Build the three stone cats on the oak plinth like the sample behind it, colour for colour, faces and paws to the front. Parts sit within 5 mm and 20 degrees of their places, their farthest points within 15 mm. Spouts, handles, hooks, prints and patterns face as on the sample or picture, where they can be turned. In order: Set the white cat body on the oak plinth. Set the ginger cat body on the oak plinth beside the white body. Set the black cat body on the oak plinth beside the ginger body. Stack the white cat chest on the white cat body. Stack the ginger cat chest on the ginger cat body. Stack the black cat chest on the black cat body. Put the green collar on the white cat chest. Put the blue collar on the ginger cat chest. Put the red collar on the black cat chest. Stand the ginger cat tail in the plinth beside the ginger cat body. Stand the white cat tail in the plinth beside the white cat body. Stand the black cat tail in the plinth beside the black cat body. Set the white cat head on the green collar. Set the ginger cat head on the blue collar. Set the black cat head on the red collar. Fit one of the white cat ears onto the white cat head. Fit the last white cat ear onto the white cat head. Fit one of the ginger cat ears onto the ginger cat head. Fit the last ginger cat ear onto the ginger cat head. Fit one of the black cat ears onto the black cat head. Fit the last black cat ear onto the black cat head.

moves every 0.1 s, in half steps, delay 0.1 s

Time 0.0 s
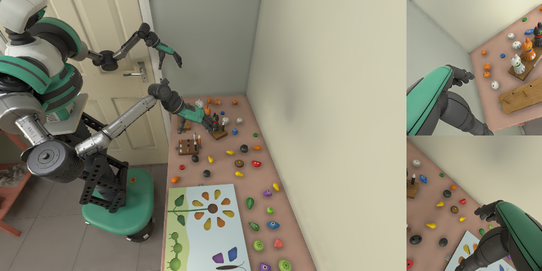C544 R489629392500600500598500520096t515488623i521606624m504606625r487607622l472604602e405597329 L451628523499600500402499481096t515512623i521394624m504394625r487393622l472396602e358623538

hold
R499500502
R494504513500498500500
R488508530503492499500e502520511
R481514549506488499500e502538520
R471520564507486500500e499552528
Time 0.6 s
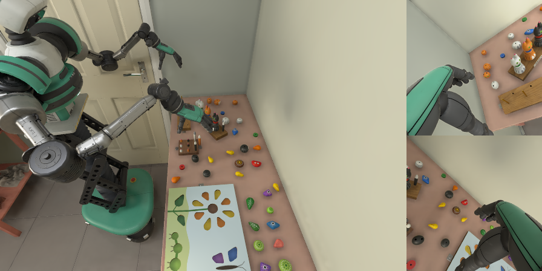C544 R488630395500600500598500522096t515488623i521606624m504606625r487607622l472604602e406598330 L451628523499600500402499481096t515512623i521394624m504394625r487393622l472396602e358623538

R464520575510486499500e496564536
R456522576514486500500e487574539
R453524570517488499500e475584543
R452522557519494500500e463590547
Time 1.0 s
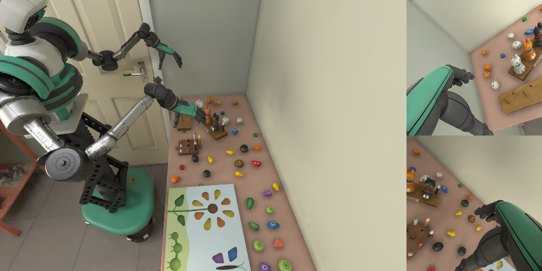C544 R481634410500600508595498531096t515488623i521606624m504606625r487607622l472604602e404611337 L451628523499600500402499481096t515512623i521394624m504394625r487393622l472396602e358623538

R451522540522500502500e449592550
R453526518521506504500e436590549
R457530496520512506500e424582549
R460536477516518508500e416572546
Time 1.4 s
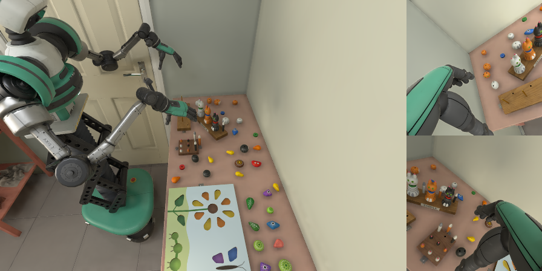C544 R471639419499597523595494532096t515488623i521606624m504606625r487607622l472604602e394629346 L451628523499600500402499481096t515512623i521394624m504394625r487393622l472396602e358623538

R464538460514522509500e414560542
R466542450509522508500e417548537
R468542446505522510500e425536533
R470538450504520509500e438524527
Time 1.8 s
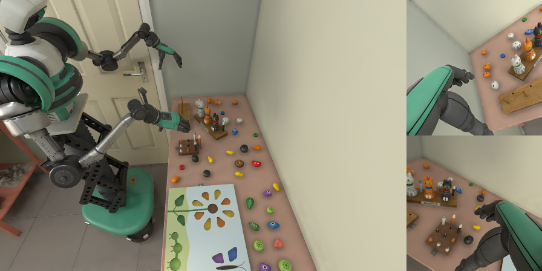C544 R464646412498594533599496517096t515488623i521606624m504606625r487607622l472604602e376643355 L451628523499600500402499481096t515512623i521394624m504394625r487393622l472396602e358623538

R475528461502516508500e452516519 L500498500
R483520475500510504500e471508512
R493508488e490502505
R499502497499500502500
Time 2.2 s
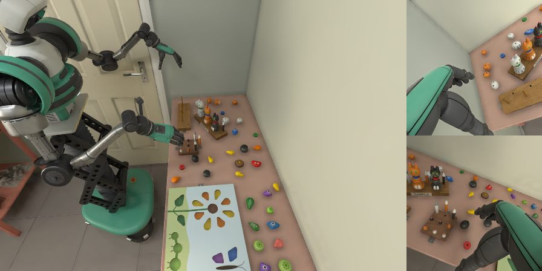C544 R458653403497594535600502505096t515488623i521606624m504606625r487607622l472604602e365646359 L451628523499600500402499481096t515512623i521394624m504394625r487393622l472396602e358623538

hold
hold
hold
B501500496
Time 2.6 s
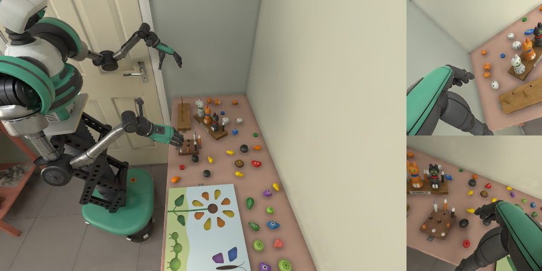C544 R458653403496594535600502505096t515488623i521606624m504606625r487607622l472604602e365646360 L451628523499600500402499481096t515512623i521394624m504394625r487393622l472396602e358623538

B505499488
B510498476
B514497465
R506502499 B518496454
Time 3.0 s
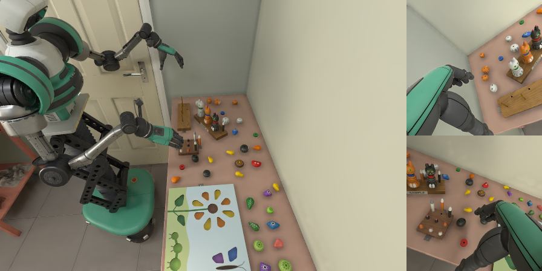C544 R458652399498594535600502502096t515488623i521606624m504606625r487607622l472604602e365646359 L455627519500600500401500485096t515512623i521394624m504394625r487393622l472396602e364623538

B522494444
B525493436
B528493429
B530492424
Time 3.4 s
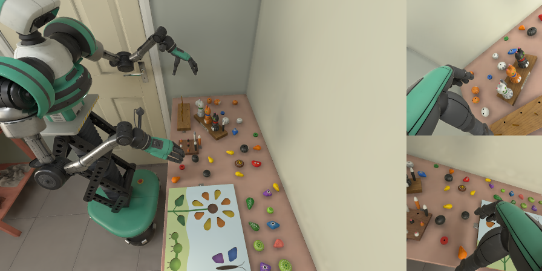C544 R461653381503594535599502486096t515488623i521606624m504606625r487607622l472604602e362646355 L477628500499600500400499500096t515512623i521394624m504394625r487393622l472396602e388623532

B531492419
B532491417
B532491417
B532491419
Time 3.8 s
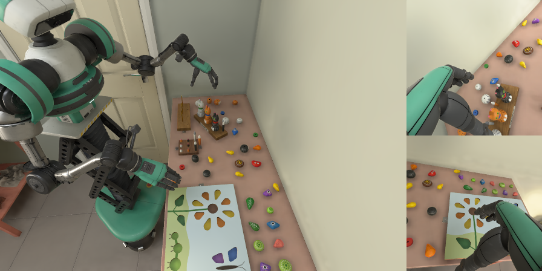C544 R460653354510594533593502464096t515488623i521606624m504606625r487607622l472604602e357646351 L502628466499600500403499523096t515512623i521394624m504394625r487393622l472396602e423623517

B530492422
B529493426
B526493433
B523494440
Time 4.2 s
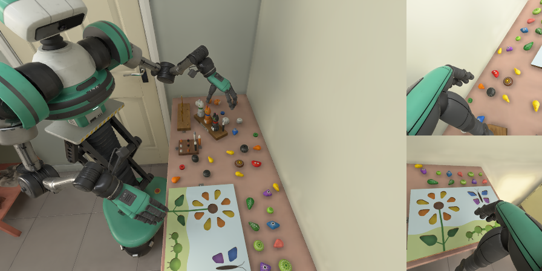C544 R452653327518594530583502444096t515488623i521606624m504606625r487607622l472604602e352646348 L518628427499600500410499544096t515512623i521394624m504394625r487393622l472396602e453623495

B519495450
B516497460
B512498471
B507499482
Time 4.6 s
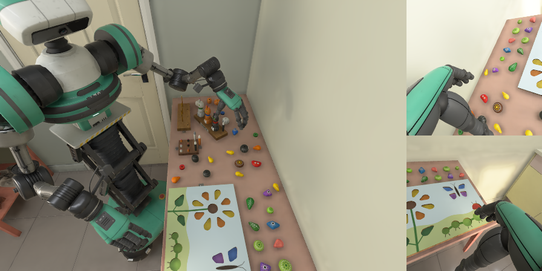C544 R444653311522594527573502432096t515488623i521606624m504606625r487607622l472604602e347646347 L524628399499600501418499557096t515512623i521394624m504394625r487393622l472396602e470623477

hold
hold
hold
hold
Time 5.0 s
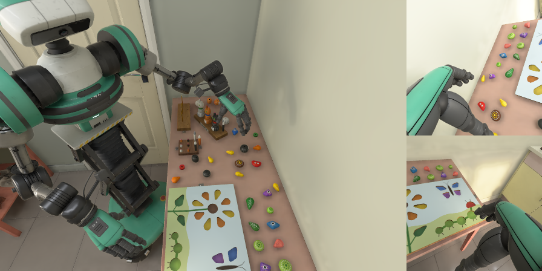C544 R442653308523594526571502430096t515488623i521606624m504606625r487607622l472604602e347646346 L525628394499600501420499560096t515512623i521394624m504394625r487393622l472396602e473623473

hold
hold
hold
Li501500500r500513502l500503502
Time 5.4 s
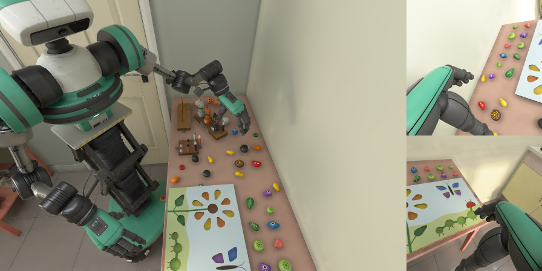C544 R442653308523594526571502430096t515488623i521606624m504606625r487607622l472604602e347646346 L525628394499600500420499559096t515512623i521394624m504394625r487393622l472396602e473623473

Li502500500m501500500r501546492l502524507
Lm502500500r502561468l506556494
Li502500500r502550450l507561465
Lr501521456l504539454
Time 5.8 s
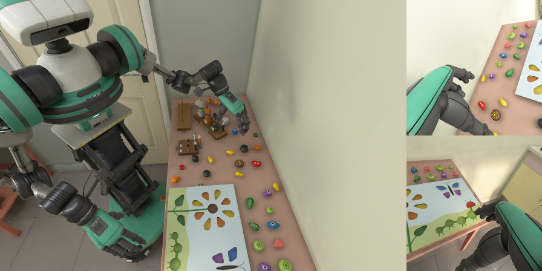C544 R442653308523594526571502430096t515488623i521606624m504606625r487607622l472604602e347646346 L525628394499600500420499559096t515512623i523395624m505394625r488438613l474423609e473623473

Lr501505475l502510464
Ll500500488
Lt500499500i500503501m500501500r501500496l501499494
L500490504t500494501i500510501m500507500
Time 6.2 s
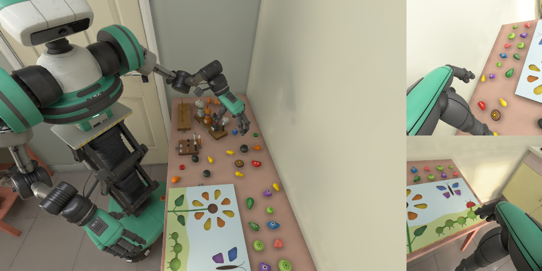C544 R442653308523594526571502430096t515488623i521606624m504606625r487607622l472604602e347646346 L525628394499600500420499559096t515512623i524395624m506394625r490460569l478462563e473623473

L501480513t500489501i500514501m500512500
L502476537500496500500t500485501i500512500m500512500
L504484564500492500500t500487500i500510500m500512500
L507498590500492500500t500488500i500504500m500512500
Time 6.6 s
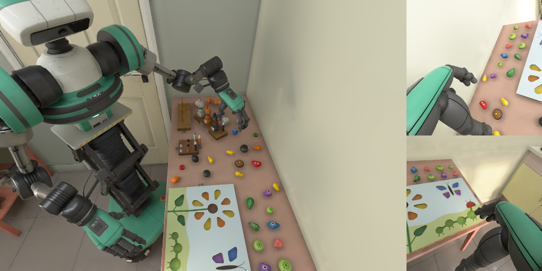C544 R442653308523594526571502430096t515488623i521606624m504606625r487607622l472604602e347646346 L525625397499600500419499559080t515501624i524408626m506405625r490460566l479461559e473622475

L508514602500492500500t500494500i500504500m500506500
L508526607500490500500t500495500i500504500m501505500
L507534604502490501500i500504500m501503500
L509538601502490501500t500495500i500501500m500503500r500500499
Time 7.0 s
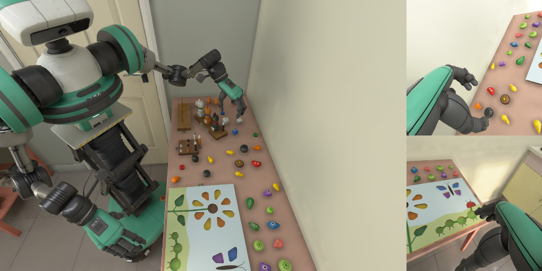C544 R442653308523594526571502430096t515488623i521606624m504606625r487607622l472604602e347646346 L526627417500600500415500553061t515491624i524415626m506415625r490460566l479461559e465623489

L508542600502490501500t500501500m500501500
L509546598500490500500t500501500i500501500
L509550598500490500500t500501500
L508554595502490501500
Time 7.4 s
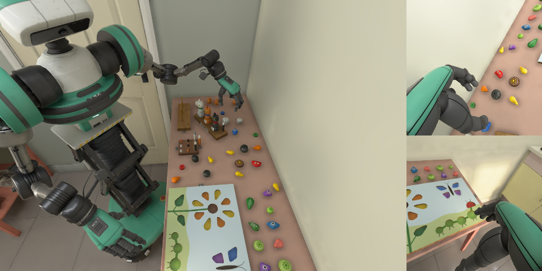C544 R442653308523594526571502430096t515488623i521606624m504606625r487607622l472604602e347646346 L528634436499600500412499548057t515488624i524416626m506417625r490460566l479461559e451627499

L506558594502490501500
L509560591503492499500
L508564588503492499500
L507568585500492500500
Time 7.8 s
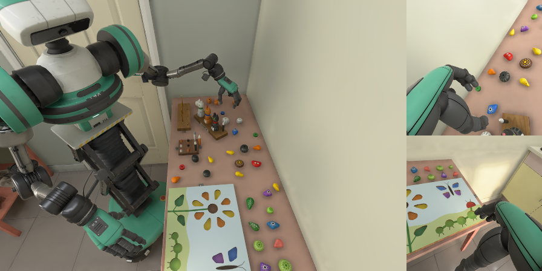C544 R442653308523594526571502430096t515488623i521606624m504606625r487607622l472604602e347646346 L529645456499600499409499542057t515489624i524417626m506417625r490460566l479461559e438630502

L507572583500492500500
L507576578500492500500
L506580573500492500500
L506584561501494498500
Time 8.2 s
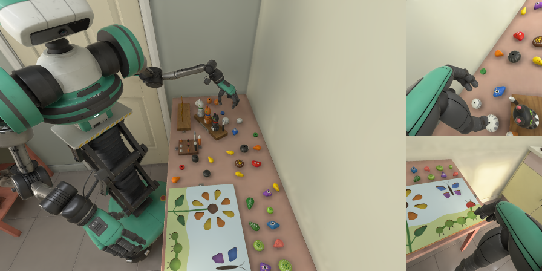C544 R442653308523594526571502430096t515488623i521606624m504606625r487607622l472604602e347646346 L531662475499600499407499536057t515489624i524417626m506417625r490460566l479461559e430632502

L504586550503496499500
L502578534502496501500
L500564522
L501546510
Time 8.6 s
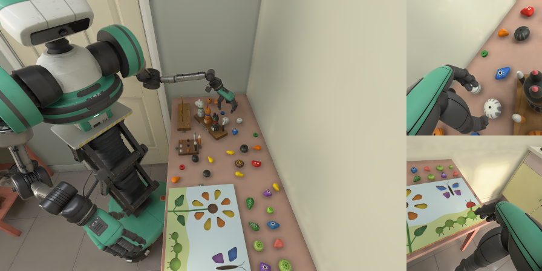C544 R442653308523594526571502430096t515488623i521606624m504606625r487607622l472604602e347646346 L531679486498600500405499533057t515489624i524417626m506417625r490460566l479461559e427634501

L501532503501500498500
L500516500
L500506500
hold
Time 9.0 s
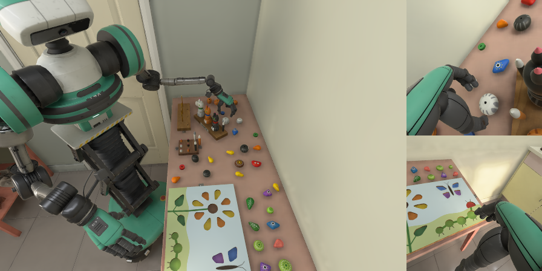C544 R442653308523594526571502430096t515488623i521606624m504606625r487607622l472604602e347646346 L532687488499600500405499532057t515489624i524417626m506417625r490460566l479461559e427635499

hold
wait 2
L501508498
L499520497
L500534496
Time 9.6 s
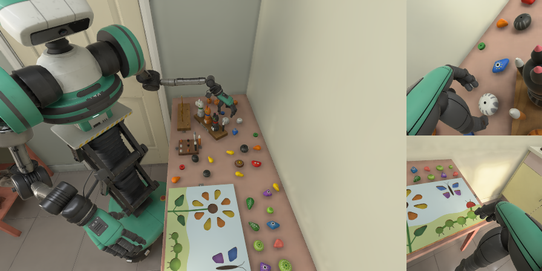C544 R442653308523594526571502430096t515488623i521606624m504606625r487607622l472604602e347646346 L532688487499600500405499532057t515489624i524417626m506417625r490460566l479461559e427635499

L500540496
L501540498
L500538500
L500528500
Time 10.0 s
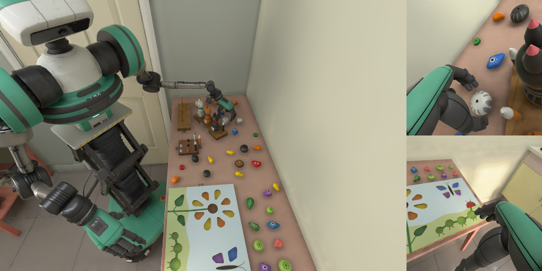C544 R442653308523594526571502430096t515488623i521606624m504606625r487607622l472604602e347646346 L532696487499600500405499532057t515489624i524417626m506417625r490460566l479461559e427637497

L500518500
hold
hold
hold
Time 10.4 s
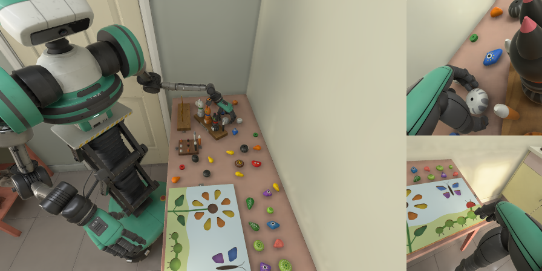C544 R442653308523594526571502430096t515488623i521606624m504606625r487607622l472604602e347646346 L532699487499600500405499532057t515489624i524417626m506417625r490460566l479461559e428637496

Lt500495500i500505500m500505500
hold
Lt500495500i500505500m500505500
Lt500496500i500505500m500505500
Lt500496500i500506500m500505500
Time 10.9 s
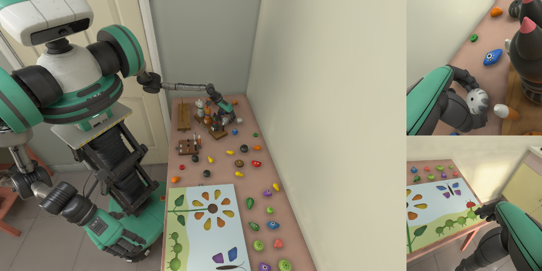C544 R442653308523594526571502430096t515488623i521606624m504606625r487607622l472604602e347646346 L532699487499600500405499532048t515485624i524422626m506422625r490460566l479461559e428637496

Lt500496500i500506500m500505500
Lt500501500i500503500m500502500
Lt500493499i500503499m500503499
Lt501485497i499506498m500505498r500500497l500500498
Lt502479496i499508498m500508497
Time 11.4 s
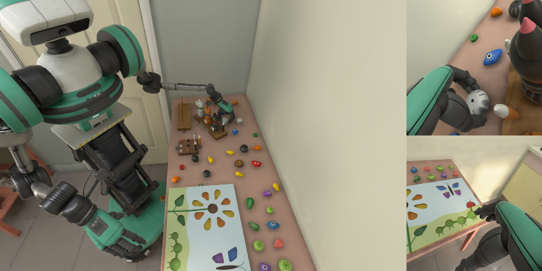C544 R442653308523594526571502430096t515488623i521606624m504606625r487607622l472604602e347646346 L532699487499600500405499532041t515483624i524427625m506426625r490460566l479461559e428637496

L500492500t502481496r500500497l501500497
L500476500t501481496i499510498m499509497r500500497
L500452500l501499497
L500426500r500500497
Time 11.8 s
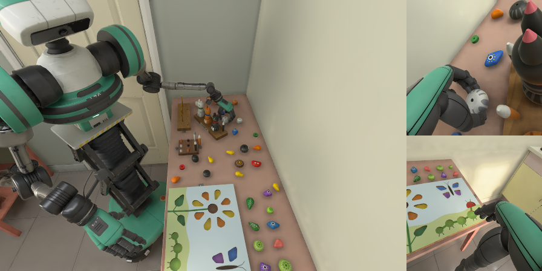C544 R442653308523594526571502430096t515488623i521606624m504606625r487607622l472604602e347646346 L532696487499600500405499532039t515481624i524427625m506426625r491460562l479461556e428637497

L494404501
L487392506500502500500m500509498r499500497l500500498
L474392514500504500500
L459400524500506500500
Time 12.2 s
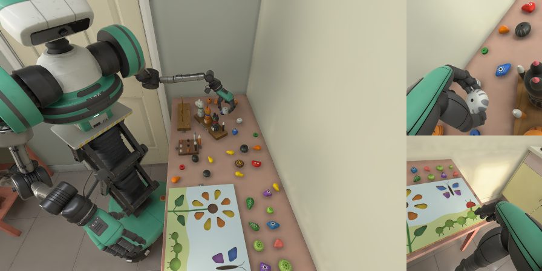C544 R442653308523594526571502430096t515488623i521606624m504606625r487607622l472604602e347646346 L531680487500600500405499533039t515481624i524427625m506427625r490460559l479460554e426634501

L442412532499508502500t502481496r500499498l500499499e457484520
L425426540499510502500
L414442545499510502500
L407458550499510502500r500498499l500499499
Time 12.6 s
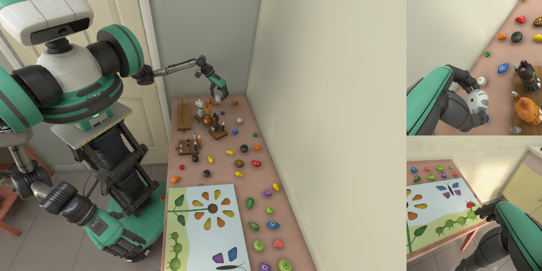C544 R442653308523594526571502430096t515488623i521606624m504606625r487607622l472604602e347646346 L518659495500600500408500538039t515481624i524427625m506427625r490459557l478459552e417630506

L403472552499512502500
L401484555500512500500
L401494555500512500500
L399504554501512503500
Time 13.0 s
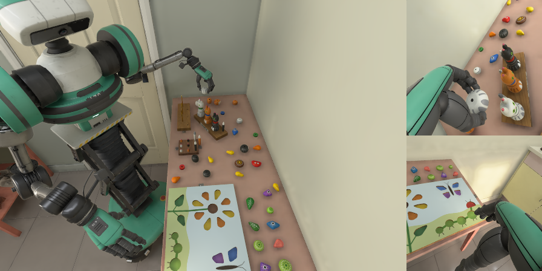C544 R442653308523594526571502430096t515488623i521606624m504606625r487607622l472604602e347646347 L498654505500600500411500545039t515481624i524427625m506427625r490458556l478458551e401627505

L399512554499514502500
L401520555499514502500
L405528553500512500500
L412536548499510502500
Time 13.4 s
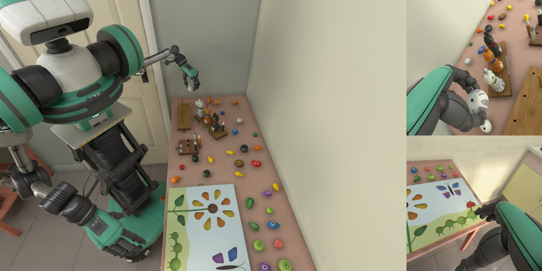C544 R442653308523594526571502430096t515488623i521606624m504606625r487607622l472604602e347646347 L477657516500600500416500553039t515481624i524427625m506427625r490457556l478458551e385624500

L428540539499508502500
L446542529501506503500
L467538519502504501500
L482530510
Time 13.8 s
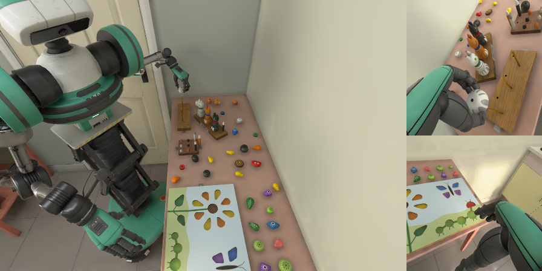C544 R441653308523594526571502430096t515488623i521606624m504606625r487607622l472604602e347646347 L464664523500600500418500558039t515481624i524427625m506427625r490457556l478458551e378622495

L493518503
hold
hold
hold
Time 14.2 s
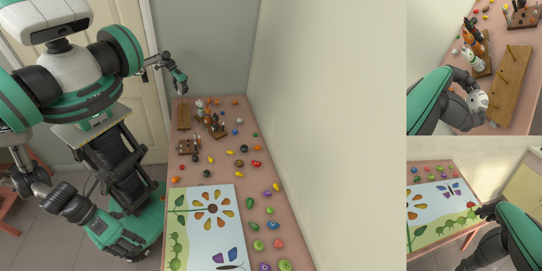C544 R442653308523594526571502430096t515488623i521606624m504606625r487607622l472604602e347646347 L462668524499600500419499558039t515481624i524427625m506427625r490457556l478458551e377623494

L500500500
hold
L501502498
L502506497503502499500e494492506
L502510497
L501510498503500499500
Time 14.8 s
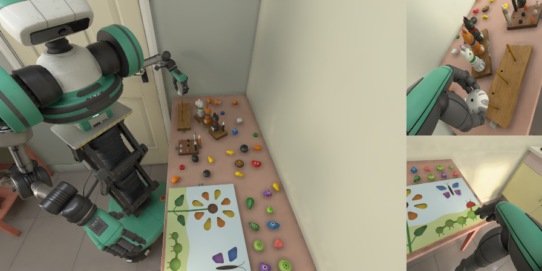C544 R442653308523594526571502430096t515488623i521606624m504606625r487607622l472604602e347646347 L462669524499600501419499559039t515481624i524427625m506427625r490457556l478458551e377622494

L500510500e497496501
L500510500e497490505
L500508500e497492505
L500506500
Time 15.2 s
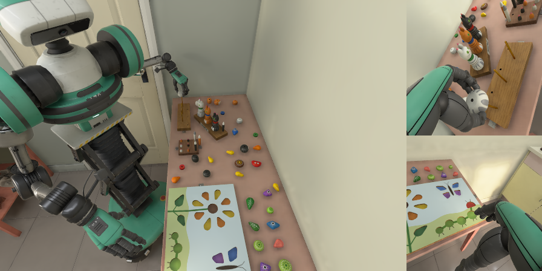C544 R442653308523594526571502430096t515488623i521606624m504606625r487607622l472604602e347646346 L462672524499600502419498559039t515481624i524427625m506427625r490457556l478458551e376621495

hold
hold
hold
L498514499
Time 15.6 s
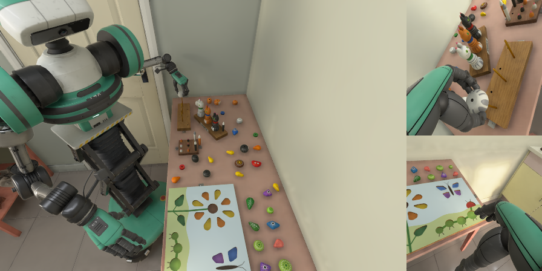C544 R442653308523594526571502430096t515488623i521606624m504606625r487607622l472604602e347646346 L462673524500600502419499559039t515481624i524427625m506427625r490457556l478458551e376621495

L500532500
L500550500
L500560500
L500564500
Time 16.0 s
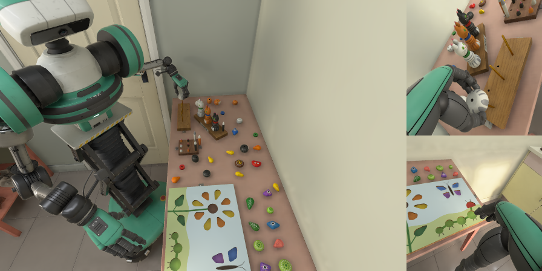C544 R442653308523594526571502430096t515488623i521606624m504606625r487607622l472604602e347646346 L462679524500600502419499559039t515481624i524427625m506427625r490457556l478458551e377623494

L500560500
L499544502
L498528499
L498512499
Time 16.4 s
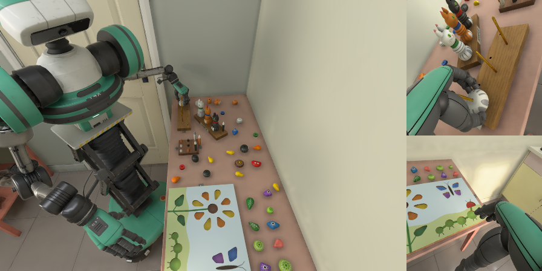C544 R442653308523594526571502430096t515488623i521606624m504606625r487607622l472604602e347646346 L462691524500600502419499559039t515481624i524427625m506426625r490457556l478458551e379626492

hold
L500500500
hold
Lt501486498i499508499m500507498
Lt500495500i500503500m500502500
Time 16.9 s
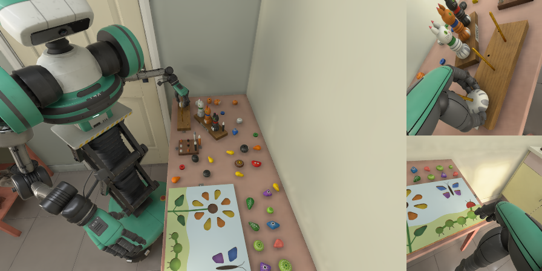C544 R442653308523594526571502430096t515488623i521606624m504606625r487607622l472604602e347646346 L462693524500600502419499559039t515481624i524427625m506426625r490457556l478458551e380627492

L500496500t500501500i500499500m500499500
Lt500501500m500499500
Lt500501500i500498500m500498500
L500496500t500502500i500497500m500498500
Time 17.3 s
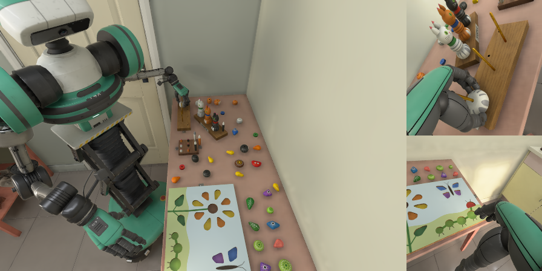C544 R442653308523594526571502430096t515488623i521606624m504606625r487607622l472604602e347646346 L462693524500600502419499559043t515483624i524426625m506425626r490457556l478458551e380627492

L500494500t500505500i500494500m500494500r500501501l500501501
L500484500t500507500i500492500m500492500r500503503l500500503
L498468499r500502506l500501503
L498440499l501502506
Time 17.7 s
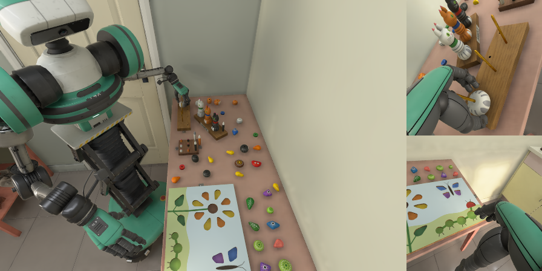C544 R442653308523594526571502430096t515488623i521606624m504606625r487607622l472604602e347646346 L462690524500600502419499559055t515488624i524419625m506418626r490460558l478459553e379626492

L503420502500498500500r500500503
L523424505500482500500r500500502l500500503
L544440509500462500500r500500502l500500502
L564462512499442502500r500500502
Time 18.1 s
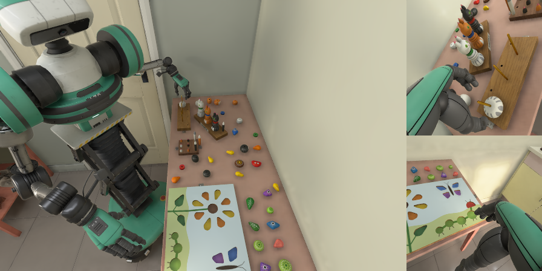C544 R441653308523594526571502430096t515488623i521606624m504606625r487607622l472604602e347646346 L465676525500600502414498552059t515490624i524417625m506416626r490460563l478460558e377623494

L576480515497432501500r500500502
L582494517498428499500r500500502e540536492
L584502518501426498500e549544486
L585508516501426498500e560548484
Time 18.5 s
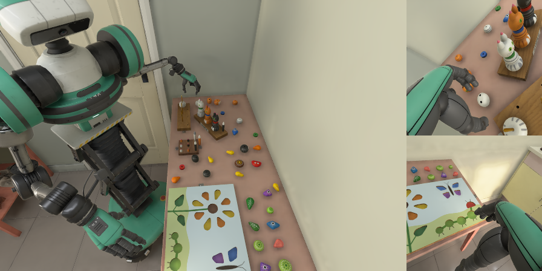C544 R442653308523594526571502430096t515488623i521606624m504606625r487607622l472604602e347646346 L480672528498600500400498506059t515490624i524417625m506416626r490460565l478461559e382627494

L582512517501426498500e571550481
L582518517500426500500e584552475
L584520518500426500500e598550470
L584524518502426501500
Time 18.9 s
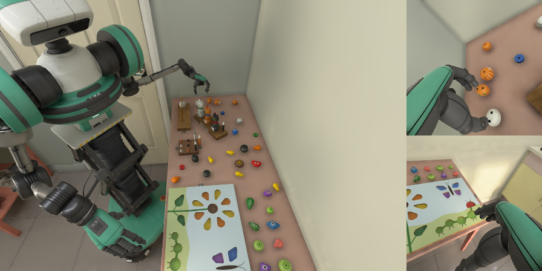C544 R441653308523594526571502430096t515488623i521606624m504606625r487607622l472604602e347646346 L497675532498600499411498455059t515490624i524417625m506416626r490460566l478461559e396637491

L582526517503428499500
L577528513503432499500
L571530512502438501500
L557530510502448501500
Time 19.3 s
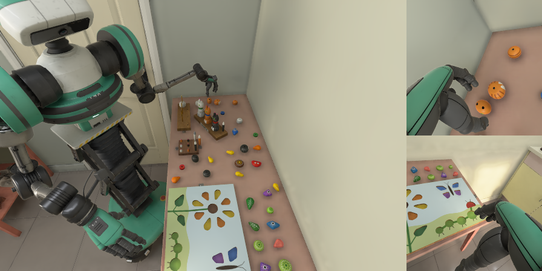C544 R442653308523594526571502430096t515488623i521606624m504606625r487607622l472604602e347646347 L513680535500600499443499418059t515490624i524417625m506416626r490460566l478461559e419644484

L544528509502460501500
L528526504502474501500
L515520502502486501500
L506510502
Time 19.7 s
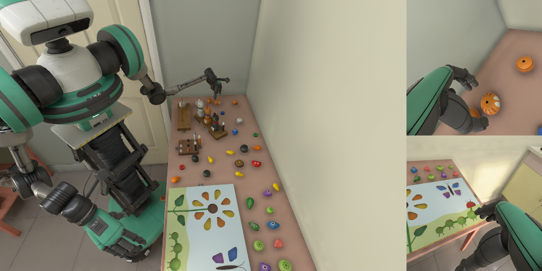C544 R442653308523594526571502430096t515488623i521606624m504606625r487607622l472604602e347646347 L521686537499600499465499406059t515490624i524417625m506416626r490460566l478461559e434644480

hold
L498500499500500500500
hold
L500502500
L500512500
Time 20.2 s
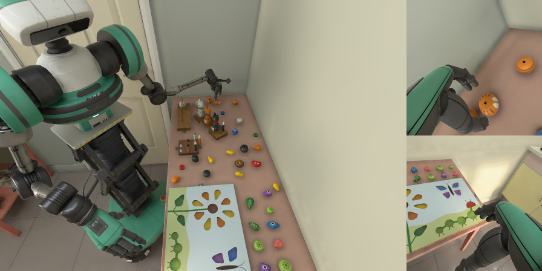C544 R442653308523594526571502430096t515488623i521606624m504606625r487607622l472604602e347646347 L522687537499600500467499406059t515490624i524417625m506416626r490460566l478461559e435644480

L500522500
L500534500
L502540501503498499500
L502544501
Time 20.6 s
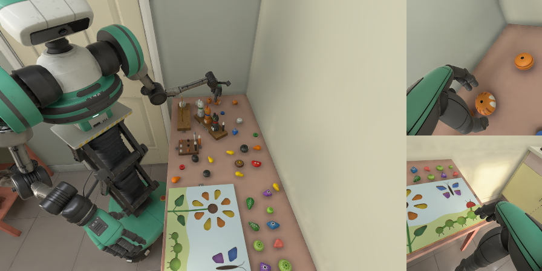C544 R442653308523594526571502430096t515488623i521606624m504606625r487607622l472604602e347646347 L522692537499600500467499406059t515490624i524417625m506416626r490460566l478461559e435644480

L501540498500500500500
L500528500
L500518500
hold
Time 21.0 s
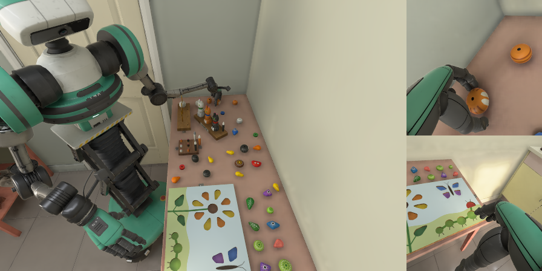C544 R442653308523594526571502430096t515488623i521606624m504606625r487607622l472604602e347646347 L522699537499600500467500406059t515490624i524417625m506416626r490460566l478461559e436644479

hold
hold
Lt500495500i500505500m500505500
L500500500
Lt500495500i500505500m500505500
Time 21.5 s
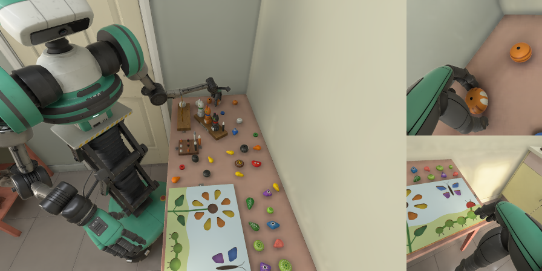C544 R442653308523594526571502430096t515488623i521606624m504606625r487607622l472604602e347646347 L522700537499600500467500406055t515488624i524419625m506418626r490460566l478461559e436644479

Lt500496500i500505500m500506500
Lt500496500i500505500m500505500
Lt500496500i500505500m500506500
Lt500501500i500502500m500506500
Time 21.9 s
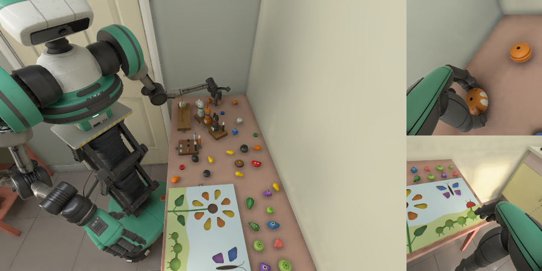C544 R442653308523594526571502430096t515488623i521606624m504606625r487607622l472604602e347646347 L522700537499600500467500406044t515484625i524425626m506425626r490460566l478461559e436644479

Li499500500m500503500
Lt501492499i499504499m500502499
Lt501483498i499507499m500504498r500500497l501500498
Lt502478496i499509498m500507497
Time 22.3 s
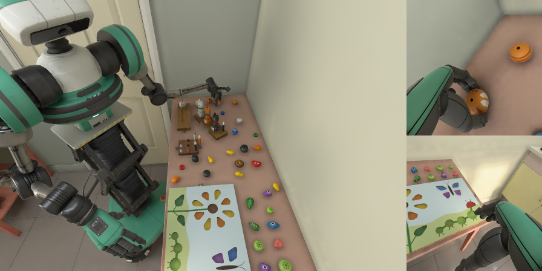C544 R442653308523594526571502430096t515488623i521606624m504606625r487607622l472604602e347646347 L522700537499600500467500406042t515484624i524426625m506427626r490460566l478461559e436644479

Lt501480496i499510498m500508497r500500497l501499497
L500490500t501481496i499512498m500510497r500500497
L498476499r500500497l500500498
L493458496500508500500r500500497l500500498
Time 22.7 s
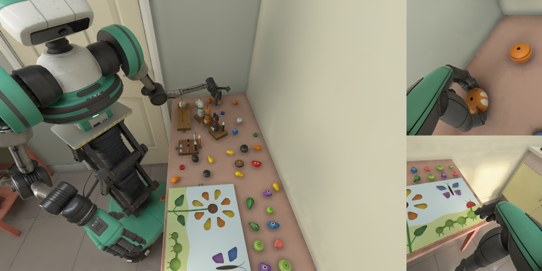C544 R442653308523594526571502430096t515488623i521606624m504606625r487607622l472604602e347646347 L522700537499600500467500406040t515482624i524426625m506427625r490460562l479460556e436644479

L482442491500522500500
L467432484500538500500i499511498r500499497l500499498e432504521
L453434477500554500500e410500530
L446442473500564500500
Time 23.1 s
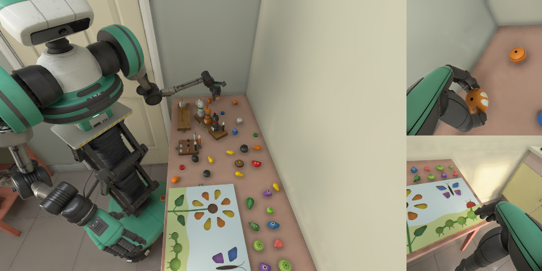C544 R442653308523594526571502430096t515488623i521606624m504606625r487607622l472604602e347646347 L518687534499600501450500414040t515482624i524427625m506428625r491460558l479460553e429645481

L444450469500568500500t501480496r499499498l500499498
L444458469497570501500
L444466469497570501500
L443470471498570499500t502480496m500509498r500498499
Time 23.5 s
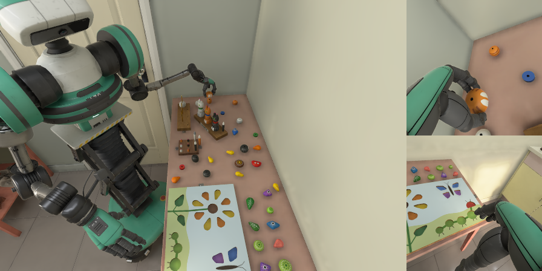C544 R442653308523594526571502430096t515488623i521606624m504606625r487607622l472604602e347646346 L506678528499600501415500447040t515482624i525427626m506428625r490459556l478458551e409642487

L441472470500568500500
L443474471499568502500
L443478471497570501500
L443482471497570501500
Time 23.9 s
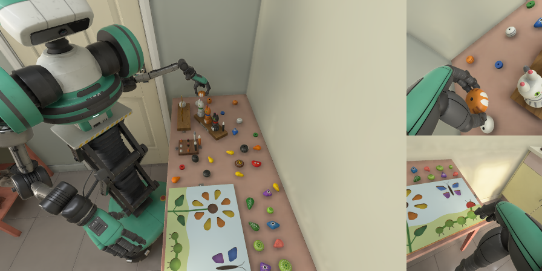C544 R442653308523594526571502430096t515488623i521606624m504606625r487607622l472604602e347646346 L494672522499600501400499493040t515482624i525427626m506428626r490457556l478458551e393633495

L444482469497568501500
L444484469497568501500
L443486471497570501500
L443490471500570500500
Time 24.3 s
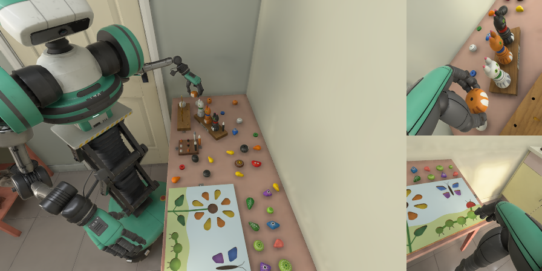C544 R442653308523594526571502430096t515488623i521606624m504606625r487607622l472604602e347646346 L483669515499600501409499541040t515482624i525427626m506428626r490457556l478458551e385624500

L444492472500568500500
L444494472499566502500
L448496474498564503500e500496504
L453502477499556502500e506512494
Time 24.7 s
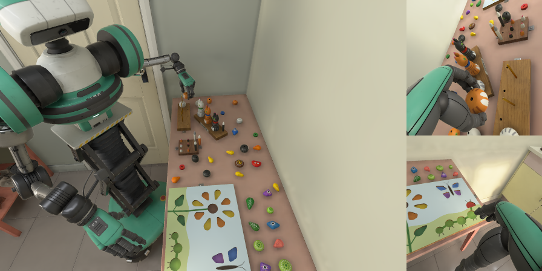C544 R442653308523594526571502430096t515488623i521606624m504606625r487607622l472604602e347646346 L471667509500600502438499578040t515482624i525427626m506428626r490457556l478458551e381618503

L462506481497546501500e505508496
L474508486497532501500
L484510492499520502500
L492510497499510502500
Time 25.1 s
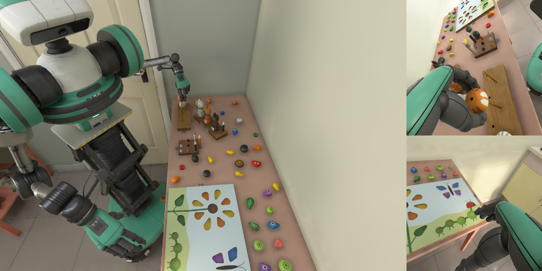C544 R442653308523594526571502430096t515488623i521606624m504606625r487607622l472604602e347646346 L465668505500600501463500593040t515482624i525427626m506428626r490457556l478458551e381619502

hold
hold
hold
L499502497503500499500
L499508497t503480496i498511497
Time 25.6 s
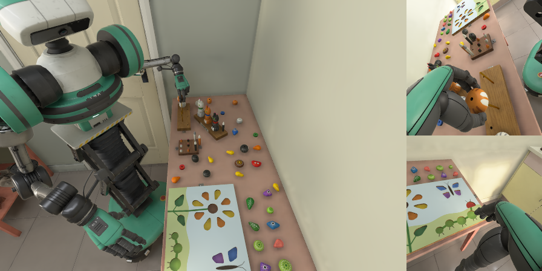C544 R442653308523594526571502430096t515488623i521606624m504606625r487607622l472604602e347646347 L464669505499600500466500594040t515482624i525427626m506428626r490457556l478458551e382619503

L498512499
L500512500
L500512500
L500510500
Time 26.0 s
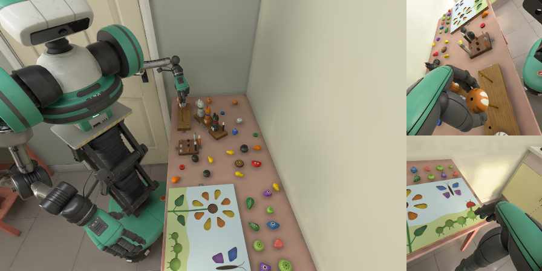C544 R442653308523594526571502430096t515488623i521606624m504606625r487607622l472604602e347646346 L464672505500600501466499594040t516482624i524427625m506428626r490457556l478458551e382619502

L498508499
L500506500
L500504500
hold
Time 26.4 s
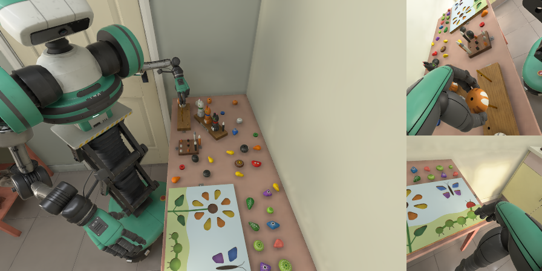C544 R442653308523594526571502430096t515488623i521606624m504606625r487607622l472604602e347646347 L464673505500600501466499594040t516482624i524427625m506428625r490457556l478458551e382620502

hold
hold
L497514501
L497532501
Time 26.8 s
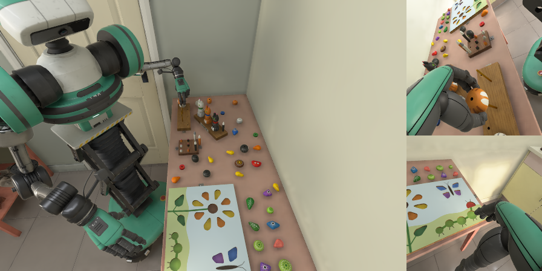C544 R442653308523594526571502430096t515488623i521606624m504606625r487607622l472604602e347646346 L464674505500600501466499594040t516482624i524427625m506428626r490457556l478458551e382620501

L499552502
L499562502
L499566502
L497562501501500498500
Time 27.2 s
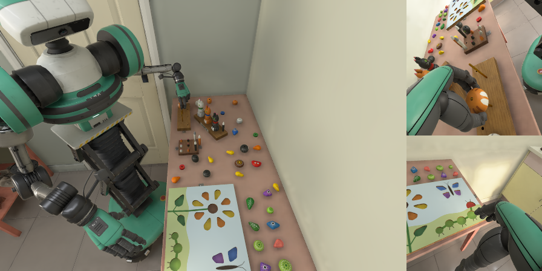C544 R442653308523594526571502430096t515488623i521606624m504606625r487607622l472604602e347646346 L464682505500600501466499594040t516482624i524427625m506428626r490457556l478458551e383623500

L498548499
L498530499t501480496i498511498
L497514501
hold
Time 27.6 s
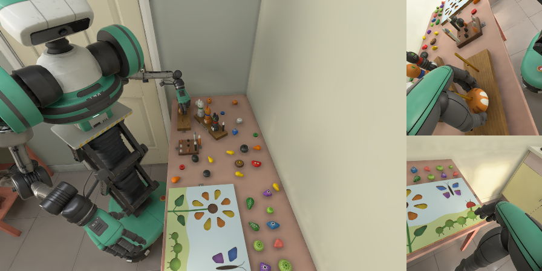C544 R442653308523594526571502430096t515488623i521606624m504606625r487607622l472604602e347646346 L464693505500600501466499594040t516482624i524427625m506428626r490457556l478458551e385625498

hold
hold
L500498500t501490499i500506500m500505499
L500496500t501500500i500501500m500501500
Lt500501500i500499500m500499500
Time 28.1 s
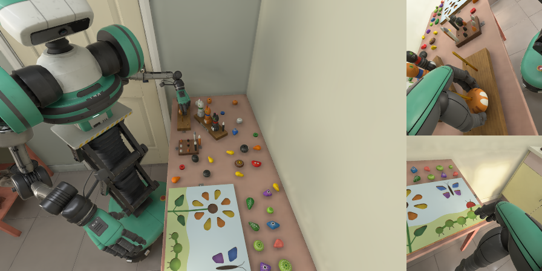C544 R442653308523594526571502430096t515488623i521606624m504606625r487607622l472604602e347646346 L464694505500600501466499594040t515482624i523426625m506428626r490457556l478458551e385626498

Lt500501500i500498500m500498500
Lt500501500i500498500m500498500
L500494500t500502500i500497500m500498500
L500482500t500508499i500492499m500490499r500502504l500501501
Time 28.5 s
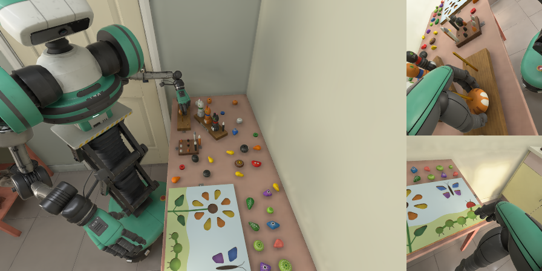C544 R442653308523594526571502430096t515488623i521606624m504606625r487607622l472604602e347646346 L464694505500600502466499594045t515485625i524424626m506425626r490457556l478458551e385625498

L500466500t500507500i500494500m500491499r500501504l501502505
L500440500t500504500m500494499r500502507l500501504
L502414497500498500500i500499500l500501503
L517400485500488500500t500499500r500500503l500500502
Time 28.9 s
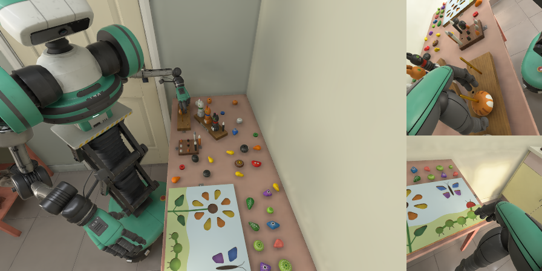C544 R442653308523594526571502430096t515488623i521606624m504606625r487607622l472604602e347646346 L464687505500600502466499594060t515491624i524417625m506416625r490459560l479460555e383623499

L534400469500476500500r500500502
L554414452499462502500r500500502l500500502
L569432440499452502500r500500502
L579450432498444499500r500500502l500500502
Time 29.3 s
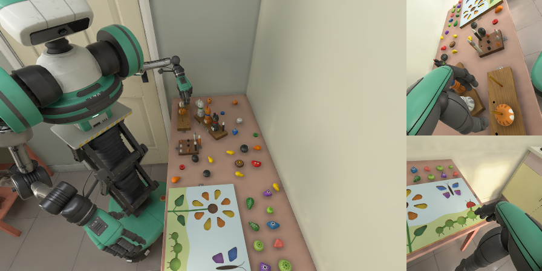C544 R441653308523594526571502430096t515488623i521606624m504606625r487607622l472604602e347646347 L470667499500600502452498588059t515491624i524417625m506417625r490459564l478460557e382621500

L583462429498440499500
L585472426498440499500l501500501e546544484
L586480424500440500500e559546485
L586486424501438498500l501501501e569540489
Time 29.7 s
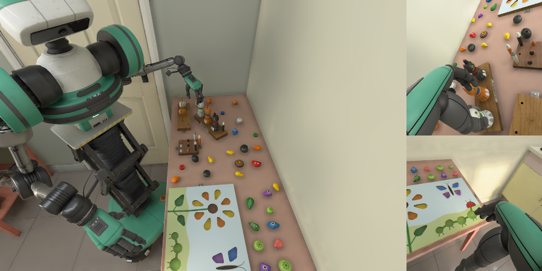C544 R442653308523594526571502430096t515488623i521606624m504606625r487607622l472604602e347646346 L487659485499600501421498561059t515491624i524417625m506417625r490459566l478460559e389628499

L586490424501438498500
L586496424499438497500
L588502425499438497500
L588508425500438500500
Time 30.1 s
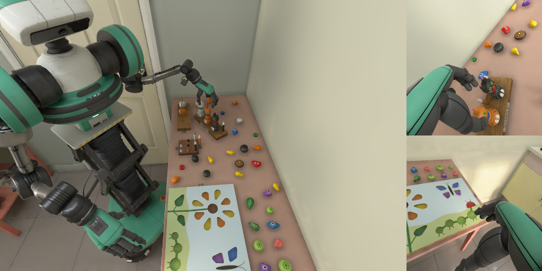C544 R442653308523594526571502430096t515488623i521606624m504606625r487607622l472604602e347646346 L505657469498600501402498522059t515491624i524417625m506417625r490459566l479461560e406637495

L586512424500438500500
L586518424501438498500
L585522426501438498500
L582528427500440500500
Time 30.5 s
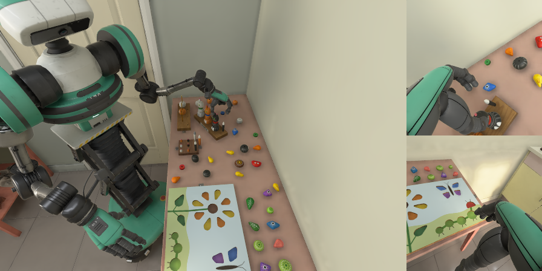C544 R442653308523594526571502430096t515488623i521606624m504606625r487607622l472604602e347646347 L523660454498600500402498478059t515491624i524417625m506417625r490459566l479461560e429645481

L582536427500442500500
L581546428501442498500
L576556430501444498500e576472403
L565566439501452498500e568466423
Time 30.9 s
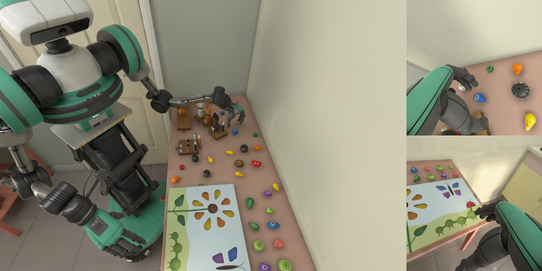C544 R442653308523594526571502430096t515488623i521606624m504606625r487607622l472604602e347646347 L540667440499600500420499440059t515491624i524417625m506417625r490459566l479461560e448644460

L554570452500462500500e557464437
L535572468500474500500e541470457
L520566480498484499500e530476483
L508552491e515486498
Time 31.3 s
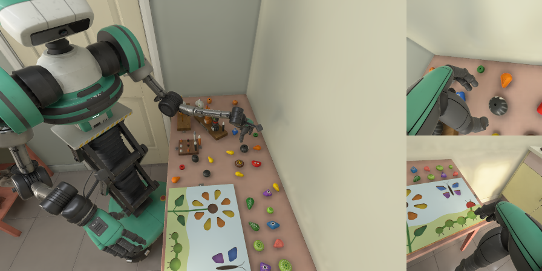C544 R442653308523594526571502430096t515488623i521606624m504606625r487607622l472604602e347647346 L552680429499600501440500420059t515491624i524417625m506417625r490459566l479461560e460637446

L502534497e507494500
L498518499499500502500e501500498
hold
hold
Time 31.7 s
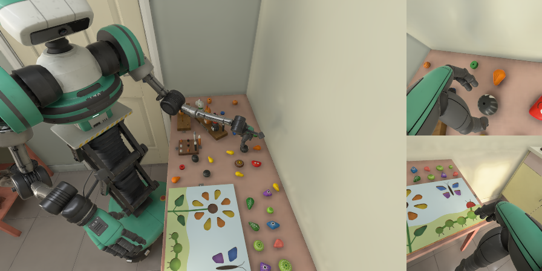C544 R442653308523594526571502430096t515488623i521606624m504606625r487607622l472604602e347646347 L553687428499600501443500418059t515491624i524417625m506417625r490459566l479461560e462635446

hold
L499510502
L499522502
L501534503501498498500
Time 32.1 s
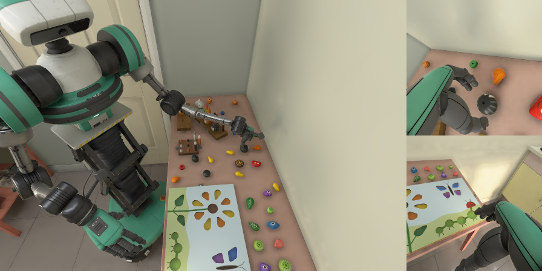C544 R442653308523594526571502430096t515488623i521606624m504606625r487607622l472604602e347646346 L553689428499600500443500418059t515491624i524417625m506417625r490459566l479461560e462635446

L501540503
L499542502
L499538502
L500526500
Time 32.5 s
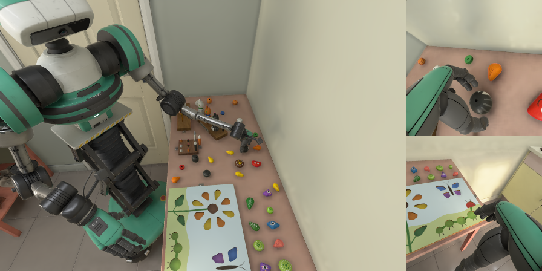C544 R442653308523594526571502430096t515488623i521606624m504606625r487607622l472604602e347646346 L553697429499600501444500417059t515491624i524417625m506417625r490459566l479461560e463634445

L500516500
L500508500
hold
hold
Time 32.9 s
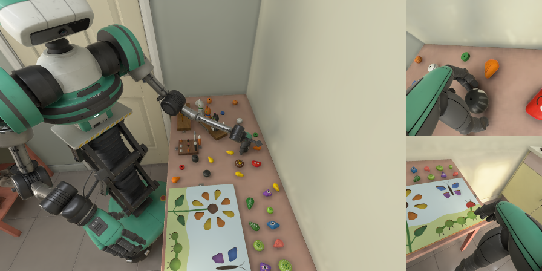C544 R442653308523594526571502430096t515488623i521606624m504606625r487607622l472604602e347646346 L553701429499600501444500417059t515491624i524417625m506417625r490459566l479461560e463634444

hold
Lt500495500i500505500m500505500
hold
Lt500495500i500505500m500505500
Lt500496500i500505500m500505500
Lt500496500i500505500m500505500
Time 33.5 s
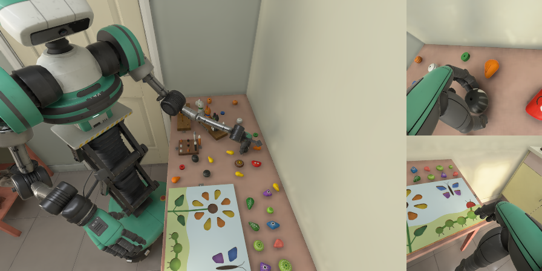C544 R442653308523594526571502430096t515488623i521606624m504606625r487607622l472604602e347646346 L553701429500600501444500417050t515486624i524422625m506421625r490459566l479461560e463634444

Lt500496500i500505500m500505500
Lt500496500i500505500m500505500
Lt500501500i500505500m500499500
Lt500497500i500501500m500501500
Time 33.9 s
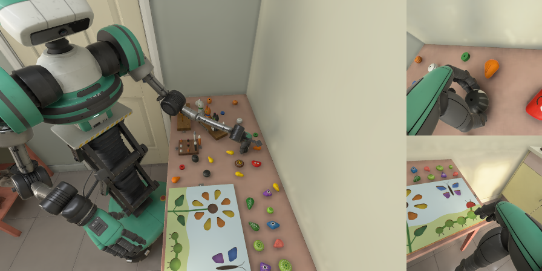C544 R442653308523594526571502430096t515488623i521606624m504606625r487607622l472604602e347646346 L553701429500600501444500417042t515484625i524427625m506426625r490459566l479461560e463634444

Lt501489498i499503499m500504498r500500498l500499498
Lt502480497i499506499m500508498r500500497l500500497
Lt502480496i499508498m500509497l501500497
L500490500t501481496i499510498m500510497r500500497l501500497
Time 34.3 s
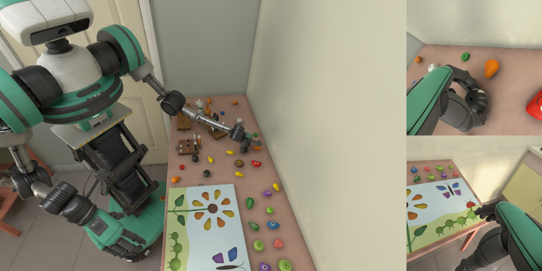C544 R442653308523594526571502430096t515488623i521606624m504606625r487607622l472604602e347646346 L553701429499600501444500417040t515482624i524427625m506426625r490459564l479461557e463634444

L500476500r500500497
L500450500l500500498
L499424502r500500497l500500498
L492404505500506500500
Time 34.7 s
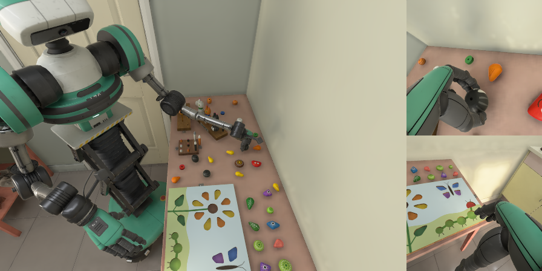C544 R442653308523594526571502430096t515488623i521606624m504606625r487607622l472604602e347646346 L553694429500600501444500417039t515481624i524428625m506426625r490460561l479461555e463635445

L484394511500516500500r500500497l500499498
L470398521499532502500
L455410533499548502500e459530583
L441428541500562500500r499499498l500499499
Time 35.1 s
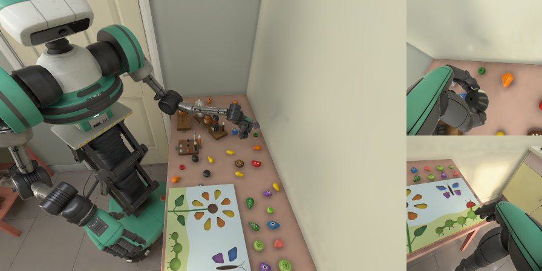C544 R442653308523594526571502430096t515488623i521606624m504606625r487607622l472604602e347646346 L549673431500600500432500427039t515481624i524428625m506426625r490460558l479460552e458638451

L434444544500568500500
L433458543500572500500
L433468543500572500500
L434476544502572501500m500510498r500498499l500499499
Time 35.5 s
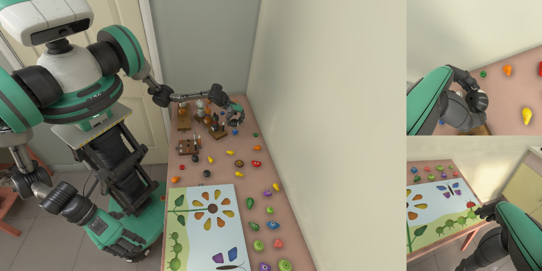C544 R442653308523594526571502430096t515488623i521606624m504606625r487607622l472604602e347647346 L535662440500600500406500467039t515481624i524428625m506426625r490459557l478459552e446643472

L433482545501572503500
L433488545499572502500
L433490545499570502500
L434492544500570500500
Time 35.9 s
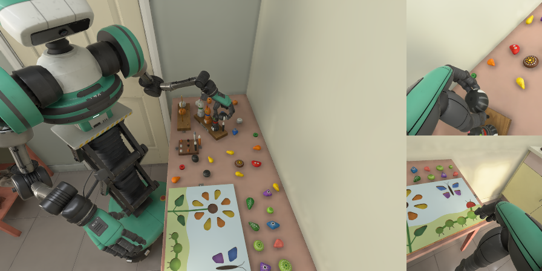C544 R442653308523594526571502430096t515488623i521606624m504606625r487607622l472604602e347647346 L521659449499600500402499517039t515481624i524428625m506426625r490457556l478458551e431640492

L434496544500572500500
L434500544497572501500
L436502545499570502500
L435504546499570502500
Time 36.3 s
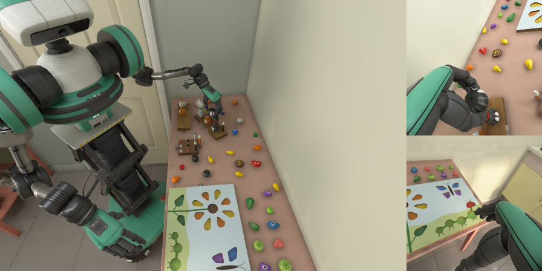C544 R442653308523594526571502430096t515488623i521606624m504606625r487607622l472604602e347647346 L507658458500600500423500563039t515481624i524428625m506426625r490457556l478458551e417632505

L435508546499570502500
L433510545499570502500
L433510545499570502500
L433512545499570502500
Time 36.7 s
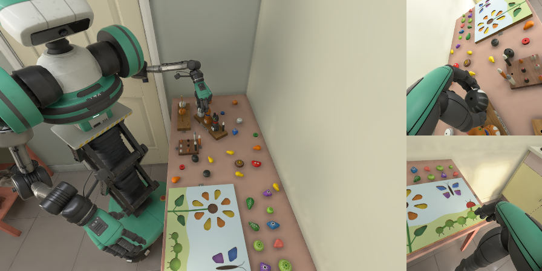C544 R442653308523594526571502430096t515488623i521606624m504606625r487607622l472604602e347647346 L494659467500600500463500593039t515481624i524428625m506426625r490457556l478458551e409624511

L435516546501570503500
L435518546501570503500
L435520546501570503500
L437522543501568503500
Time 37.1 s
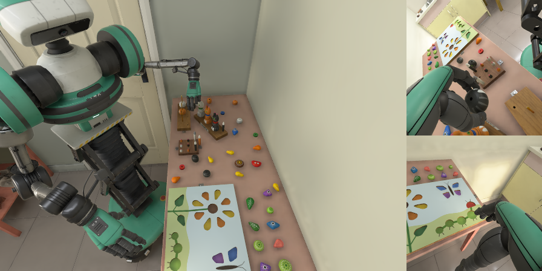C544 R442653308523594526571502430096t515488623i521606624m504606625r487607622l472604602e347647346 L480662476500600500512500599039t515481624i524428625m506426625r490457556l478458551e406619515

L441522541501564503500
L449522536501554503500
L458522528501544503500
L471520519502530501500
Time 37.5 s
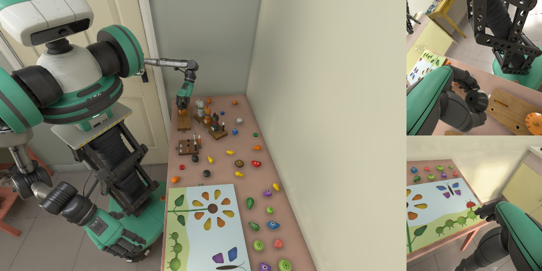C544 R442653308523594526571502430096t515488623i521606624m504606625r487607622l472604602e347647346 L468666483500600500552500585039t515481624i524428625m506426625r490457556l478458551e405614518

L483516513500518500500
L490512508500510500500
hold
hold
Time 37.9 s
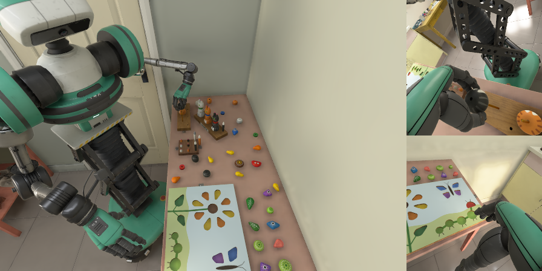C544 R442653308523594526571502430096t515488623i521606624m504606625r487607622l472604602e347647346 L465670486500600500563500578039t515481624i524428625m506426625r490457556l478458551e404612519

hold
L501504498
L499508497501500503500
L499512497
L500512500
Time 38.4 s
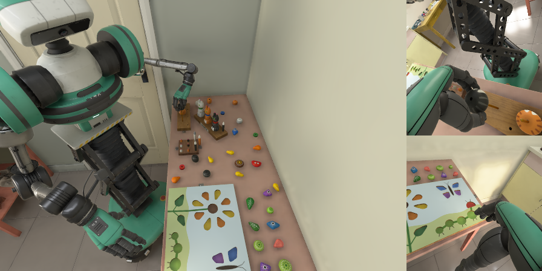C544 R442653308523594526571502430096t515488623i521606624m504606625r487607622l472604602e347647346 L465671486499600500563500578039t515481624i524428625m506426625r490457556l478458551e405612519

L500512500
L500512500
L500510500
L500506500
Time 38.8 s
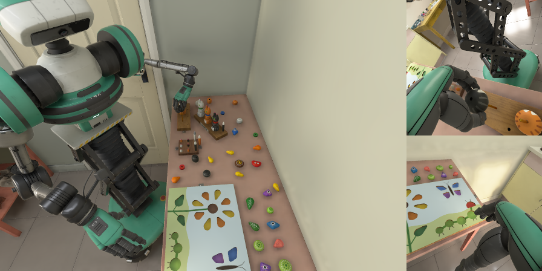C544 R442653308523594526571502430096t515488623i521606624m504606625r487607622l472604602e347647346 L465673485499600500563501578039t515481624i524428625m506426625r490457556l478458551e405613518

hold
hold
L499500502
hold
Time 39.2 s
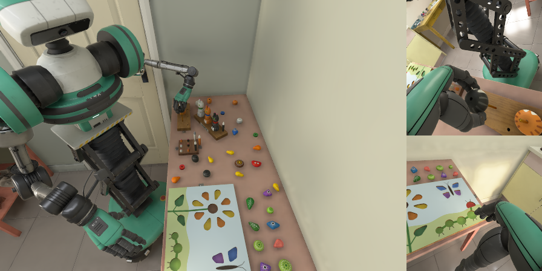C544 R442653308523594526571502430096t515488623i521606624m504606625r487607622l472604602e347647346 L465674485498600500563501578039t515481624i524428625m506426625r490457556l478458551e405613518

L499502502
L500514500
L502530501
L502550501
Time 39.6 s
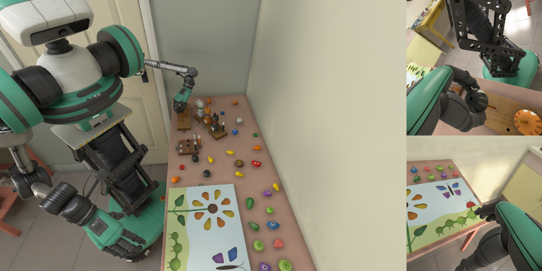C544 R442653308523594526571502430096t515488623i521606624m504606625r487607622l472604602e347647346 L465676485498600500563501578039t514481624i524428625m506426625r490457556l478458551e405613518

L499562502
L499564502
L500558500
L500544500
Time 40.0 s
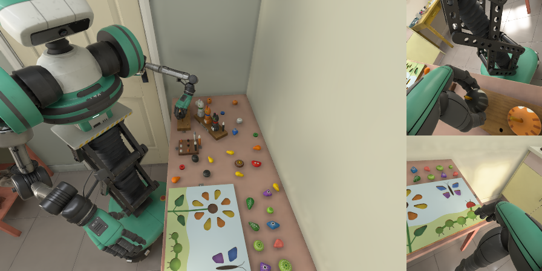C544 R442653308523594526571502430096t515488623i521606624m504606625r487607622l472604602e347647346 L465687485498600500563501578039t514481624i524428625m506426626r490457556l478458551e407616517

L500530500
L499514502
Lt503482497m500511497
hold
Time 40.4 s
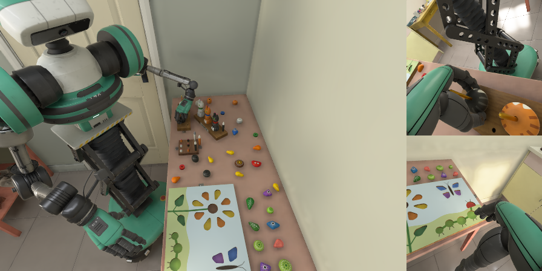C544 R442653308523594526571502430096t515488623i521606624m504606625r487607622l472604602e347647346 L465695486498600500563501578039t514481624i524428625m506426625r490457556l478458551e409618516

hold
Lt501491498i499505499m500506498
L500498500t499500500i500501500m499500500
Lt500501500i500499500m500499500
Lt500501500i500498500m500498500
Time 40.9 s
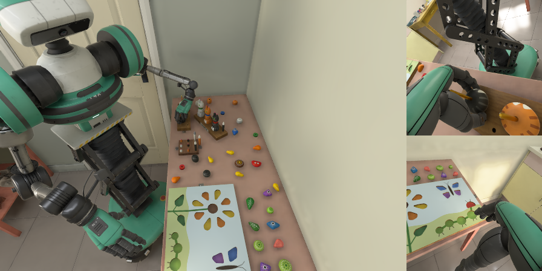C544 R442653308523594526571502430096t515488623i521606624m504606625r487607622l472604602e347647346 L465694485499600500563501578041t515482624i524427625m506426625r490457556l478458551e409618516

L500496500t500501500i500498500m500498500
L500494500t500502500i500497500m500497500
L500484500t500506500i500493500m500494500r500501504l500502503
L500468500i500493500l500501503
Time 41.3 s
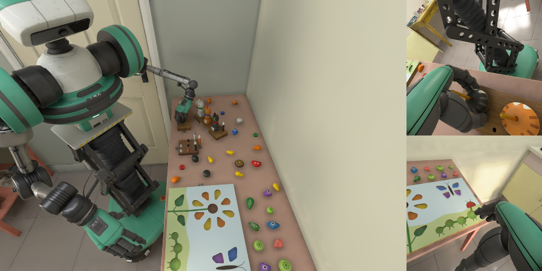C544 R442653308523594526571502430096t515488623i521606624m504606625r487607622l472604602e347647346 L465694486499600500563501578046t514485624i524424625m506422626r490457556l478458551e408618516

L500438500500498500500t501503500r500502507l501502506
L502412501l501500504
L516398501500488500500r500499503l500500503
L538398500500476500500r500500502l500500502
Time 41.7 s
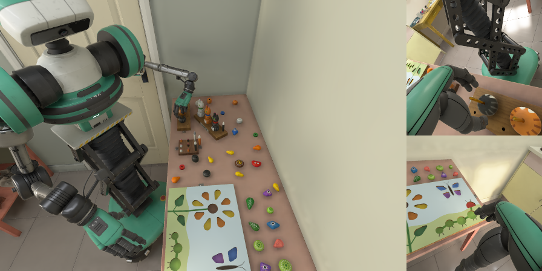C544 R442653308523594526571502430096t515488623i521606624m504606625r487607622l472604602e347647346 L465679486499600500562500579056t515489624i524418625m506418626r490459563l478460557e406615517

L567410500500462500500r500500502e529498507
L588426499500450500500r500501503e544504505
L602446501499442502500r500501501l501500501
L606462501500438500500r500501501
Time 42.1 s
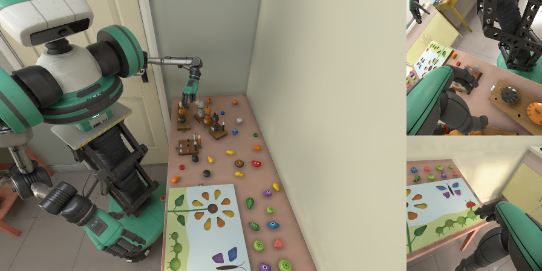C544 R442653308523594526571502430096t515488623i521606624m504606625r487607622l472604602e347647346 L480662486499600500536500593056t515489624i524418625m506418626r490459566l478460558e410614519

L609474500500436500500
L609484500501434498500l500501501
L609494500501434498500
L610502502501434498500
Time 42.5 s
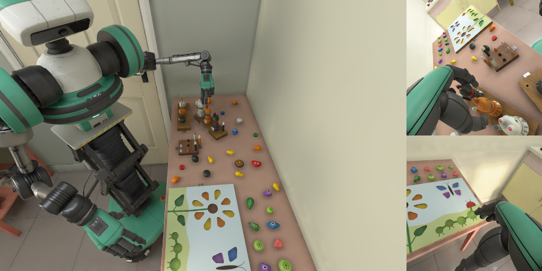C544 R442653308523594526571502430096t515488623i521606624m504606625r487607622l472604602e347647346 L502658486498600500491500600056t515489624i524418625m506418626r490460566l479461559e422617518

L610510502501436498500
L612518500501436498500e550498492
L610528499501436498500
L609536500501436498500
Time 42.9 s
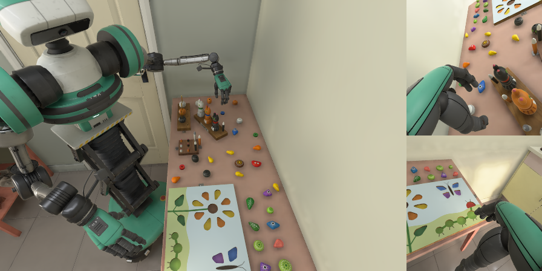C544 R442653308523594526571502430096t515488623i521606624m504606625r487607622l472604602e347646346 L525660486498600499448499585056t515489624i524418625m506418626r490460566l479461560e432617516

L603550502502438497500
L597560500504442498500
L583572500504452498500
L568578501502462497500
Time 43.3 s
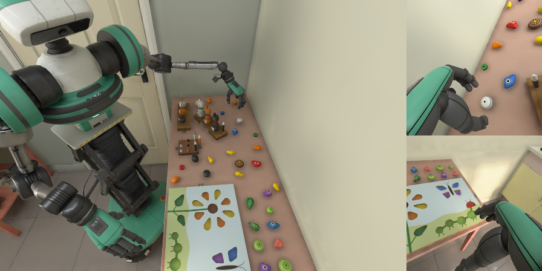C544 R442653308523594526571502430096t515488623i521606624m504606625r487607622l472604602e347646346 L545671487497600500417498556056t515489624i524418625m506418626r490460566l479461560e444617512

L545576500502474497500
L526568500501484498500
L510550499501492498500
L503534499
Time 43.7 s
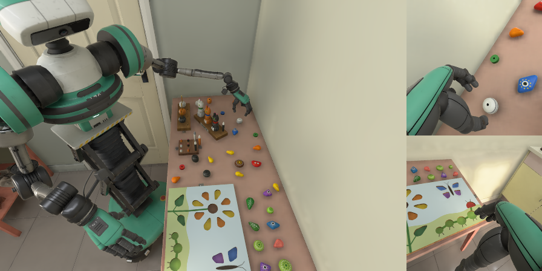C544 R442653308523594526571502430096t515488623i521606624m504606625r487607622l472604602e347646346 L554685487498600500409498541056t515489624i524418625m506418626r490460566l479461560e452621505

L500518500
hold
hold
hold
L500508500t500499500i500501500m500501500
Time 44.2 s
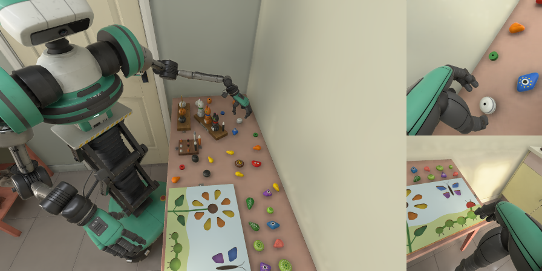C544 R442653308523594526571502430096t515488623i521606624m504606625r487607622l472604602e347646346 L554689487498600500409498541056t515489624i524418625m506418626r490460566l479461560e452622503

L500520500501500498500t500494500i500503500m500503499r500500499l500500499
L500532500t500498500i500502500m500503500r500499500l501500500
L500540500t500496500i500502500m500502500
L500542500t500490499i499506500m500506500r500499498l500500499
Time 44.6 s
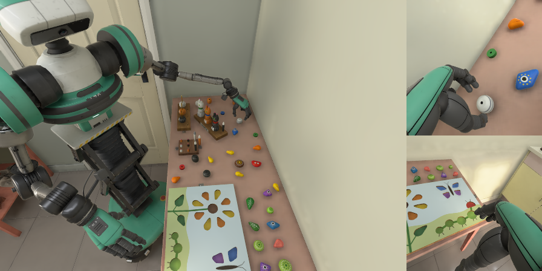C544 R442653308523594526571502430096t515488623i521606624m504606625r487607622l472604602e347646346 L554692487499600501409499541050t515485624i524420625m506420625r490460566l479461559e453624502

L500538500t500497500i500502500m500501500r500501500l500500501
L500526500t500502500r500501500
L497518501l500500501
hold
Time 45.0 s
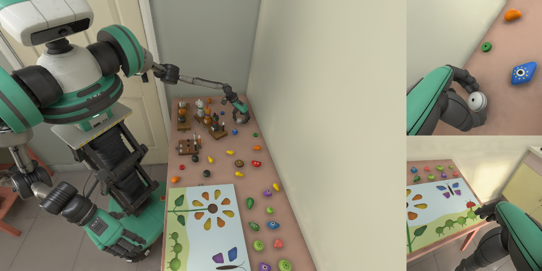C544 R442653308523594526571502430096t515488623i521606624m504606625r487607622l472604602e347646346 L554700487499600500409499541044t515481624i524423625m506422625r490460566l479461560e454626498

hold
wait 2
Lt500497500i500503500m500503500
Lt500494500i500505500m500505500
Li500505500
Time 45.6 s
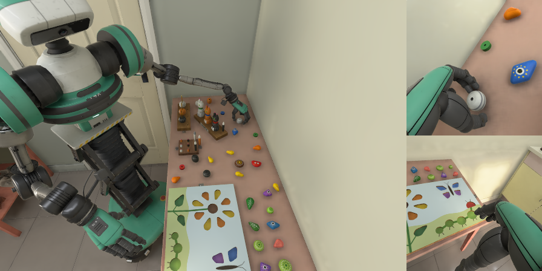C544 R442653308523594526571502430096t515488623i521606624m504606625r487607622l472604602e347646346 L554701487499600501409499541045t515484624i524423625m506423625r490460566l478461560e454626498

L500500500t500495500i500505500m500505500
Lt500496500i500505500m500505500
Lt500496500i500505500m500505500
Lt500496500i500505500m500505500
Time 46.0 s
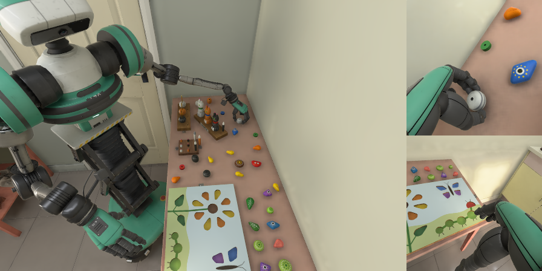C544 R442653308523594526571502430096t515488623i521606624m504606625r487607622l472604602e347646346 L554701487499600501409499541033t515478624i524430626m506429625r490460566l478461560e454626498

Lt500499500i500501500m500501500
Lt501492498i499503499m500503499r500499499l500500499
Lt501485496i499506498m500506497r500500497l501500497
L500498500t502481495i499509498m500508497
L500484500i499509498m500508497r500500497l501499497
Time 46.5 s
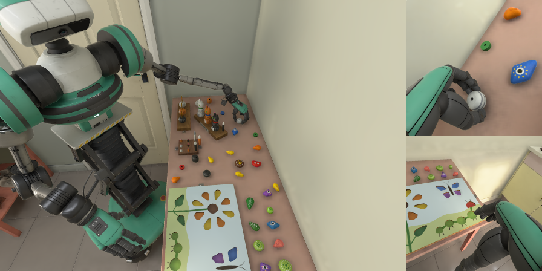C544 R442653308523594526571502430096t515488623i521606624m504606625r487607622l472604602e347646346 L554701487499600501409499541030t515476624i524431625m506431625r490460565l478461559e454626497

L496466502i499510497m500509497r500500497l501499497
L483444508
L464428515r500500497l500500498
L446420522
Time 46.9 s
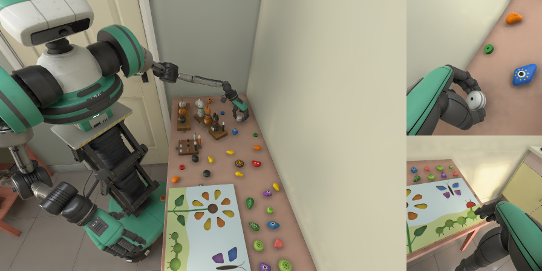C544 R442653308523594526571502430096t515488623i521606624m504606625r487607622l472604602e347646346 L553695488499600501409499541029t515476624i524432625m506432625r490460561l479460555e451624502

L431422527t501482495i498509498r500499497l500500498
L420428532
L415434536
L413440537r499499499l500499498
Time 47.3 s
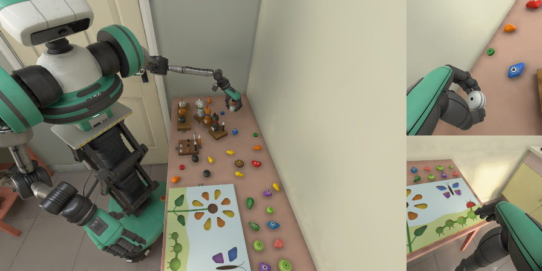C544 R442653308523594526571502430096t515488623i521606624m504606625r487607622l472604602e347646346 L540679493500600501409499541029t515476624i524432625m506432625r490459558l479460553e436620513

L410444537
L406450540
L405454541i499510498r500499499l500499499e406500495
L405458541e410514478
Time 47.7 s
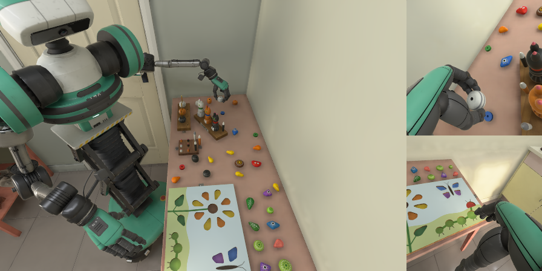C544 R442653308523594526571502430096t515488623i521606624m504606625r487607622l472604602e347646346 L521667500500600501409500541029t515476624i524432625m506431625r490459557l478459551e417618517

L403460540e413526461
L399468543e415522458
L399472543e421522452
L397480543e425512454
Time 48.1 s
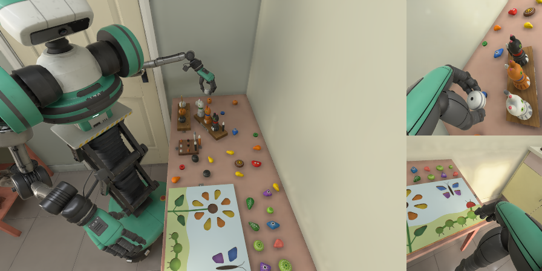C544 R442653308523594526571502430096t515488623i521606624m504606625r487607622l472604602e347646347 L501658509500600501409500541029t515476624i524432625m506432625r490458556l478458551e399621510

L398486542
L397498543
L398510542e424474463
L407530538e433472464
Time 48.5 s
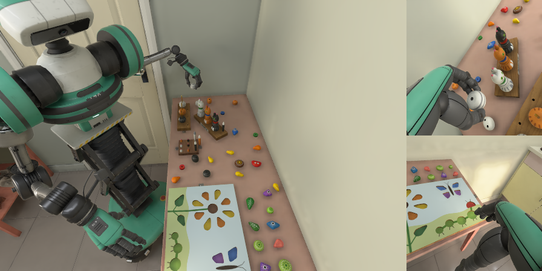C544 R442653308523594526571502430096t515488623i521606624m504606625r487607622l472604602e347646346 L480655517500600501409499541029t515476624i524432625m506432625r490458556l478458551e383621501

L422546533e443462478
L448556522e458458495
L471554512e475458510
L490542505e488472511
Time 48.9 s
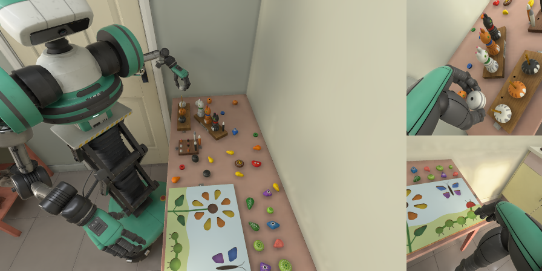C544 R441653308523594526571502430096t515488623i521606624m504606625r487607622l472604602e347646346 L464663524500600500409499541029t515476624i524432625m506432625r490458556l478458551e371614497

L496528502e496484510
L500514500e500494504
Le499498502
hold
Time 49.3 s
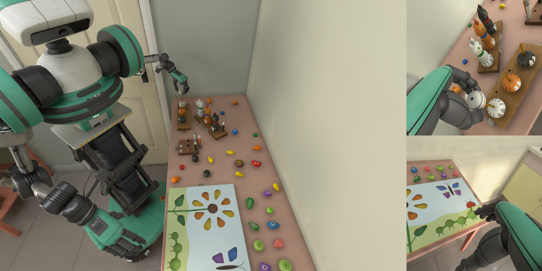C544 R442653308523594526571502430096t515488623i521606624m504606625r487607622l472604602e347647346 L463670525499600500409499541029t515476624i524432625m506432625r490458556l478458551e370610499

hold
L498502499
L497508501
L497512501499500502500
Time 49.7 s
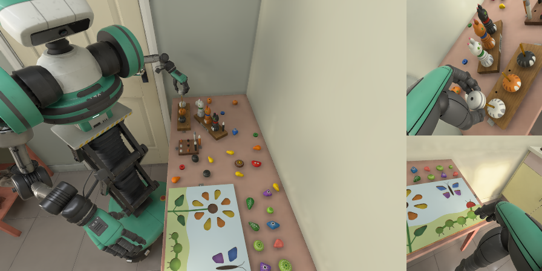C544 R442653308523594526571502430096t515488623i521606624m504606625r487607622l472604602e347647346 L463670524499600500409499541029t515476624i524432625m506432625r490458556l478458551e370610499

L500512500
L500512500
L500512500
L500508500
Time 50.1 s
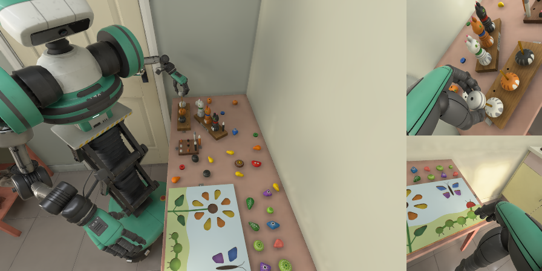C544 R442653308523594526571502430096t515488623i521606624m504606625r487607622l472604602e347647346 L462673525498600500409499541029t515476624i524432625m506432625r490458556l478458551e370611498

L500506500
hold
hold
hold
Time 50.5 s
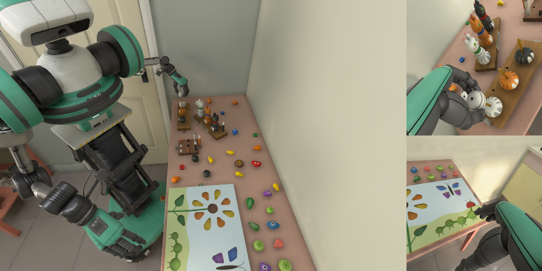C544 R442653308523594526571502430096t515488623i521606624m504606625r487607622l472604602e347647346 L462675524499600500409499541029t515476624i524432625m506431625r490458556l478458551e371612498

L500514500
L500530500
L500544500
L500550500
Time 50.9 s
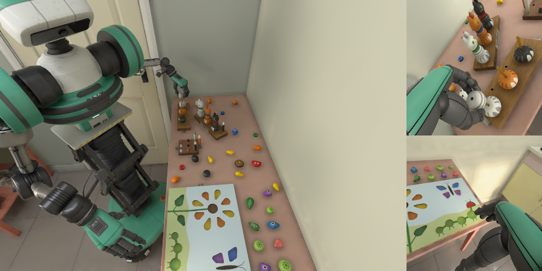C544 R442653308523594526571502430096t515488623i521606624m504606625r487607622l472604602e347647346 L462678525498600500409499541029t515476624i524432625m506431625r490458556l478458551e371613498

L498542499
L500528500
L498512499
hold
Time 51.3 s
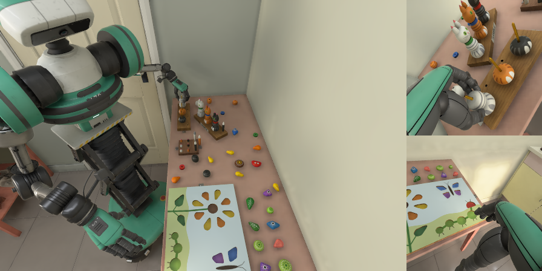C544 R442653308523594526571502430096t515488623i521606624m504606625r487607622l472604602e347647346 L462686524498600500409499541029t515476624i524432625m506431625r490458556l478458551e373616497

L500500500
L500500500
Lt502487497i499508498m500507498r500499500
Lt501495499i500503499m500502499
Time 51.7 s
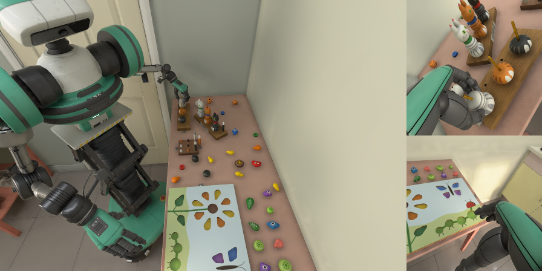C544 R442653308523594526571502430096t515488623i521606624m504606625r487607622l472604602e347647346 L462687524499600500409499541029t515476624i524432625m506431625r490458556l478458551e373617497

L500498500t500501500i500499500m500499500r500501500
Lt500501500i500498500m500499500r500501500
Lt500501500i500498500m500498500
L500496500t500502500i500498500m500498500
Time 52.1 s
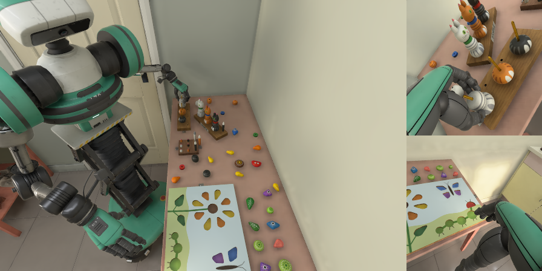C544 R442653308523594526571502430096t515488623i521606624m504606625r487607622l472604602e347647346 L462686524498600500409499541033t515478624i524430625m506430625r490458556l478458551e373616497

L500494500t500506500i500494500m500494500r500500501l500501501
L500484500t500507500i499492500m500493500r500502503l500501503
L500474500t500505500i499494500r500501506
L502452501l501501506
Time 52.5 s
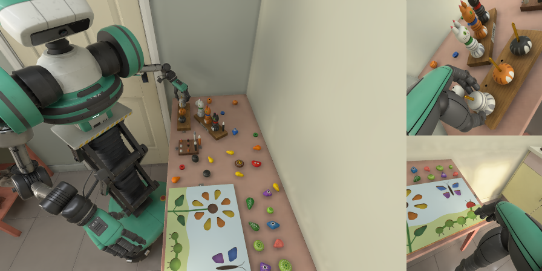C544 R442653308523594526571502430096t515488623i521606624m504606625r487607622l472604602e347647346 L462685524499600500409499541043t515482624i524424626m506424625r490459557l478459552e373616497

L509436501500498500500r500500503l501500504
L534438503500488500500r500500502l500500503e510502506
L562456506500478500500r500500502l500500502e535538501
L589474509500470500500r500500502e558556506
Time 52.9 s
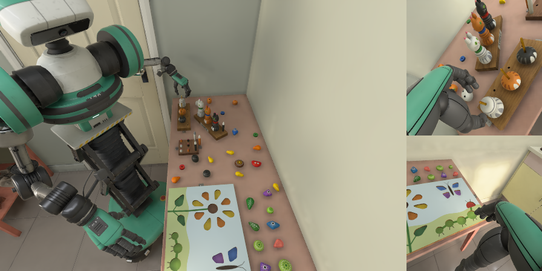C544 R441653308523594526571502430096t515488623i521606624m504606625r487607622l472604602e347646346 L465674525498600500407498538048t515485624i523422625m506422625r490460562l478460557e372613498

L603488513500466500500r500500502e569548518
L610498513501464498500r500500502l500500501
L610504513501464498500
L610510513501464498500
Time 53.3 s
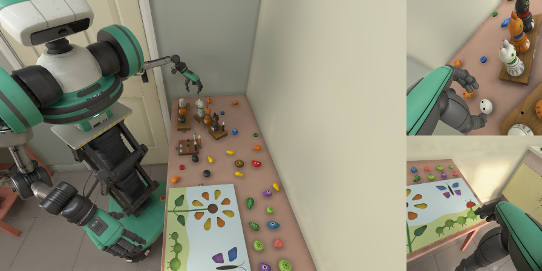C544 R442653308523594526571502430096t515488623i521606624m504606625r487607622l472604602e347646346 L482671527498600500402498519048t515485624i523422625m506422625r490460565l478460558e385623502

L610512513501464498500l501501501
L611516511501464498500
L611520511503464499500
L608522512503464499500
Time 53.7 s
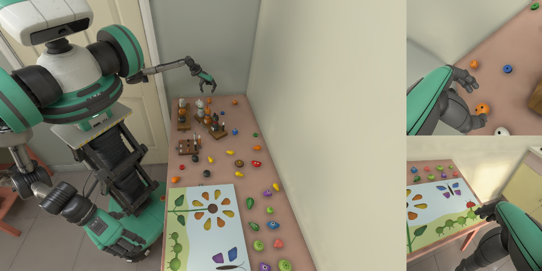C544 R442653308523594526571502430096t515488623i521606624m504606625r487607622l472604602e347646347 L507673530499600499401499490048t515485624i523422625m506422625r490460566l479461560e404628505

L607524511503464499500
L607526511501464498500
L607530511501464498500
L598532510503468499500
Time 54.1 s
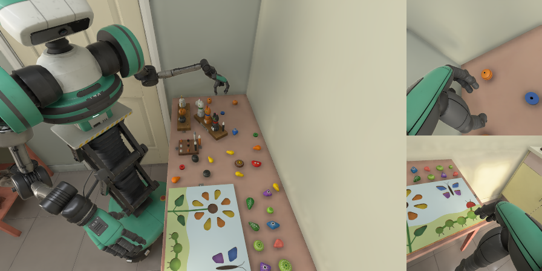C544 R442653308523594526571502430096t515488623i521606624m504606625r487607622l472604602e347646347 L530678533499600499406499465048t515485624i523422625m506422625r490460566l479461560e426631504

L587532508503472499500
L571530507503476499500
L553528506501482498500
L533524504501488498500
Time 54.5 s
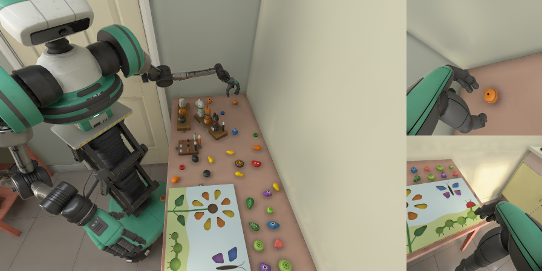C544 R442653308523594526571502430096t515488623i521606624m504606625r487607622l472604602e347646347 L548684535499600500416499446048t515485624i523422625m506422625r490460566l479461560e446629499

L518518502
L507510500502498501500
hold
hold
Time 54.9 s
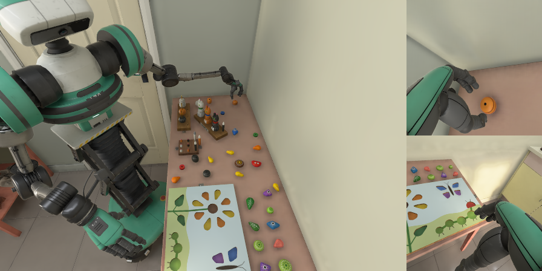C544 R442653308523594526571502430096t515488623i521606624m504606625r487607622l472604602e347646346 L553688536500600500419500442048t515485624i523422625m506422625r490460566l479461560e453627497

hold
L498510499
L500522500
L500536500
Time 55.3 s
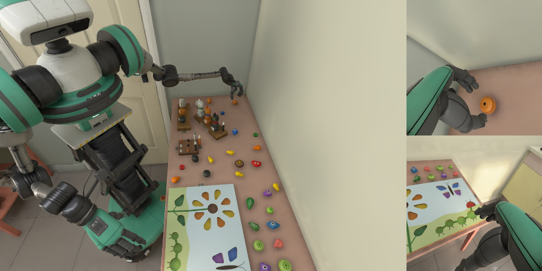C544 R442653308523594526571502430096t515488623i521606624m504606625r487607622l472604602e347646346 L553689536499600500419500442048t515485624i523422625m506422625r490460566l479461560e453627497

L500540500
L500542500
L499538502
L499528502
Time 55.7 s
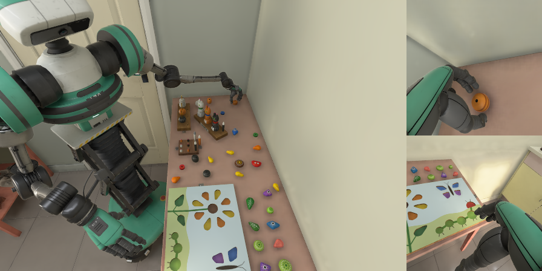C544 R442653308523594526571502430096t515488623i521606624m504606625r487607622l472604602e347646346 L553698536499600500419499442048t515485624i523422625m506422625r490460566l479461560e456627494

L500518500
hold
hold
hold
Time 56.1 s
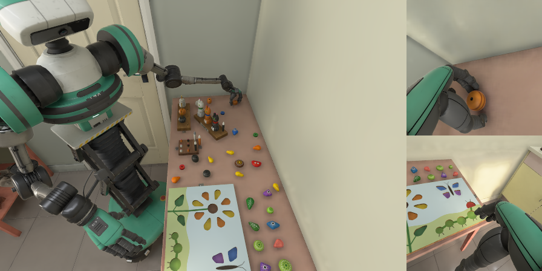C544 R442653308523594526571502430096t515488623i521606624m504606625r487607622l472604602e347646346 L553701536499600500419500442048t515485624i523422625m506422625r490460566l479461560e458627493

hold
Lt500497500i500503500m500503500
Lt500495500i500505500m500505500
Li500505500
Lt500496500i500505500m500505500
Lt500497500i500505500m500505500
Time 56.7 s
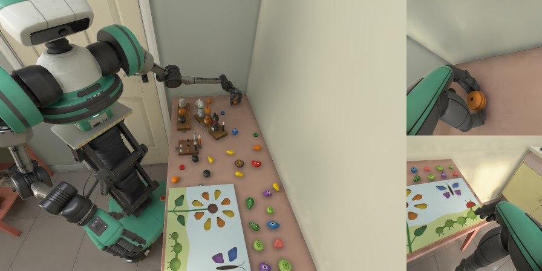C544 R442653308523594526571502430096t515488623i521606624m504606625r487607622l472604602e347646346 L553701536499600500419500442039t515480624i523427625m506426625r490460566l479461560e458627493

Lt500497500i500505500m500505500
Lt500497500i500505500m500505500
Lt500501500i500506500m500505500
Lt501496499i500502499m500501499
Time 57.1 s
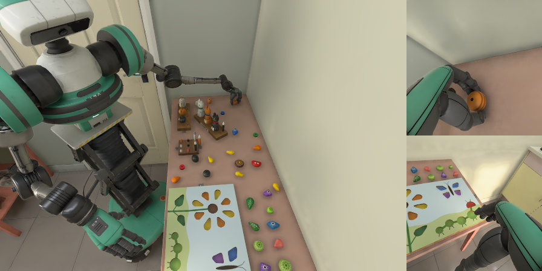C544 R442653308523594526571502430096t515488623i521606624m504606625r487607622l472604602e347646346 L553701536499600500419500442032t515479624i524432626m506431626r490460566l479461560e458627493

Lt501488498i499504499m500503499r500500498l500500498
Lt502480496i499506498m500505498r500500497
Lt502481496i499508498m500507498l501500497
L498496499t502481496i499511498m500510497r500500497
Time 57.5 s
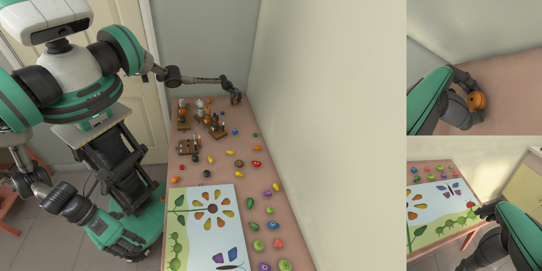C544 R442653308523594526571502430096t515488623i521606624m504606625r487607622l472604602e347646346 L553701536499600500419500442030t515477624i524432626m506432625r490460564l479461558e458627493

L496484500500502500500i499511497r500500497l501499497
L489470498500506500500
L470452491500514500500r500500497l500500498
L450440482500524500500t502481495l500500498
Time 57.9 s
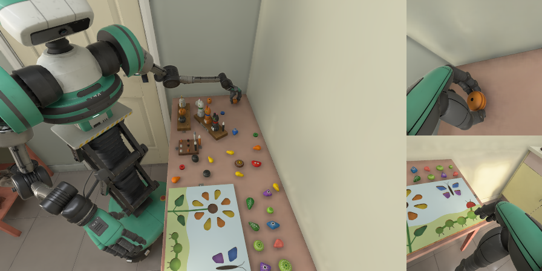C544 R442653308523594526571502430096t515488623i521606624m504606625r487607622l472604602e347646346 L552697535499600501417500444029t515477624i524433625m507433625r490460561l479460555e455628495

L428432475500536500500r500499497l500500498
L416430472500542500500
L408432470499546502500l500499498
L406436469499548502500r499499498
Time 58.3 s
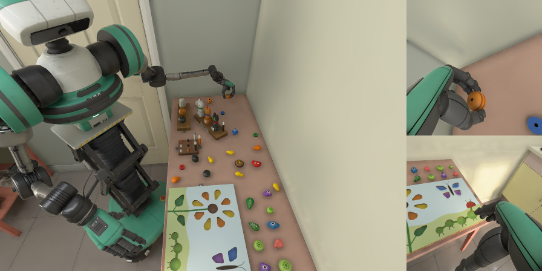C544 R442653308523594526571502430096t515488623i521606624m504606625r487607622l472604602e347646346 L537683530500600501406501466029t515477624i524433625m507433625r491459558l479460553e434631502

L404440468497550501500
L403444467497550501500
L401448466499550502500r500498499l500499499
L400450467499550502500
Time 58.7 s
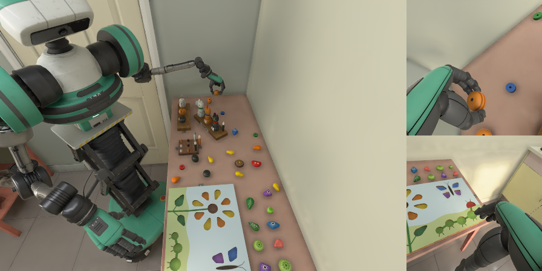C544 R442653308523594526571502430096t515488623i521606624m504606625r487607622l472604602e347646346 L517671523500600501400500500029t515477624i524433625m507433625r490458556l479459551e413628508

L398454466499552502500
L397456465498552503500e428482490
L395462464496554502500e435496475
L395470464497554501500e436492474
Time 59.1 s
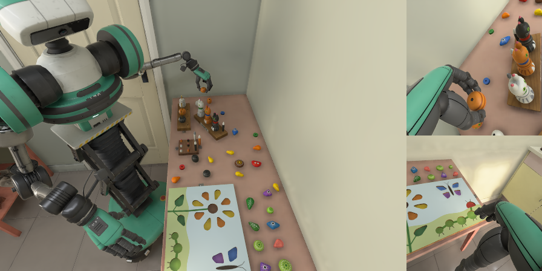C544 R442653308523594526571502430096t515488623i521606624m504606625r487607622l472604602e347646346 L496661516500600501407499536029t515477624i524433625m507433625r490457556l478458551e396623508

L392480465499556502500
L392492465499554502500e442490468
L403512469499550502500e456508458
L420532473496542502500e464508460
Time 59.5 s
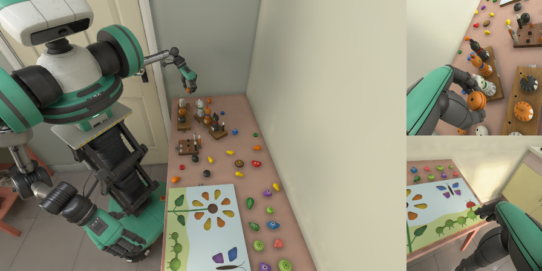C544 R442653308523594526571502430096t515488623i521606624m504606625r487607622l472604602e347646346 L474658509500600501427499568029t515477624i524433625m507433625r490457556l478458551e383620502

L445548479496530502500e475504472
L467554489499518502500
L485546493
L494530498
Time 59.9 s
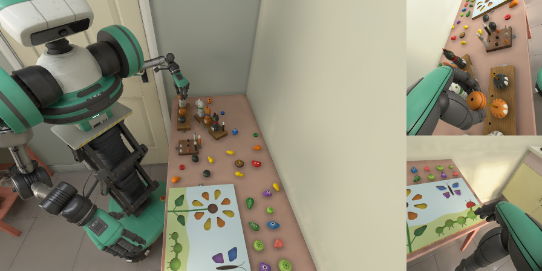C544 R442653308523594526571502430096t515488623i521606624m504606625r487607622l472604602e347647346 L464668505500600501441499581029t515477624i524433625m507433625r490457556l478458551e377622495

L498514499
L500504500
hold
hold
L501504498
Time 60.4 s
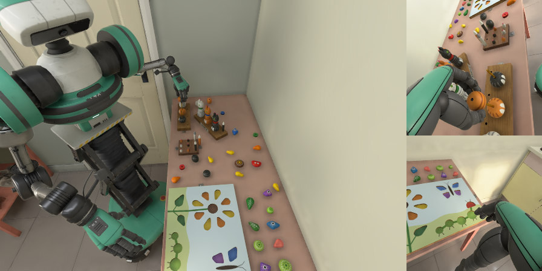C544 R442653308523594526571502430096t515488623i521606624m504606625r487607622l472604602e347647346 L464670505500600501441499581029t515477624i524433625m507433625r490457556l478458551e377623494

L503508499502502501500
L503510499
L503510499
L501512498
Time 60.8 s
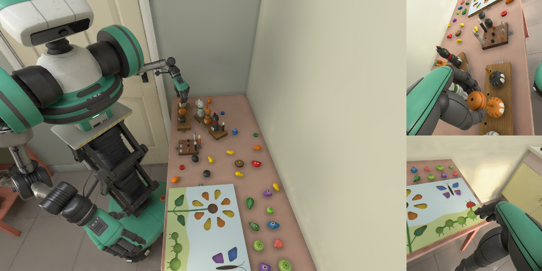C544 R442653308523594526571502430096t515488623i521606624m504606625r487607622l472604602e347647346 L464672505499600501442498581029t515477624i524433625m507433625r490457556l478458551e377623494

L500512500
L500510500
L500506500
hold
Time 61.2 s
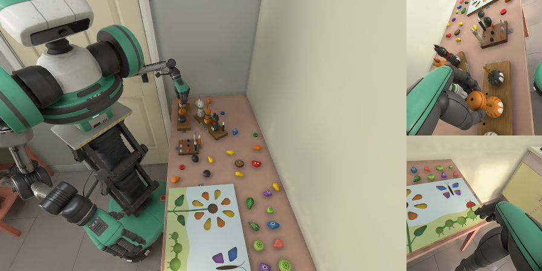C544 R442653308523594526571502430096t515488623i521606624m504606625r487607622l472604602e347647346 L464675505499600501442498581029t515477624i524433625m507433625r490457556l478458551e378624494

L500500500t503480495
hold
hold
L500514500
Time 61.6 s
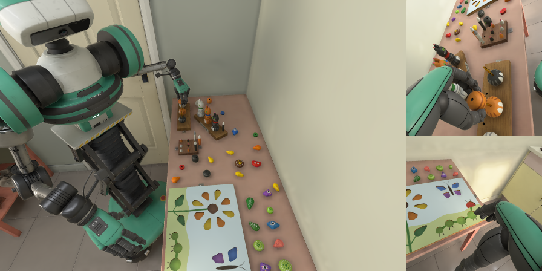C544 R442653308523594526571502430096t515488623i521606624m504606625r487607622l472604602e347647346 L464675505499600501442498581029t515477624i524433625m507433625r490457556l478458551e378624494

L500530500
L500546500
L498550499
L500542500
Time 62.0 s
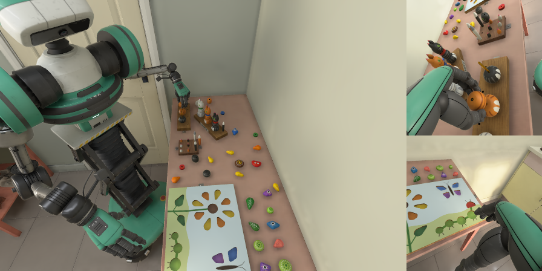C544 R442653308523594526571502430096t515488623i521606624m504606625r487607622l472604602e347647346 L464682505499600501442498581029t516477624i524433625m507433625r490457556l478458551e378625493

L500526500
L500512500
hold
hold
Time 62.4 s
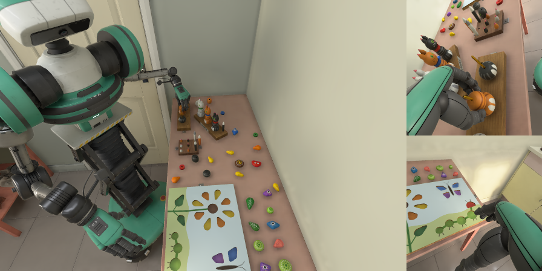C544 R442653308523594526571502430096t515488623i521606624m504606625r487607622l472604602e347647346 L464687505499600501442498581029t515477624i524433625m507433625r490457556l478458551e379627492

Lt501490498i499505499m500504499
L500500500t500499500i500501500m500501500
Lt500501500i500499500m500499500
Lt500501500i500498500m500498500
L500498500t500501500i500497500m500498500
L500494500t500502500i500497500m500497500
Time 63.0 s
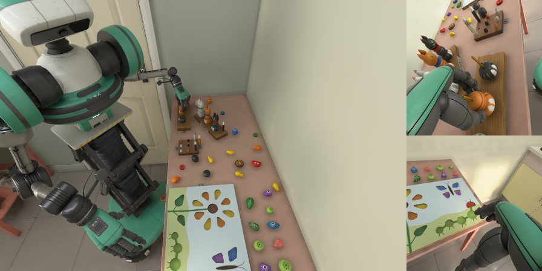C544 R442653308523594526571502430096t515488623i521606624m504606625r487607622l472604602e347647346 L464687505499600501442498581033t515479625i524431626m507431625r490457556l478458551e379627492

L500484500t500508500i500491500m500491500r500502504l500501503
L501470498t500506500
L505444492t500503500r500502507l501502506
L513424480i499498500r500500504l500501503
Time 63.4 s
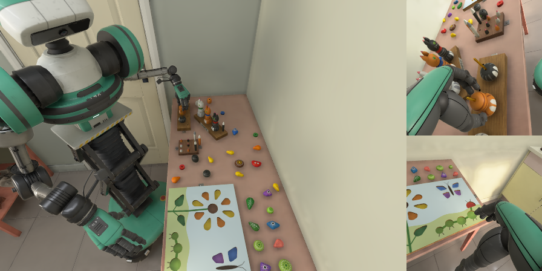C544 R442653308523594526571502430096t515488623i521606624m504606625r487607622l472604602e347647346 L464684505499600501442498581046t515485625i524424626m507424626r490458558l478459553e379626492

L526422455r500500504
L538434429r500500502l500500502
L548452410r500500502
L551468402r500500502
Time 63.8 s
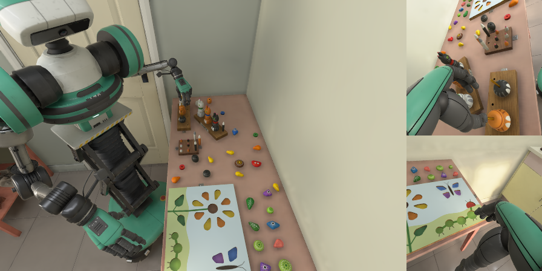C544 R441653308523594526571502430096t515488623i521606624m504606625r487607622l472604602e347647346 L469669496499600502442498581048t515485625i523422626m507422626r490459564l478460556e379624495

L550482399l500500502e542530498
L548490398r500501501
L548496395r500501501l501500501e550520511
L544500393e554502534
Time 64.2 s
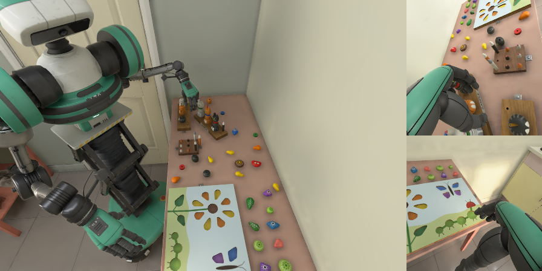C544 R442653308523594526571502430096t515488623i521606624m504606625r487607622l472604602e347646346 L478664478499600502442498581048t515485625i523422626m507422626r490459565l478460559e387630495

L540506393498500499500e558506528
L538510392e564516515
L536514390e568524498
L532518390498500499500e568530482
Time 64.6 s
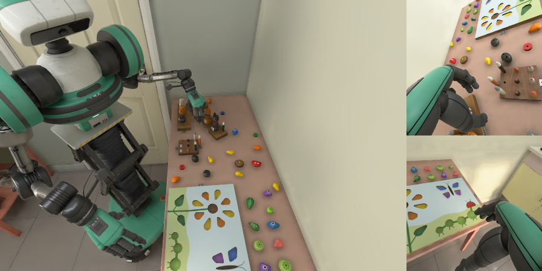C544 R442653308523594526571502430096t515488623i521606624m504606625r487607622l472604602e347646346 L488666453499600501442498581048t515485625i523422626m507422626r490460566l479460559e400632500

L529520391e564536467
L527522391e561538456
L525526390498500499500
L522530391
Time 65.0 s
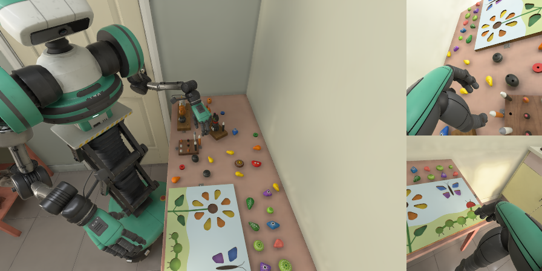C544 R442653308523594526571502430096t515488623i521606624m504606625r487607622l472604602e347646347 L494670431499600501442498581048t515485625i523422626m507422626r490460566l479460559e414639494

L519532391
L517536392498500499500
L512540396
L509544404
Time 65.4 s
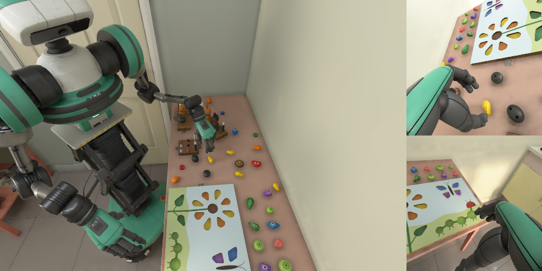C544 R442653308523594526571502430096t515488623i521606624m504606625r487607622l472604602e347646347 L499676408499600501442498581048t515485625i523422626m507422626r490460566l479460559e425645482

L507544422498500499500
L504542441
L501534465
L501526484
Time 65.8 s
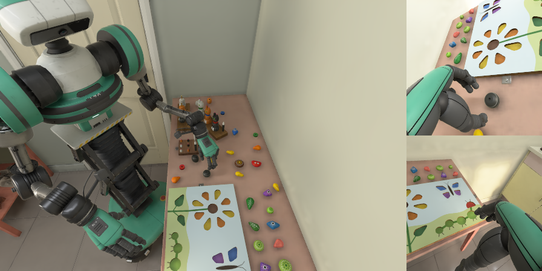C544 R442653308523594526571502430096t515488623i521606624m504606625r487607622l472604602e347646347 L501685392499600501442499581048t515485625i523422626m507422626r490460566l479460559e430648470

L500514496
hold
hold
L498510499
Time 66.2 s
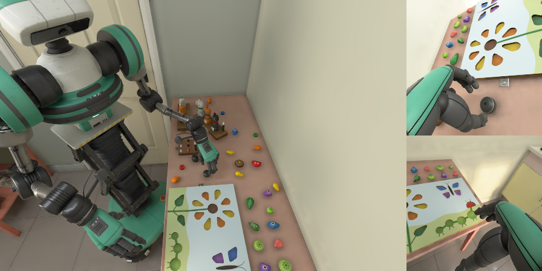C544 R442653308523594526571502430096t515488623i521606624m504606625r487607622l472604602e347646347 L501688389499600500442499581048t515485625i523422626m507422626r490460566l479460559e429648469

L498520499e492504495
L499534502e490502496
L499540502e500500507
L500540500e504498509
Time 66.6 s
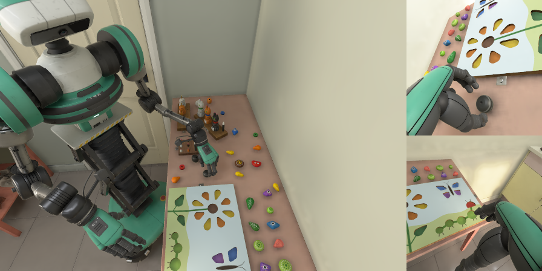C544 R442653308523594526571502430096t515488623i521606624m504606625r487607622l472604602e347646346 L500693389499600500442499581048t515485625i523422626m507422626r490460566l479460559e428648468

L500538500e502500504
L500526500
L500518500
hold
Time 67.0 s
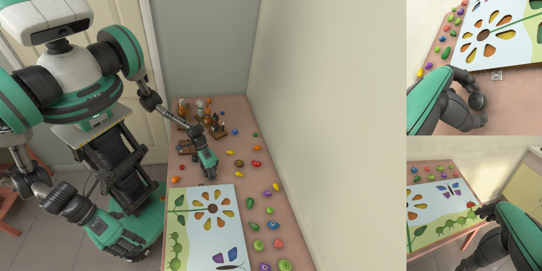C544 R442653308523594526571502430096t515488623i521606624m504606625r487607622l472604602e347646346 L500700389499600500442499581048t515485625i523422626m507422626r490460566l479460559e429648469

hold
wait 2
Lt500497500i500503500m500503500
Lt500495500i500505500m500506500
Lt500495500i500505500
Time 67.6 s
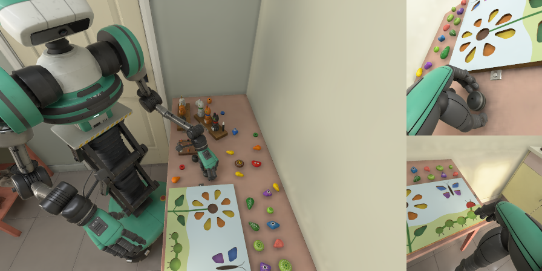C544 R442653308523594526571502430096t515488623i521606624m504606625r487607622l472604602e347646346 L500701389499600500442499581045t515483625i523423626m507423626r490460566l479460559e429648469

Lt500495500i500506500m500506500
Lt500495500i500506500m500506500
Lt500495500i500506500m500506500
Lt500500499i500506500m500501500
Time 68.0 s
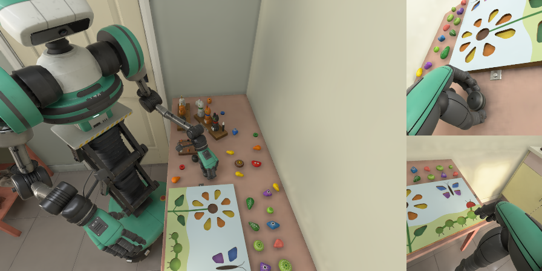C544 R442653308523594526571502430096t515488623i521606624m504606625r487607622l472604602e347646346 L500701389499600500442500581033t515478625i523430626m507430626r490460566l479460559e429648469

Lt500498499i500501499m500502499
Lt500490498i500503499m499505498r500500499
Lt501482496i499506498m499508497r500500497l500500497
L500498500t502479495i499509498m499509497
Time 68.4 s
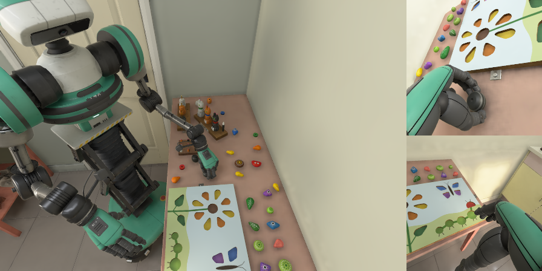C544 R442653308523594526571502430096t515488623i521606624m504606625r487607622l472604602e347646346 L500701389499600500442499581031t515478624i524432625m506431625r490460566l479460559e429648469

L499484502m500510497r500500497
L498466506r500500497l501500498
L494444525500502500500r500500497l501499498
L490430546500504500500r500500497l500499498
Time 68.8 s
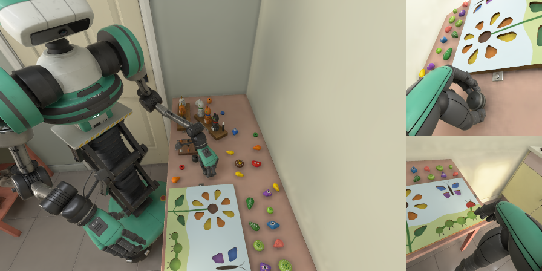C544 R442653308523594526571502430096t515488623i521606624m504606625r487607622l472604602e347646346 L500698390499600500442500581029t515476624i524432625m506432625r490460562l479460556e429648470

L485428569500506500500
L479434586500508500500r500499497l500500498
L475442598500510500500
L473448602500512500500e466464583
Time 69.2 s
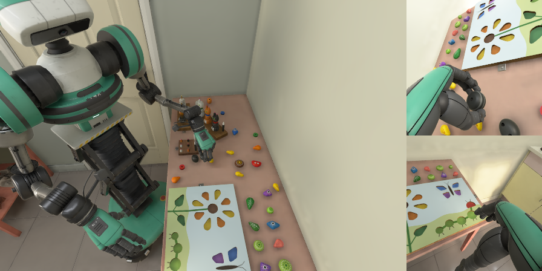C544 R442653308523594526571502430096t515488623i521606624m504606625r487607622l472604602e347646346 L497682405500600500446500584029t515476624i524432625m506432625r490460559l479459553e426645482

L470456604501512503500r499499498l500499498
L468460606501510503500
L468464606502510501500
L466468606502512501500r500498499
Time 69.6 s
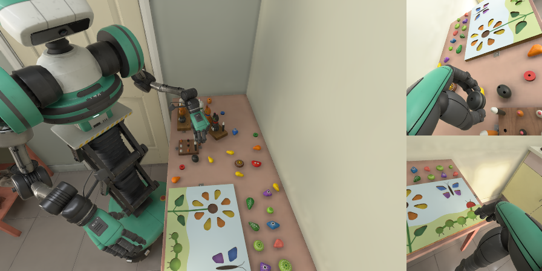C544 R442653308523594526571502430096t515488623i521606624m504606625r487607622l472604602e347646346 L490673426500600500452500588029t515476624i524432625m506432625r490459556l478458551e418636499

L463474607502512501500
L460476607500512500500e424448534
L458478606500510500500e420454518
L457482608502510501500e419478489
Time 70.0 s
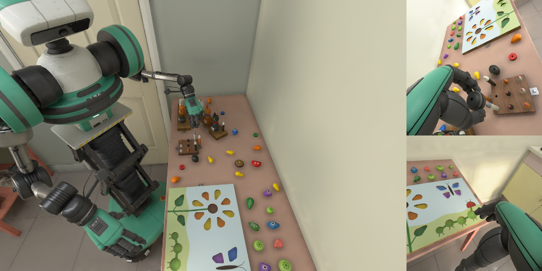C544 R442653308523594526571502430096t515488623i521606624m504606625r487607622l472604602e347646346 L483668448500600499460501591029t515476624i524432625m506432626r490457556l478458551e404625509

L455486609502512501500e424498463
L453492608501512503500e433494467
L452498602501510503500
L454506594502510501500
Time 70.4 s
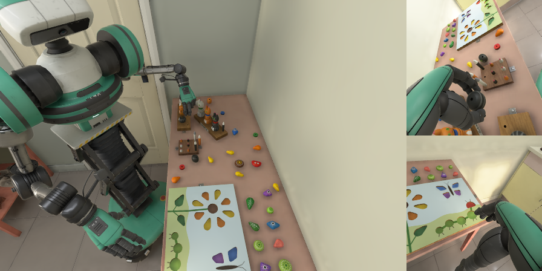C544 R442653308523594526571502430096t515488623i521606624m504606625r487607622l472604602e347646346 L473665469500600500467500594029t515476624i524432625m506432626r490457556l478458551e388622504

L461514580500508500500
L471520560500506500500
L482522536502504501500
L491520518
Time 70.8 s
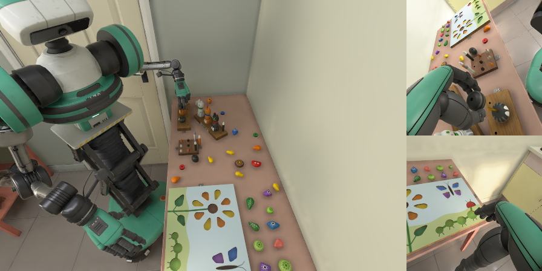C544 R441653308523594526571502430096t515488623i521606624m504606625r487607622l472604602e347646347 L466668484500600499472501596029t515476624i524432625m506432626r490457556l478458551e380617503

L497512505
hold
hold
hold
L500504500
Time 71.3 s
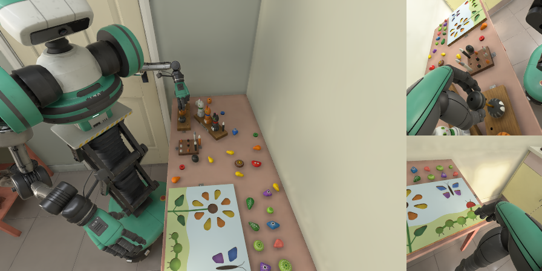C544 R442653308523594526571502430096t515488623i521606624m504606625r487607622l472604602e347646347 L465670485500600500472500596029t515476624i524432625m506432626r490457556l478458551e380617503

L501508498
L501512498498500499500
L500512500
L500512500
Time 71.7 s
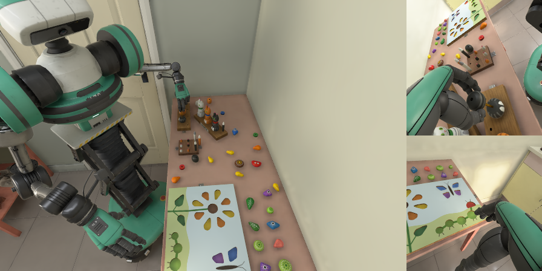C544 R442653308523594526571502430096t515488623i521606624m504606625r487607622l472604602e347646347 L465672485500600499472501596029t515476624i524432625m506432626r490457556l478458551e380617503

L500512500
L500510500
L500506500
hold
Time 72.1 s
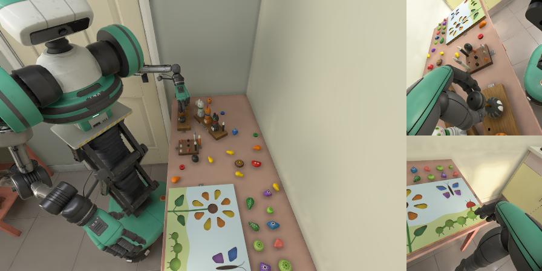C544 R442653308523594526571502430096t515488623i521606624m504606625r487607622l472604602e347646347 L465675485500600499472501596029t515476624i524432625m506432626r490457556l478458551e380618502

Li498510497m500510496
hold
hold
L500514500
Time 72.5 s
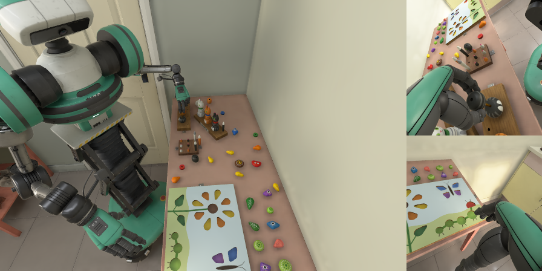C544 R442653308523594526571502430096t515488623i521606624m504606625r487607622l472604602e347646347 L465675485500600499472501596029t515477624i523433625m506432625r490457556l478458551e380618502

L500530500
L500546500
L500550500
L500542500
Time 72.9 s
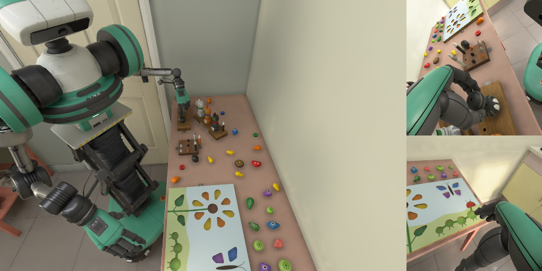C544 R442653308523594526571502430096t515488623i521606624m504606625r487607622l472604602e347646347 L465680485500600499472501596029t515477624i523433625m506432625r490457556l478458551e381620501

L500528500
L500512500
hold
hold
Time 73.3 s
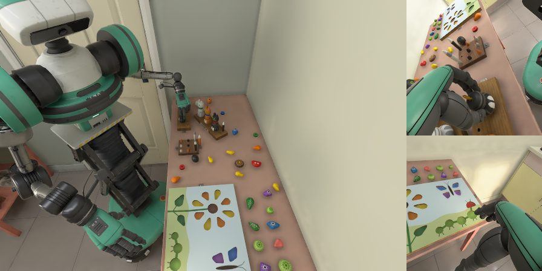C544 R442653308523594526571502430096t515488623i521606624m504606625r487607622l472604602e347646347 L465687485500600499472500596029t515477624i523433625m506432625r490457556l478458551e382621500

hold
Lt501490498i499505499m500505499
L500498500t500501500i500501500m500501500
Li500499500m500499500
Lt500501500i500498500m500498500
L500498500t500501500i500498500m500498500
L500494500t500502500i500497500m500497500
L500484500t500508500i500491500m500491500r500502504l500500502
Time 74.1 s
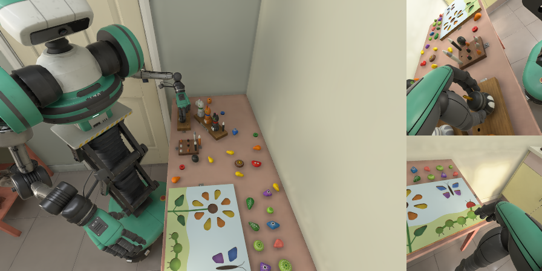C544 R442653308523594526571502430096t515488623i521606624m504606625r487607622l472604602e347646347 L465687485500600500472500596034t515479624i523430625m507430626r490457556l478458551e382621500

L500470500t500513500i500486500m500486500r500501504l500501503
L500442500t500516500i500483500m500483500r500502507l501502506
L502418501t500518500i500482500m500482500
L509400496500496500500t500517500i500485501m500483500r500500504l500500503
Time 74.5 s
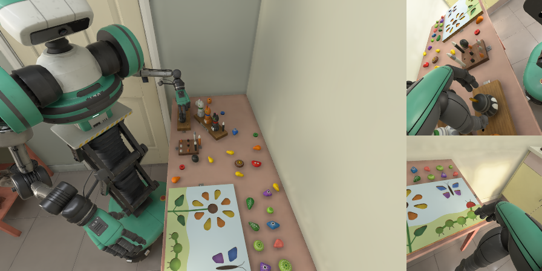C544 R442653308523594526571502430096t515488623i521606624m504606625r487607622l472604602e347646347 L465680485500600500472501596060t515491625i523416626m507416626r490459560l478460554e381619501

L524396492500490500500i500491500r500500502l500500502e512504508
L547402485500480500500i500495499r500500502l500500502e534528503
L568416479499470502500e553532510
L587436475499462502500
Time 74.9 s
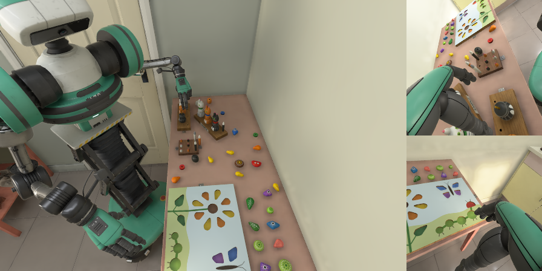C544 R441653308523594526571502430096t515488623i521606624m504606625r487607622l472604602e347646346 L468662484500600500468500595092t515508624i524402626m507400626r490459564l478460558e383619503

L599454471500456500500t500499500i500499500r500501501l500501501
L605472469500452500500
L609482467500452500500
L610494465501452498500
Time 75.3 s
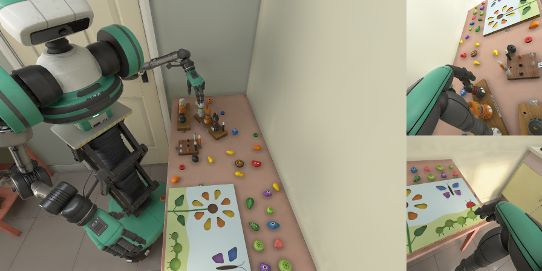C544 R442653308523594526571502430096t515488623i521606624m504606625r487607622l472604602e347646347 L489649478499600500439500580093t515507624i524399625m507399626r490460566l478461560e398624508

L611504467501450498500
L609514467499450497500
L609520467499452497500
L609526467501452498500
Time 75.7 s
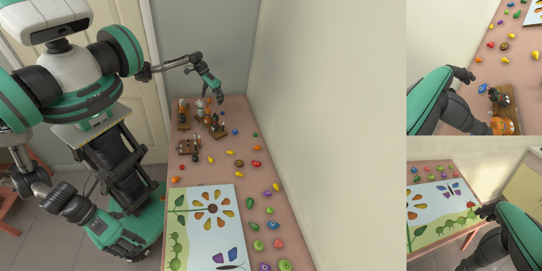C544 R442653308523594526571502430096t515488623i521606624m504606625r487607622l472604602e347646347 L512650471499600500416499554093t515507624i524399625m507399626r490460566l478461560e417627509

L608532469501454498500
L605540469501454498500
L600546469501454498500
L598552470501456498500
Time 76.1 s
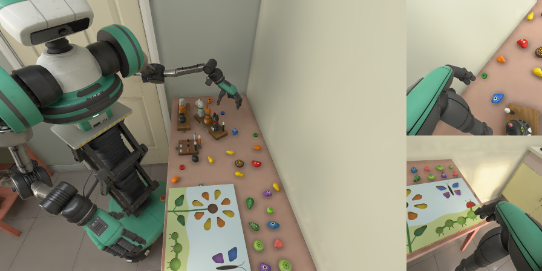C544 R442653308523594526571502430096t515488623i521606624m504606625r487607622l472604602e347646347 L534656465499600500403499524093t515507624i524399625m507399626r490460566l478461560e436629505

L595558470501458498500
L591568473501460498500
L584576473501464498500
L570582476501470498500
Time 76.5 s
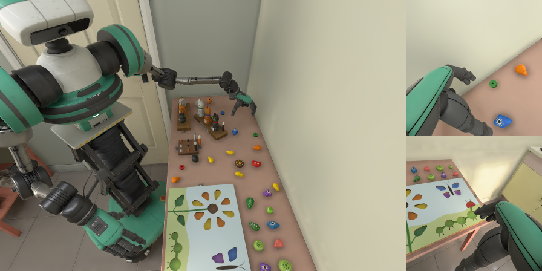C544 R442653308523594526571502430096t515488623i521606624m504606625r487607622l472604602e347646347 L553668460499600500400499493093t515507624i524399625m507399626r490460566l478461560e453631492

L555582481501476498500
L537578486501482498500
L523568491501490498500
L509550494501496498500
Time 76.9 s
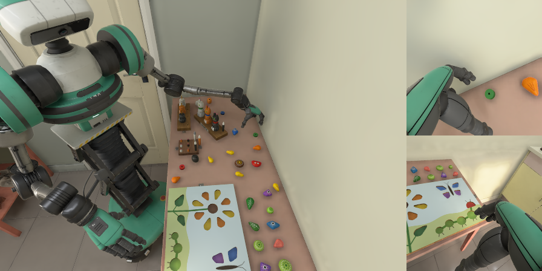C544 R442653308523594526571502430096t515488623i521606624m504606625r487607622l472604602e347646347 L566683456499600500403499475093t515507624i524399625m507399626r490460566l478461560e462632478

L500532496
L498516499
L499506502500500500500
hold
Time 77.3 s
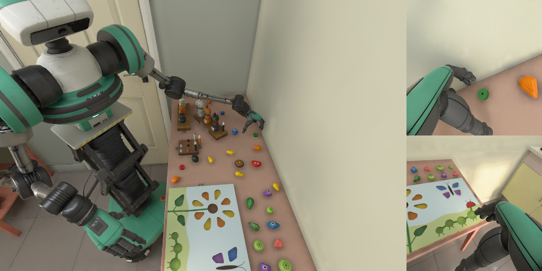C544 R442653308523594526571502430096t515488623i521606624m504606625r487607622l472604602e347646347 L567691455500600500404500473093t515507624i524399625m507399626r490460566l478461560e463632475

hold
L500508500
L498518499
L498530499502500501500
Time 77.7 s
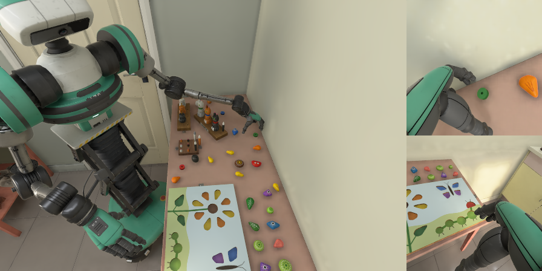C544 R442653308523594526571502430096t515488623i521606624m504606625r487607622l472604602e347646347 L567691455499600500404499473093t515507624i524399625m507399626r490460566l478461560e463632474

L498538499
L498538499
L500534500
L500524500
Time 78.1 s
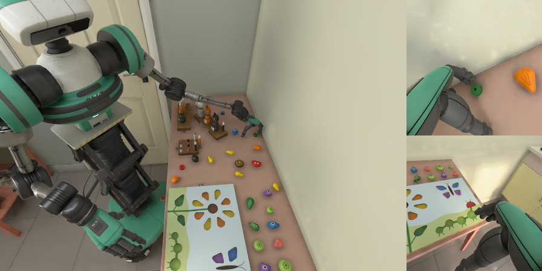C544 R442653308523594526571502430096t515488623i521606624m504606625r487607622l472604602e347646347 L567699455499600500404499473093t515507624i524399625m507399626r490460566l478461560e463633472

L500514500
L500506500
hold
Lm500499500
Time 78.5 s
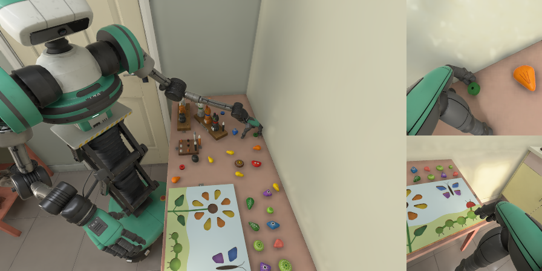C544 R441653308523594526571502430096t515488623i521606624m504606625r487607622l472604602e347646347 L567702455499600501404500473092t515507624i524399625m506400625r490460566l478461560e464633471

hold
L496504500
L485504498
L475504494
L471504493
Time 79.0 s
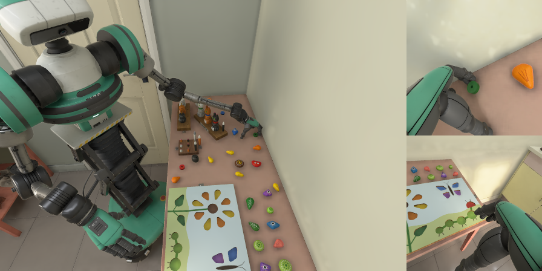C544 R442653308523594526571502430096t515488623i521606624m504606625r487607622l472604602e347646347 L565702455500600501404500473094t515507624i524399625m506397625r490460566l478461560e463633471

L474504493
L483502496m500503500
Lm500504500
hold
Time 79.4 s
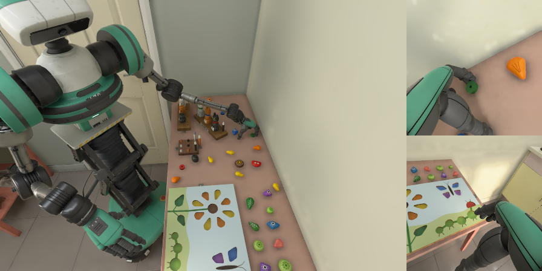C544 R441653308523594526571502430096t515488623i521606624m504606625r487607622l472604602e347646347 L561702454500600501404500473094t515507624i524399625m506397625r490460566l478461560e459636473

Lm500504501
Lt500497500i500503500m500505501
L498498499t500491500i500509500m500510501
L500496500t500488500i500512500m500513500
L507492504t500489500i500512500m500512500
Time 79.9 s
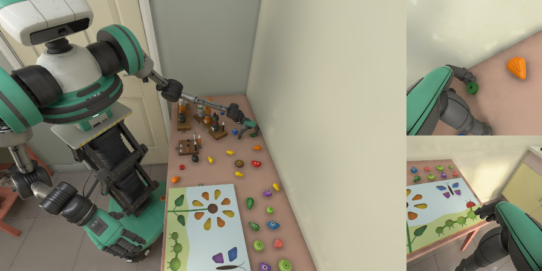C544 R442653308523594526571502430096t515488623i521606624m504606625r487607622l472604602e347646347 L561702454499600501404500473086t515503625i524403625m506401625r490460566l478461560e459636474

L513488506t500489500i500512500m500512500
L517488506t500488500i500512500m500512500
L517492506t500489500i500511500m500512500
L519494507t500491500i500505500m500505500
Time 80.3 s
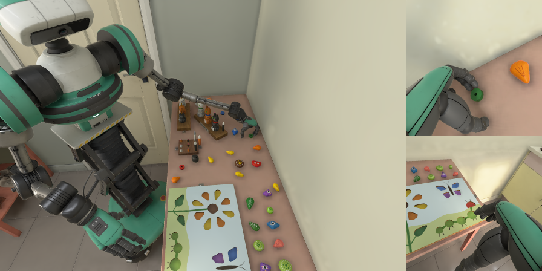C544 R442653308523594526571502430096t515488623i521606624m504606625r487607622l472604602e347646347 L563700455499600501404499473056t515489625i524419625m506417625r490460566l478461560e460635473

L519496507t500498500i500504500m500505500
L519500507t500498500m500503500
L519502507500498500500t500498500i500503500
L514504504t500489498i500506499m500505499r500499498l501499498
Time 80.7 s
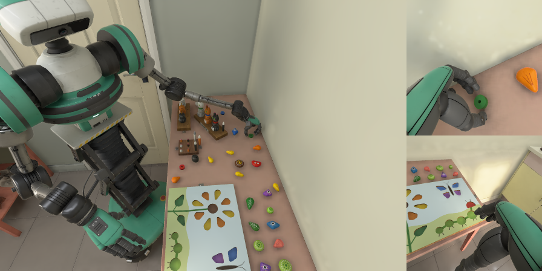C544 R442653308523594526571502430096t515488623i521606624m504606625r487607622l472604602e347646347 L567699456499600500404499473041t515482625i524426625m506425625r490460566l478461560e464632472

L508506503t500498500i500501500m500501500r500499500l501500500
L502510501t500501500i500498500r500500501
L502514501l500500501
L500510500m500499500
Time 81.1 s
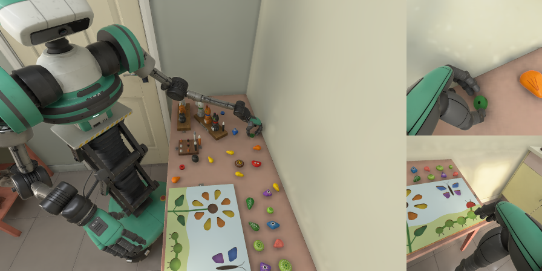C544 R442653308523594526571502430096t515488623i521606624m504606625r487607622l472604602e347646347 L569701457499600500404499472034t515477624i524428625m506428625r490460566l479461559e466631470

L500508500
hold
hold
hold
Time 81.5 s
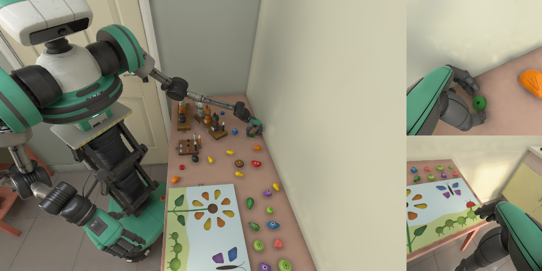C544 R441653308523594526571502430096t515488623i521606624m504606625r487607622l472604602e347646347 L570702457499600500404499472037t515480624i523427625m506427625r490460566l479461560e467631469

Lt500495500i500504500m500504500
hold
Lm500504500
Lt500494500i500504500m500504500
Li500504500m500504500
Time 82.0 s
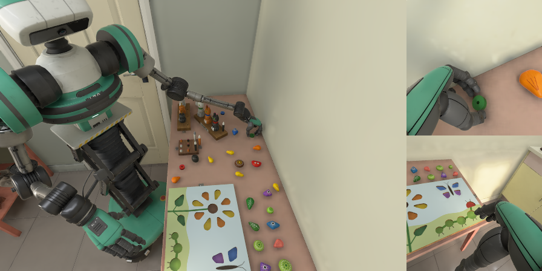C544 R441653308523594526571502430096t515488623i521606624m504606625r487607622l472604602e347646347 L569702457499600500404499472033t515479625i523431625m506431625r490460566l479461560e467631469

Li500504500m500504500
Lt501493499i500504500m500504500
Lt501492499i500504500m500504500
Li500504500m500504500
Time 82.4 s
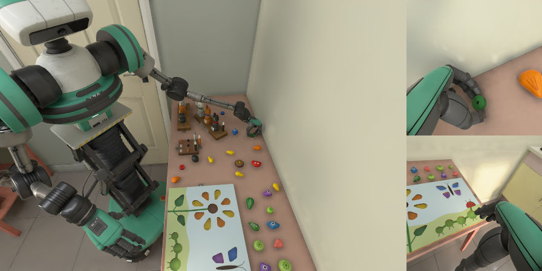C544 R441653308523594526571502430096t515488623i521606624m504606625r487607622l472604602e347646347 L569702457499600500404499472026t514477625i523436625m506436625r490460566l479461560e467631469

Li500504500m500504500
Lt500497500i500501500m500501500
Lt501491498i500502499m500502499r500500499l500500499
Lt501486497i499504499m500504498r500500497l500500497
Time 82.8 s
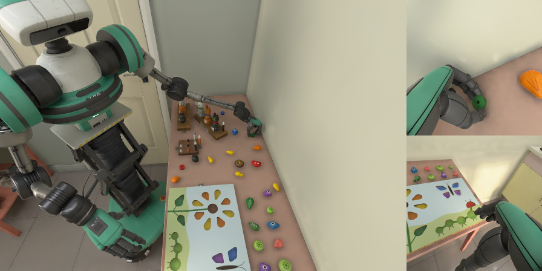C544 R441653308523594526571502430096t515488623i521606624m504606625r487607622l472604602e347646347 L570702457499600500404499472023t515476625i524438625m506438625r490460566l479461560e467631469

Lt502483495i499506498m500506497l501500497
L499500502t501484496r500500497
L497484501t502484496i499507498m499507497r500500497l501499497
L492458505500502500500r500500497
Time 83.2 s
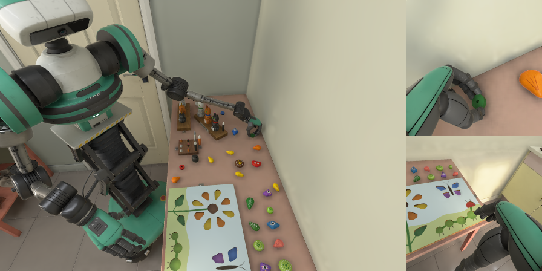C544 R442653308523594526571502430096t515488623i521606624m504606625r487607622l472604602e347646347 L569701457499600500404499472020t515473624i524438625m507438625r490460563l479461557e467631469

L485428509500504500500r500500497
L470412521500506500500i499509497r500500497l500500498
L453406529500510500500
L439414540500514500500i498509497r500499497l500500498
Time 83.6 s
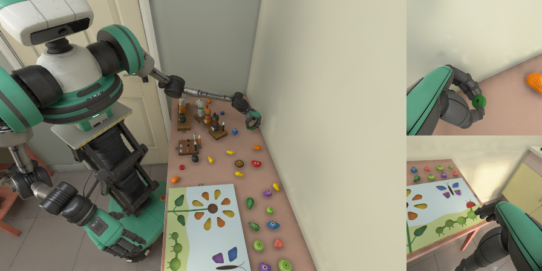C544 R442653308523594526571502430096t515488623i521606624m504606625r487607622l472604602e347646347 L565687460499600500403499475020t515473624i524438625m506439625r490460559l479460554e462632477

L429424545499518502500e442490591
L420434551499520502500
L415442552501522503500r499499499l500499499
L411450555501522503500
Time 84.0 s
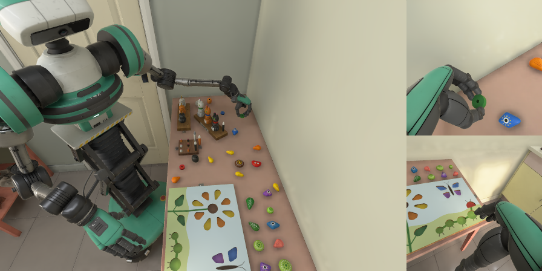C544 R442653308523594526571502430096t515488623i521606624m504606625r487607622l472604602e347646346 L550672469500600500401500487020t515473624i524438625m506439625r491459557l479460552e449631495

L409456558499522502500
L408464560499522502500t501485497r500499499l500499499
L406470561499522502500
L405474563501522503500
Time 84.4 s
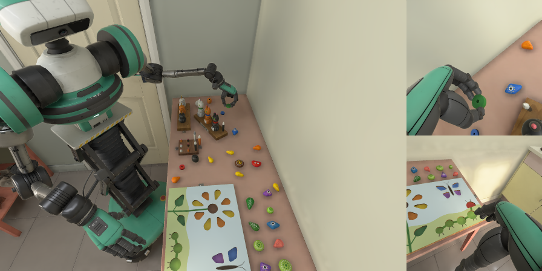C544 R442653308523594526571502430096t515488623i521606624m504606625r487607622l472604602e347646346 L532663481499600500400499503020t515473624i524438625m506439625r490458556l478458551e431629507

L404478562501522503500
L404482562499522502500
L403486564500522500500
L402490565500524500500e402482487
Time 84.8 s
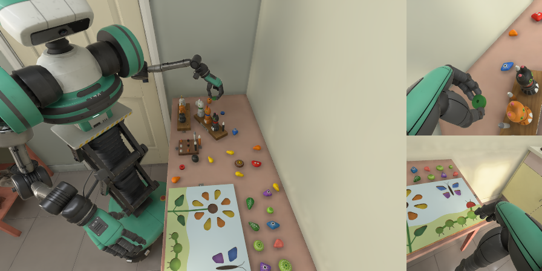C544 R442653308523594526571502430096t515488623i521606624m504606625r487607622l472604602e347646346 L514659491499600500401499517020t514473625i524438625m506439625r490458556l478458551e410625510

L403494564499524502500e413494473
L403500564499522502500e419490470
L403506564501522503500
L403510564501522503500e435488468
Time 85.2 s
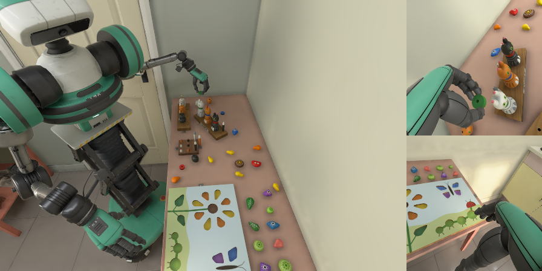C544 R442653308523594526571502430096t515488623i521606624m504606625r487607622l472604602e347646346 L492657506499600500406499534020t514473625i524438625m506439625r490458556l478458551e391622506

L403516564499524502500e450502459
L408524560497522501500e459500464
L415532555499520502500e471506467
L431542546501516503500e484516469
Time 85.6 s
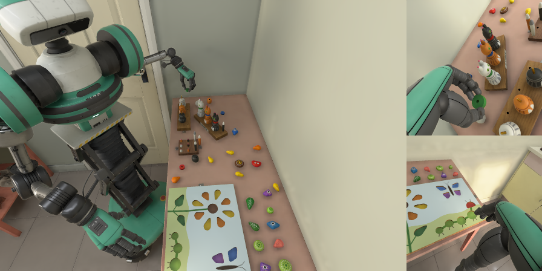C544 R442653308523594526571502430096t515488623i521606624m504606625r487607622l472604602e347646346 L472661518499600500413499549020t514473625i524438625m506439625r490458556l478458551e379621499

L449546532500512500500e493516477
L468542520500508500500e495504490
L485534509e496496500
L495520504e497492505
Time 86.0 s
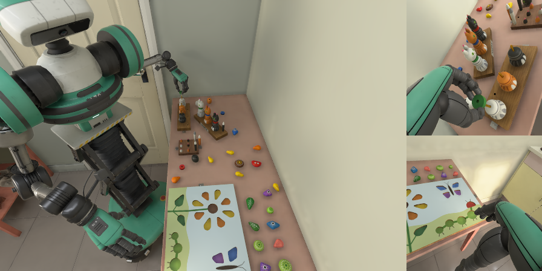C544 R442653308523594526571502430096t515488623i521606624m504606625r487607622l472604602e347647346 L463669524499600500417499556020t514473625i524438625m506439625r490458556l478458551e377623494

hold
hold
Lm501506498r500499500
hold
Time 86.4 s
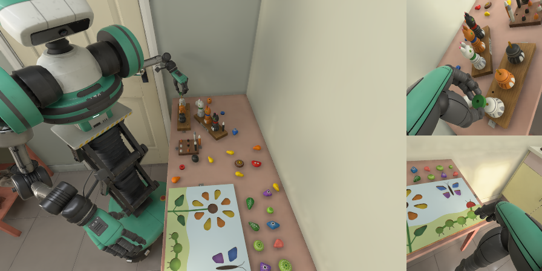C544 R442653308523594526571502430096t515488623i521606624m504606625r487607622l472604602e347647346 L462671525499600500417499555020t514473625i524438625m506439625r490458556l478458551e376622494

L500502500
L503506499
L503508499
L503510499500502500500
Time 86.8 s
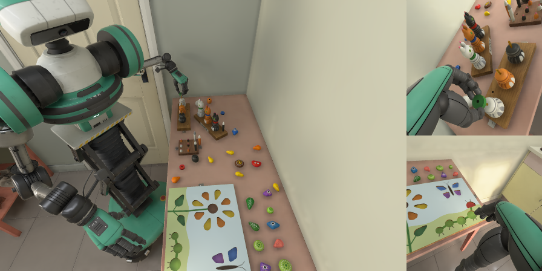C544 R442653308523594526571502430096t515488623i521606624m504606625r487607622l472604602e347647346 L463672524499600500417499555020t514473625i524438625m507439625r490457556l478458551e376622494

L502512501
L502512501
L501510498
L501506498
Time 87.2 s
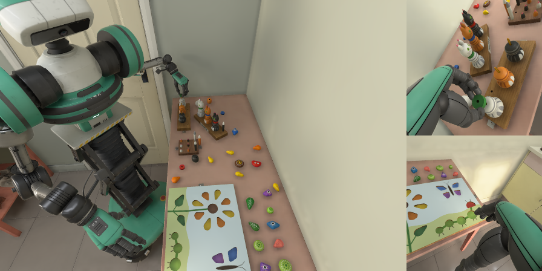C544 R442653308523594526571502430096t515488623i521606624m504606625r487607622l472604602e347647346 L463674525499600500417499556020t514473625i524438625m507438625r490457556l478458551e377623494

L500504500
hold
hold
hold
L500510500
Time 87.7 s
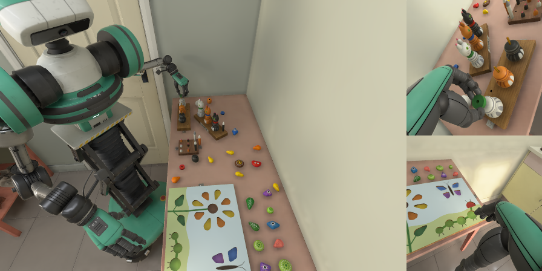C544 R442653308523594526571502430096t515488623i521606624m504606625r487607622l472604602e347647346 L463675525499600500417499556020t514473625i524438625m507438625r490457556l478458551e377623494

L498522499
L498526499
L500520500t503484496
hold
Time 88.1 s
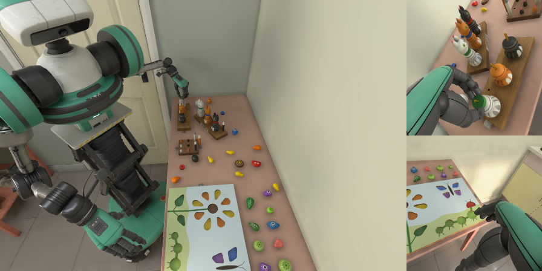C544 R442653308523594526571502430096t515488623i521606624m504606625r487607622l472604602e347647346 L463679524499600500417499556020t514473625i524438625m507438625r490457556l478458551e378624494

hold
hold
hold
Lt501492498i499504499m500503499
Lt499500500i500501500m500501500
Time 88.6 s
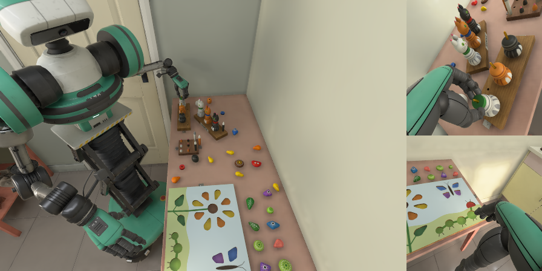C544 R442653308523594526571502430096t515488623i521606624m504606625r487607622l472604602e347647346 L463680524499600500417499556020t515474625i524438625m507438625r490457556l478458551e378624493

L500498500t500501500i500499500m500499500
Lt500501500i500498500m500498500
L500498500t501502500i500497500m500497500
L500494500t500502500i500497500m500497500
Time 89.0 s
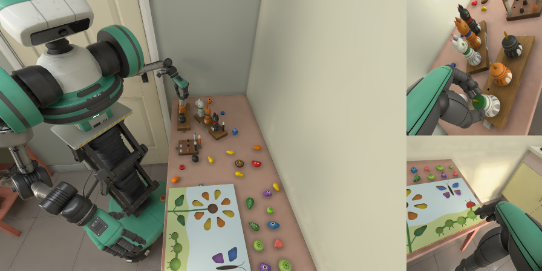C544 R442653308523594526571502430096t515488623i521606624m504606625r487607622l472604602e347647346 L463680524499600500417499556024t515476625i524436625m507437625r490457556l478458551e378624493

L500484500t500507500i500492500m500491500r500500503l500501503
L504470498t500504500i500492500m500491500r500501504
L519448496500502500500t500502499r500504505l501502506
L541430491500504500500r500502505l500501504
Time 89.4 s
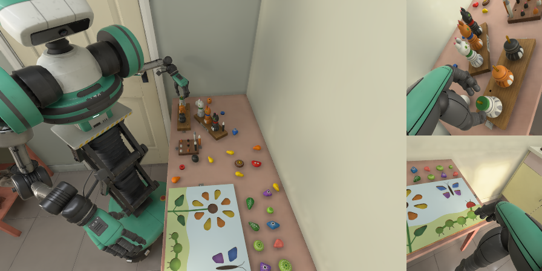C544 R442653308523594526571502430096t515488623i521606624m504606625r487607622l472604602e347647346 L463675524499600500417499556038t515481625i524428625m507428626r490458559l478459553e378624494

L568432486500508500500m499500500r500500504l500500503
L590444481500510500500r500499503l500500502
L605462477500512500500r500500502
L610478475500512500500r500500502
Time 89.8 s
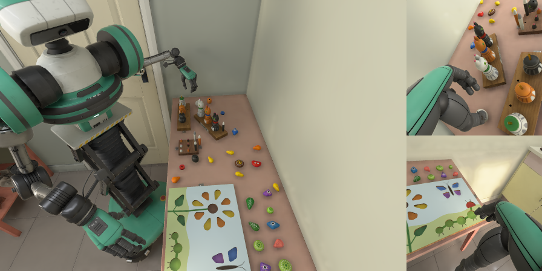C544 R441653308523594526571502430096t515488623i521606624m504606625r487607622l472604602e347647346 L476664522499600501420499560038t515480624i524427625m506427626r490459564l478460557e385622503

L610494475500512500500r500500502l500500501
L610504475498512499500
L610518475499512497500
L608530476501512498500l501501501
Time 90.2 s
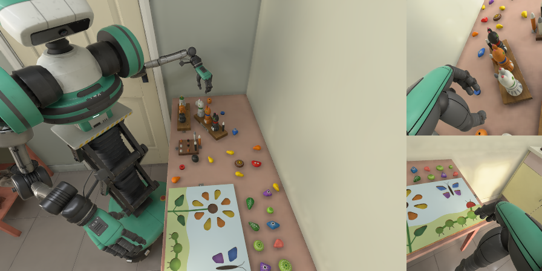C544 R442653308523594526571502430096t515488623i521606624m504606625r487607622l472604602e347647346 L502662516498600500427499568038t515480624i524427625m506427626r490459566l478460559e405622512

L602546477501512498500
L594560479501510498500
L577574483501508498500
L558582487501506498500
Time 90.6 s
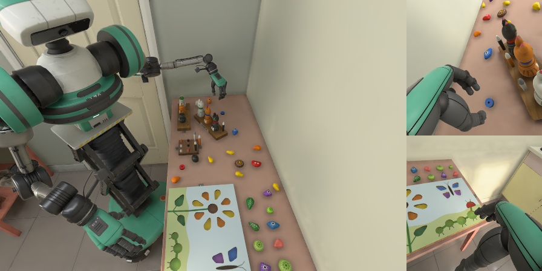C544 R442653308523594526571502430096t515488623i521606624m504606625r487607622l472604602e347647346 L522672512498600500432499574038t515480624i524427625m506427626r490459566l479461560e426622513

L537580490499504497500
L520568494
L507550497
L501532498
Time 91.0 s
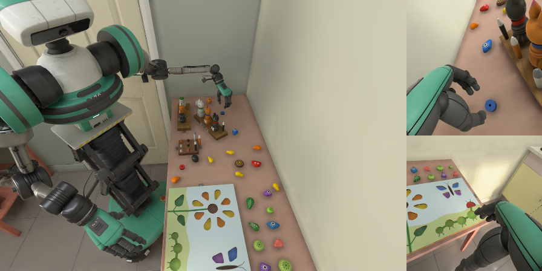C544 R442653308523594526571502430096t515488623i521606624m504606625r487607622l472604602e347647346 L529688510499600500434499575038t515480624i524427625m506427626r490459566l479461560e438624509

L498516499
hold
hold
hold
L500508500
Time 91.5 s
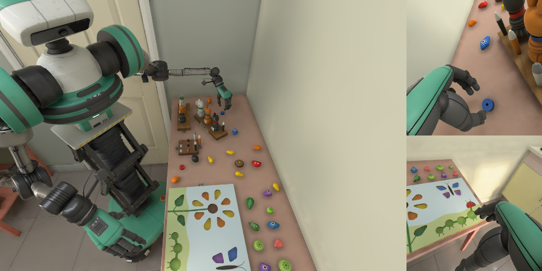C544 R442653308523594526571502430096t515488623i521606624m504606625r487607622l472604602e347647346 L529691510499600500434499575038t515480624i524427625m506427626r490459566l479461560e439625507

L500518500500502500500
L500530500
L500538500
L500538500
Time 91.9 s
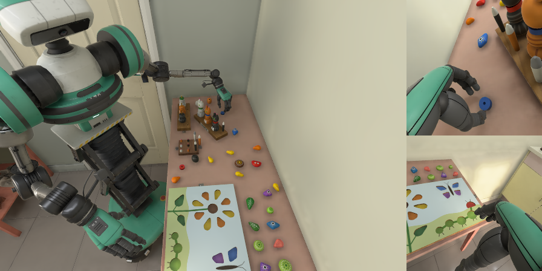C544 R442653308523594526571502430096t515488623i521606624m504606625r487607622l472604602e347647346 L529694510499600500435499576038t515480624i524427625m506427626r490459566l479461560e440626506

L500532500
L500524500
L498516499
hold
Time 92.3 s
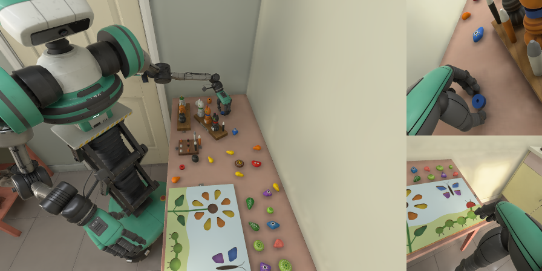C544 R442653308523594526571502430096t515488623i521606624m504606625r487607622l472604602e347647346 L529701510499600500435499576038t515480624i524427625m506427625r490459566l479461560e443627504

hold
L499504502t500498500i500503500m500503500
Lt500496500i500505500m500505500
hold
Lt500496500i500506500m500505500
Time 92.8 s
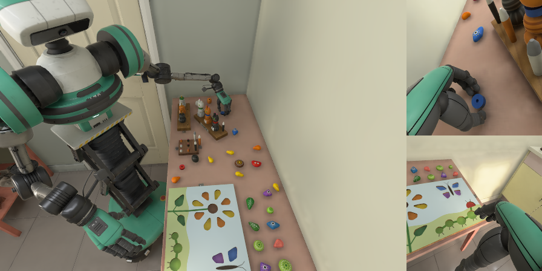C544 R441653308523594526571502430096t515488623i521606624m504606625r487607622l472604602e347647346 L529701510500600500435500576035t515479624i524428625m506429625r490459566l479461560e443627503

Lt500496500i500506500m500505500
Lt500496500i500506500m500505500
Lt500496500i499507500m500505500
L497504501t500496500i499507499m500505500
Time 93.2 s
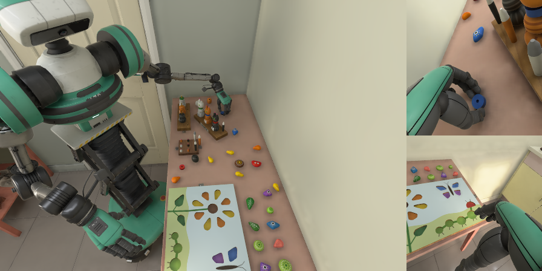C544 R441653308523594526571502430096t515488623i521606624m504606625r487607622l472604602e347647346 L530701510500600500435500576026t515475624i524432626m506436625r490459566l479461560e443627503

L497504501502500501500t500501500i499508499m501500500
hold
Lt501494499i500503499m500503499r500500499
Lt501486497i499505498m499507498r500500497l500500498
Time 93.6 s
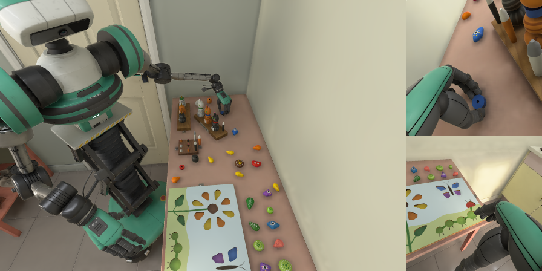C544 R442653308523594526571502430096t515488623i521606624m504606625r487607622l472604602e347647346 L529701510500600500435500576023t515475625i524437626m506437626r490459566l479461560e443627503

Lt502482496i499506498m499508497
L497490501r500500497l501500497
L499472502i499507498r500500497
L499442502m500507497l501499497
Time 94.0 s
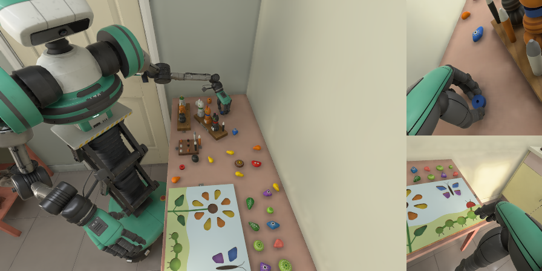C544 R442653308523594526571502430096t515488623i521606624m504606625r487607622l472604602e347647346 L529701510499600501435499576020t515473624i524438626m506438625r490459563l479461557e442627504

L497418501r500500497
L487402499
L476398497t501485496r500500497l500500498
L460400496500502500500e447480531
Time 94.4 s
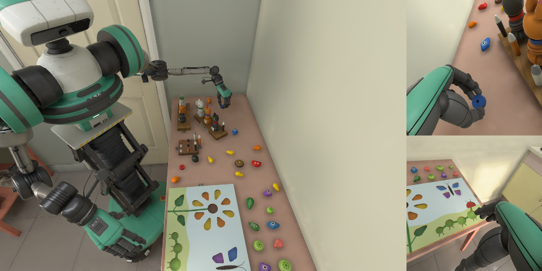C544 R442653308523594526571502430096t515488623i521606624m504606625r487607622l472604602e347647346 L528686510500600501435499576020t515473624i524438626m506438625r491460560l479460555e436625509

L446408496e439482525
L427420496499504502500r499499498l500499498
L413434495
L403452493499504502500
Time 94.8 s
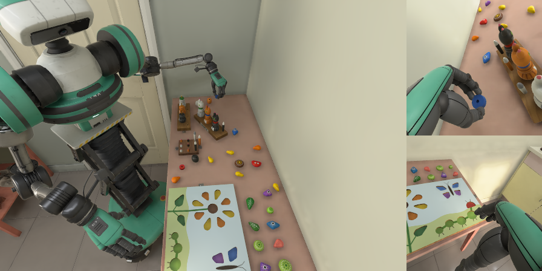C544 R442653308523594526571502430096t515488623i521606624m504606625r487607622l472604602e347646346 L518667509500600501436499577020t515473624i524438626m506438625r490459558l479460553e424622514

L397466491499504502500
L391480492499506502500r500499499l500499499
L391492492
L389506491499504502500
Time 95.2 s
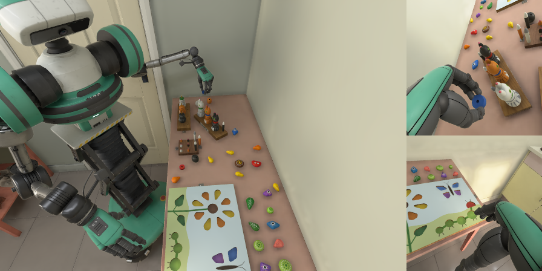C544 R442653308523594526571502430096t515488623i521606624m504606625r487607622l472604602e347646347 L497659508500600501438499578020t515473624i524438626m506438625r490459557l479459551e405622512

L392516491497504501500
L398528492497504501500
L411536495499504502500
L432542495499504502500
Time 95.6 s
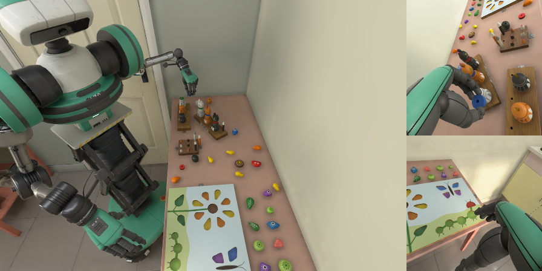C544 R442653308523594526571502430096t515488623i521606624m504606625r487607622l472604602e347646347 L475661506500600501440500580020t515473624i524438626m506438625r490458556l478458551e385621503

L453542496
L475534498
L488524500
L498514499
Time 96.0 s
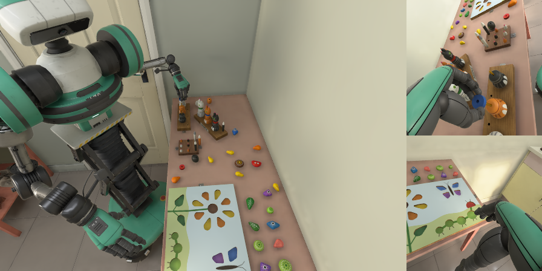C544 R442653308523594526571502430096t515488623i521606624m504606625r487607622l472604602e347646347 L464669505500600500441500581020t515473624i524438626m506438625r490458556l478458551e377621496

hold
hold
L500498500
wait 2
L503504499
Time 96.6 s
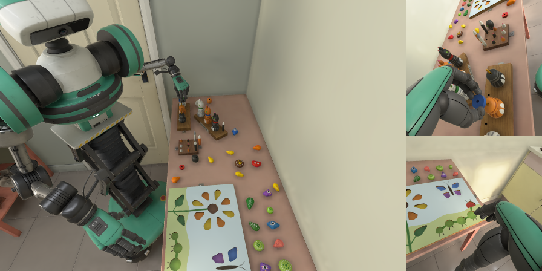C544 R442653308523594526571502430096t515488623i521606624m504606625r487607622l472604602e347646347 L464671505500600500441500581020t515473624i524438626m506438625r490458556l478458551e377621495

L503508499
L503510499
L501510498
L501512498
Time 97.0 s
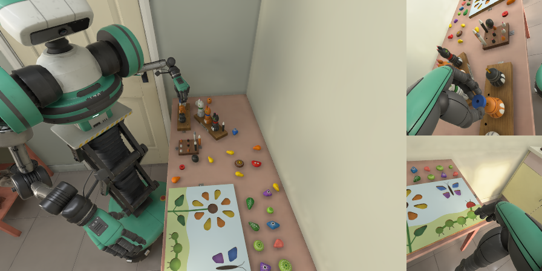C544 R442653308523594526571502430096t515488623i521606624m504606625r487607622l472604602e347646347 L464672505500600500441500581020t515473624i524438626m506438625r490458556l478458551e377622495

L500512500
L499510502
L500506500
L500504500
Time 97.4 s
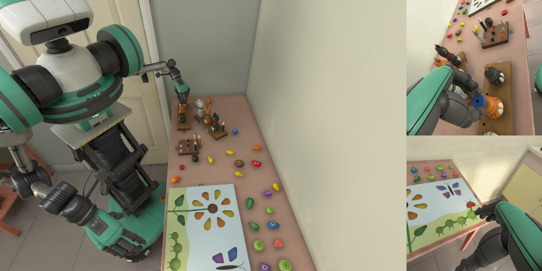C544 R442653308523594526571502430096t515488623i521606624m504606625r487607622l472604602e347646347 L464675505500600500441500581020t515473624i524438626m506438625r490458556l478458551e377622495

hold
hold
hold
L500510500
L500522500
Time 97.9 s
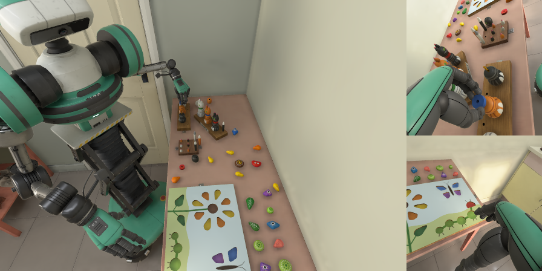C544 R442653308523594526571502430096t515488623i521606624m504606625r487607622l472604602e347646347 L464675505500600500441500581020t515473624i524438626m506438625r490458556l478458551e377623494

L500524500
L500520500
hold
L500504500
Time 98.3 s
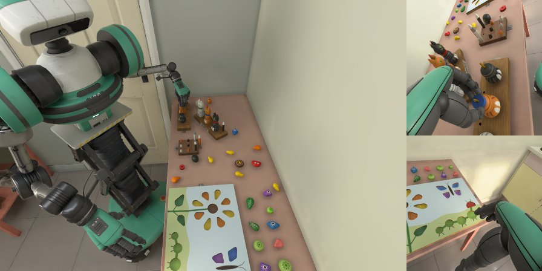C544 R442653308523594526571502430096t515488623i521606624m504606625r487607622l472604602e347646347 L464680505500600500441500581020t515473624i524438626m506438625r490458556l478458551e378624494

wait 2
L500500500t500489497i499506498m500505498r500499500
L500498500t500496499i500502499m500502499
Lt500501500i500499500m500499500r500501500
Li500498500m500499500r500501500
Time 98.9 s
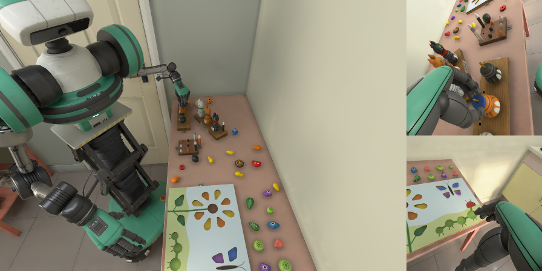C544 R442653308523594526571502430096t515488623i521606624m504606625r487607622l472604602e347646347 L464680505500600500441500581021t515473624i524438625m506438625r490457556l478458551e378624494

L500498500t500502500i500498500m500498500
L500494500t500502500i500497500m500498500
L500484500t500505500i500493500m500493500r500500501l500501501
L500470500t500508500i500490500m500489500r500501504l501503503
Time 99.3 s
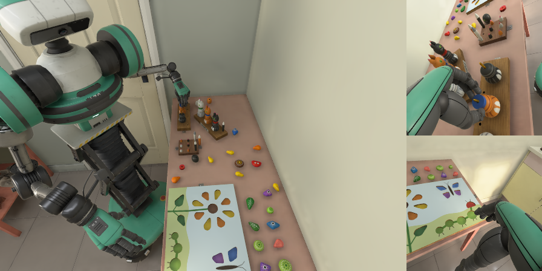C544 R442653308523594526571502430096t515488623i521606624m504606625r487607622l472604602e347646347 L464679505500600500441500581025t515476624i524435625m506436626r490458556l478458551e378624494

L500444500t500505500l500501504
L500424500i499495500r500501507l500501503
L500422500l500500505
L501432498r500500504e508506503
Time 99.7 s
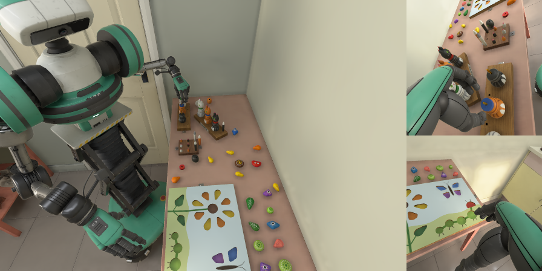C544 R442653308523594526571502430096t515488623i521606624m504606625r487607622l472604602e347646347 L464669505500600500441500581041t514482624i524425625m506425626r490460561l478460554e377621496

L500452500r500500502l501500504e509514496
L500470500r500500502e507508500
L500486500
L500494500
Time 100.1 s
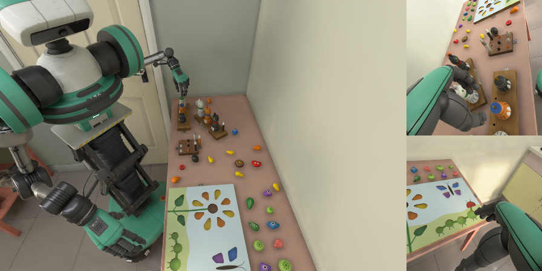C544 R442653308523594526571502430096t515488623i521606624m504606625r487607622l472604602e347647346 L464658505500600500441500581042t514482624i523425625m506425626r490460565l479461559e377622496

hold
hold
B500500501
B500498507
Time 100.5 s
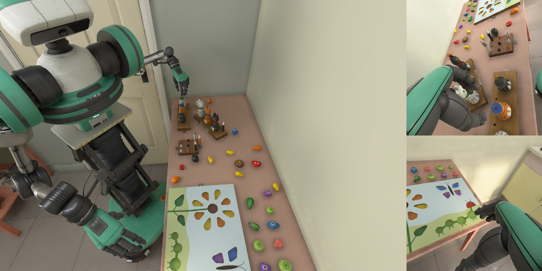C544 R442653308523594526571502430096t515488623i521606624m504606625r487607622l472604602e347647346 L464657505500600500441500581042t514482624i523425625m506425626r490460566l479460559e377621496

B501495520
B502491535
B504488548
B504485559
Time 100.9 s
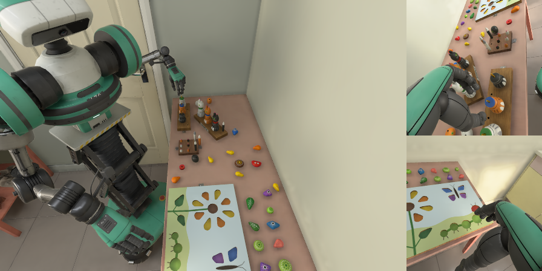C544 R448653310521594528576502435096t515488623i521606624m504606625r487607622l472604602e349647343 L457658508500600500436500577042t514482624i523425625m506425626r490460566l479460559e372621494

B505483568
B506482574
B506482577
B506482577
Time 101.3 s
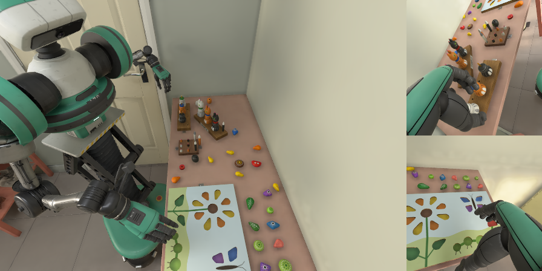C544 R465653318515594531587502451096t515488623i521606624m504606625r487607622l472604602e361647331 L435657513500600500422500562042t514482624i523425625m506425626r490460566l479460559e356621484

B505482574
B505483567
B504486558
B504489546
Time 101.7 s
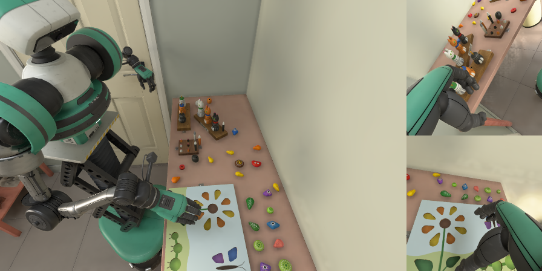C544 R480653329508594534595502470096t515488623i521606624m504606625r487607622l472604602e377647321 L411657514500600500411500545042t514482624i523425625m506425626r490460566l479460559e339621469

B502492533
B501496518
hold
hold
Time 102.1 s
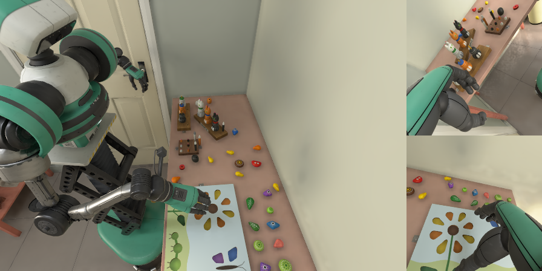C544 R486653334505594535598502478096t515488623i521606624m504606625r487607622l472604602e385647317 L402657514500600500407500538042t514482624i523425625m506425626r490460566l479460559e332621461

hold
hold
hold
L513496494t501499500m500501500
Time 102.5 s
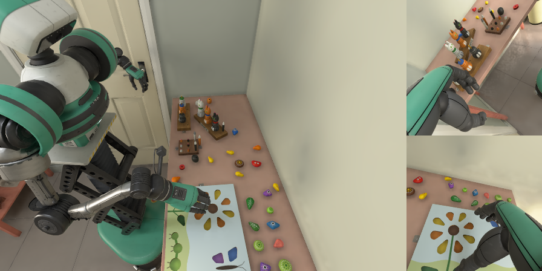C544 R486653335506594534598502478096t515488623i521606624m504606625r487607622l472604602e385647317 L402658514500600500407500538042t514482624i523425625m506425626r490460566l479460559e332621461

L529494488t501495499i500503499m500503499r500500499
L554498478t500498500i500502500m500502500r499500500
L575504467t500496500i500502500m500502500
L591508458t500501500m500499500r500500501
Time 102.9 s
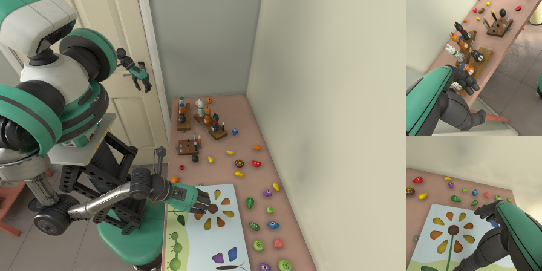C544 R486653335506594534598502478096t515488623i521606624m504606625r487607622l472604602e385647317 L410657511499600500407500538037t515479624i523427625m506427625r490460566l479460559e334623462

L596512450t500501500
L596514442m500499500
L594516439501502498500
L588518435e531516529
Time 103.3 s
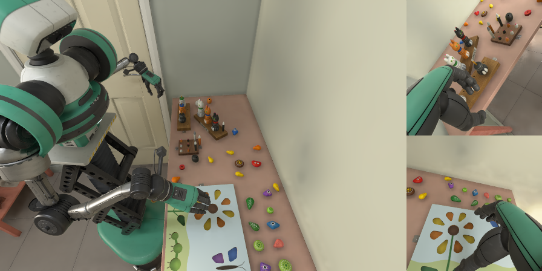C544 R486653335506594534598502478096t515488623i521606624m504606625r487607622l472604602e385647317 L429660500499600500407499538038t515479624i523427625m506426625r490460566l479460559e340628467

L586518432e529508537
L581520426
L577522421
L570524416498502499500
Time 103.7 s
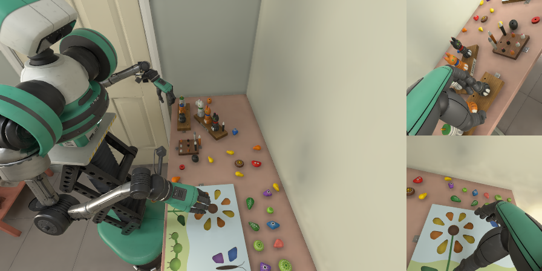C544 R486653335506594534598502478096t515488623i521606624m504606625r487607622l472604602e385647317 L447664486499600500408499539038t515480624i523427625m506426625r490460566l479460559e347631474

L566524411
L559526407
L553526406
L545526403
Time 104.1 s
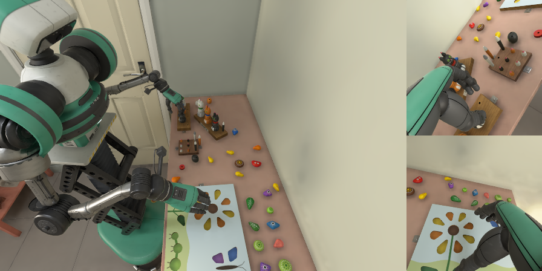C544 R486653335506594534598502478096t515488623i521606624m504606625r487607622l472604602e385647317 L460670467499600500408499540038t515480624i523427625m506426625r490460566l479460559e357637474

L538526399e536530461
L532526394e534522472
L527526394500502500500e533516485
L520528394e529514481
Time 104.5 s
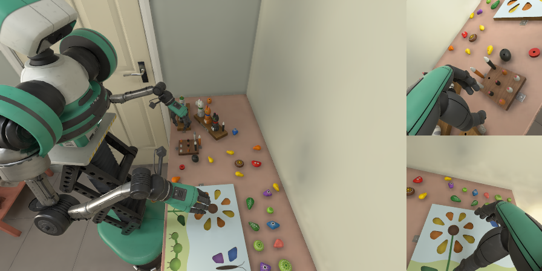C544 R486653335506594534598502478096t515488623i521606624m504606625r487607622l472604602e385647317 L468676446499600500408499540038t515480624i523427625m506426625r490460566l479460559e365643469

L514530393e530514483
L508530391e526512481
L504528393e530510486
L500528396e533510490
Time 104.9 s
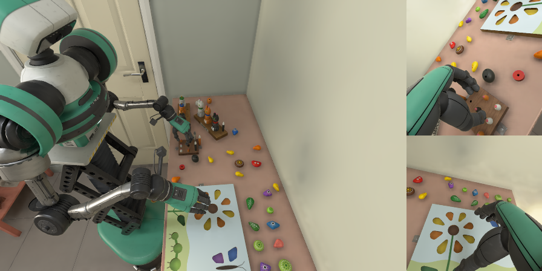C544 R486653335506594534598502478096t515488623i521606624m504606625r487607622l472604602e385647317 L471682424499600501409499541038t515480624i523427625m506426625r490460566l479460559e372646465

L495530404e531508492
L494528420498502499500e530506498
L495522437e524504496
L494520461
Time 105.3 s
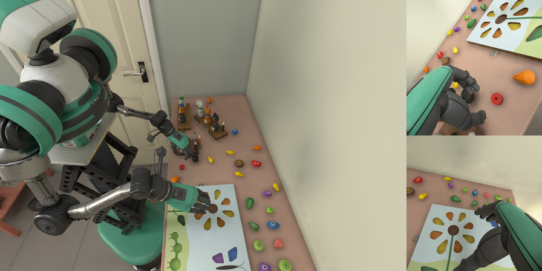C544 R486653335506594534598502478096t515488623i521606624m504606625r487607622l472604602e385646317 L470688405499600500409499541038t515480624i523427625m506426625r490460566l479460559e379648463

L496514476
L498508489
hold
hold
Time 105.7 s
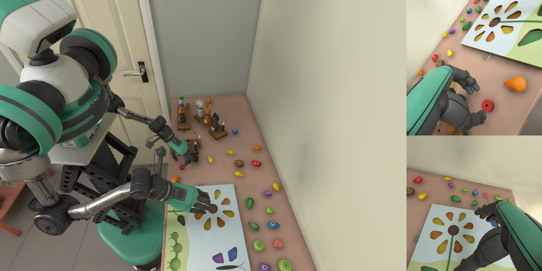C544 R486653335506594534598502478096t515488623i521606624m504606625r487607622l472604602e385647317 L469690400499600500409499541038t515480624i523427625m506426625r490460566l479460559e380648461

hold
hold
hold
L501500503
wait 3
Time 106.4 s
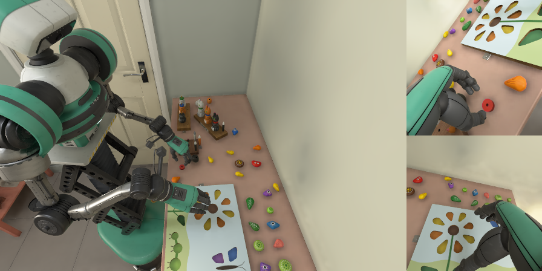C544 R486653335506594534598502478096t515488623i521606624m504606625r487607622l472604602e385647317 L469690401499600500409499541038t515480624i523427625m506426625r490460566l479460559e380648462

L499508502
L499518502
L499530502
L499538502
L499538502
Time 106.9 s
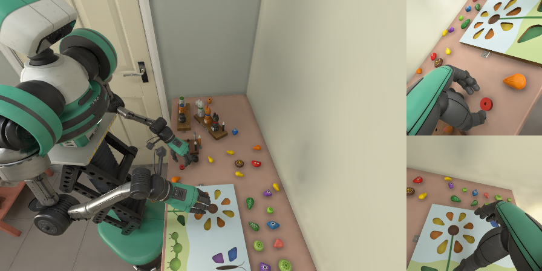C544 R486653335506594534598502478096t515488623i521606624m504606625r487607622l472604602e385647317 L469694401499600500409499541038t515480624i523427625m506426625r490460566l479460559e380648462

L499534502
L500524500
L501514498
L500506500
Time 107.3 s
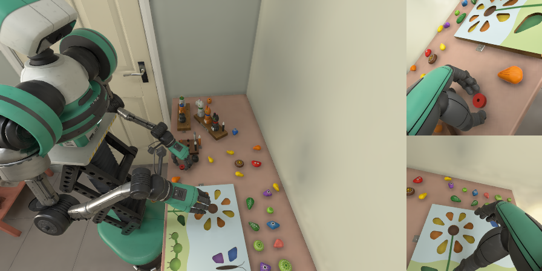C544 R486653335506594534598502478096t515488623i521606624m504606625r487607622l472604602e385647317 L469701401499600500409499541038t515480624i523427625m506426625r490460566l479460559e379648462

Li500499500
Li501499500
L500504500
Lt500498500i500502500m500503500
Lt500495500i500504500m500505500
hold
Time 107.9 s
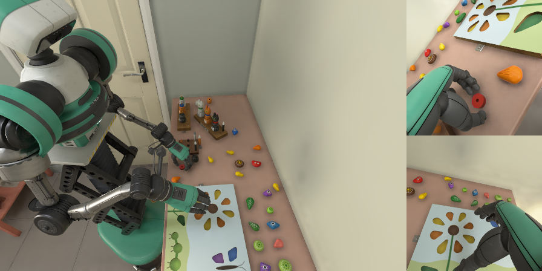C544 R486653335506594534598502478096t515488623i521606624m504606625r487607622l472604602e385646317 L469701401499600500409500541038t515480624i524427625m506427625r490460566l479460559e380648462

Li500504500m500505500
Lt500495500i500504500m500505500
Lt501495500i500504500m500505500
Lt501494500i500505500m500505500
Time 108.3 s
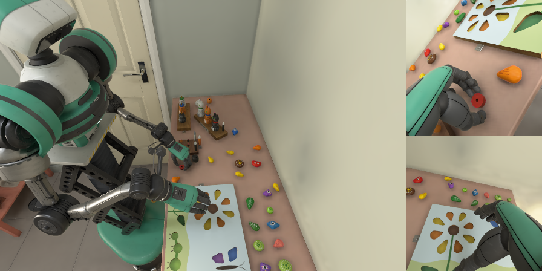C544 R486653335506594534598502478096t515488623i521606624m504606625r487607622l472604602e385646317 L469701401499600500409499541031t514479625i524432625m506433625r490460566l479460559e380648462

Lt501493500i500505500m500505500
Lt501492499i500505500m500505500
Lt500491499i500505500m500505500
Lt500496499i500503500m500503500
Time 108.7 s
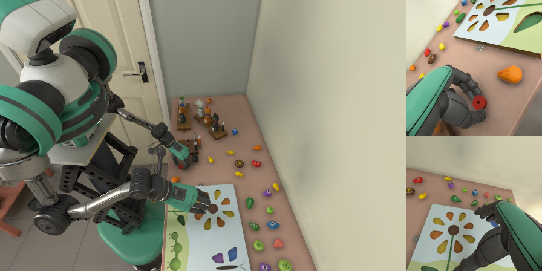C544 R486653335506594534598502478096t515488623i521606624m504606625r487607622l472604602e385646317 L469701401499600500409499541024t515477625i524438625m506439625r490460566l479460559e380648462

Lt501491498i499502499m500502499r500500499
Lt501485496i499504498m500504497r500500497l500500498
Lt502481496i499506498m500505497
L501502503r500500497l501500497
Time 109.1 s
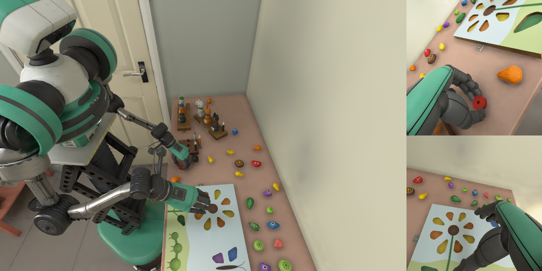C544 R486653335506594534598502478096t515488623i521606624m504606625r487607622l472604602e385647317 L469701401499600500409499541021t515476624i524439625m506440625r490460565l479460558e380648461

L500490504m499506497r500500497
L500474512t501484496r500500497l501500498
L498456537i498508497m499507497r500500497l500500498
L497446564
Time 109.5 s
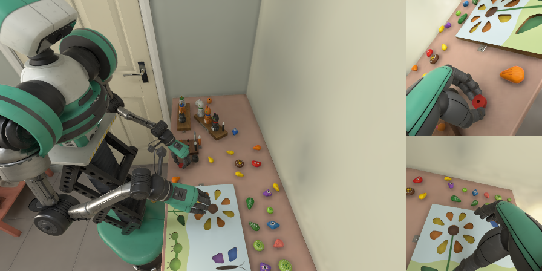C544 R486653335506594535598502478096t515488623i521606624m504606625r487607622l472604602e385647317 L469698403499600500409499541020t515474625i524438626m506440625r490460561l479460556e379648463

L496444588r500500497l500500498
L496448599
L496452604r500499497l500499498
L495456606
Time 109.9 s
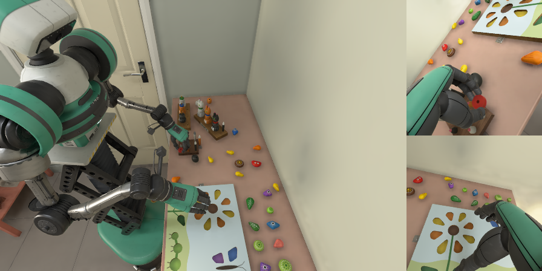C544 R486653335506594535598502478096t515488623i521606624m504606625r487607622l472604602e385646317 L468687421500600500409500541020t515474625i524438625m506440625r490460559l479460553e376644475

L496460607
L495462608t500485496r499499499l500499499
L495464608
L495466608
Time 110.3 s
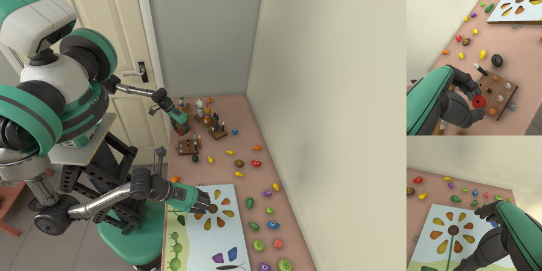C544 R486653335506594535598502478096t515488623i521606624m504606625r487607622l472604602e385647317 L467679441500600500409500541020t515474625i524438625m506440625r490459557l479459552e372634491

L497468609r500498499e470448543
L496470611e470450533
L495476608
L495480601
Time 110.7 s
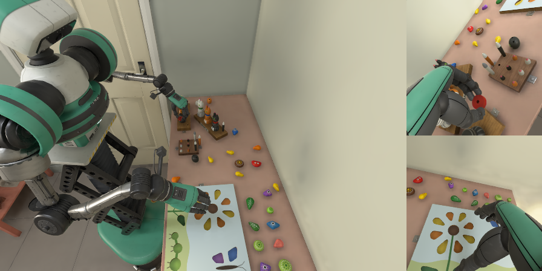C544 R486653335506594535598502478096t515488623i521606624m504606625r487607622l472604602e385646317 L466672466500600500409500541020t515474625i524438625m506440625r490457556l478458551e365622501

L496488588
L498494570
L499502547
L497508527
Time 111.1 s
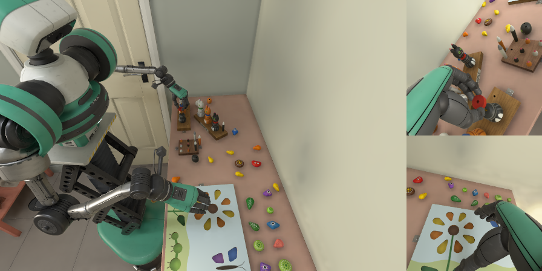C544 R486653335506594534598502478096t515488623i521606624m504606625r487607622l472604602e385646317 L465670483500600500409500541020t515474625i524438625m506440625r490457556l478458551e362616504

L498508511
hold
Lt499486496
hold
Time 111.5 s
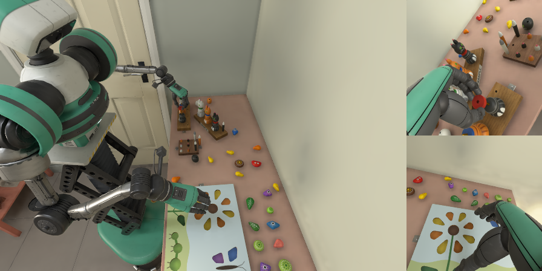C544 R486653335506594534598502478096t515488623i521606624m504606625r487607622l472604602e385646317 L465671486499600500409499541020t515474624i524438625m506440625r490457556l478458551e361616504

hold
hold
hold
L501500498
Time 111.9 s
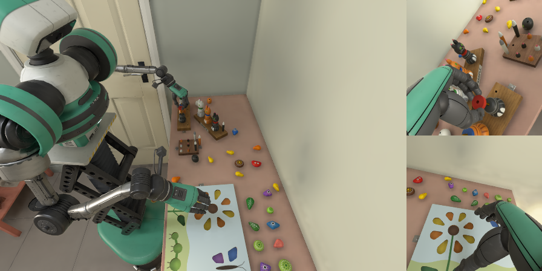C544 R486653335506594534598502478096t515488623i521606624m504606625r487607622l472604602e385646317 L465671485499600500409499541020t514474624i524439625m506440625r490457556l478458551e361616504

hold
hold
hold
L501504498
L502508497
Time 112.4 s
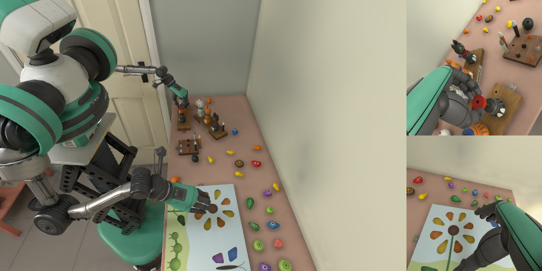C544 R486653335506594534598502478096t515488623i521606624m504606625r487607622l472604602e385646317 L465671485499600500409499541020t514474624i524439625m506440625r490457556l478458551e362616504

L501510498498498499500
L501512498t502485497
L500514500
L500512500
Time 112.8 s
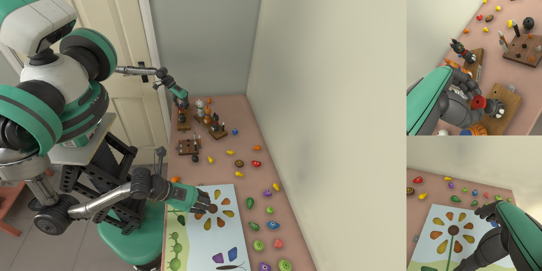C544 R486653335506594534598502478096t515488623i521606624m504606625r487607622l472604602e385646317 L465673485500600499408500540020t514474624i524439625m506440625r490457556l478458551e362617504

L500510500
L500506500
hold
L500500500
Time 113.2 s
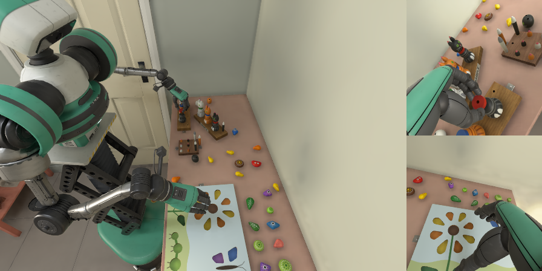C544 R486653335506594534598502478096t515488623i521606624m504606625r487607622l472604602e385646317 L466676485500600499408500540020t514474625i524439625m506440625r490457556l478458551e362617503

hold
hold
L500510500
L500522500
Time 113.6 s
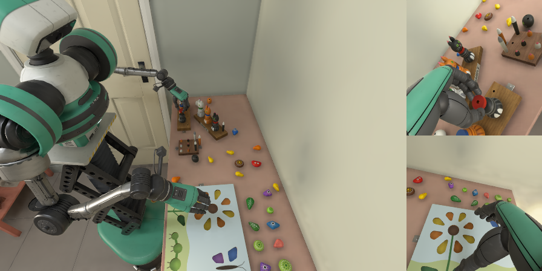C544 R486653335506594534598502478096t515488623i521606624m504606625r487607622l472604602e385646317 L466676485500600499408500540020t514474625i524439625m506440625r490457556l478458551e362617503

L500524500
L500520500
hold
L498504499
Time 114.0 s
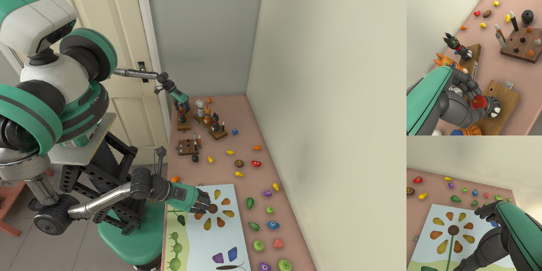C544 R486653335506594534598502478096t515488623i521606624m504606625r487607622l472604602e385646317 L466680485500600499408500540020t514474625i524439625m506440625r490457556l478458551e362618503

hold
hold
L500500500t500492498i499504499m500503499
L500498500t500501500i500501500m500501500
Li500499500m500499500
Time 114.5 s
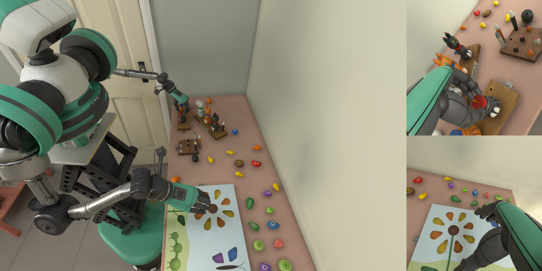C544 R486653335506594534598502478096t515488623i521606624m504606625r487607622l472604602e385646317 L466680485500600499408500540020t514474625i524438625m506440625r490457556l478458551e362618503

Lt500501500i500498500m500498500
L500498500t500501500i500497500m500497500
L500494500t500502500i500497500m500497500
L500486500t501506500i500492500m500491500r500501504l500501502
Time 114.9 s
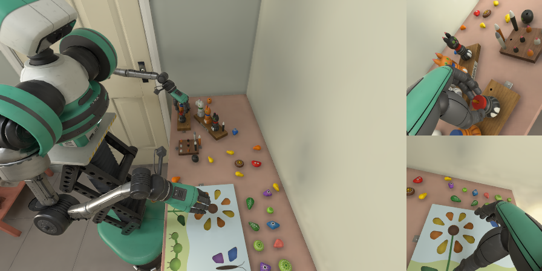C544 R486653335506594534598502478096t515488623i521606624m504606625r487607622l472604602e385646317 L466680485500600499408500540025t514476625i524436625m506438625r490457556l478458551e362618503

L500476496t501503500l501503503
L510460480500496500500t501501500m501493500r500502507l500502505
L522450462500492500500l500501503
L535454437500486500500r500500503l500500502
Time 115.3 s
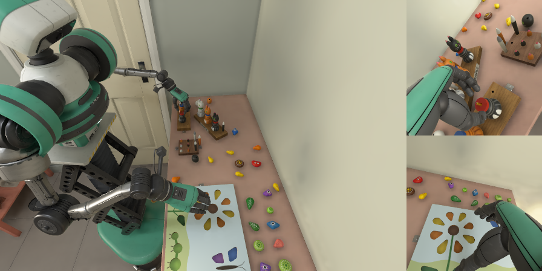C544 R486653335506594534598502478096t515488623i521606624m504606625r487607622l472604602e385646317 L466675483500600499408500539036t515480625i524429625m506429625r490459560l479461555e362618503

L545468417500482500500r500500502l501500502
L549482408500482500500t500499500r500500502
L550490406500482500500
L550500406500480500500r500500502l500500502
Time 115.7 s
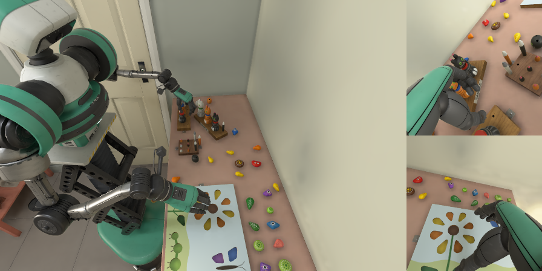C544 R486653335506594534598502478096t515488623i521606624m504606625r487607622l472604602e385646317 L475669468500600499404500529036t515479625i524428625m506428625r490459564l479461558e372623503

L551504409500480500500
L548508414500482500500
L542510423500484500500
L534512436501486498500
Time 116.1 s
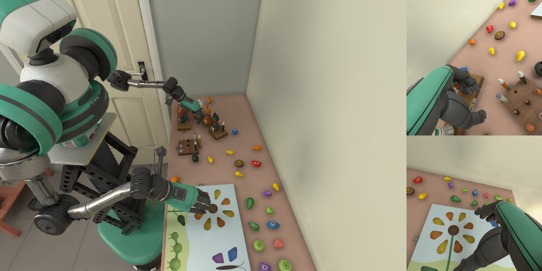C544 R486653335506594534598502478096t515488623i521606624m504606625r487607622l472604602e385646317 L485669450499600500401499516036t515479625i524428625m506428625r490459566l478461559e388634494

L525512450501490498500
L517512466498494499500
L511510479498496499500
hold
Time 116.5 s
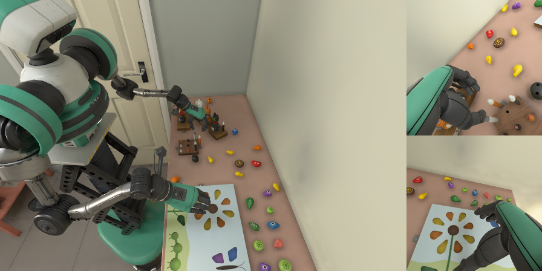C544 R486653335506594534598502478096t515488623i521606624m504606625r487607622l472604602e385646317 L491672438499600500400499508036t515479625i524428625m507428625r490459566l478461559e396640484

hold
hold
hold
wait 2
L499500502
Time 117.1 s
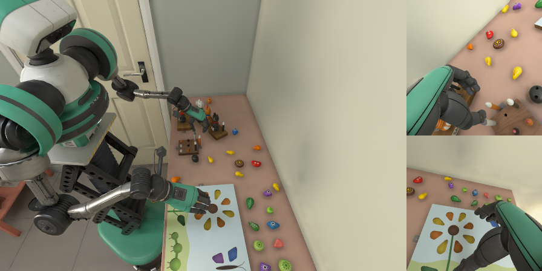C544 R486653335506594534598502478096t515488623i521606624m504606625r487607622l472604602e385646317 L492673437500600500400500507036t515479625i524428625m507428625r490459566l478461559e397641483

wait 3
L500508500t500494500i500505500m500505500
L500520500
L500534500t500494500i500505500m500505500
L500540500t500496499i500501500m500501500
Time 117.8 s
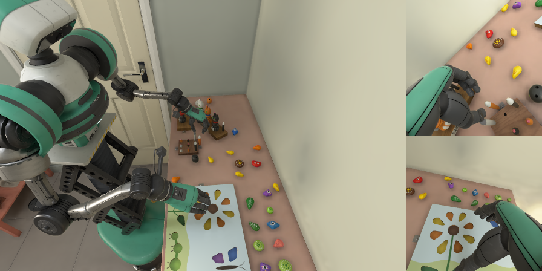C544 R486653335506594534598502478096t515488623i521606624m504606625r487607622l472604602e385646317 L492674438500600500400500507028t515475625i524432625m506431625r490459566l478461559e396641483

L500540500499500502500t500492498i499503499m500503499r500500498l500500499
L498536499t499500500i500501500m500502500r500501500l501500500
L498528499t500502500
L500518500
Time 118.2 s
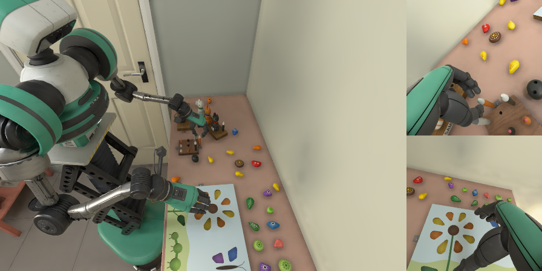C544 R486653335506594534598502478096t515488623i521606624m504606625r487607622l472604602e385646317 L492683438499600500400499507019t515468624i523435625m506434625r490459565l478461559e395641482

hold
L500502500
hold
hold
Lt500496500i500505500m500505500
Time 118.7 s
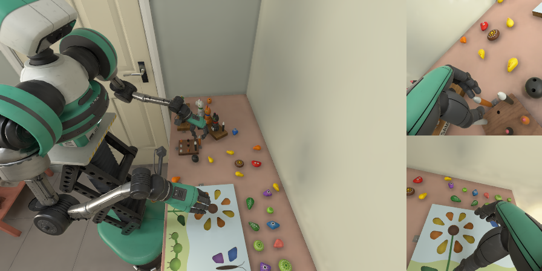C544 R486653335506594534598502478096t515488623i521606624m504606625r487607622l472604602e385646317 L491685438499600500400499507022t515472624i524434625m506435625r490460566l479461559e394642482

hold
Li500505500m500505500
Lt500497500i500505500m500505500
Lt500497500i500505500m500505500
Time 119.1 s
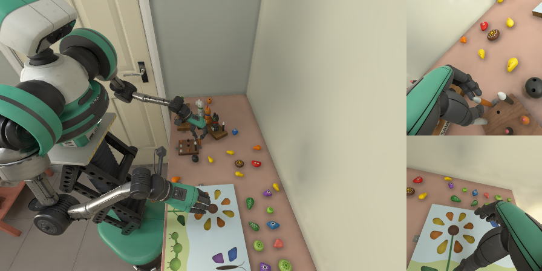C544 R486653335506594534598502478096t515488623i521606624m504606625r487607622l472604602e385646317 L491685438499600500400499507014t515468624i524439625m506440625r490460566l479461559e394642482

Lt500497500i500505500m500505500
Lt500496500i500506500m500505500
Lt500501500i500506500m500506500
Lt500498499i499502499m500501499
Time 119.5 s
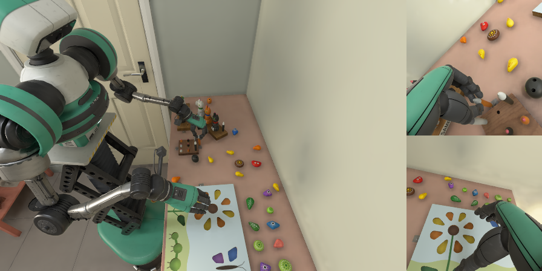C544 R486653335506594534598502478096t515488623i521606624m504606625r487607622l472604602e385646317 L491685437499600500400499507006t515466625i524445626m507445626r490460566l479461559e394642482

Lt500492498i499502499m499502498r500499498l500500499
Lt501485496i499502498m499503497r500500497l500500497
Lt501486496i499505498m499505498
Li498507497m500507497r500500497l501500497
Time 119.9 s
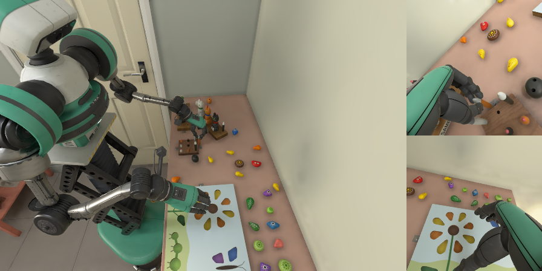C544 R486653335506594534598502478096t515488623i521606624m504606625r487607622l472604602e385646317 L491685438499600500400499507003t515464624i524445626m506446625r490460564l479461558e394642482

Li498509497r500500497l501499497
L500494500r500500497
L500488500i498508497r500500497l500500498
L500480500r500500497l500500498
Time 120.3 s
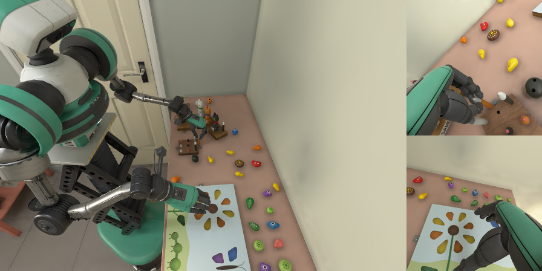C544 R486653335506594534598502478096t515488623i521606624m504606625r487607622l472604602e385646317 L491684438499600500400499507003t515464624i525446626m506447625r490460560l479460554e394642482

L500474500
L500460500
L500442500r499499498l500499499
L497422508
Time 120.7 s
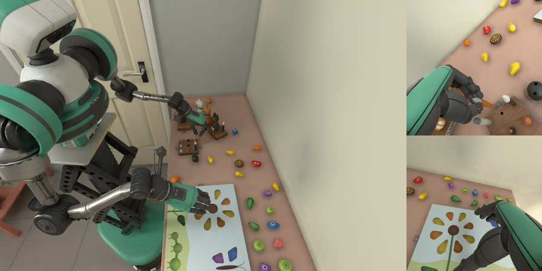C544 R486653335506594534598502478096t515488623i521606624m504606625r487607622l472604602e385646317 L491678438499600500400499507003t515464624i524446626m506447625r491460558l479460553e395641483

L494410520
L485418542r500498499l500499499
L475440569501500498500
L469468589
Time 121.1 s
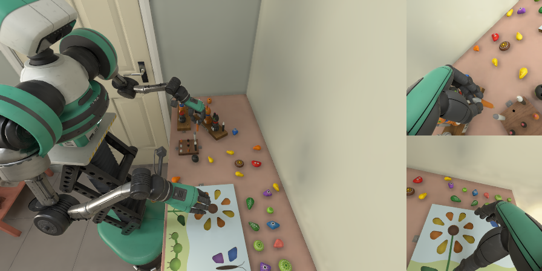C544 R486653335506594535598502478096t515488623i521606624m504606625r487607622l472604602e385646317 L490663442499600500400499507003t515464624i524446626m506447625r490459557l478459552e397639487

L467494600
L465514603500500500500e422472533
L466528602
L468536598501500498500
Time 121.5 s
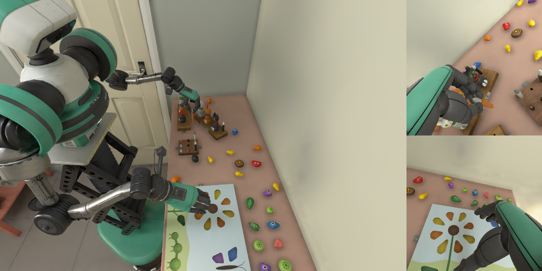C544 R486653335506594535598502478096t515488623i521606624m504606625r487607622l472604602e385646317 L482661464500600500400500507003t515464624i524446626m506447625r490458556l478458551e384632496

L469540597
L469546594
L470548588
L475544577501500498500
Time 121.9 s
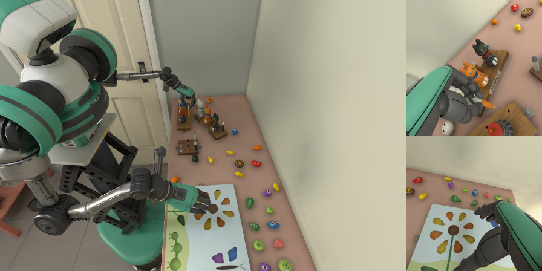C544 R486653335506594535598502478096t515488623i521606624m504606625r487607622l472604602e385647317 L477668482501600500400501507003t515464624i524446626m506447625r490458556l478458551e369627498

L480538561
L487530544
L492522528
L497514512
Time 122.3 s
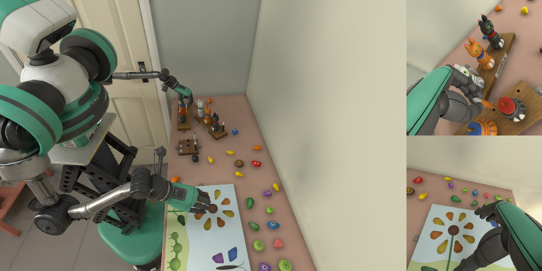C544 R486653335506594534598502478096t515488623i521606624m504606625r487607622l472604602e385647317 L472677496502600500400502507003t515464624i524446626m506447625r490458556l478458551e364625498

L498506503
hold
hold
hold
hold
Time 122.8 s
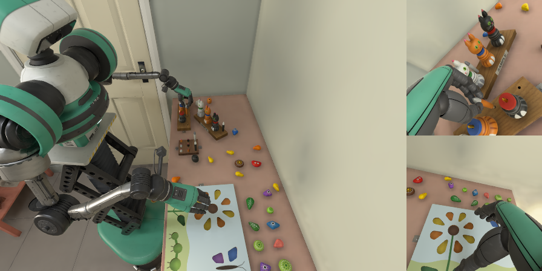C544 R486653335506594534598502478096t515488623i521606624m504606625r487607622l472604602e385647317 L472678497502600500400502507003t515464624i524446626m506447625r490458556l478458551e363625498

L501500498
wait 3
L500500500502500497500i498508497m500505498r500499499
L498502499503500495500
hold
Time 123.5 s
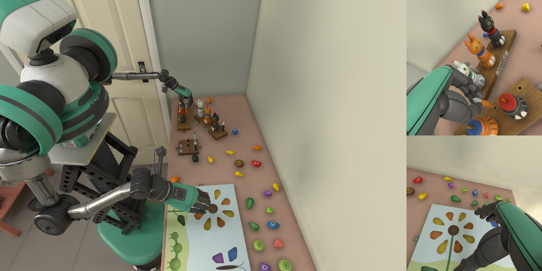C544 R486653335506594534598502478096t515488623i521606624m504606625r487607622l472604602e385647317 L472678497503600501400503507003t515464624i525446626m507446625r490457556l478458551e363625497

hold
hold
L502502501501500498500
hold
L500504500501500498500
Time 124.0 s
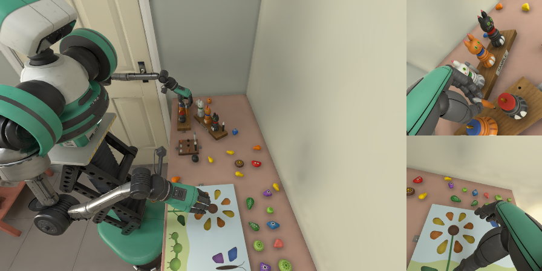C544 R486653335506594534598502478096t515488623i521606624m504606625r487607622l472604602e385647317 L472678496505600502400504507003t515464624i525446625m507446625r490457556l478458551e362625497

L500502500503500499500
L500504500
L500504500
hold
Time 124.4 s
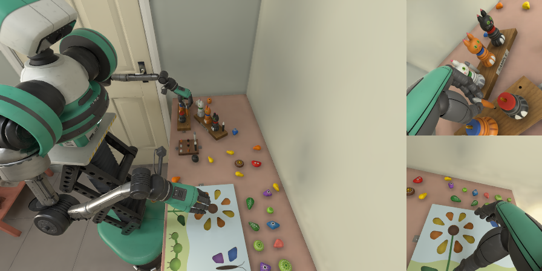C544 R486653335506594534598502478096t515488623i521606624m504606625r487607622l472604602e385647317 L472679496505600503400505507003t515464624i525446625m507446625r490457556l478458551e362626496

L500504500
L500504500
L500506500
L500508500
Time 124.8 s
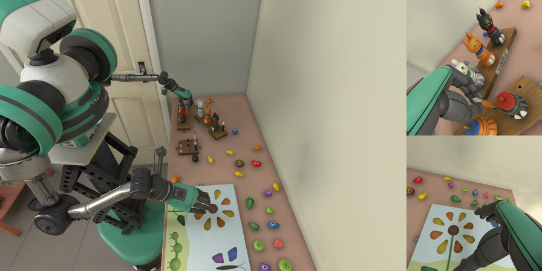C544 R486653335506594534598502478096t515488623i521606624m504606625r487607622l472604602e385646317 L472680496505600503400505507003t515464624i525446625m507446625r490457556l478458551e362626496

hold
L497508501
hold
Lt502489496
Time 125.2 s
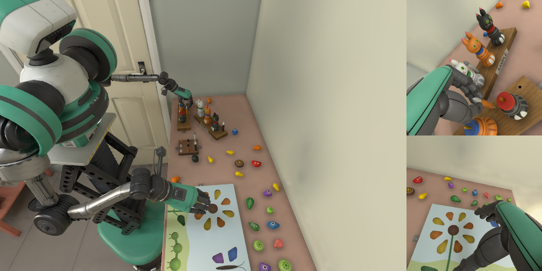C544 R486653335506594535598502478096t515488623i521606624m504606625r487607622l472604602e385646317 L472680496506600503400505507003t515464624i525446625m507446625r490457556l478458551e362626496

L500508500
hold
L500502500
L497494501
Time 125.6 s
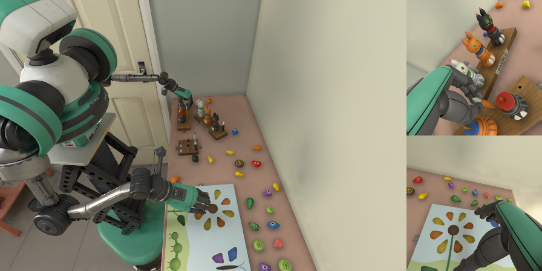C544 R486653335506594535598502478096t515488623i521606624m504606625r487607622l472604602e385647317 L472680496506600503400505507003t516464624i525446625m507447625r490457556l478458551e362626496

L499490502
L500488500
hold
hold
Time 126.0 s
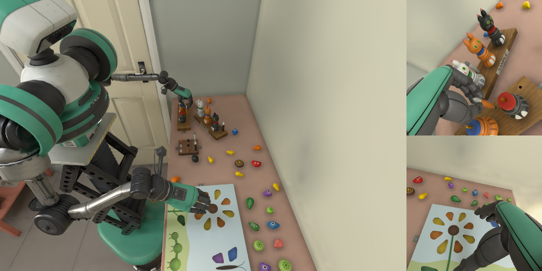C544 R486653335506594534598502478096t515488623i521606624m504606625r487607622l472604602e385647317 L472679497505600503400505507003t516464624i525446625m507447625r490457556l478458551e362625496

hold
L499500502499500497500
hold
L499502502
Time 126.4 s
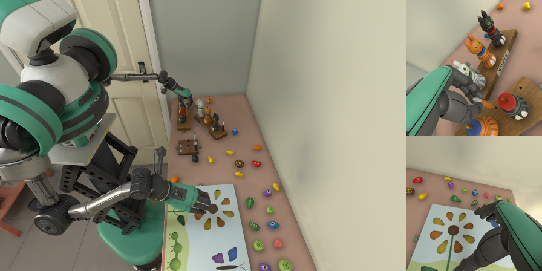C544 R486653335506594534598502478096t515488623i521606624m504606625r487607622l472604602e385647317 L472679497506600503400506507003t516464624i525446625m507447625r490457556l478458551e362625496

L500504500
L500504500499500497500t502489497i497509497
L500504500
L500504500
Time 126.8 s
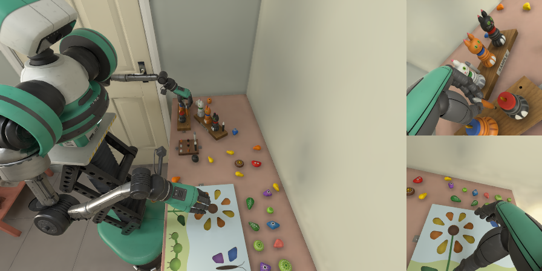C544 R486653335506594534598502478096t515488623i521606624m504606625r487607622l472604602e385647317 L472679497507600503401507507003t516464624i525446626m507447625r490457556l478458551e361626496

L501504498
L500504500
L500506500
L500506500
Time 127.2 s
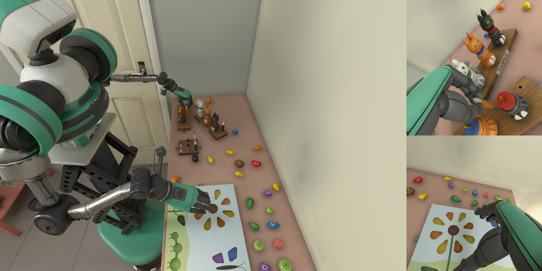C544 R486653335506594534598502478096t515488623i521606624m504606625r487607622l472604602e385647317 L472680497508600503401507507003t516464624i524446626m507447625r490457556l478458551e361626495

L500506500
hold
hold
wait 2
L500506500498500506500t502486496i497509496m499506497
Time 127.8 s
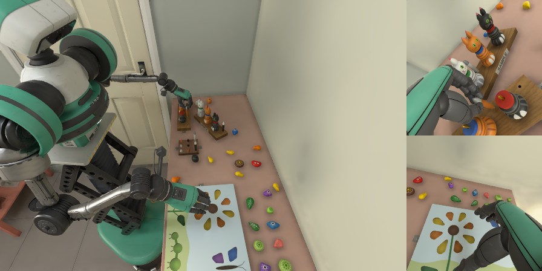C544 R486653335506594534598502478096t515488623i521606624m504606625r487607622l472604602e385647317 L472681497508600503401507507003t516464624i524446626m507447625r490457556l478458551e361626495

L502512501495500511500t502484494i497510495m499507496
L503514499495500511500
L501516498496500510500
L500516500
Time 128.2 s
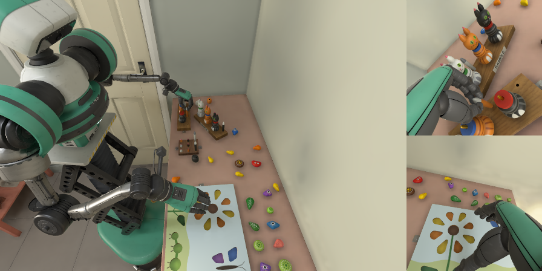C544 R486653335506594534598502478096t515488623i521606624m504606625r487607622l472604602e385646317 L472683496501600500400501507003t516464624i524446625m506447625r490457556l478458551e364626497

L500512500
hold
L497510501
L497506501
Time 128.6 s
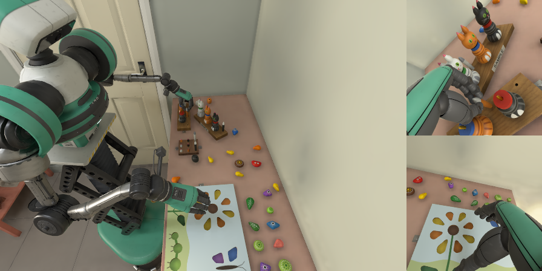C544 R486653334506594535598502478096t515488623i521606624m504606625r487607622l472604602e385646317 L472684496500600500400500507002t516464624i524446625m506447625r490457556l478458551e365626497

L497502501
hold
hold
L498500499t501488496i498508497m500505498
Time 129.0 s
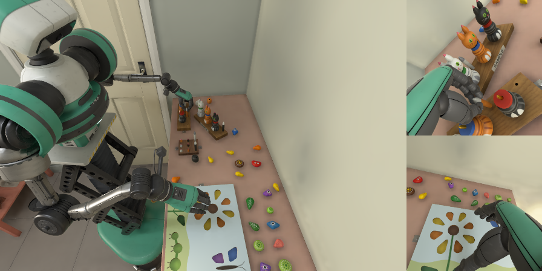C544 R486653335506594534598502478096t515488623i521606624m504606625r487607622l472604602e385647317 L472684497500600500400500507002t516464624i524446625m506447625r490457556l478458551e365626497

Lt500496499i499503499m500502499
L500500500t500501500i500499500m500499500
Lt500501500i500499500
L500498500t500502500i500498500m500498500
L500494500t500502500i500498500m500497500
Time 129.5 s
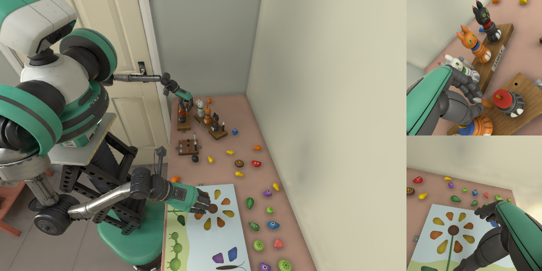C544 R486653335506594534598502478096t515488623i521606624m504606625r487607622l472604602e385647317 L472684496500600500400500507006t516466624i524444626m506446625r490457556l478458551e365626497

L500484500t500506500i500493500m500491500r500501501l500501501
L501472498t500507500i499491500m500489500r500501502
L503458488t499504500i499493500m500492500r500501505l501502505
L507448474r500501504l501501504
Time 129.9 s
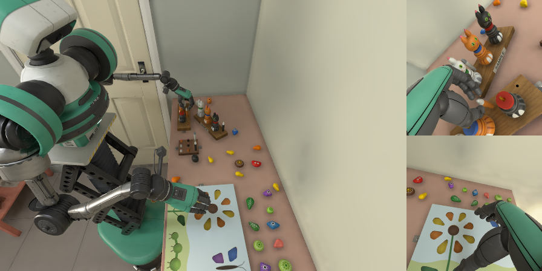C544 R486653335506594534598502478096t515488623i521606624m504606625r487607622l472604602e385647317 L472680496500600500400500507020t516472624i524436626m506437625r490458557l478459552e364625498

L514448445r500501507l501502504
L522458417l500500504
L526470400r500501505l500500504
L527478394r500500502
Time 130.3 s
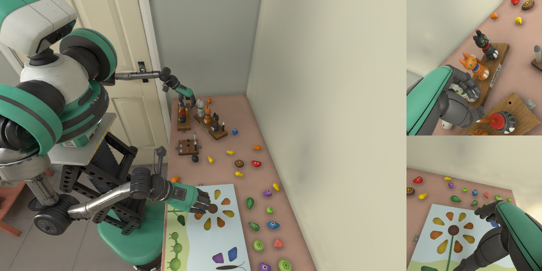C544 R486653335506594534598502478096t515488623i521606624m504606625r487607622l472604602e385646317 L475670483500600500400500507022t515472624i523434626m506435625r490459564l479461558e367626498

L527484394
L527490394
L525498397
L523504404
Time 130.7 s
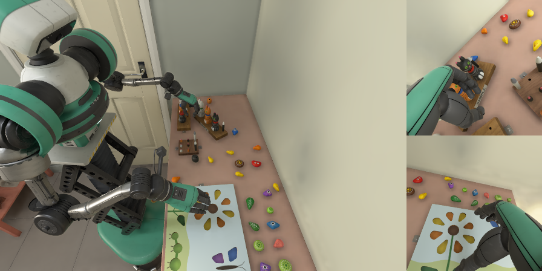C544 R486653335506594534598502478096t515488623i521606624m504606625r487607622l472604602e385647317 L480668464500600500400500507022t515472624i523434626m506435625r490459566l479461559e378633495

L521510419
L516514437
L509516460
L503516481
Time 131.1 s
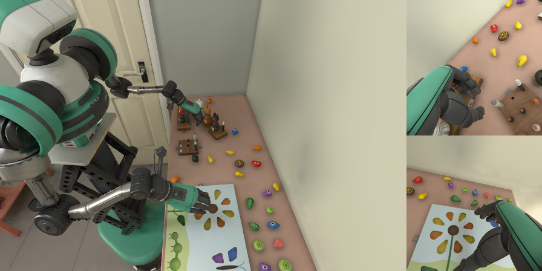C544 R486653335506594534598502478096t515488623i521606624m504606625r487607622l472604602e385647317 L485670446500600500400500507022t515472624i523434626m506435625r490459566l479461559e387639488

L502510494
hold
hold
hold
hold
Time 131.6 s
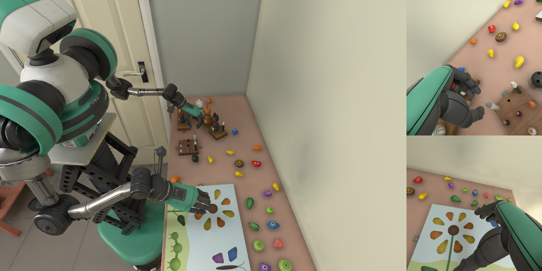C544 R486653335506594534598502478096t515488623i521606624m504606625r487607622l472604602e385646317 L485672444500600500400500507022t515472624i523434626m506435625r490459566l479461559e388640486

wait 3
L499508502
L499520502
L500534500
L500540500
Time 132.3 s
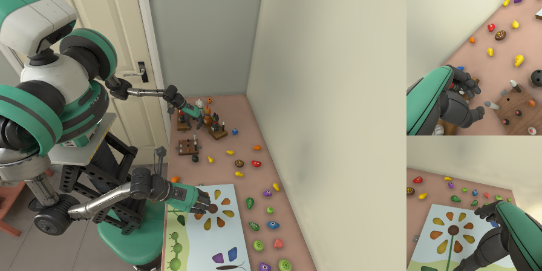C544 R486653335506594534598502478096t515488623i521606624m504606625r487607622l472604602e385647317 L485675444500600500400500507022t515472624i523434626m506435625r490459566l479461559e387640486

L500542500
L500538500
L500528500
L500516500
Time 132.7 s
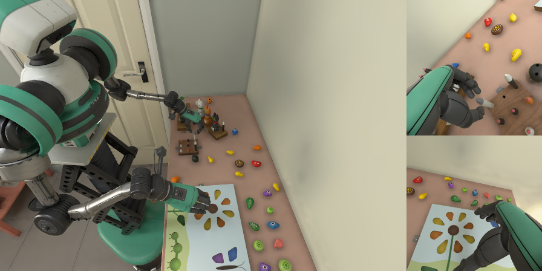C544 R486653335506594534598502478096t515488623i521606624m504606625r487607622l472604602e385647317 L485683444500600500400500507022t515472624i523434626m506435625r490459566l479461559e386640485

L500506500
L500502500
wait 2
Lt500498501i500503500m500502501
Lt500496501i500505500m500504501
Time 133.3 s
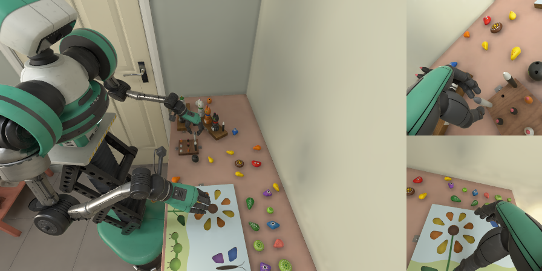C544 R486653335506594534598502478096t515488623i521606624m504606625r487607622l472604602e385647317 L485684444500600500400500507022t515472624i523434626m506435625r490459566l479461559e385641484

Lt500495500i500505500m500505500
Lt500494500i500506500m500506500
Lt500494500i500506500m500506500
Lt500495500i500506500m500505500
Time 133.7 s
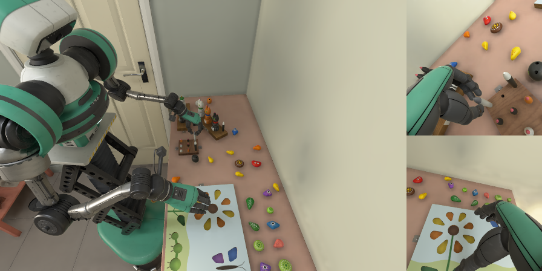C544 R486653335506594534598502478096t515488623i521606624m504606625r487607622l472604602e385647317 L485684444500600500400500507012t515467625i523440626m506440625r490459566l479461559e385641484

Lt500494500i500506500m500506500
Lt500499499i500501499m500506499
Lt500494498i499504499m500502499
Lt501489496i499505498m500502498r500500498l500500499
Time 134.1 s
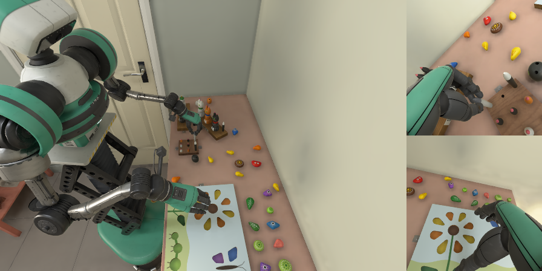C544 R486653335506594534598502478096t515488623i521606624m504606625r487607622l472604602e385646317 L485684444500600500400500507005t515465626i524444627m506445626r490459566l479461559e385641484

Lt501487496i499506498m500502498r500500497l501500497
Lm500504498
L500498500t501490497r500500497
L500490500r500500497l500500498
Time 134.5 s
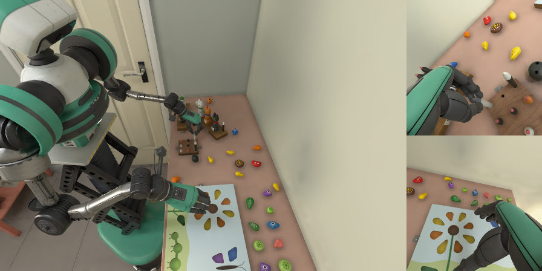C544 R486653335506594534598502478096t515488623i521606624m504606625r487607622l472604602e385647317 L485684444500600500400500507004t515463624i524445626m506445626r490460563l479461557e385641484

L500482500t502490497l500500498
L500474500r500500497l500500498
L500466504l500499498
L496448521r499499497l500499498
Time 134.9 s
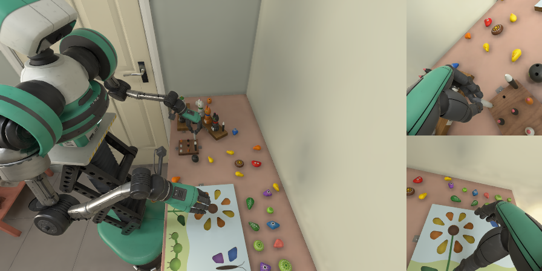C544 R486653335506594534598502478096t515488623i521606624m504606625r487607622l472604602e385647317 L485681444500600500400500507004t515464625i524445626m507445626r491460560l479461555e385640485

L490434541500498500500
L485432569l500499498
L481438590500496500500t502488496i498506497m499505497r500499498
L478446602501496498500t502487496i498507497
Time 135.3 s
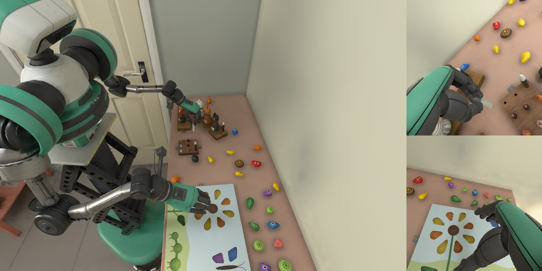C544 R486653335506594535598502478096t515488623i521606624m504606625r487607622l472604602e385647317 L484669453500600500400500506004t515464625i524445626m507445625r490459558l478459552e384637491

L477456606501496498500t502486495i498508497m499506497r500499499l500499499
L478466609501496498500r500498499
L479474612499496497500m500504498
L477484614501496498500
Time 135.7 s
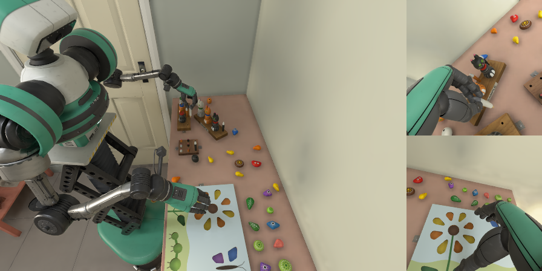C544 R486653335506594535598502478096t515488623i521606624m504606625r487607622l472604602e385646317 L479660474502600500400502503002t515462624i524444626m505447624r490458556l478458551e374629498

L476494615501496498500
L476510615501496498500
L477526611501496498500
L481548597501496498500t501488496i497510496
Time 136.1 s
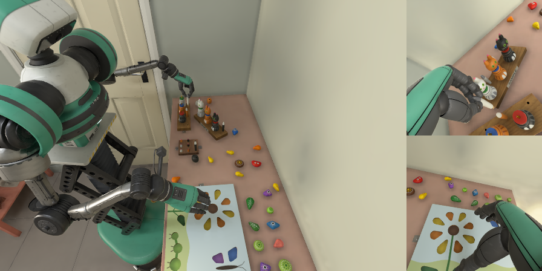C544 R486653335506594535598502478096t515488623i521606624m504606625r487607622l472604602e385647317 L474658498503600500400503501002t515462624i525444626m506446624r490457555l478458551e366625499

L486566579501496498500
L491572551
L494566527501498498500
L498548511
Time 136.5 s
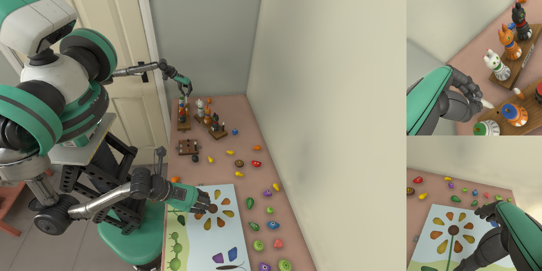C544 R486653335506594534598502478096t515488623i521606624m504606625r487607622l472604602e385647317 L471671515504600500400504498002t515462624i524444626m506447624r490457555l478458551e363625497

L498530503
L500514500
hold
hold
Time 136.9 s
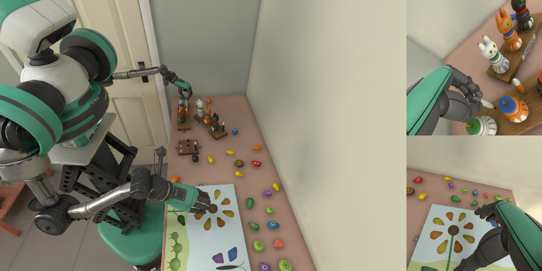C544 R486653335506594534598502478096t515488623i521606624m504606625r487607622l472604602e385647317 L470678516505600500400505498002t515462624i524444626m506447624r490457555l478458551e363626496

hold
L498502499
L498504499503502499500
L500506500
L500504500
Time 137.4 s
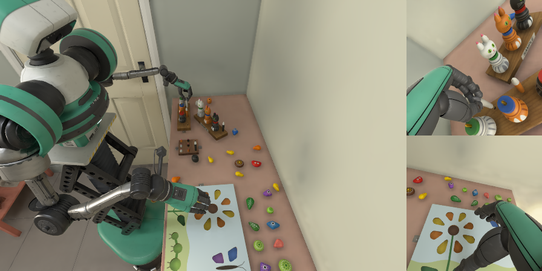C544 R486653335506594534598502478096t515488623i521606624m504606625r487607622l472604602e385647317 L470679516505600501400505499002t515462624i524444626m506447624r490457555l478458551e363627496

L500504500
L500504500
L500504500
L500504500
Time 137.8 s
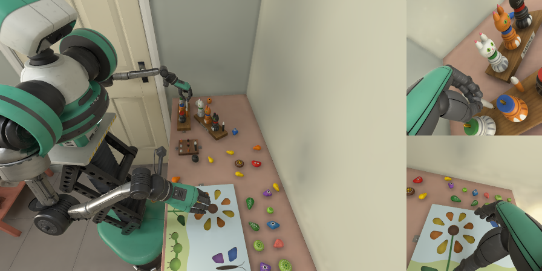C544 R486653335506594534598502478096t515488623i521606624m504606625r487607622l472604602e385647317 L470680516505600502400505499002t515462624i524444626m506447624r490457555l478458551e363627496

L500506500
L500506500i498511496m500503499
L500506500
hold
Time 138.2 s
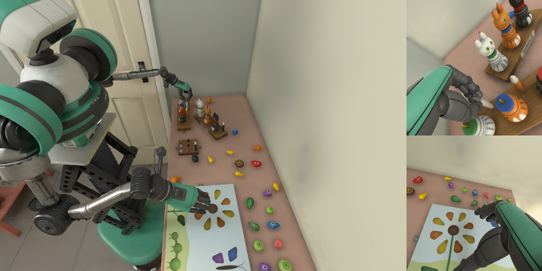C544 R486653335506594534598502478096t515488623i521606624m504606625r487607622l472604602e385647317 L470681516505600502400505499002t515462624i524444626m506446625r490457555l478458551e363627496

L498504499
hold
hold
hold
L503506499500500504500t502485495i496512495m500504498
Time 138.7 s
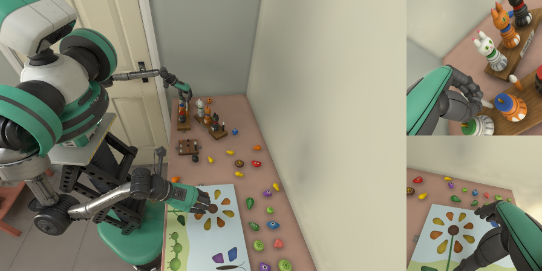C544 R486653335506594534598502478096t515488623i521606624m504606625r487607622l472604602e385647317 L470681516505600502400505499002t515462624i525444626m506446625r490457555l478458551e363627495

L503512499497500508500t502484494m500505498
L502514501497500508500
L500516500497500508500
L500516500
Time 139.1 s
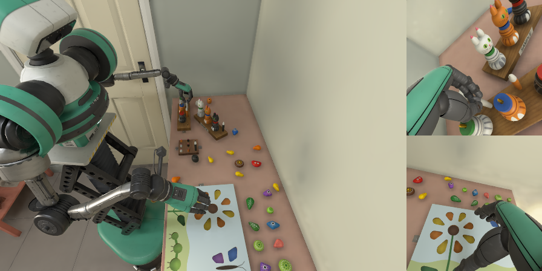C544 R486653335506594534598502478096t515488623i521606624m504606625r487607622l472604602e385646317 L471683516501600501400501499002t515462624i524444626m505447625r490457555l478458551e365627496

L500514500
L498512499
hold
L497506501
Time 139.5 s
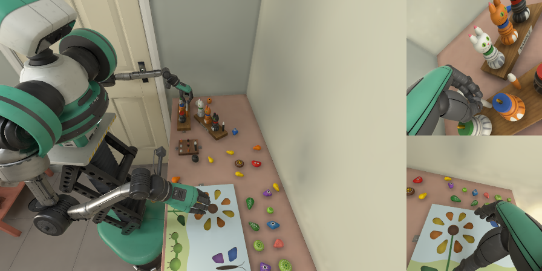C544 R486653334506594535598502478096t515488623i521606624m504606625r487607622l472604602e385646317 L471684516500600500400500499002t515462624i524444626m505447624r490457555l478458551e366627497

L497502501
hold
hold
hold
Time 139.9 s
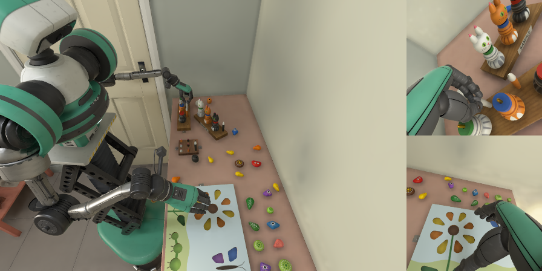C544 R486653335506594534598502478096t515488623i521606624m504606625r487607622l472604602e385647317 L471684516500600500400500499002t515462624i524444626m505447625r490457555l478458551e366627497

L502502504
L506502509
L508502510
L508502510t500484494m501504498
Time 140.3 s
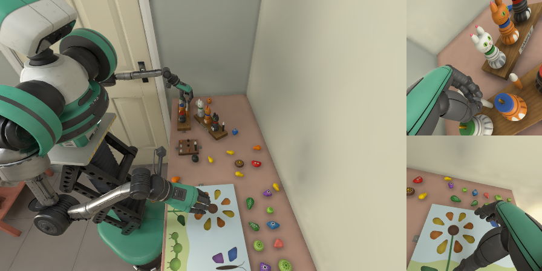C544 R486653335506594535598502478096t515488623i521606624m504606625r487607622l472604602e385647317 L471684517499600500400499499001t515462624i524444626m505447625r490457555l478458551e367627497

hold
Li498513495m500502499
hold
hold
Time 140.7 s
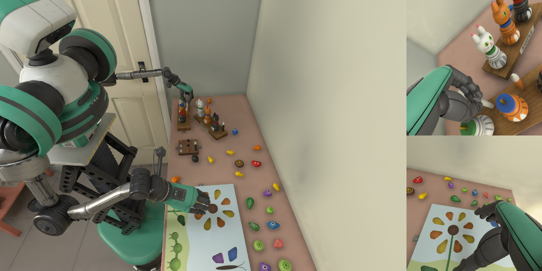C544 R486653334506594535598502478096t515488623i521606624m504606625r487607622l472604602e385647317 L472684517499600500400499499002t515463624i524445625m506448624r490457555l478458551e368627498

Lt500491497i498505498m500501499
Lt501500500i499499500m501500500
L504500505t500501500i499498500m500499500
Lt500501500i500498500m500498500
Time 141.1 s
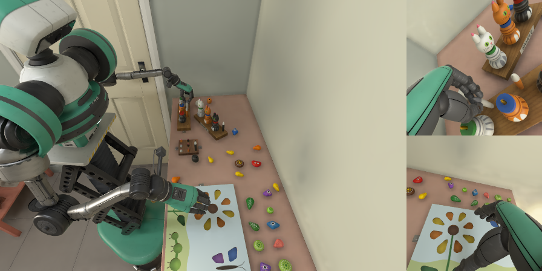C544 R486653334506594535598502478096t515488623i521606624m504606625r487607622l472604602e385647317 L472684517499600500400499499004t516465625i525444626m506448624r490457555l478458551e368627498

L500492500t499501499i499498500m500497500
L496484495t500501499i499497500m500496500
L493482493t500504500i499495500m500493501r500502504l501502502
L493484493t500503500m500493501l500501503
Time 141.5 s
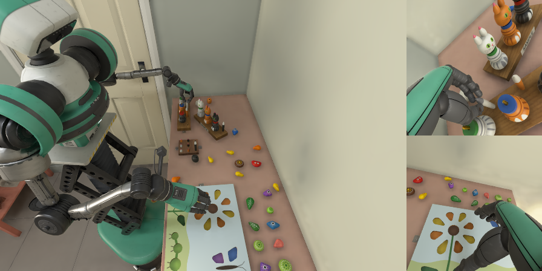C544 R486653335506594534598502478096t515488623i521606624m504606625r487607622l472604602e385647317 L472682517500600500400500499009t515467624i524441626m506444624r490457556l478458551e367627498

Lt500501500r500502507l501502506
Lr500500504l500500504
Lr500500504l500500502
Ll500500502
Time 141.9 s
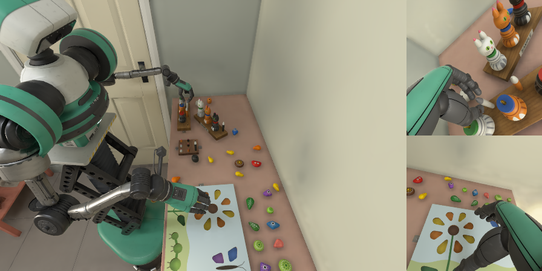C544 R486653335506594534598502478096t515488623i521606624m504606625r487607622l472604602e385647317 L471680516499600500400499499016t515469624i524437626m506438625r490459562l478460556e366626498

Lr500500502
L502498501r500500502
L503500502l500500501
L503500502r500501501
Lr500501501
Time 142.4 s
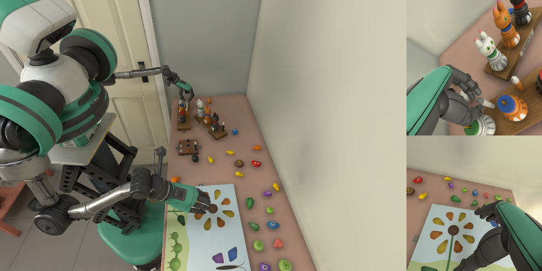C544 R486653335506594534598502478096t515488623i521606624m504606625r487607622l472604602e385647317 L471680517499600500400499499016t515469624i524437626m506438625r490459565l478460558e366626498

Ll501501501
hold
Lt500498500i500504500m500503500
Lt500496500i500506500m500505500
Li500506500m500505500
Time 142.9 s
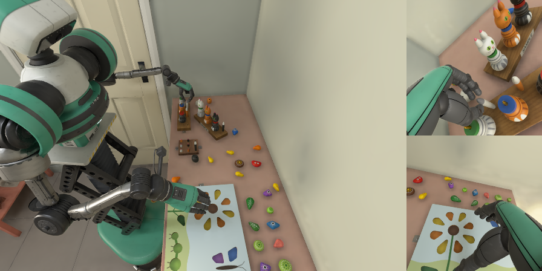C544 R486653335506594534598502478096t515488623i521606624m504606625r487607622l472604602e385647317 L471681517499600500400499499015t515468624i524438626m506438625r490460566l479461559e367626498

Lt499496501i500506500m500505500
Lt499497500i500506500m500505500
Lt500496500i500506500m500505500
Lt500494500m500505500
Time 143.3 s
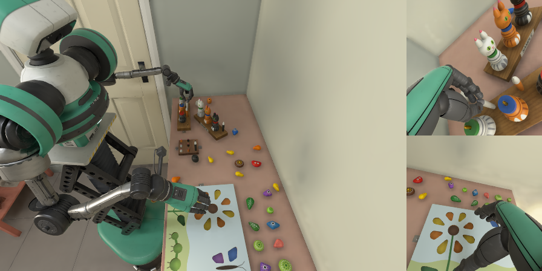C544 R486653335506594534598502478096t515488623i521606624m504606625r487607622l472604602e385647317 L471681517499600500400499499002t515463625i524446626m506446626r490460566l479461559e367626498

hold
Lt501496498i499505498m500501499
L501508503t501494497i498506498m500503498r500500497l500500498
L501514506
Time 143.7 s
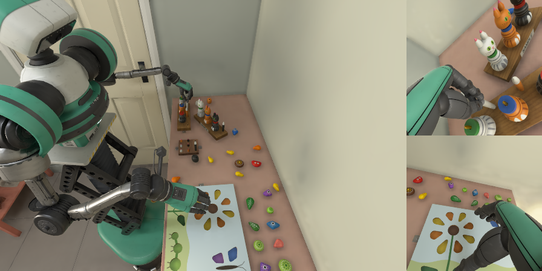C544 R486653335506594534598502478096t515488623i521606624m504606625r487607622l472604602e385646317 L471680517500600500400500499000t515461625i524450626m506448626r490460566l479461559e367626498

L503518507t501491498i499506498m500505499r500500497l500500497
L501524506r500500497
L501530506r500499498l500499498
L500534504t501490497m499502499
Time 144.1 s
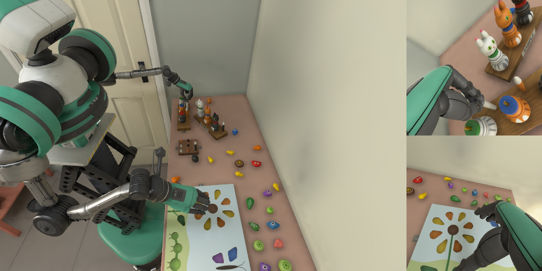C544 R486653334506594535598502478096t515488623i521606624m504606625r487607622l472604602e385646317 L472681517501600500400501499000t515463625i524452625m507452625r490460562l479461556e368626498

hold
L498530506
L500514507t502487496
L498500506i497507497m501498501r499500499l500500499
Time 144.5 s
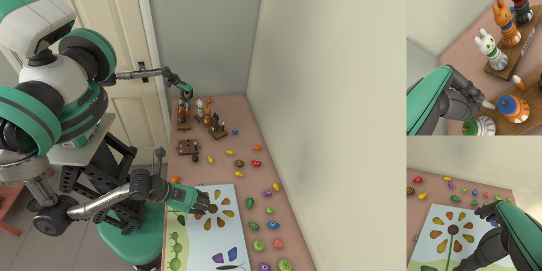C544 R486653334506594535598502478096t515488623i521606624m504606625r487607622l472604602e385647317 L472683517500600500400500499000t514464625i526450626m505456622r490459561l478460555e368627498

L501498506t502485495m500499500r499499498
hold
Lt502484495i495509497m500501500r500499498l501499499
Lt502483494i495510496m500502499l501499498
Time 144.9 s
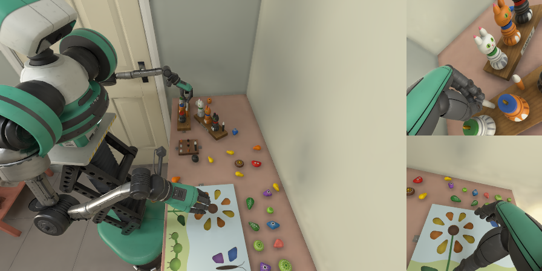C544 R486653335506594535598502478096t515488623i521606624m504606625r487607622l472604602e385647317 L471682517499600500400499499000t514462625i526450626m505454622r490458560l478460554e367626498

Lt503482493m500503499r500499498
L504506505t503481493i495512496r500499498
L504510505
L501514506t503480493m500503499r500499498l500499499
L501520506
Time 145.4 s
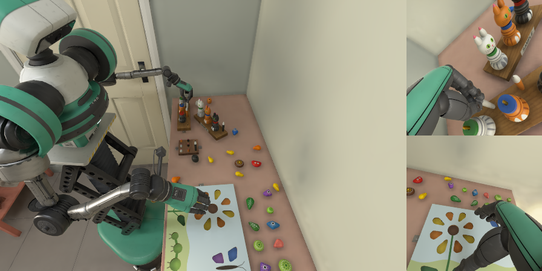C544 R486653334506594535598502478096t515488623i521606624m504606625r487607622l472604602e385646317 L472682517500600500400500499000t514462625i525449626m506455622r490457557l479459552e368626498

L501524506
L501526506
hold
L500524507
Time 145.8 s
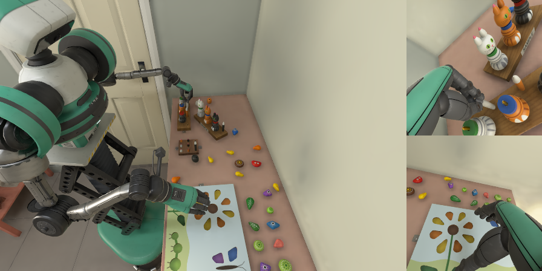C544 R486653334506594535598502478096t515488623i521606624m504606625r487607622l472604602e385646317 L472682517501600500400501499000t514463625i525450626m506456622r490457556l478458551e368627498

L500512507
L500502507
L501500506
hold
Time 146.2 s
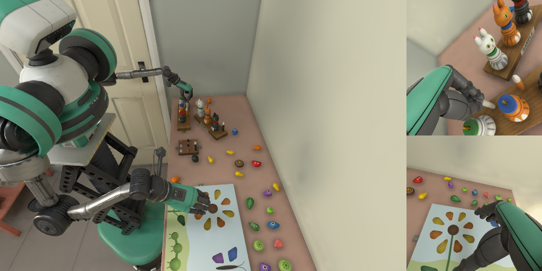C544 R486653334506594535598502478096t515488623i521606624m504606625r487607622l472604602e385647317 L472682517499600500400499499000t514462625i525449626m506456622r490457556l478458551e368626498

hold
L502506504
L504512505
L501516506
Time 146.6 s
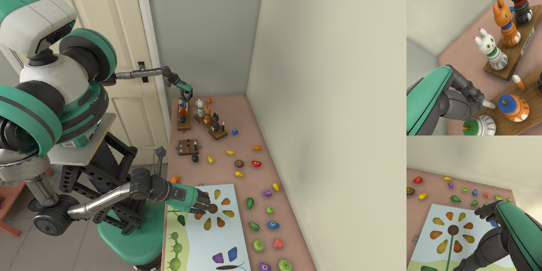C544 R486653334506594535598502478096t515488623i521606624m504606625r487607622l472604602e385647317 L472682517500600500400500499000t514462625i525449626m506456622r490457556l478458551e367626498

L501522506
L501526506
L500528507
L500528507
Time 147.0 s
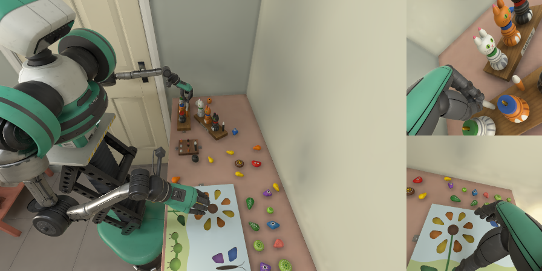C544 R486653334506594535598502478096t515488623i521606624m504606625r487607622l472604602e385646317 L472682517501600500400501499000t514463625i525450626m506456622r490457556l478458551e368627498

L500526507
L500514507
L500502507
L501500506
hold
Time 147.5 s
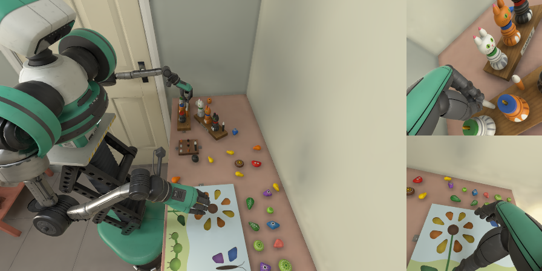C544 R486653334506594535598502478096t515488623i521606624m504606625r487607622l472604602e385647317 L472682517500600500400500499000t514462625i525449626m506456622r490457556l478458551e368626498

hold
L504506505
L504512505
L501518506
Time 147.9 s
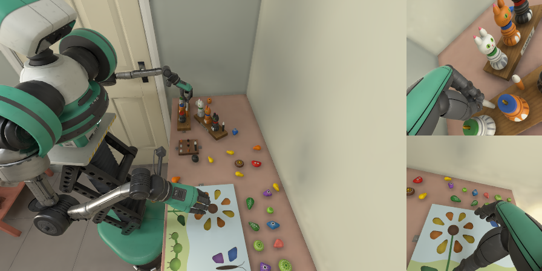C544 R486653334506594535598502478096t515488623i521606624m504606625r487607622l472604602e385647317 L472682517499600500400499499000t514462625i525449626m506456622r490457556l478458551e368626498

L501522506
L501526506
L500530507
L500530507
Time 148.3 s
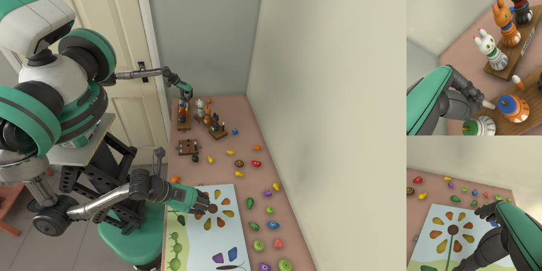C544 R486653334506594535598502478096t515488623i521606624m504606625r487607622l472604602e385646317 L472682517500600500400500499000t514463625i525450626m506457622r490457556l478458551e368627498

L500526507
L500514507
L500502507
L501500506
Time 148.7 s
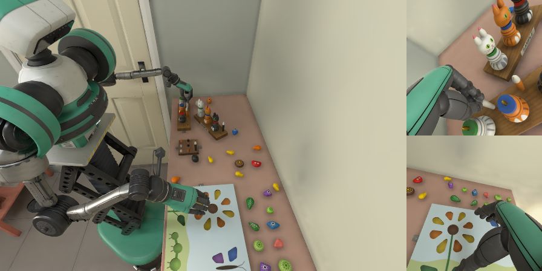C544 R486653334506594535598502478096t515488623i521606624m504606625r487607622l472604602e385647317 L472682517500600500400500499000t515462625i525449626m506456622r490457556l478458551e368627498

hold
hold
L499502502
L497504498
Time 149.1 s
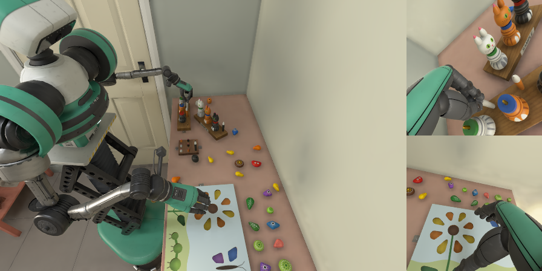C544 R486653334506594535598502478096t515488623i521606624m504606625r487607622l472604602e385647317 L471682517499600500400499499000t515462625i525449626m506456622r490457556l478458551e367626498

hold
hold
hold
Lt502482493i496509496m500500499
Lt501493497i499501499m500492502r500501502l500500501
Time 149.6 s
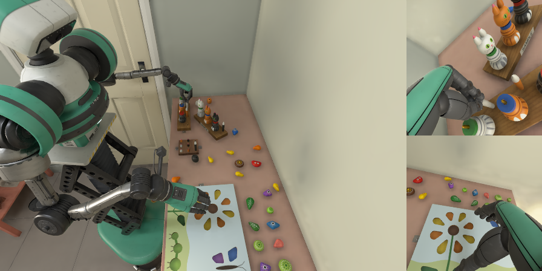C544 R486653335506594534598502478096t515488623i521606624m504606625r487607622l472604602e385646317 L471682517500600500400500499000t515462625i525449626m506456622r490457556l478458551e367626498

Lt500506499i499491500m501485502r500501505l501501504
L497502501t500511500i499487500m501480504r500502506l501503507
L499500502t500512500i499488499m501479504
L502498501t500507500i498490497m500483503
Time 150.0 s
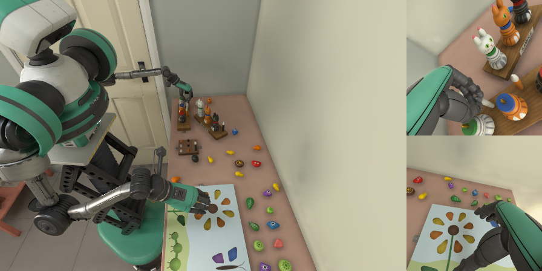C544 R486653335506594535598502478096t515488623i521606624m504606625r487607622l472604602e385647317 L471682517500600500400500499006t515465624i525441627m506447622r490458561l479459555e366626498

L501486498t500502500i499496499m500496501r500500502l500500502
L502472494i499500500m500501500r500500502
L503452476i500502501m500503500r500500502l500500501
L506438454500502500500
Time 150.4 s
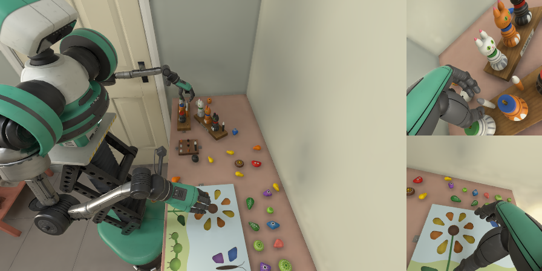C544 R486653335506594534598502478096t515488623i521606624m504606625r487607622l472604602e385647317 L471680517499600500400499499025t515472624i523433625m506432626r490459564l479461559e366626498

L511442427500504500500r500501501
L516454408500506500500r500501501
L519466396500506500500
L517476392500506500500
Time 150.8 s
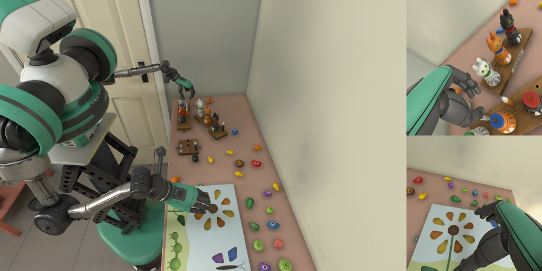C544 R486653335506594534598502478096t515488623i521606624m504606625r487607622l472604602e385646317 L473668503500600500400500501023t515472624i523435625m506434625r490460565l479461560e366626498

L518484390500506500500
L518490390499506502500
L519494389499506502500
L519498389498508499500
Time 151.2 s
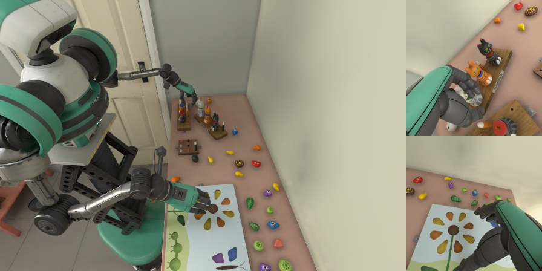C544 R486653335506594534598502478096t515488623i521606624m504606625r487607622l472604602e385647317 L477665480499600501400499505023t515472624i523435625m506434625r490460566l479461560e372629497

L519500389498508499500
L518504390500506500500
L518508390500506500500
L518512390498506499500
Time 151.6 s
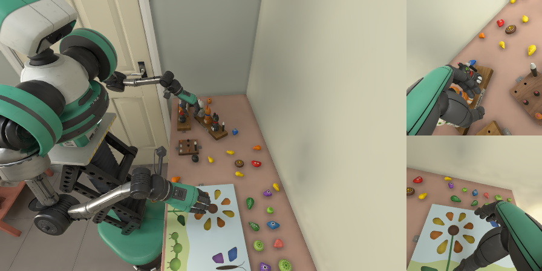C544 R486653335506594534598502478096t515488623i521606624m504606625r487607622l472604602e385647317 L481665457499600501401499510023t515472624i523435625m506434625r490460566l479461560e382634494

L517514395498506499500
L516516404500506500500
L514518419
L510520435498504499500
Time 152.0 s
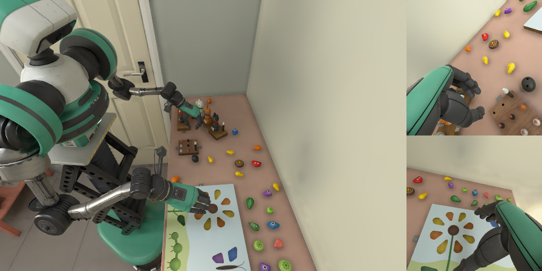C544 R486653335506594534598502478096t515488623i521606624m504606625r487607622l472604602e385647317 L485668436499600501401499514023t515472624i523435625m506434625r490460566l479461560e392641484

L507518459
L503516481
L500510493
hold
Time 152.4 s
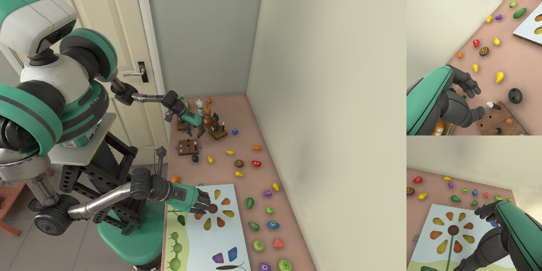C544 R486653335506594534598502478096t515488623i521606624m504606625r487607622l472604602e385647317 L486671426500600500401500516023t515472624i523435625m506434625r490460566l479461560e396643478

hold
hold
L500508500
L502520501499500502500
L502532501
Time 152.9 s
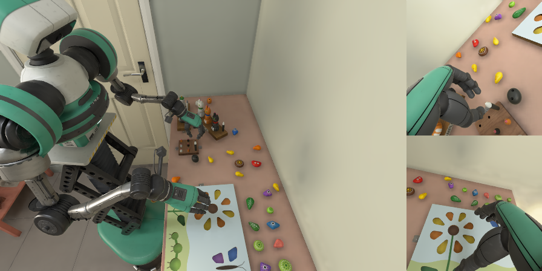C544 R486653335506594534598502478096t515488623i521606624m504606625r487607622l472604602e385646317 L486672426500600500401500516023t515472624i523435625m506434625r490460566l479461560e395643478

L500540500
L500542500
L500538500
L500528500
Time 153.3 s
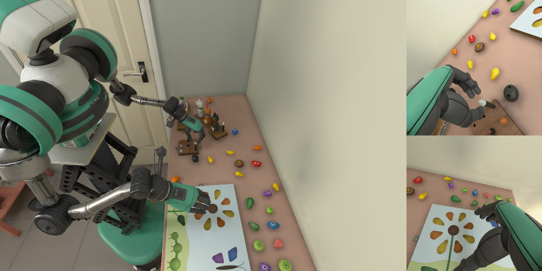C544 R486653335506594534598502478096t515488623i521606624m504606625r487607622l472604602e385647317 L487680426499600500401499516023t515472624i523435625m506434625r490460566l479461560e394644478

L498518499
hold
hold
hold
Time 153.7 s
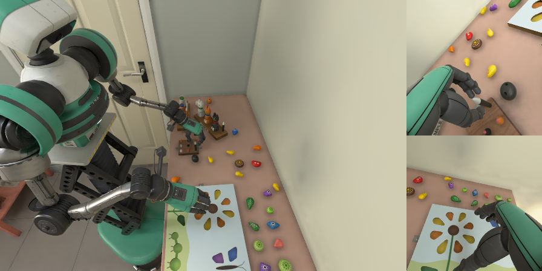C544 R486653335506594534598502478096t515488623i521606624m504606625r487607622l472604602e385647317 L486684426499600500401499516023t515472624i523435625m506434625r490460566l479461560e393644477

Lt500495500i500505500m500505500
hold
Lt500495500i500505500m500505500
Lt500495500i500505500m500505500
Lt500496500i500505500m500505500
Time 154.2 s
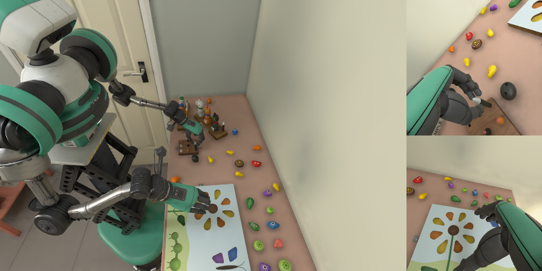C544 R486653335506594534598502478096t515488623i521606624m504606625r487607622l472604602e385647317 L486684426499600500401499516013t515468624i523440625m506439625r490460566l479461560e393644477

Lt500496500i500506500m500505500
Li500506500m500506500
Lt500497499i500502499m500501499
Lt501491497i499502498m500503498r500500499l500500499
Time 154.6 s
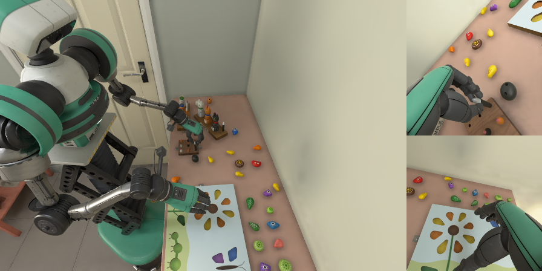C544 R486653335506594534598502478096t515488623i521606624m504606625r487607622l472604602e385646317 L486684426499600500401499516006t515465625i524445626m506444626r490460566l479461560e393644477

Lt501486495i499503498m500504497r500500497l501500497
Lt501486495i499505498m499506497
Li499507498m499507497r500500497
L500496500r500500497l501500497
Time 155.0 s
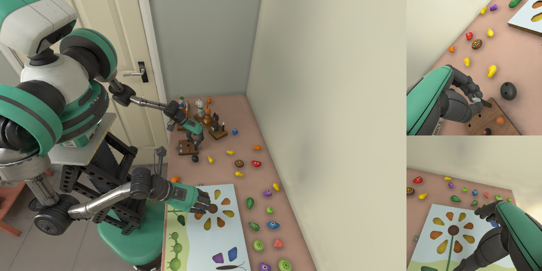C544 R486653335506594534598502478096t515488623i521606624m504606625r487607622l472604602e385647317 L486684426499600500401499516004t515463624i524444625m506443625r490460563l479461557e393644477

L500488500t501489496
L501478503r500500497
L500470504r500499497l500500498
L494466520
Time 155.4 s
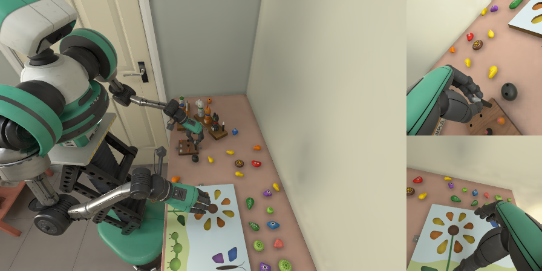C544 R486653335506594534598502478096t515488623i521606624m504606625r487607622l472604602e385647317 L486682426499600500401499516003t515462624i524445625m506445625r490460560l480461554e393644478

L486468548
L478474579499500497500m500505497r500499498l500499499
L473480602
L471484612499500497500
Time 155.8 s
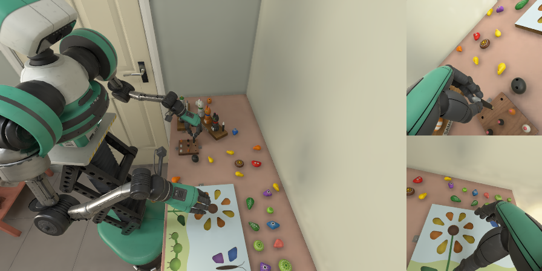C544 R486653335506594535598502478096t515488623i521606624m504606625r487607622l472604602e385647317 L484676435500600500401500516002t515462624i524445626m506445625r490459558l479461553e389641484

L470488614499500497500i498507497r499499499l500499499
L472496610499500497500
L472502608499500497500
L475506595
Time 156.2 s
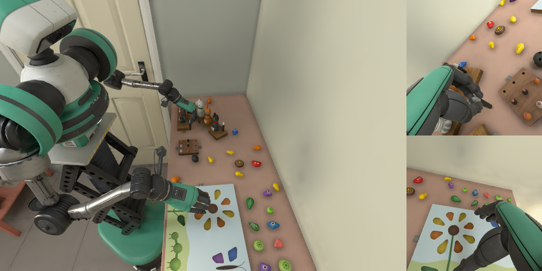C544 R486653335506594535598502478096t515488623i521606624m504606625r487607622l472604602e385646317 L478674458502600499401502516002t515462624i524445625m506445625r490458556l478459552e376629498

L480512580501500498500
L487518558
L492518535
L495514516
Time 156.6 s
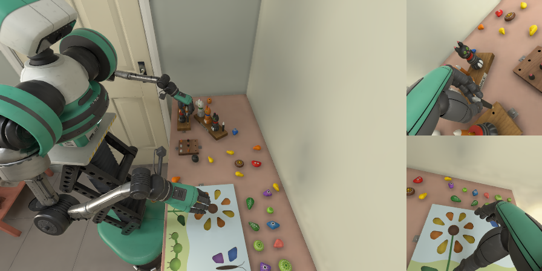C544 R486653335506594535598502478096t515488623i521606624m504606625r487607622l472604602e385647317 L474676475504600499401504516002t515462624i524445625m506445625r490458556l478459551e367621503

L498508503
hold
hold
hold
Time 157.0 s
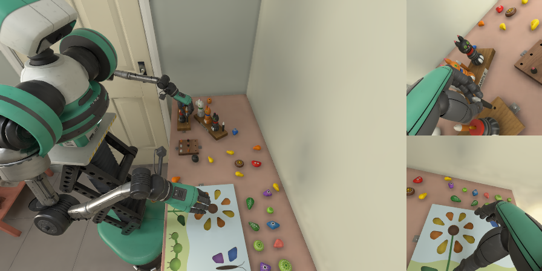C544 R486653335506594534598502478096t515488623i521606624m504606625r487607622l472604602e385647317 L473678477504600499401504516002t515462624i524445625m506445625r490458556l478459551e367621503

L500504500498500499500
L501508498
L500506500498498499500
hold
hold
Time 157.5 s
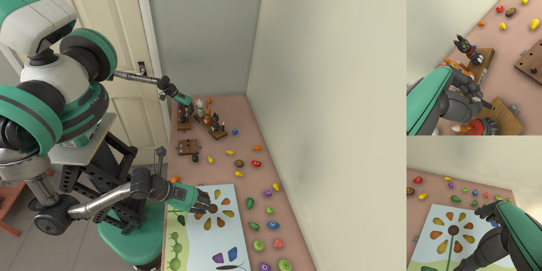C544 R486653335506594534598502478096t515488623i521606624m504606625r487607622l472604602e385647317 L473679477504600498401504516002t515462624i524445625m506445625r490458556l478459551e366621502

hold
L499500497501502498500
hold
L498500499
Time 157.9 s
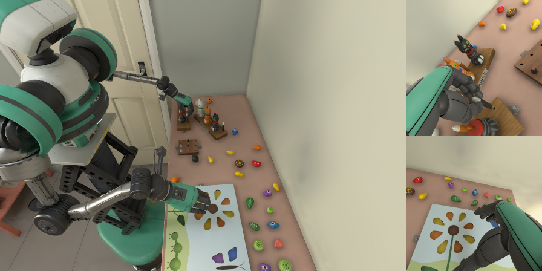C544 R486653335506594534598502478096t515488623i521606624m504606625r487607622l472604602e385647317 L473679477505600498401505516002t515462624i524445625m506445625r490458556l478459551e366621502

L498500499502500501500
hold
L500502500t501489497i497508497m500505498r500499499l500499499
L500504500
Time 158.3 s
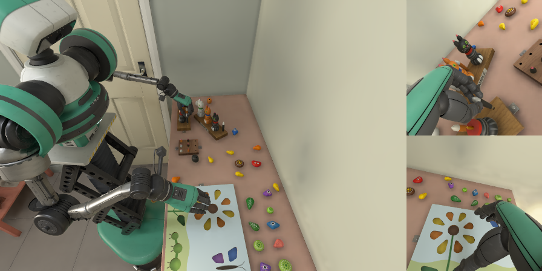C544 R486653335506594534598502478096t515488623i521606624m504606625r487607622l472604602e385647317 L473679477505600499401505516002t515462624i524445625m506445625r490458556l478459551e366621502

L500504500
L500504500
L500506500
L500506500
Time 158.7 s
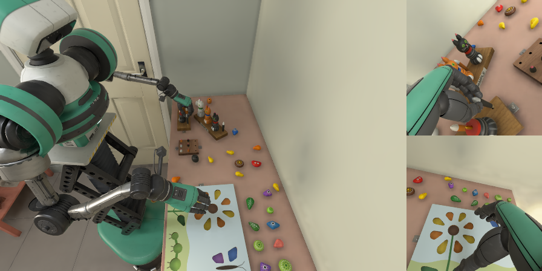C544 R486653335506594534598502478096t515488623i521606624m504606625r487607622l472604602e385647317 L473680477505600499401505516003t515462624i523445625m506445625r490457555l478458551e366622502

L500508500
L499508502500500500500
hold
L497508501
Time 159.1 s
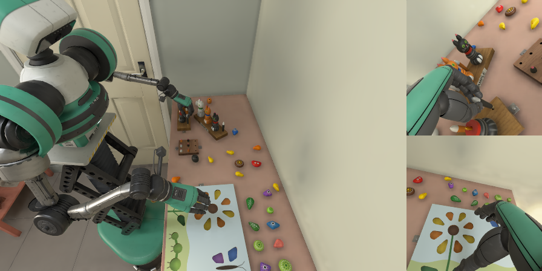C544 R486653335506594535598502478096t515488623i521606624m504606625r487607622l472604602e385646317 L473680477506600499401506516003t515462624i523445625m506445625r490457555l478458551e366622502

hold
L497506501
L497500501
L499494502
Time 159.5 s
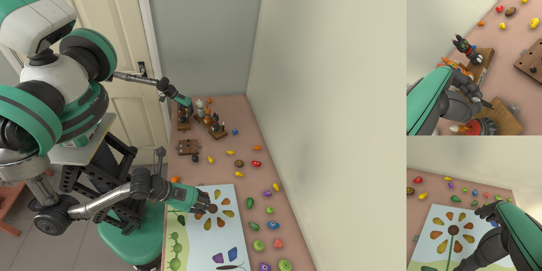C544 R486653335506594535598502478096t515488623i521606624m504606625r487607622l472604602e385647317 L473680477505600499401506516003t515462624i523445625m506445625r490457555l478458551e366622502

L500490500
L500488500
L500492500
L500496500
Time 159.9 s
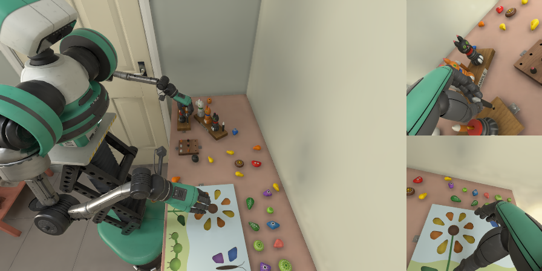C544 R486653335506594534598502478096t515488623i521606624m504606625r487607622l472604602e385647317 L473678477505600499401505516003t515463624i523445625m506444625r490457555l478458551e366621502

hold
hold
L500502500502500501500
L500502500503500502500
L500502500
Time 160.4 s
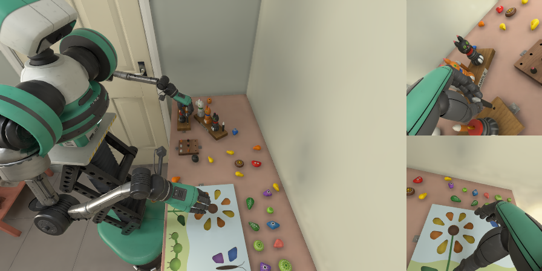C544 R486653335506594534598502478096t515488623i521606624m504606625r487607622l472604602e385647317 L473679477505600500401505516003t515463624i523445625m506444625r490457555l478458551e366621502

L501504498502500501500
hold
L500504500
L499504502
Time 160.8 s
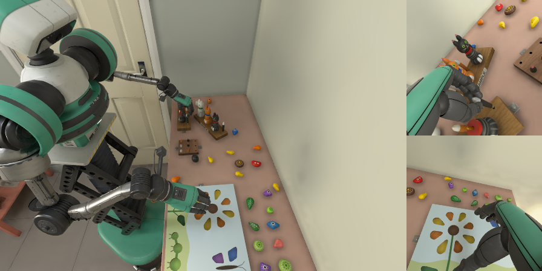C544 R486653335506594534598502478096t515488623i521606624m504606625r487607622l472604602e385647317 L473679477504600501401504516003t515463624i523445625m506444625r490457555l478458551e367622502

L499506502
L500506500
L500506500
L500504500
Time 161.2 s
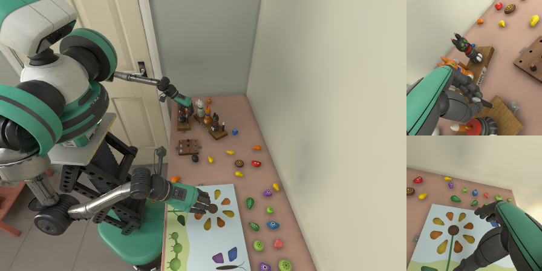C544 R486653335506594534598502478096t515488623i521606624m504606625r487607622l472604602e385647317 L473680477504600501401504516003t515463624i523445625m506444625r490457555l478458551e367622502

L498504499t500489496
L499504497
hold
hold
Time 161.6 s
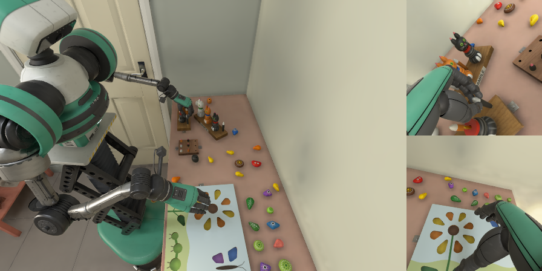C544 R486653335506594534598502478096t515488623i521606624m504606625r487607622l472604602e385646317 L473681477504600501401504516003t514463624i523445625m506444625r490457555l478458551e366622502

hold
L502506501501500503500t501486495i498509496m500506497
L501512503498500506500t501485495i498510496m500507497
L501514503498500506500
L502516501498500506500
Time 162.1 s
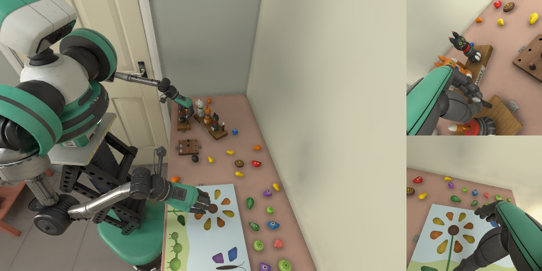C544 R486653335506594534598502478096t515488623i521606624m504606625r487607622l472604602e385646317 L473682477502600501401502516003t514463624i523445625m506444625r490457555l478458551e368622502

L500514500
L500512500
L497512501
hold
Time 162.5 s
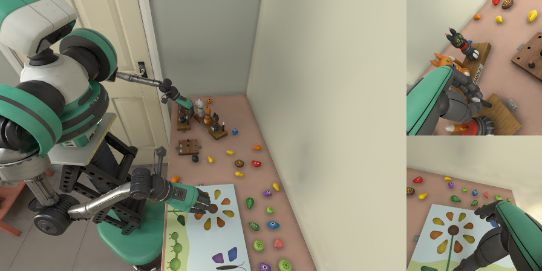C544 R486653335506594535598502478096t515488623i521606624m504606625r487607622l472604602e385646317 L473684477500600500401500516002t514463624i523446625m506444625r490457555l478458551e369623502

L499506502
L499502502t503484494
hold
hold
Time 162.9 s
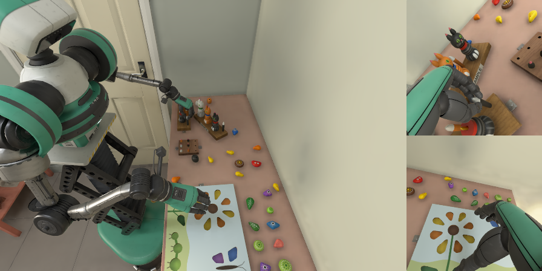C544 R486653335506594535598502478096t515488623i521606624m504606625r487607622l472604602e385647317 L473684477500600500401500516003t514462624i523446625m506444625r490457555l478458551e369623502

hold
L500500500t502489496i499507497m500506497
Lt501496499i499502499m500502499
Lt500501500i500499500m500499500
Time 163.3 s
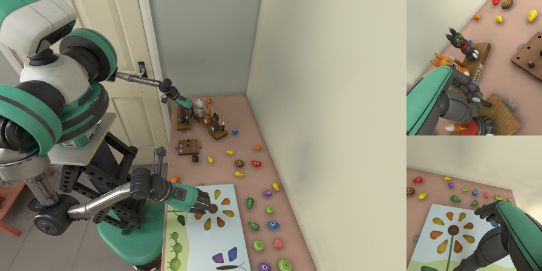C544 R486653335506594535598502478096t515488623i521606624m504606625r487607622l472604602e385647317 L473684477499600500401499516003t514462624i524446625m506444625r490457555l478458551e369622502

L500500500t500501500i499499500m500498500
L500498500t500502500i500498500m500498500
L500496500t500502500i500498500m500497500
L500486500t500505500i500493500m500494500r500501502l500501501
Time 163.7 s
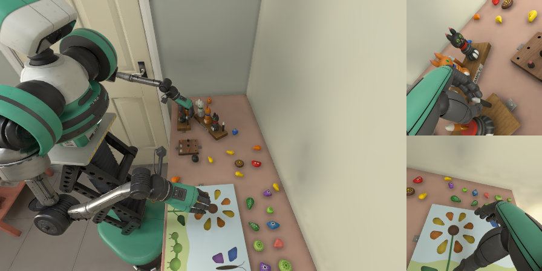C544 R486653335506594534598502478096t515488623i521606624m504606625r487607622l472604602e385647317 L473684477499600500401499516008t514465624i523443625m506442625r490457555l478458551e369622503

L499470502t501511500i500488500m500489500
L500446507t501513500i500486500m500487500r500501505l501502505
L505424518r500501504l501501503
L513418539500504500500r500501506l501501506
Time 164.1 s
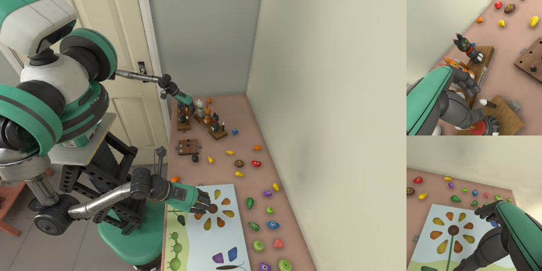C544 R486653335506594534598502478096t515488623i521606624m504606625r487607622l472604602e385647317 L473676478500600500401500516031t515476624i524430625m506430625r490459559l478460554e369621504

L517424563500506500500i500498500r500501505
L523440583500508500500r500501505l500501504
L527456595500508500500r500500502l500500502
L532474603500508500500r500500501
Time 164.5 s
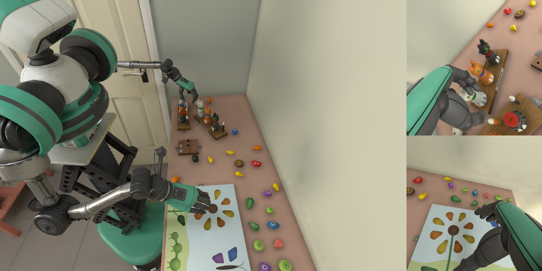C544 R486653335506594535598502478096t515488623i521606624m504606625r487607622l472604602e385646317 L477661492500600500402500520037t515479624i524427625m506427625r490460565l478461559e370614509

L531488605500510500500
L531506605502510501500
L529522604502508501500
L529542596500508500500
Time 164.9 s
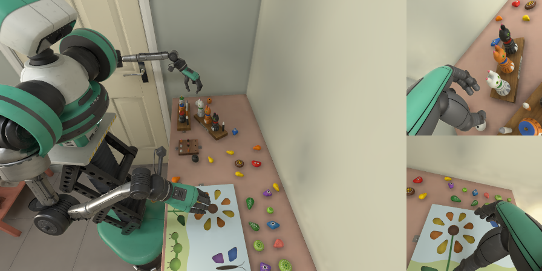C544 R486653335506594534598502478096t515488623i521606624m504606625r487607622l472604602e385647317 L483660513499600500404499527037t515479624i524427625m506427625r490460566l478461559e377610513

L525558587500508500500
L520574569501506498500
L514580552501504498500
L507576530
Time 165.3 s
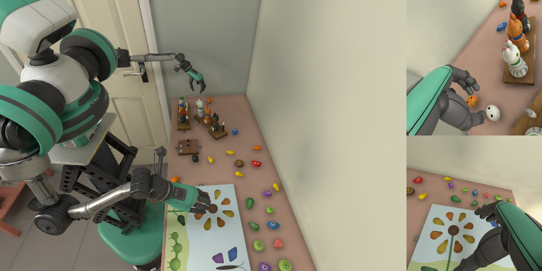C544 R486653335506594534598502478096t515488623i521606624m504606625r487607622l472604602e385647317 L488671529499600499405499531037t515479624i524427625m506427625r490460566l478461559e388610514

L505564515
L501546506
L502528501
L500514500
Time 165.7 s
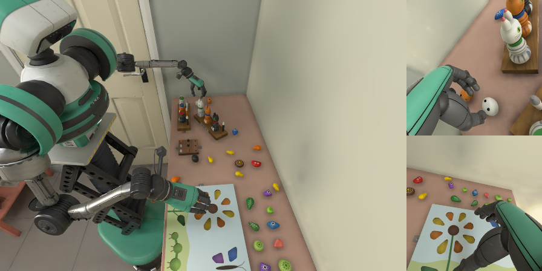C544 R486653335506594534598502478096t515488623i521606624m504606625r487607622l472604602e385647317 L489685533500600499405500532037t515479624i524427625m506427625r490460566l478460559e394615511

hold
hold
hold
L500510500t500506500i500494500m501494500
L500522500502502501500t500508500i500492500m501493500
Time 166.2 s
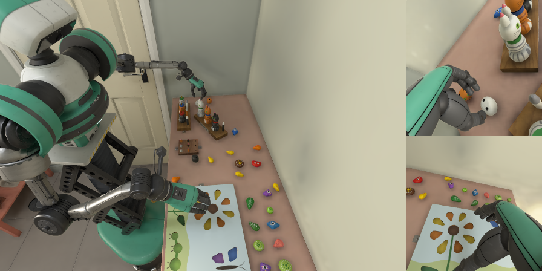C544 R486653335506594534598502478096t515488623i521606624m504606625r487607622l472604602e385646317 L489686533500600500405500532038t515479624i524427625m506427625r490460566l478461559e394616510

L498536499
L497542501i500497500m500497500
L497544501
L500540500
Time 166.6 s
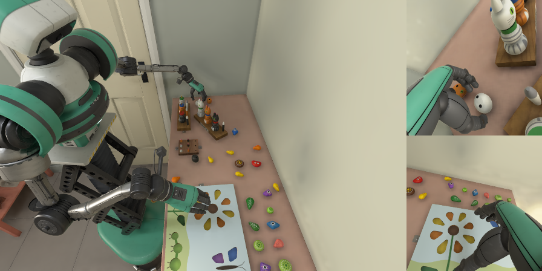C544 R486653335506594534598502478096t515488623i521606624m504606625r487607622l472604602e385647317 L488693533499600500406499533052t515487624i524420625m507420625r490460566l478460559e397619508

L501532498
L500520500
L500508500
hold
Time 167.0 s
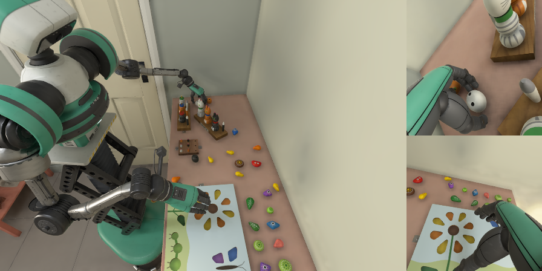C544 R486653335506594534598502478096t515488623i521606624m504606625r487607622l472604602e385647317 L488700533499600500406499533053t515487624i524419625m507419625r490460566l478460559e400622506

hold
hold
Lt500494500i500505500m500505500
hold
Li500505500m500505500
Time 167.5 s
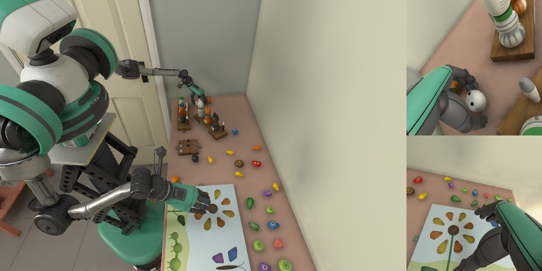C544 R486653335506594534598502478096t515488623i521606624m504606625r487607622l472604602e385647317 L489700533499600501406499533048t515485624i524422625m506422626r490460566l478460559e400622506

Lt500496500i500505500m500505500
Lt500496500i500505500m500505500
Li500505500m500505500
Lt500501500i500505500m500501500
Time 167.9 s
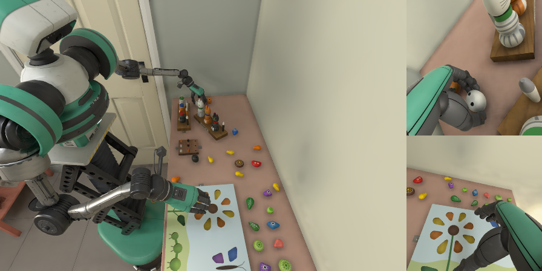C544 R486653335506594534598502478096t515488623i521606624m504606625r487607622l472604602e385647317 L489700533499600501406499533038t515480624i524428625m506427626r490460566l478460559e400622506

Lt500497500i500501500m500502499
Lt501489498i499503499m500505498r500500498l501500499
Lt502485497i499504499m500506498r500500497l501500497
L500492500
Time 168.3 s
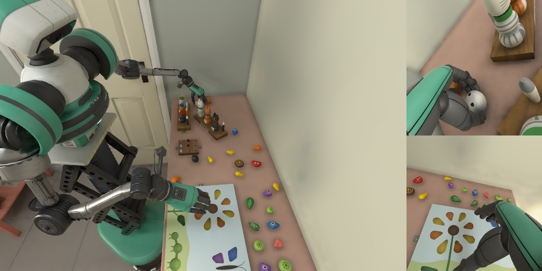C544 R486653335506594534598502478096t515488623i521606624m504606625r487607622l472604602e385647317 L488700533499600501406499533036t515479624i523429625m507429625r490460565l479460559e400622506

L500478500500498500500t501487498i500506499m500508498r500500497
L494460501500488500500i500507499r500500497l500500498
L487446499500474500500l500500498
L478438493500458500500t500485497m499508498r500500497l500499498e425452535
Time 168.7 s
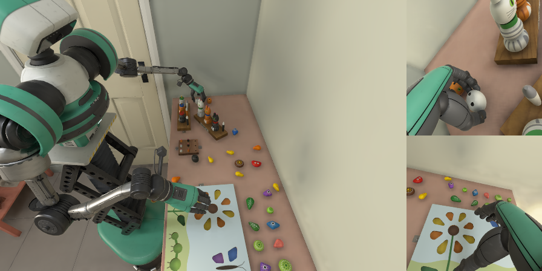C544 R486653335505594534598502478096t515488623i521606624m504606625r487607622l472604602e385647317 L488694533499600501404499528035t515479624i524430625m507429625r490460561l479460556e397620507

L474438488500444500500t501483496i499507498m499509497l501499498e425446533
L472446485498438499500t501481495i498508498r500499497l500499498e432462518
L472454485498434499500l500499498e440492497
L471460486497432501500l500499498e451520481
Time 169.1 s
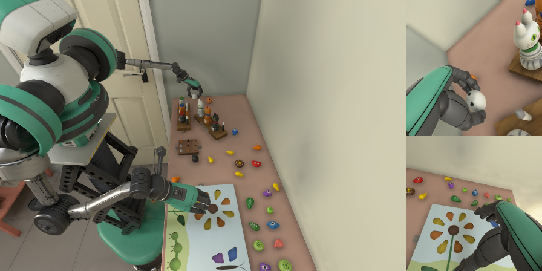C544 R486653335506594534598502478096t515488623i521606624m504606625r487607622l472604602e385646317 L483684532499600501400499495034t515478624i524430625m506429625r490460559l479459553e382611513

L470462491499430502500r500499499
L469466492500430500500
L469470492500432500500
L470474491499432502500i499509498r499499499
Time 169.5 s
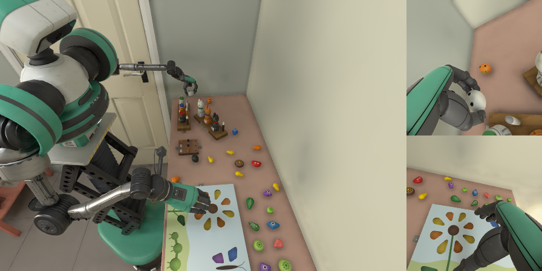C544 R486653335506594534598502478096t515488623i521606624m504606625r487607622l472604602e385646317 L476675529500600500417500444034t515478624i523430625m506429625r490458557l479458551e372617508

L470478488499432502500
L471480486499432502500e516532479
L470482488499432502500e522528483
L470484488499432502500e530528483
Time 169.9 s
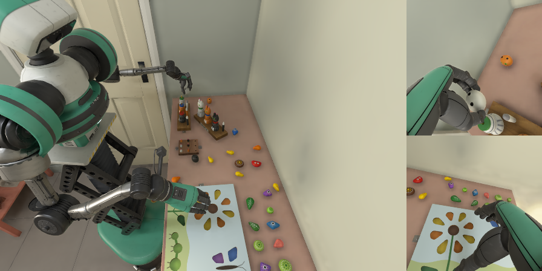C544 R486653335506594534598502478096t515488623i521606624m504606625r487607622l472604602e385646317 L470670527500600500452500412034t515478624i524430625m506429625r490458556l478458551e372624502

L471488486498434503500e533528481
L474494488498440503500e535524482
L478502490498450503500
L484508492499464502500
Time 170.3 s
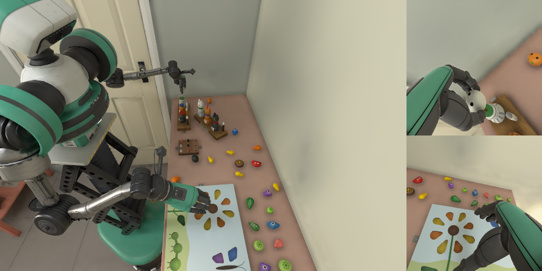C544 R486653335506594534598502478096t515488623i521606624m504606625r487607622l472604602e385647317 L465667525500600500495500400034t515478624i524430625m506429625r490458556l478458551e378630498

L492510495499478502500
L496510495499488502500
hold
hold
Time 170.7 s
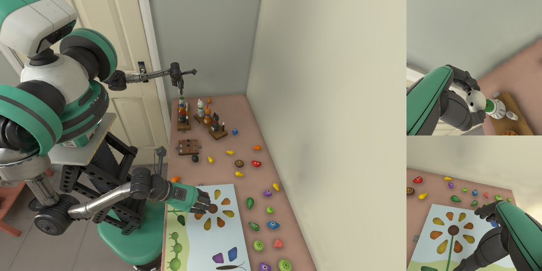C544 R486653335506594534598502478096t515488623i521606624m504606625r487607622l472604602e385647317 L463669524499600500510500401034t515478624i524430625m506429625r490458556l478458551e381632496

hold
L500504500499500502500
L500508500498498503500
L500512500498496503500
L500512500
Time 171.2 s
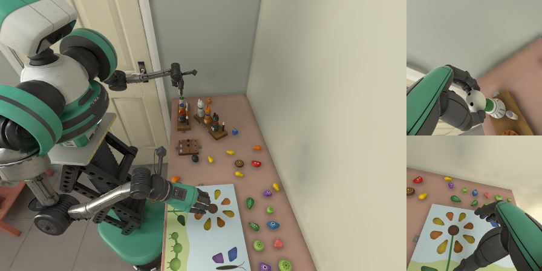C544 R486653335506594534598502478096t515488623i521606624m504606625r487607622l472604602e385647317 L463670524498600499511499401034t515478624i524430625m506429625r490458556l478458551e382633496

L500514500
L501512498
L501510498
L500506500
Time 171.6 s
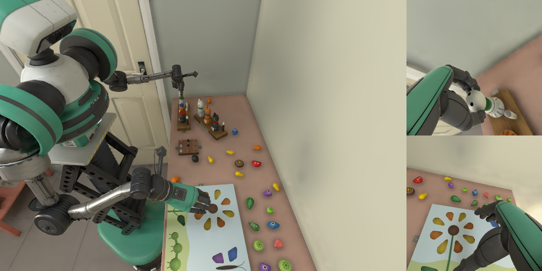C544 R486653335506594534598502478096t515488623i521606624m504606625r487607622l472604602e385647317 L463673524497600498512499401034t515478624i524430625m506429625r490458556l478458551e382633495

hold
hold
L500500500
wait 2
L500504500
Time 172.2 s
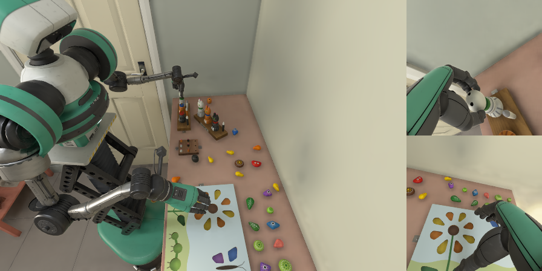C544 R486653335506594534598502478096t515488623i521606624m504606625r487607622l472604602e385647317 L463674524497600499512499401034t515478624i524430625m506429625r490458556l478458551e382633495

L500510500
L498512499
L500508500
L500504500
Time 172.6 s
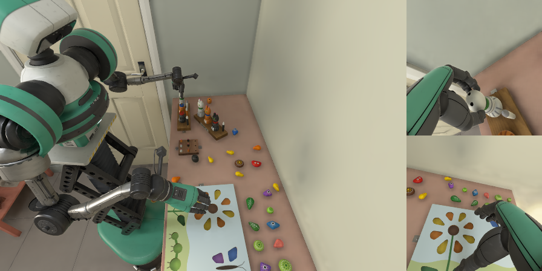C544 R486653335506594534598502478096t515488623i521606624m504606625r487607622l472604602e385647317 L463676524497600498512499401034t515478624i524430625m506429625r490458556l478458551e382634494

hold
hold
Lt500491498i499505499m500505499
L500500500t500501500i500500501m500501500
Li500499500m500499500
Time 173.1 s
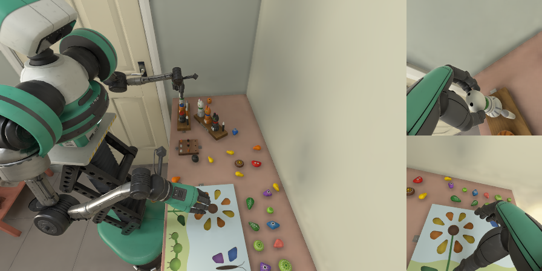C544 R486653335506594534598502478096t515488623i521606624m504606625r487607622l472604602e385647317 L463676524497600499512499401034t514479624i524430625m506429625r490458556l478458551e382634494

Lt500501500i500498500m500498500
L500498500t500501500i500498500m500497500
L500494500t500502500i500497500m500497500
L500486500t500506500i500493500m500494500r500500503l500501501
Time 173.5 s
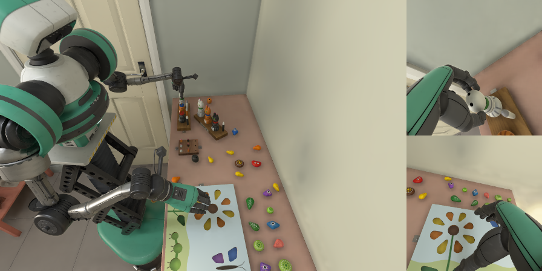C544 R486653335506594534598502478096t515488623i521606624m504606625r487607622l472604602e385647317 L463676524497600498512499401039t514481624i524427626m506427625r490458556l478458551e382634494

L502476501t501505500r500501504l501503503
L508464503500506500500t501503500r501503505l501502505
L517460506500516500500r500501506l500501503e508482521
L539472513500530500500l500500502
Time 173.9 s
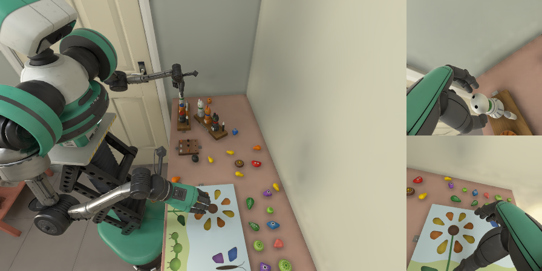C544 R486653335506594534598502478096t515488623i521606624m504606625r487607622l472604602e385647317 L464671524497600499509499400050t515486624i524421626m506421625r490460561l479461555e382633495

L558492520500546500500r500499503l500500502
L574512526501558498500r500500502
L582522528501564498500
L583528529499566497500l500500502
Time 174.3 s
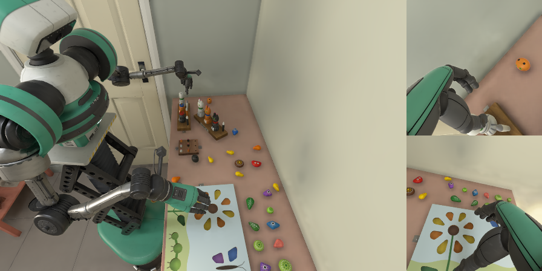C544 R486653335506594534598502478096t515488623i521606624m504606625r487607622l472604602e385646317 L476670529497600500475499403050t515486624i524421626m506421625r490460565l478461557e385629500

L583532529499566497500r500500501
L583538529499564497500
L580538527499562497500l501500501
L572536525498556496500
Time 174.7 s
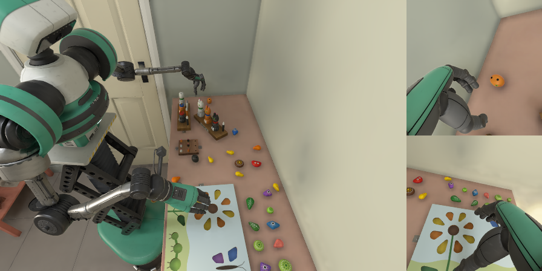C544 R486653335506594534598502478096t515488623i521606624m504606625r487607622l472604602e385646317 L491676534497600500439498421050t515486624i524421626m506421625r490460566l478461559e393624505

L563534524498550496500
L549530519500540496500
L538524515500530496500
L525518509501520498500
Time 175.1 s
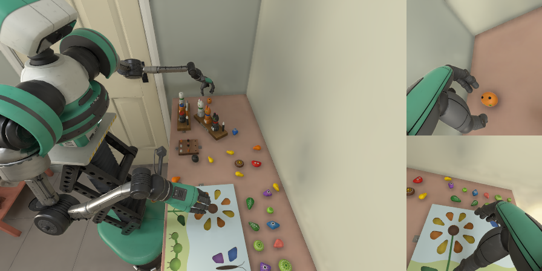C544 R486653335506594534598502478096t515488623i521606624m504606625r487607622l472604602e385646317 L505684539498600500414498449050t515486624i524421626m506421625r490460566l479461559e404621505

L516512505501512498500
L508508503501506498500
hold
hold
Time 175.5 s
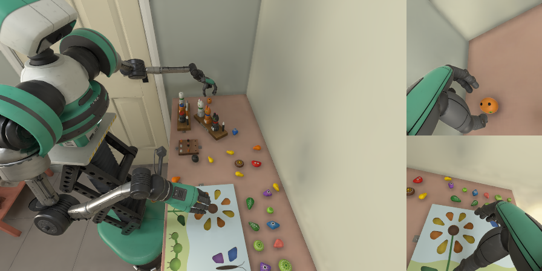C544 R486653335506594534598502478096t515488623i521606624m504606625r487607622l472604602e385646317 L508686541499600500410499457050t515486624i524421626m506421625r490460566l479461559e408621504

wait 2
L498510499
L498522499t500495500i500503500m500503500r500500499l500500499
L498536499t500498500i500502500m501501500r500501500l500500501
L501542498t500496500i500502500m500502500r500500499l500500499
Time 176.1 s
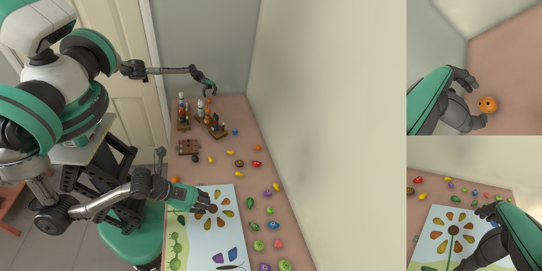C544 R486653335506594534598502478096t515488623i521606624m504606625r487607622l472604602e385646317 L508689541499600500410499456049t515485624i524421626m506422625r490460566l479461559e409622503

L498546499t500501500i500499500m500499500r500500501l500500501
L500540500i500499500r500499500
L500530500500500500500
L501518498
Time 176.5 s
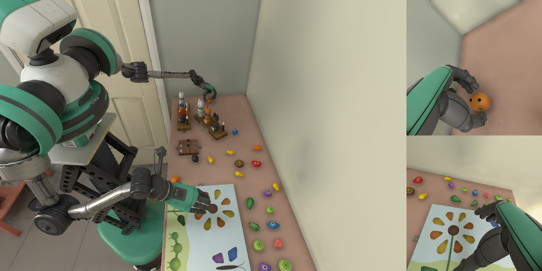C544 R486653335506594534598502478096t515488623i521606624m504606625r487607622l472604602e385646317 L508696540499600500410499456045t515483624i524422626m506423625r490460566l479461559e412624500

L500508500
Lr500501500
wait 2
Lt500495500i500505500m500505500
hold
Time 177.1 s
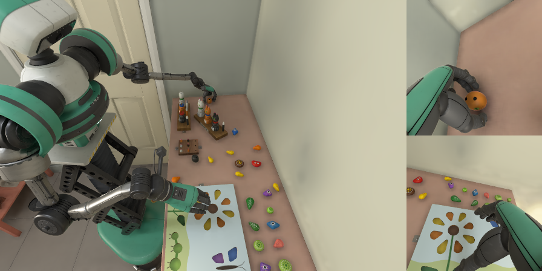C544 R486653335506594534598502478096t515488623i521606624m504606625r487607622l472604602e385646317 L508700540499600500410499457047t515484624i524422626m506422625r490460566l479461560e413624499

Li500505500m500505500
Lt500496500i500506500m500505500
Li500505500m500505500
Lt500497500i500506500m500505500
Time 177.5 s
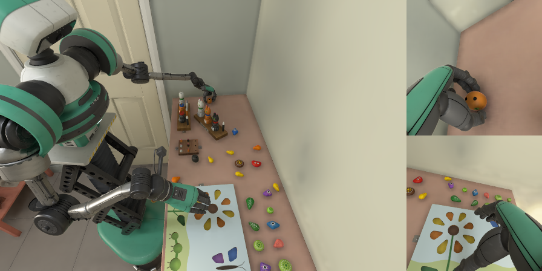C544 R486653335506594534598502478096t515488623i521606624m504606625r487607622l472604602e385646317 L508700540499600500410499456036t515479624i524428626m506428625r490460566l479461560e413624499

Lt500501500i500506500m500501500
Li500506500
Lt500497499i500502499m500503499
Lt501488498i499503499m500506498r500499498l500500498
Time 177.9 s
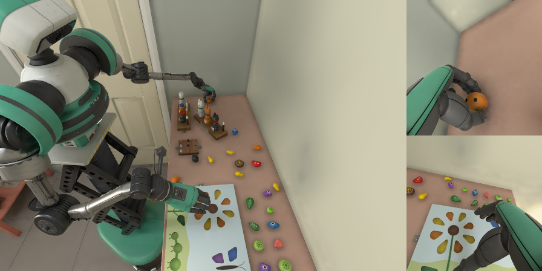C544 R486653335506594534598502478096t515488623i521606624m504606625r487607622l472604602e385646317 L508700540499600500410499456032t515480624i524434626m506431626r490460566l479461560e413624499

Lt501483497i499504498m500507498r500500497l501500497
Lt501485497r500500497
L498492499i499506498m500507498r500500497l501499497
L493478496i499507498r500500497
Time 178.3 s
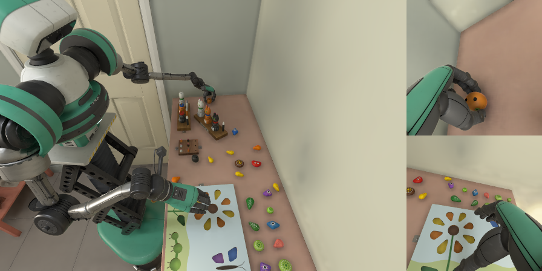C544 R486653335506594534598502478096t515488623i521606624m504606625r487607622l472604602e385646317 L508700540499600500410499456029t515477624i524434625m506432625r490460564l479461557e413624499

L480462487500498500500m500508497r500500497l500500498
L462450471t500486497r500500497l500500498
L444444455500498500500t500485497l500500498
L431440444500496500500t501483496i499508498m500509497r500499497l500499498e404476536
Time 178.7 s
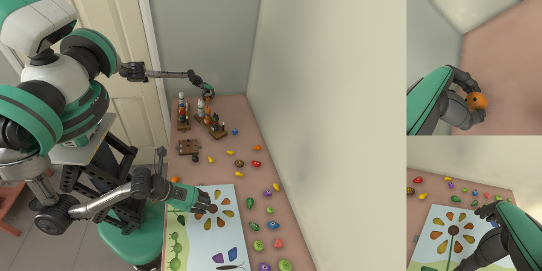C544 R486653335505594534598502478096t515488623i521606624m504606625r487607622l472604602e385646317 L506695538499600500410499456029t516477624i524434625m506432625r490460561l479460555e404624503

L425440438499496502500t501481496i499509498m500510497l500499498e405474527
L424442437497496501500l500499498
L422448436497496501500r499499499
L420450435499496502500
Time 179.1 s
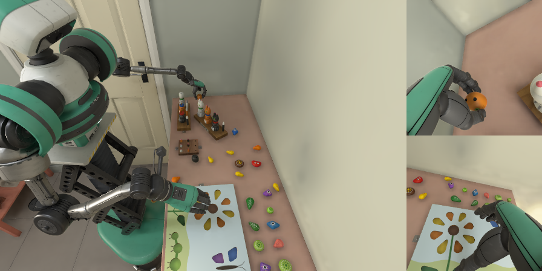C544 R486653335506594534598502478096t515488623i521606624m504606625r487607622l472604602e385646317 L490681525500600500412500453028t515476624i524434625m506432625r491459557l478459552e384619508

L421452438499496502500
L424458440499496502500t501482495r500499499l500499499
L430468446499496502500
L442478454499496502500
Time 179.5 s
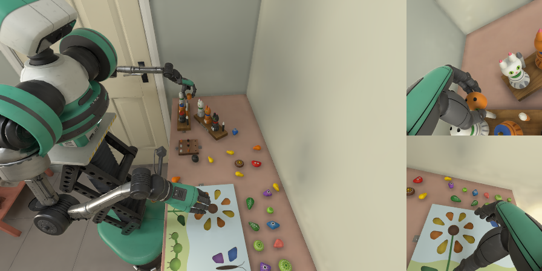C544 R486653335506594535598502478096t515488623i521606624m504606625r487607622l472604602e385646317 L474671512500600500413500451028t515476625i524434625m506432626r490458557l478459551e368619505

L458490466
L473502478
L488508490
L495506497
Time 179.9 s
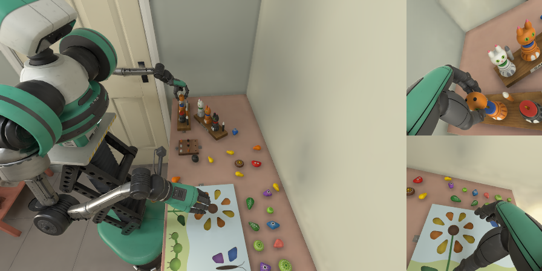C544 R486653335506594535598502478096t515488623i521606624m504606625r487607622l472604602e385646317 L465669505499600500414499449028t515476624i524434625m506432626r490458556l478458551e359619500

hold
hold
hold
L500502500502498501500
L500508500504496500500
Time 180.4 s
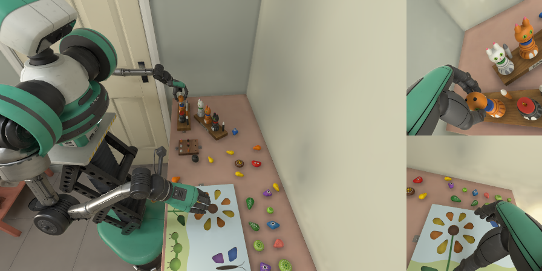C544 R486653335506594534598502478096t515488623i521606624m504606625r487607622l472604602e385646317 L464670504499600499414499449028t515476624i524434625m506432626r490458556l478458551e358619500

L501512498504496500500
L501512498
L500512500502498501500e504500505
L500512500
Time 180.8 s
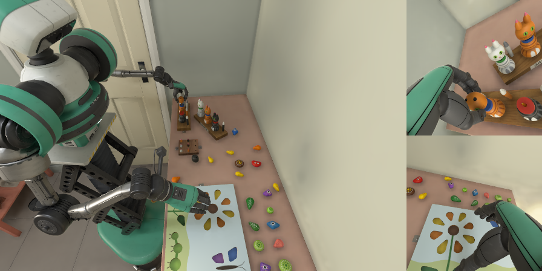C544 R486653335506594534598502478096t515488623i521606624m504606625r487607622l472604602e385646317 L464672504499600502415500447028t515476624i524434625m506432626r490458556l478458551e359621499

L500510500
L502504501
L500502500
hold
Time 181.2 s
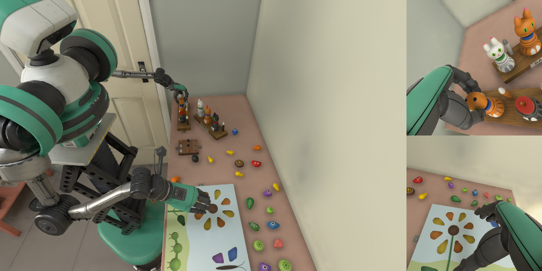C544 R486653335506594534598502478096t515488623i521606624m504606625r487607622l472604602e385647317 L464674504498600502415500447028t515476624i524434625m506432626r490458556l478458551e359621499

hold
hold
L500504500
L500510500
L500512500
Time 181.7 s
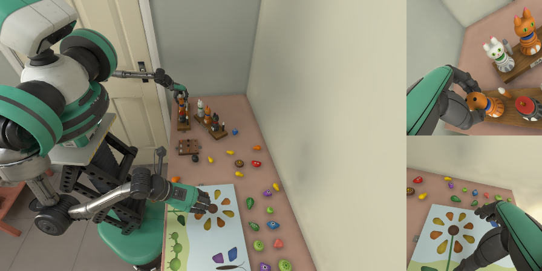C544 R486653335506594534598502478096t515488623i521606624m504606625r487607622l472604602e385647317 L464674504498600502415500447028t515476624i524434625m506432626r490458556l478458551e359621499

L500510500
hold
hold
hold
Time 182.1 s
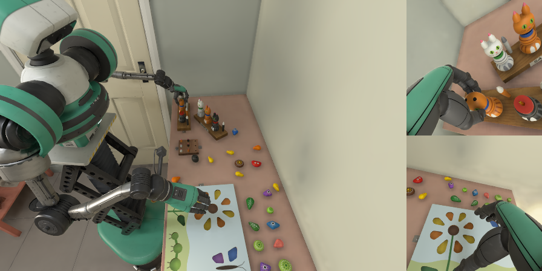C544 R486653335506594534598502478096t515488623i521606624m504606625r487607622l472604602e385647317 L464676504498600502415500447028t515476624i524434625m506432626r490458556l478458551e359621499

hold
Lt501486497i499506498m500508497r500499500
L500498500t500495499i500502499m500503499
Lt500501500i500499500m500499500r500501500
Lt500501500i500499500m500499500r500501500
L500498500t500501500i500498500m500498500
L500494500t500502500i500498500m500498500
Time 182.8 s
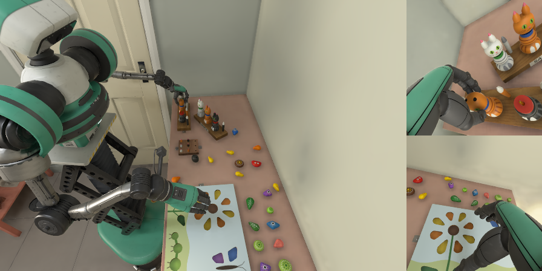C544 R486653335506594534598502478096t515488623i521606624m504606625r487607622l472604602e385647317 L464676504498600502415500447032t516478625i524433625m506430626r490458556l478458551e359621499

L500484500t500505500i500493500m500494500r500500501l500501501
L502472494500502500500t500510500i500488500m500490500r500502503
L506458473500512500500t500507500i499489500r500501506l501502505
L511450445500524500500r500501504l501501503
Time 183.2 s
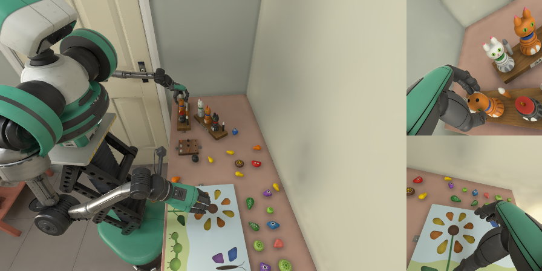C544 R486653335506594534598502478096t515488623i521606624m504606625r487607622l472604602e385647317 L464673504498600502415500447043t515483625i524426625m507424626r490459557l478459551e359621499

L519460417500534500500r500500503l501501506e520482525
L523480396497542501500r500500502l500501504e534484529
L527496387497546501500r500500502l500501504
L527508387497548501500r500500502l500500502
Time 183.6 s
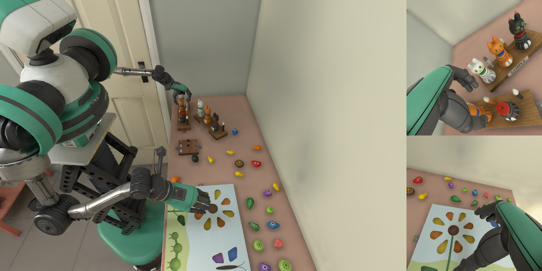C544 R486653335506594534598502478096t515488623i521606624m504606625r487607622l472604602e385646317 L468666489499600502406500467053t515487624i523419625m507419626r490460562l479461557e363618504

L527514387498546499500r500500502
L526520388498546499500r500500502
L526524388498546499500r500500502
L528528390497546501500
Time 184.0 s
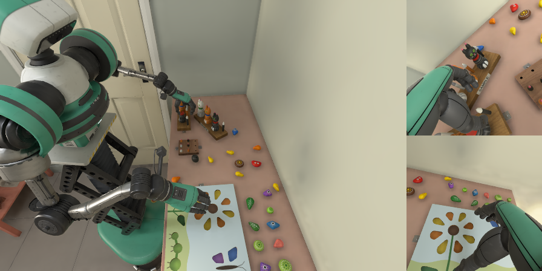C544 R486653335506594534598502478096t515488623i521606624m504606625r487607622l472604602e385647317 L473668465499600502400499500053t515487624i523419625m507419626r490460565l478461559e376618508

L528530390497546501500
L526530388497546501500
L526532388497546501500
L525536390497546501500
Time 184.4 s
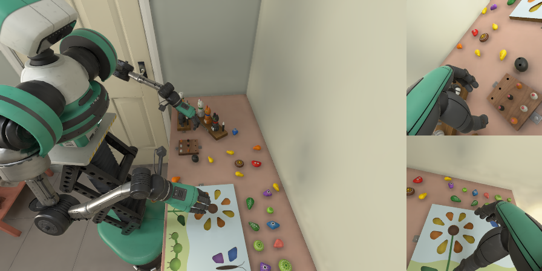C544 R486653335506594534598502478096t515488623i521606624m504606625r487607622l472604602e385647317 L479674443499600502405498532053t515487624i523419625m507419626r490460566l478461559e391624505

L525536397498542499500
L522534405497538498500
L519528422496532500500
L515524439497524501500
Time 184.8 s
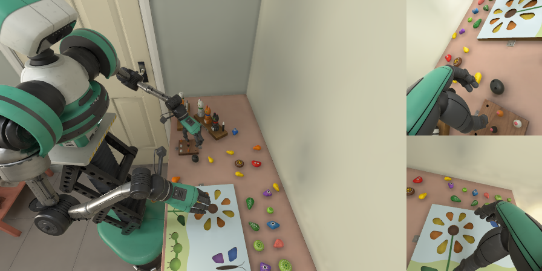C544 R486653335506594534598502478096t515488623i521606624m504606625r487607622l472604602e385647317 L483682422499600501419499559053t515487624i523419625m507419626r490460566l478461559e404632494

L510518459498516499500
L504514474498510499500
L502506489
L502502497500502500500
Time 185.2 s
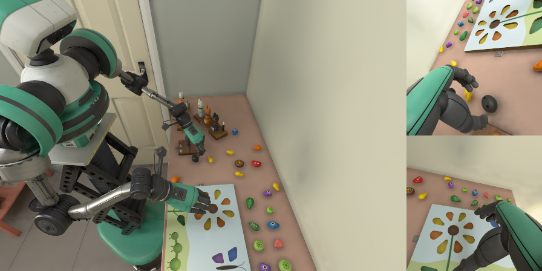C544 R486653335506594534598502478096t515488623i521606624m504606625r487607622l472604602e385647317 L486686413499600500427499568053t515487624i523419625m507419626r490460566l478461559e409635488

hold
L500500500
L500500500
L500510500
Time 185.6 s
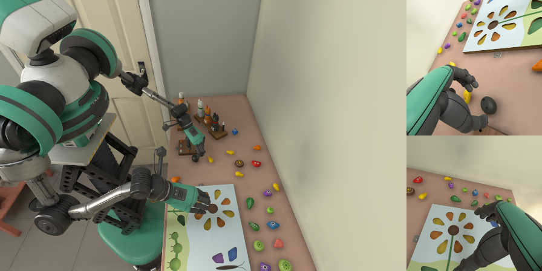C544 R486653335506594534598502478096t515488623i521606624m504606625r487607622l472604602e385647317 L486686412499600500428499570053t515487624i523419625m507419626r490460566l478461559e410635488

L500522500
L500536500
L500544500
L500544500
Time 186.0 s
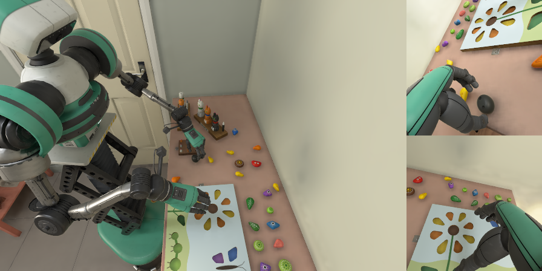C544 R486653335506594534598502478096t515488623i521606624m504606625r487607622l472604602e385647317 L486692412499600500428499569053t515487624i523419625m507419626r490460566l478461559e409636487

L500540500
L500530500
L500520500
L500510500
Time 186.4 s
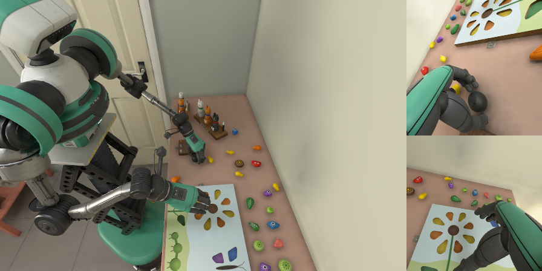C544 R486653335506594534598502478096t515488623i521606624m504606625r487607622l472604602e385647317 L486699412499600500428499569053t515487624i523419625m507419626r490460566l478461559e408637485

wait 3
L500498500
Lt500497500i500503500m500504500
Lt500495500i500505500m500506500
hold
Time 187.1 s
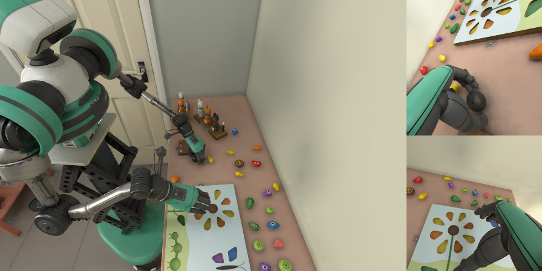C544 R486653335506594534598502478096t515488623i521606624m504606625r487607622l472604602e385647317 L486700412499600500428499569052t515487625i523420625m507420626r490460566l478461559e408638485

Lt500495500i500505500m500506500
Lt500496500i500505500m500506500
Lt499496500i500505500m500506500
Lt499496500i500505500m500506500
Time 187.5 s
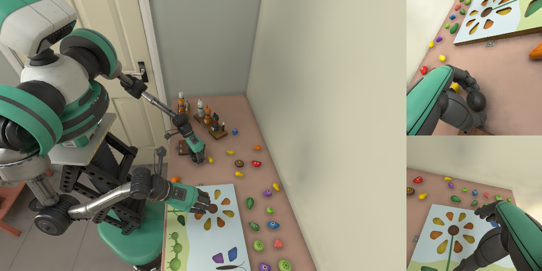C544 R486653335506594534598502478096t515488623i521606624m504606625r487607622l472604602e385647317 L486700412499600500428499569038t516481625i523427625m507428626r490460566l478461559e408638485

Lt499500500i500505500m500501499
Lt500498500i500501500m500502499
Lt501490498i500502499m500505498r500500499
Lt502483497i499505499m500508498r500500497l501500497
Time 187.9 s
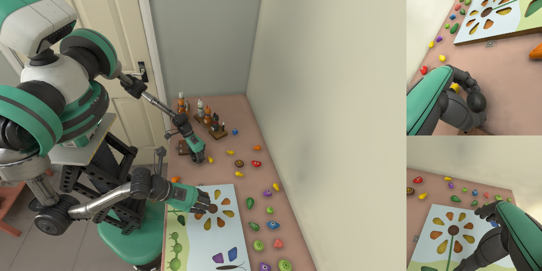C544 R486653335506594534598502478096t515488623i521606624m504606625r487607622l472604602e385647317 L486700412499600500428499569037t515482625i524430626m507430626r490460566l478461559e408638485

Lt502485497
L500496500i499507499m499508498r500500497
L499484502t501486497r500500497l500500498
L498470506498496499500l500500498
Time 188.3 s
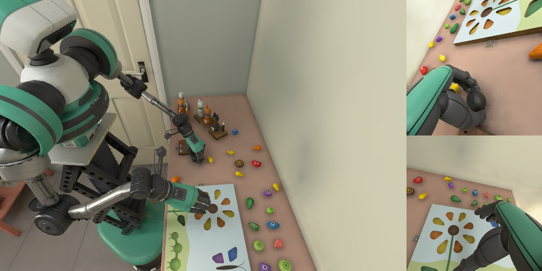C544 R486653335506594534598502478096t515488623i521606624m504606625r487607622l472604602e385647317 L486700412499600500428499569034t516479624i524430626m506431626r490460563l479461557e408638485

L495456518500482500500r500500497l500500498
L490448534500466500500m500508497r500500497l501499498
L484446551500450500500t501484497i499508498m500509497l500499498
L481450564500440500500t501482496i499509498m500510497r500499498l500499498
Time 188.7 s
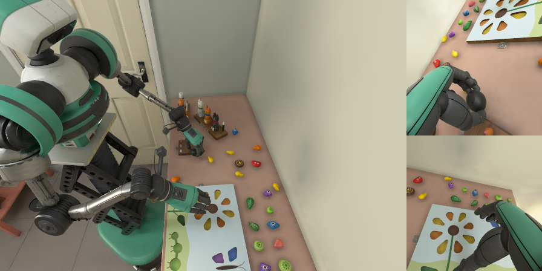C544 R486653335505594535598502478096t515488623i521606624m504606625r487607622l472604602e385647317 L485690417499600499418500557034t515479624i524430626m506431626r491460559l479460554e405637488

L479456570500434500500t501481496i499510498r499499498l500499498
L479460570502432501500
L479464570502432501500r500499499l500499499
L481468571502432501500
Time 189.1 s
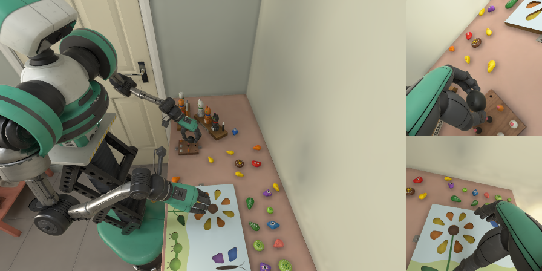C544 R486653335506594535598502478096t515488623i521606624m504606625r487607622l472604602e385647317 L481682429500600499402500520033t515479624i524430626m506431626r490459557l479459552e393637490

L481472571502432501500
L481474571502432501500t501480495r499499499
L479476570502432501500
L479478570499432502500
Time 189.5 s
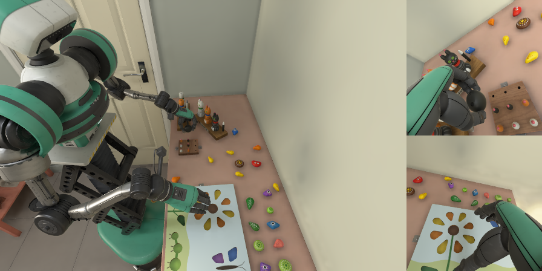C544 R486653335506594534598502478096t515488623i521606624m504606625r487607622l472604602e385647317 L477675446500600499406500466033t515479624i524430626m506431626r490458556l478458551e384640486

L479480570499432502500
L479482570501432503500
L479482570502432501500
L482484569502430501500
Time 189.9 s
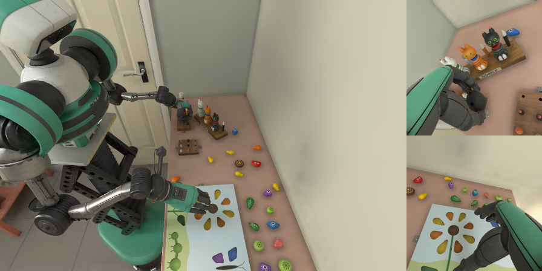C544 R486653335506594534598502478096t515488623i521606624m504606625r487607622l472604602e385647317 L472671460500600498433499426033t515479624i524430626m506431626r490458556l478458551e381643479

L480486568501430503500
L480488568501432503500
L483492565501438503500
L484496559501444503500e522512457
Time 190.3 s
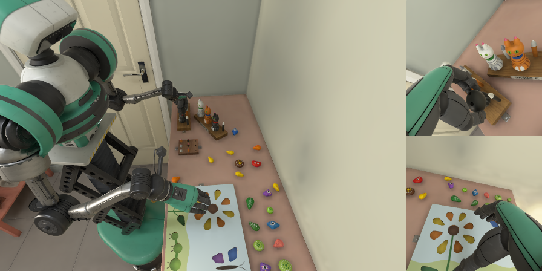C544 R486653335506594534598502478096t515488623i521606624m504606625r487607622l472604602e385647317 L468668474500600499475499403033t515479624i524430626m506431626r490458556l478458551e383646472

L486500548502452501500e519512455
L489504536500462500500e517510454
L492508523500476500500e511508467
L496508514502486501500
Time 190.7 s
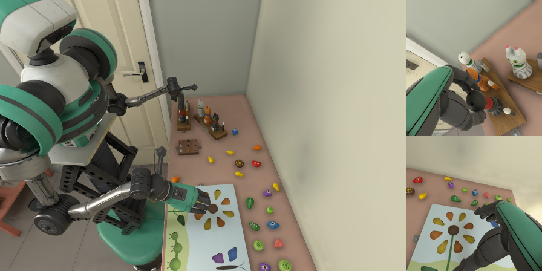C544 R486653335506594534598502478096t515488623i521606624m504606625r487607622l472604602e385647317 L466668484500600499506498400033t515479624i524430626m506431626r490458556l478458551e387648463

L498506506502494501500
hold
L500500500
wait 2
L500504500501496503500
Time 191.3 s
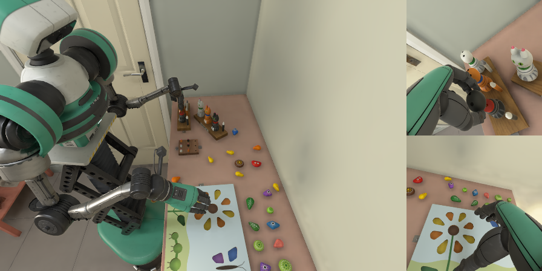C544 R486653335506594534598502478096t515488623i521606624m504606625r487607622l472604602e385647317 L465670485500600499510499401033t515479624i524430626m506431626r490458556l478458551e388649461

L500508500501494506500e508502484
L501512498
L501512498502496501500
L500514500500498500500
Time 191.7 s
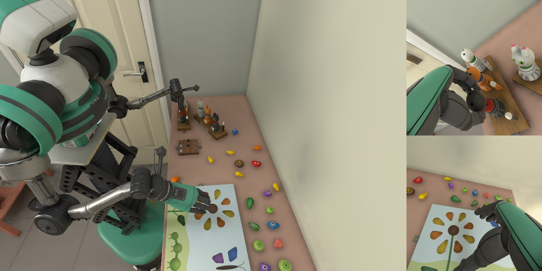C544 R486653335506594534598502478096t515488623i521606624m504606625r487607622l472604602e385646317 L465671485498600500513500401033t515479624i524430626m506431626r490458556l478458551e389649459

L499512502
L499510502
L500506500
Lt503481496i498510497r500499500
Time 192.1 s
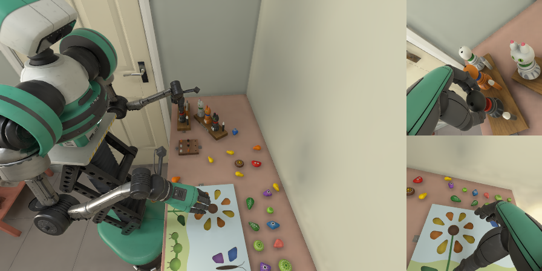C544 R486653335506594534598502478096t515488623i521606624m504606625r487607622l472604602e385646317 L465674485497600500514500401033t515479624i524430626m506431626r490458556l478458551e388649458

hold
hold
L500506500
L500510500
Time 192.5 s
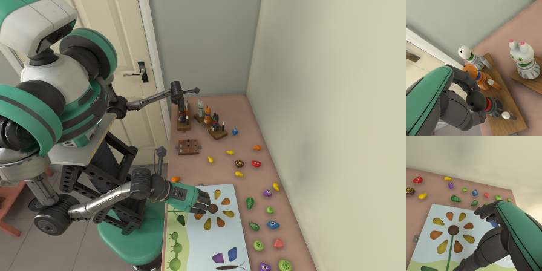C544 R486653335506594534598502478096t515488623i521606624m504606625r487607622l472604602e385646317 L465674485497600500514500401033t515479624i523430625m506431626r490457556l478458551e388649458

L500512500
L500508500
L500506500
hold
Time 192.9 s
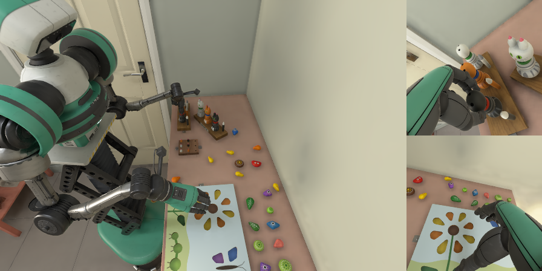C544 R486653335506594534598502478096t515488623i521606624m504606625r487607622l472604602e385646317 L465676485497600500514500401033t515479624i523431625m506431626r490457556l478458551e387649458

Lt501480496m501509497
hold
Lt501485497i499507498m500507498
L500500500t501495499i500502499m499502499
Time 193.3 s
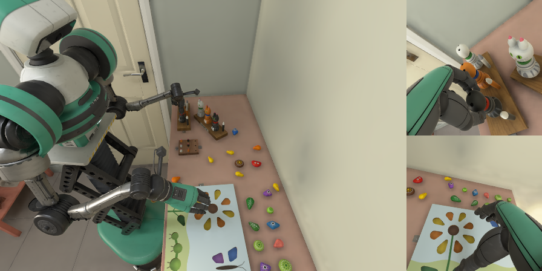C544 R486653335506594534598502478096t515488623i521606624m504606625r487607622l472604602e385646317 L465677485498600500514500401033t515479625i523431625m507431626r490457556l478458551e387649458

Lt501500500i500499500m499500500
Lt501501500i500499500m500499500
Lt500502500i500498500m500498500
L500498500t500502500i500498500m500497500
L500494500t500505500i500494501m500493500r500501501l500501501
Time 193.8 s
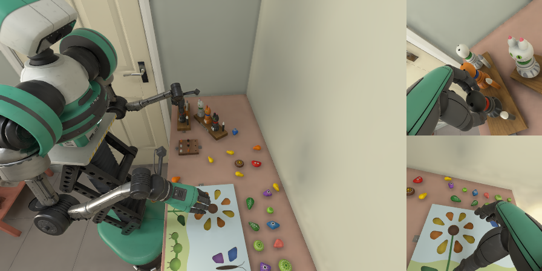C544 R486653335506594534598502478096t515488623i521606624m504606625r487607622l472604602e385646317 L465676485498600500514500401037t515481625i523429625m506430626r490457556l478458551e387649458

L500484500t500505500i500493501m500491500r500502504l500500503
L499474497t500503500i500494500r500501503l501502505
L499458490500504500500m500497500r500501507l500501503e512502493
L501448479500512500500r500501505l501503504e511504471
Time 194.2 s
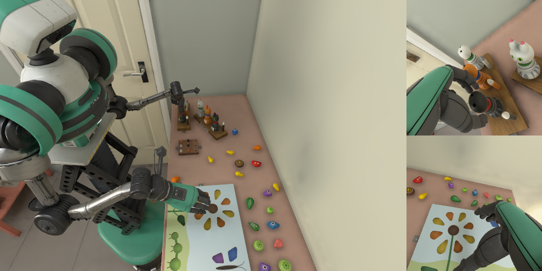C544 R486653335506594534598502478096t515488623i521606624m504606625r487607622l472604602e385646317 L465674485498600500514500401050t515486625i523422626m506421626r490459559l478459554e388649458

L500458455500528500500r500501505e493502470
L501478432500542500500m500500499r500500502l501501503
L501502413500552500500r500500502
L501518406500558500500
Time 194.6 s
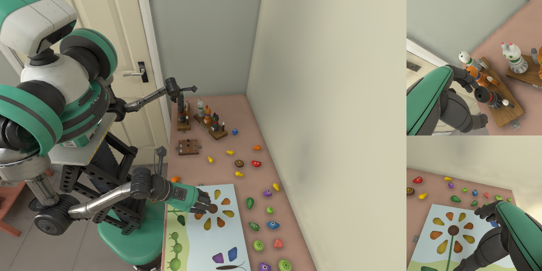C544 R486653335506594534598502478096t515488623i521606624m504606625r487607622l472604602e385646317 L466666476498600500496500400051t515486625i523421625m506420626r490460565l479462558e387650453

L500530403498560499500
L502538404498558499500e456492524
L504544405498558499500e476490556
L503548409498556499500e490488567
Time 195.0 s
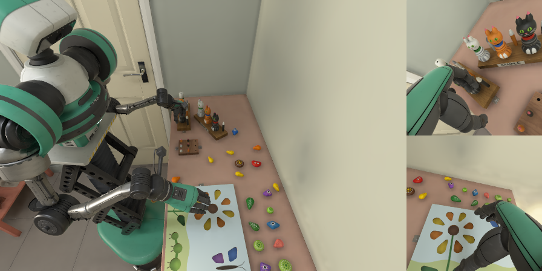C544 R486653335506594534598502478096t515488623i521606624m504606625r487607622l472604602e385646317 L466671457498600501456500410051t515486625i523421625m506420625r490460566l479461559e377649455

L501550420497550501500e495490549
L501546432497542501500e496494526
L501542446498532499500
L501538461498524499500
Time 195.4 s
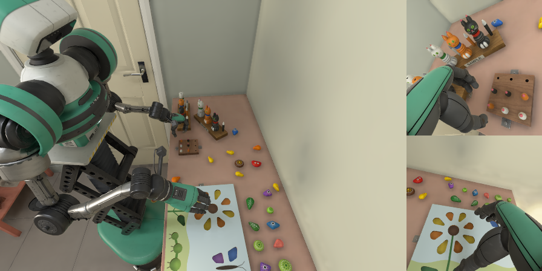C544 R486653335506594534598502478096t515488623i521606624m504606625r487607622l472604602e385646317 L466681440498600501427499432051t515486625i523421625m506420625r490460566l479461559e376647465

L501528477498516499500
L500520488
L500512496498502499500
hold
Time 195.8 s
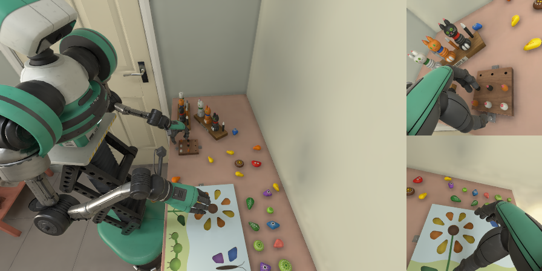C544 R486653335506594534598502478096t515488623i521606624m504606625r487607622l472604602e385647317 L466687434499600501419499441051t515486625i523421625m506420625r490460566l479461559e375646466

hold
hold
L500500500t500494500i500505500m501505500
L500504500t500489500i500511500m501511500
L499506502t500488500i500512500m500511500
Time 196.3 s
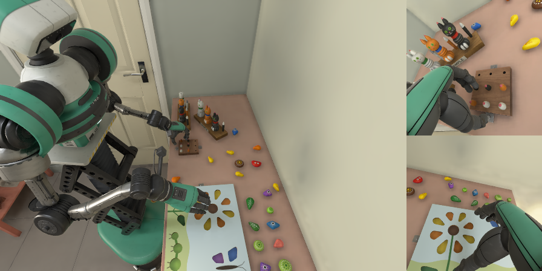C544 R486653335506594534598502478096t515488623i521606624m504606625r487607622l472604602e385647317 L466688433499600500419499441049t515485625i523421625m506421625r490460566l479461559e375646466

L499508502t500492500m500508500
L500512500t500495499i500502500m500502500r500500499
L500514500t500499500i500502500m500501500r500499500
L500516500t500499500i500501500r500499500
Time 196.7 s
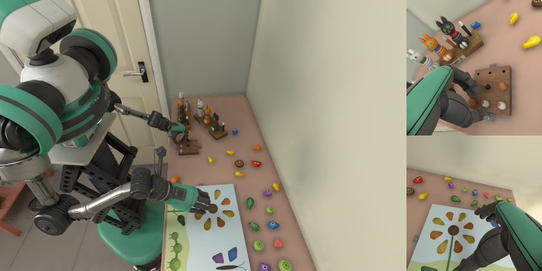C544 R486653335506594534598502478096t515488623i521606624m504606625r487607622l472604602e385647317 L466690433499600500419499441026t515474625i523433625m506432625r490460566l479461559e375646466

L499516502t500493498i500504499m500504499r500500499l500499499
L500516500t500498500i500502500m500502500r500501500l500500501
L500516500t500497499m500501500l500500501
L500514500t501492498i500504499m500503499r500500498l500500499
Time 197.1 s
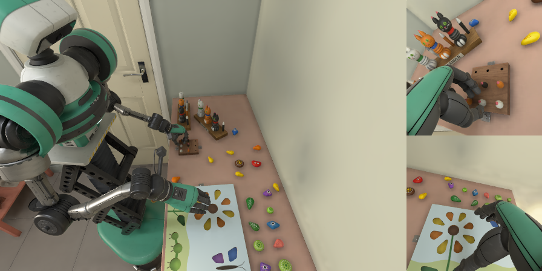C544 R486653335506594534598502478096t515488623i521606624m504606625r487607622l472604602e385647317 L466693434499600500419499441019t515469623i523436625m506435625r490460565l479461559e375646466

L500512500t500499500i500501500m500501500r500499500l501500500
L500510500t500496499i500503499m500503499r500499499l500500499
L500510500t499506502i500498501m500499501r500500501l500500501
L500508500
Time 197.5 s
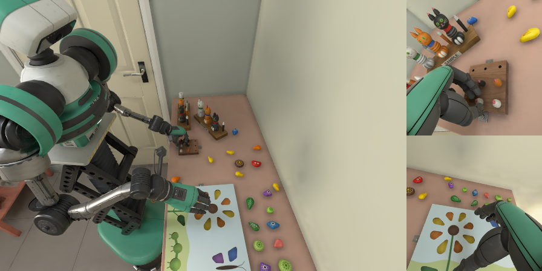C544 R486653335506594534598502478096t515488623i521606624m504606625r487607622l472604602e385647317 L466696434499600500419499441014t516466623i523438625m506436624r490459565l479461559e374646466

L500506500m500499501
L500504500
hold
hold
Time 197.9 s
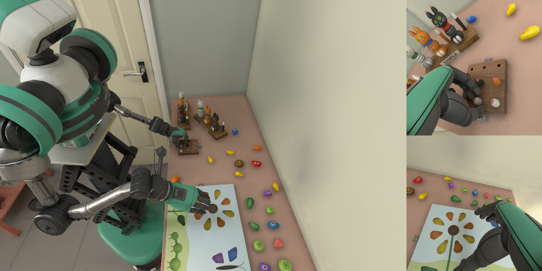C544 R486653335506594534598502478096t515488623i521606624m504606625r487607622l472604602e385647317 L466697434499600500419499441020t515471625i523436625m506435625r490460566l478461559e374646466

Lt500494500i500505500m500505500
hold
Lt500494500i500506500m500505500
Lt501499499i500506500m500505500
Li500506500m500505500
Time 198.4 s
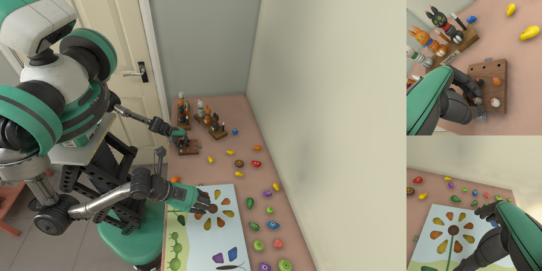C544 R486653335506594534598502478096t515488623i521606624m504606625r487607622l472604602e385646317 L466697433499600500419499441013t514468625i524440626m506440625r490460566l478461559e374646466

Li500507499m500505500
L500502500i500506499m500505500
Lt500498500i500502500m500501500
Lt501493499i499503499m500501499r500500499l501500499
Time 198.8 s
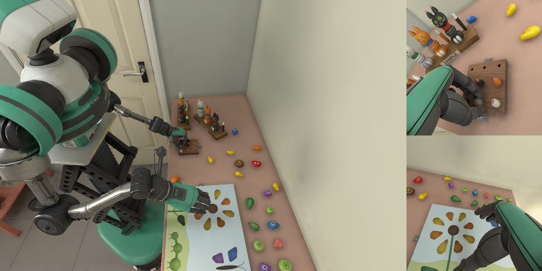C544 R486653335506594534598502478096t515488623i521606624m504606625r487607622l472604602e385647317 L466697434499600500419500441008t515469624i524446626m507446626r490460566l478461559e374646466

Lt501489497i499503498m499502498r500500497l501500497
Li499504498m499503498
Li498507498m500505498r500500497
Lt501492498r500500497l501499497
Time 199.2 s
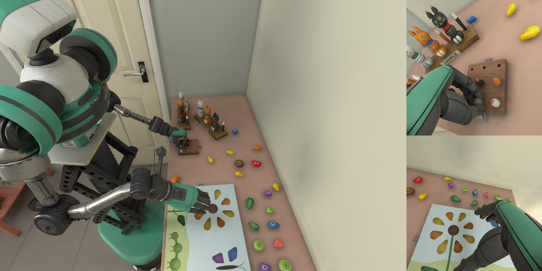C544 R486653335506594534598502478096t515488623i521606624m504606625r487607622l472604602e385647317 L466697434499600500419500441005t515466624i524445626m506446625r490460563l479461557e374646466

hold
Lr500500497
Lr500499497l500500498
hold
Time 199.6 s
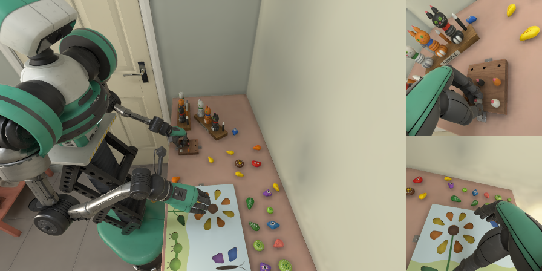C544 R486653335506594534598502478096t515488623i521606624m504606625r487607622l472604602e385647317 L466697434499600500419500441005t515467624i524446626m507447625r490460560l479460554e374646466

L498498499
L498490499m499503499r500499498l500499498
L500480500
L500472500
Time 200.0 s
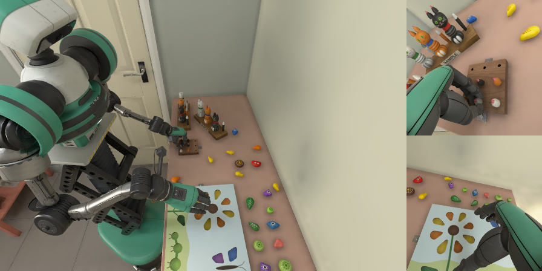C544 R486653335506594534598502478096t515488623i521606624m504606625r487607622l472604602e385647317 L466696434499600500419499441005t515466624i524446626m506446625r490459558l479460552e374646466

L502458508r499499499l500499499e507498512
L505440522500502500500
L511430542
L514428564500504500500
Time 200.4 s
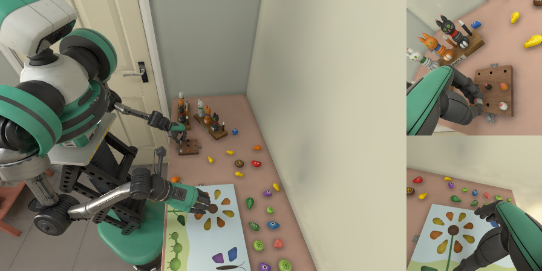C544 R486653335506594535598502478096t515488623i521606624m504606625r487607622l472604602e385646317 L467688435499600500419500442005t515466624i524446626m506447625r490458556l478459551e375646468

L517434582500504500500
L518440592500506500500
L514448597500506500500
L512454600500506500500e493472555
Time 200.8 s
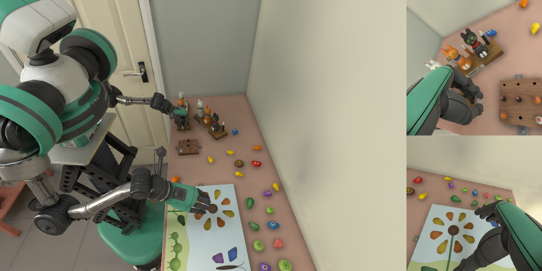C544 R486653335506594535598502478096t515488623i521606624m504606625r487607622l472604602e385646317 L470674451499600500417499444005t515466624i524446626m506447625r490458556l478458551e375643476

L508458602503504499500
L506462603503504499500
L502466605501506498500
L496470607500506500500
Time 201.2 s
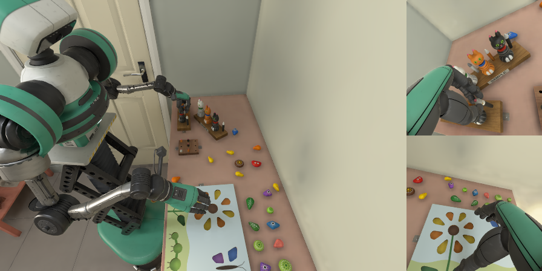C544 R486653335506594535598502478096t515488623i521606624m504606625r487607622l472604602e385647317 L472665472500600500415500447005t515466624i524446626m506447625r490458556l478458551e373637486

L492474609501506498500
L489478607
L483482608503504499500
L481486609502506501500
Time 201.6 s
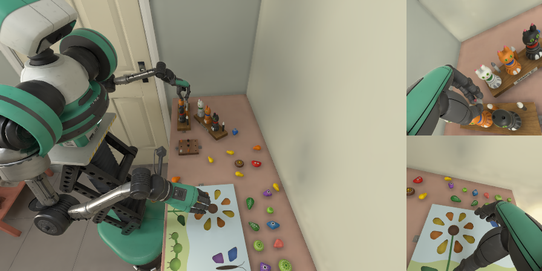C544 R486653335506594535598502478096t515488623i521606624m504606625r487607622l472604602e385647317 L471660494500600500413500451005t515466624i524446626m506447625r490458556l478458551e367632492

L477492606500506500500e475474517
L475500598501506498500
L474508585
L479516567500502500500
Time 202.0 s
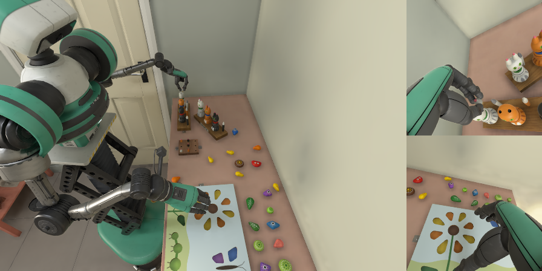C544 R486653335506594535598502478096t515488623i521606624m504606625r487607622l472604602e385647317 L466658516500600500411501455005t515466624i524446626m506447625r490458556l478458551e361627495

L485522545500502500500
L492522523
L496516510
L499508502t500492498i498508497r500499500
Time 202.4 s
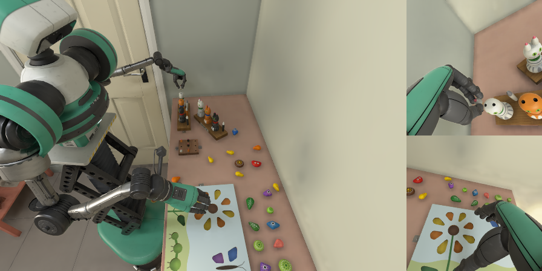C544 R486653335506594534598502478096t515488623i521606624m504606625r487607622l472604602e385647317 L463662527501600500410501457005t515466624i524446626m506447625r490458556l478458551e359626495

hold
hold
hold
L501502498499500502500
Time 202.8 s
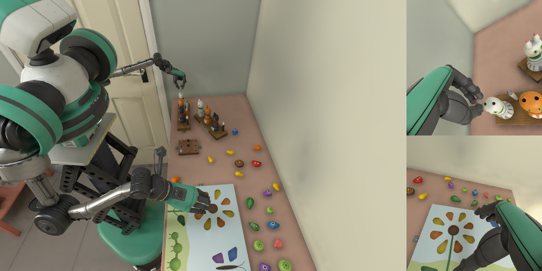C544 R486653335506594534598502478096t515488623i521606624m504606625r487607622l472604602e385647317 L462663527501600501410501456005t514467624i524446626m506447625r490457556l478458551e359626494

L501504498498500503500
L503506499498500503500
L502508501
L500506500499500502500
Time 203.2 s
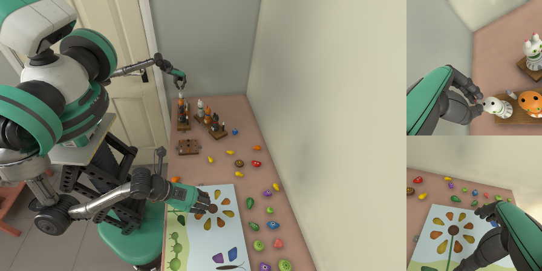C544 R486653335506594534598502478096t515488623i521606624m504606625r487607622l472604602e385647317 L463664527499600500410499456005t514467624i524446626m506447625r490457556l478458551e360626495

L500506500
L500504500
L500504500
L500504500
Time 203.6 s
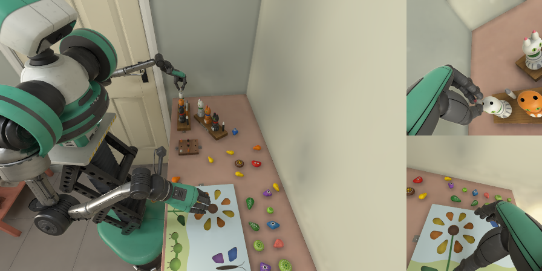C544 R486653335506594534598502478096t515488623i521606624m504606625r487607622l472604602e385647317 L463665527498600499410498457005t514467624i524446626m506447625r490457556l478458551e361626495

L500506500
L500506500
L500506500
hold
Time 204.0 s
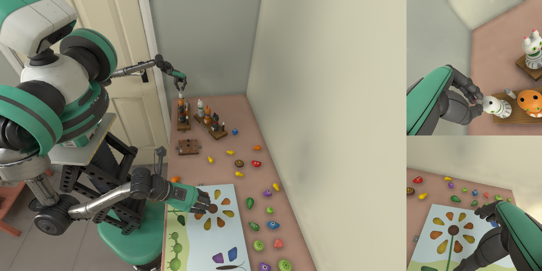C544 R486653335506594534598502478096t515488623i521606624m504606625r487607622l472604602e385647317 L463666527498600499410498456005t514467624i524447626m506447625r490457556l478458551e361626495

L498504499
hold
hold
L500510500t502489497i498508497
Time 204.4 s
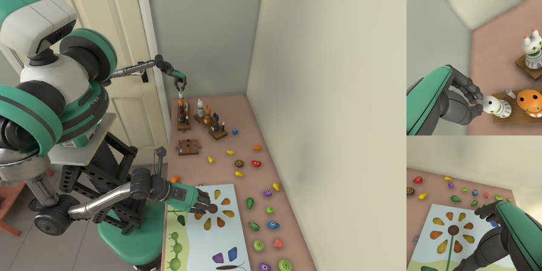C544 R486653335506594534598502478096t515488623i521606624m504606625r487607622l472604602e385647317 L463667527499600499410498456005t514467624i524447626m506447625r490457556l478458551e360626495

L500516500t502483495i498511496m500505498l500500501
L498522499t503482494i497511495
L498522499m500506497
L498524499
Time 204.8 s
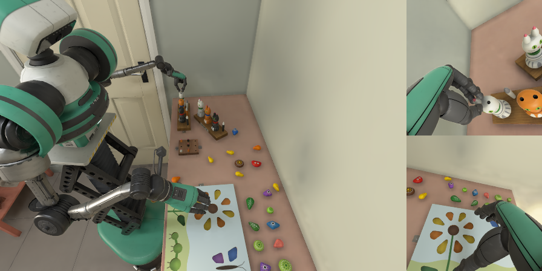C544 R486653335506594535598502478096t515488623i521606624m504606625r487607622l472604602e385647317 L463668527499600499410499456004t514466624i524448626m506447625r490457556l478458551e361627494

L499526502
hold
L497520501
L497510501i499509497m500506497l500500499
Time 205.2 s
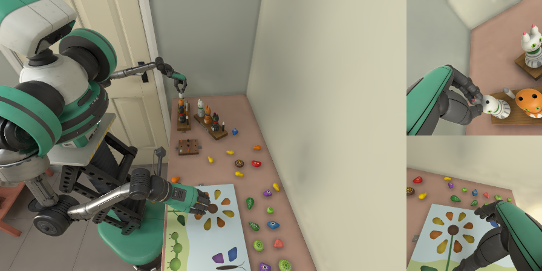C544 R486653334506594535598502478096t515488623i521606624m504606625r487607622l472604602e385647317 L463670527499600500410499457004t514467624i523448625m506448624r490457556l478458551e361627494

L497502501
L497500501
hold
hold
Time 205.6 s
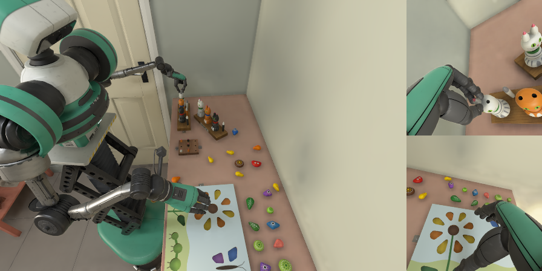C544 R486653335506594534598502478096t515488623i521606624m504606625r487607622l472604602e385647317 L463669527499600499410498456004t515466624i525448626m506447624r490457556l478458551e360627494

hold
hold
hold
L500500500t501490497i498505498m500504498
L500498500t500499500i500501500m500501500
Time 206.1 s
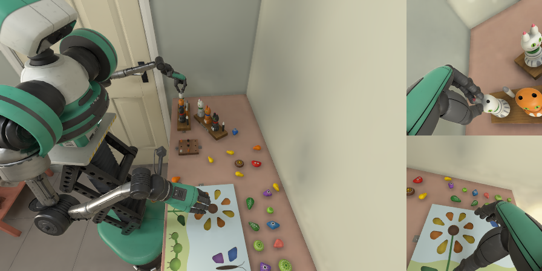C544 R486653335506594534598502478096t515488623i521606624m504606625r487607622l472604602e385647317 L463669527499600499410498456004t515466624i525448626m506447624r490457556l478458551e360627494

Lt500501500i500499500m500499500
Lt500501500i500499500m500498500
L500498500t500502500i500498500m500498500
L500494500t500502500i500497500m500497500
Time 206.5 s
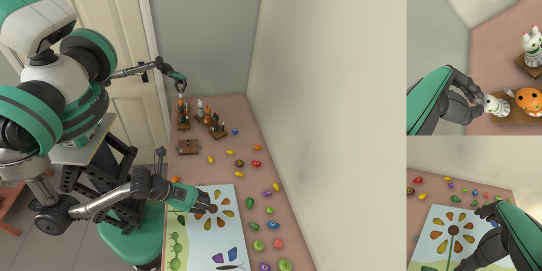C544 R486653335506594534598502478096t515488623i521606624m504606625r487607622l472604602e385647317 L463669527498600499410498456008t515468625i525445626m506445624r490457556l478458551e360627494

L501484498t500507500i500489500m500490500r500501502l500501501
L503474492t500505500i499487500m500490501r500502506l501502505
L510468466t500502500i499492500r500501504l501501504
L518466438t500498500r500502506l501501506
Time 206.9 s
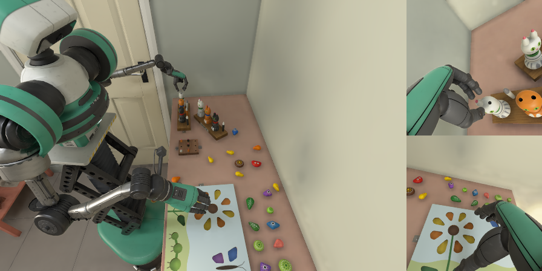C544 R486653335506594534598502478096t515488623i521606624m504606625r487607622l472604602e385647317 L463666526498600499410498456024t515474625i525434626m506436625r490458560l478460553e361626495

L525474412t500498500i499501499r500501505e512506500
L528486397r500502503l501501504e515510498
L525498390r500500502e519516493
L520506390e522520488
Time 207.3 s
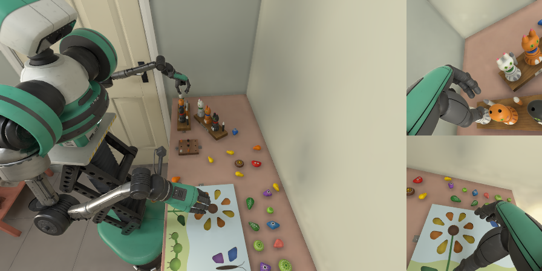C544 R486653335506594534598502478096t515488623i521606624m504606625r487607622l472604602e385646317 L468661507498600499410498456022t515472625i524435625m506435625r490460565l479461558e363628494

L516512389l500500501e523522486
L514514388r500500501e526524486
L511518389
L507520388
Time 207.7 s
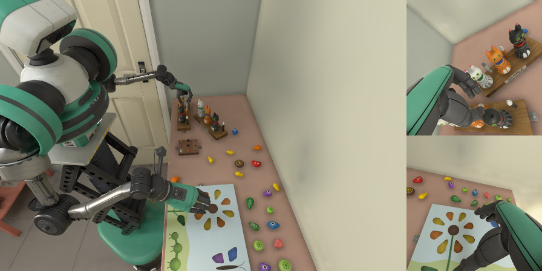C544 R486653335506594534598502478096t515488623i521606624m504606625r487607622l472604602e385647317 L472664484498600499410498456022t515472625i523435625m506435625r490460566l479461560e368632492

L503524391
L499526390
L496528391501500498500
L493530391
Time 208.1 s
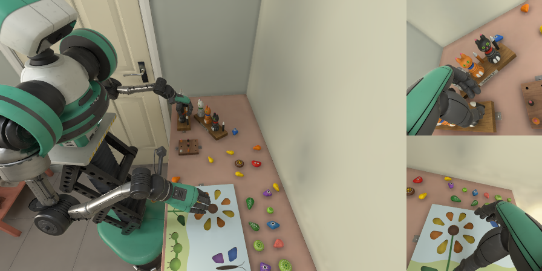C544 R486653335506594534598502478096t515488623i521606624m504606625r487607622l472604602e385647317 L472669461499600500410498456022t515472625i523434625m506435625r490460566l478461560e374638486

L489536394
L486540396
L484542402e508518453
L483544411e506514457
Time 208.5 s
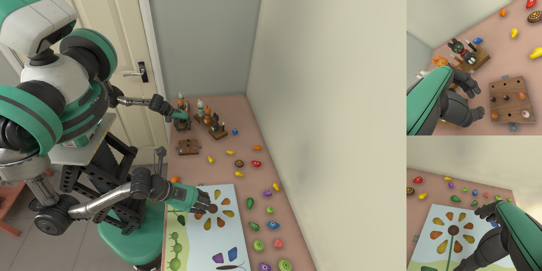C544 R486653335506594534598502478096t515488623i521606624m504606625r487607622l472604602e385647317 L470676439499600500410499456022t515472625i523434625m506435625r490460566l478461560e377644475

L484544428e502512463
L488542448
L493532470
L497522486
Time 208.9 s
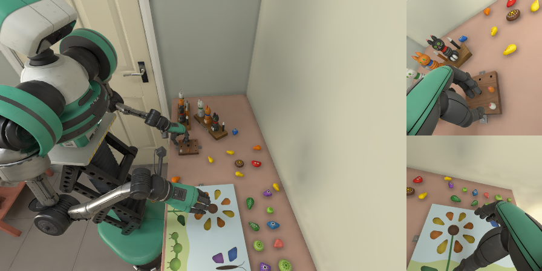C544 R486653335505594534598502478096t515488623i521606624m504606625r487607622l472604602e385647317 L467684426499600500410499456022t515472625i523434625m506435625r490460566l478461560e378647467

L498512496
hold
hold
hold
L502508501
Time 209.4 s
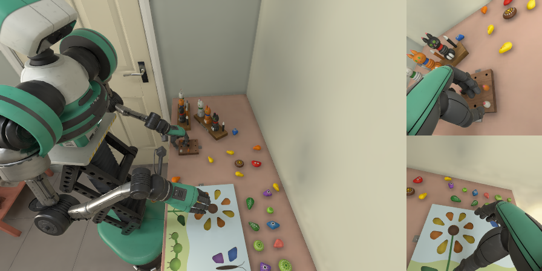C544 R486653335506594534598502478096t515488623i521606624m504606625r487607622l472604602e385647317 L467687424499600500410499456022t515472625i523434625m506435625r490460566l478461560e377647466

L501518503
L499528502
L499534502
L500534500
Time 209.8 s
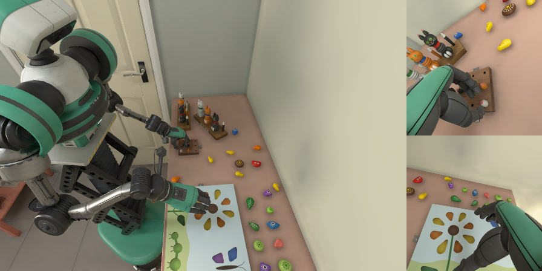C544 R486653335506594534598502478096t515488623i521606624m504606625r487607622l472604602e385647317 L467691425499600500410499457022t515472625i523434625m506435625r490460566l478461560e377647466

L500530500
L500520500
L500512500
L500506500
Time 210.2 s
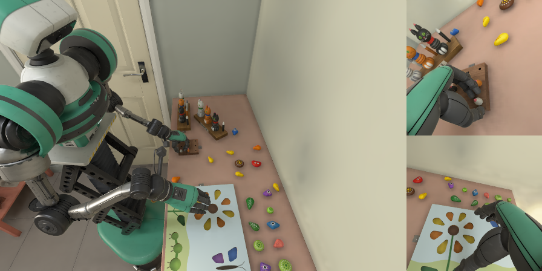C544 R486653335506594534598502478096t515488623i521606624m504606625r487607622l472604602e385647317 L467697425499600500410499457022t515472625i523434625m506435625r490460566l478461560e377647466

hold
hold
L498502499t500494500i500504500m500505500
hold
L497502498t500494500i500504500m500505500
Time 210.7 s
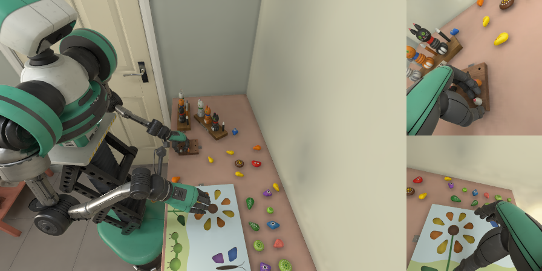C544 R486653335506594534598502478096t515488623i521606624m504606625r487607622l472604602e385647317 L467697425500600500410500456018t515469625i524436625m506437625r490460566l478461560e377647466

Lt500499500i500504500m500505500
Li500504500m500501500
Li500504500
Li500505500m500500499
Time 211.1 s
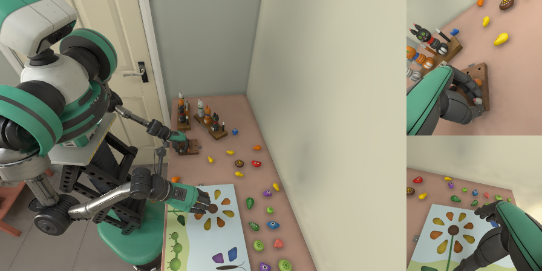C544 R486653335506594534598502478096t515488623i521606624m504606625r487607622l472604602e385647317 L467697425500600500410500457013t515468625i524441625m507439626r490460566l478461560e376647466

Li500505500
Li500505500
L498496499i500506500
L497488501t501494499i499502499m500501500r500500499
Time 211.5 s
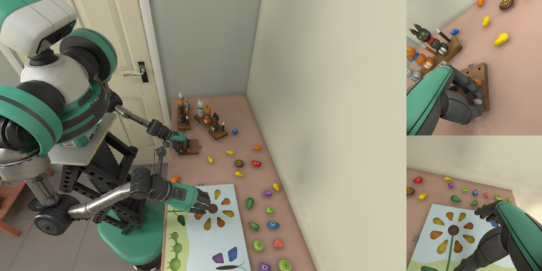C544 R486653335506594534598502478096t515488623i521606624m504606625r487607622l472604602e385647317 L467697424500600500410500456011t515468625i524445626m507439625r490460566l478461560e376647466

L499476502t501490497i499503498m500503499r500500497l501500498
L500466504t501493498l501500497
L503450514500502500500t500497499r500500497e506496516
L507436533500504500500r500500497l500500498
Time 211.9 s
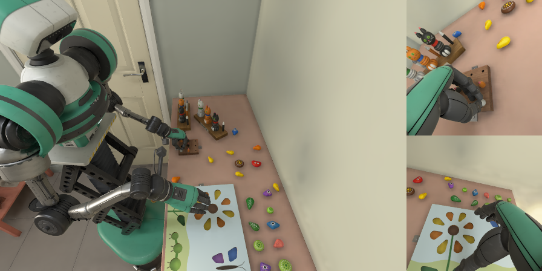C544 R486653335506594534598502478096t515488623i521606624m504606625r487607622l472604602e385647317 L467692425499600500410499457000t516460623i523448624m507442624r490460564l479461558e376647466

L515430559500506500500t499503501i501499501m500500501r500500503l500500502
L516434579500508500500t499500501i501501501m500503501l500500503
L518442592502510501500t500499501
L516450598502510501500t500497501m500504500
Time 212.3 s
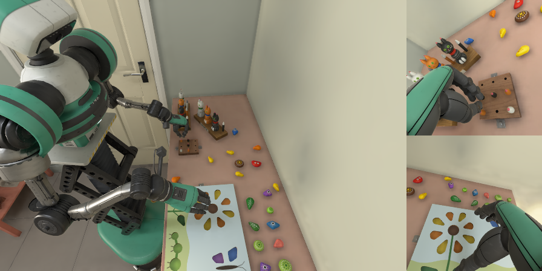C544 R486653335506594535598502478096t515488623i521606624m504606625r487607622l472604602e385647317 L469678438499600500408499461001t515462624i524448625m507443625r490460566l479461559e377644474

L513458603500510500500t500496500m500505500
L509464605500510500500m500505500e482456569
L506468606502512501500t500497499i499502500m500501500
L503470606502512501500t501492497i498504498m499502498r500500497l500500498
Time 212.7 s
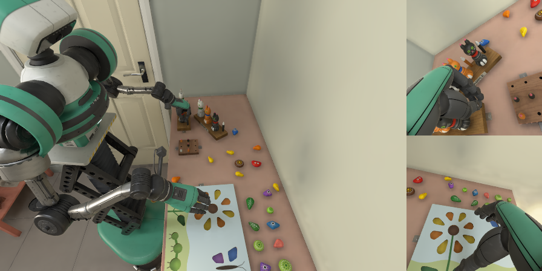C544 R486653335506594535598502478096t515488623i521606624m504606625r487607622l472604602e385647317 L472670459499600500405499468000t515459624i524449626m507448625r490460566l479461560e374637488

L498472608500510500500t501491497i498505498m499503498l501500497
L495476608501510498500t501495499i499503499m500502499r500500497
L491480608501510498500t501497499i500502499m500501500r500500497l501499497
L487482610502512501500r500500497
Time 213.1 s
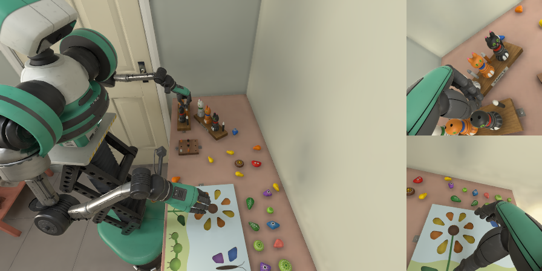C544 R486653335506594535598502478096t515488623i521606624m504606625r487607622l472604602e385647317 L471664482499600501403499476000t515457624i524449626m506448625r490460563l479461557e368627497

L482484610502512501500r500499498l500499498
L479488608502510501500
L477492604501510498500
L475496595501510498500
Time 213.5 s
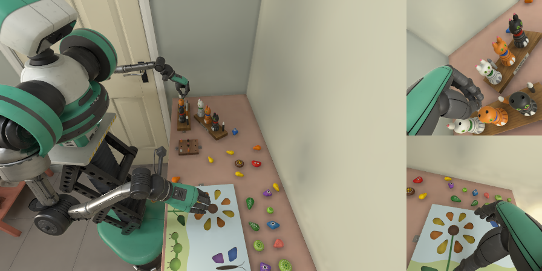C544 R486653335506594535598502478096t515488623i521606624m504606625r487607622l472604602e385647317 L467662504499600501401499484000t515457624i524449625m506448625r490459561l479460555e361620501

L477502580502508501500
L479506563502506501500e490482508
L489510540
L493512522500502500500
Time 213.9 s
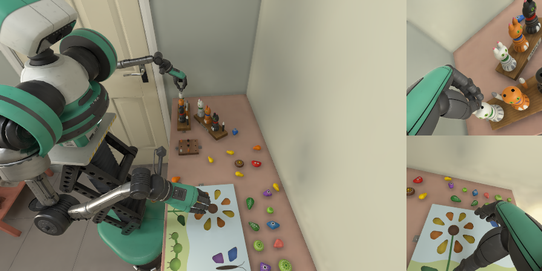C544 R486653335506594534598502478096t515488623i521606624m504606625r487607622l472604602e385647317 L463662519499600502401499489000t515457624i524449625m506448625r490459561l479460555e357616502

L497508508
hold
hold
hold
hold
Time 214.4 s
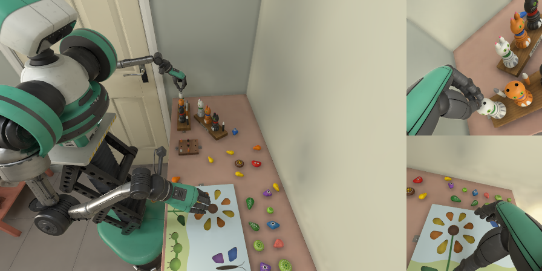C544 R486653335506594534598502478096t515488623i521606624m504606625r487607622l472604602e385647317 L462663522499600502401499490000t515457624i524449625m506448625r490459561l479460555e357616502

L502490489
L504482474t500501500i500499500m500498500r500500501l500500501
L510486447t500508501i501492501m500492500r500500502l501501502
L513496420t500513500i500488500m500489500r500502503l501502503
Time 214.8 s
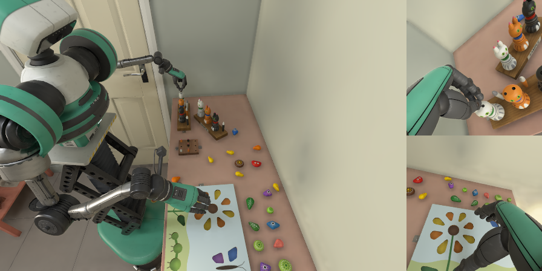C544 R486653335506594534598502478096t515488623i521606624m504606625r487607622l472604602e385647317 L463661518499600502401499490000t515458624i524448625m506447625r490459561l479460555e357616502

L516504401i500488500m500490500r500501503l500502503
L517512392t500507500i499493500l500500502
L514518388r500500502l500500501
L511522389r500499502l500499501
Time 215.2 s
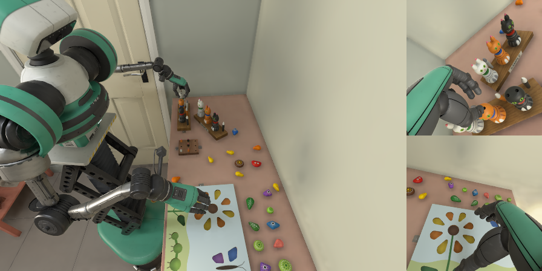C544 R486653335506594534598502478096t515488623i521606624m504606625r487607622l472604602e385647317 L466662501499600502401499490018t515470624i524437625m506436625r490461564l479462558e358619500

L509524389
L508526391
L505528392497500501500
L503528391
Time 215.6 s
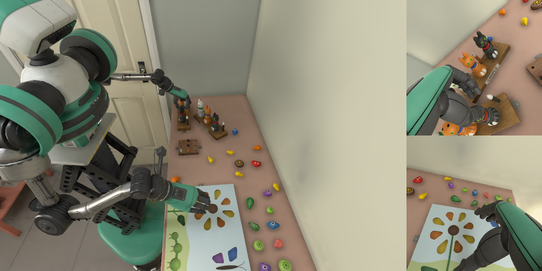C544 R486653335506594534598502478096t515488623i521606624m504606625r487607622l472604602e385647317 L468668475499600502401499490020t515471624i524436626m506435625r491460566l479461559e363625497

L502530392
L500532391
L498536392
L497536394
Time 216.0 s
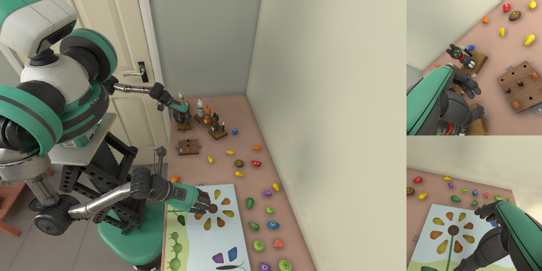C544 R486653335506594534598502478096t515488623i521606624m504606625r487607622l472604602e385647317 L469675452499600501401499490020t515471624i524436626m506435625r491460566l479461559e369634490

L493538399
L492538408498500499500
L493536422
L494532439
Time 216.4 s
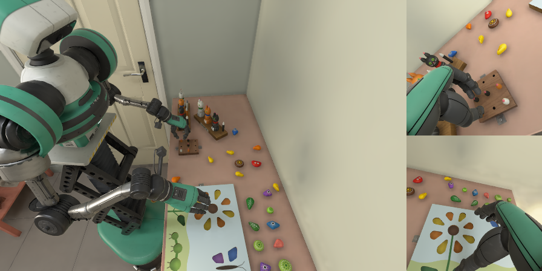C544 R486653335506594534598502478096t515488623i521606624m504606625r487607622l472604602e385647317 L468682434499600501401499490020t515471624i524436626m506435625r491460566l479461559e373642478

L496526462
L498518480
L500510493
hold
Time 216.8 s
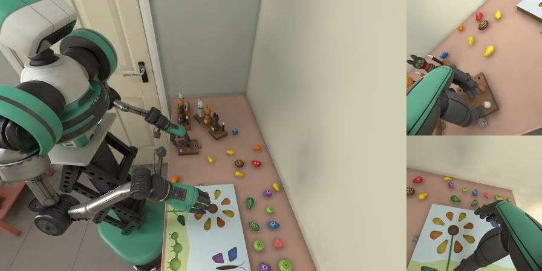C544 R486653335506594534598502478096t515488623i521606624m504606625r487607622l472604602e385647317 L467687425499600501401499490020t515471624i524436626m506435625r491460566l479461559e373645471

hold
hold
L499508502
L499516502
L498526503497500501500
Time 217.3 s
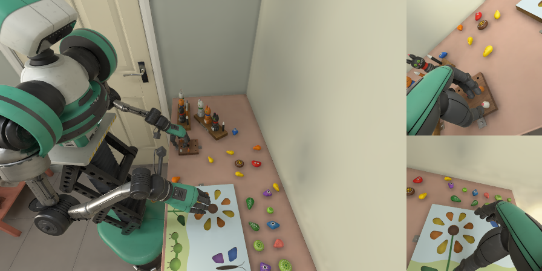C544 R486653335506594534598502478096t515488623i521606624m504606625r487607622l472604602e385647317 L467689425499600501401499490020t515471624i524436626m506435625r491460566l479461559e373645471

L499532502
L499534502
L500530500
L500520500
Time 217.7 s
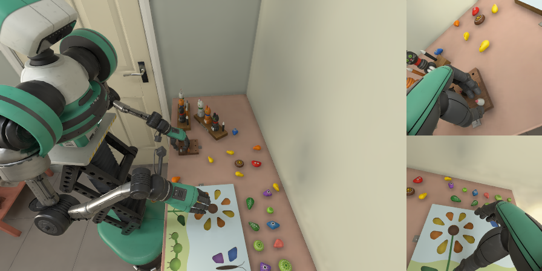C544 R486653335506594534598502478096t515488623i521606624m504606625r487607622l472604602e385647317 L466695425499600499401499490020t515471624i524436626m506435625r491460566l479461559e372644471

L500512500
L500506500
hold
Li500499500
hold
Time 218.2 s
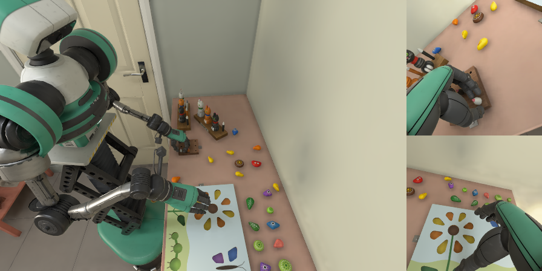C544 R486653335506594534598502478096t515488623i521606624m504606625r487607622l472604602e385647317 L467697425499600499401499490020t515471624i523436625m506435625r491460566l479461559e372644471

Lt500497500i500503500m500502500
Lt500495500i500504500m500504500
Li500504500
Lt500496500i500506500m500504500
Lt500496500m500504500
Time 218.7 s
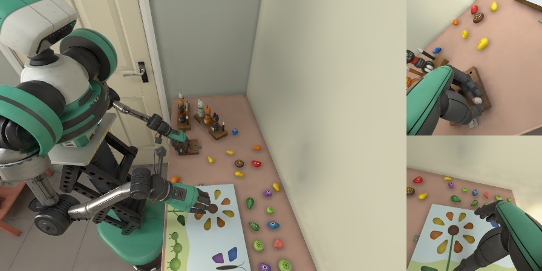C544 R486653335506594534598502478096t515488623i521606624m504606625r487607622l472604602e385647317 L467697425500600499401500490012t515466624i524439626m506439625r491460566l479461559e372644471

Lt500496500i500506500m500504500
Lt500499500i500507499m500504500
Lt500501500i500502499m500505500
Lt501495498i499503498m500501499
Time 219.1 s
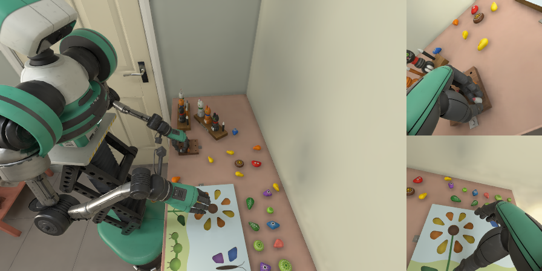C544 R486653335506594534598502478096t515488623i521606624m504606625r487607622l472604602e385647317 L467697425500600499401500490007t515466625i524443626m506443625r491460566l479461559e372644471

Lt501488497i499504499m500501499r500500497l500500498
Li499505499l501500497
Lt501490497m500502499
Lm500503498r499500497l501499497
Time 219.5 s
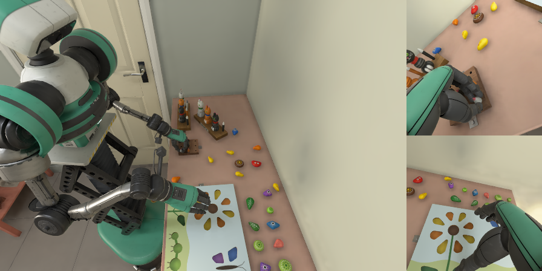C544 R486653335506594534598502478096t515488623i521606624m504606625r487607622l472604602e385647317 L467697425500600499401499490005t515463625i524443626m506443625r491460564l479461557e372644471

hold
Lr500500497l500500498
Lr500500497l500500498
hold
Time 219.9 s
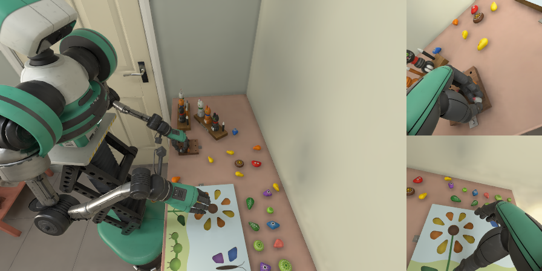C544 R486653335506594534598502478096t515488623i521606624m504606625r487607622l472604602e385647317 L467697425500600499401499490005t515464624i524443626m506443625r490460561l479460554e372644471

L500502500r500499497l500499498
L500496500
L500488500e505498508
L500476500r500499499l500499499
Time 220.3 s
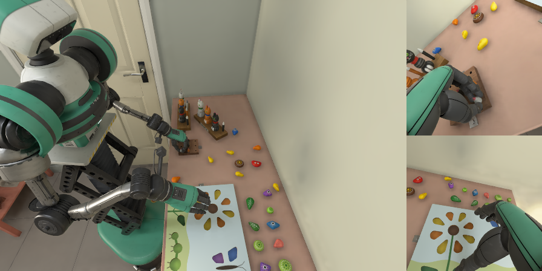C544 R486653335506594534598502478096t515488623i521606624m504606625r487607622l472604602e385647317 L467697425499600499401499490005t515463624i524443626m506443625r490459558l479459552e372644471

L500466504
L502450515
L506436532t502492498i498506498m500503499r499499499
L513430558
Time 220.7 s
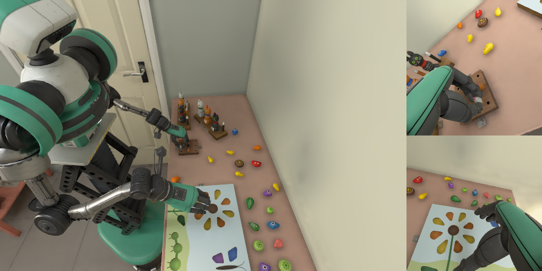C544 R486653335506594534598502478096t515488623i521606624m504606625r487607622l472604602e385647317 L467688427499600499401499490005t515463624i524443626m506443625r490458557l478458551e373644473

L516434579503502499500
L518442592
L516450598
L513458603
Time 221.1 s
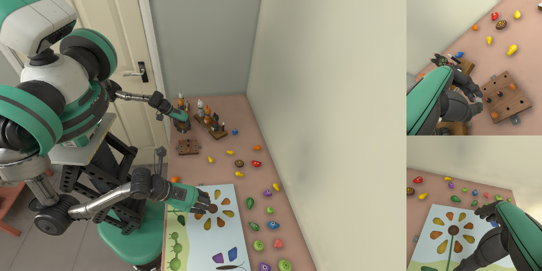C544 R486653335506594535598502478096t515488623i521606624m504606625r487607622l472604602e385647317 L470675443500600500400500491006t515464624i524443626m506443625r490458556l478458551e373640482

L510464604503498499500e483458556
L506468606
L503470606502500497500
L498474608
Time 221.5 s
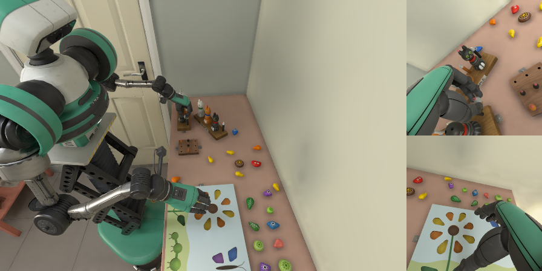C544 R486653335506594535598502478096t515488623i521606624m504606625r487607622l472604602e385646317 L472668465500600501401500490006t515464624i524443626m506443625r490458556l478458551e370631494

L493476607503500499500
L491480608
L488482608503500499500
L482486610
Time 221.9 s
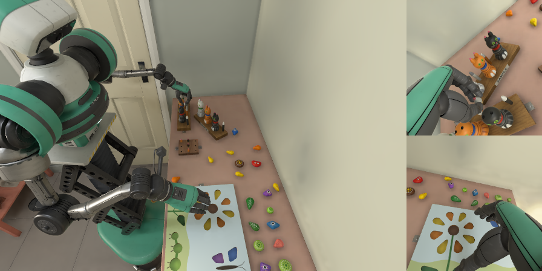C544 R486653335506594535598502478096t515488623i521606624m504606625r487607622l472604602e385646317 L470663488501600502400501490006t515464624i524443626m506443625r490458556l478458551e364623499

L479488608
L475492603503498499500
L475496595
L477502580503500499500
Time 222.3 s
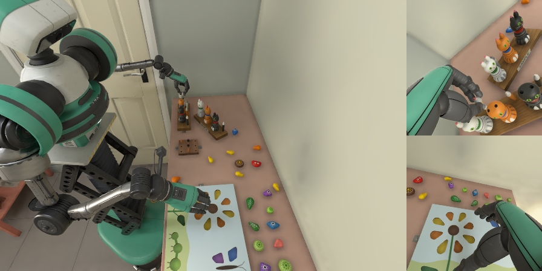C544 R486653335506594535598502478096t515488623i521606624m504606625r487607622l472604602e385646317 L466661509502600503401502490006t515464624i524443626m506443625r490458556l478458551e358618500

L482506562
L486510541501500498500
L492512523
L496508510
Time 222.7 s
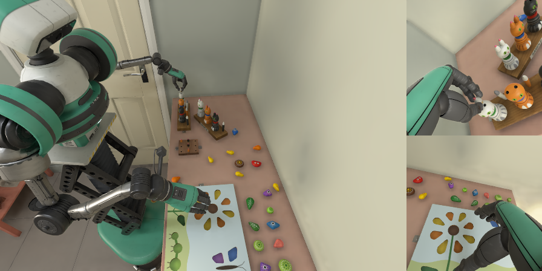C544 R486653335506594534598502478096t515488623i521606624m504606625r487607622l472604602e385646317 L462663521503600504401503490006t515464624i524443626m506443625r490458556l478458551e355617500

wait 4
L501500498
hold
hold
hold
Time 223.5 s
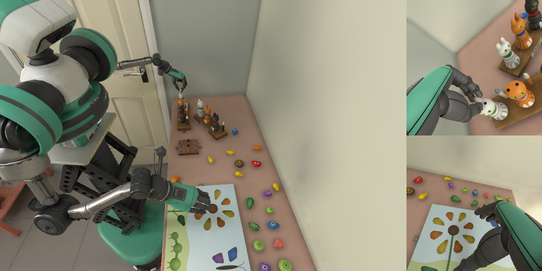C544 R486653335506594534598502478096t515488623i521606624m504606625r487607622l472604602e385646317 L462663522503600504401503490006t515464624i524443626m506443625r490458556l478458551e355617500

L500502500497500501500
L500506500496500502500
L500508500493500503500
L500506500
L500504500
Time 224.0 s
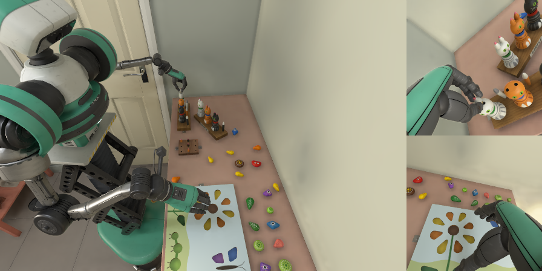C544 R486653335506594534598502478096t515488623i521606624m504606625r487607622l472604602e385646317 L462664521501600501401502490006t515464624i524443626m506443625r490458556l478458551e356617500

L500504500
L500504500
L500504500
L500506500
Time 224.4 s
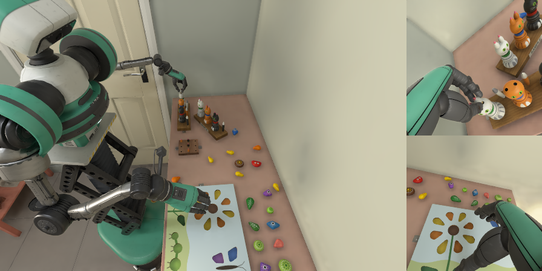C544 R486653335506594534598502478096t515488623i521606624m504606625r487607622l472604602e385646317 L462665521501600501401501490006t515464624i524443626m506443625r490458556l478458551e356617500

L500506500
L500506500e500496504
L500506500
hold
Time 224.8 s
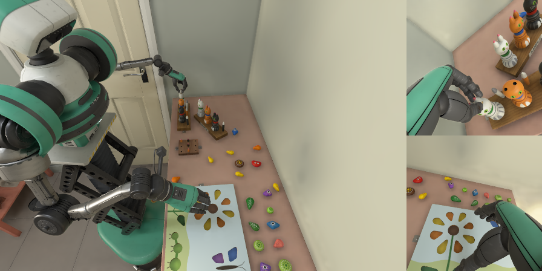C544 R486653335506594534598502478096t515488623i521606624m504606625r487607622l472604602e385646317 L462666521501600501401501490006t515464624i524443626m506443625r490458556l478458551e356617501

hold
Lt502491497m500502500r500499499
hold
Lt502489496i499507497m500502499
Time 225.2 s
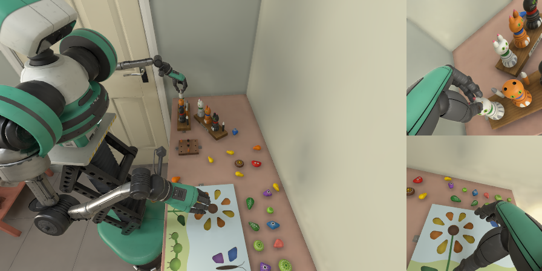C544 R486653335506594535598502478096t515488623i521606624m504606625r487607622l472604602e385647317 L462667521501600501401501490005t515464624i524443626m506443625r490457556l478458551e356617501

L497510501t503484494i498510496m499505497
L497516501t503483494m499506497
L498520499
L500524500499498502500
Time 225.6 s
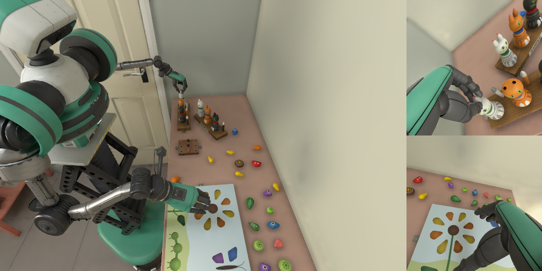C544 R486653335506594535598502478096t515488623i521606624m504606625r487607622l472604602e385647317 L462668521502600501401502490004t515462624i524443626m506444624r490457556l478458551e356617501

L499526502
L499522502
Li498511496m501502500
hold
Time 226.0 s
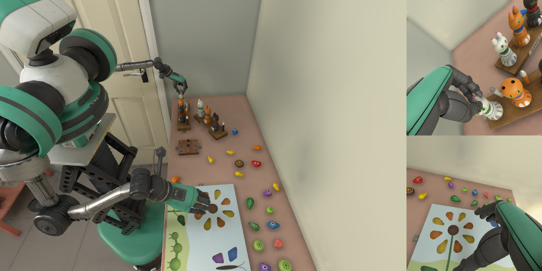C544 R486653334506594535598502478096t515488623i521606624m504606625r487607622l472604602e385647317 L463670521502600501401502489003t516462624i524443626m505446623r490457556l478458551e356618500

L496510502t501484494i498510496m500504499
L497502501
L497502501
hold
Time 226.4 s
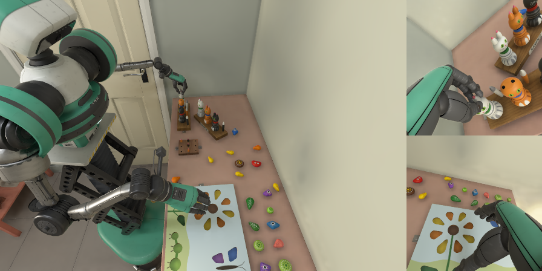C544 R486653335506594535598502478096t515488623i521606624m504606625r487607622l472604602e385647317 L462669521501600501401501489002t516462624i525443626m505445623r490457556l478458551e356617500

L498502499
hold
Lt501489496i497507498m500504499
Lt500496499i499502500m500501500
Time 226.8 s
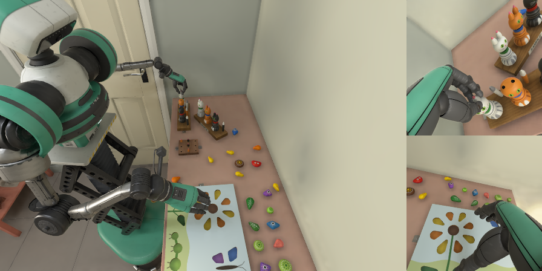C544 R486653335506594535598502478096t515488623i521606624m504606625r487607622l472604602e385647317 L462669521501600501401501489002t515462624i525443626m505445623r490457556l478458551e356617500

L500500500t500501500i500499500m500499500
Lt500501500
Lt500502500i500499499m500498500
L500498500t500502500i500498500m500497500
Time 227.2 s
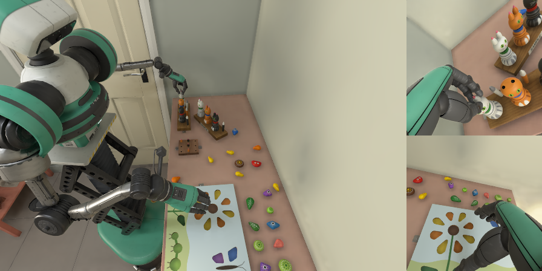C544 R486653335506594534598502478096t515488623i521606624m504606625r487607622l472604602e385647317 L462669521501600500401501489006t516463624i525441626m505444623r490457556l478458551e356617500

L498494499t500506500i500493500m500493501r500501501l500501501
L498484499t500507500i499492499m501490501r500501502l500500503
L499472494500502500500i499495499m501493501r500502506l500501504
L502458475500510500500i499499500m501497501r500501504
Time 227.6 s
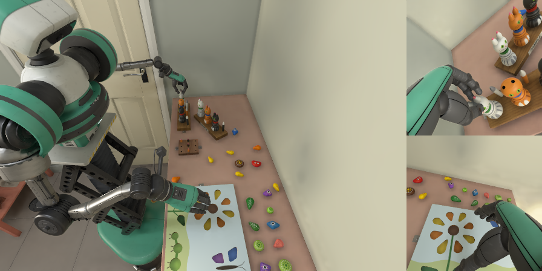C544 R486653335506594534598502478096t515488623i521606624m504606625r487607622l472604602e385647317 L462668521501600500401501489017t515468624i525436626m505437624r490458557l478459552e356617500

L503452450500516500500r500501507l501502504
L504466419500526500500
L503488398499532502500l501501503
L504508386499536502500r500500502e506490509
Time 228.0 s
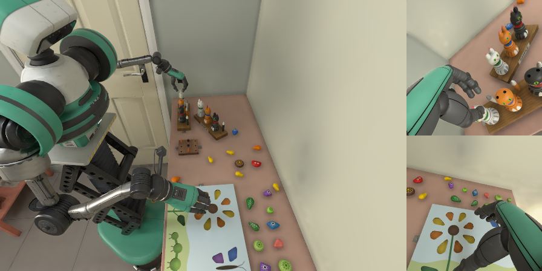C544 R486653335506594534598502478096t515488623i521606624m504606625r487607622l472604602e385647317 L463660512501600500400501500022t515471624i524435626m506434625r490459564l478461557e355615501

L506520386499536502500l500500502
L505530387500536500500
L506536390500536500500
L505538392500536500500
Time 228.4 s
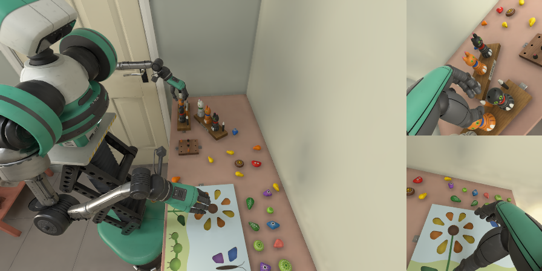C544 R486653335506594534598502478096t515488623i521606624m504606625r487607622l472604602e385646317 L464663488500600500403500526022t515471624i524435626m506434625r490459566l478461559e357614503

L505542394499534502500
L505546394497534501500
L506550397498534499500
L505550403500532500500
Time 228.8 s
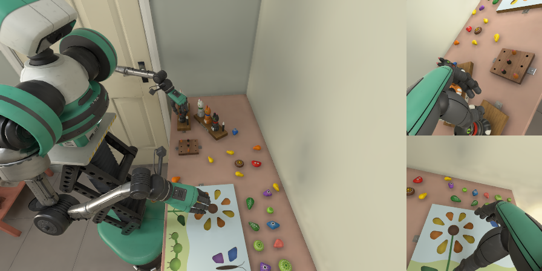C544 R486653335506594534598502478096t515488623i521606624m504606625r487607622l472604602e385646317 L465672466499600500413499549022t515471624i524435626m506434625r490459566l478461560e366616506

L504550412500528500500
L505544429498522499500
L504540446498516499500
L503530466500510500500
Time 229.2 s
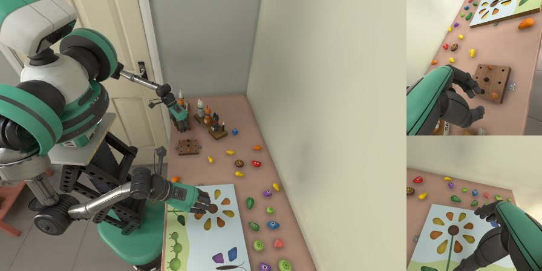C544 R486653335506594534598502478096t515488623i521606624m504606625r487607622l472604602e385646317 L465682448499600501425499566022t515471624i524435626m506434625r490459566l478461560e377621506

L502522482500506500500
L500512493
hold
hold
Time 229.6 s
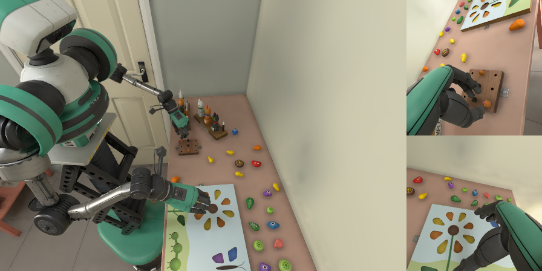C544 R486653335506594534598502478096t515488623i521606624m504606625r487607622l472604602e385646317 L466687443499600501428499570022t515471624i524435626m506434625r490459566l478461560e380624504

hold
L500508500
L502516501498500499500
L502526501
L500534500
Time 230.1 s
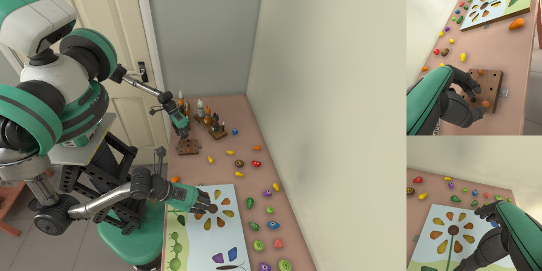C544 R486653335506594534598502478096t515488623i521606624m504606625r487607622l472604602e385646317 L466689443499600500428499570022t515471624i524435626m506434625r490459566l478461560e379625503

L500534500
L498530499
L500520500
L500512500
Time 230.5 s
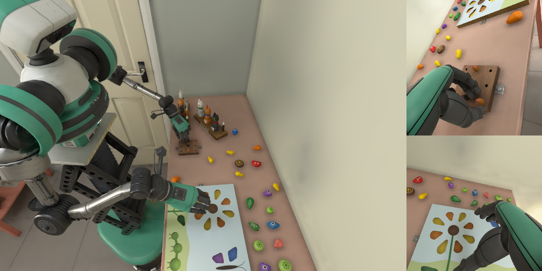C544 R486653335506594534598502478096t515488623i521606624m504606625r487607622l472604602e385646317 L466696443500600500428500570022t515471624i524435626m506434625r490459566l478461560e380627501

L500506500
hold
L500502500499500502500
Li499499500
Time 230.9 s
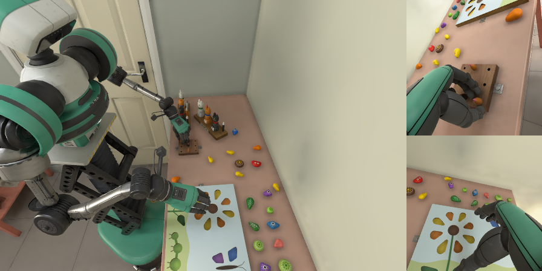C544 R486653335506594534598502478096t515488623i521606624m504606625r487607622l472604602e385646317 L466697443500600500428500570022t515471624i524435625m506434625r490459566l478461560e380627501

hold
Lt500498500i500503500m500502500
Lt500496500i500504500m500504500
Lm500504500
Lt500501500i500505500m500505500
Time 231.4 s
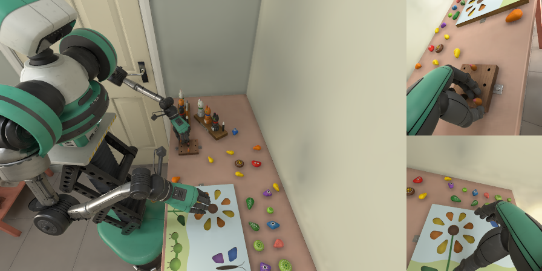C544 R486653335506594534598502478096t515488623i521606624m504606625r487607622l472604602e385646317 L466697443499600499428500570020t515471624i524437625m506436625r490459566l478461560e380627501

Li500505500m500504500
Li500505500m500505500
Li500506500m500505500
L499502502i500506500m500505500
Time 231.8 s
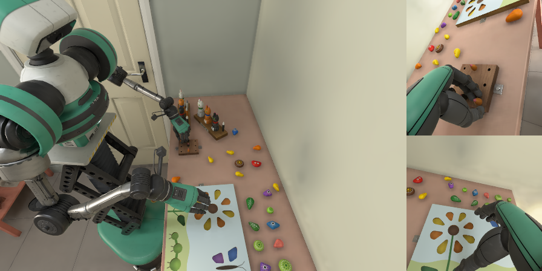C544 R486653335506594534598502478096t515488623i521606624m504606625r487607622l472604602e385646317 L466697443499600499428500569015t515472624i524442626m506442625r490459566l478461560e380627501

Li500506500m500505500
Li500505499m500505500
Lt500495499i499503498m500501499r500500499l501500499
Lt500490498i498504498m500502498r500500497l501500497
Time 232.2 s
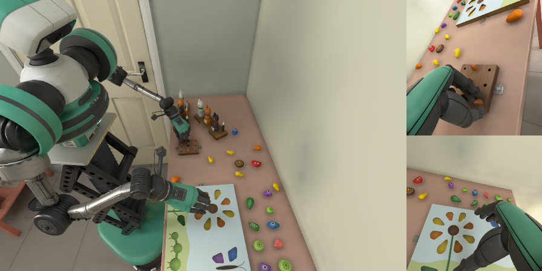C544 R486653335506594534598502478096t515488623i521606624m504606625r487607622l472604602e385646317 L466697443499600499428500569010t515472624i524447626m506447626r490459566l478461560e380627501

Li498504498
Li499505498m500503498r500500497l501500497
Li499506498m499504498r500500497l501499497
hold
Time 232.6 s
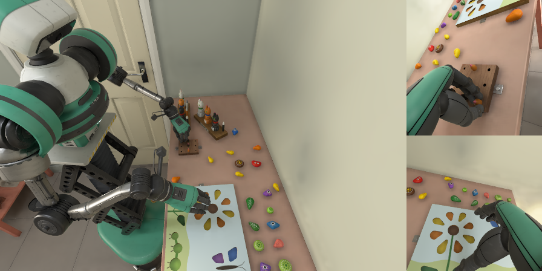C544 R486653335506594534598502478096t515488623i521606624m504606625r487607622l472604602e385646317 L466697443499600499428500570007t515468624i523447625m507447625r490460563l479461557e380627501

Li499505498r500500497l500500498
Lr500500497l500500498
hold
Lt501493498m500503499r500499497l500499498
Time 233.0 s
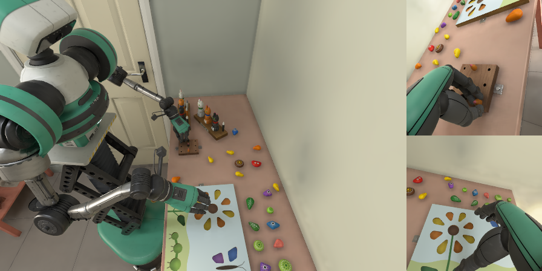C544 R486653335506594534598502478096t515488623i521606624m504606625r487607622l472604602e385646317 L466697443499600499428500569006t515468624i524448625m506447624r490460560l479460554e380627501

hold
hold
hold
Lr500499499l500499499
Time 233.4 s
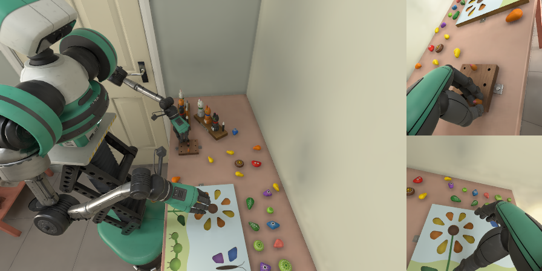C544 R486653335506594534598502478096t515488623i521606624m504606625r487607622l472604602e385646317 L466697443499600499428500569006t515468624i524448625m506447625r490458557l478459551e380627501

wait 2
L499494502r499499499
L499486502
L500476500
L500468500
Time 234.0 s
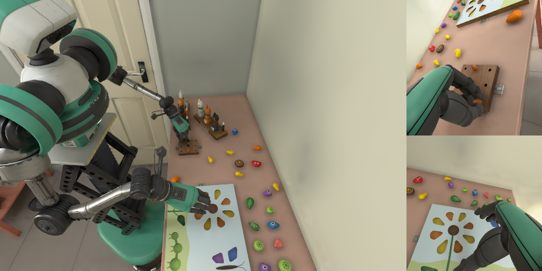C544 R486653335506594534598502478096t515488623i521606624m504606625r487607622l472604602e385646317 L466696443499600499428500570006t515468624i524448625m506447625r490457556l478458551e380627502

L499450502
L499432509500496500500e491480518
L498420529500490500500e482470521
L498418551502482501500
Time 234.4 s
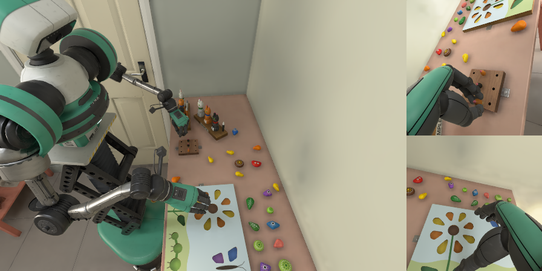C544 R486653335506594534598502478096t515488623i521606624m504606625r487607622l472604602e385646317 L466684445499600499427500568006t515468624i524448625m506447625r490457556l478458551e379623504

L497426572502474501500
L497438586502470501500
L496450595503468502500
L497456598504466500500
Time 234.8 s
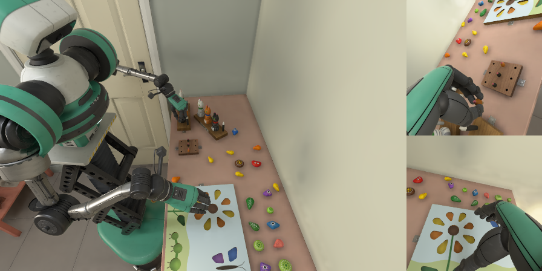C544 R486653335506594535598502478096t515488623i521606624m504606625r487607622l472604602e385647317 L465670460499600500416499554006t515468624i524448625m506447625r490457556l478458551e371616508

L498464600503462502500
L497472605503462502500
L498478608503462502500
L498484608503462502500
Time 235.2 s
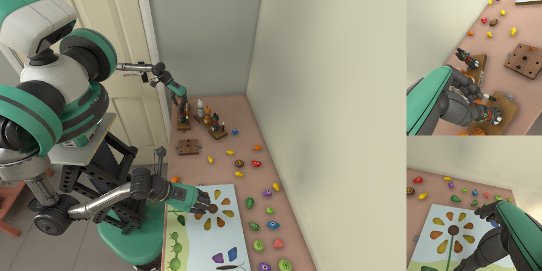C544 R486653335506594535598502478096t515488623i521606624m504606625r487607622l472604602e385647317 L465662481498600502405497530006t515468624i524448625m506447625r490457556l478458551e362614506

L498490600503464502500
L498496589503468502500
L499504573502474501500
L500508557502482501500
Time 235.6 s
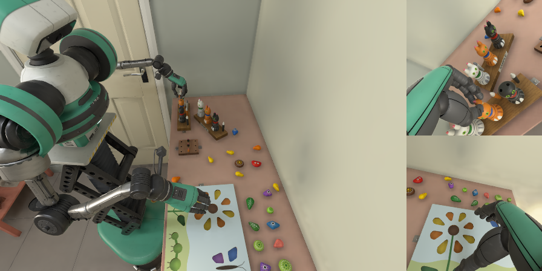C544 R486653335506594534598502478096t515488623i521606624m504606625r487607622l472604602e385647317 L464661498496600503400496509006t515468624i524448625m506447625r490457556l478458551e358615503

L501512536502488501500
L500512519502492501500
L500508507
Li498506498
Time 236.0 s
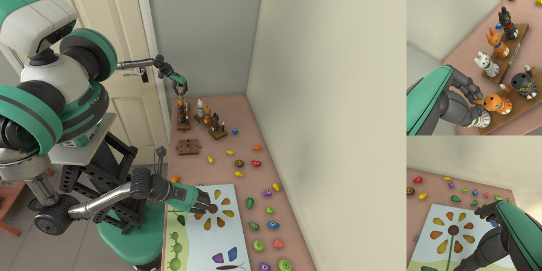C544 R486653335506594534598502478096t515488623i521606624m504606625r487607622l472604602e385647317 L464663507495600503400495498006t515468624i524448625m506447625r490457556l478458551e358616502

hold
hold
L500504500
L500506500499500497500
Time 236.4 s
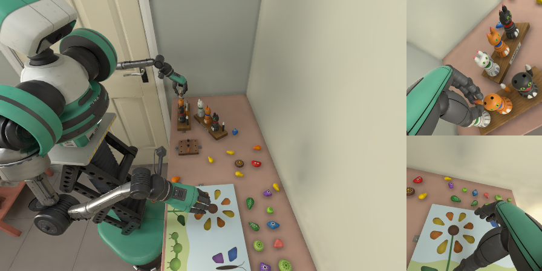C544 R486653335506594534598502478096t515488623i521606624m504606625r487607622l472604602e385647317 L464663507495600503400495498006t515468624i524448625m506447625r490457556l478458551e358616502

L500508500
L499508497
L501506498
L500504500
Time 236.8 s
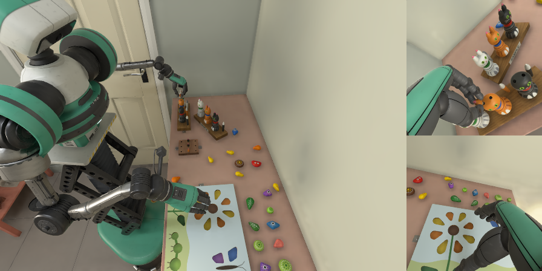C544 R486653335506594534598502478096t515488623i521606624m504606625r487607622l472604602e385647317 L464665507496600503400496498006t515468624i524448625m506447625r490457556l478458551e358617502

L500504500
L500506500
L500506500
L500504500
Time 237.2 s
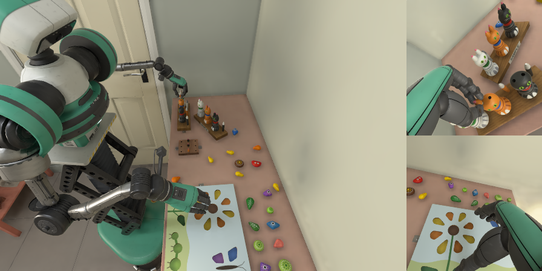C544 R486653335506594534598502478096t515488623i521606624m504606625r487607622l472604602e385647317 L464666507496600503400496498006t515468624i524448625m506447625r490457556l478458551e358617502

L500504500
L500506500
hold
Lm500502499
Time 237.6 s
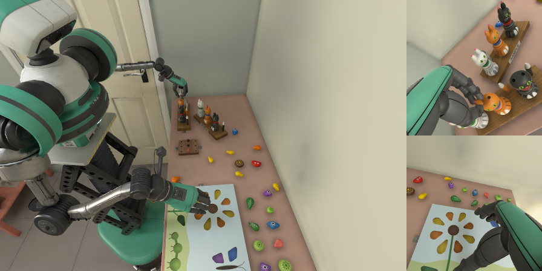C544 R486653335506594534598502478096t515488623i521606624m504606625r487607622l472604602e385647317 L464667507496600503400496498005t515468624i524448625m506448625r490457556l478458551e358617501

hold
hold
L500510500t501488497i498507497m500504498
L501516498t502484495i498509496m500505497
L500522500
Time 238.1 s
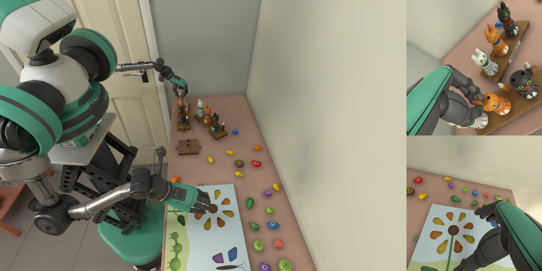C544 R486653335506594534598502478096t515488623i521606624m504606625r487607622l472604602e385647317 L464668507496600503400496498005t515468624i524449625m506448624r490457556l478458551e358617501

L500522500m500505498
L499524502m500504499
L499526502
Li498506498m500505498
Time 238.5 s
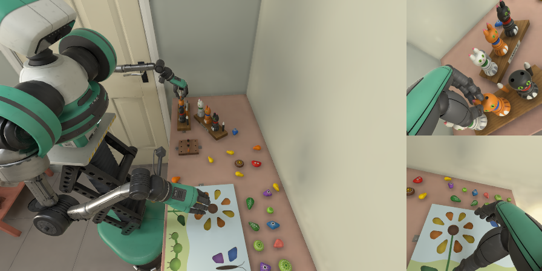C544 R486653334506594535598502478096t515488623i521606624m504606625r487607622l472604602e385646317 L465669507497600503400497498004t515468624i524450624m506449623r490457556l478458551e358618501

hold
L496516502
L493508503
L496508502
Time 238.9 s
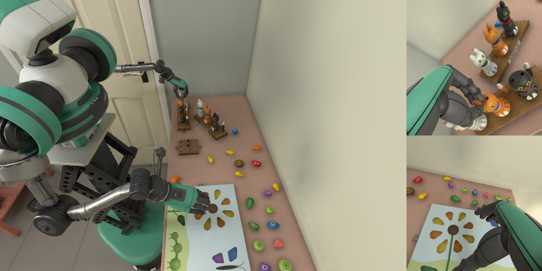C544 R486653334506594535598502478096t515488623i521606624m504606625r487607622l472604602e385647317 L465669507497600503400497498004t515469624i524451624m506449624r490457556l478458551e358618501

hold
L497508501
hold
Lt501488497i498504498m499504498
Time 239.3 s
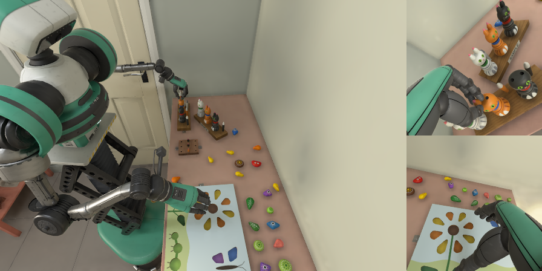C544 R486653334506594535598502478096t515488623i521606624m504606625r487607622l472604602e385647317 L464669507497600503400497498004t515469624i524451624m506449624r490457556l478458551e358618501

Lt500496499i499501499m500501499
Lt500501500i500499500m500499500
Lt500501500
Lt500502500i500498500m500498500
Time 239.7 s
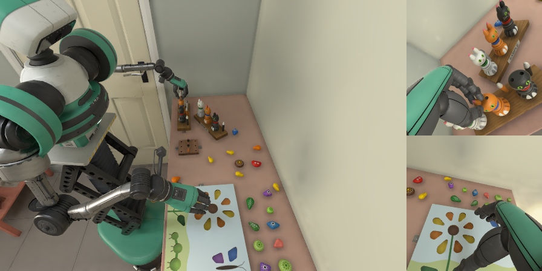C544 R486653335506594535598502478096t515488623i521606624m504606625r487607622l472604602e385647317 L464669507497600503400497498006t514470624i524450624m506447624r490457556l478458551e358618501

Lt501502500i501497501m500498500
Lt501504500i502491501m500493500r500501501l500501501
Li501486501m500489501r501503503
Lt500501500i501485501m500492501r500502506l501502505
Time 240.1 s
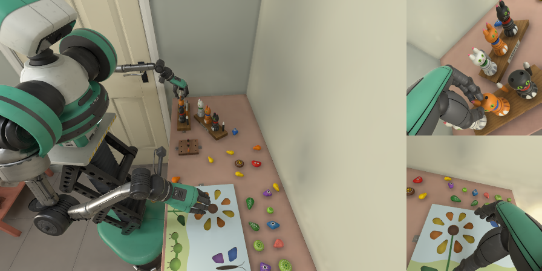C544 R486653334506594535598502478096t515488623i521606624m504606625r487607622l472604602e385647317 L464669507497600503400497498011t515473624i524450624m506444624r490458556l478458551e358618501

Lt500498500i499483502l501501504
L501504503t500496500i499485502r500500503l501502504
L502496501i499494501r500500502l501501503
L500488500i500504500r500500502
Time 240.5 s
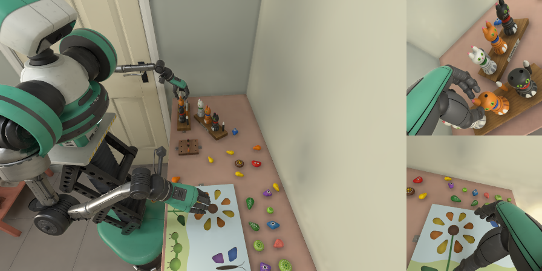C544 R486653335506594534598502478096t515488623i521606624m504606625r487607622l472604602e385647317 L464670507496600503400496498024t515472624i523430625m506436625r490460562l479461556e358618501

L500488500r500500502l500500502
L500490500i500505500r500500502
Lr500500502l500500501
Lr500500502l500500501
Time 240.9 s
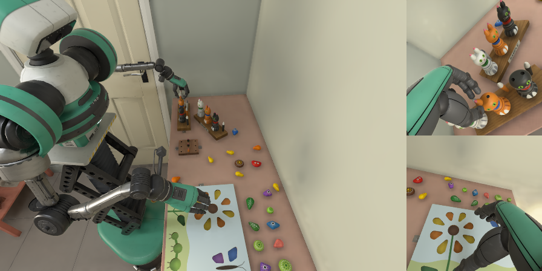C544 R486653335506594534598502478096t515488623i521606624m504606625r487607622l472604602e385647317 L464668507496600503400496498020t515471624i524435625m506436625r490460564l479461558e358618501

hold
hold
Lt500496500i500504500m500504500
hold
Lt500496500i500504500m500504500
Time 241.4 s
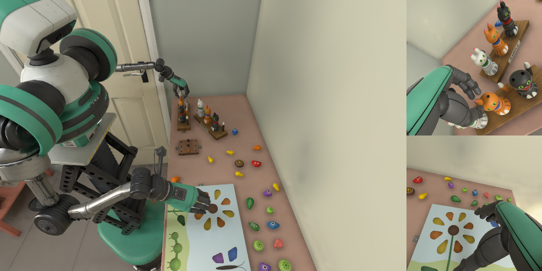C544 R486653335506594534598502478096t515488623i521606624m504606625r487607622l472604602e385647317 L464668507496600503400496498016t515469624i523438625m506438625r490460566l478461559e358617501

Lt500496500i500504500m500504500
Lt500496500i500504500m500504500
Lt500496500i500505500m500504500
Lt500501500i500501500m500504500
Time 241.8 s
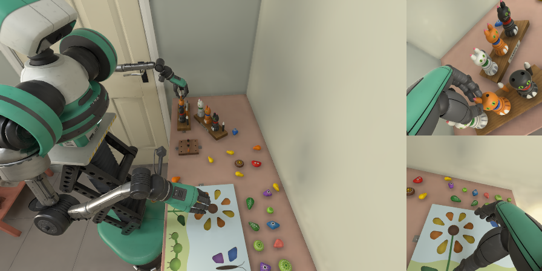C544 R486653335506594534598502478096t515488623i521606624m504606625r487607622l472604602e385647317 L464668507496600503400496498009t515466624i524442625m506443625r490460566l478461559e358617501

Li500499500m500502500
Lt501492498i499503499m500502499r500500499
Lt501484495i499507498m500503498r500500497l501499498
Lt501487496i499505498m500502498l501499497
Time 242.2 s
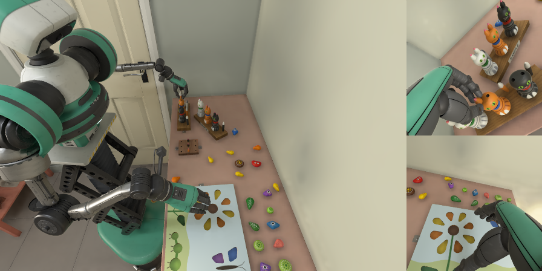C544 R486653335506594534598502478096t515488623i521606624m504606625r487607622l472604602e385647317 L464668507496600503400496498007t515466624i524443626m506445625r490460566l478461559e358617501

Lt501488496i499507497m500503498r500500497
Lm500504498r500500497l501500498
Lr500500497l500500498
L500498500r500500497l500500498
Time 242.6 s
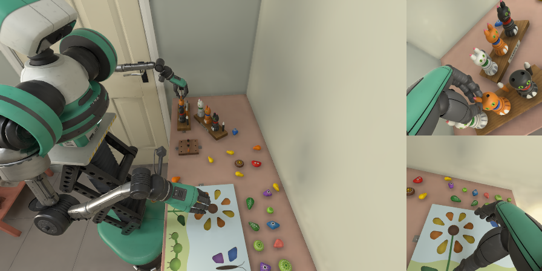C544 R486653335506594534598502478096t515488623i521606624m504606625r487607622l472604602e385647317 L464668507496600503400496498005t515464624i524443625m506445625r490460562l479461556e358617501

Lt502488496i498508498m499505498r500500497l500500498
Ll500499498
Lt502487496i498508497r500499498l500499498
Li498509497r500499498l500499498
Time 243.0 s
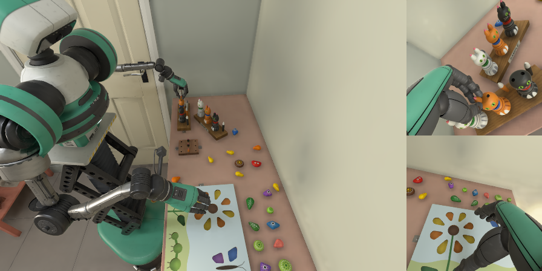C544 R486653335506594534598502478096t515488623i521606624m504606625r487607622l472604602e385647317 L464668507496600503400496498004t515463624i524443626m506446624r490460559l479460553e358617501

L500502500t502484495i498510496m500504498
L497510501501500503500t502484494i498511496m500505498r500499499l500499499
L496518502t503483494i497512496
L496524502t503481493i497512495m500506497r499499499
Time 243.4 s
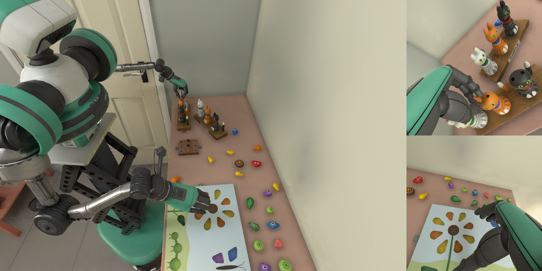C544 R486653335506594534598502478096t515488623i521606624m504606625r487607622l472604602e385647317 L464668507496600503400496498003t514463624i525443626m506447624r490459557l478459551e358617501

L497528501r499499499e501498503
L498534503500500504500i497510496m500506497r500499499e502498504
L498536503r500498499
hold
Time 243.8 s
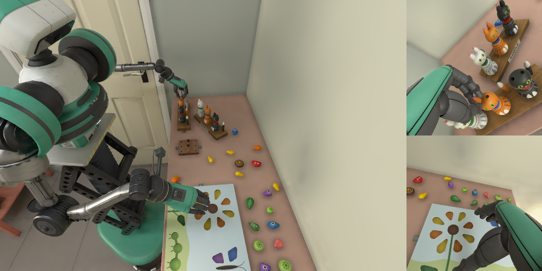C544 R486653334506594535598502478096t515488623i521606624m504606625r487607622l472604602e385647317 L464669507496600503400497498003t514464624i524445625m506448623r490458556l478458551e359617502

L495528504
L494516506t503483494i498507498m500503499
L495510504r500501501
hold
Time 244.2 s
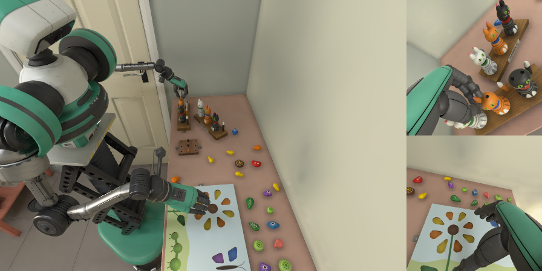C544 R486653334506594535598502478096t515488623i521606624m504606625r487607622l472604602e385647317 L464669507496600503400496498003t514464624i524444625m506448623r490457556l478458551e359617502

Lt503482494i498509497m500505498
Lt503481493
Lt503480492i498510496r500499500
L496514502t503479492i497511496m500506497
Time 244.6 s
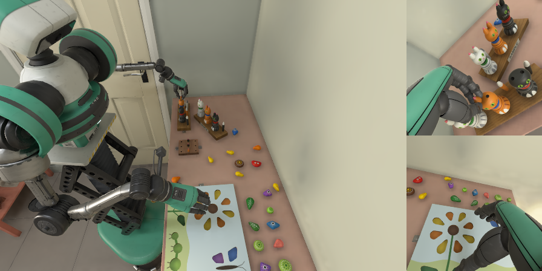C544 R486653334506594535598502478096t515488623i521606624m504606625r487607622l472604602e385647317 L464669507495600503400495498003t514463624i524444625m506448623r490458557l478458551e359617502

L496518502t503478491i497512495m499507496r500499499
L496524502
L496530502
L493534503
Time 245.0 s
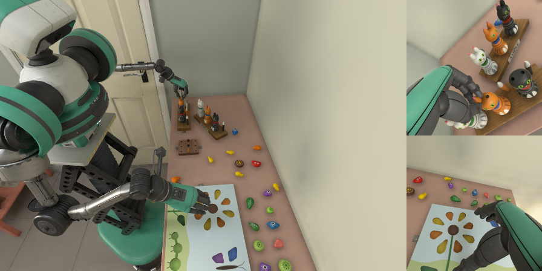C544 R486653334506594535598502478096t515488623i521606624m504606625r487607622l472604602e385647317 L464669507496600503400496498002t514463624i524444625m505449623r490457556l478458551e359617502

L493538503
L493540503t504482493i498509497m501503499
L492540505t503487496i498506498m501500500r500501501
L492534505t503492498i499503499m501498501r500501502l501501502
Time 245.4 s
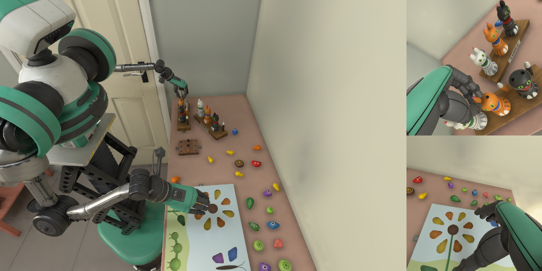C544 R486653334506594535598502478096t515488623i521606624m504606625r487607622l472604602e385647317 L464669507497600503400497498002t513464624i524445625m505449622r490457556l478458551e359617502

L492520505i499503500m500498502r500502503l501501503
L492514505t502492498r500501504l501501503
L495512504t502491498m500499501
Lt502490497i498506498m500501499
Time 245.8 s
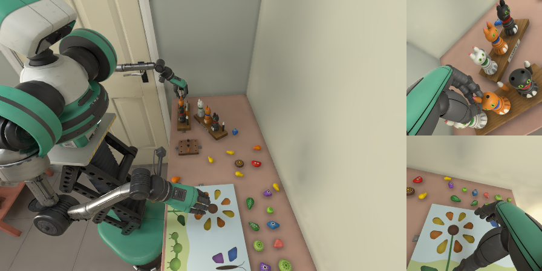C544 R486653334506594535598502478096t515488623i521606624m504606625r487607622l472604602e385647317 L464669507496600503400496498004t514464624i525443626m506448624r490459559l479460554e358617502

Lt502489497
Lt502488496i497508497m500503499
hold
Lt502486496i498510497m500504499r500500499l500500499
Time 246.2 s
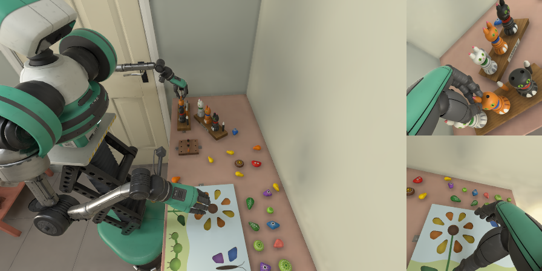C544 R486653334506594535598502478096t515488623i521606624m504606625r487607622l472604602e385647317 L464669507495600503400496498003t514464624i524443626m505448623r490459561l479460555e359617502

hold
Lt502491497i499506498m500502499
L494512501t500499500i499501500m500500499r500500501l500500501
L494510501t500501500i499499500m500499500l500500501
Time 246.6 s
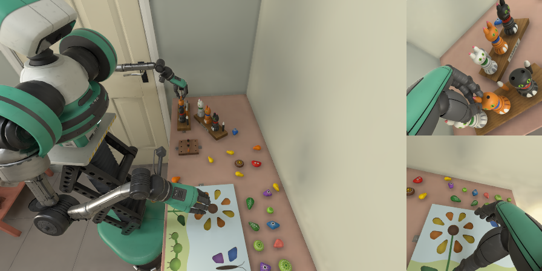C544 R486653334506594535598502478096t515488623i521606624m504606625r487607622l472604602e385647317 L464669507495600503400495498003t513464624i525443626m505448624r490459560l479460554e358617502

Lt500502500i499498500m500498500
Lt500502499i499498499m500497500
L497506501499500502500t500503499i499498499m500496500
L497498501t501507500i500493499m500489501r500500501l500500501
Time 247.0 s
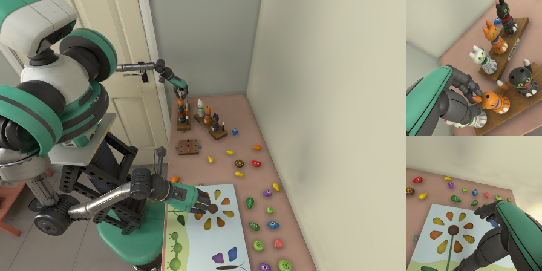C544 R486653335506594534598502478096t515488623i521606624m504606625r487607622l472604602e385647317 L464669508495600503400495498008t513466624i524440626m505446623r490459561l478460555e358617502

L498484499t501506501i499493500m501487502r500500502l500500502
L500470488m501491502
L504458464500502500500t501501500i500499500m501497501r500500502l500500502
L508458436500506500500i500501500r500500502
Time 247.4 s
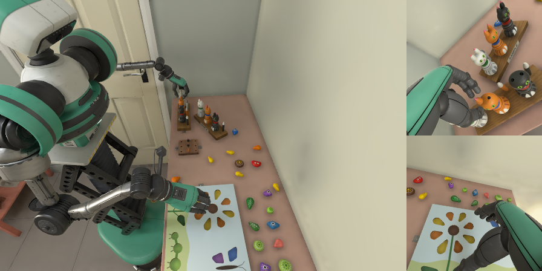C544 R486653335506594534598502478096t515488623i521606624m504606625r487607622l472604602e385647317 L464666506494600502400494498024t514472625i523433625m506434625r490459563l478460557e358616502

L514476407498506499500l500500502
L518498390499506497500i500501500r500500502
L520516387499508497500r500501501
L519526389498508499500r500501502l501501501e539516506
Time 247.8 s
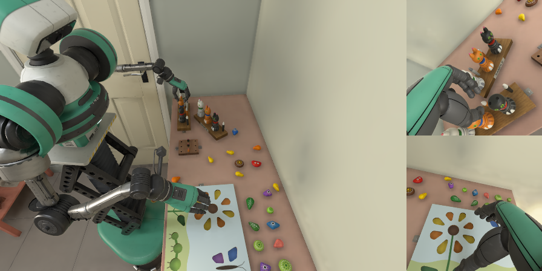C544 R486653335506594534598502478096t515488623i521606624m504606625r487607622l472604602e385647317 L467662487496600503400496503022t515472624i524434625m507434625r490459565l478460559e361618503

L518532390498506499500
L516536389498506496500
L516540389498508496500
L517542392497508498500
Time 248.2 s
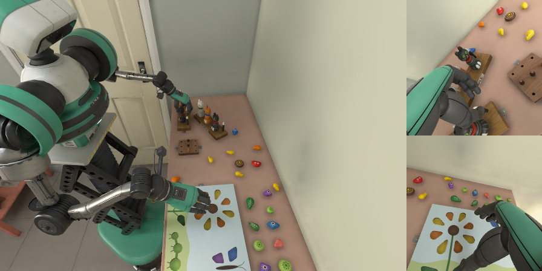C544 R486653335506594534598502478096t515488623i521606624m504606625r487607622l472604602e385646317 L470669464497600502400497508022t515472624i524434625m507434625r490460566l479461560e370623503

L517544392498506499500
L515548394498506499500
L515548398497506498500
L513546409497506498500
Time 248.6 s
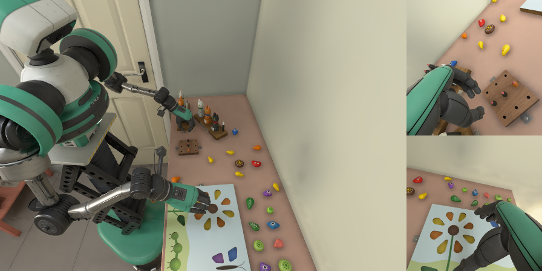C544 R486653335506594534598502478096t515488623i521606624m504606625r487607622l472604602e385646317 L474678442498600501401498512022t515472624i524434625m507434625r490460566l479461560e380634494

L511540424498506499500
L508532443499504497500
L505522463
L504514479498502499500
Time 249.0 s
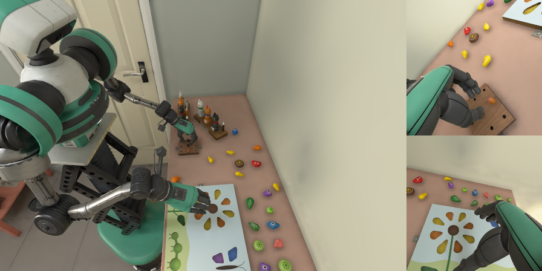C544 R486653335506594534598502478096t515488623i521606624m504606625r487607622l472604602e385646317 L476686427499600501401499516022t515472624i524434625m507434625r490460566l479461560e385641483

L501506491
hold
L499500502
hold
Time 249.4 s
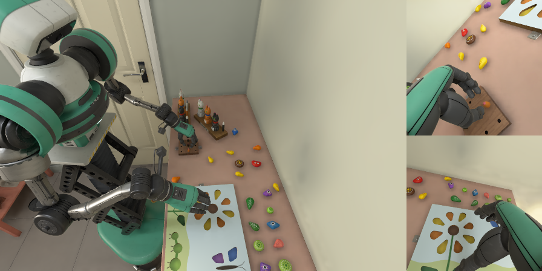C544 R486653335506594534598502478096t515488623i521606624m504606625r487607622l472604602e385646317 L477687425500600500401500517022t515472624i524434625m507434625r490460566l479461560e385642481

hold
hold
L499500502
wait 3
L502508501
L502516501
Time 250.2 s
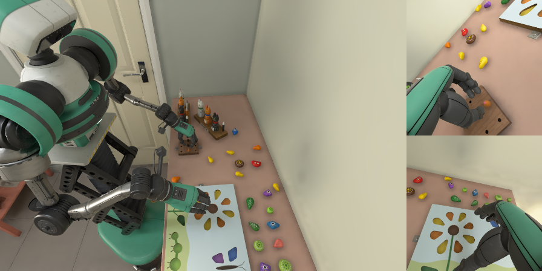C544 R486653335506594534598502478096t515488623i521606624m504606625r487607622l472604602e385646317 L477688425500600500401500517022t515472624i524434625m507434625r490460566l479461560e385642481

L501526498500498500500
L498534499
L498534499
L500528500
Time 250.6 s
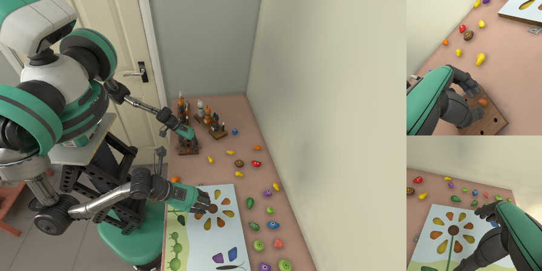C544 R486653335506594534598502478096t515488623i521606624m504606625r487607622l472604602e385647317 L477692425500600500401500516022t515472624i524434625m507434625r490460566l479461560e384643480

L500520500
L500514500
hold
hold
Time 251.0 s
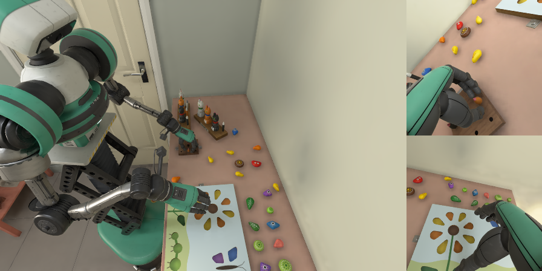C544 R486653335506594534598502478096t515488623i521606624m504606625r487607622l472604602e385646317 L477697425500600500401500516023t514472624i524434625m507434625r490460566l479461560e384643479

hold
Lt501498500i500503500m500503500
Lt501496500i500505500m500505500
Li500505500
Lt500495500i500505500m500505500
Li500505500m500505500
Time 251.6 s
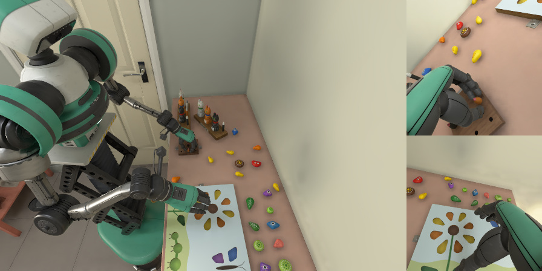C544 R486653335506594534598502478096t515488623i521606624m504606625r487607622l472604602e385646317 L477697425500600500401500516017t515470624i524439625m507439625r490460566l479461560e384643479

Lt500495500i500505500m500505500
Lt500495500i500506500m500505500
Lt500494500i500506500m500505500
Lt501496499i500501499m500501499
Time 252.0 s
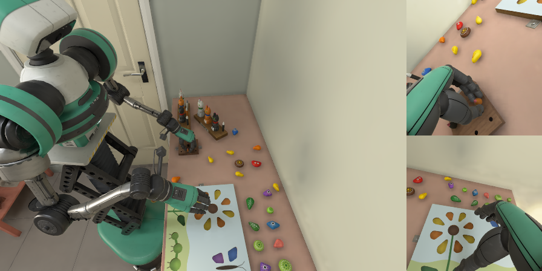C544 R486653335506594534598502478096t515488623i521606624m504606625r487607622l472604602e385646317 L476697425499600500401499516009t515468625i524444626m507444626r490460566l479461560e384643479

Lt501492497i499502498m499502498r500500498l500500499
Lt501488496i499503498m499503497r500500497l500500497
Lt501490497l501500497
Li499504499m500505499r500500497
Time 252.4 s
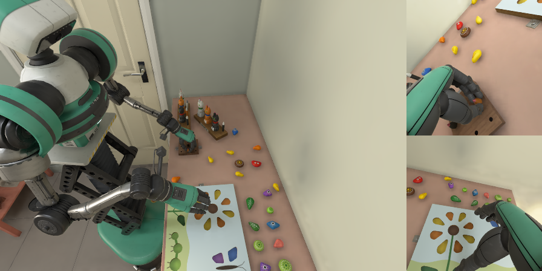C544 R486653335506594534598502478096t515488623i521606624m504606625r487607622l472604602e385647317 L477697425499600500401499516006t515465624i524445625m506444625r490460565l479461558e384643479

Li498505499m500504499r500500497l501499498
Ll500500498
Lt500492498r499500497l500500498
Ll500500498
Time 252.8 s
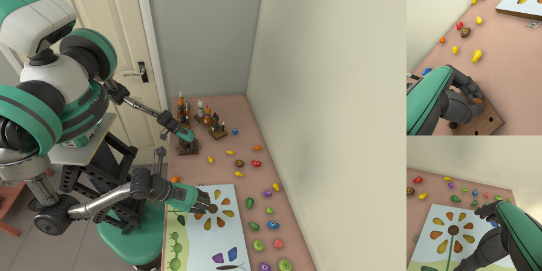C544 R486653335506594534598502478096t515488623i521606624m504606625r487607622l472604602e385646317 L477697425500600500401500516005t515465624i524445626m506445625r491460561l479460555e384643479

Lr500500497l500499498
L499494502
L499486502r500499498l500499498
L502474501
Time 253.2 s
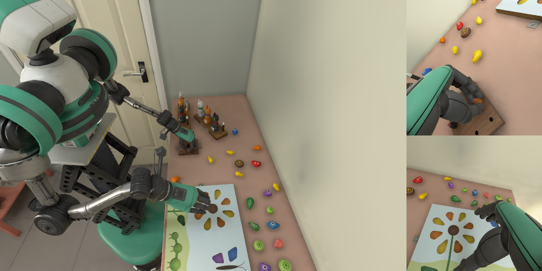C544 R486653335506594534598502478096t515488623i521606624m504606625r487607622l472604602e385647317 L477696425500600500401500516005t515465624i523445626m506445625r490460558l479460553e384643479

L500466504
L496452526r500499499l500499499
L491442548
L489438573
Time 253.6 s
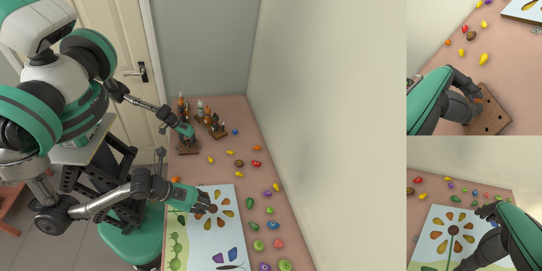C544 R486653335506594535598502478096t515488623i521606624m504606625r487607622l472604602e385647317 L476688429500600500401500516005t515465624i523445626m506445625r490459557l478459551e384642482

L486440589501500503500t500492497i499505497r499499499
L485442597
L484446599
L483450601
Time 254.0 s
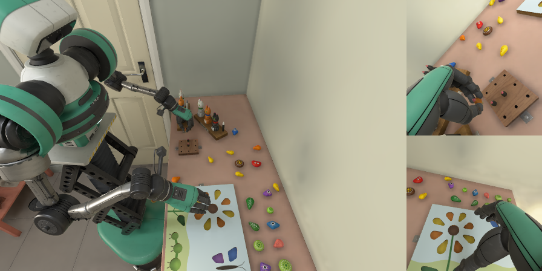C544 R486653335506594535598502478096t515488623i521606624m504606625r487607622l472604602e385646317 L473676447499600500401499516005t515465624i524445625m506445625r490458556l478458551e379632496

L483452601
L484456604501500503500
L484458604
L485462606
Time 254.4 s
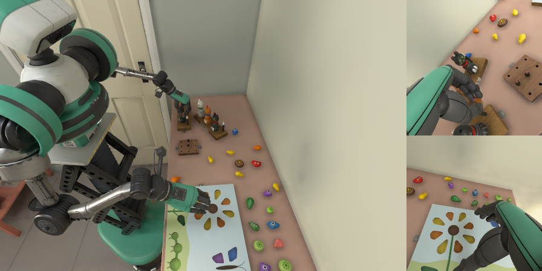C544 R486653335506594535598502478096t515488623i521606624m504606625r487607622l472604602e385646317 L470667468498600500401498516005t515465624i524445625m506445625r490458556l478458551e370618506

L483466608502500501500
L485472606
L485482602e472510480
L487496587t499493498i499505499r500499500e482520479
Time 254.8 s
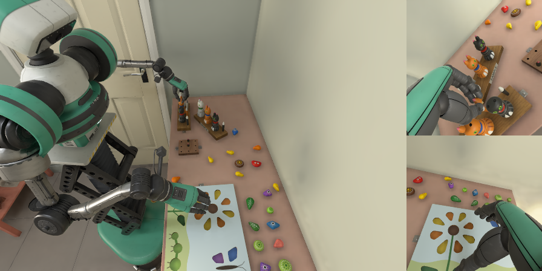C544 R486653335506594535598502478096t515488623i521606624m504606625r487607622l472604602e385646317 L466660490498600500401498516005t515465624i524445625m506445625r490458556l478458551e361611507

L490510565502500501500e491512487
L494518539
L497518519
L498512506
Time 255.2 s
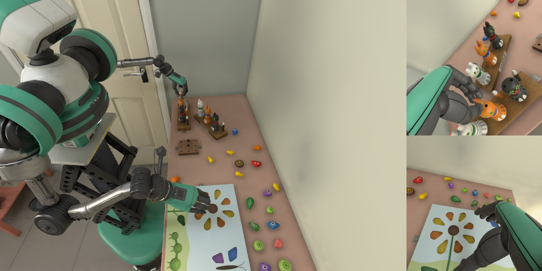C544 R486653335506594534598502478096t515488623i521606624m504606625r487607622l472604602e385647317 L464662502497600501401497516005t514465624i524445625m506445625r490457556l478458551e358614504

L500504500
hold
hold
hold
hold
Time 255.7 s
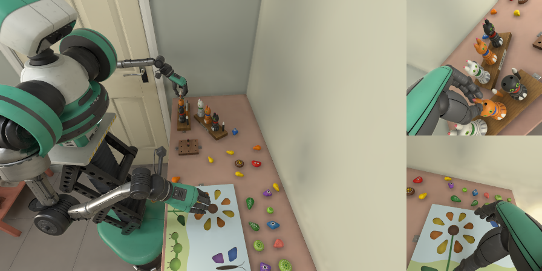C544 R486653335506594534598502478096t515488623i521606624m504606625r487607622l472604602e385647317 L464663502497600501401497516005t514465624i524445625m506445625r490457556l478458551e358614504

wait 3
L498502499498500499500
L497506498498500496500
L495508497499500494500
L497508498
L498508499499500497500
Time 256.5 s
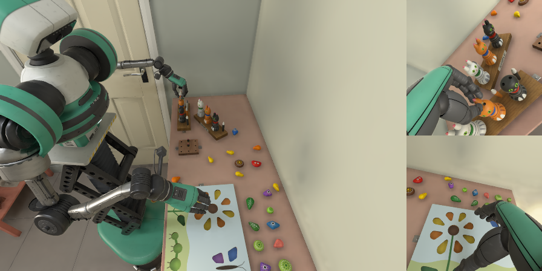C544 R486653335506594534598502478096t515488623i521606624m504606625r487607622l472604602e385647317 L464664502500600500401499516005t514465624i524445625m506445625r490457556l478458551e357615503

L500506500
L500504500t501492498m500504498
L500504500
L500506500
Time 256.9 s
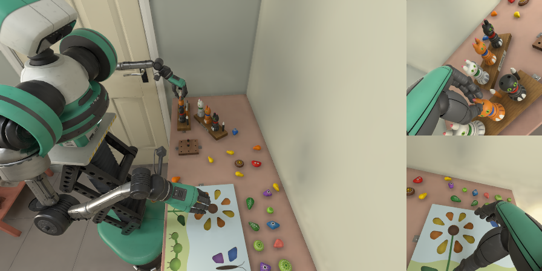C544 R486653335506594534598502478096t515488623i521606624m504606625r487607622l472604602e385647317 L464665502501600500401501516005t514465624i524445625m506445625r490457556l478458551e356615502

L500506500
L500506500
L500506500
hold
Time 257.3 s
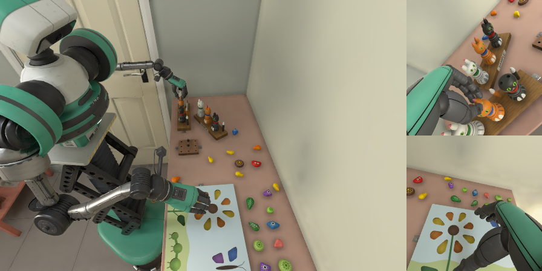C544 R486653335506594534598502478096t515488623i521606624m504606625r487607622l472604602e385647317 L464667502501600500401501516005t514465624i524445625m506445625r490457556l478458551e356615502

hold
L500510500
L500518500t501488496i498507497m500506497
L499522502t502484495i498509496m500507496
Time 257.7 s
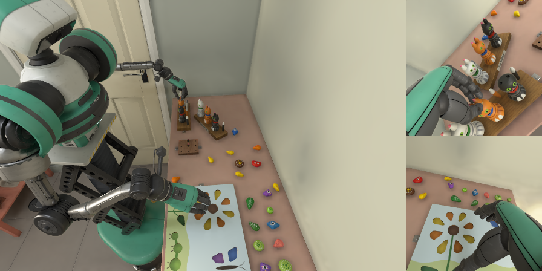C544 R486653335506594534598502478096t515488623i521606624m504606625r487607622l472604602e385647317 L464667502501600500401501516005t514465624i524445625m506445625r490457556l478458551e357615502

L499524502
L499524502
L499522502m499506498
L497522501
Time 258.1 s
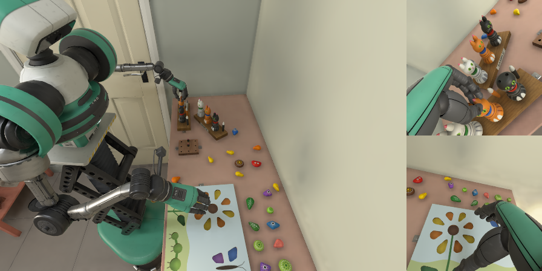C544 R486653334506594535598502478096t515488623i521606624m504606625r487607622l472604602e385647317 L464669502502600500401502516004t514466624i524447625m506447623r490457556l478458551e357616502

L497520501t503482494i498506498
L497512501
L496504502
L497502501
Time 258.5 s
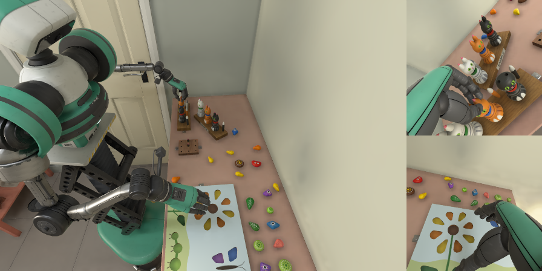C544 R486653334506594535598502478096t515488623i521606624m504606625r487607622l472604602e385647317 L464669502502600501401501516004t514466624i523447625m505447623r490457556l478458551e357616502

hold
hold
L499502502t501487496i499506498m500505498
Lt500496499i500502499m500502499
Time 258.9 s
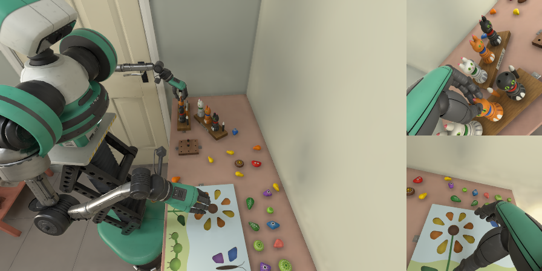C544 R486653335506594535598502478096t515488623i521606624m504606625r487607622l472604602e385647317 L464669502501600500401501516004t514465624i523446625m505447624r490457556l478458551e357616502

L500502500t500501500i500499500m500499500
Lt500501500
L498500499t500502500i500498500m500498500
L500496500t500502500i500498500m500497501
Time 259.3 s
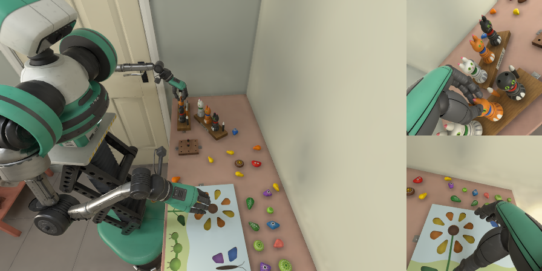C544 R486653335506594534598502478096t515488623i521606624m504606625r487607622l472604602e385647317 L464669502501600500401501516007t514467625i524444625m505446623r490457556l478458551e357616502

L500486500t500505500i500492500m500492501r500501501l500501501
L500476496t501505500i500491500m500490501r500500503l500500503
L503470476t501503500m501492501r500501504l500501503
L509468456r500501503l501502506
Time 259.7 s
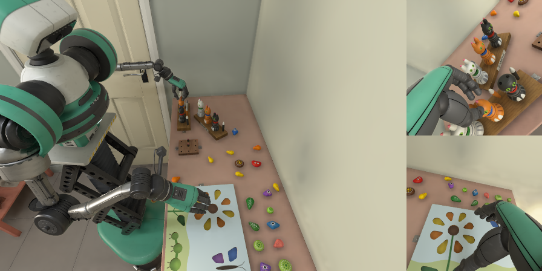C544 R486653335506594534598502478096t515488623i521606624m504606625r487607622l472604602e385647317 L464666501501600500401501516020t515472625i524436625m505437624r490458558l478459553e356616502

L515482429t500499500r500503504
L517502409r500502504l500500503
L520518401499500502500l500500502
L520526401r500500502
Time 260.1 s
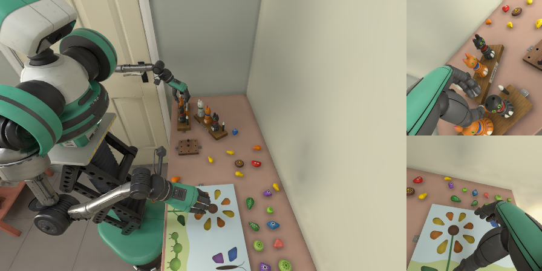C544 R486653335506594534598502478096t515488623i521606624m504606625r487607622l472604602e385647317 L467664486500600500401500516022t515472625i524434625m506435625r490460563l478460558e359617502

L520534401r500500502
L519540403500500500500l501500501
L520544406
L517546409r500499501
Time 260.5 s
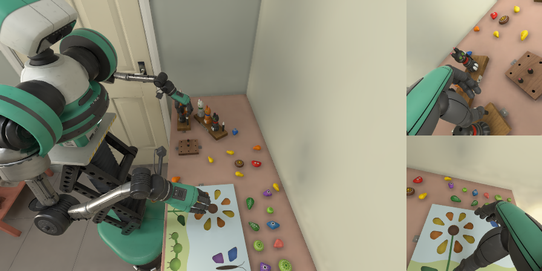C544 R486653335506594534598502478096t515488623i521606624m504606625r487607622l472604602e385647317 L471672466499600500401499516022t515472625i524434625m506435625r490460565l478461559e367624501

L516548415
L515548424499500502500
L513544439
L508538453
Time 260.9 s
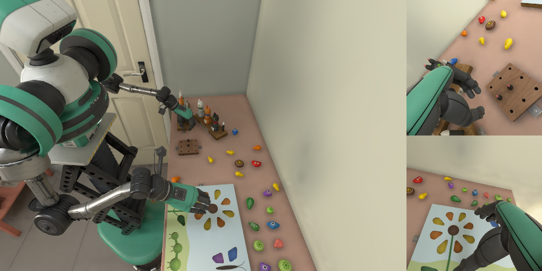C544 R486653335506594534598502478096t515488623i521606624m504606625r487607622l472604602e385647317 L475681449499600500401499516022t515472625i524434625m506435625r490460566l479460559e375634493

L504530472
L501520487
L499510497
L500504500
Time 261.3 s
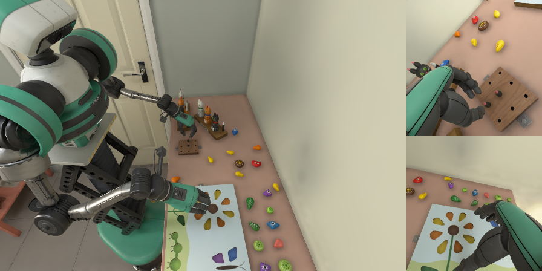C544 R486653335506594534598502478096t515488623i521606624m504606625r487607622l472604602e385647317 L475687443499600500401499516022t515472625i524434625m506435625r490460566l479460560e377638487

hold
hold
L500506500
L499516502
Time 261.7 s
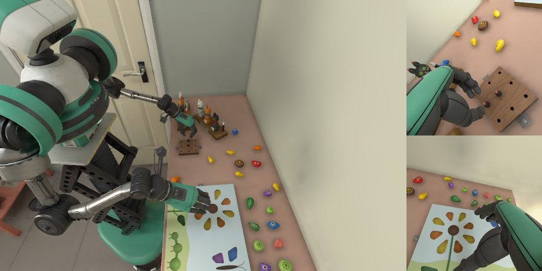C544 R486653335506594534598502478096t515488623i521606624m504606625r487607622l472604602e385647317 L476687443499600500401499516022t515472625i524434625m506435625r490460566l479460560e377638487

L499528502
L499534502
L500534500501500498500
L500530500
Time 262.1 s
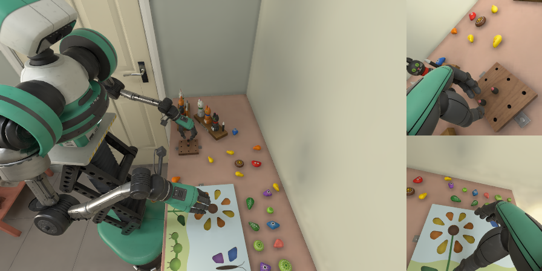C544 R486653335506594534598502478096t515488623i521606624m504606625r487607622l472604602e385647317 L475693444499600500401499516022t515472625i524434625m506435625r490460566l479460560e377638486

L500520500
L500512500
L500506500
hold
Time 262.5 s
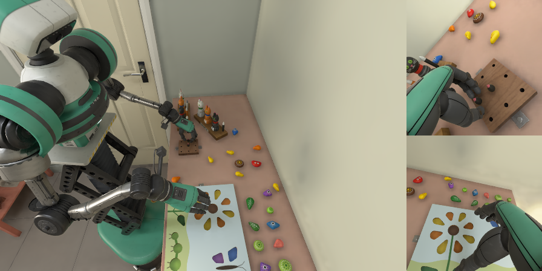C544 R486653335506594534598502478096t515488623i521606624m504606625r487607622l472604602e385647317 L475697444499600500401499516022t515472625i524434625m506435625r490460566l479460560e376639485

hold
Lt500494500i500505500m500504500
hold
Li500505500m500505500
Lt500493499i500505500m500505500
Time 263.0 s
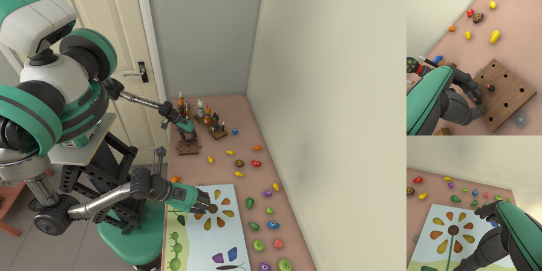C544 R486653335506594534598502478096t515488623i521606624m504606625r487607622l472604602e385647317 L475697444499600500401499516016t515469625i524439625m506438625r490460566l479460560e376639485

Lt500493499i500505500m500505500
Li500505500m500505500
Lt500493499i500506500m500505500
Lt501496499m500501500
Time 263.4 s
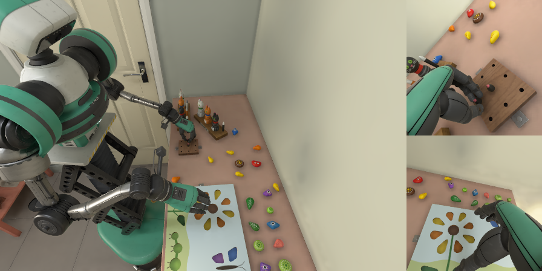C544 R486653335506594534598502478096t515488623i521606624m504606625r487607622l472604602e385647317 L475697443499600500401499516008t514467625i524444626m506443625r490460566l479460560e376639485

Lt501493498i499502499m500501499
Lt501489497i498503498m500503498r500500497l500500497
hold
Lt501489497i499505498m500505498r500500497l501500497
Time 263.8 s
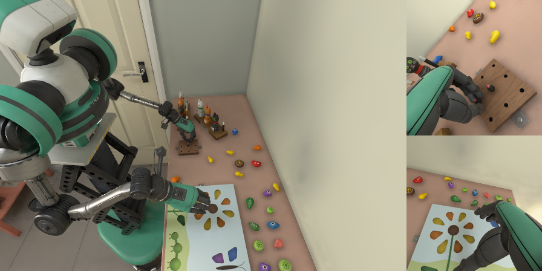C544 R486653335506594534598502478096t515488623i521606624m504606625r487607622l472604602e385647317 L475697443499600500401499516006t514465625i524444626m506444625r490460564l479460558e376639485

Lr500500497l501499498
Ll501499498
hold
Lr500500497l500500498
hold
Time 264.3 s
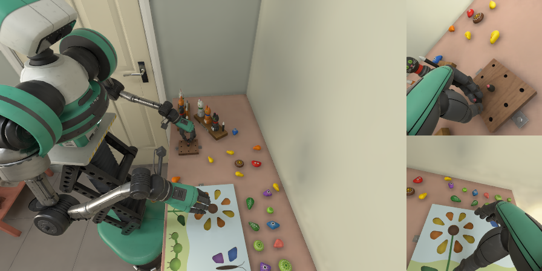C544 R486653335506594534598502478096t515488623i521606624m504606625r487607622l472604602e385647317 L475697444499600500401499516006t515465625i524445626m507444625r490460561l479459555e376639485

L502498501
L502492501r500499498l500499498
L502482501
L500476500
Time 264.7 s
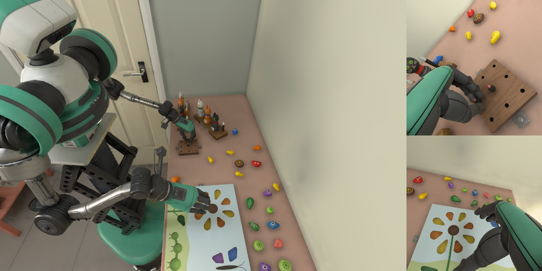C544 R486653335506594534598502478096t515488623i521606624m504606625r487607622l472604602e385647317 L475696444499600500401499516005t515465625i524445626m507444625r490459558l478459553e376639485

L498464503t502490497r500499498l500499499
L496448514
L492432531
L489424550r499499499
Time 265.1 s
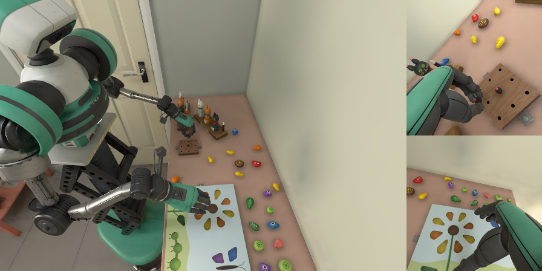C544 R486653335506594535598502478096t515488623i521606624m504606625r487607622l472604602e385647317 L475687445500600500401500516005t515465625i525444626m507444625r490458556l478458551e376638488

L483426567
L481430578
L480438584
L479444589
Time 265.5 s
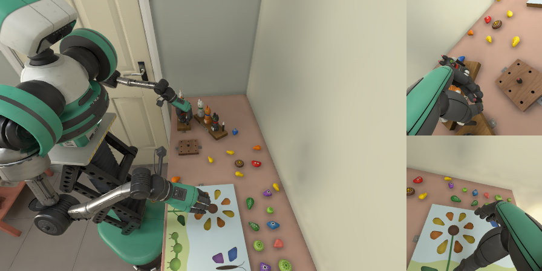C544 R486653335506594535598502478096t515488623i521606624m504606625r487607622l472604602e385647317 L472672460500600500401500516005t515465625i525444626m507444625r490458556l478458551e372629498

L478452590
L479460589
L482472581
L485484569
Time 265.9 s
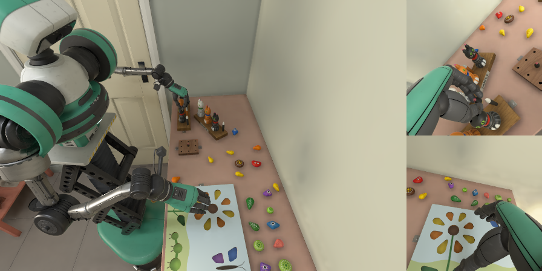C544 R486653335506594535598502478096t515488623i521606624m504606625r487607622l472604602e385647317 L467663478500600500401500516005t515465625i525444626m507444625r490458556l478458551e363618503

L489496550
L494508532
L498510515
L500506504
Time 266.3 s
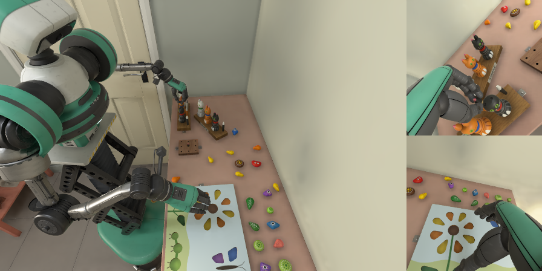C544 R486653335506594534598502478096t515488623i521606624m504606625r487607622l472604602e385647317 L465663487499600500401499516005t515465625i525444626m507444625r490458556l478458551e359616503

hold
hold
hold
L500502500501502503500
L498506499
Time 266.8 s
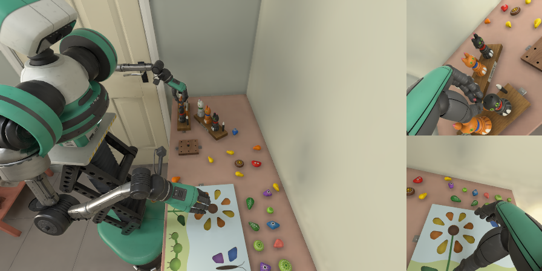C544 R486653335506594534598502478096t515488623i521606624m504606625r487607622l472604602e385647317 L465663488499600500401499516005t515465625i525444626m507444625r490458556l478458551e358616503

L498508499500500504500
L498508499
L500506500
L500504500
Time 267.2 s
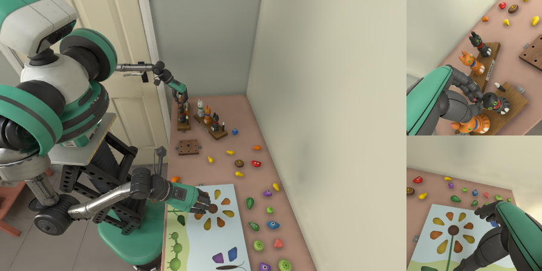C544 R486653335506594534598502478096t515488623i521606624m504606625r487607622l472604602e385647317 L465665487497600500401497516005t515465625i525444626m507444625r490458556l478458551e359616503

L500504500
L500504500
L500506500
L500506500
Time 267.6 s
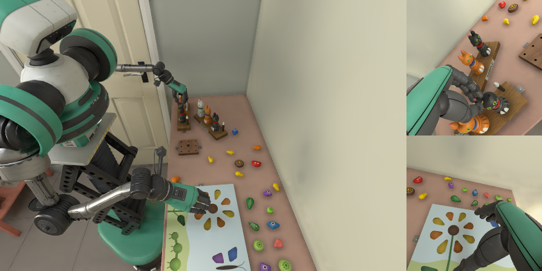C544 R486653335506594534598502478096t515488623i521606624m504606625r487607622l472604602e385647317 L465666488497600500401497516005t515465625i525444626m507444625r490458556l478458551e359616503

L500506500
L500506500
hold
hold
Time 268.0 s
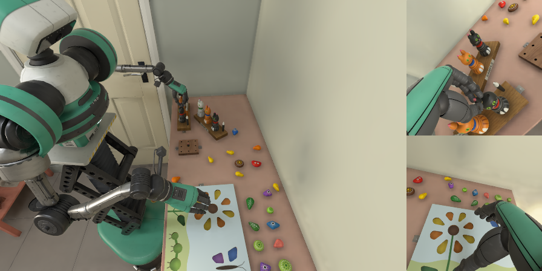C544 R486653335506594534598502478096t515488623i521606624m504606625r487607622l472604602e385647317 L465667487497600500401497516005t515465625i525444626m507444625r490458556l478458551e360616503

hold
L500510500t501486496i498508497m499507497
L500516500t501483494i497509496m499509495r500499500
L498522499i497510496m499508496
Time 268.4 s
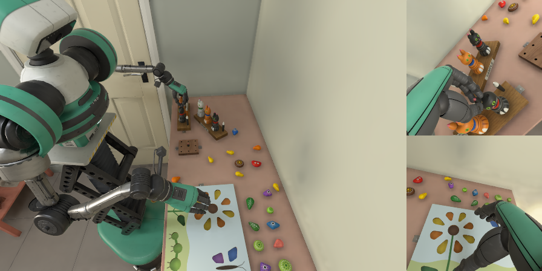C544 R486653335506594534598502478096t515488623i521606624m504606625r487607622l472604602e385647317 L465668488497600500401497516004t515464625i525445625m506445625r490457556l478458551e360616503

L498524499t502482494
L499524502i498509497
L498526503
hold
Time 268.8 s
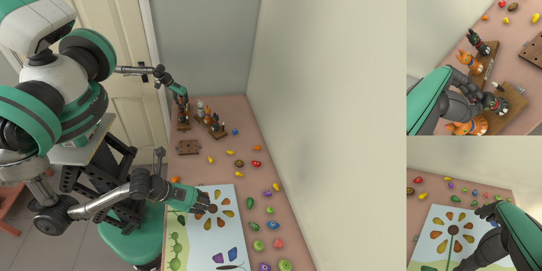C544 R486653334506594535598502478096t515488623i521606624m504606625r487607622l472604602e385646317 L465669487498600500401498516004t514465625i524446625m506446624r490457556l478458551e360617503

hold
L496518502
L496510502
L496508502
hold
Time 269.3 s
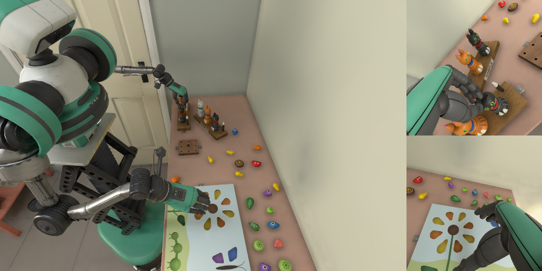C544 R486653334506594535598502478096t515488623i521606624m504606625r487607622l472604602e385647317 L465669487498600500401498516004t514465625i524446625m506446624r490457556l478458551e360617503

hold
hold
L499506502t501490497i499504499m500503499
Lt500501500i500501500m500501500
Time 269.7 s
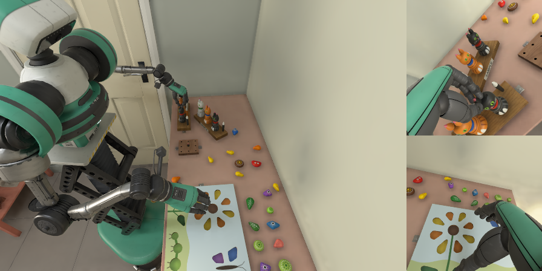C544 R486653334506594535598502478096t515488623i521606624m504606625r487607622l472604602e385647317 L465669487498600500401498516004t514465625i524446625m506446624r490457556l478458551e359617503

L499506502i500499500m500499500
Lt500501500i500498500m500498500
L497504501t500501500i500496500m500497500
L497500501t500502500i500496501m500497500
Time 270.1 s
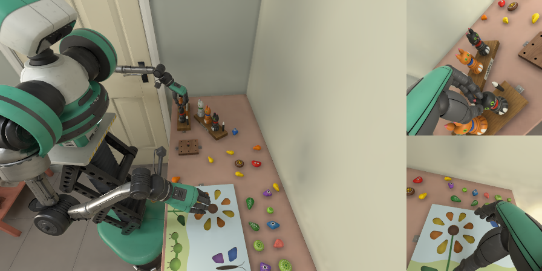C544 R486653335506594534598502478096t515488623i521606624m504606625r487607622l472604602e385647317 L465669487497600500401497516007t514468625i524446625m506445624r490457556l478458551e360617503

L500490500t501507499i501488500m500491500r500502504l501502502
L500476496t501505499i501487500m500489500r500501503l500501503
L506468473500504500500t501503500i500492500m500493501r500502507l501502505
L510470447500508500500t501500500i499498501l500501503
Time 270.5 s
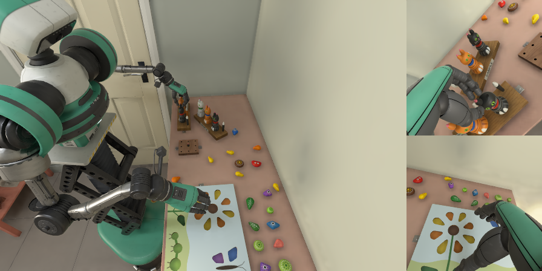C544 R486653335506594534598502478096t515488623i521606624m504606625r487607622l472604602e385647317 L465667487497600500401497516021t514472624i524436625m506436624r490458559l478459553e360616503

L517488421500512500500i499502500r500500504
L522510402501514498500r500500502l500500502
L522530395499516497500i500501500r500500502
L522540395498516499500
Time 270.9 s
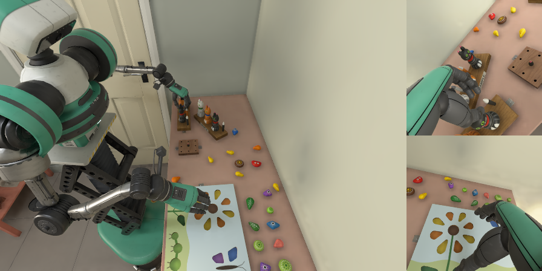C544 R486653335506594534598502478096t515488623i521606624m504606625r487607622l472604602e385647317 L468664472497600501403497523023t515472624i523435625m506434625r490459564l478460556e366617505

L522546398498514499500r500500502l500500502
L522550402499514497500r500501501
L519554407499512497500l501500501
L517556414498512499500l501501501
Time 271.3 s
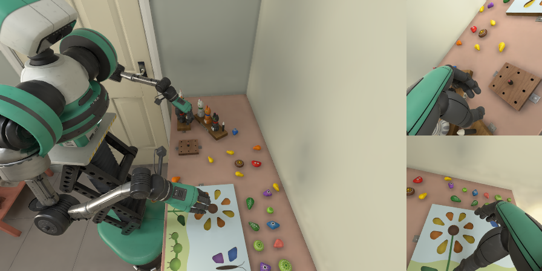C544 R486653335506594534598502478096t515488623i521606624m504606625r487607622l472604602e385647317 L473674451498600501406498534023t515472624i524434626m506434625r490459566l478460559e379625503

L515552429498510499500
L512546448498508499500
L506536468
L502524485498502499500
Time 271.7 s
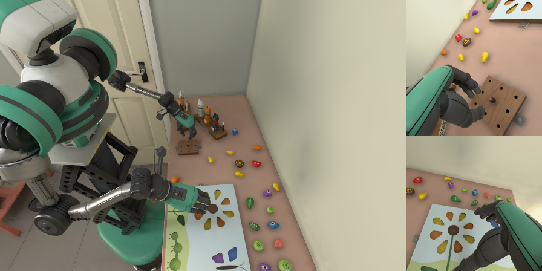C544 R486653335506594534598502478096t515488623i521606624m504606625r487607622l472604602e385647317 L476684436498600501409498541023t515472624i524435626m506434625r490460566l479461560e385634495

L502512494
hold
hold
hold
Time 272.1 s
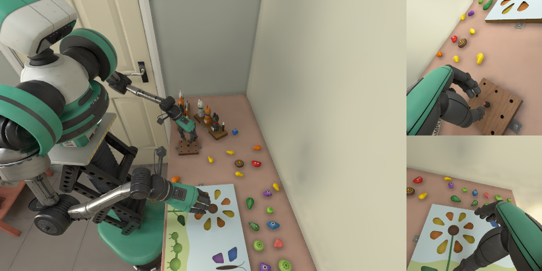C544 R486653335506594534598502478096t515488623i521606624m504606625r487607622l472604602e385647317 L476688434499600500409499541023t515472624i524435626m506434625r490460566l479461560e386635493

L499506502
L499516502
L499528502
L500534500
L500532500
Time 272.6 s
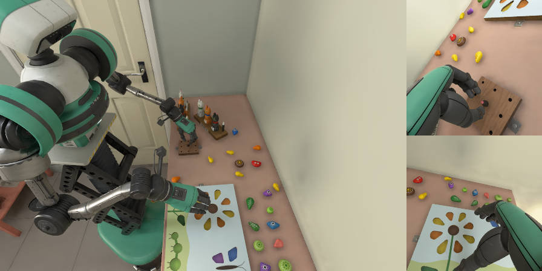C544 R486653335506594534598502478096t515488623i521606624m504606625r487607622l472604602e385647317 L476691435499600500409499541023t515472624i524435626m506434625r490460566l479461560e385635492

L500528500
L500520500
L500514500
hold
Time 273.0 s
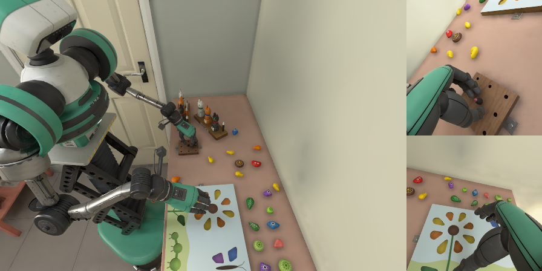C544 R486653335506594534598502478096t515488623i521606624m504606625r487607622l472604602e385647317 L476697435499600500409499541023t515472624i524435626m506434625r490460566l479461560e385637491

hold
Lt500497500i500503500m500503500
Lt500495500i500505500m500505500
Li500506500
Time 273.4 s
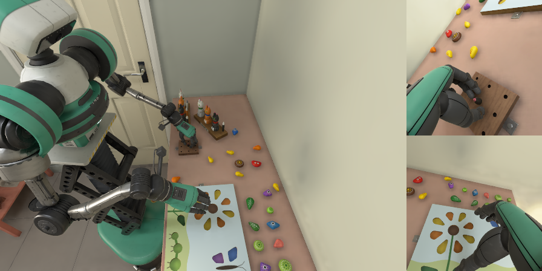C544 R486653335506594534598502478096t515488623i521606624m504606625r487607622l472604602e385647317 L476697434499600500409499541021t515471624i524435626m506435625r490460566l479461560e385637491

Lt500495500i500506500m500505500
Lt500495500i500507500m500505500
L497502501500500500500i500502499m500505500
Lt500495500i500500499m500505500
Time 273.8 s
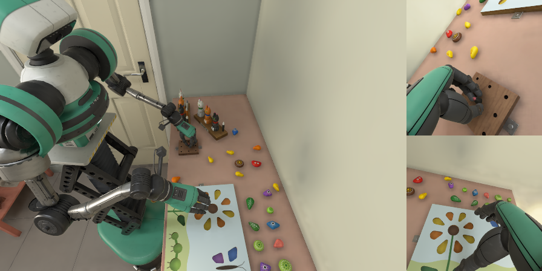C544 R486653335506594534598502478096t515488623i521606624m504606625r487607622l472604602e385647317 L476697434499600500409499541009t515466625i524442626m506442626r490460566l479461560e385637491

Lt500500499m500505500
Lt500497499i499504499m500501499
Lt500493498i499506499m500503498r500499498l500500498
L500502500t500490497i499506499m500502498r500500497l501500497
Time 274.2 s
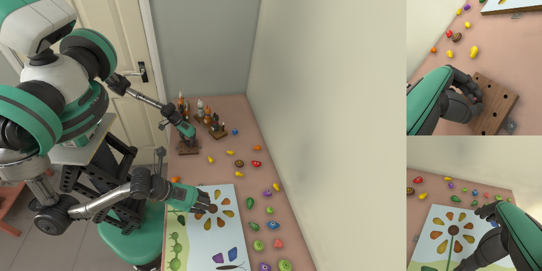C544 R486653335506594534598502478096t515488623i521606624m504606625r487607622l472604602e385647317 L476697435499600500409499541007t515465624i524442625m506444626r490460566l479461560e385637491

hold
Lt501491497m500503498r500500497l501499497
Lr500500497
Ll500500498
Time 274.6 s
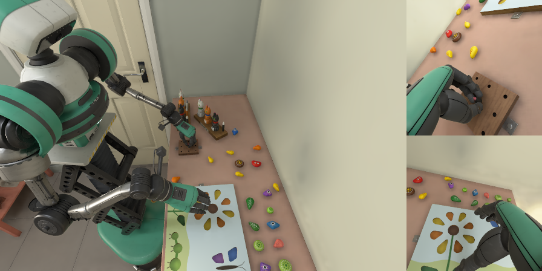C544 R486653335506594534598502478096t515488623i521606624m504606625r487607622l472604602e385647317 L476697434499600500409499541005t515464624i524443625m506444625r490460562l479460556e385637491

Lm500503499r500500497l500500498
hold
Lr500499497l500499498
L500494500
L500486500
L500478500r500499498l500499498
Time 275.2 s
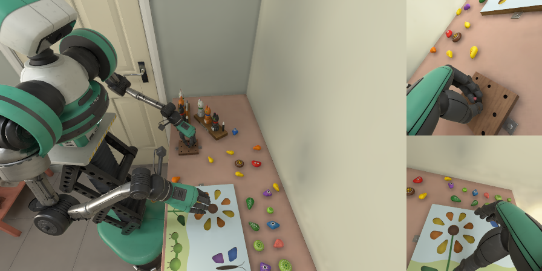C544 R486653335506594534598502478096t515488623i521606624m504606625r487607622l472604602e385647317 L476697434499600500409499541005t515464624i524443626m506444625r490459558l478460553e385637491

L500470504
L494458520
L490448541i499506498r499498499
L485442564500498500500
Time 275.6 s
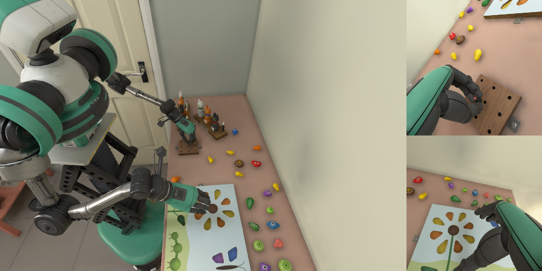C544 R486653335506594535598502478096t515488623i521606624m504606625r487607622l472604602e385647317 L476691436499600500409500541005t515464624i524443626m506444625r490459556l478459551e384635494

L483438579
L480436587
L480438587e465420556
L480442587497500501500e455426540
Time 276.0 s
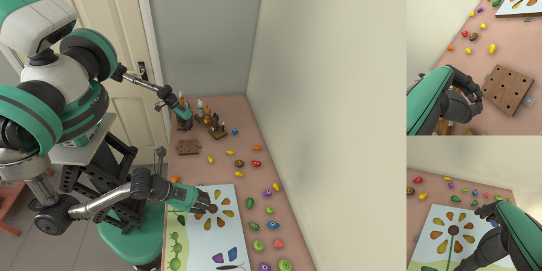C544 R486653335506594535598502478096t515488623i521606624m504606625r487607622l472604602e385647317 L473680449500600500408500540005t515464624i524443626m506444625r490457556l478459551e379621506

L479446589e449438524
L479452589e447456509
L481458585500500500500e444486491
L483468575t502492498e455510478
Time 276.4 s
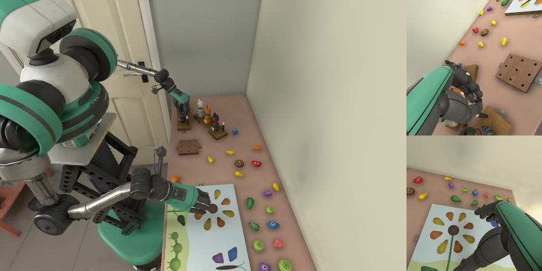C544 R486653335506594535598502478096t515488623i521606624m504606625r487607622l472604602e385646317 L468667469500600498409501540005t515464624i524443626m506444625r490457556l478459551e369609512

L487482561e467512481
L491496540e483510487
L495506523e490512489
L498508511e495512492
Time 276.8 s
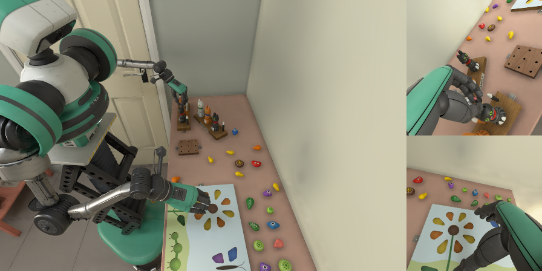C544 R486653335506594535598502478096t515488623i521606624m504606625r487607622l472604602e385646317 L465662482500600498409501540005t515464624i524443626m506445625r490457556l478459551e362610508

hold
L500500500
hold
hold
L501502498498500499500
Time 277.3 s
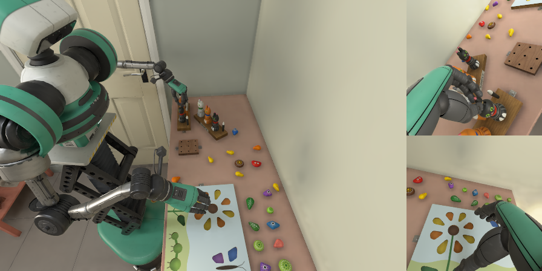C544 R486653335506594534598502478096t515488623i521606624m504606625r487607622l472604602e385647317 L465663483500600498408501540005t515464624i524443626m506445625r490457556l478459551e361612507

L501506498
L500506500497500501500
L500506500
L500506500t502491498i498507498m500502500
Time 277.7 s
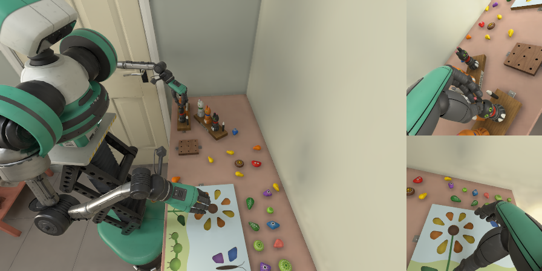C544 R486653335506594534598502478096t515488623i521606624m504606625r487607622l472604602e385647317 L465664483500600497408501540005t515464624i524443626m506445625r490457556l478459551e361612507

hold
L500504500
L500504500
L500506500
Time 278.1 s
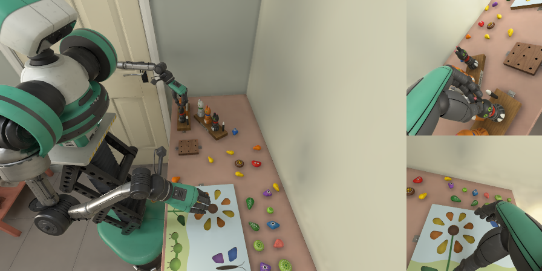C544 R486653335506594534598502478096t515488623i521606624m504606625r487607622l472604602e385647317 L465666483500600497408501540005t515464625i524443626m506445626r490457556l478459551e361612507

L500506500
L500506500
L500506500
hold
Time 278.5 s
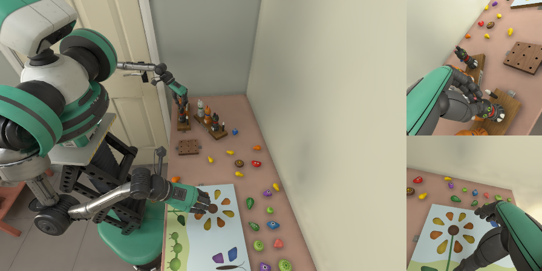C544 R486653335506594534598502478096t515488623i521606624m504606625r487607622l472604602e385647317 L465666483500600497409501540005t515464625i524443626m506445626r490457556l478459551e361612507

hold
L499510502
L499518502t503487495i498509496m500504497
L499522502t503484494i498511496m500506497
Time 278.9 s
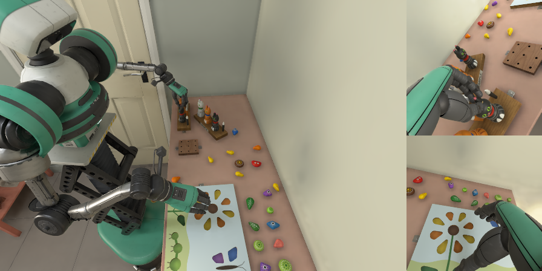C544 R486653335506594534598502478096t515488623i521606624m504606625r487607622l472604602e385647317 L465667483500600497409501540005t515464625i524443626m506445626r490457556l478459551e361612507

L499524502t503484494
L497524501
L497526501t501484494i497509497m499506497
L499526502499500502500
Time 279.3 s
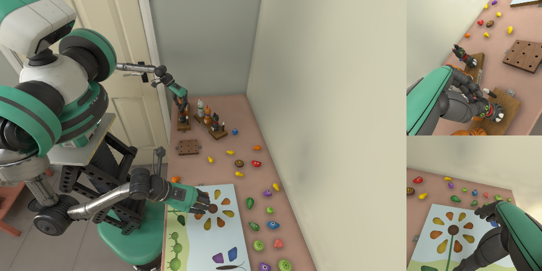C544 R486653334506594535598502478096t515488623i521606624m504606625r487607622l472604602e385647317 L465669483501600497409502540003t515463624i525443626m506446625r490457556l478459551e362613506

L499524502
L501514503
L501506503
hold
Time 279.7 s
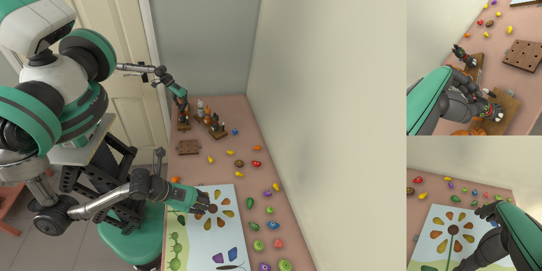C544 R486653334506594535598502478096t515488623i521606624m504606625r487607622l472604602e385647317 L465669483500600497409502540003t515463624i523443626m505446624r490457556l478459551e361613506

L499506502
hold
hold
L500504500t501488496i499508497m500504498
Lt500496499i500503499m500501499
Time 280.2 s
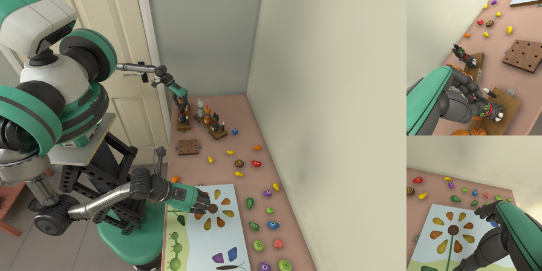C544 R486653335506594535598502478096t515488623i521606624m504606625r487607622l472604602e385647317 L465669483500600497409502540003t515463624i524442626m505446624r490457556l478459551e361613506

Lt500501500i500499500m500499500
L500502500t500501500i499498500m500499500
Lt500502500i499498500m500498500
L500498500t500502500i499498500m500497501
L500488500t500506500i500494500m500492501r500501501l500501501
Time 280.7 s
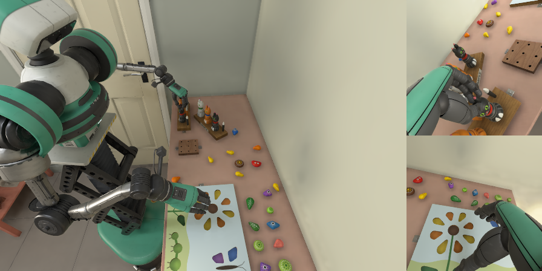C544 R486653335506594534598502478096t515488623i521606624m504606625r487607622l472604602e385647317 L465669483500600497409501540008t515465624i523440626m505445624r490457556l478459551e361613506

L499478502t500507500i500494499m500490501r500501502l501502503
L498466506t500505500i500496499m501492500r500502506l501502505
L500460514500498500500r500501504
L501462536502492501500m501499500
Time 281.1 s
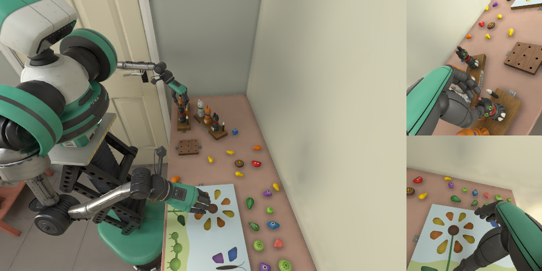C544 R486653335506594534598502478096t515488623i521606624m504606625r487607622l472604602e385647317 L465664484500600497408501540022t515472624i523434625m506435625r490459560l479461555e361612507

L502470560502486501500r500502503l500500502
L501478577503484499500r500502503e494514487
L501486577504484500500r500501503l500500502e498520485
L500492567503486502500r500500502l501500502
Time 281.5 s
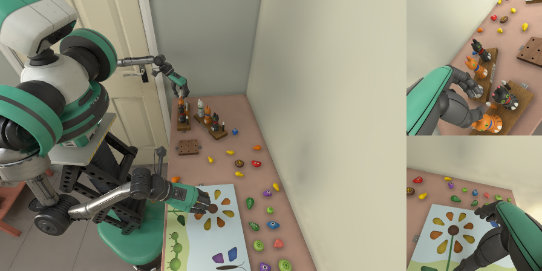C544 R486653335506594534598502478096t515488623i521606624m504606625r487607622l472604602e385647317 L465658496500600498405501532022t515472624i523434625m506435625r490461563l478461557e359613506

L502498553503490502500
L501502536502492501500r500499501l501500502
L500504522r500499501l500500501
L501504510
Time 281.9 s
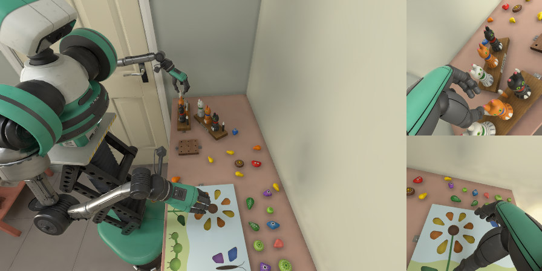C544 R486653335506594534598502478096t515488623i521606624m504606625r487607622l472604602e385646317 L465658506499600499403499525022t515472624i523434625m506435625r490460565l479461559e360614505

hold
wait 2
Lt505498501i501496501m500499501
Lt528486497i503476501m500486504r500501505l500500501
Lt547467485i503451493m500462504r498491535l500501513
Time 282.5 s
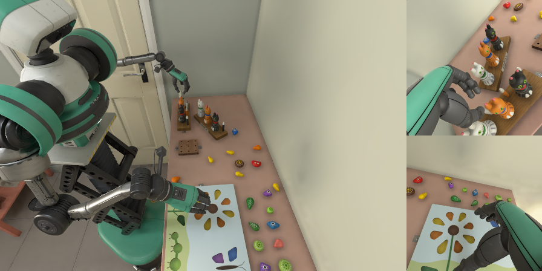C544 R486653335506594534598502478096t515488623i521606624m504606625r487607622l472604602e385646317 L465658507499600500403499525023t516472624i523434625m506434625r490460566l478461560e360614505

Lt546450469i502440480m499433491r494449554l493478540
Lt521443457i501448472m498433478r493405532l483435537
Lt495452462i500472480m498456478r492405497l479422514
Lt491474478i500487489r498442477l486440489
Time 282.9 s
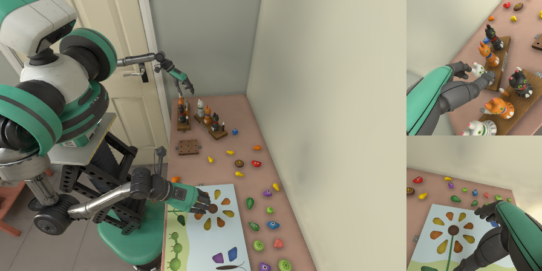C544 R486653335506594534598502478096t515488623i521606624m504606625r487607622l472604602e385646317 L465658507499600500403499525039t570424597i526371610m506370621r484414621l473441600e360614505

Lt494493494i498500501m499497498l496476486
Lt499508507i494520517m499518511r502504503l500495496
Lt494522513i490553528m499570514r503549521l503520512
Lt482534512i493580522m501597481r506591502l511557511
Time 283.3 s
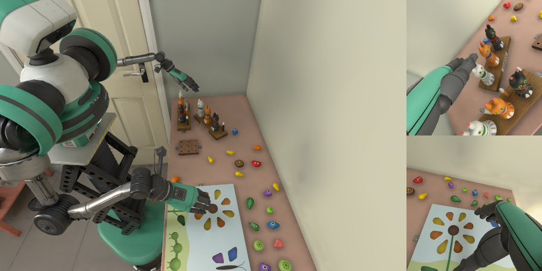C544 R486653335506594534598502478096t515488623i521606624m504606625r487607622l472604602e385646317 L465658507499600500403499525025t560401577i524364605m504357612r482358600l459382590e360614505

Lt469542502i497569509m503579453r507590463l517575480
Lt469536496i501547496r506553451l514556458
Lt479524493i501517496m501507478l510523463
Lt491510497i500506498m500501494
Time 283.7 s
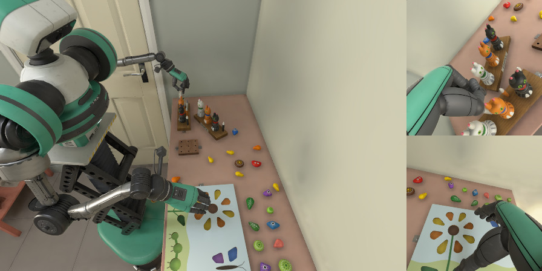C544 R486653335506594534598502478096t515488623i521606624m504606625r487607622l472604602e385646317 L465658507499600500403499525000t532443586i517446626m506456580r490459580l475459578e360614505

Lt497503497m500500498r500500494l501500495
L497502501t498502497i500503499
L492506502
L487510501i500501500l500500499
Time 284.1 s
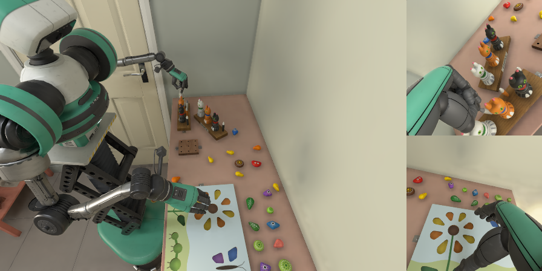C544 R486653335506594534598502478096t515488623i521606624m504606625r487607622l472604602e385646317 L465659507499600500403499525000t522454582i517453624m506457574r490460568l478461561e360614505

L487510501503498499500r500500499
L492506502i500499501
L497502501500500500500
Li500499500
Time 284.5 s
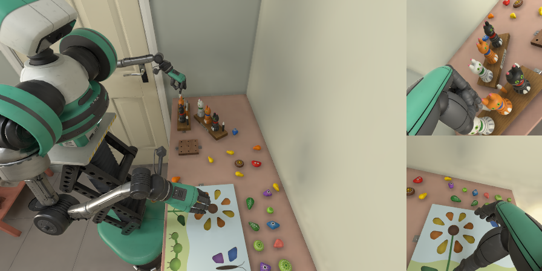C544 R486653335506594534598502478096t515488623i521606624m504606625r487607622l472604602e385646317 L463660507500600501403499524000t521455580i517453624m506457574r490460566l478461560e358615503

hold
hold
L506504499
L513508499
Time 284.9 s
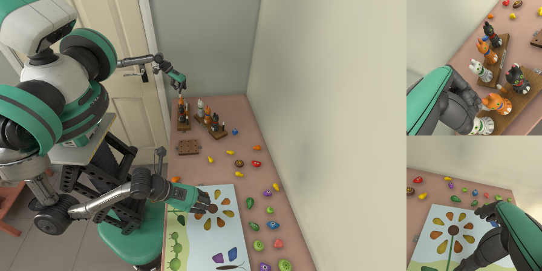C544 R486653335506594534598502478096t515488623i521606624m504606625r487607622l472604602e385646317 L463661507499600500403499524000t521456580i518454624m506457574r490460566l478461560e358615503

L513510499i500498501
L508510498
L503508499
L500506500
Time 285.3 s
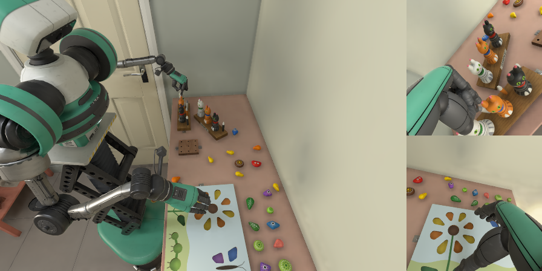C544 R486653335506594534598502478096t515488623i521606624m504606625r487607622l472604602e385646317 L465663507499600500403499524000t521456580i518453624m506457574r490460566l478461560e360615504

L497506501
L497508501i499499500
L496510502
L493512503
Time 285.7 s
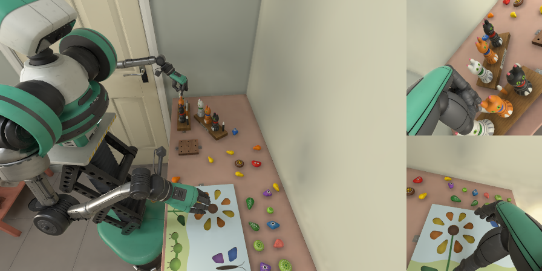C544 R486653335506594535598502478096t515488623i521606624m504606625r487607622l472604602e385646317 L465663507500600500403500524000t521456580i518454624m506457574r490460566l478461560e360615504

L494512501
Li499497501
L499504502
Li499497501
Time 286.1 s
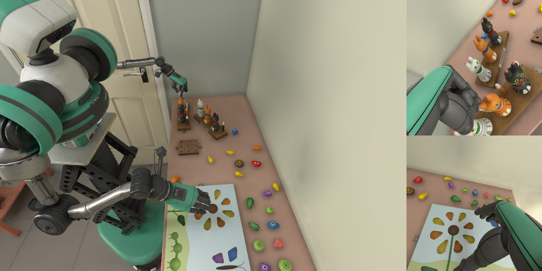C544 R486653335506594534598502478096t515488623i521606624m504606625r487607622l472604602e385646317 L464665507499600500403499524000t521456580i517453624m506457574r490460566l478461560e359616503

L500500500
hold
hold
L500488500i500501500
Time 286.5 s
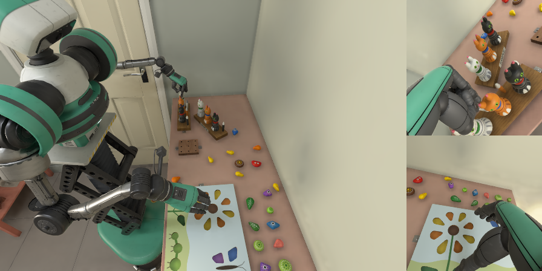C544 R486653335506594534598502478096t515488623i521606624m504606625r487607622l472604602e385646317 L464665508499600500403499524000t521456580i517450625m506457574r490460566l478461560e359616503

L500476500
L500474500i500501500
L500478500i500501500
hold
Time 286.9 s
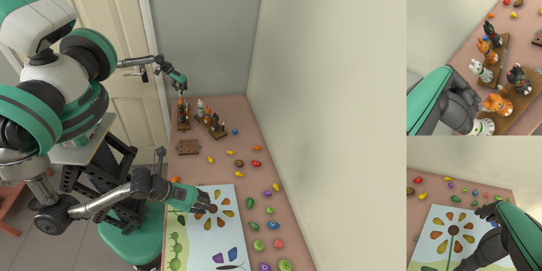C544 R486653335506594534598502478096t515488623i521606624m504606625r487607622l472604602e385646317 L464661508500600500403500524000t521456580i517451625m506457574r490460566l478461560e359615503

L500496500
hold
hold
L498498499500490500500
L498496499500478500500
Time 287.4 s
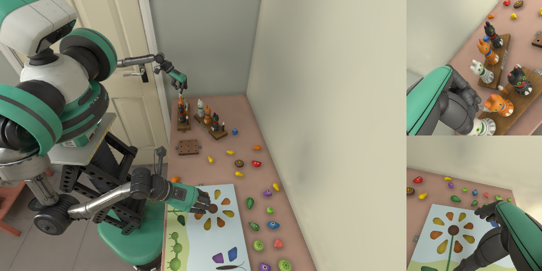C544 R486653335506594534598502478096t515488623i521606624m504606625r487607622l472604602e385646317 L464660508499600500403499524000t521456580i517452624m506457574r490460566l478461560e359615504

L497494498500462500500
L495492497500452500500
L495492497500450500500
L497494498500456500500
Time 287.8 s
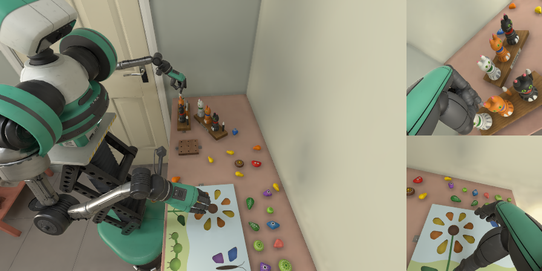C544 R486653335506594534598502478096t515488623i521606624m504606625r487607622l472604602e385646317 L463659507499600500400499496000t521456580i517452624m506457574r490460566l478461560e357617501

L498496499500468500500
L498496499500480500500
L498498499500490500500
hold
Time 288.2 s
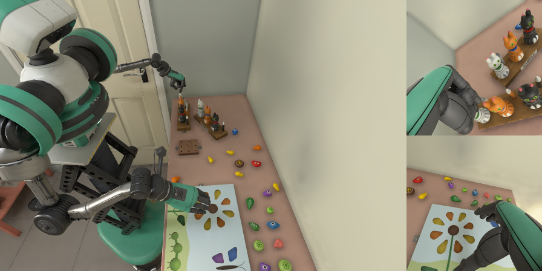C544 R486653335506594534598502478096t515488623i521606624m504606625r487607622l472604602e385646317 L463658507499600500403499475000t521456580i517452624m506457574r490460566l478461560e356621497

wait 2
Lt500500502i500497501m500500501
Lt499501515i499483504m499499511
Lt497517537i501467504m499490532
Lt495545541i503453500m499462546
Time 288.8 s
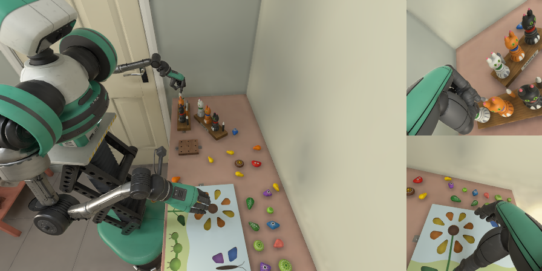C544 R486653335506594534598502478096t515488623i521606624m504606625r487607622l472604602e385646317 L463658507500600500403499475000t521456589i517443627m506457581r490460566l478461560e356621497

Lt495552528i505462498m501441538l501500500
Li503473496m501448519
Lt499520498i504485496m501473502
Li503493498m500490499
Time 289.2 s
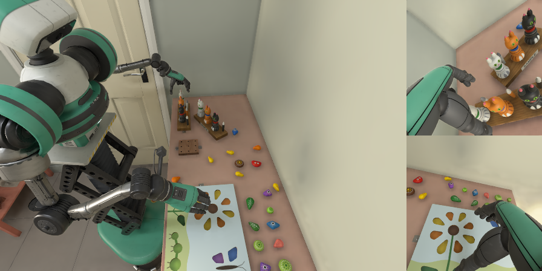C544 R486653335506594534598502478096t515488623i521606624m504606625r487607622l472604602e385646317 L463658507500600500403499475092t515507624i521399626m506399626r490460566l478461560e356621497

Lm500496500
Lt500491501i501507501m500506500
Lt500485501i500512501m500512500
Lt500484501i500512501m500512500
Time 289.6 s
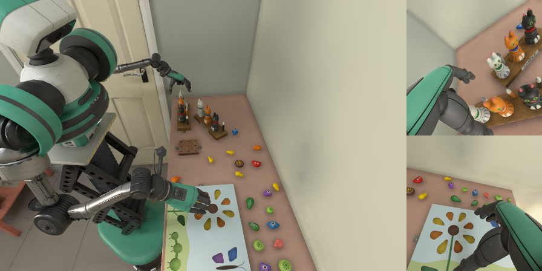C544 R486653335506594534598502478096t515488623i521606624m504606625r487607622l472604602e385646317 L463658507500600500403499475093t515507624i524399625m506398625r490460566l479461560e356621497

Lt500487500i500511500m500512500
Lt500487500i500511500m500512500
Lt500486500i500511500m500512500
Lt500487500i500511500m500512500
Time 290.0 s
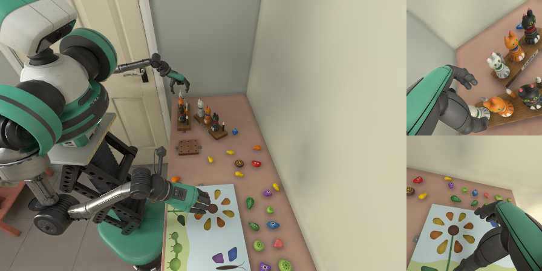C544 R486653335506594534598502478096t515488623i521606624m504606625r487607622l472604602e385646317 L463658507500600500403499475060t515489624i523414626m506414625r490460566l479461560e356621497

Lt500490500i500511500m500512500
Lt500491500i500512500m500512500
Lt500492500i500513500m500512500
Lt500497500i500506500m500504500
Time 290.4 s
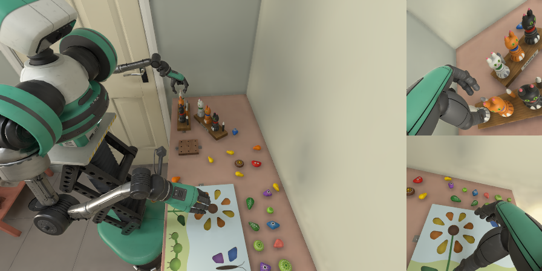C544 R486653335506594534598502478096t515488623i521606624m504606625r487607622l472604602e385646317 L463658507500600500403499475032t515476624i524428626m506429625r490460566l479461560e356621497

Lt500496499i500503499m500503499r500500499l500499499
Lt500501500i500503500m500502500r499500500l500499500
Lt500497500i500504500m500504500
Lr500500501
Lt500499500m500501500
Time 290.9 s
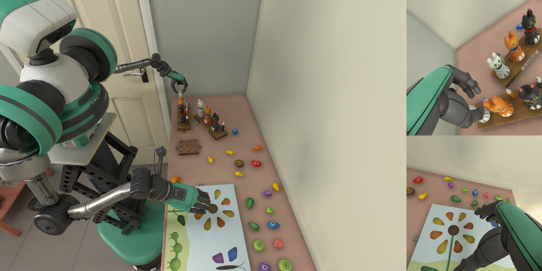C544 R486653335506594534598502478096t515488623i521606624m504606625r487607622l472604602e385646317 L463658507500600500403499475022t515473624i524435626m506435625r490460566l478461560e356621497

Lt500493499i500505499m500504499r500500499l501500499
Lt499500500i500501500m501500500r500500499l501500500
Lt500494499i500503499m500503499l500500499
Lt500501501i500498501m500499501r500500501l500501500
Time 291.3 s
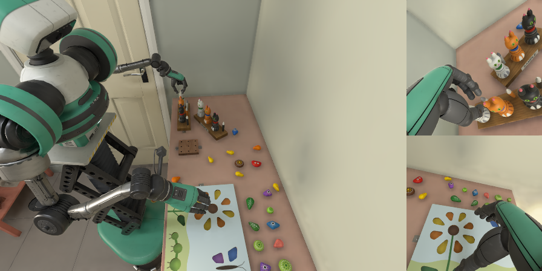C544 R486653335506594534598502478096t515488623i521606624m504606625r487607622l472604602e385646317 L463658507500600500403499475014t515468624i524440625m506438625r490460566l479461559e356621497

Li500498500
hold
Lt500501500
L500504500
L499514497e498496503
L499524497e497498501
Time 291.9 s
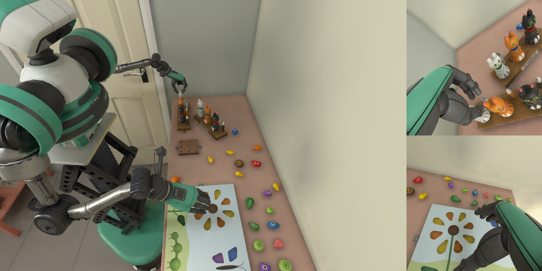C544 R486653335506594534598502478096t515488623i521606624m504606625r487607622l472604602e385646317 L463658507500600500403499475016t515469625i524437625m506437626r490460566l479461559e356621497

L500532500
L500532500
L500524500
L500514500
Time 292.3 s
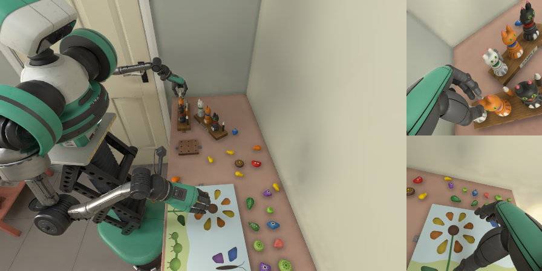C544 R486653335506594534598502478096t515488623i521606624m504606625r487607622l472604602e385647317 L463665507499600500403499475016t515469624i524437625m506437626r490460566l479461559e355621496

L500506500
hold
hold
hold
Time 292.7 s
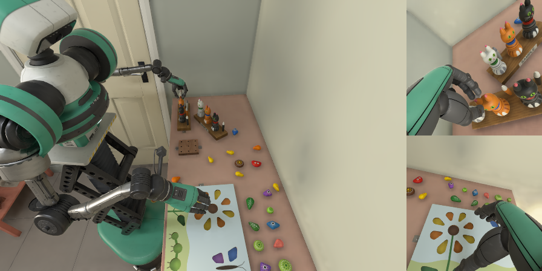C544 R486653335506594534598502478096t515488623i521606624m504606625r487607622l472604602e385647317 L463667507500600500403499475017t515469624i524437625m506437626r490460566l479461559e355622496

Lt500495500i500504500m500506500
hold
Lt500495500i500504500m500506499
Lt500495500i500505500m500506499
Lt500497500m500501500
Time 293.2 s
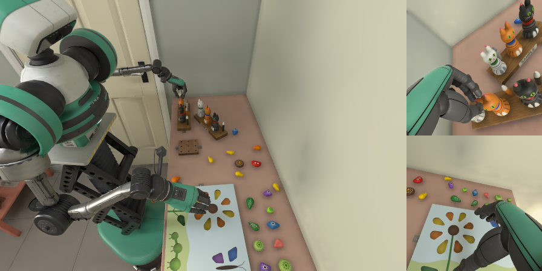C544 R486653335506594534598502478096t515488623i521606624m504606625r487607622l472604602e385647317 L463667507500600500403499475007t515464625i524441625m506443625r490460566l479461559e355622496

Lt500501500i500505500
Li500505500
Lt500498499m500501499
Lt500490497i499501499m500504498r500500499l500499499
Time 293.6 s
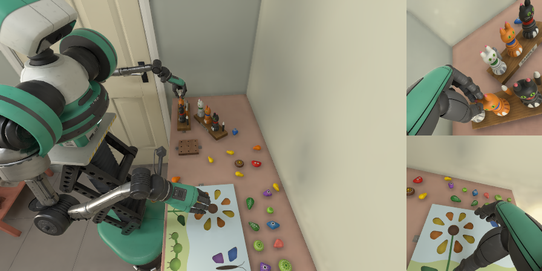C544 R486653335506594534598502478096t515488623i521606624m504606625r487607622l472604602e385647317 L463667507500600500403500475005t515465625i524446626m506443626r490460566l479461559e355622496

Lt501484495i499502498m500506497r500500497l501499498
Lt502482494i498504497m500508496l501500497
Lt501487496i499504498m500508497r500500497l501499497
L500500500499500502500t501489496m499509496r500500497
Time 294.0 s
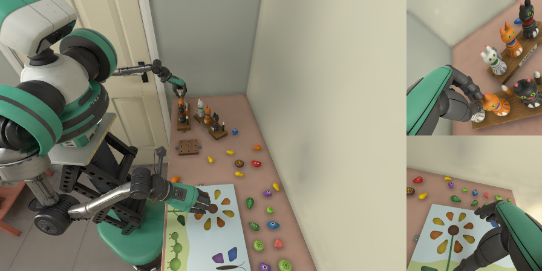C544 R486653335506594534598502478096t515488623i521606624m504606625r487607622l472604602e385647317 L463667507500600500403500475002t516461624i523446625m507443626r490460564l479461557e355622496

Lr500500497l500500498
L500502500r500500497l500500498
L500506500r500500497l500500498
L500512500t500490497l500499498
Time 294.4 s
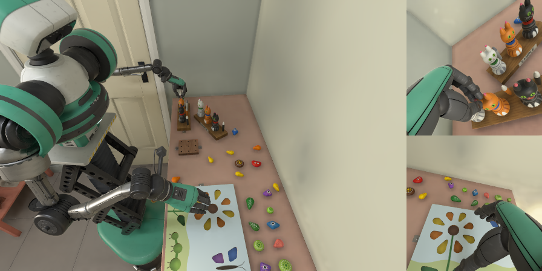C544 R486653335506594534598502478096t515488623i521606624m504606625r487607622l472604602e385647317 L463667507499600499403499475001t516461624i523447625m506443626r490460561l479460555e356621496

L500516500t501488496i499504499m500510495r500499497l500499498
L499520502t501486495i499505498m500511495l500499498
L499522502t501485495
L499522502r500499499l500499499
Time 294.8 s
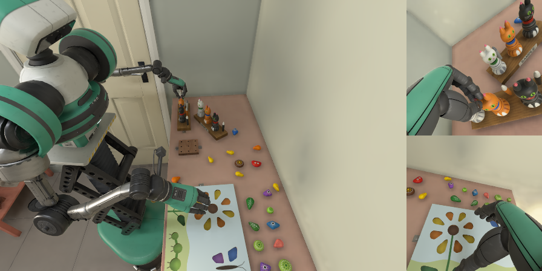C544 R486653334506594535598502478096t515488623i521606624m504606625r487607622l472604602e385647317 L463668507500600500403500475001t515461624i523447624m506443626r490459557l478459552e356622496

Lm499512494
L498514499t501484494i498505498m499510495r500499499
L500508500
L500504500
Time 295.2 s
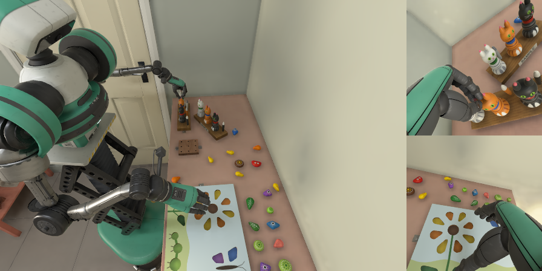C544 R486653334506594535598502478096t515488623i521606624m504606625r487607622l472604602e385647317 L463668507500600500403500475000t515461624i523448624m506443626r490458557l478458551e356622496

Lr499499499
L499504502
hold
L500504500
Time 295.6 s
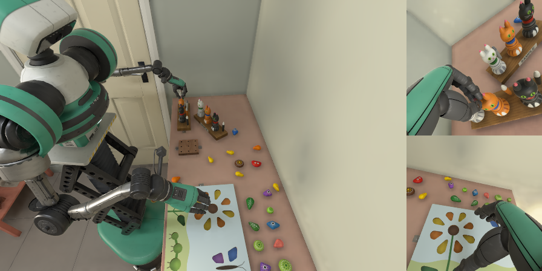C544 R486653335506594534598502478096t515488623i521606624m504606625r487607622l472604602e385647317 L463668507499600500403499475000t515460624i523447624m506443626r490457556l478458551e356622496

hold
Lt501491497i500504499m500507497
L500502500t500498500i500501500m500501500
Lt500501500i500499500m500499500
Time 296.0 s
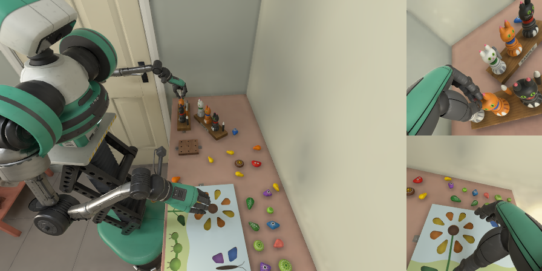C544 R486653335506594534598502478096t515488623i521606624m504606625r487607622l472604602e385647317 L463668507499600500403499475000t515460624i523447624m506442626r490457556l478458551e356622496

Lt500501500i500498500m500498500
L500502500t500502500i500497500m500497500
L500500500t500503500i500497500m500497500
L500494500t500506500i500493501m500495500r500501502l500501502
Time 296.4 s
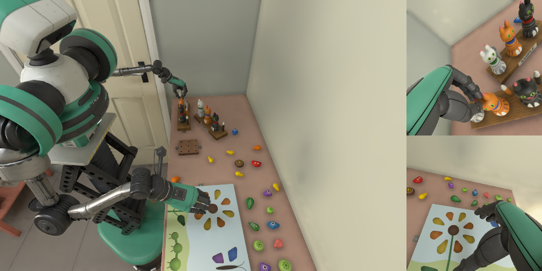C544 R486653335506594534598502478096t515488623i521606624m504606625r487607622l472604602e385647317 L463668507499600499403499475005t515463624i523445624m506440626r490457556l478458551e356622496

L500486500t500506500i500492500m500497499r500501503
L500480500i500494500r500500505l501502505
L500472500i500498500r500500505l501501503
L500472500m500501500r500501503l501502504
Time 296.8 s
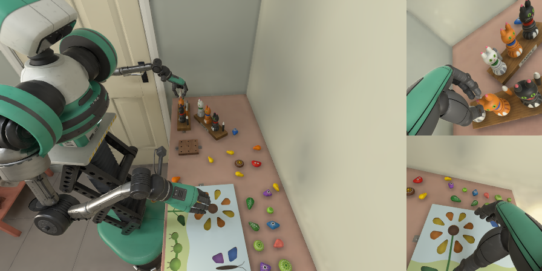C544 R486653335506594534598502478096t515488623i521606624m504606625r487607622l472604602e385647317 L463665507499600499403499475017t515469624i523437625m506437625r490458560l478460555e356621496

L500478500r500500502l501501503
L502486501r500500502
Lr500500502l500500502
L500498500r500500502
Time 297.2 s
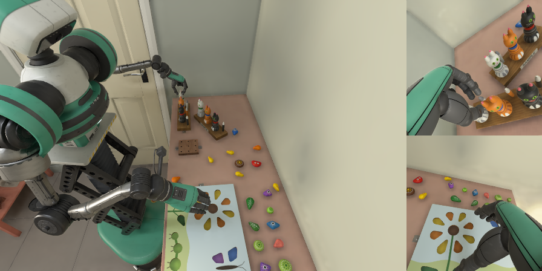C544 R486653335506594534598502478096t515488623i521606624m504606625r487607622l472604602e385647317 L463661507499600499403499475016t515469624i523438625m506437625r490459563l479461558e356621497

Ll500500501
Lr500500501
L500500504500502500500r500501501
L499500513500506500500
L500500526500512500500r500501501
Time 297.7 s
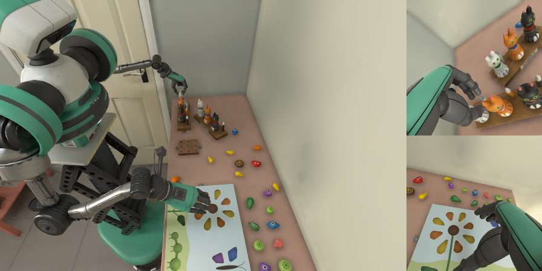C544 R486653335506594534598502478096t515488623i521606624m504606625r487607622l472604602e385647317 L463661507499600499403499476016t515469624i523438625m506437625r490459565l478461559e356621497

L500500540500520500500
L499498549501524498500
L499496549501524498500
L499496539501520498500
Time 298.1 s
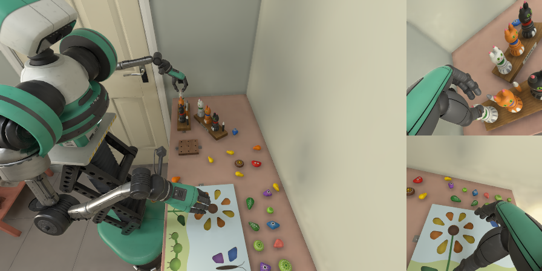C544 R486653335506594534598502478096t515488623i521606624m504606625r487607622l472604602e385647317 L463661516499600500401499489016t515469624i523438625m506437625r490460566l478461559e357618500

L500498526500514500500
L500500514
L500500507500502500500
hold
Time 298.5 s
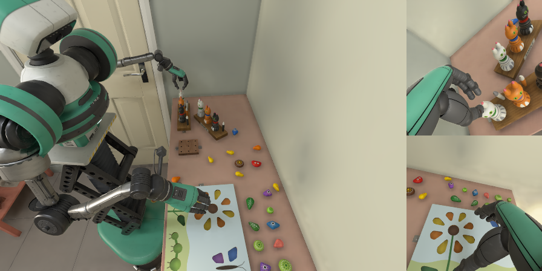C544 R486653335506594534598502478096t515488623i521606624m504606625r487607622l472604602e385647317 L463660521499600500400499498016t515469624i523438625m506437625r490460566l478461559e358616503

hold
hold
L500508500
L500518500e499496502
L500526500
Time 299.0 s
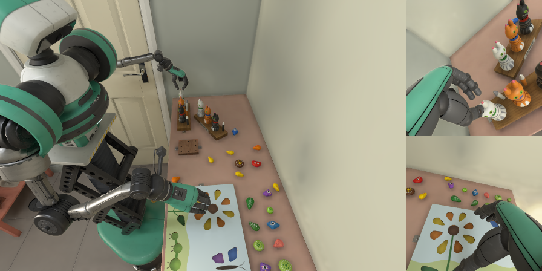C544 R486653335506594534598502478096t515488623i521606624m504606625r487607622l472604602e385647317 L463661521500600500400500498016t515469624i523438625m506437625r490460566l478461559e358616502

L500528500
L500522500
L500514500
L500506500
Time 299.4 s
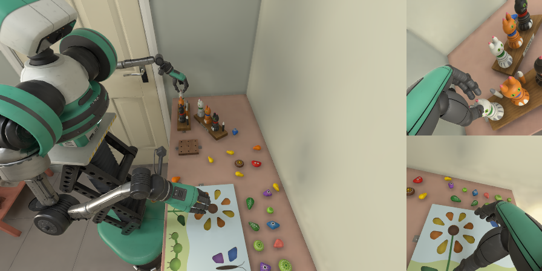C544 R486653335506594534598502478096t515488623i521606624m504606625r487607622l472604602e385646317 L463666521499600500400499498016t515469624i523438625m506437625r490460566l478461559e358616502

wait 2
L500500500
Lt500498500i501501500m501503500
Lt500496500i501503500m501505500
Lt500496500i500504500m500505500
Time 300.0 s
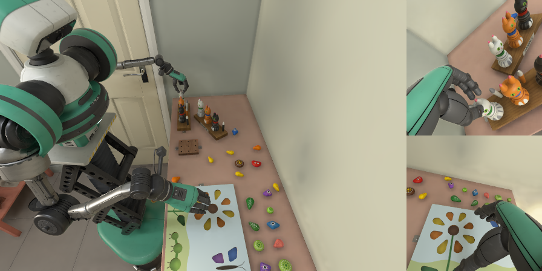C544 R486653335506594534598502478096t515488623i521606624m504606625r487607622l472604602e385646317 L463667521500600500400500498015t515468624i524438625m506439625r490460566l478461559e358616502

Lt500496500i500504500m500506500
Lt500496500i500504500m500506500
Lt500496500i500504500m500503499
Lt500501500i500504500m500500499
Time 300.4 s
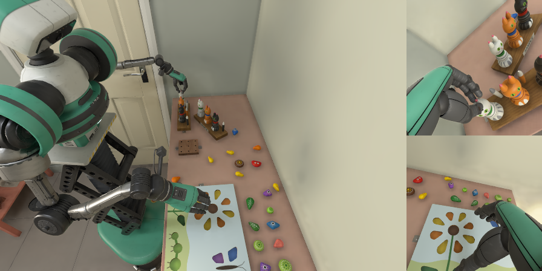C544 R486653335506594534598502478096t515488623i521606624m504606625r487607622l472604602e385646317 L463667521500600500400500498006t515465625i524443625m507444626r490460566l478461559e358616502

Li500504500
Li500505500
Lt500494498i499500499m500502499
Lt501487497i499502498m499505498r500500498l501500498
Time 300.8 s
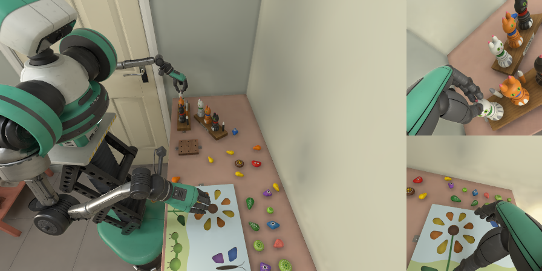C544 R486653335506594534598502478096t515488623i521606624m504606625r487607622l472604602e385646317 L463667521500600500400500498005t515466625i524447626m507444625r490460566l478461559e358616502

Lt502485496i498503498m499506498r500500497
Lt501488496m499507497l501499497
Lt501490497i499505499r500500497
Li499505498m500509496r500500497l501500498
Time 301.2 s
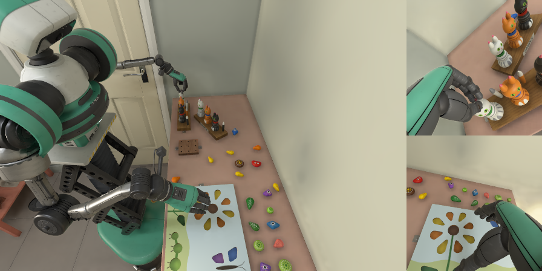C544 R486653335506594534598502478096t515488623i521606624m504606625r487607622l472604602e385646317 L463667521500600500400500498001t515461624i523446625m506444626r490460563l479461557e358616502

L497504501l500500498
L496508502m500508496r500500497l500500498
L496512502t501489496l500500498
L494516501t501487495i499505498m500509495r500499497l500499498
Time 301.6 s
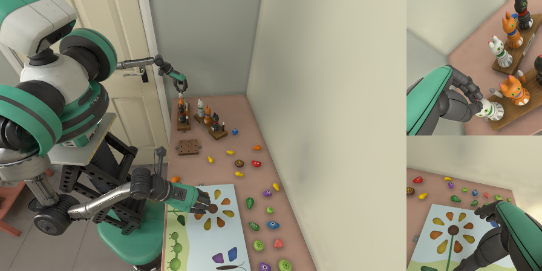C544 R486653335506594535598502478096t515488623i521606624m504606625r487607622l472604602e385646317 L463667521500600500400500498001t515462624i523447624m506444626r490460560l479460554e358616502

L494518501t501486495m499510495l500499498
L496520502t501486495i499506498m499511495r500499498
Lm499512494r500499498l500499499
Ll500499499
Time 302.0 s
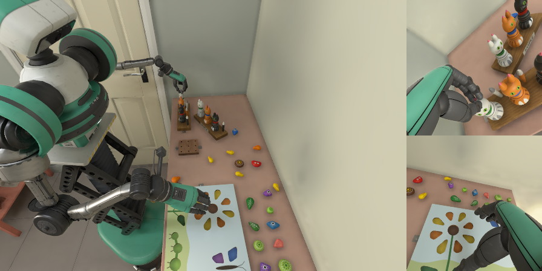C544 R486653334506594535598502478096t515488623i521606624m504606625r487607622l472604602e385646317 L463668521501600500400501498000t515461624i524448624m505444626r490459557l478459552e358617502

L496508502
L499502502r499498499
L499502502501502503500
hold
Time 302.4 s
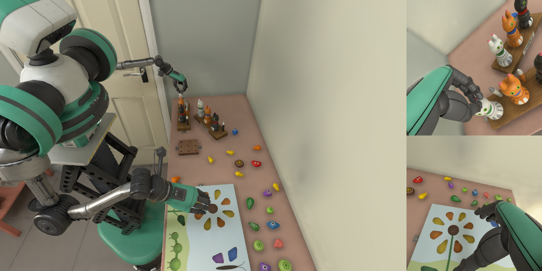C544 R486653335506594534598502478096t515488623i521606624m504606625r487607622l472604602e385646317 L462668521500600500400500498000t515461624i524448625m506443626r490458556l478458551e357617502

hold
hold
L498502499t500493498i499503499m500507497
L499500502t500499500i500501500m500501500
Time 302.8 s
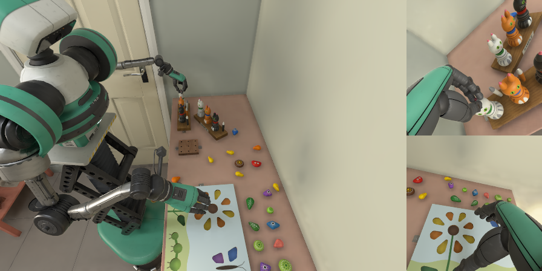C544 R486653335506594535598502478096t515488623i521606624m504606625r487607622l472604602e385646317 L462668521500600501400500499000t515461624i524448625m506443626r489457556l478458551e358616502

Lt500501500i500499500m500499500
Lt500502500i500498500m500498500
L500500500t500502500i500497500m500497500
L500496500t500503500i500497500m500497500
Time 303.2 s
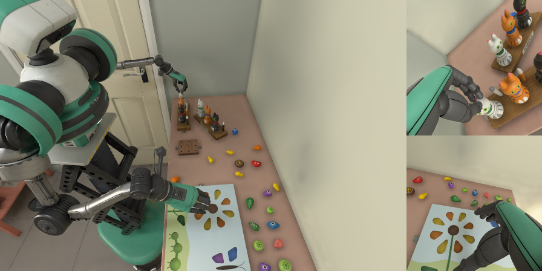C544 R486653335506594534598502478096t515488623i521606624m504606625r487607622l472604602e385646317 L462668522499600500400499499004t515463624i524446625m506442626r489457556l478458551e358616502

L500486500t500505500i501492500m500495499r500501502l500501501
L500476500500498500500i500492500r500502506l500501503
L498470506500490500500t500504500i499494500m500498499r500501504
L500470512500480500500r501503504l501502506
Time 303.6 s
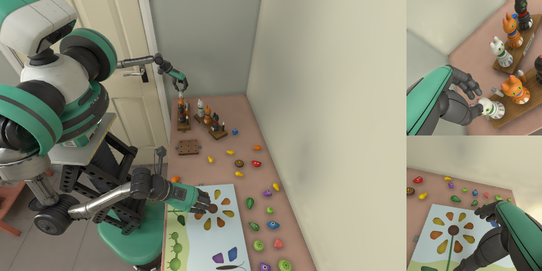C544 R486653335506594534598502478096t515488623i521606624m504606625r487607622l472604602e385646317 L462665522499600501400499498013t515467624i525439625m506437625r490458558l478459552e357616502

L499478516500468500500r501502504
L500488519500462500500i500500501l500500503
L499496516500470500500r500500502l500500502
L500500514500484500500r500500502
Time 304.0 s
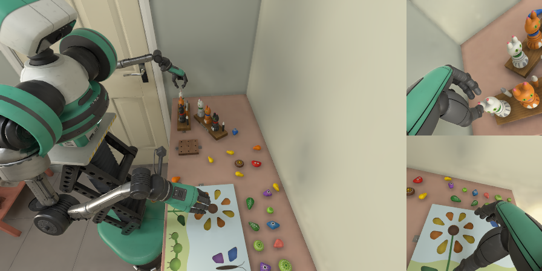C544 R486653335506594534598502478096t515488623i521606624m504606625r487607622l472604602e385646317 L462661525499600500403499476017t515469624i524437625m506437625r491461564l478461558e357617501

L500500507500494500500r499499502
L501500503l501500501
Lr500499501
hold
L500502500
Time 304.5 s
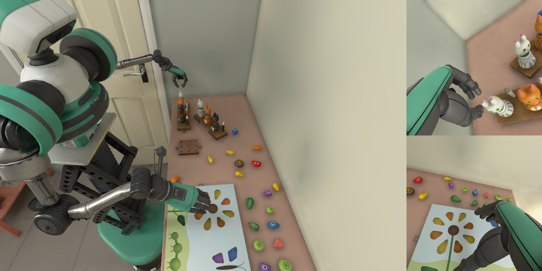C544 R486653335506594534598502478096t515488623i521606624m504606625r487607622l472604602e385646317 L462661527499600500404499471017t515469624i524437626m506437625r490460566l479461560e358618501

L500508500
L502516501
L501522503
L502524501
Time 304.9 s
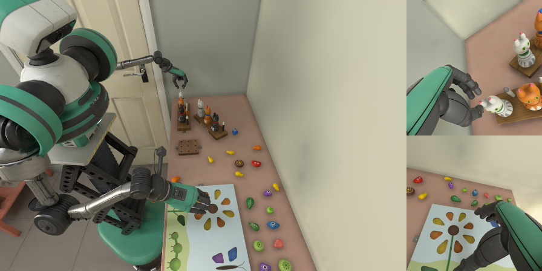C544 R486653335506594534598502478096t515488623i521606624m504606625r487607622l472604602e385646317 L462663527499600500404499471017t515469624i524437626m506437625r490460566l479461560e358618500

L500522500
L500514500
L500506500
hold
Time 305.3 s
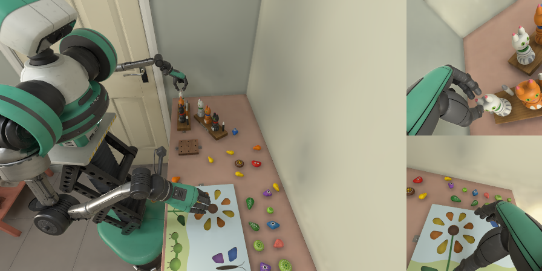C544 R486653335506594534598502478096t515488623i521606624m504606625r487607622l472604602e385646317 L462667527499600500404499471017t515469624i524437626m506437625r490460566l479461560e358619500

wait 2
Lt500497501i500506500m500504501
hold
Lt500496500i500507499m500505500
Lt500494500i500507500m500506500
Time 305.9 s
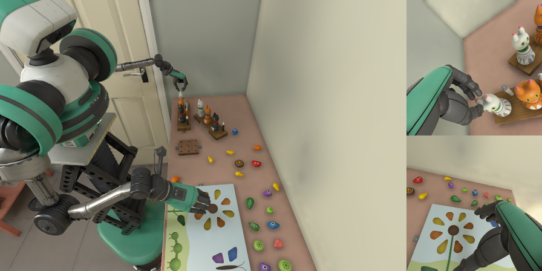C544 R486653335506594534598502478096t515488623i521606624m504606625r487607622l472604602e385646317 L462667527499600500404499471012t515467625i524441626m506439626r490460566l479461560e358619500

Lt500494500i500506500m500506500
Lt501500500i500501500m500505500
L500500500500498500500t501497499i499504499m500502499
Lt501490497i498506498m500503498r500500499l500500499
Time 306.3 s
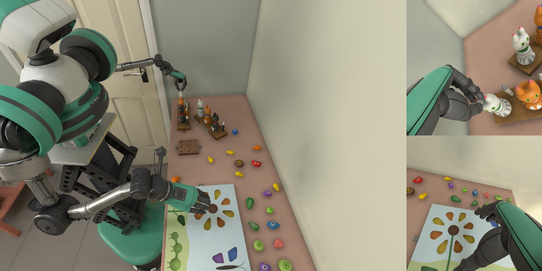C544 R486653335506594534598502478096t515488623i521606624m504606625r487607622l472604602e385646317 L462667527499600500404499471005t514465625i524446626m506445626r490460566l479461560e358619500

Lt502482494i498509497m500505496r500500497l500500497
Lt502480493i498510496m500507496
Lm500508496r500500497
Li497510496m499510495r500500497l501499498
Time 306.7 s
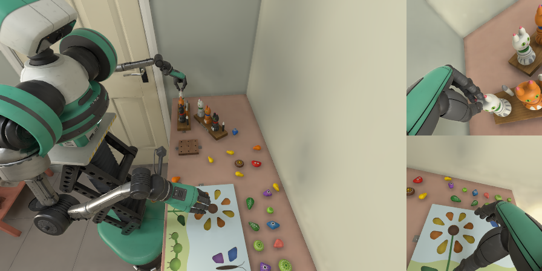C544 R486653335506594534598502478096t515488623i521606624m504606625r487607622l472604602e385646317 L462667527499600500404499470002t515463624i524447626m506444626r490460564l479461557e358619500

L498504499i497509497l501499498
L498508499t502486495i497507497m499510495r500500497l501499498
L497512498t503485495r500500497l500500498
L496516500t504483494m500511495l500500498
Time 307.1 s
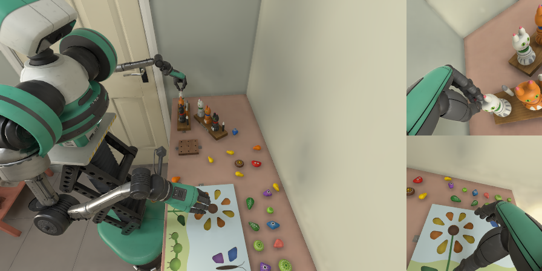C544 R486653335506594534598502478096t515488623i521606624m504606625r487607622l472604602e385646317 L462667527500600500404500471000t513462624i524450625m505444626r491460561l479460555e358619499

L497520501r499499497l500500498
L497522501l500499498
L497522501m500510495
hold
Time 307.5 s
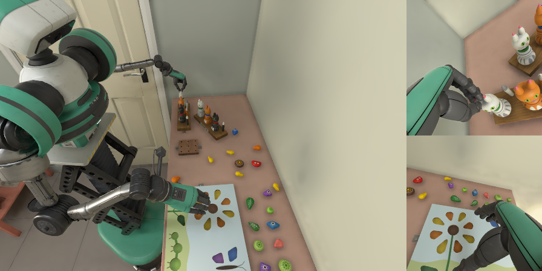C544 R486653334506594535598502478096t515488623i521606624m504606625r487607622l472604602e385646317 L462667527500600501404500471000t513461624i524449625m505444626r490459557l479459552e358620499

L497516501m500511495r500499499l500499499
L497508501
L497504501
L499504502m500512494r500498499
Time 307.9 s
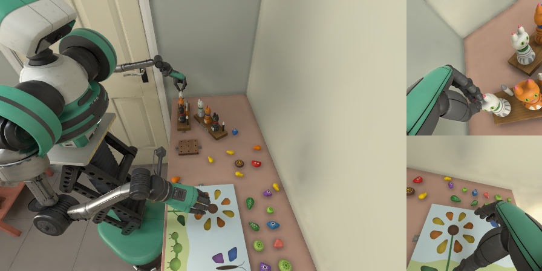C544 R486653334506594535598502478096t515488623i521606624m504606625r487607622l472604602e385646317 L462668526500600501404500471000t514461624i524449625m505444626r490458556l478458551e358620499

hold
hold
hold
L500502500t502491497i499504499m500506497
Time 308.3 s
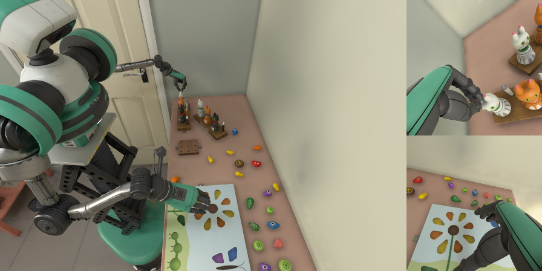C544 R486653335506594535598502478096t515488623i521606624m504606625r487607622l472604602e385646317 L462668527499600500404500471000t514461624i524449625m506444626r490457556l478458551e358620499

Lt500499500i500501500m500501500
Lt500501500i500499500m500499500
Lt500502500i500498500m500498500
L497500501t500502500i500497500m500497500
L498496499t500502500i500497500m500497500
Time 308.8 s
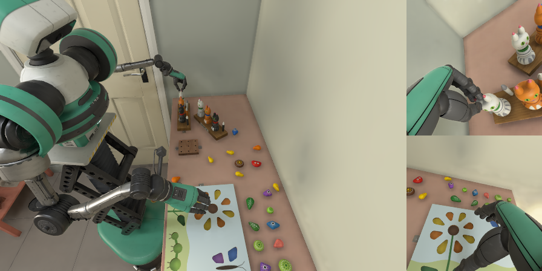C544 R486653335506594534598502478096t515488623i521606624m504606625r487607622l472604602e385646317 L462668527499600500404499471003t513463624i524448625m506442627r490457556l478458551e358620499

L499486497t501507500i501491499m500494499r500502502l500501501
L501474491t501505500i500489500r500501503l501502505e496490507
L503468473i500492500m500498499r500502507l500502504
L502470456500502500500t501501500i499497501r500501504l501502504
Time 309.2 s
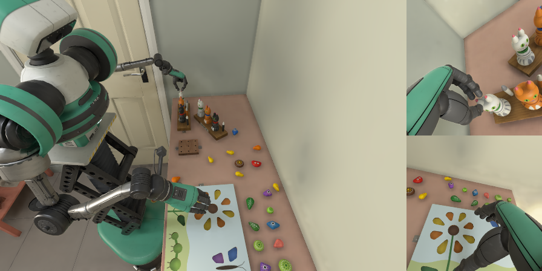C544 R486653335506594534598502478096t515488623i521606624m504606625r487607622l472604602e385646317 L462665526499600500404499470015t514468624i524440625m506437626r490458557l478459552e357619500

L504478446500506500500r500503504l501502503
L503486440500510500500r500502503l501501503
L504492438500510500500r500501503
L504496438500510500500
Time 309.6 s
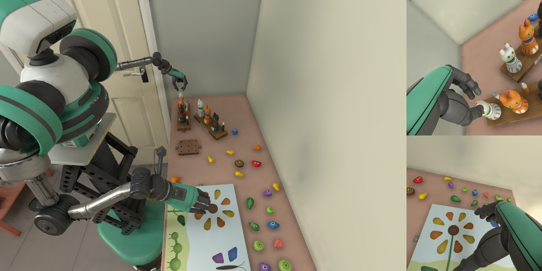C544 R486653335506594534598502478096t515488623i521606624m504606625r487607622l472604602e385647317 L463660515499600501403500474017t515469624i524437626m506437625r490461563l479462557e356618499

L505498439498510499500r500499501l500500501
L505500439498510499500r500499501l500500501
L504500438500508500500r500499501
L504500438499506502500
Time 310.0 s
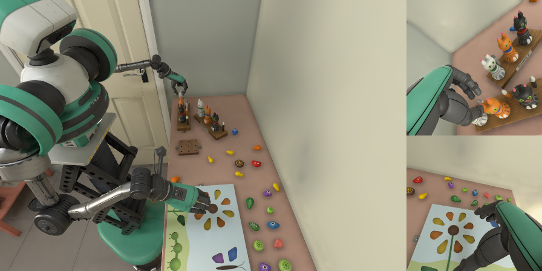C544 R486653335506594534598502478096t515488623i521606624m504606625r487607622l472604602e385647317 L464660503500600500402500481017t515469624i523437626m506437625r490460565l479461559e356619498

L504500441e508502503
L503500447500502500500e508502503
L502500459
L503500473
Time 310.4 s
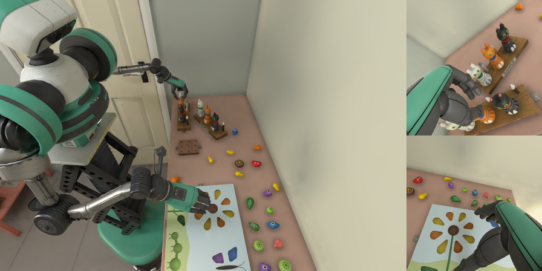C544 R486653335506594534598502478096t515488623i521606624m504606625r487607622l472604602e385646317 L464660491499600500401499484017t515469624i523437626m506437625r490460566l479461559e357620498

L501498487
hold
L500500500
hold
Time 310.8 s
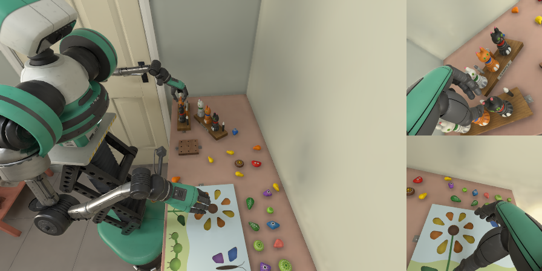C544 R486653335506594534598502478096t515488623i521606624m504606625r487607622l472604602e385647317 L465660487499600500401499484017t515469624i523437626m506437625r490460566l479461559e358621498

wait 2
L500510500500502500500
L500520500
L498528499
L500530500
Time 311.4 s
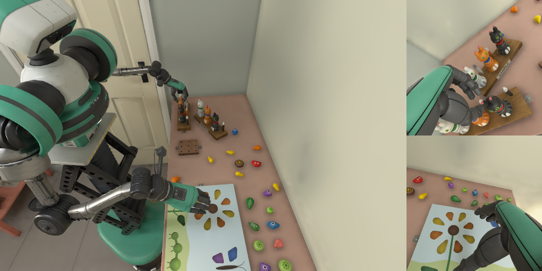C544 R486653335506594534598502478096t515488623i521606624m504606625r487607622l472604602e385647317 L465662487499600500401499485017t515469624i523437626m506437625r490460566l479461559e358621498

L500526500
L500516500498500499500
L500508500
hold
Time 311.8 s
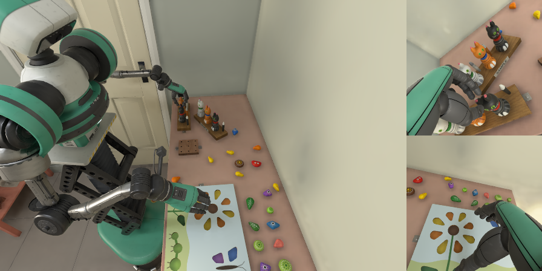C544 R486653335506594534598502478096t515488623i521606624m504606625r487607622l472604602e385647317 L465667487500600500401500485017t515469624i523437626m506437625r490460566l479461559e357622497

hold
hold
Lt500495500i500506500m500505500
hold
Lt500495500i500506500m500505500
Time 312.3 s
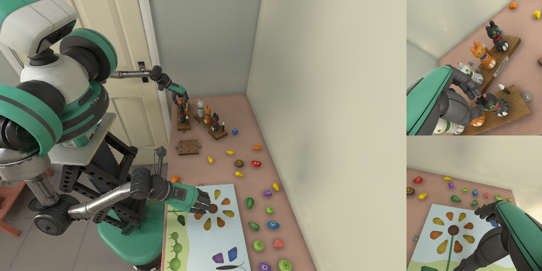C544 R486653335506594534598502478096t515488623i521606624m504606625r487607622l472604602e385647317 L465667487500600500401500485013t515467624i524440626m506439625r490460566l479461559e357622497

Lt500495500i500506500m500505500
Lt500501500i500506500m500505500
Lt500497499i500503499m500501499
Lt501490496i499504497m500503497r500500499l500499499
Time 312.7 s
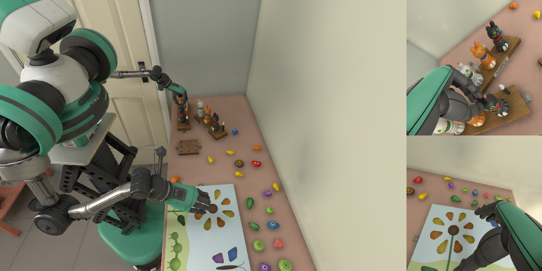C544 R486653335506594534598502478096t515488623i521606624m504606625r487607622l472604602e385647317 L465667487500600500401500485006t515466625i524446626m506444626r490460566l479461559e357622497

Lt502482494i498505497m500505497r500500497l501500497
Lt502481494i498507497m500507497
Lt502484494m500508496r500500497l501499497
L498502499i498508497m500510495r500500497l501499497
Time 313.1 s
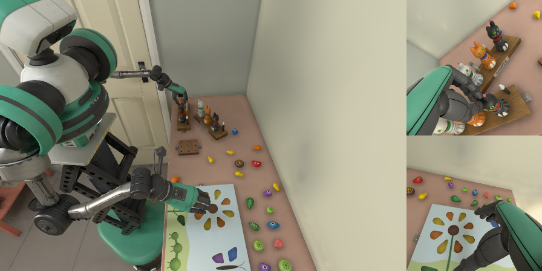C544 R486653335506594534598502478096t515488623i521606624m504606625r487607622l472604602e385647317 L465667487500600500401500485002t515461624i524446625m506442626r490460563l479461557e357622497

L497506501
L497510501m499510495r500500497l500500498
L497514501
L497516501t502485495i499507498r500499497l500500498
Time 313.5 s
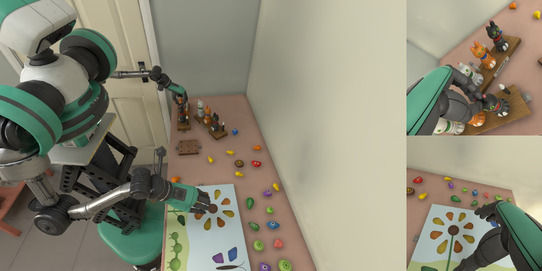C544 R486653335506594535598502478096t515488623i521606624m504606625r487607622l472604602e385647317 L465667487500600500401500485002t515462623i523446625m506442625r491460560l479460554e357622496

L499518502
L498518503
Lr499499499l500499499
L496510502
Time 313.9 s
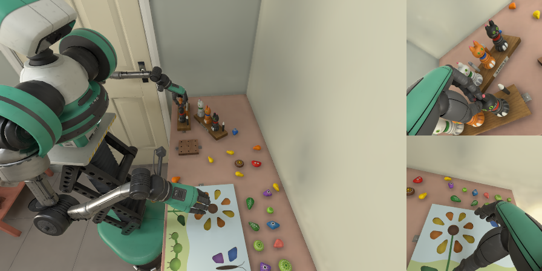C544 R486653334506594535598502478096t515488623i521606624m504606625r487607622l472604602e385647317 L465668487501600500401501485002t515462624i524447625m506443625r491459557l479460552e357622496

L499502502
L499500502m500511495r500499499l500499499
L499500502
hold
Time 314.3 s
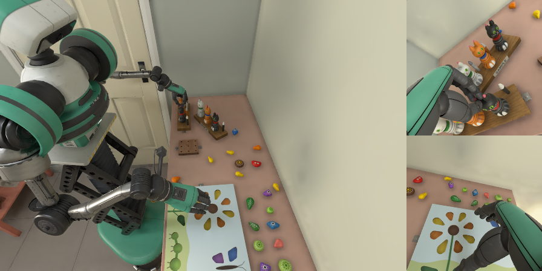C544 R486653335505594534598502478096t515488623i521606624m504606625r487607622l472604602e385647317 L464668487500600500401500485001t515461624i524447625m506442625r490458556l478459551e357622496

hold
hold
L500500500t501492497i498504498m499506497
L500498500t500499500i500501500m500501500
Lt500501500i500499500m500499500
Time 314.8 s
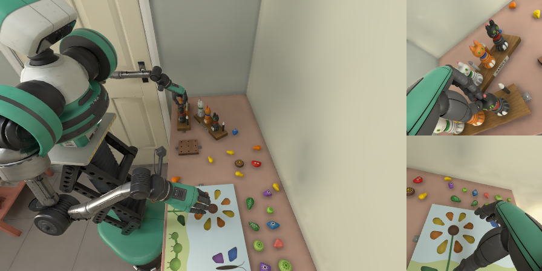C544 R486653335506594534598502478096t515488623i521606624m504606625r487607622l472604602e385647317 L464668487500600500401500485002t515461624i524447625m506442626r490458556l478458551e357622496

Lt500502500i500498500m501498500
L500498500t500502500i500498500m500497500
L500494500t500503500i500497500m500497500
L501482498t500505500i501491500m500495500r500502502l500501501
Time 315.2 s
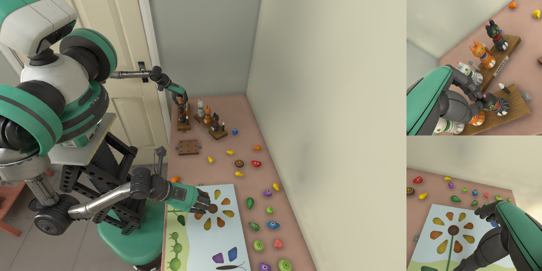C544 R486653335506594534598502478096t515488623i521606624m504606625r487607622l472604602e385647317 L464668487500600500401500485006t515463624i525445626m507440626r490458556l478458551e357622496

L500470496500504500500i499493499m500498499r500502506l500502505
L501468487500520500500i499495500l500501504
L503474481500534500500t500502501i499499500m500501500l501502504
L504486479500532500500r500500502l501501504
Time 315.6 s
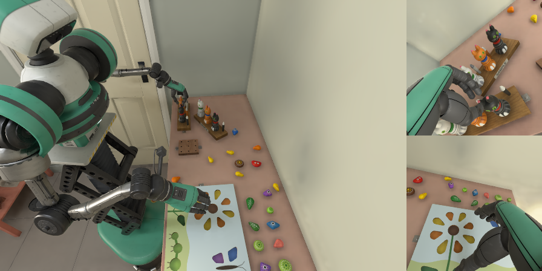C544 R486653335506594534598502478096t515488623i521606624m504606625r487607622l472604602e385647317 L464663486500600500400500490016t515468624i524437625m507437625r490460561l478460554e357621498

L503496481500522500500r500500502l501501504
L501500487500512500500r500500502
Lr500500502
Lr500500502
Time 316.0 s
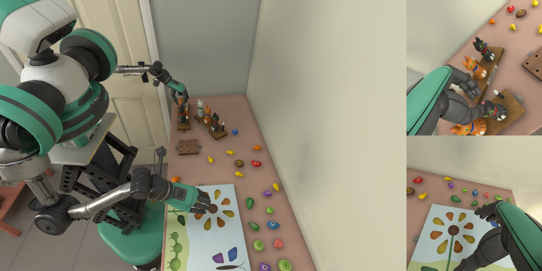C544 R486653335506594534598502478096t515488623i521606624m504606625r487607622l472604602e385647317 L465661482500600500400500508017t515469625i524437625m507437626r490460564l479461559e359617502

Lr500500502
L500502500
L500508500
L498516499499498502500
L498522499
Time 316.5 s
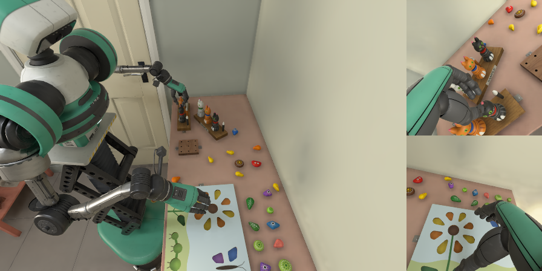C544 R486653335506594534598502478096t515488623i521606624m504606625r487607622l472604602e385647317 L465661482500600500400500508017t515469625i524437625m507437626r490460566l479461559e359618502

L497524501
L498520499
L500514500
L500506500
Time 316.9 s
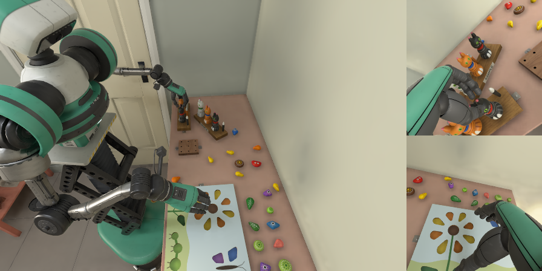C544 R486653335506594534598502478096t515488623i521606624m504606625r487607622l472604602e385647317 L465666482499600499400499507017t515469625i524437625m507437626r490460566l479461559e358618501

L500502500
hold
hold
Lt500494500i500505500m500506500
hold
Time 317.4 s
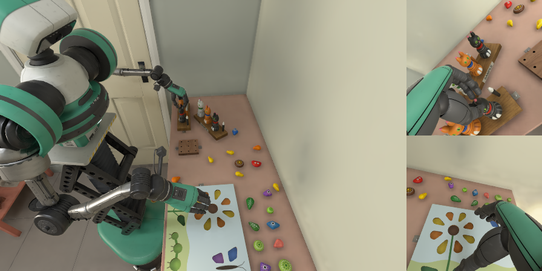C544 R486653335506594534598502478096t515488623i521606624m504606625r487607622l472604602e385647317 L465667482499600499400499507017t515469625i524437625m507437626r490460566l479461559e358619501

Lt500494500i500505500m500506500
Lt500496500i500506500
Lt500499499i500505500m500501499
Li500506500
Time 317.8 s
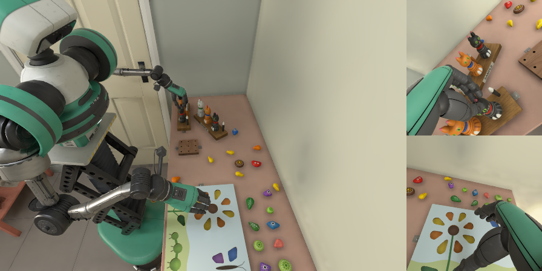C544 R486653335506594534598502478096t515488623i521606624m504606625r487607622l472604602e385647317 L465667482499600499400499507006t515464625i524444626m507442626r490460566l479461559e358619501

Lt500493498i499502499m500504498
Lt501486496i499503498m499507497r500500498l500499499
Lt502483495i498503498m499508497r500500497l501500497
Lt501485495i499504498
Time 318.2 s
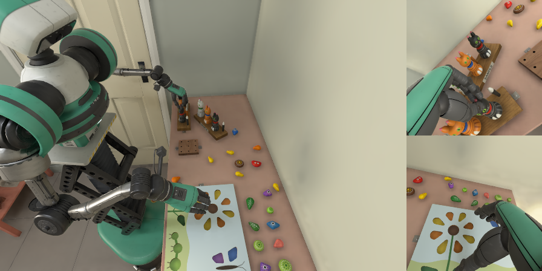C544 R486653335506594534598502478096t515488623i521606624m504606625r487607622l472604602e385647317 L465667482499600499400499507003t515463625i524446625m506442626r490460565l479461559e358619501

Lt501487496m500509497r500500497l501500497
Lm500509496r500500497
L499504502l500500498
L501508503r500500497l500500498
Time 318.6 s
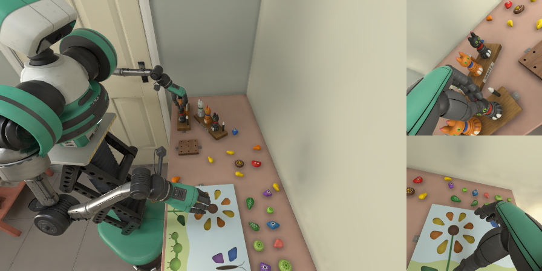C544 R486653335506594534598502478096t515488623i521606624m504606625r487607622l472604602e385647317 L465667482499600499400499507002t515461624i524447625m507442626r490460561l480461555e358619501

L501510503m499510496l500500498
L500514504t501485494i499504498m499510495r500499497l500499498
L500518504t501484494i498505498m499511495
L500518504t501483494l500499499
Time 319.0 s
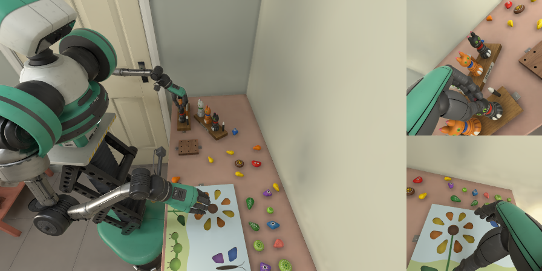C544 R486653334506594535598502478096t515488623i521606624m504606625r487607622l472604602e385647317 L465668482500600499400500507002t516461624i524447624m506442626r491460559l479461553e358619500

L498516503m499512494r499499498l500499499
L498518503i499506498
L500512504
L500506504m500510496r500498499l500499499
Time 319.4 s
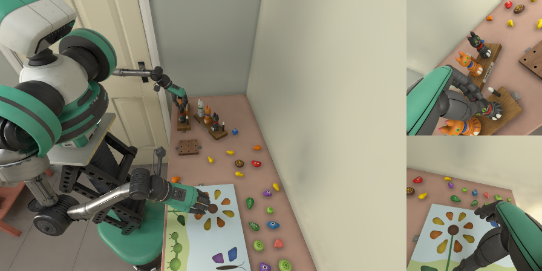C544 R486653334506594535598502478096t515488623i521606624m504606625r487607622l472604602e385647317 L465668482500600499400500507001t515461624i523448624m505442626r490459557l479459551e358619500

L501502503
L501502503
hold
Lm500512494
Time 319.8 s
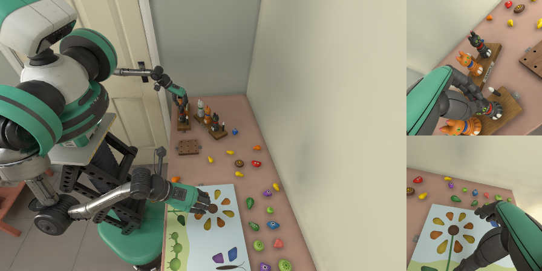C544 R486653335506594534598502478096t515488623i521606624m504606625r487607622l472604602e385647317 L465668482499600499400499507000t516459624i524448624m505442626r490457556l478458551e358619500

hold
Lt501491497i499503499m500508497
L502502501t500498500i500501500m500501500
Lt500501500i500499500m500499500
Lt500501500i500498500m500498500
L499502502t500502500i500497500m500498500
L499500502t500502500i500496500m500497500
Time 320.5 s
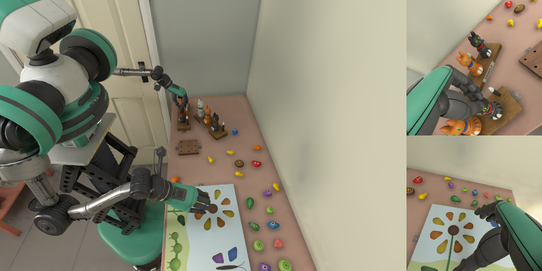C544 R486653335506594534598502478096t515488623i521606624m504606625r487607622l472604602e385647317 L465668482499600499400499507002t516461624i524448624m505440627r490457556l478458551e358619501

L500494500t500508499i501490500m500493499r500502502l500501502
L502484501t500511500i500486501m501490499r500501504l500501503
L502464501i500488501m501494499r500502507l501502506e502488511
L500438500i499494501m501499499l500501504
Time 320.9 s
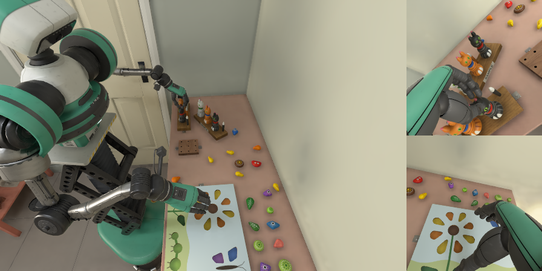C544 R486653335506594534598502478096t515488623i521606624m504606625r487607622l472604602e385647317 L465666483499600499400499507017t516468624i524439624m505433626r490458558l478459552e358618501

L498420499i500499500r500500504
L498410499i500501500m500502500r500500502l500500502
L500412500r500500502
L500424500r500500502
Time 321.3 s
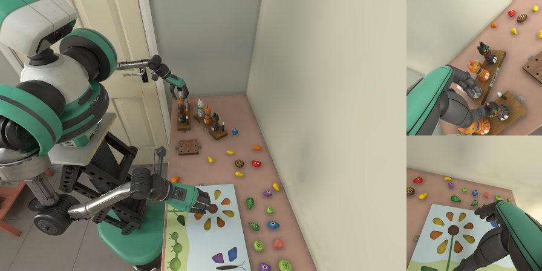C544 R486653335506594534598502478096t515488623i521606624m504606625r487607622l472604602e385646317 L465651483499600499400499507026t515473625i524433625m506432625r490459563l478460557e360616503

L503442499r500500502l501500502
L501462498r500501501
L500476500
Ll500501501
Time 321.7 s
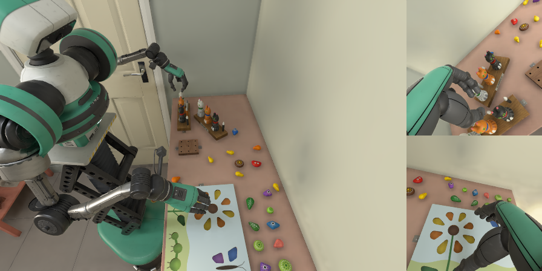C544 R486653335506594534598502478096t515488623i521606624m504606625r487607622l472604602e385646317 L465639482499600499400499507025t515473625i524433625m506433625r490459566l479460559e363615506

hold
hold
hold
hold
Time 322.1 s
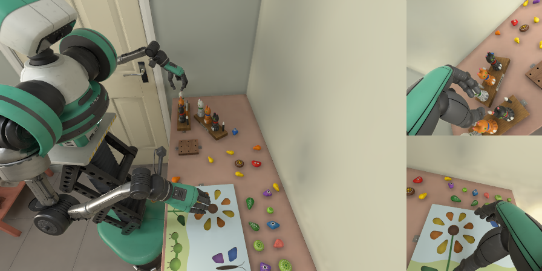C544 R486653335506594534598502478096t515488623i521606624m504606625r487607622l472604602e385646317 L465637483499600499400499507025t515473625i524433625m506433625r490460566l479461560e364615506

hold
hold
hold
hold
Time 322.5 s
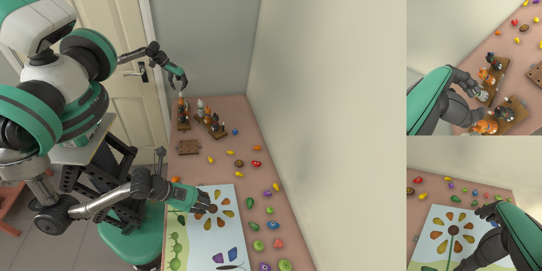C544 R486653335506594534598502478096t515488623i521606624m504606625r487607622l472604602e385646317 L465637483499600499400499507025t515473625i524433625m506433625r490460566l479461560e364615506

hold
hold
hold
hold
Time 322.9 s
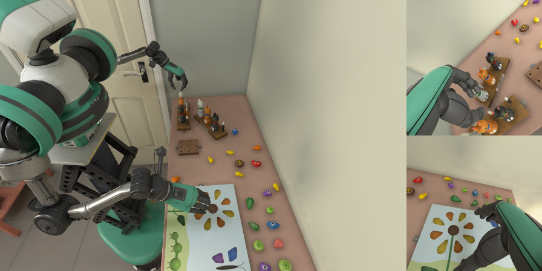C544 R486653335506594534598502478096t515488623i521606624m504606625r487607622l472604602e385646317 L465637483499600499400499507025t515473625i524433625m506433625r490460566l479461560e364615506

done
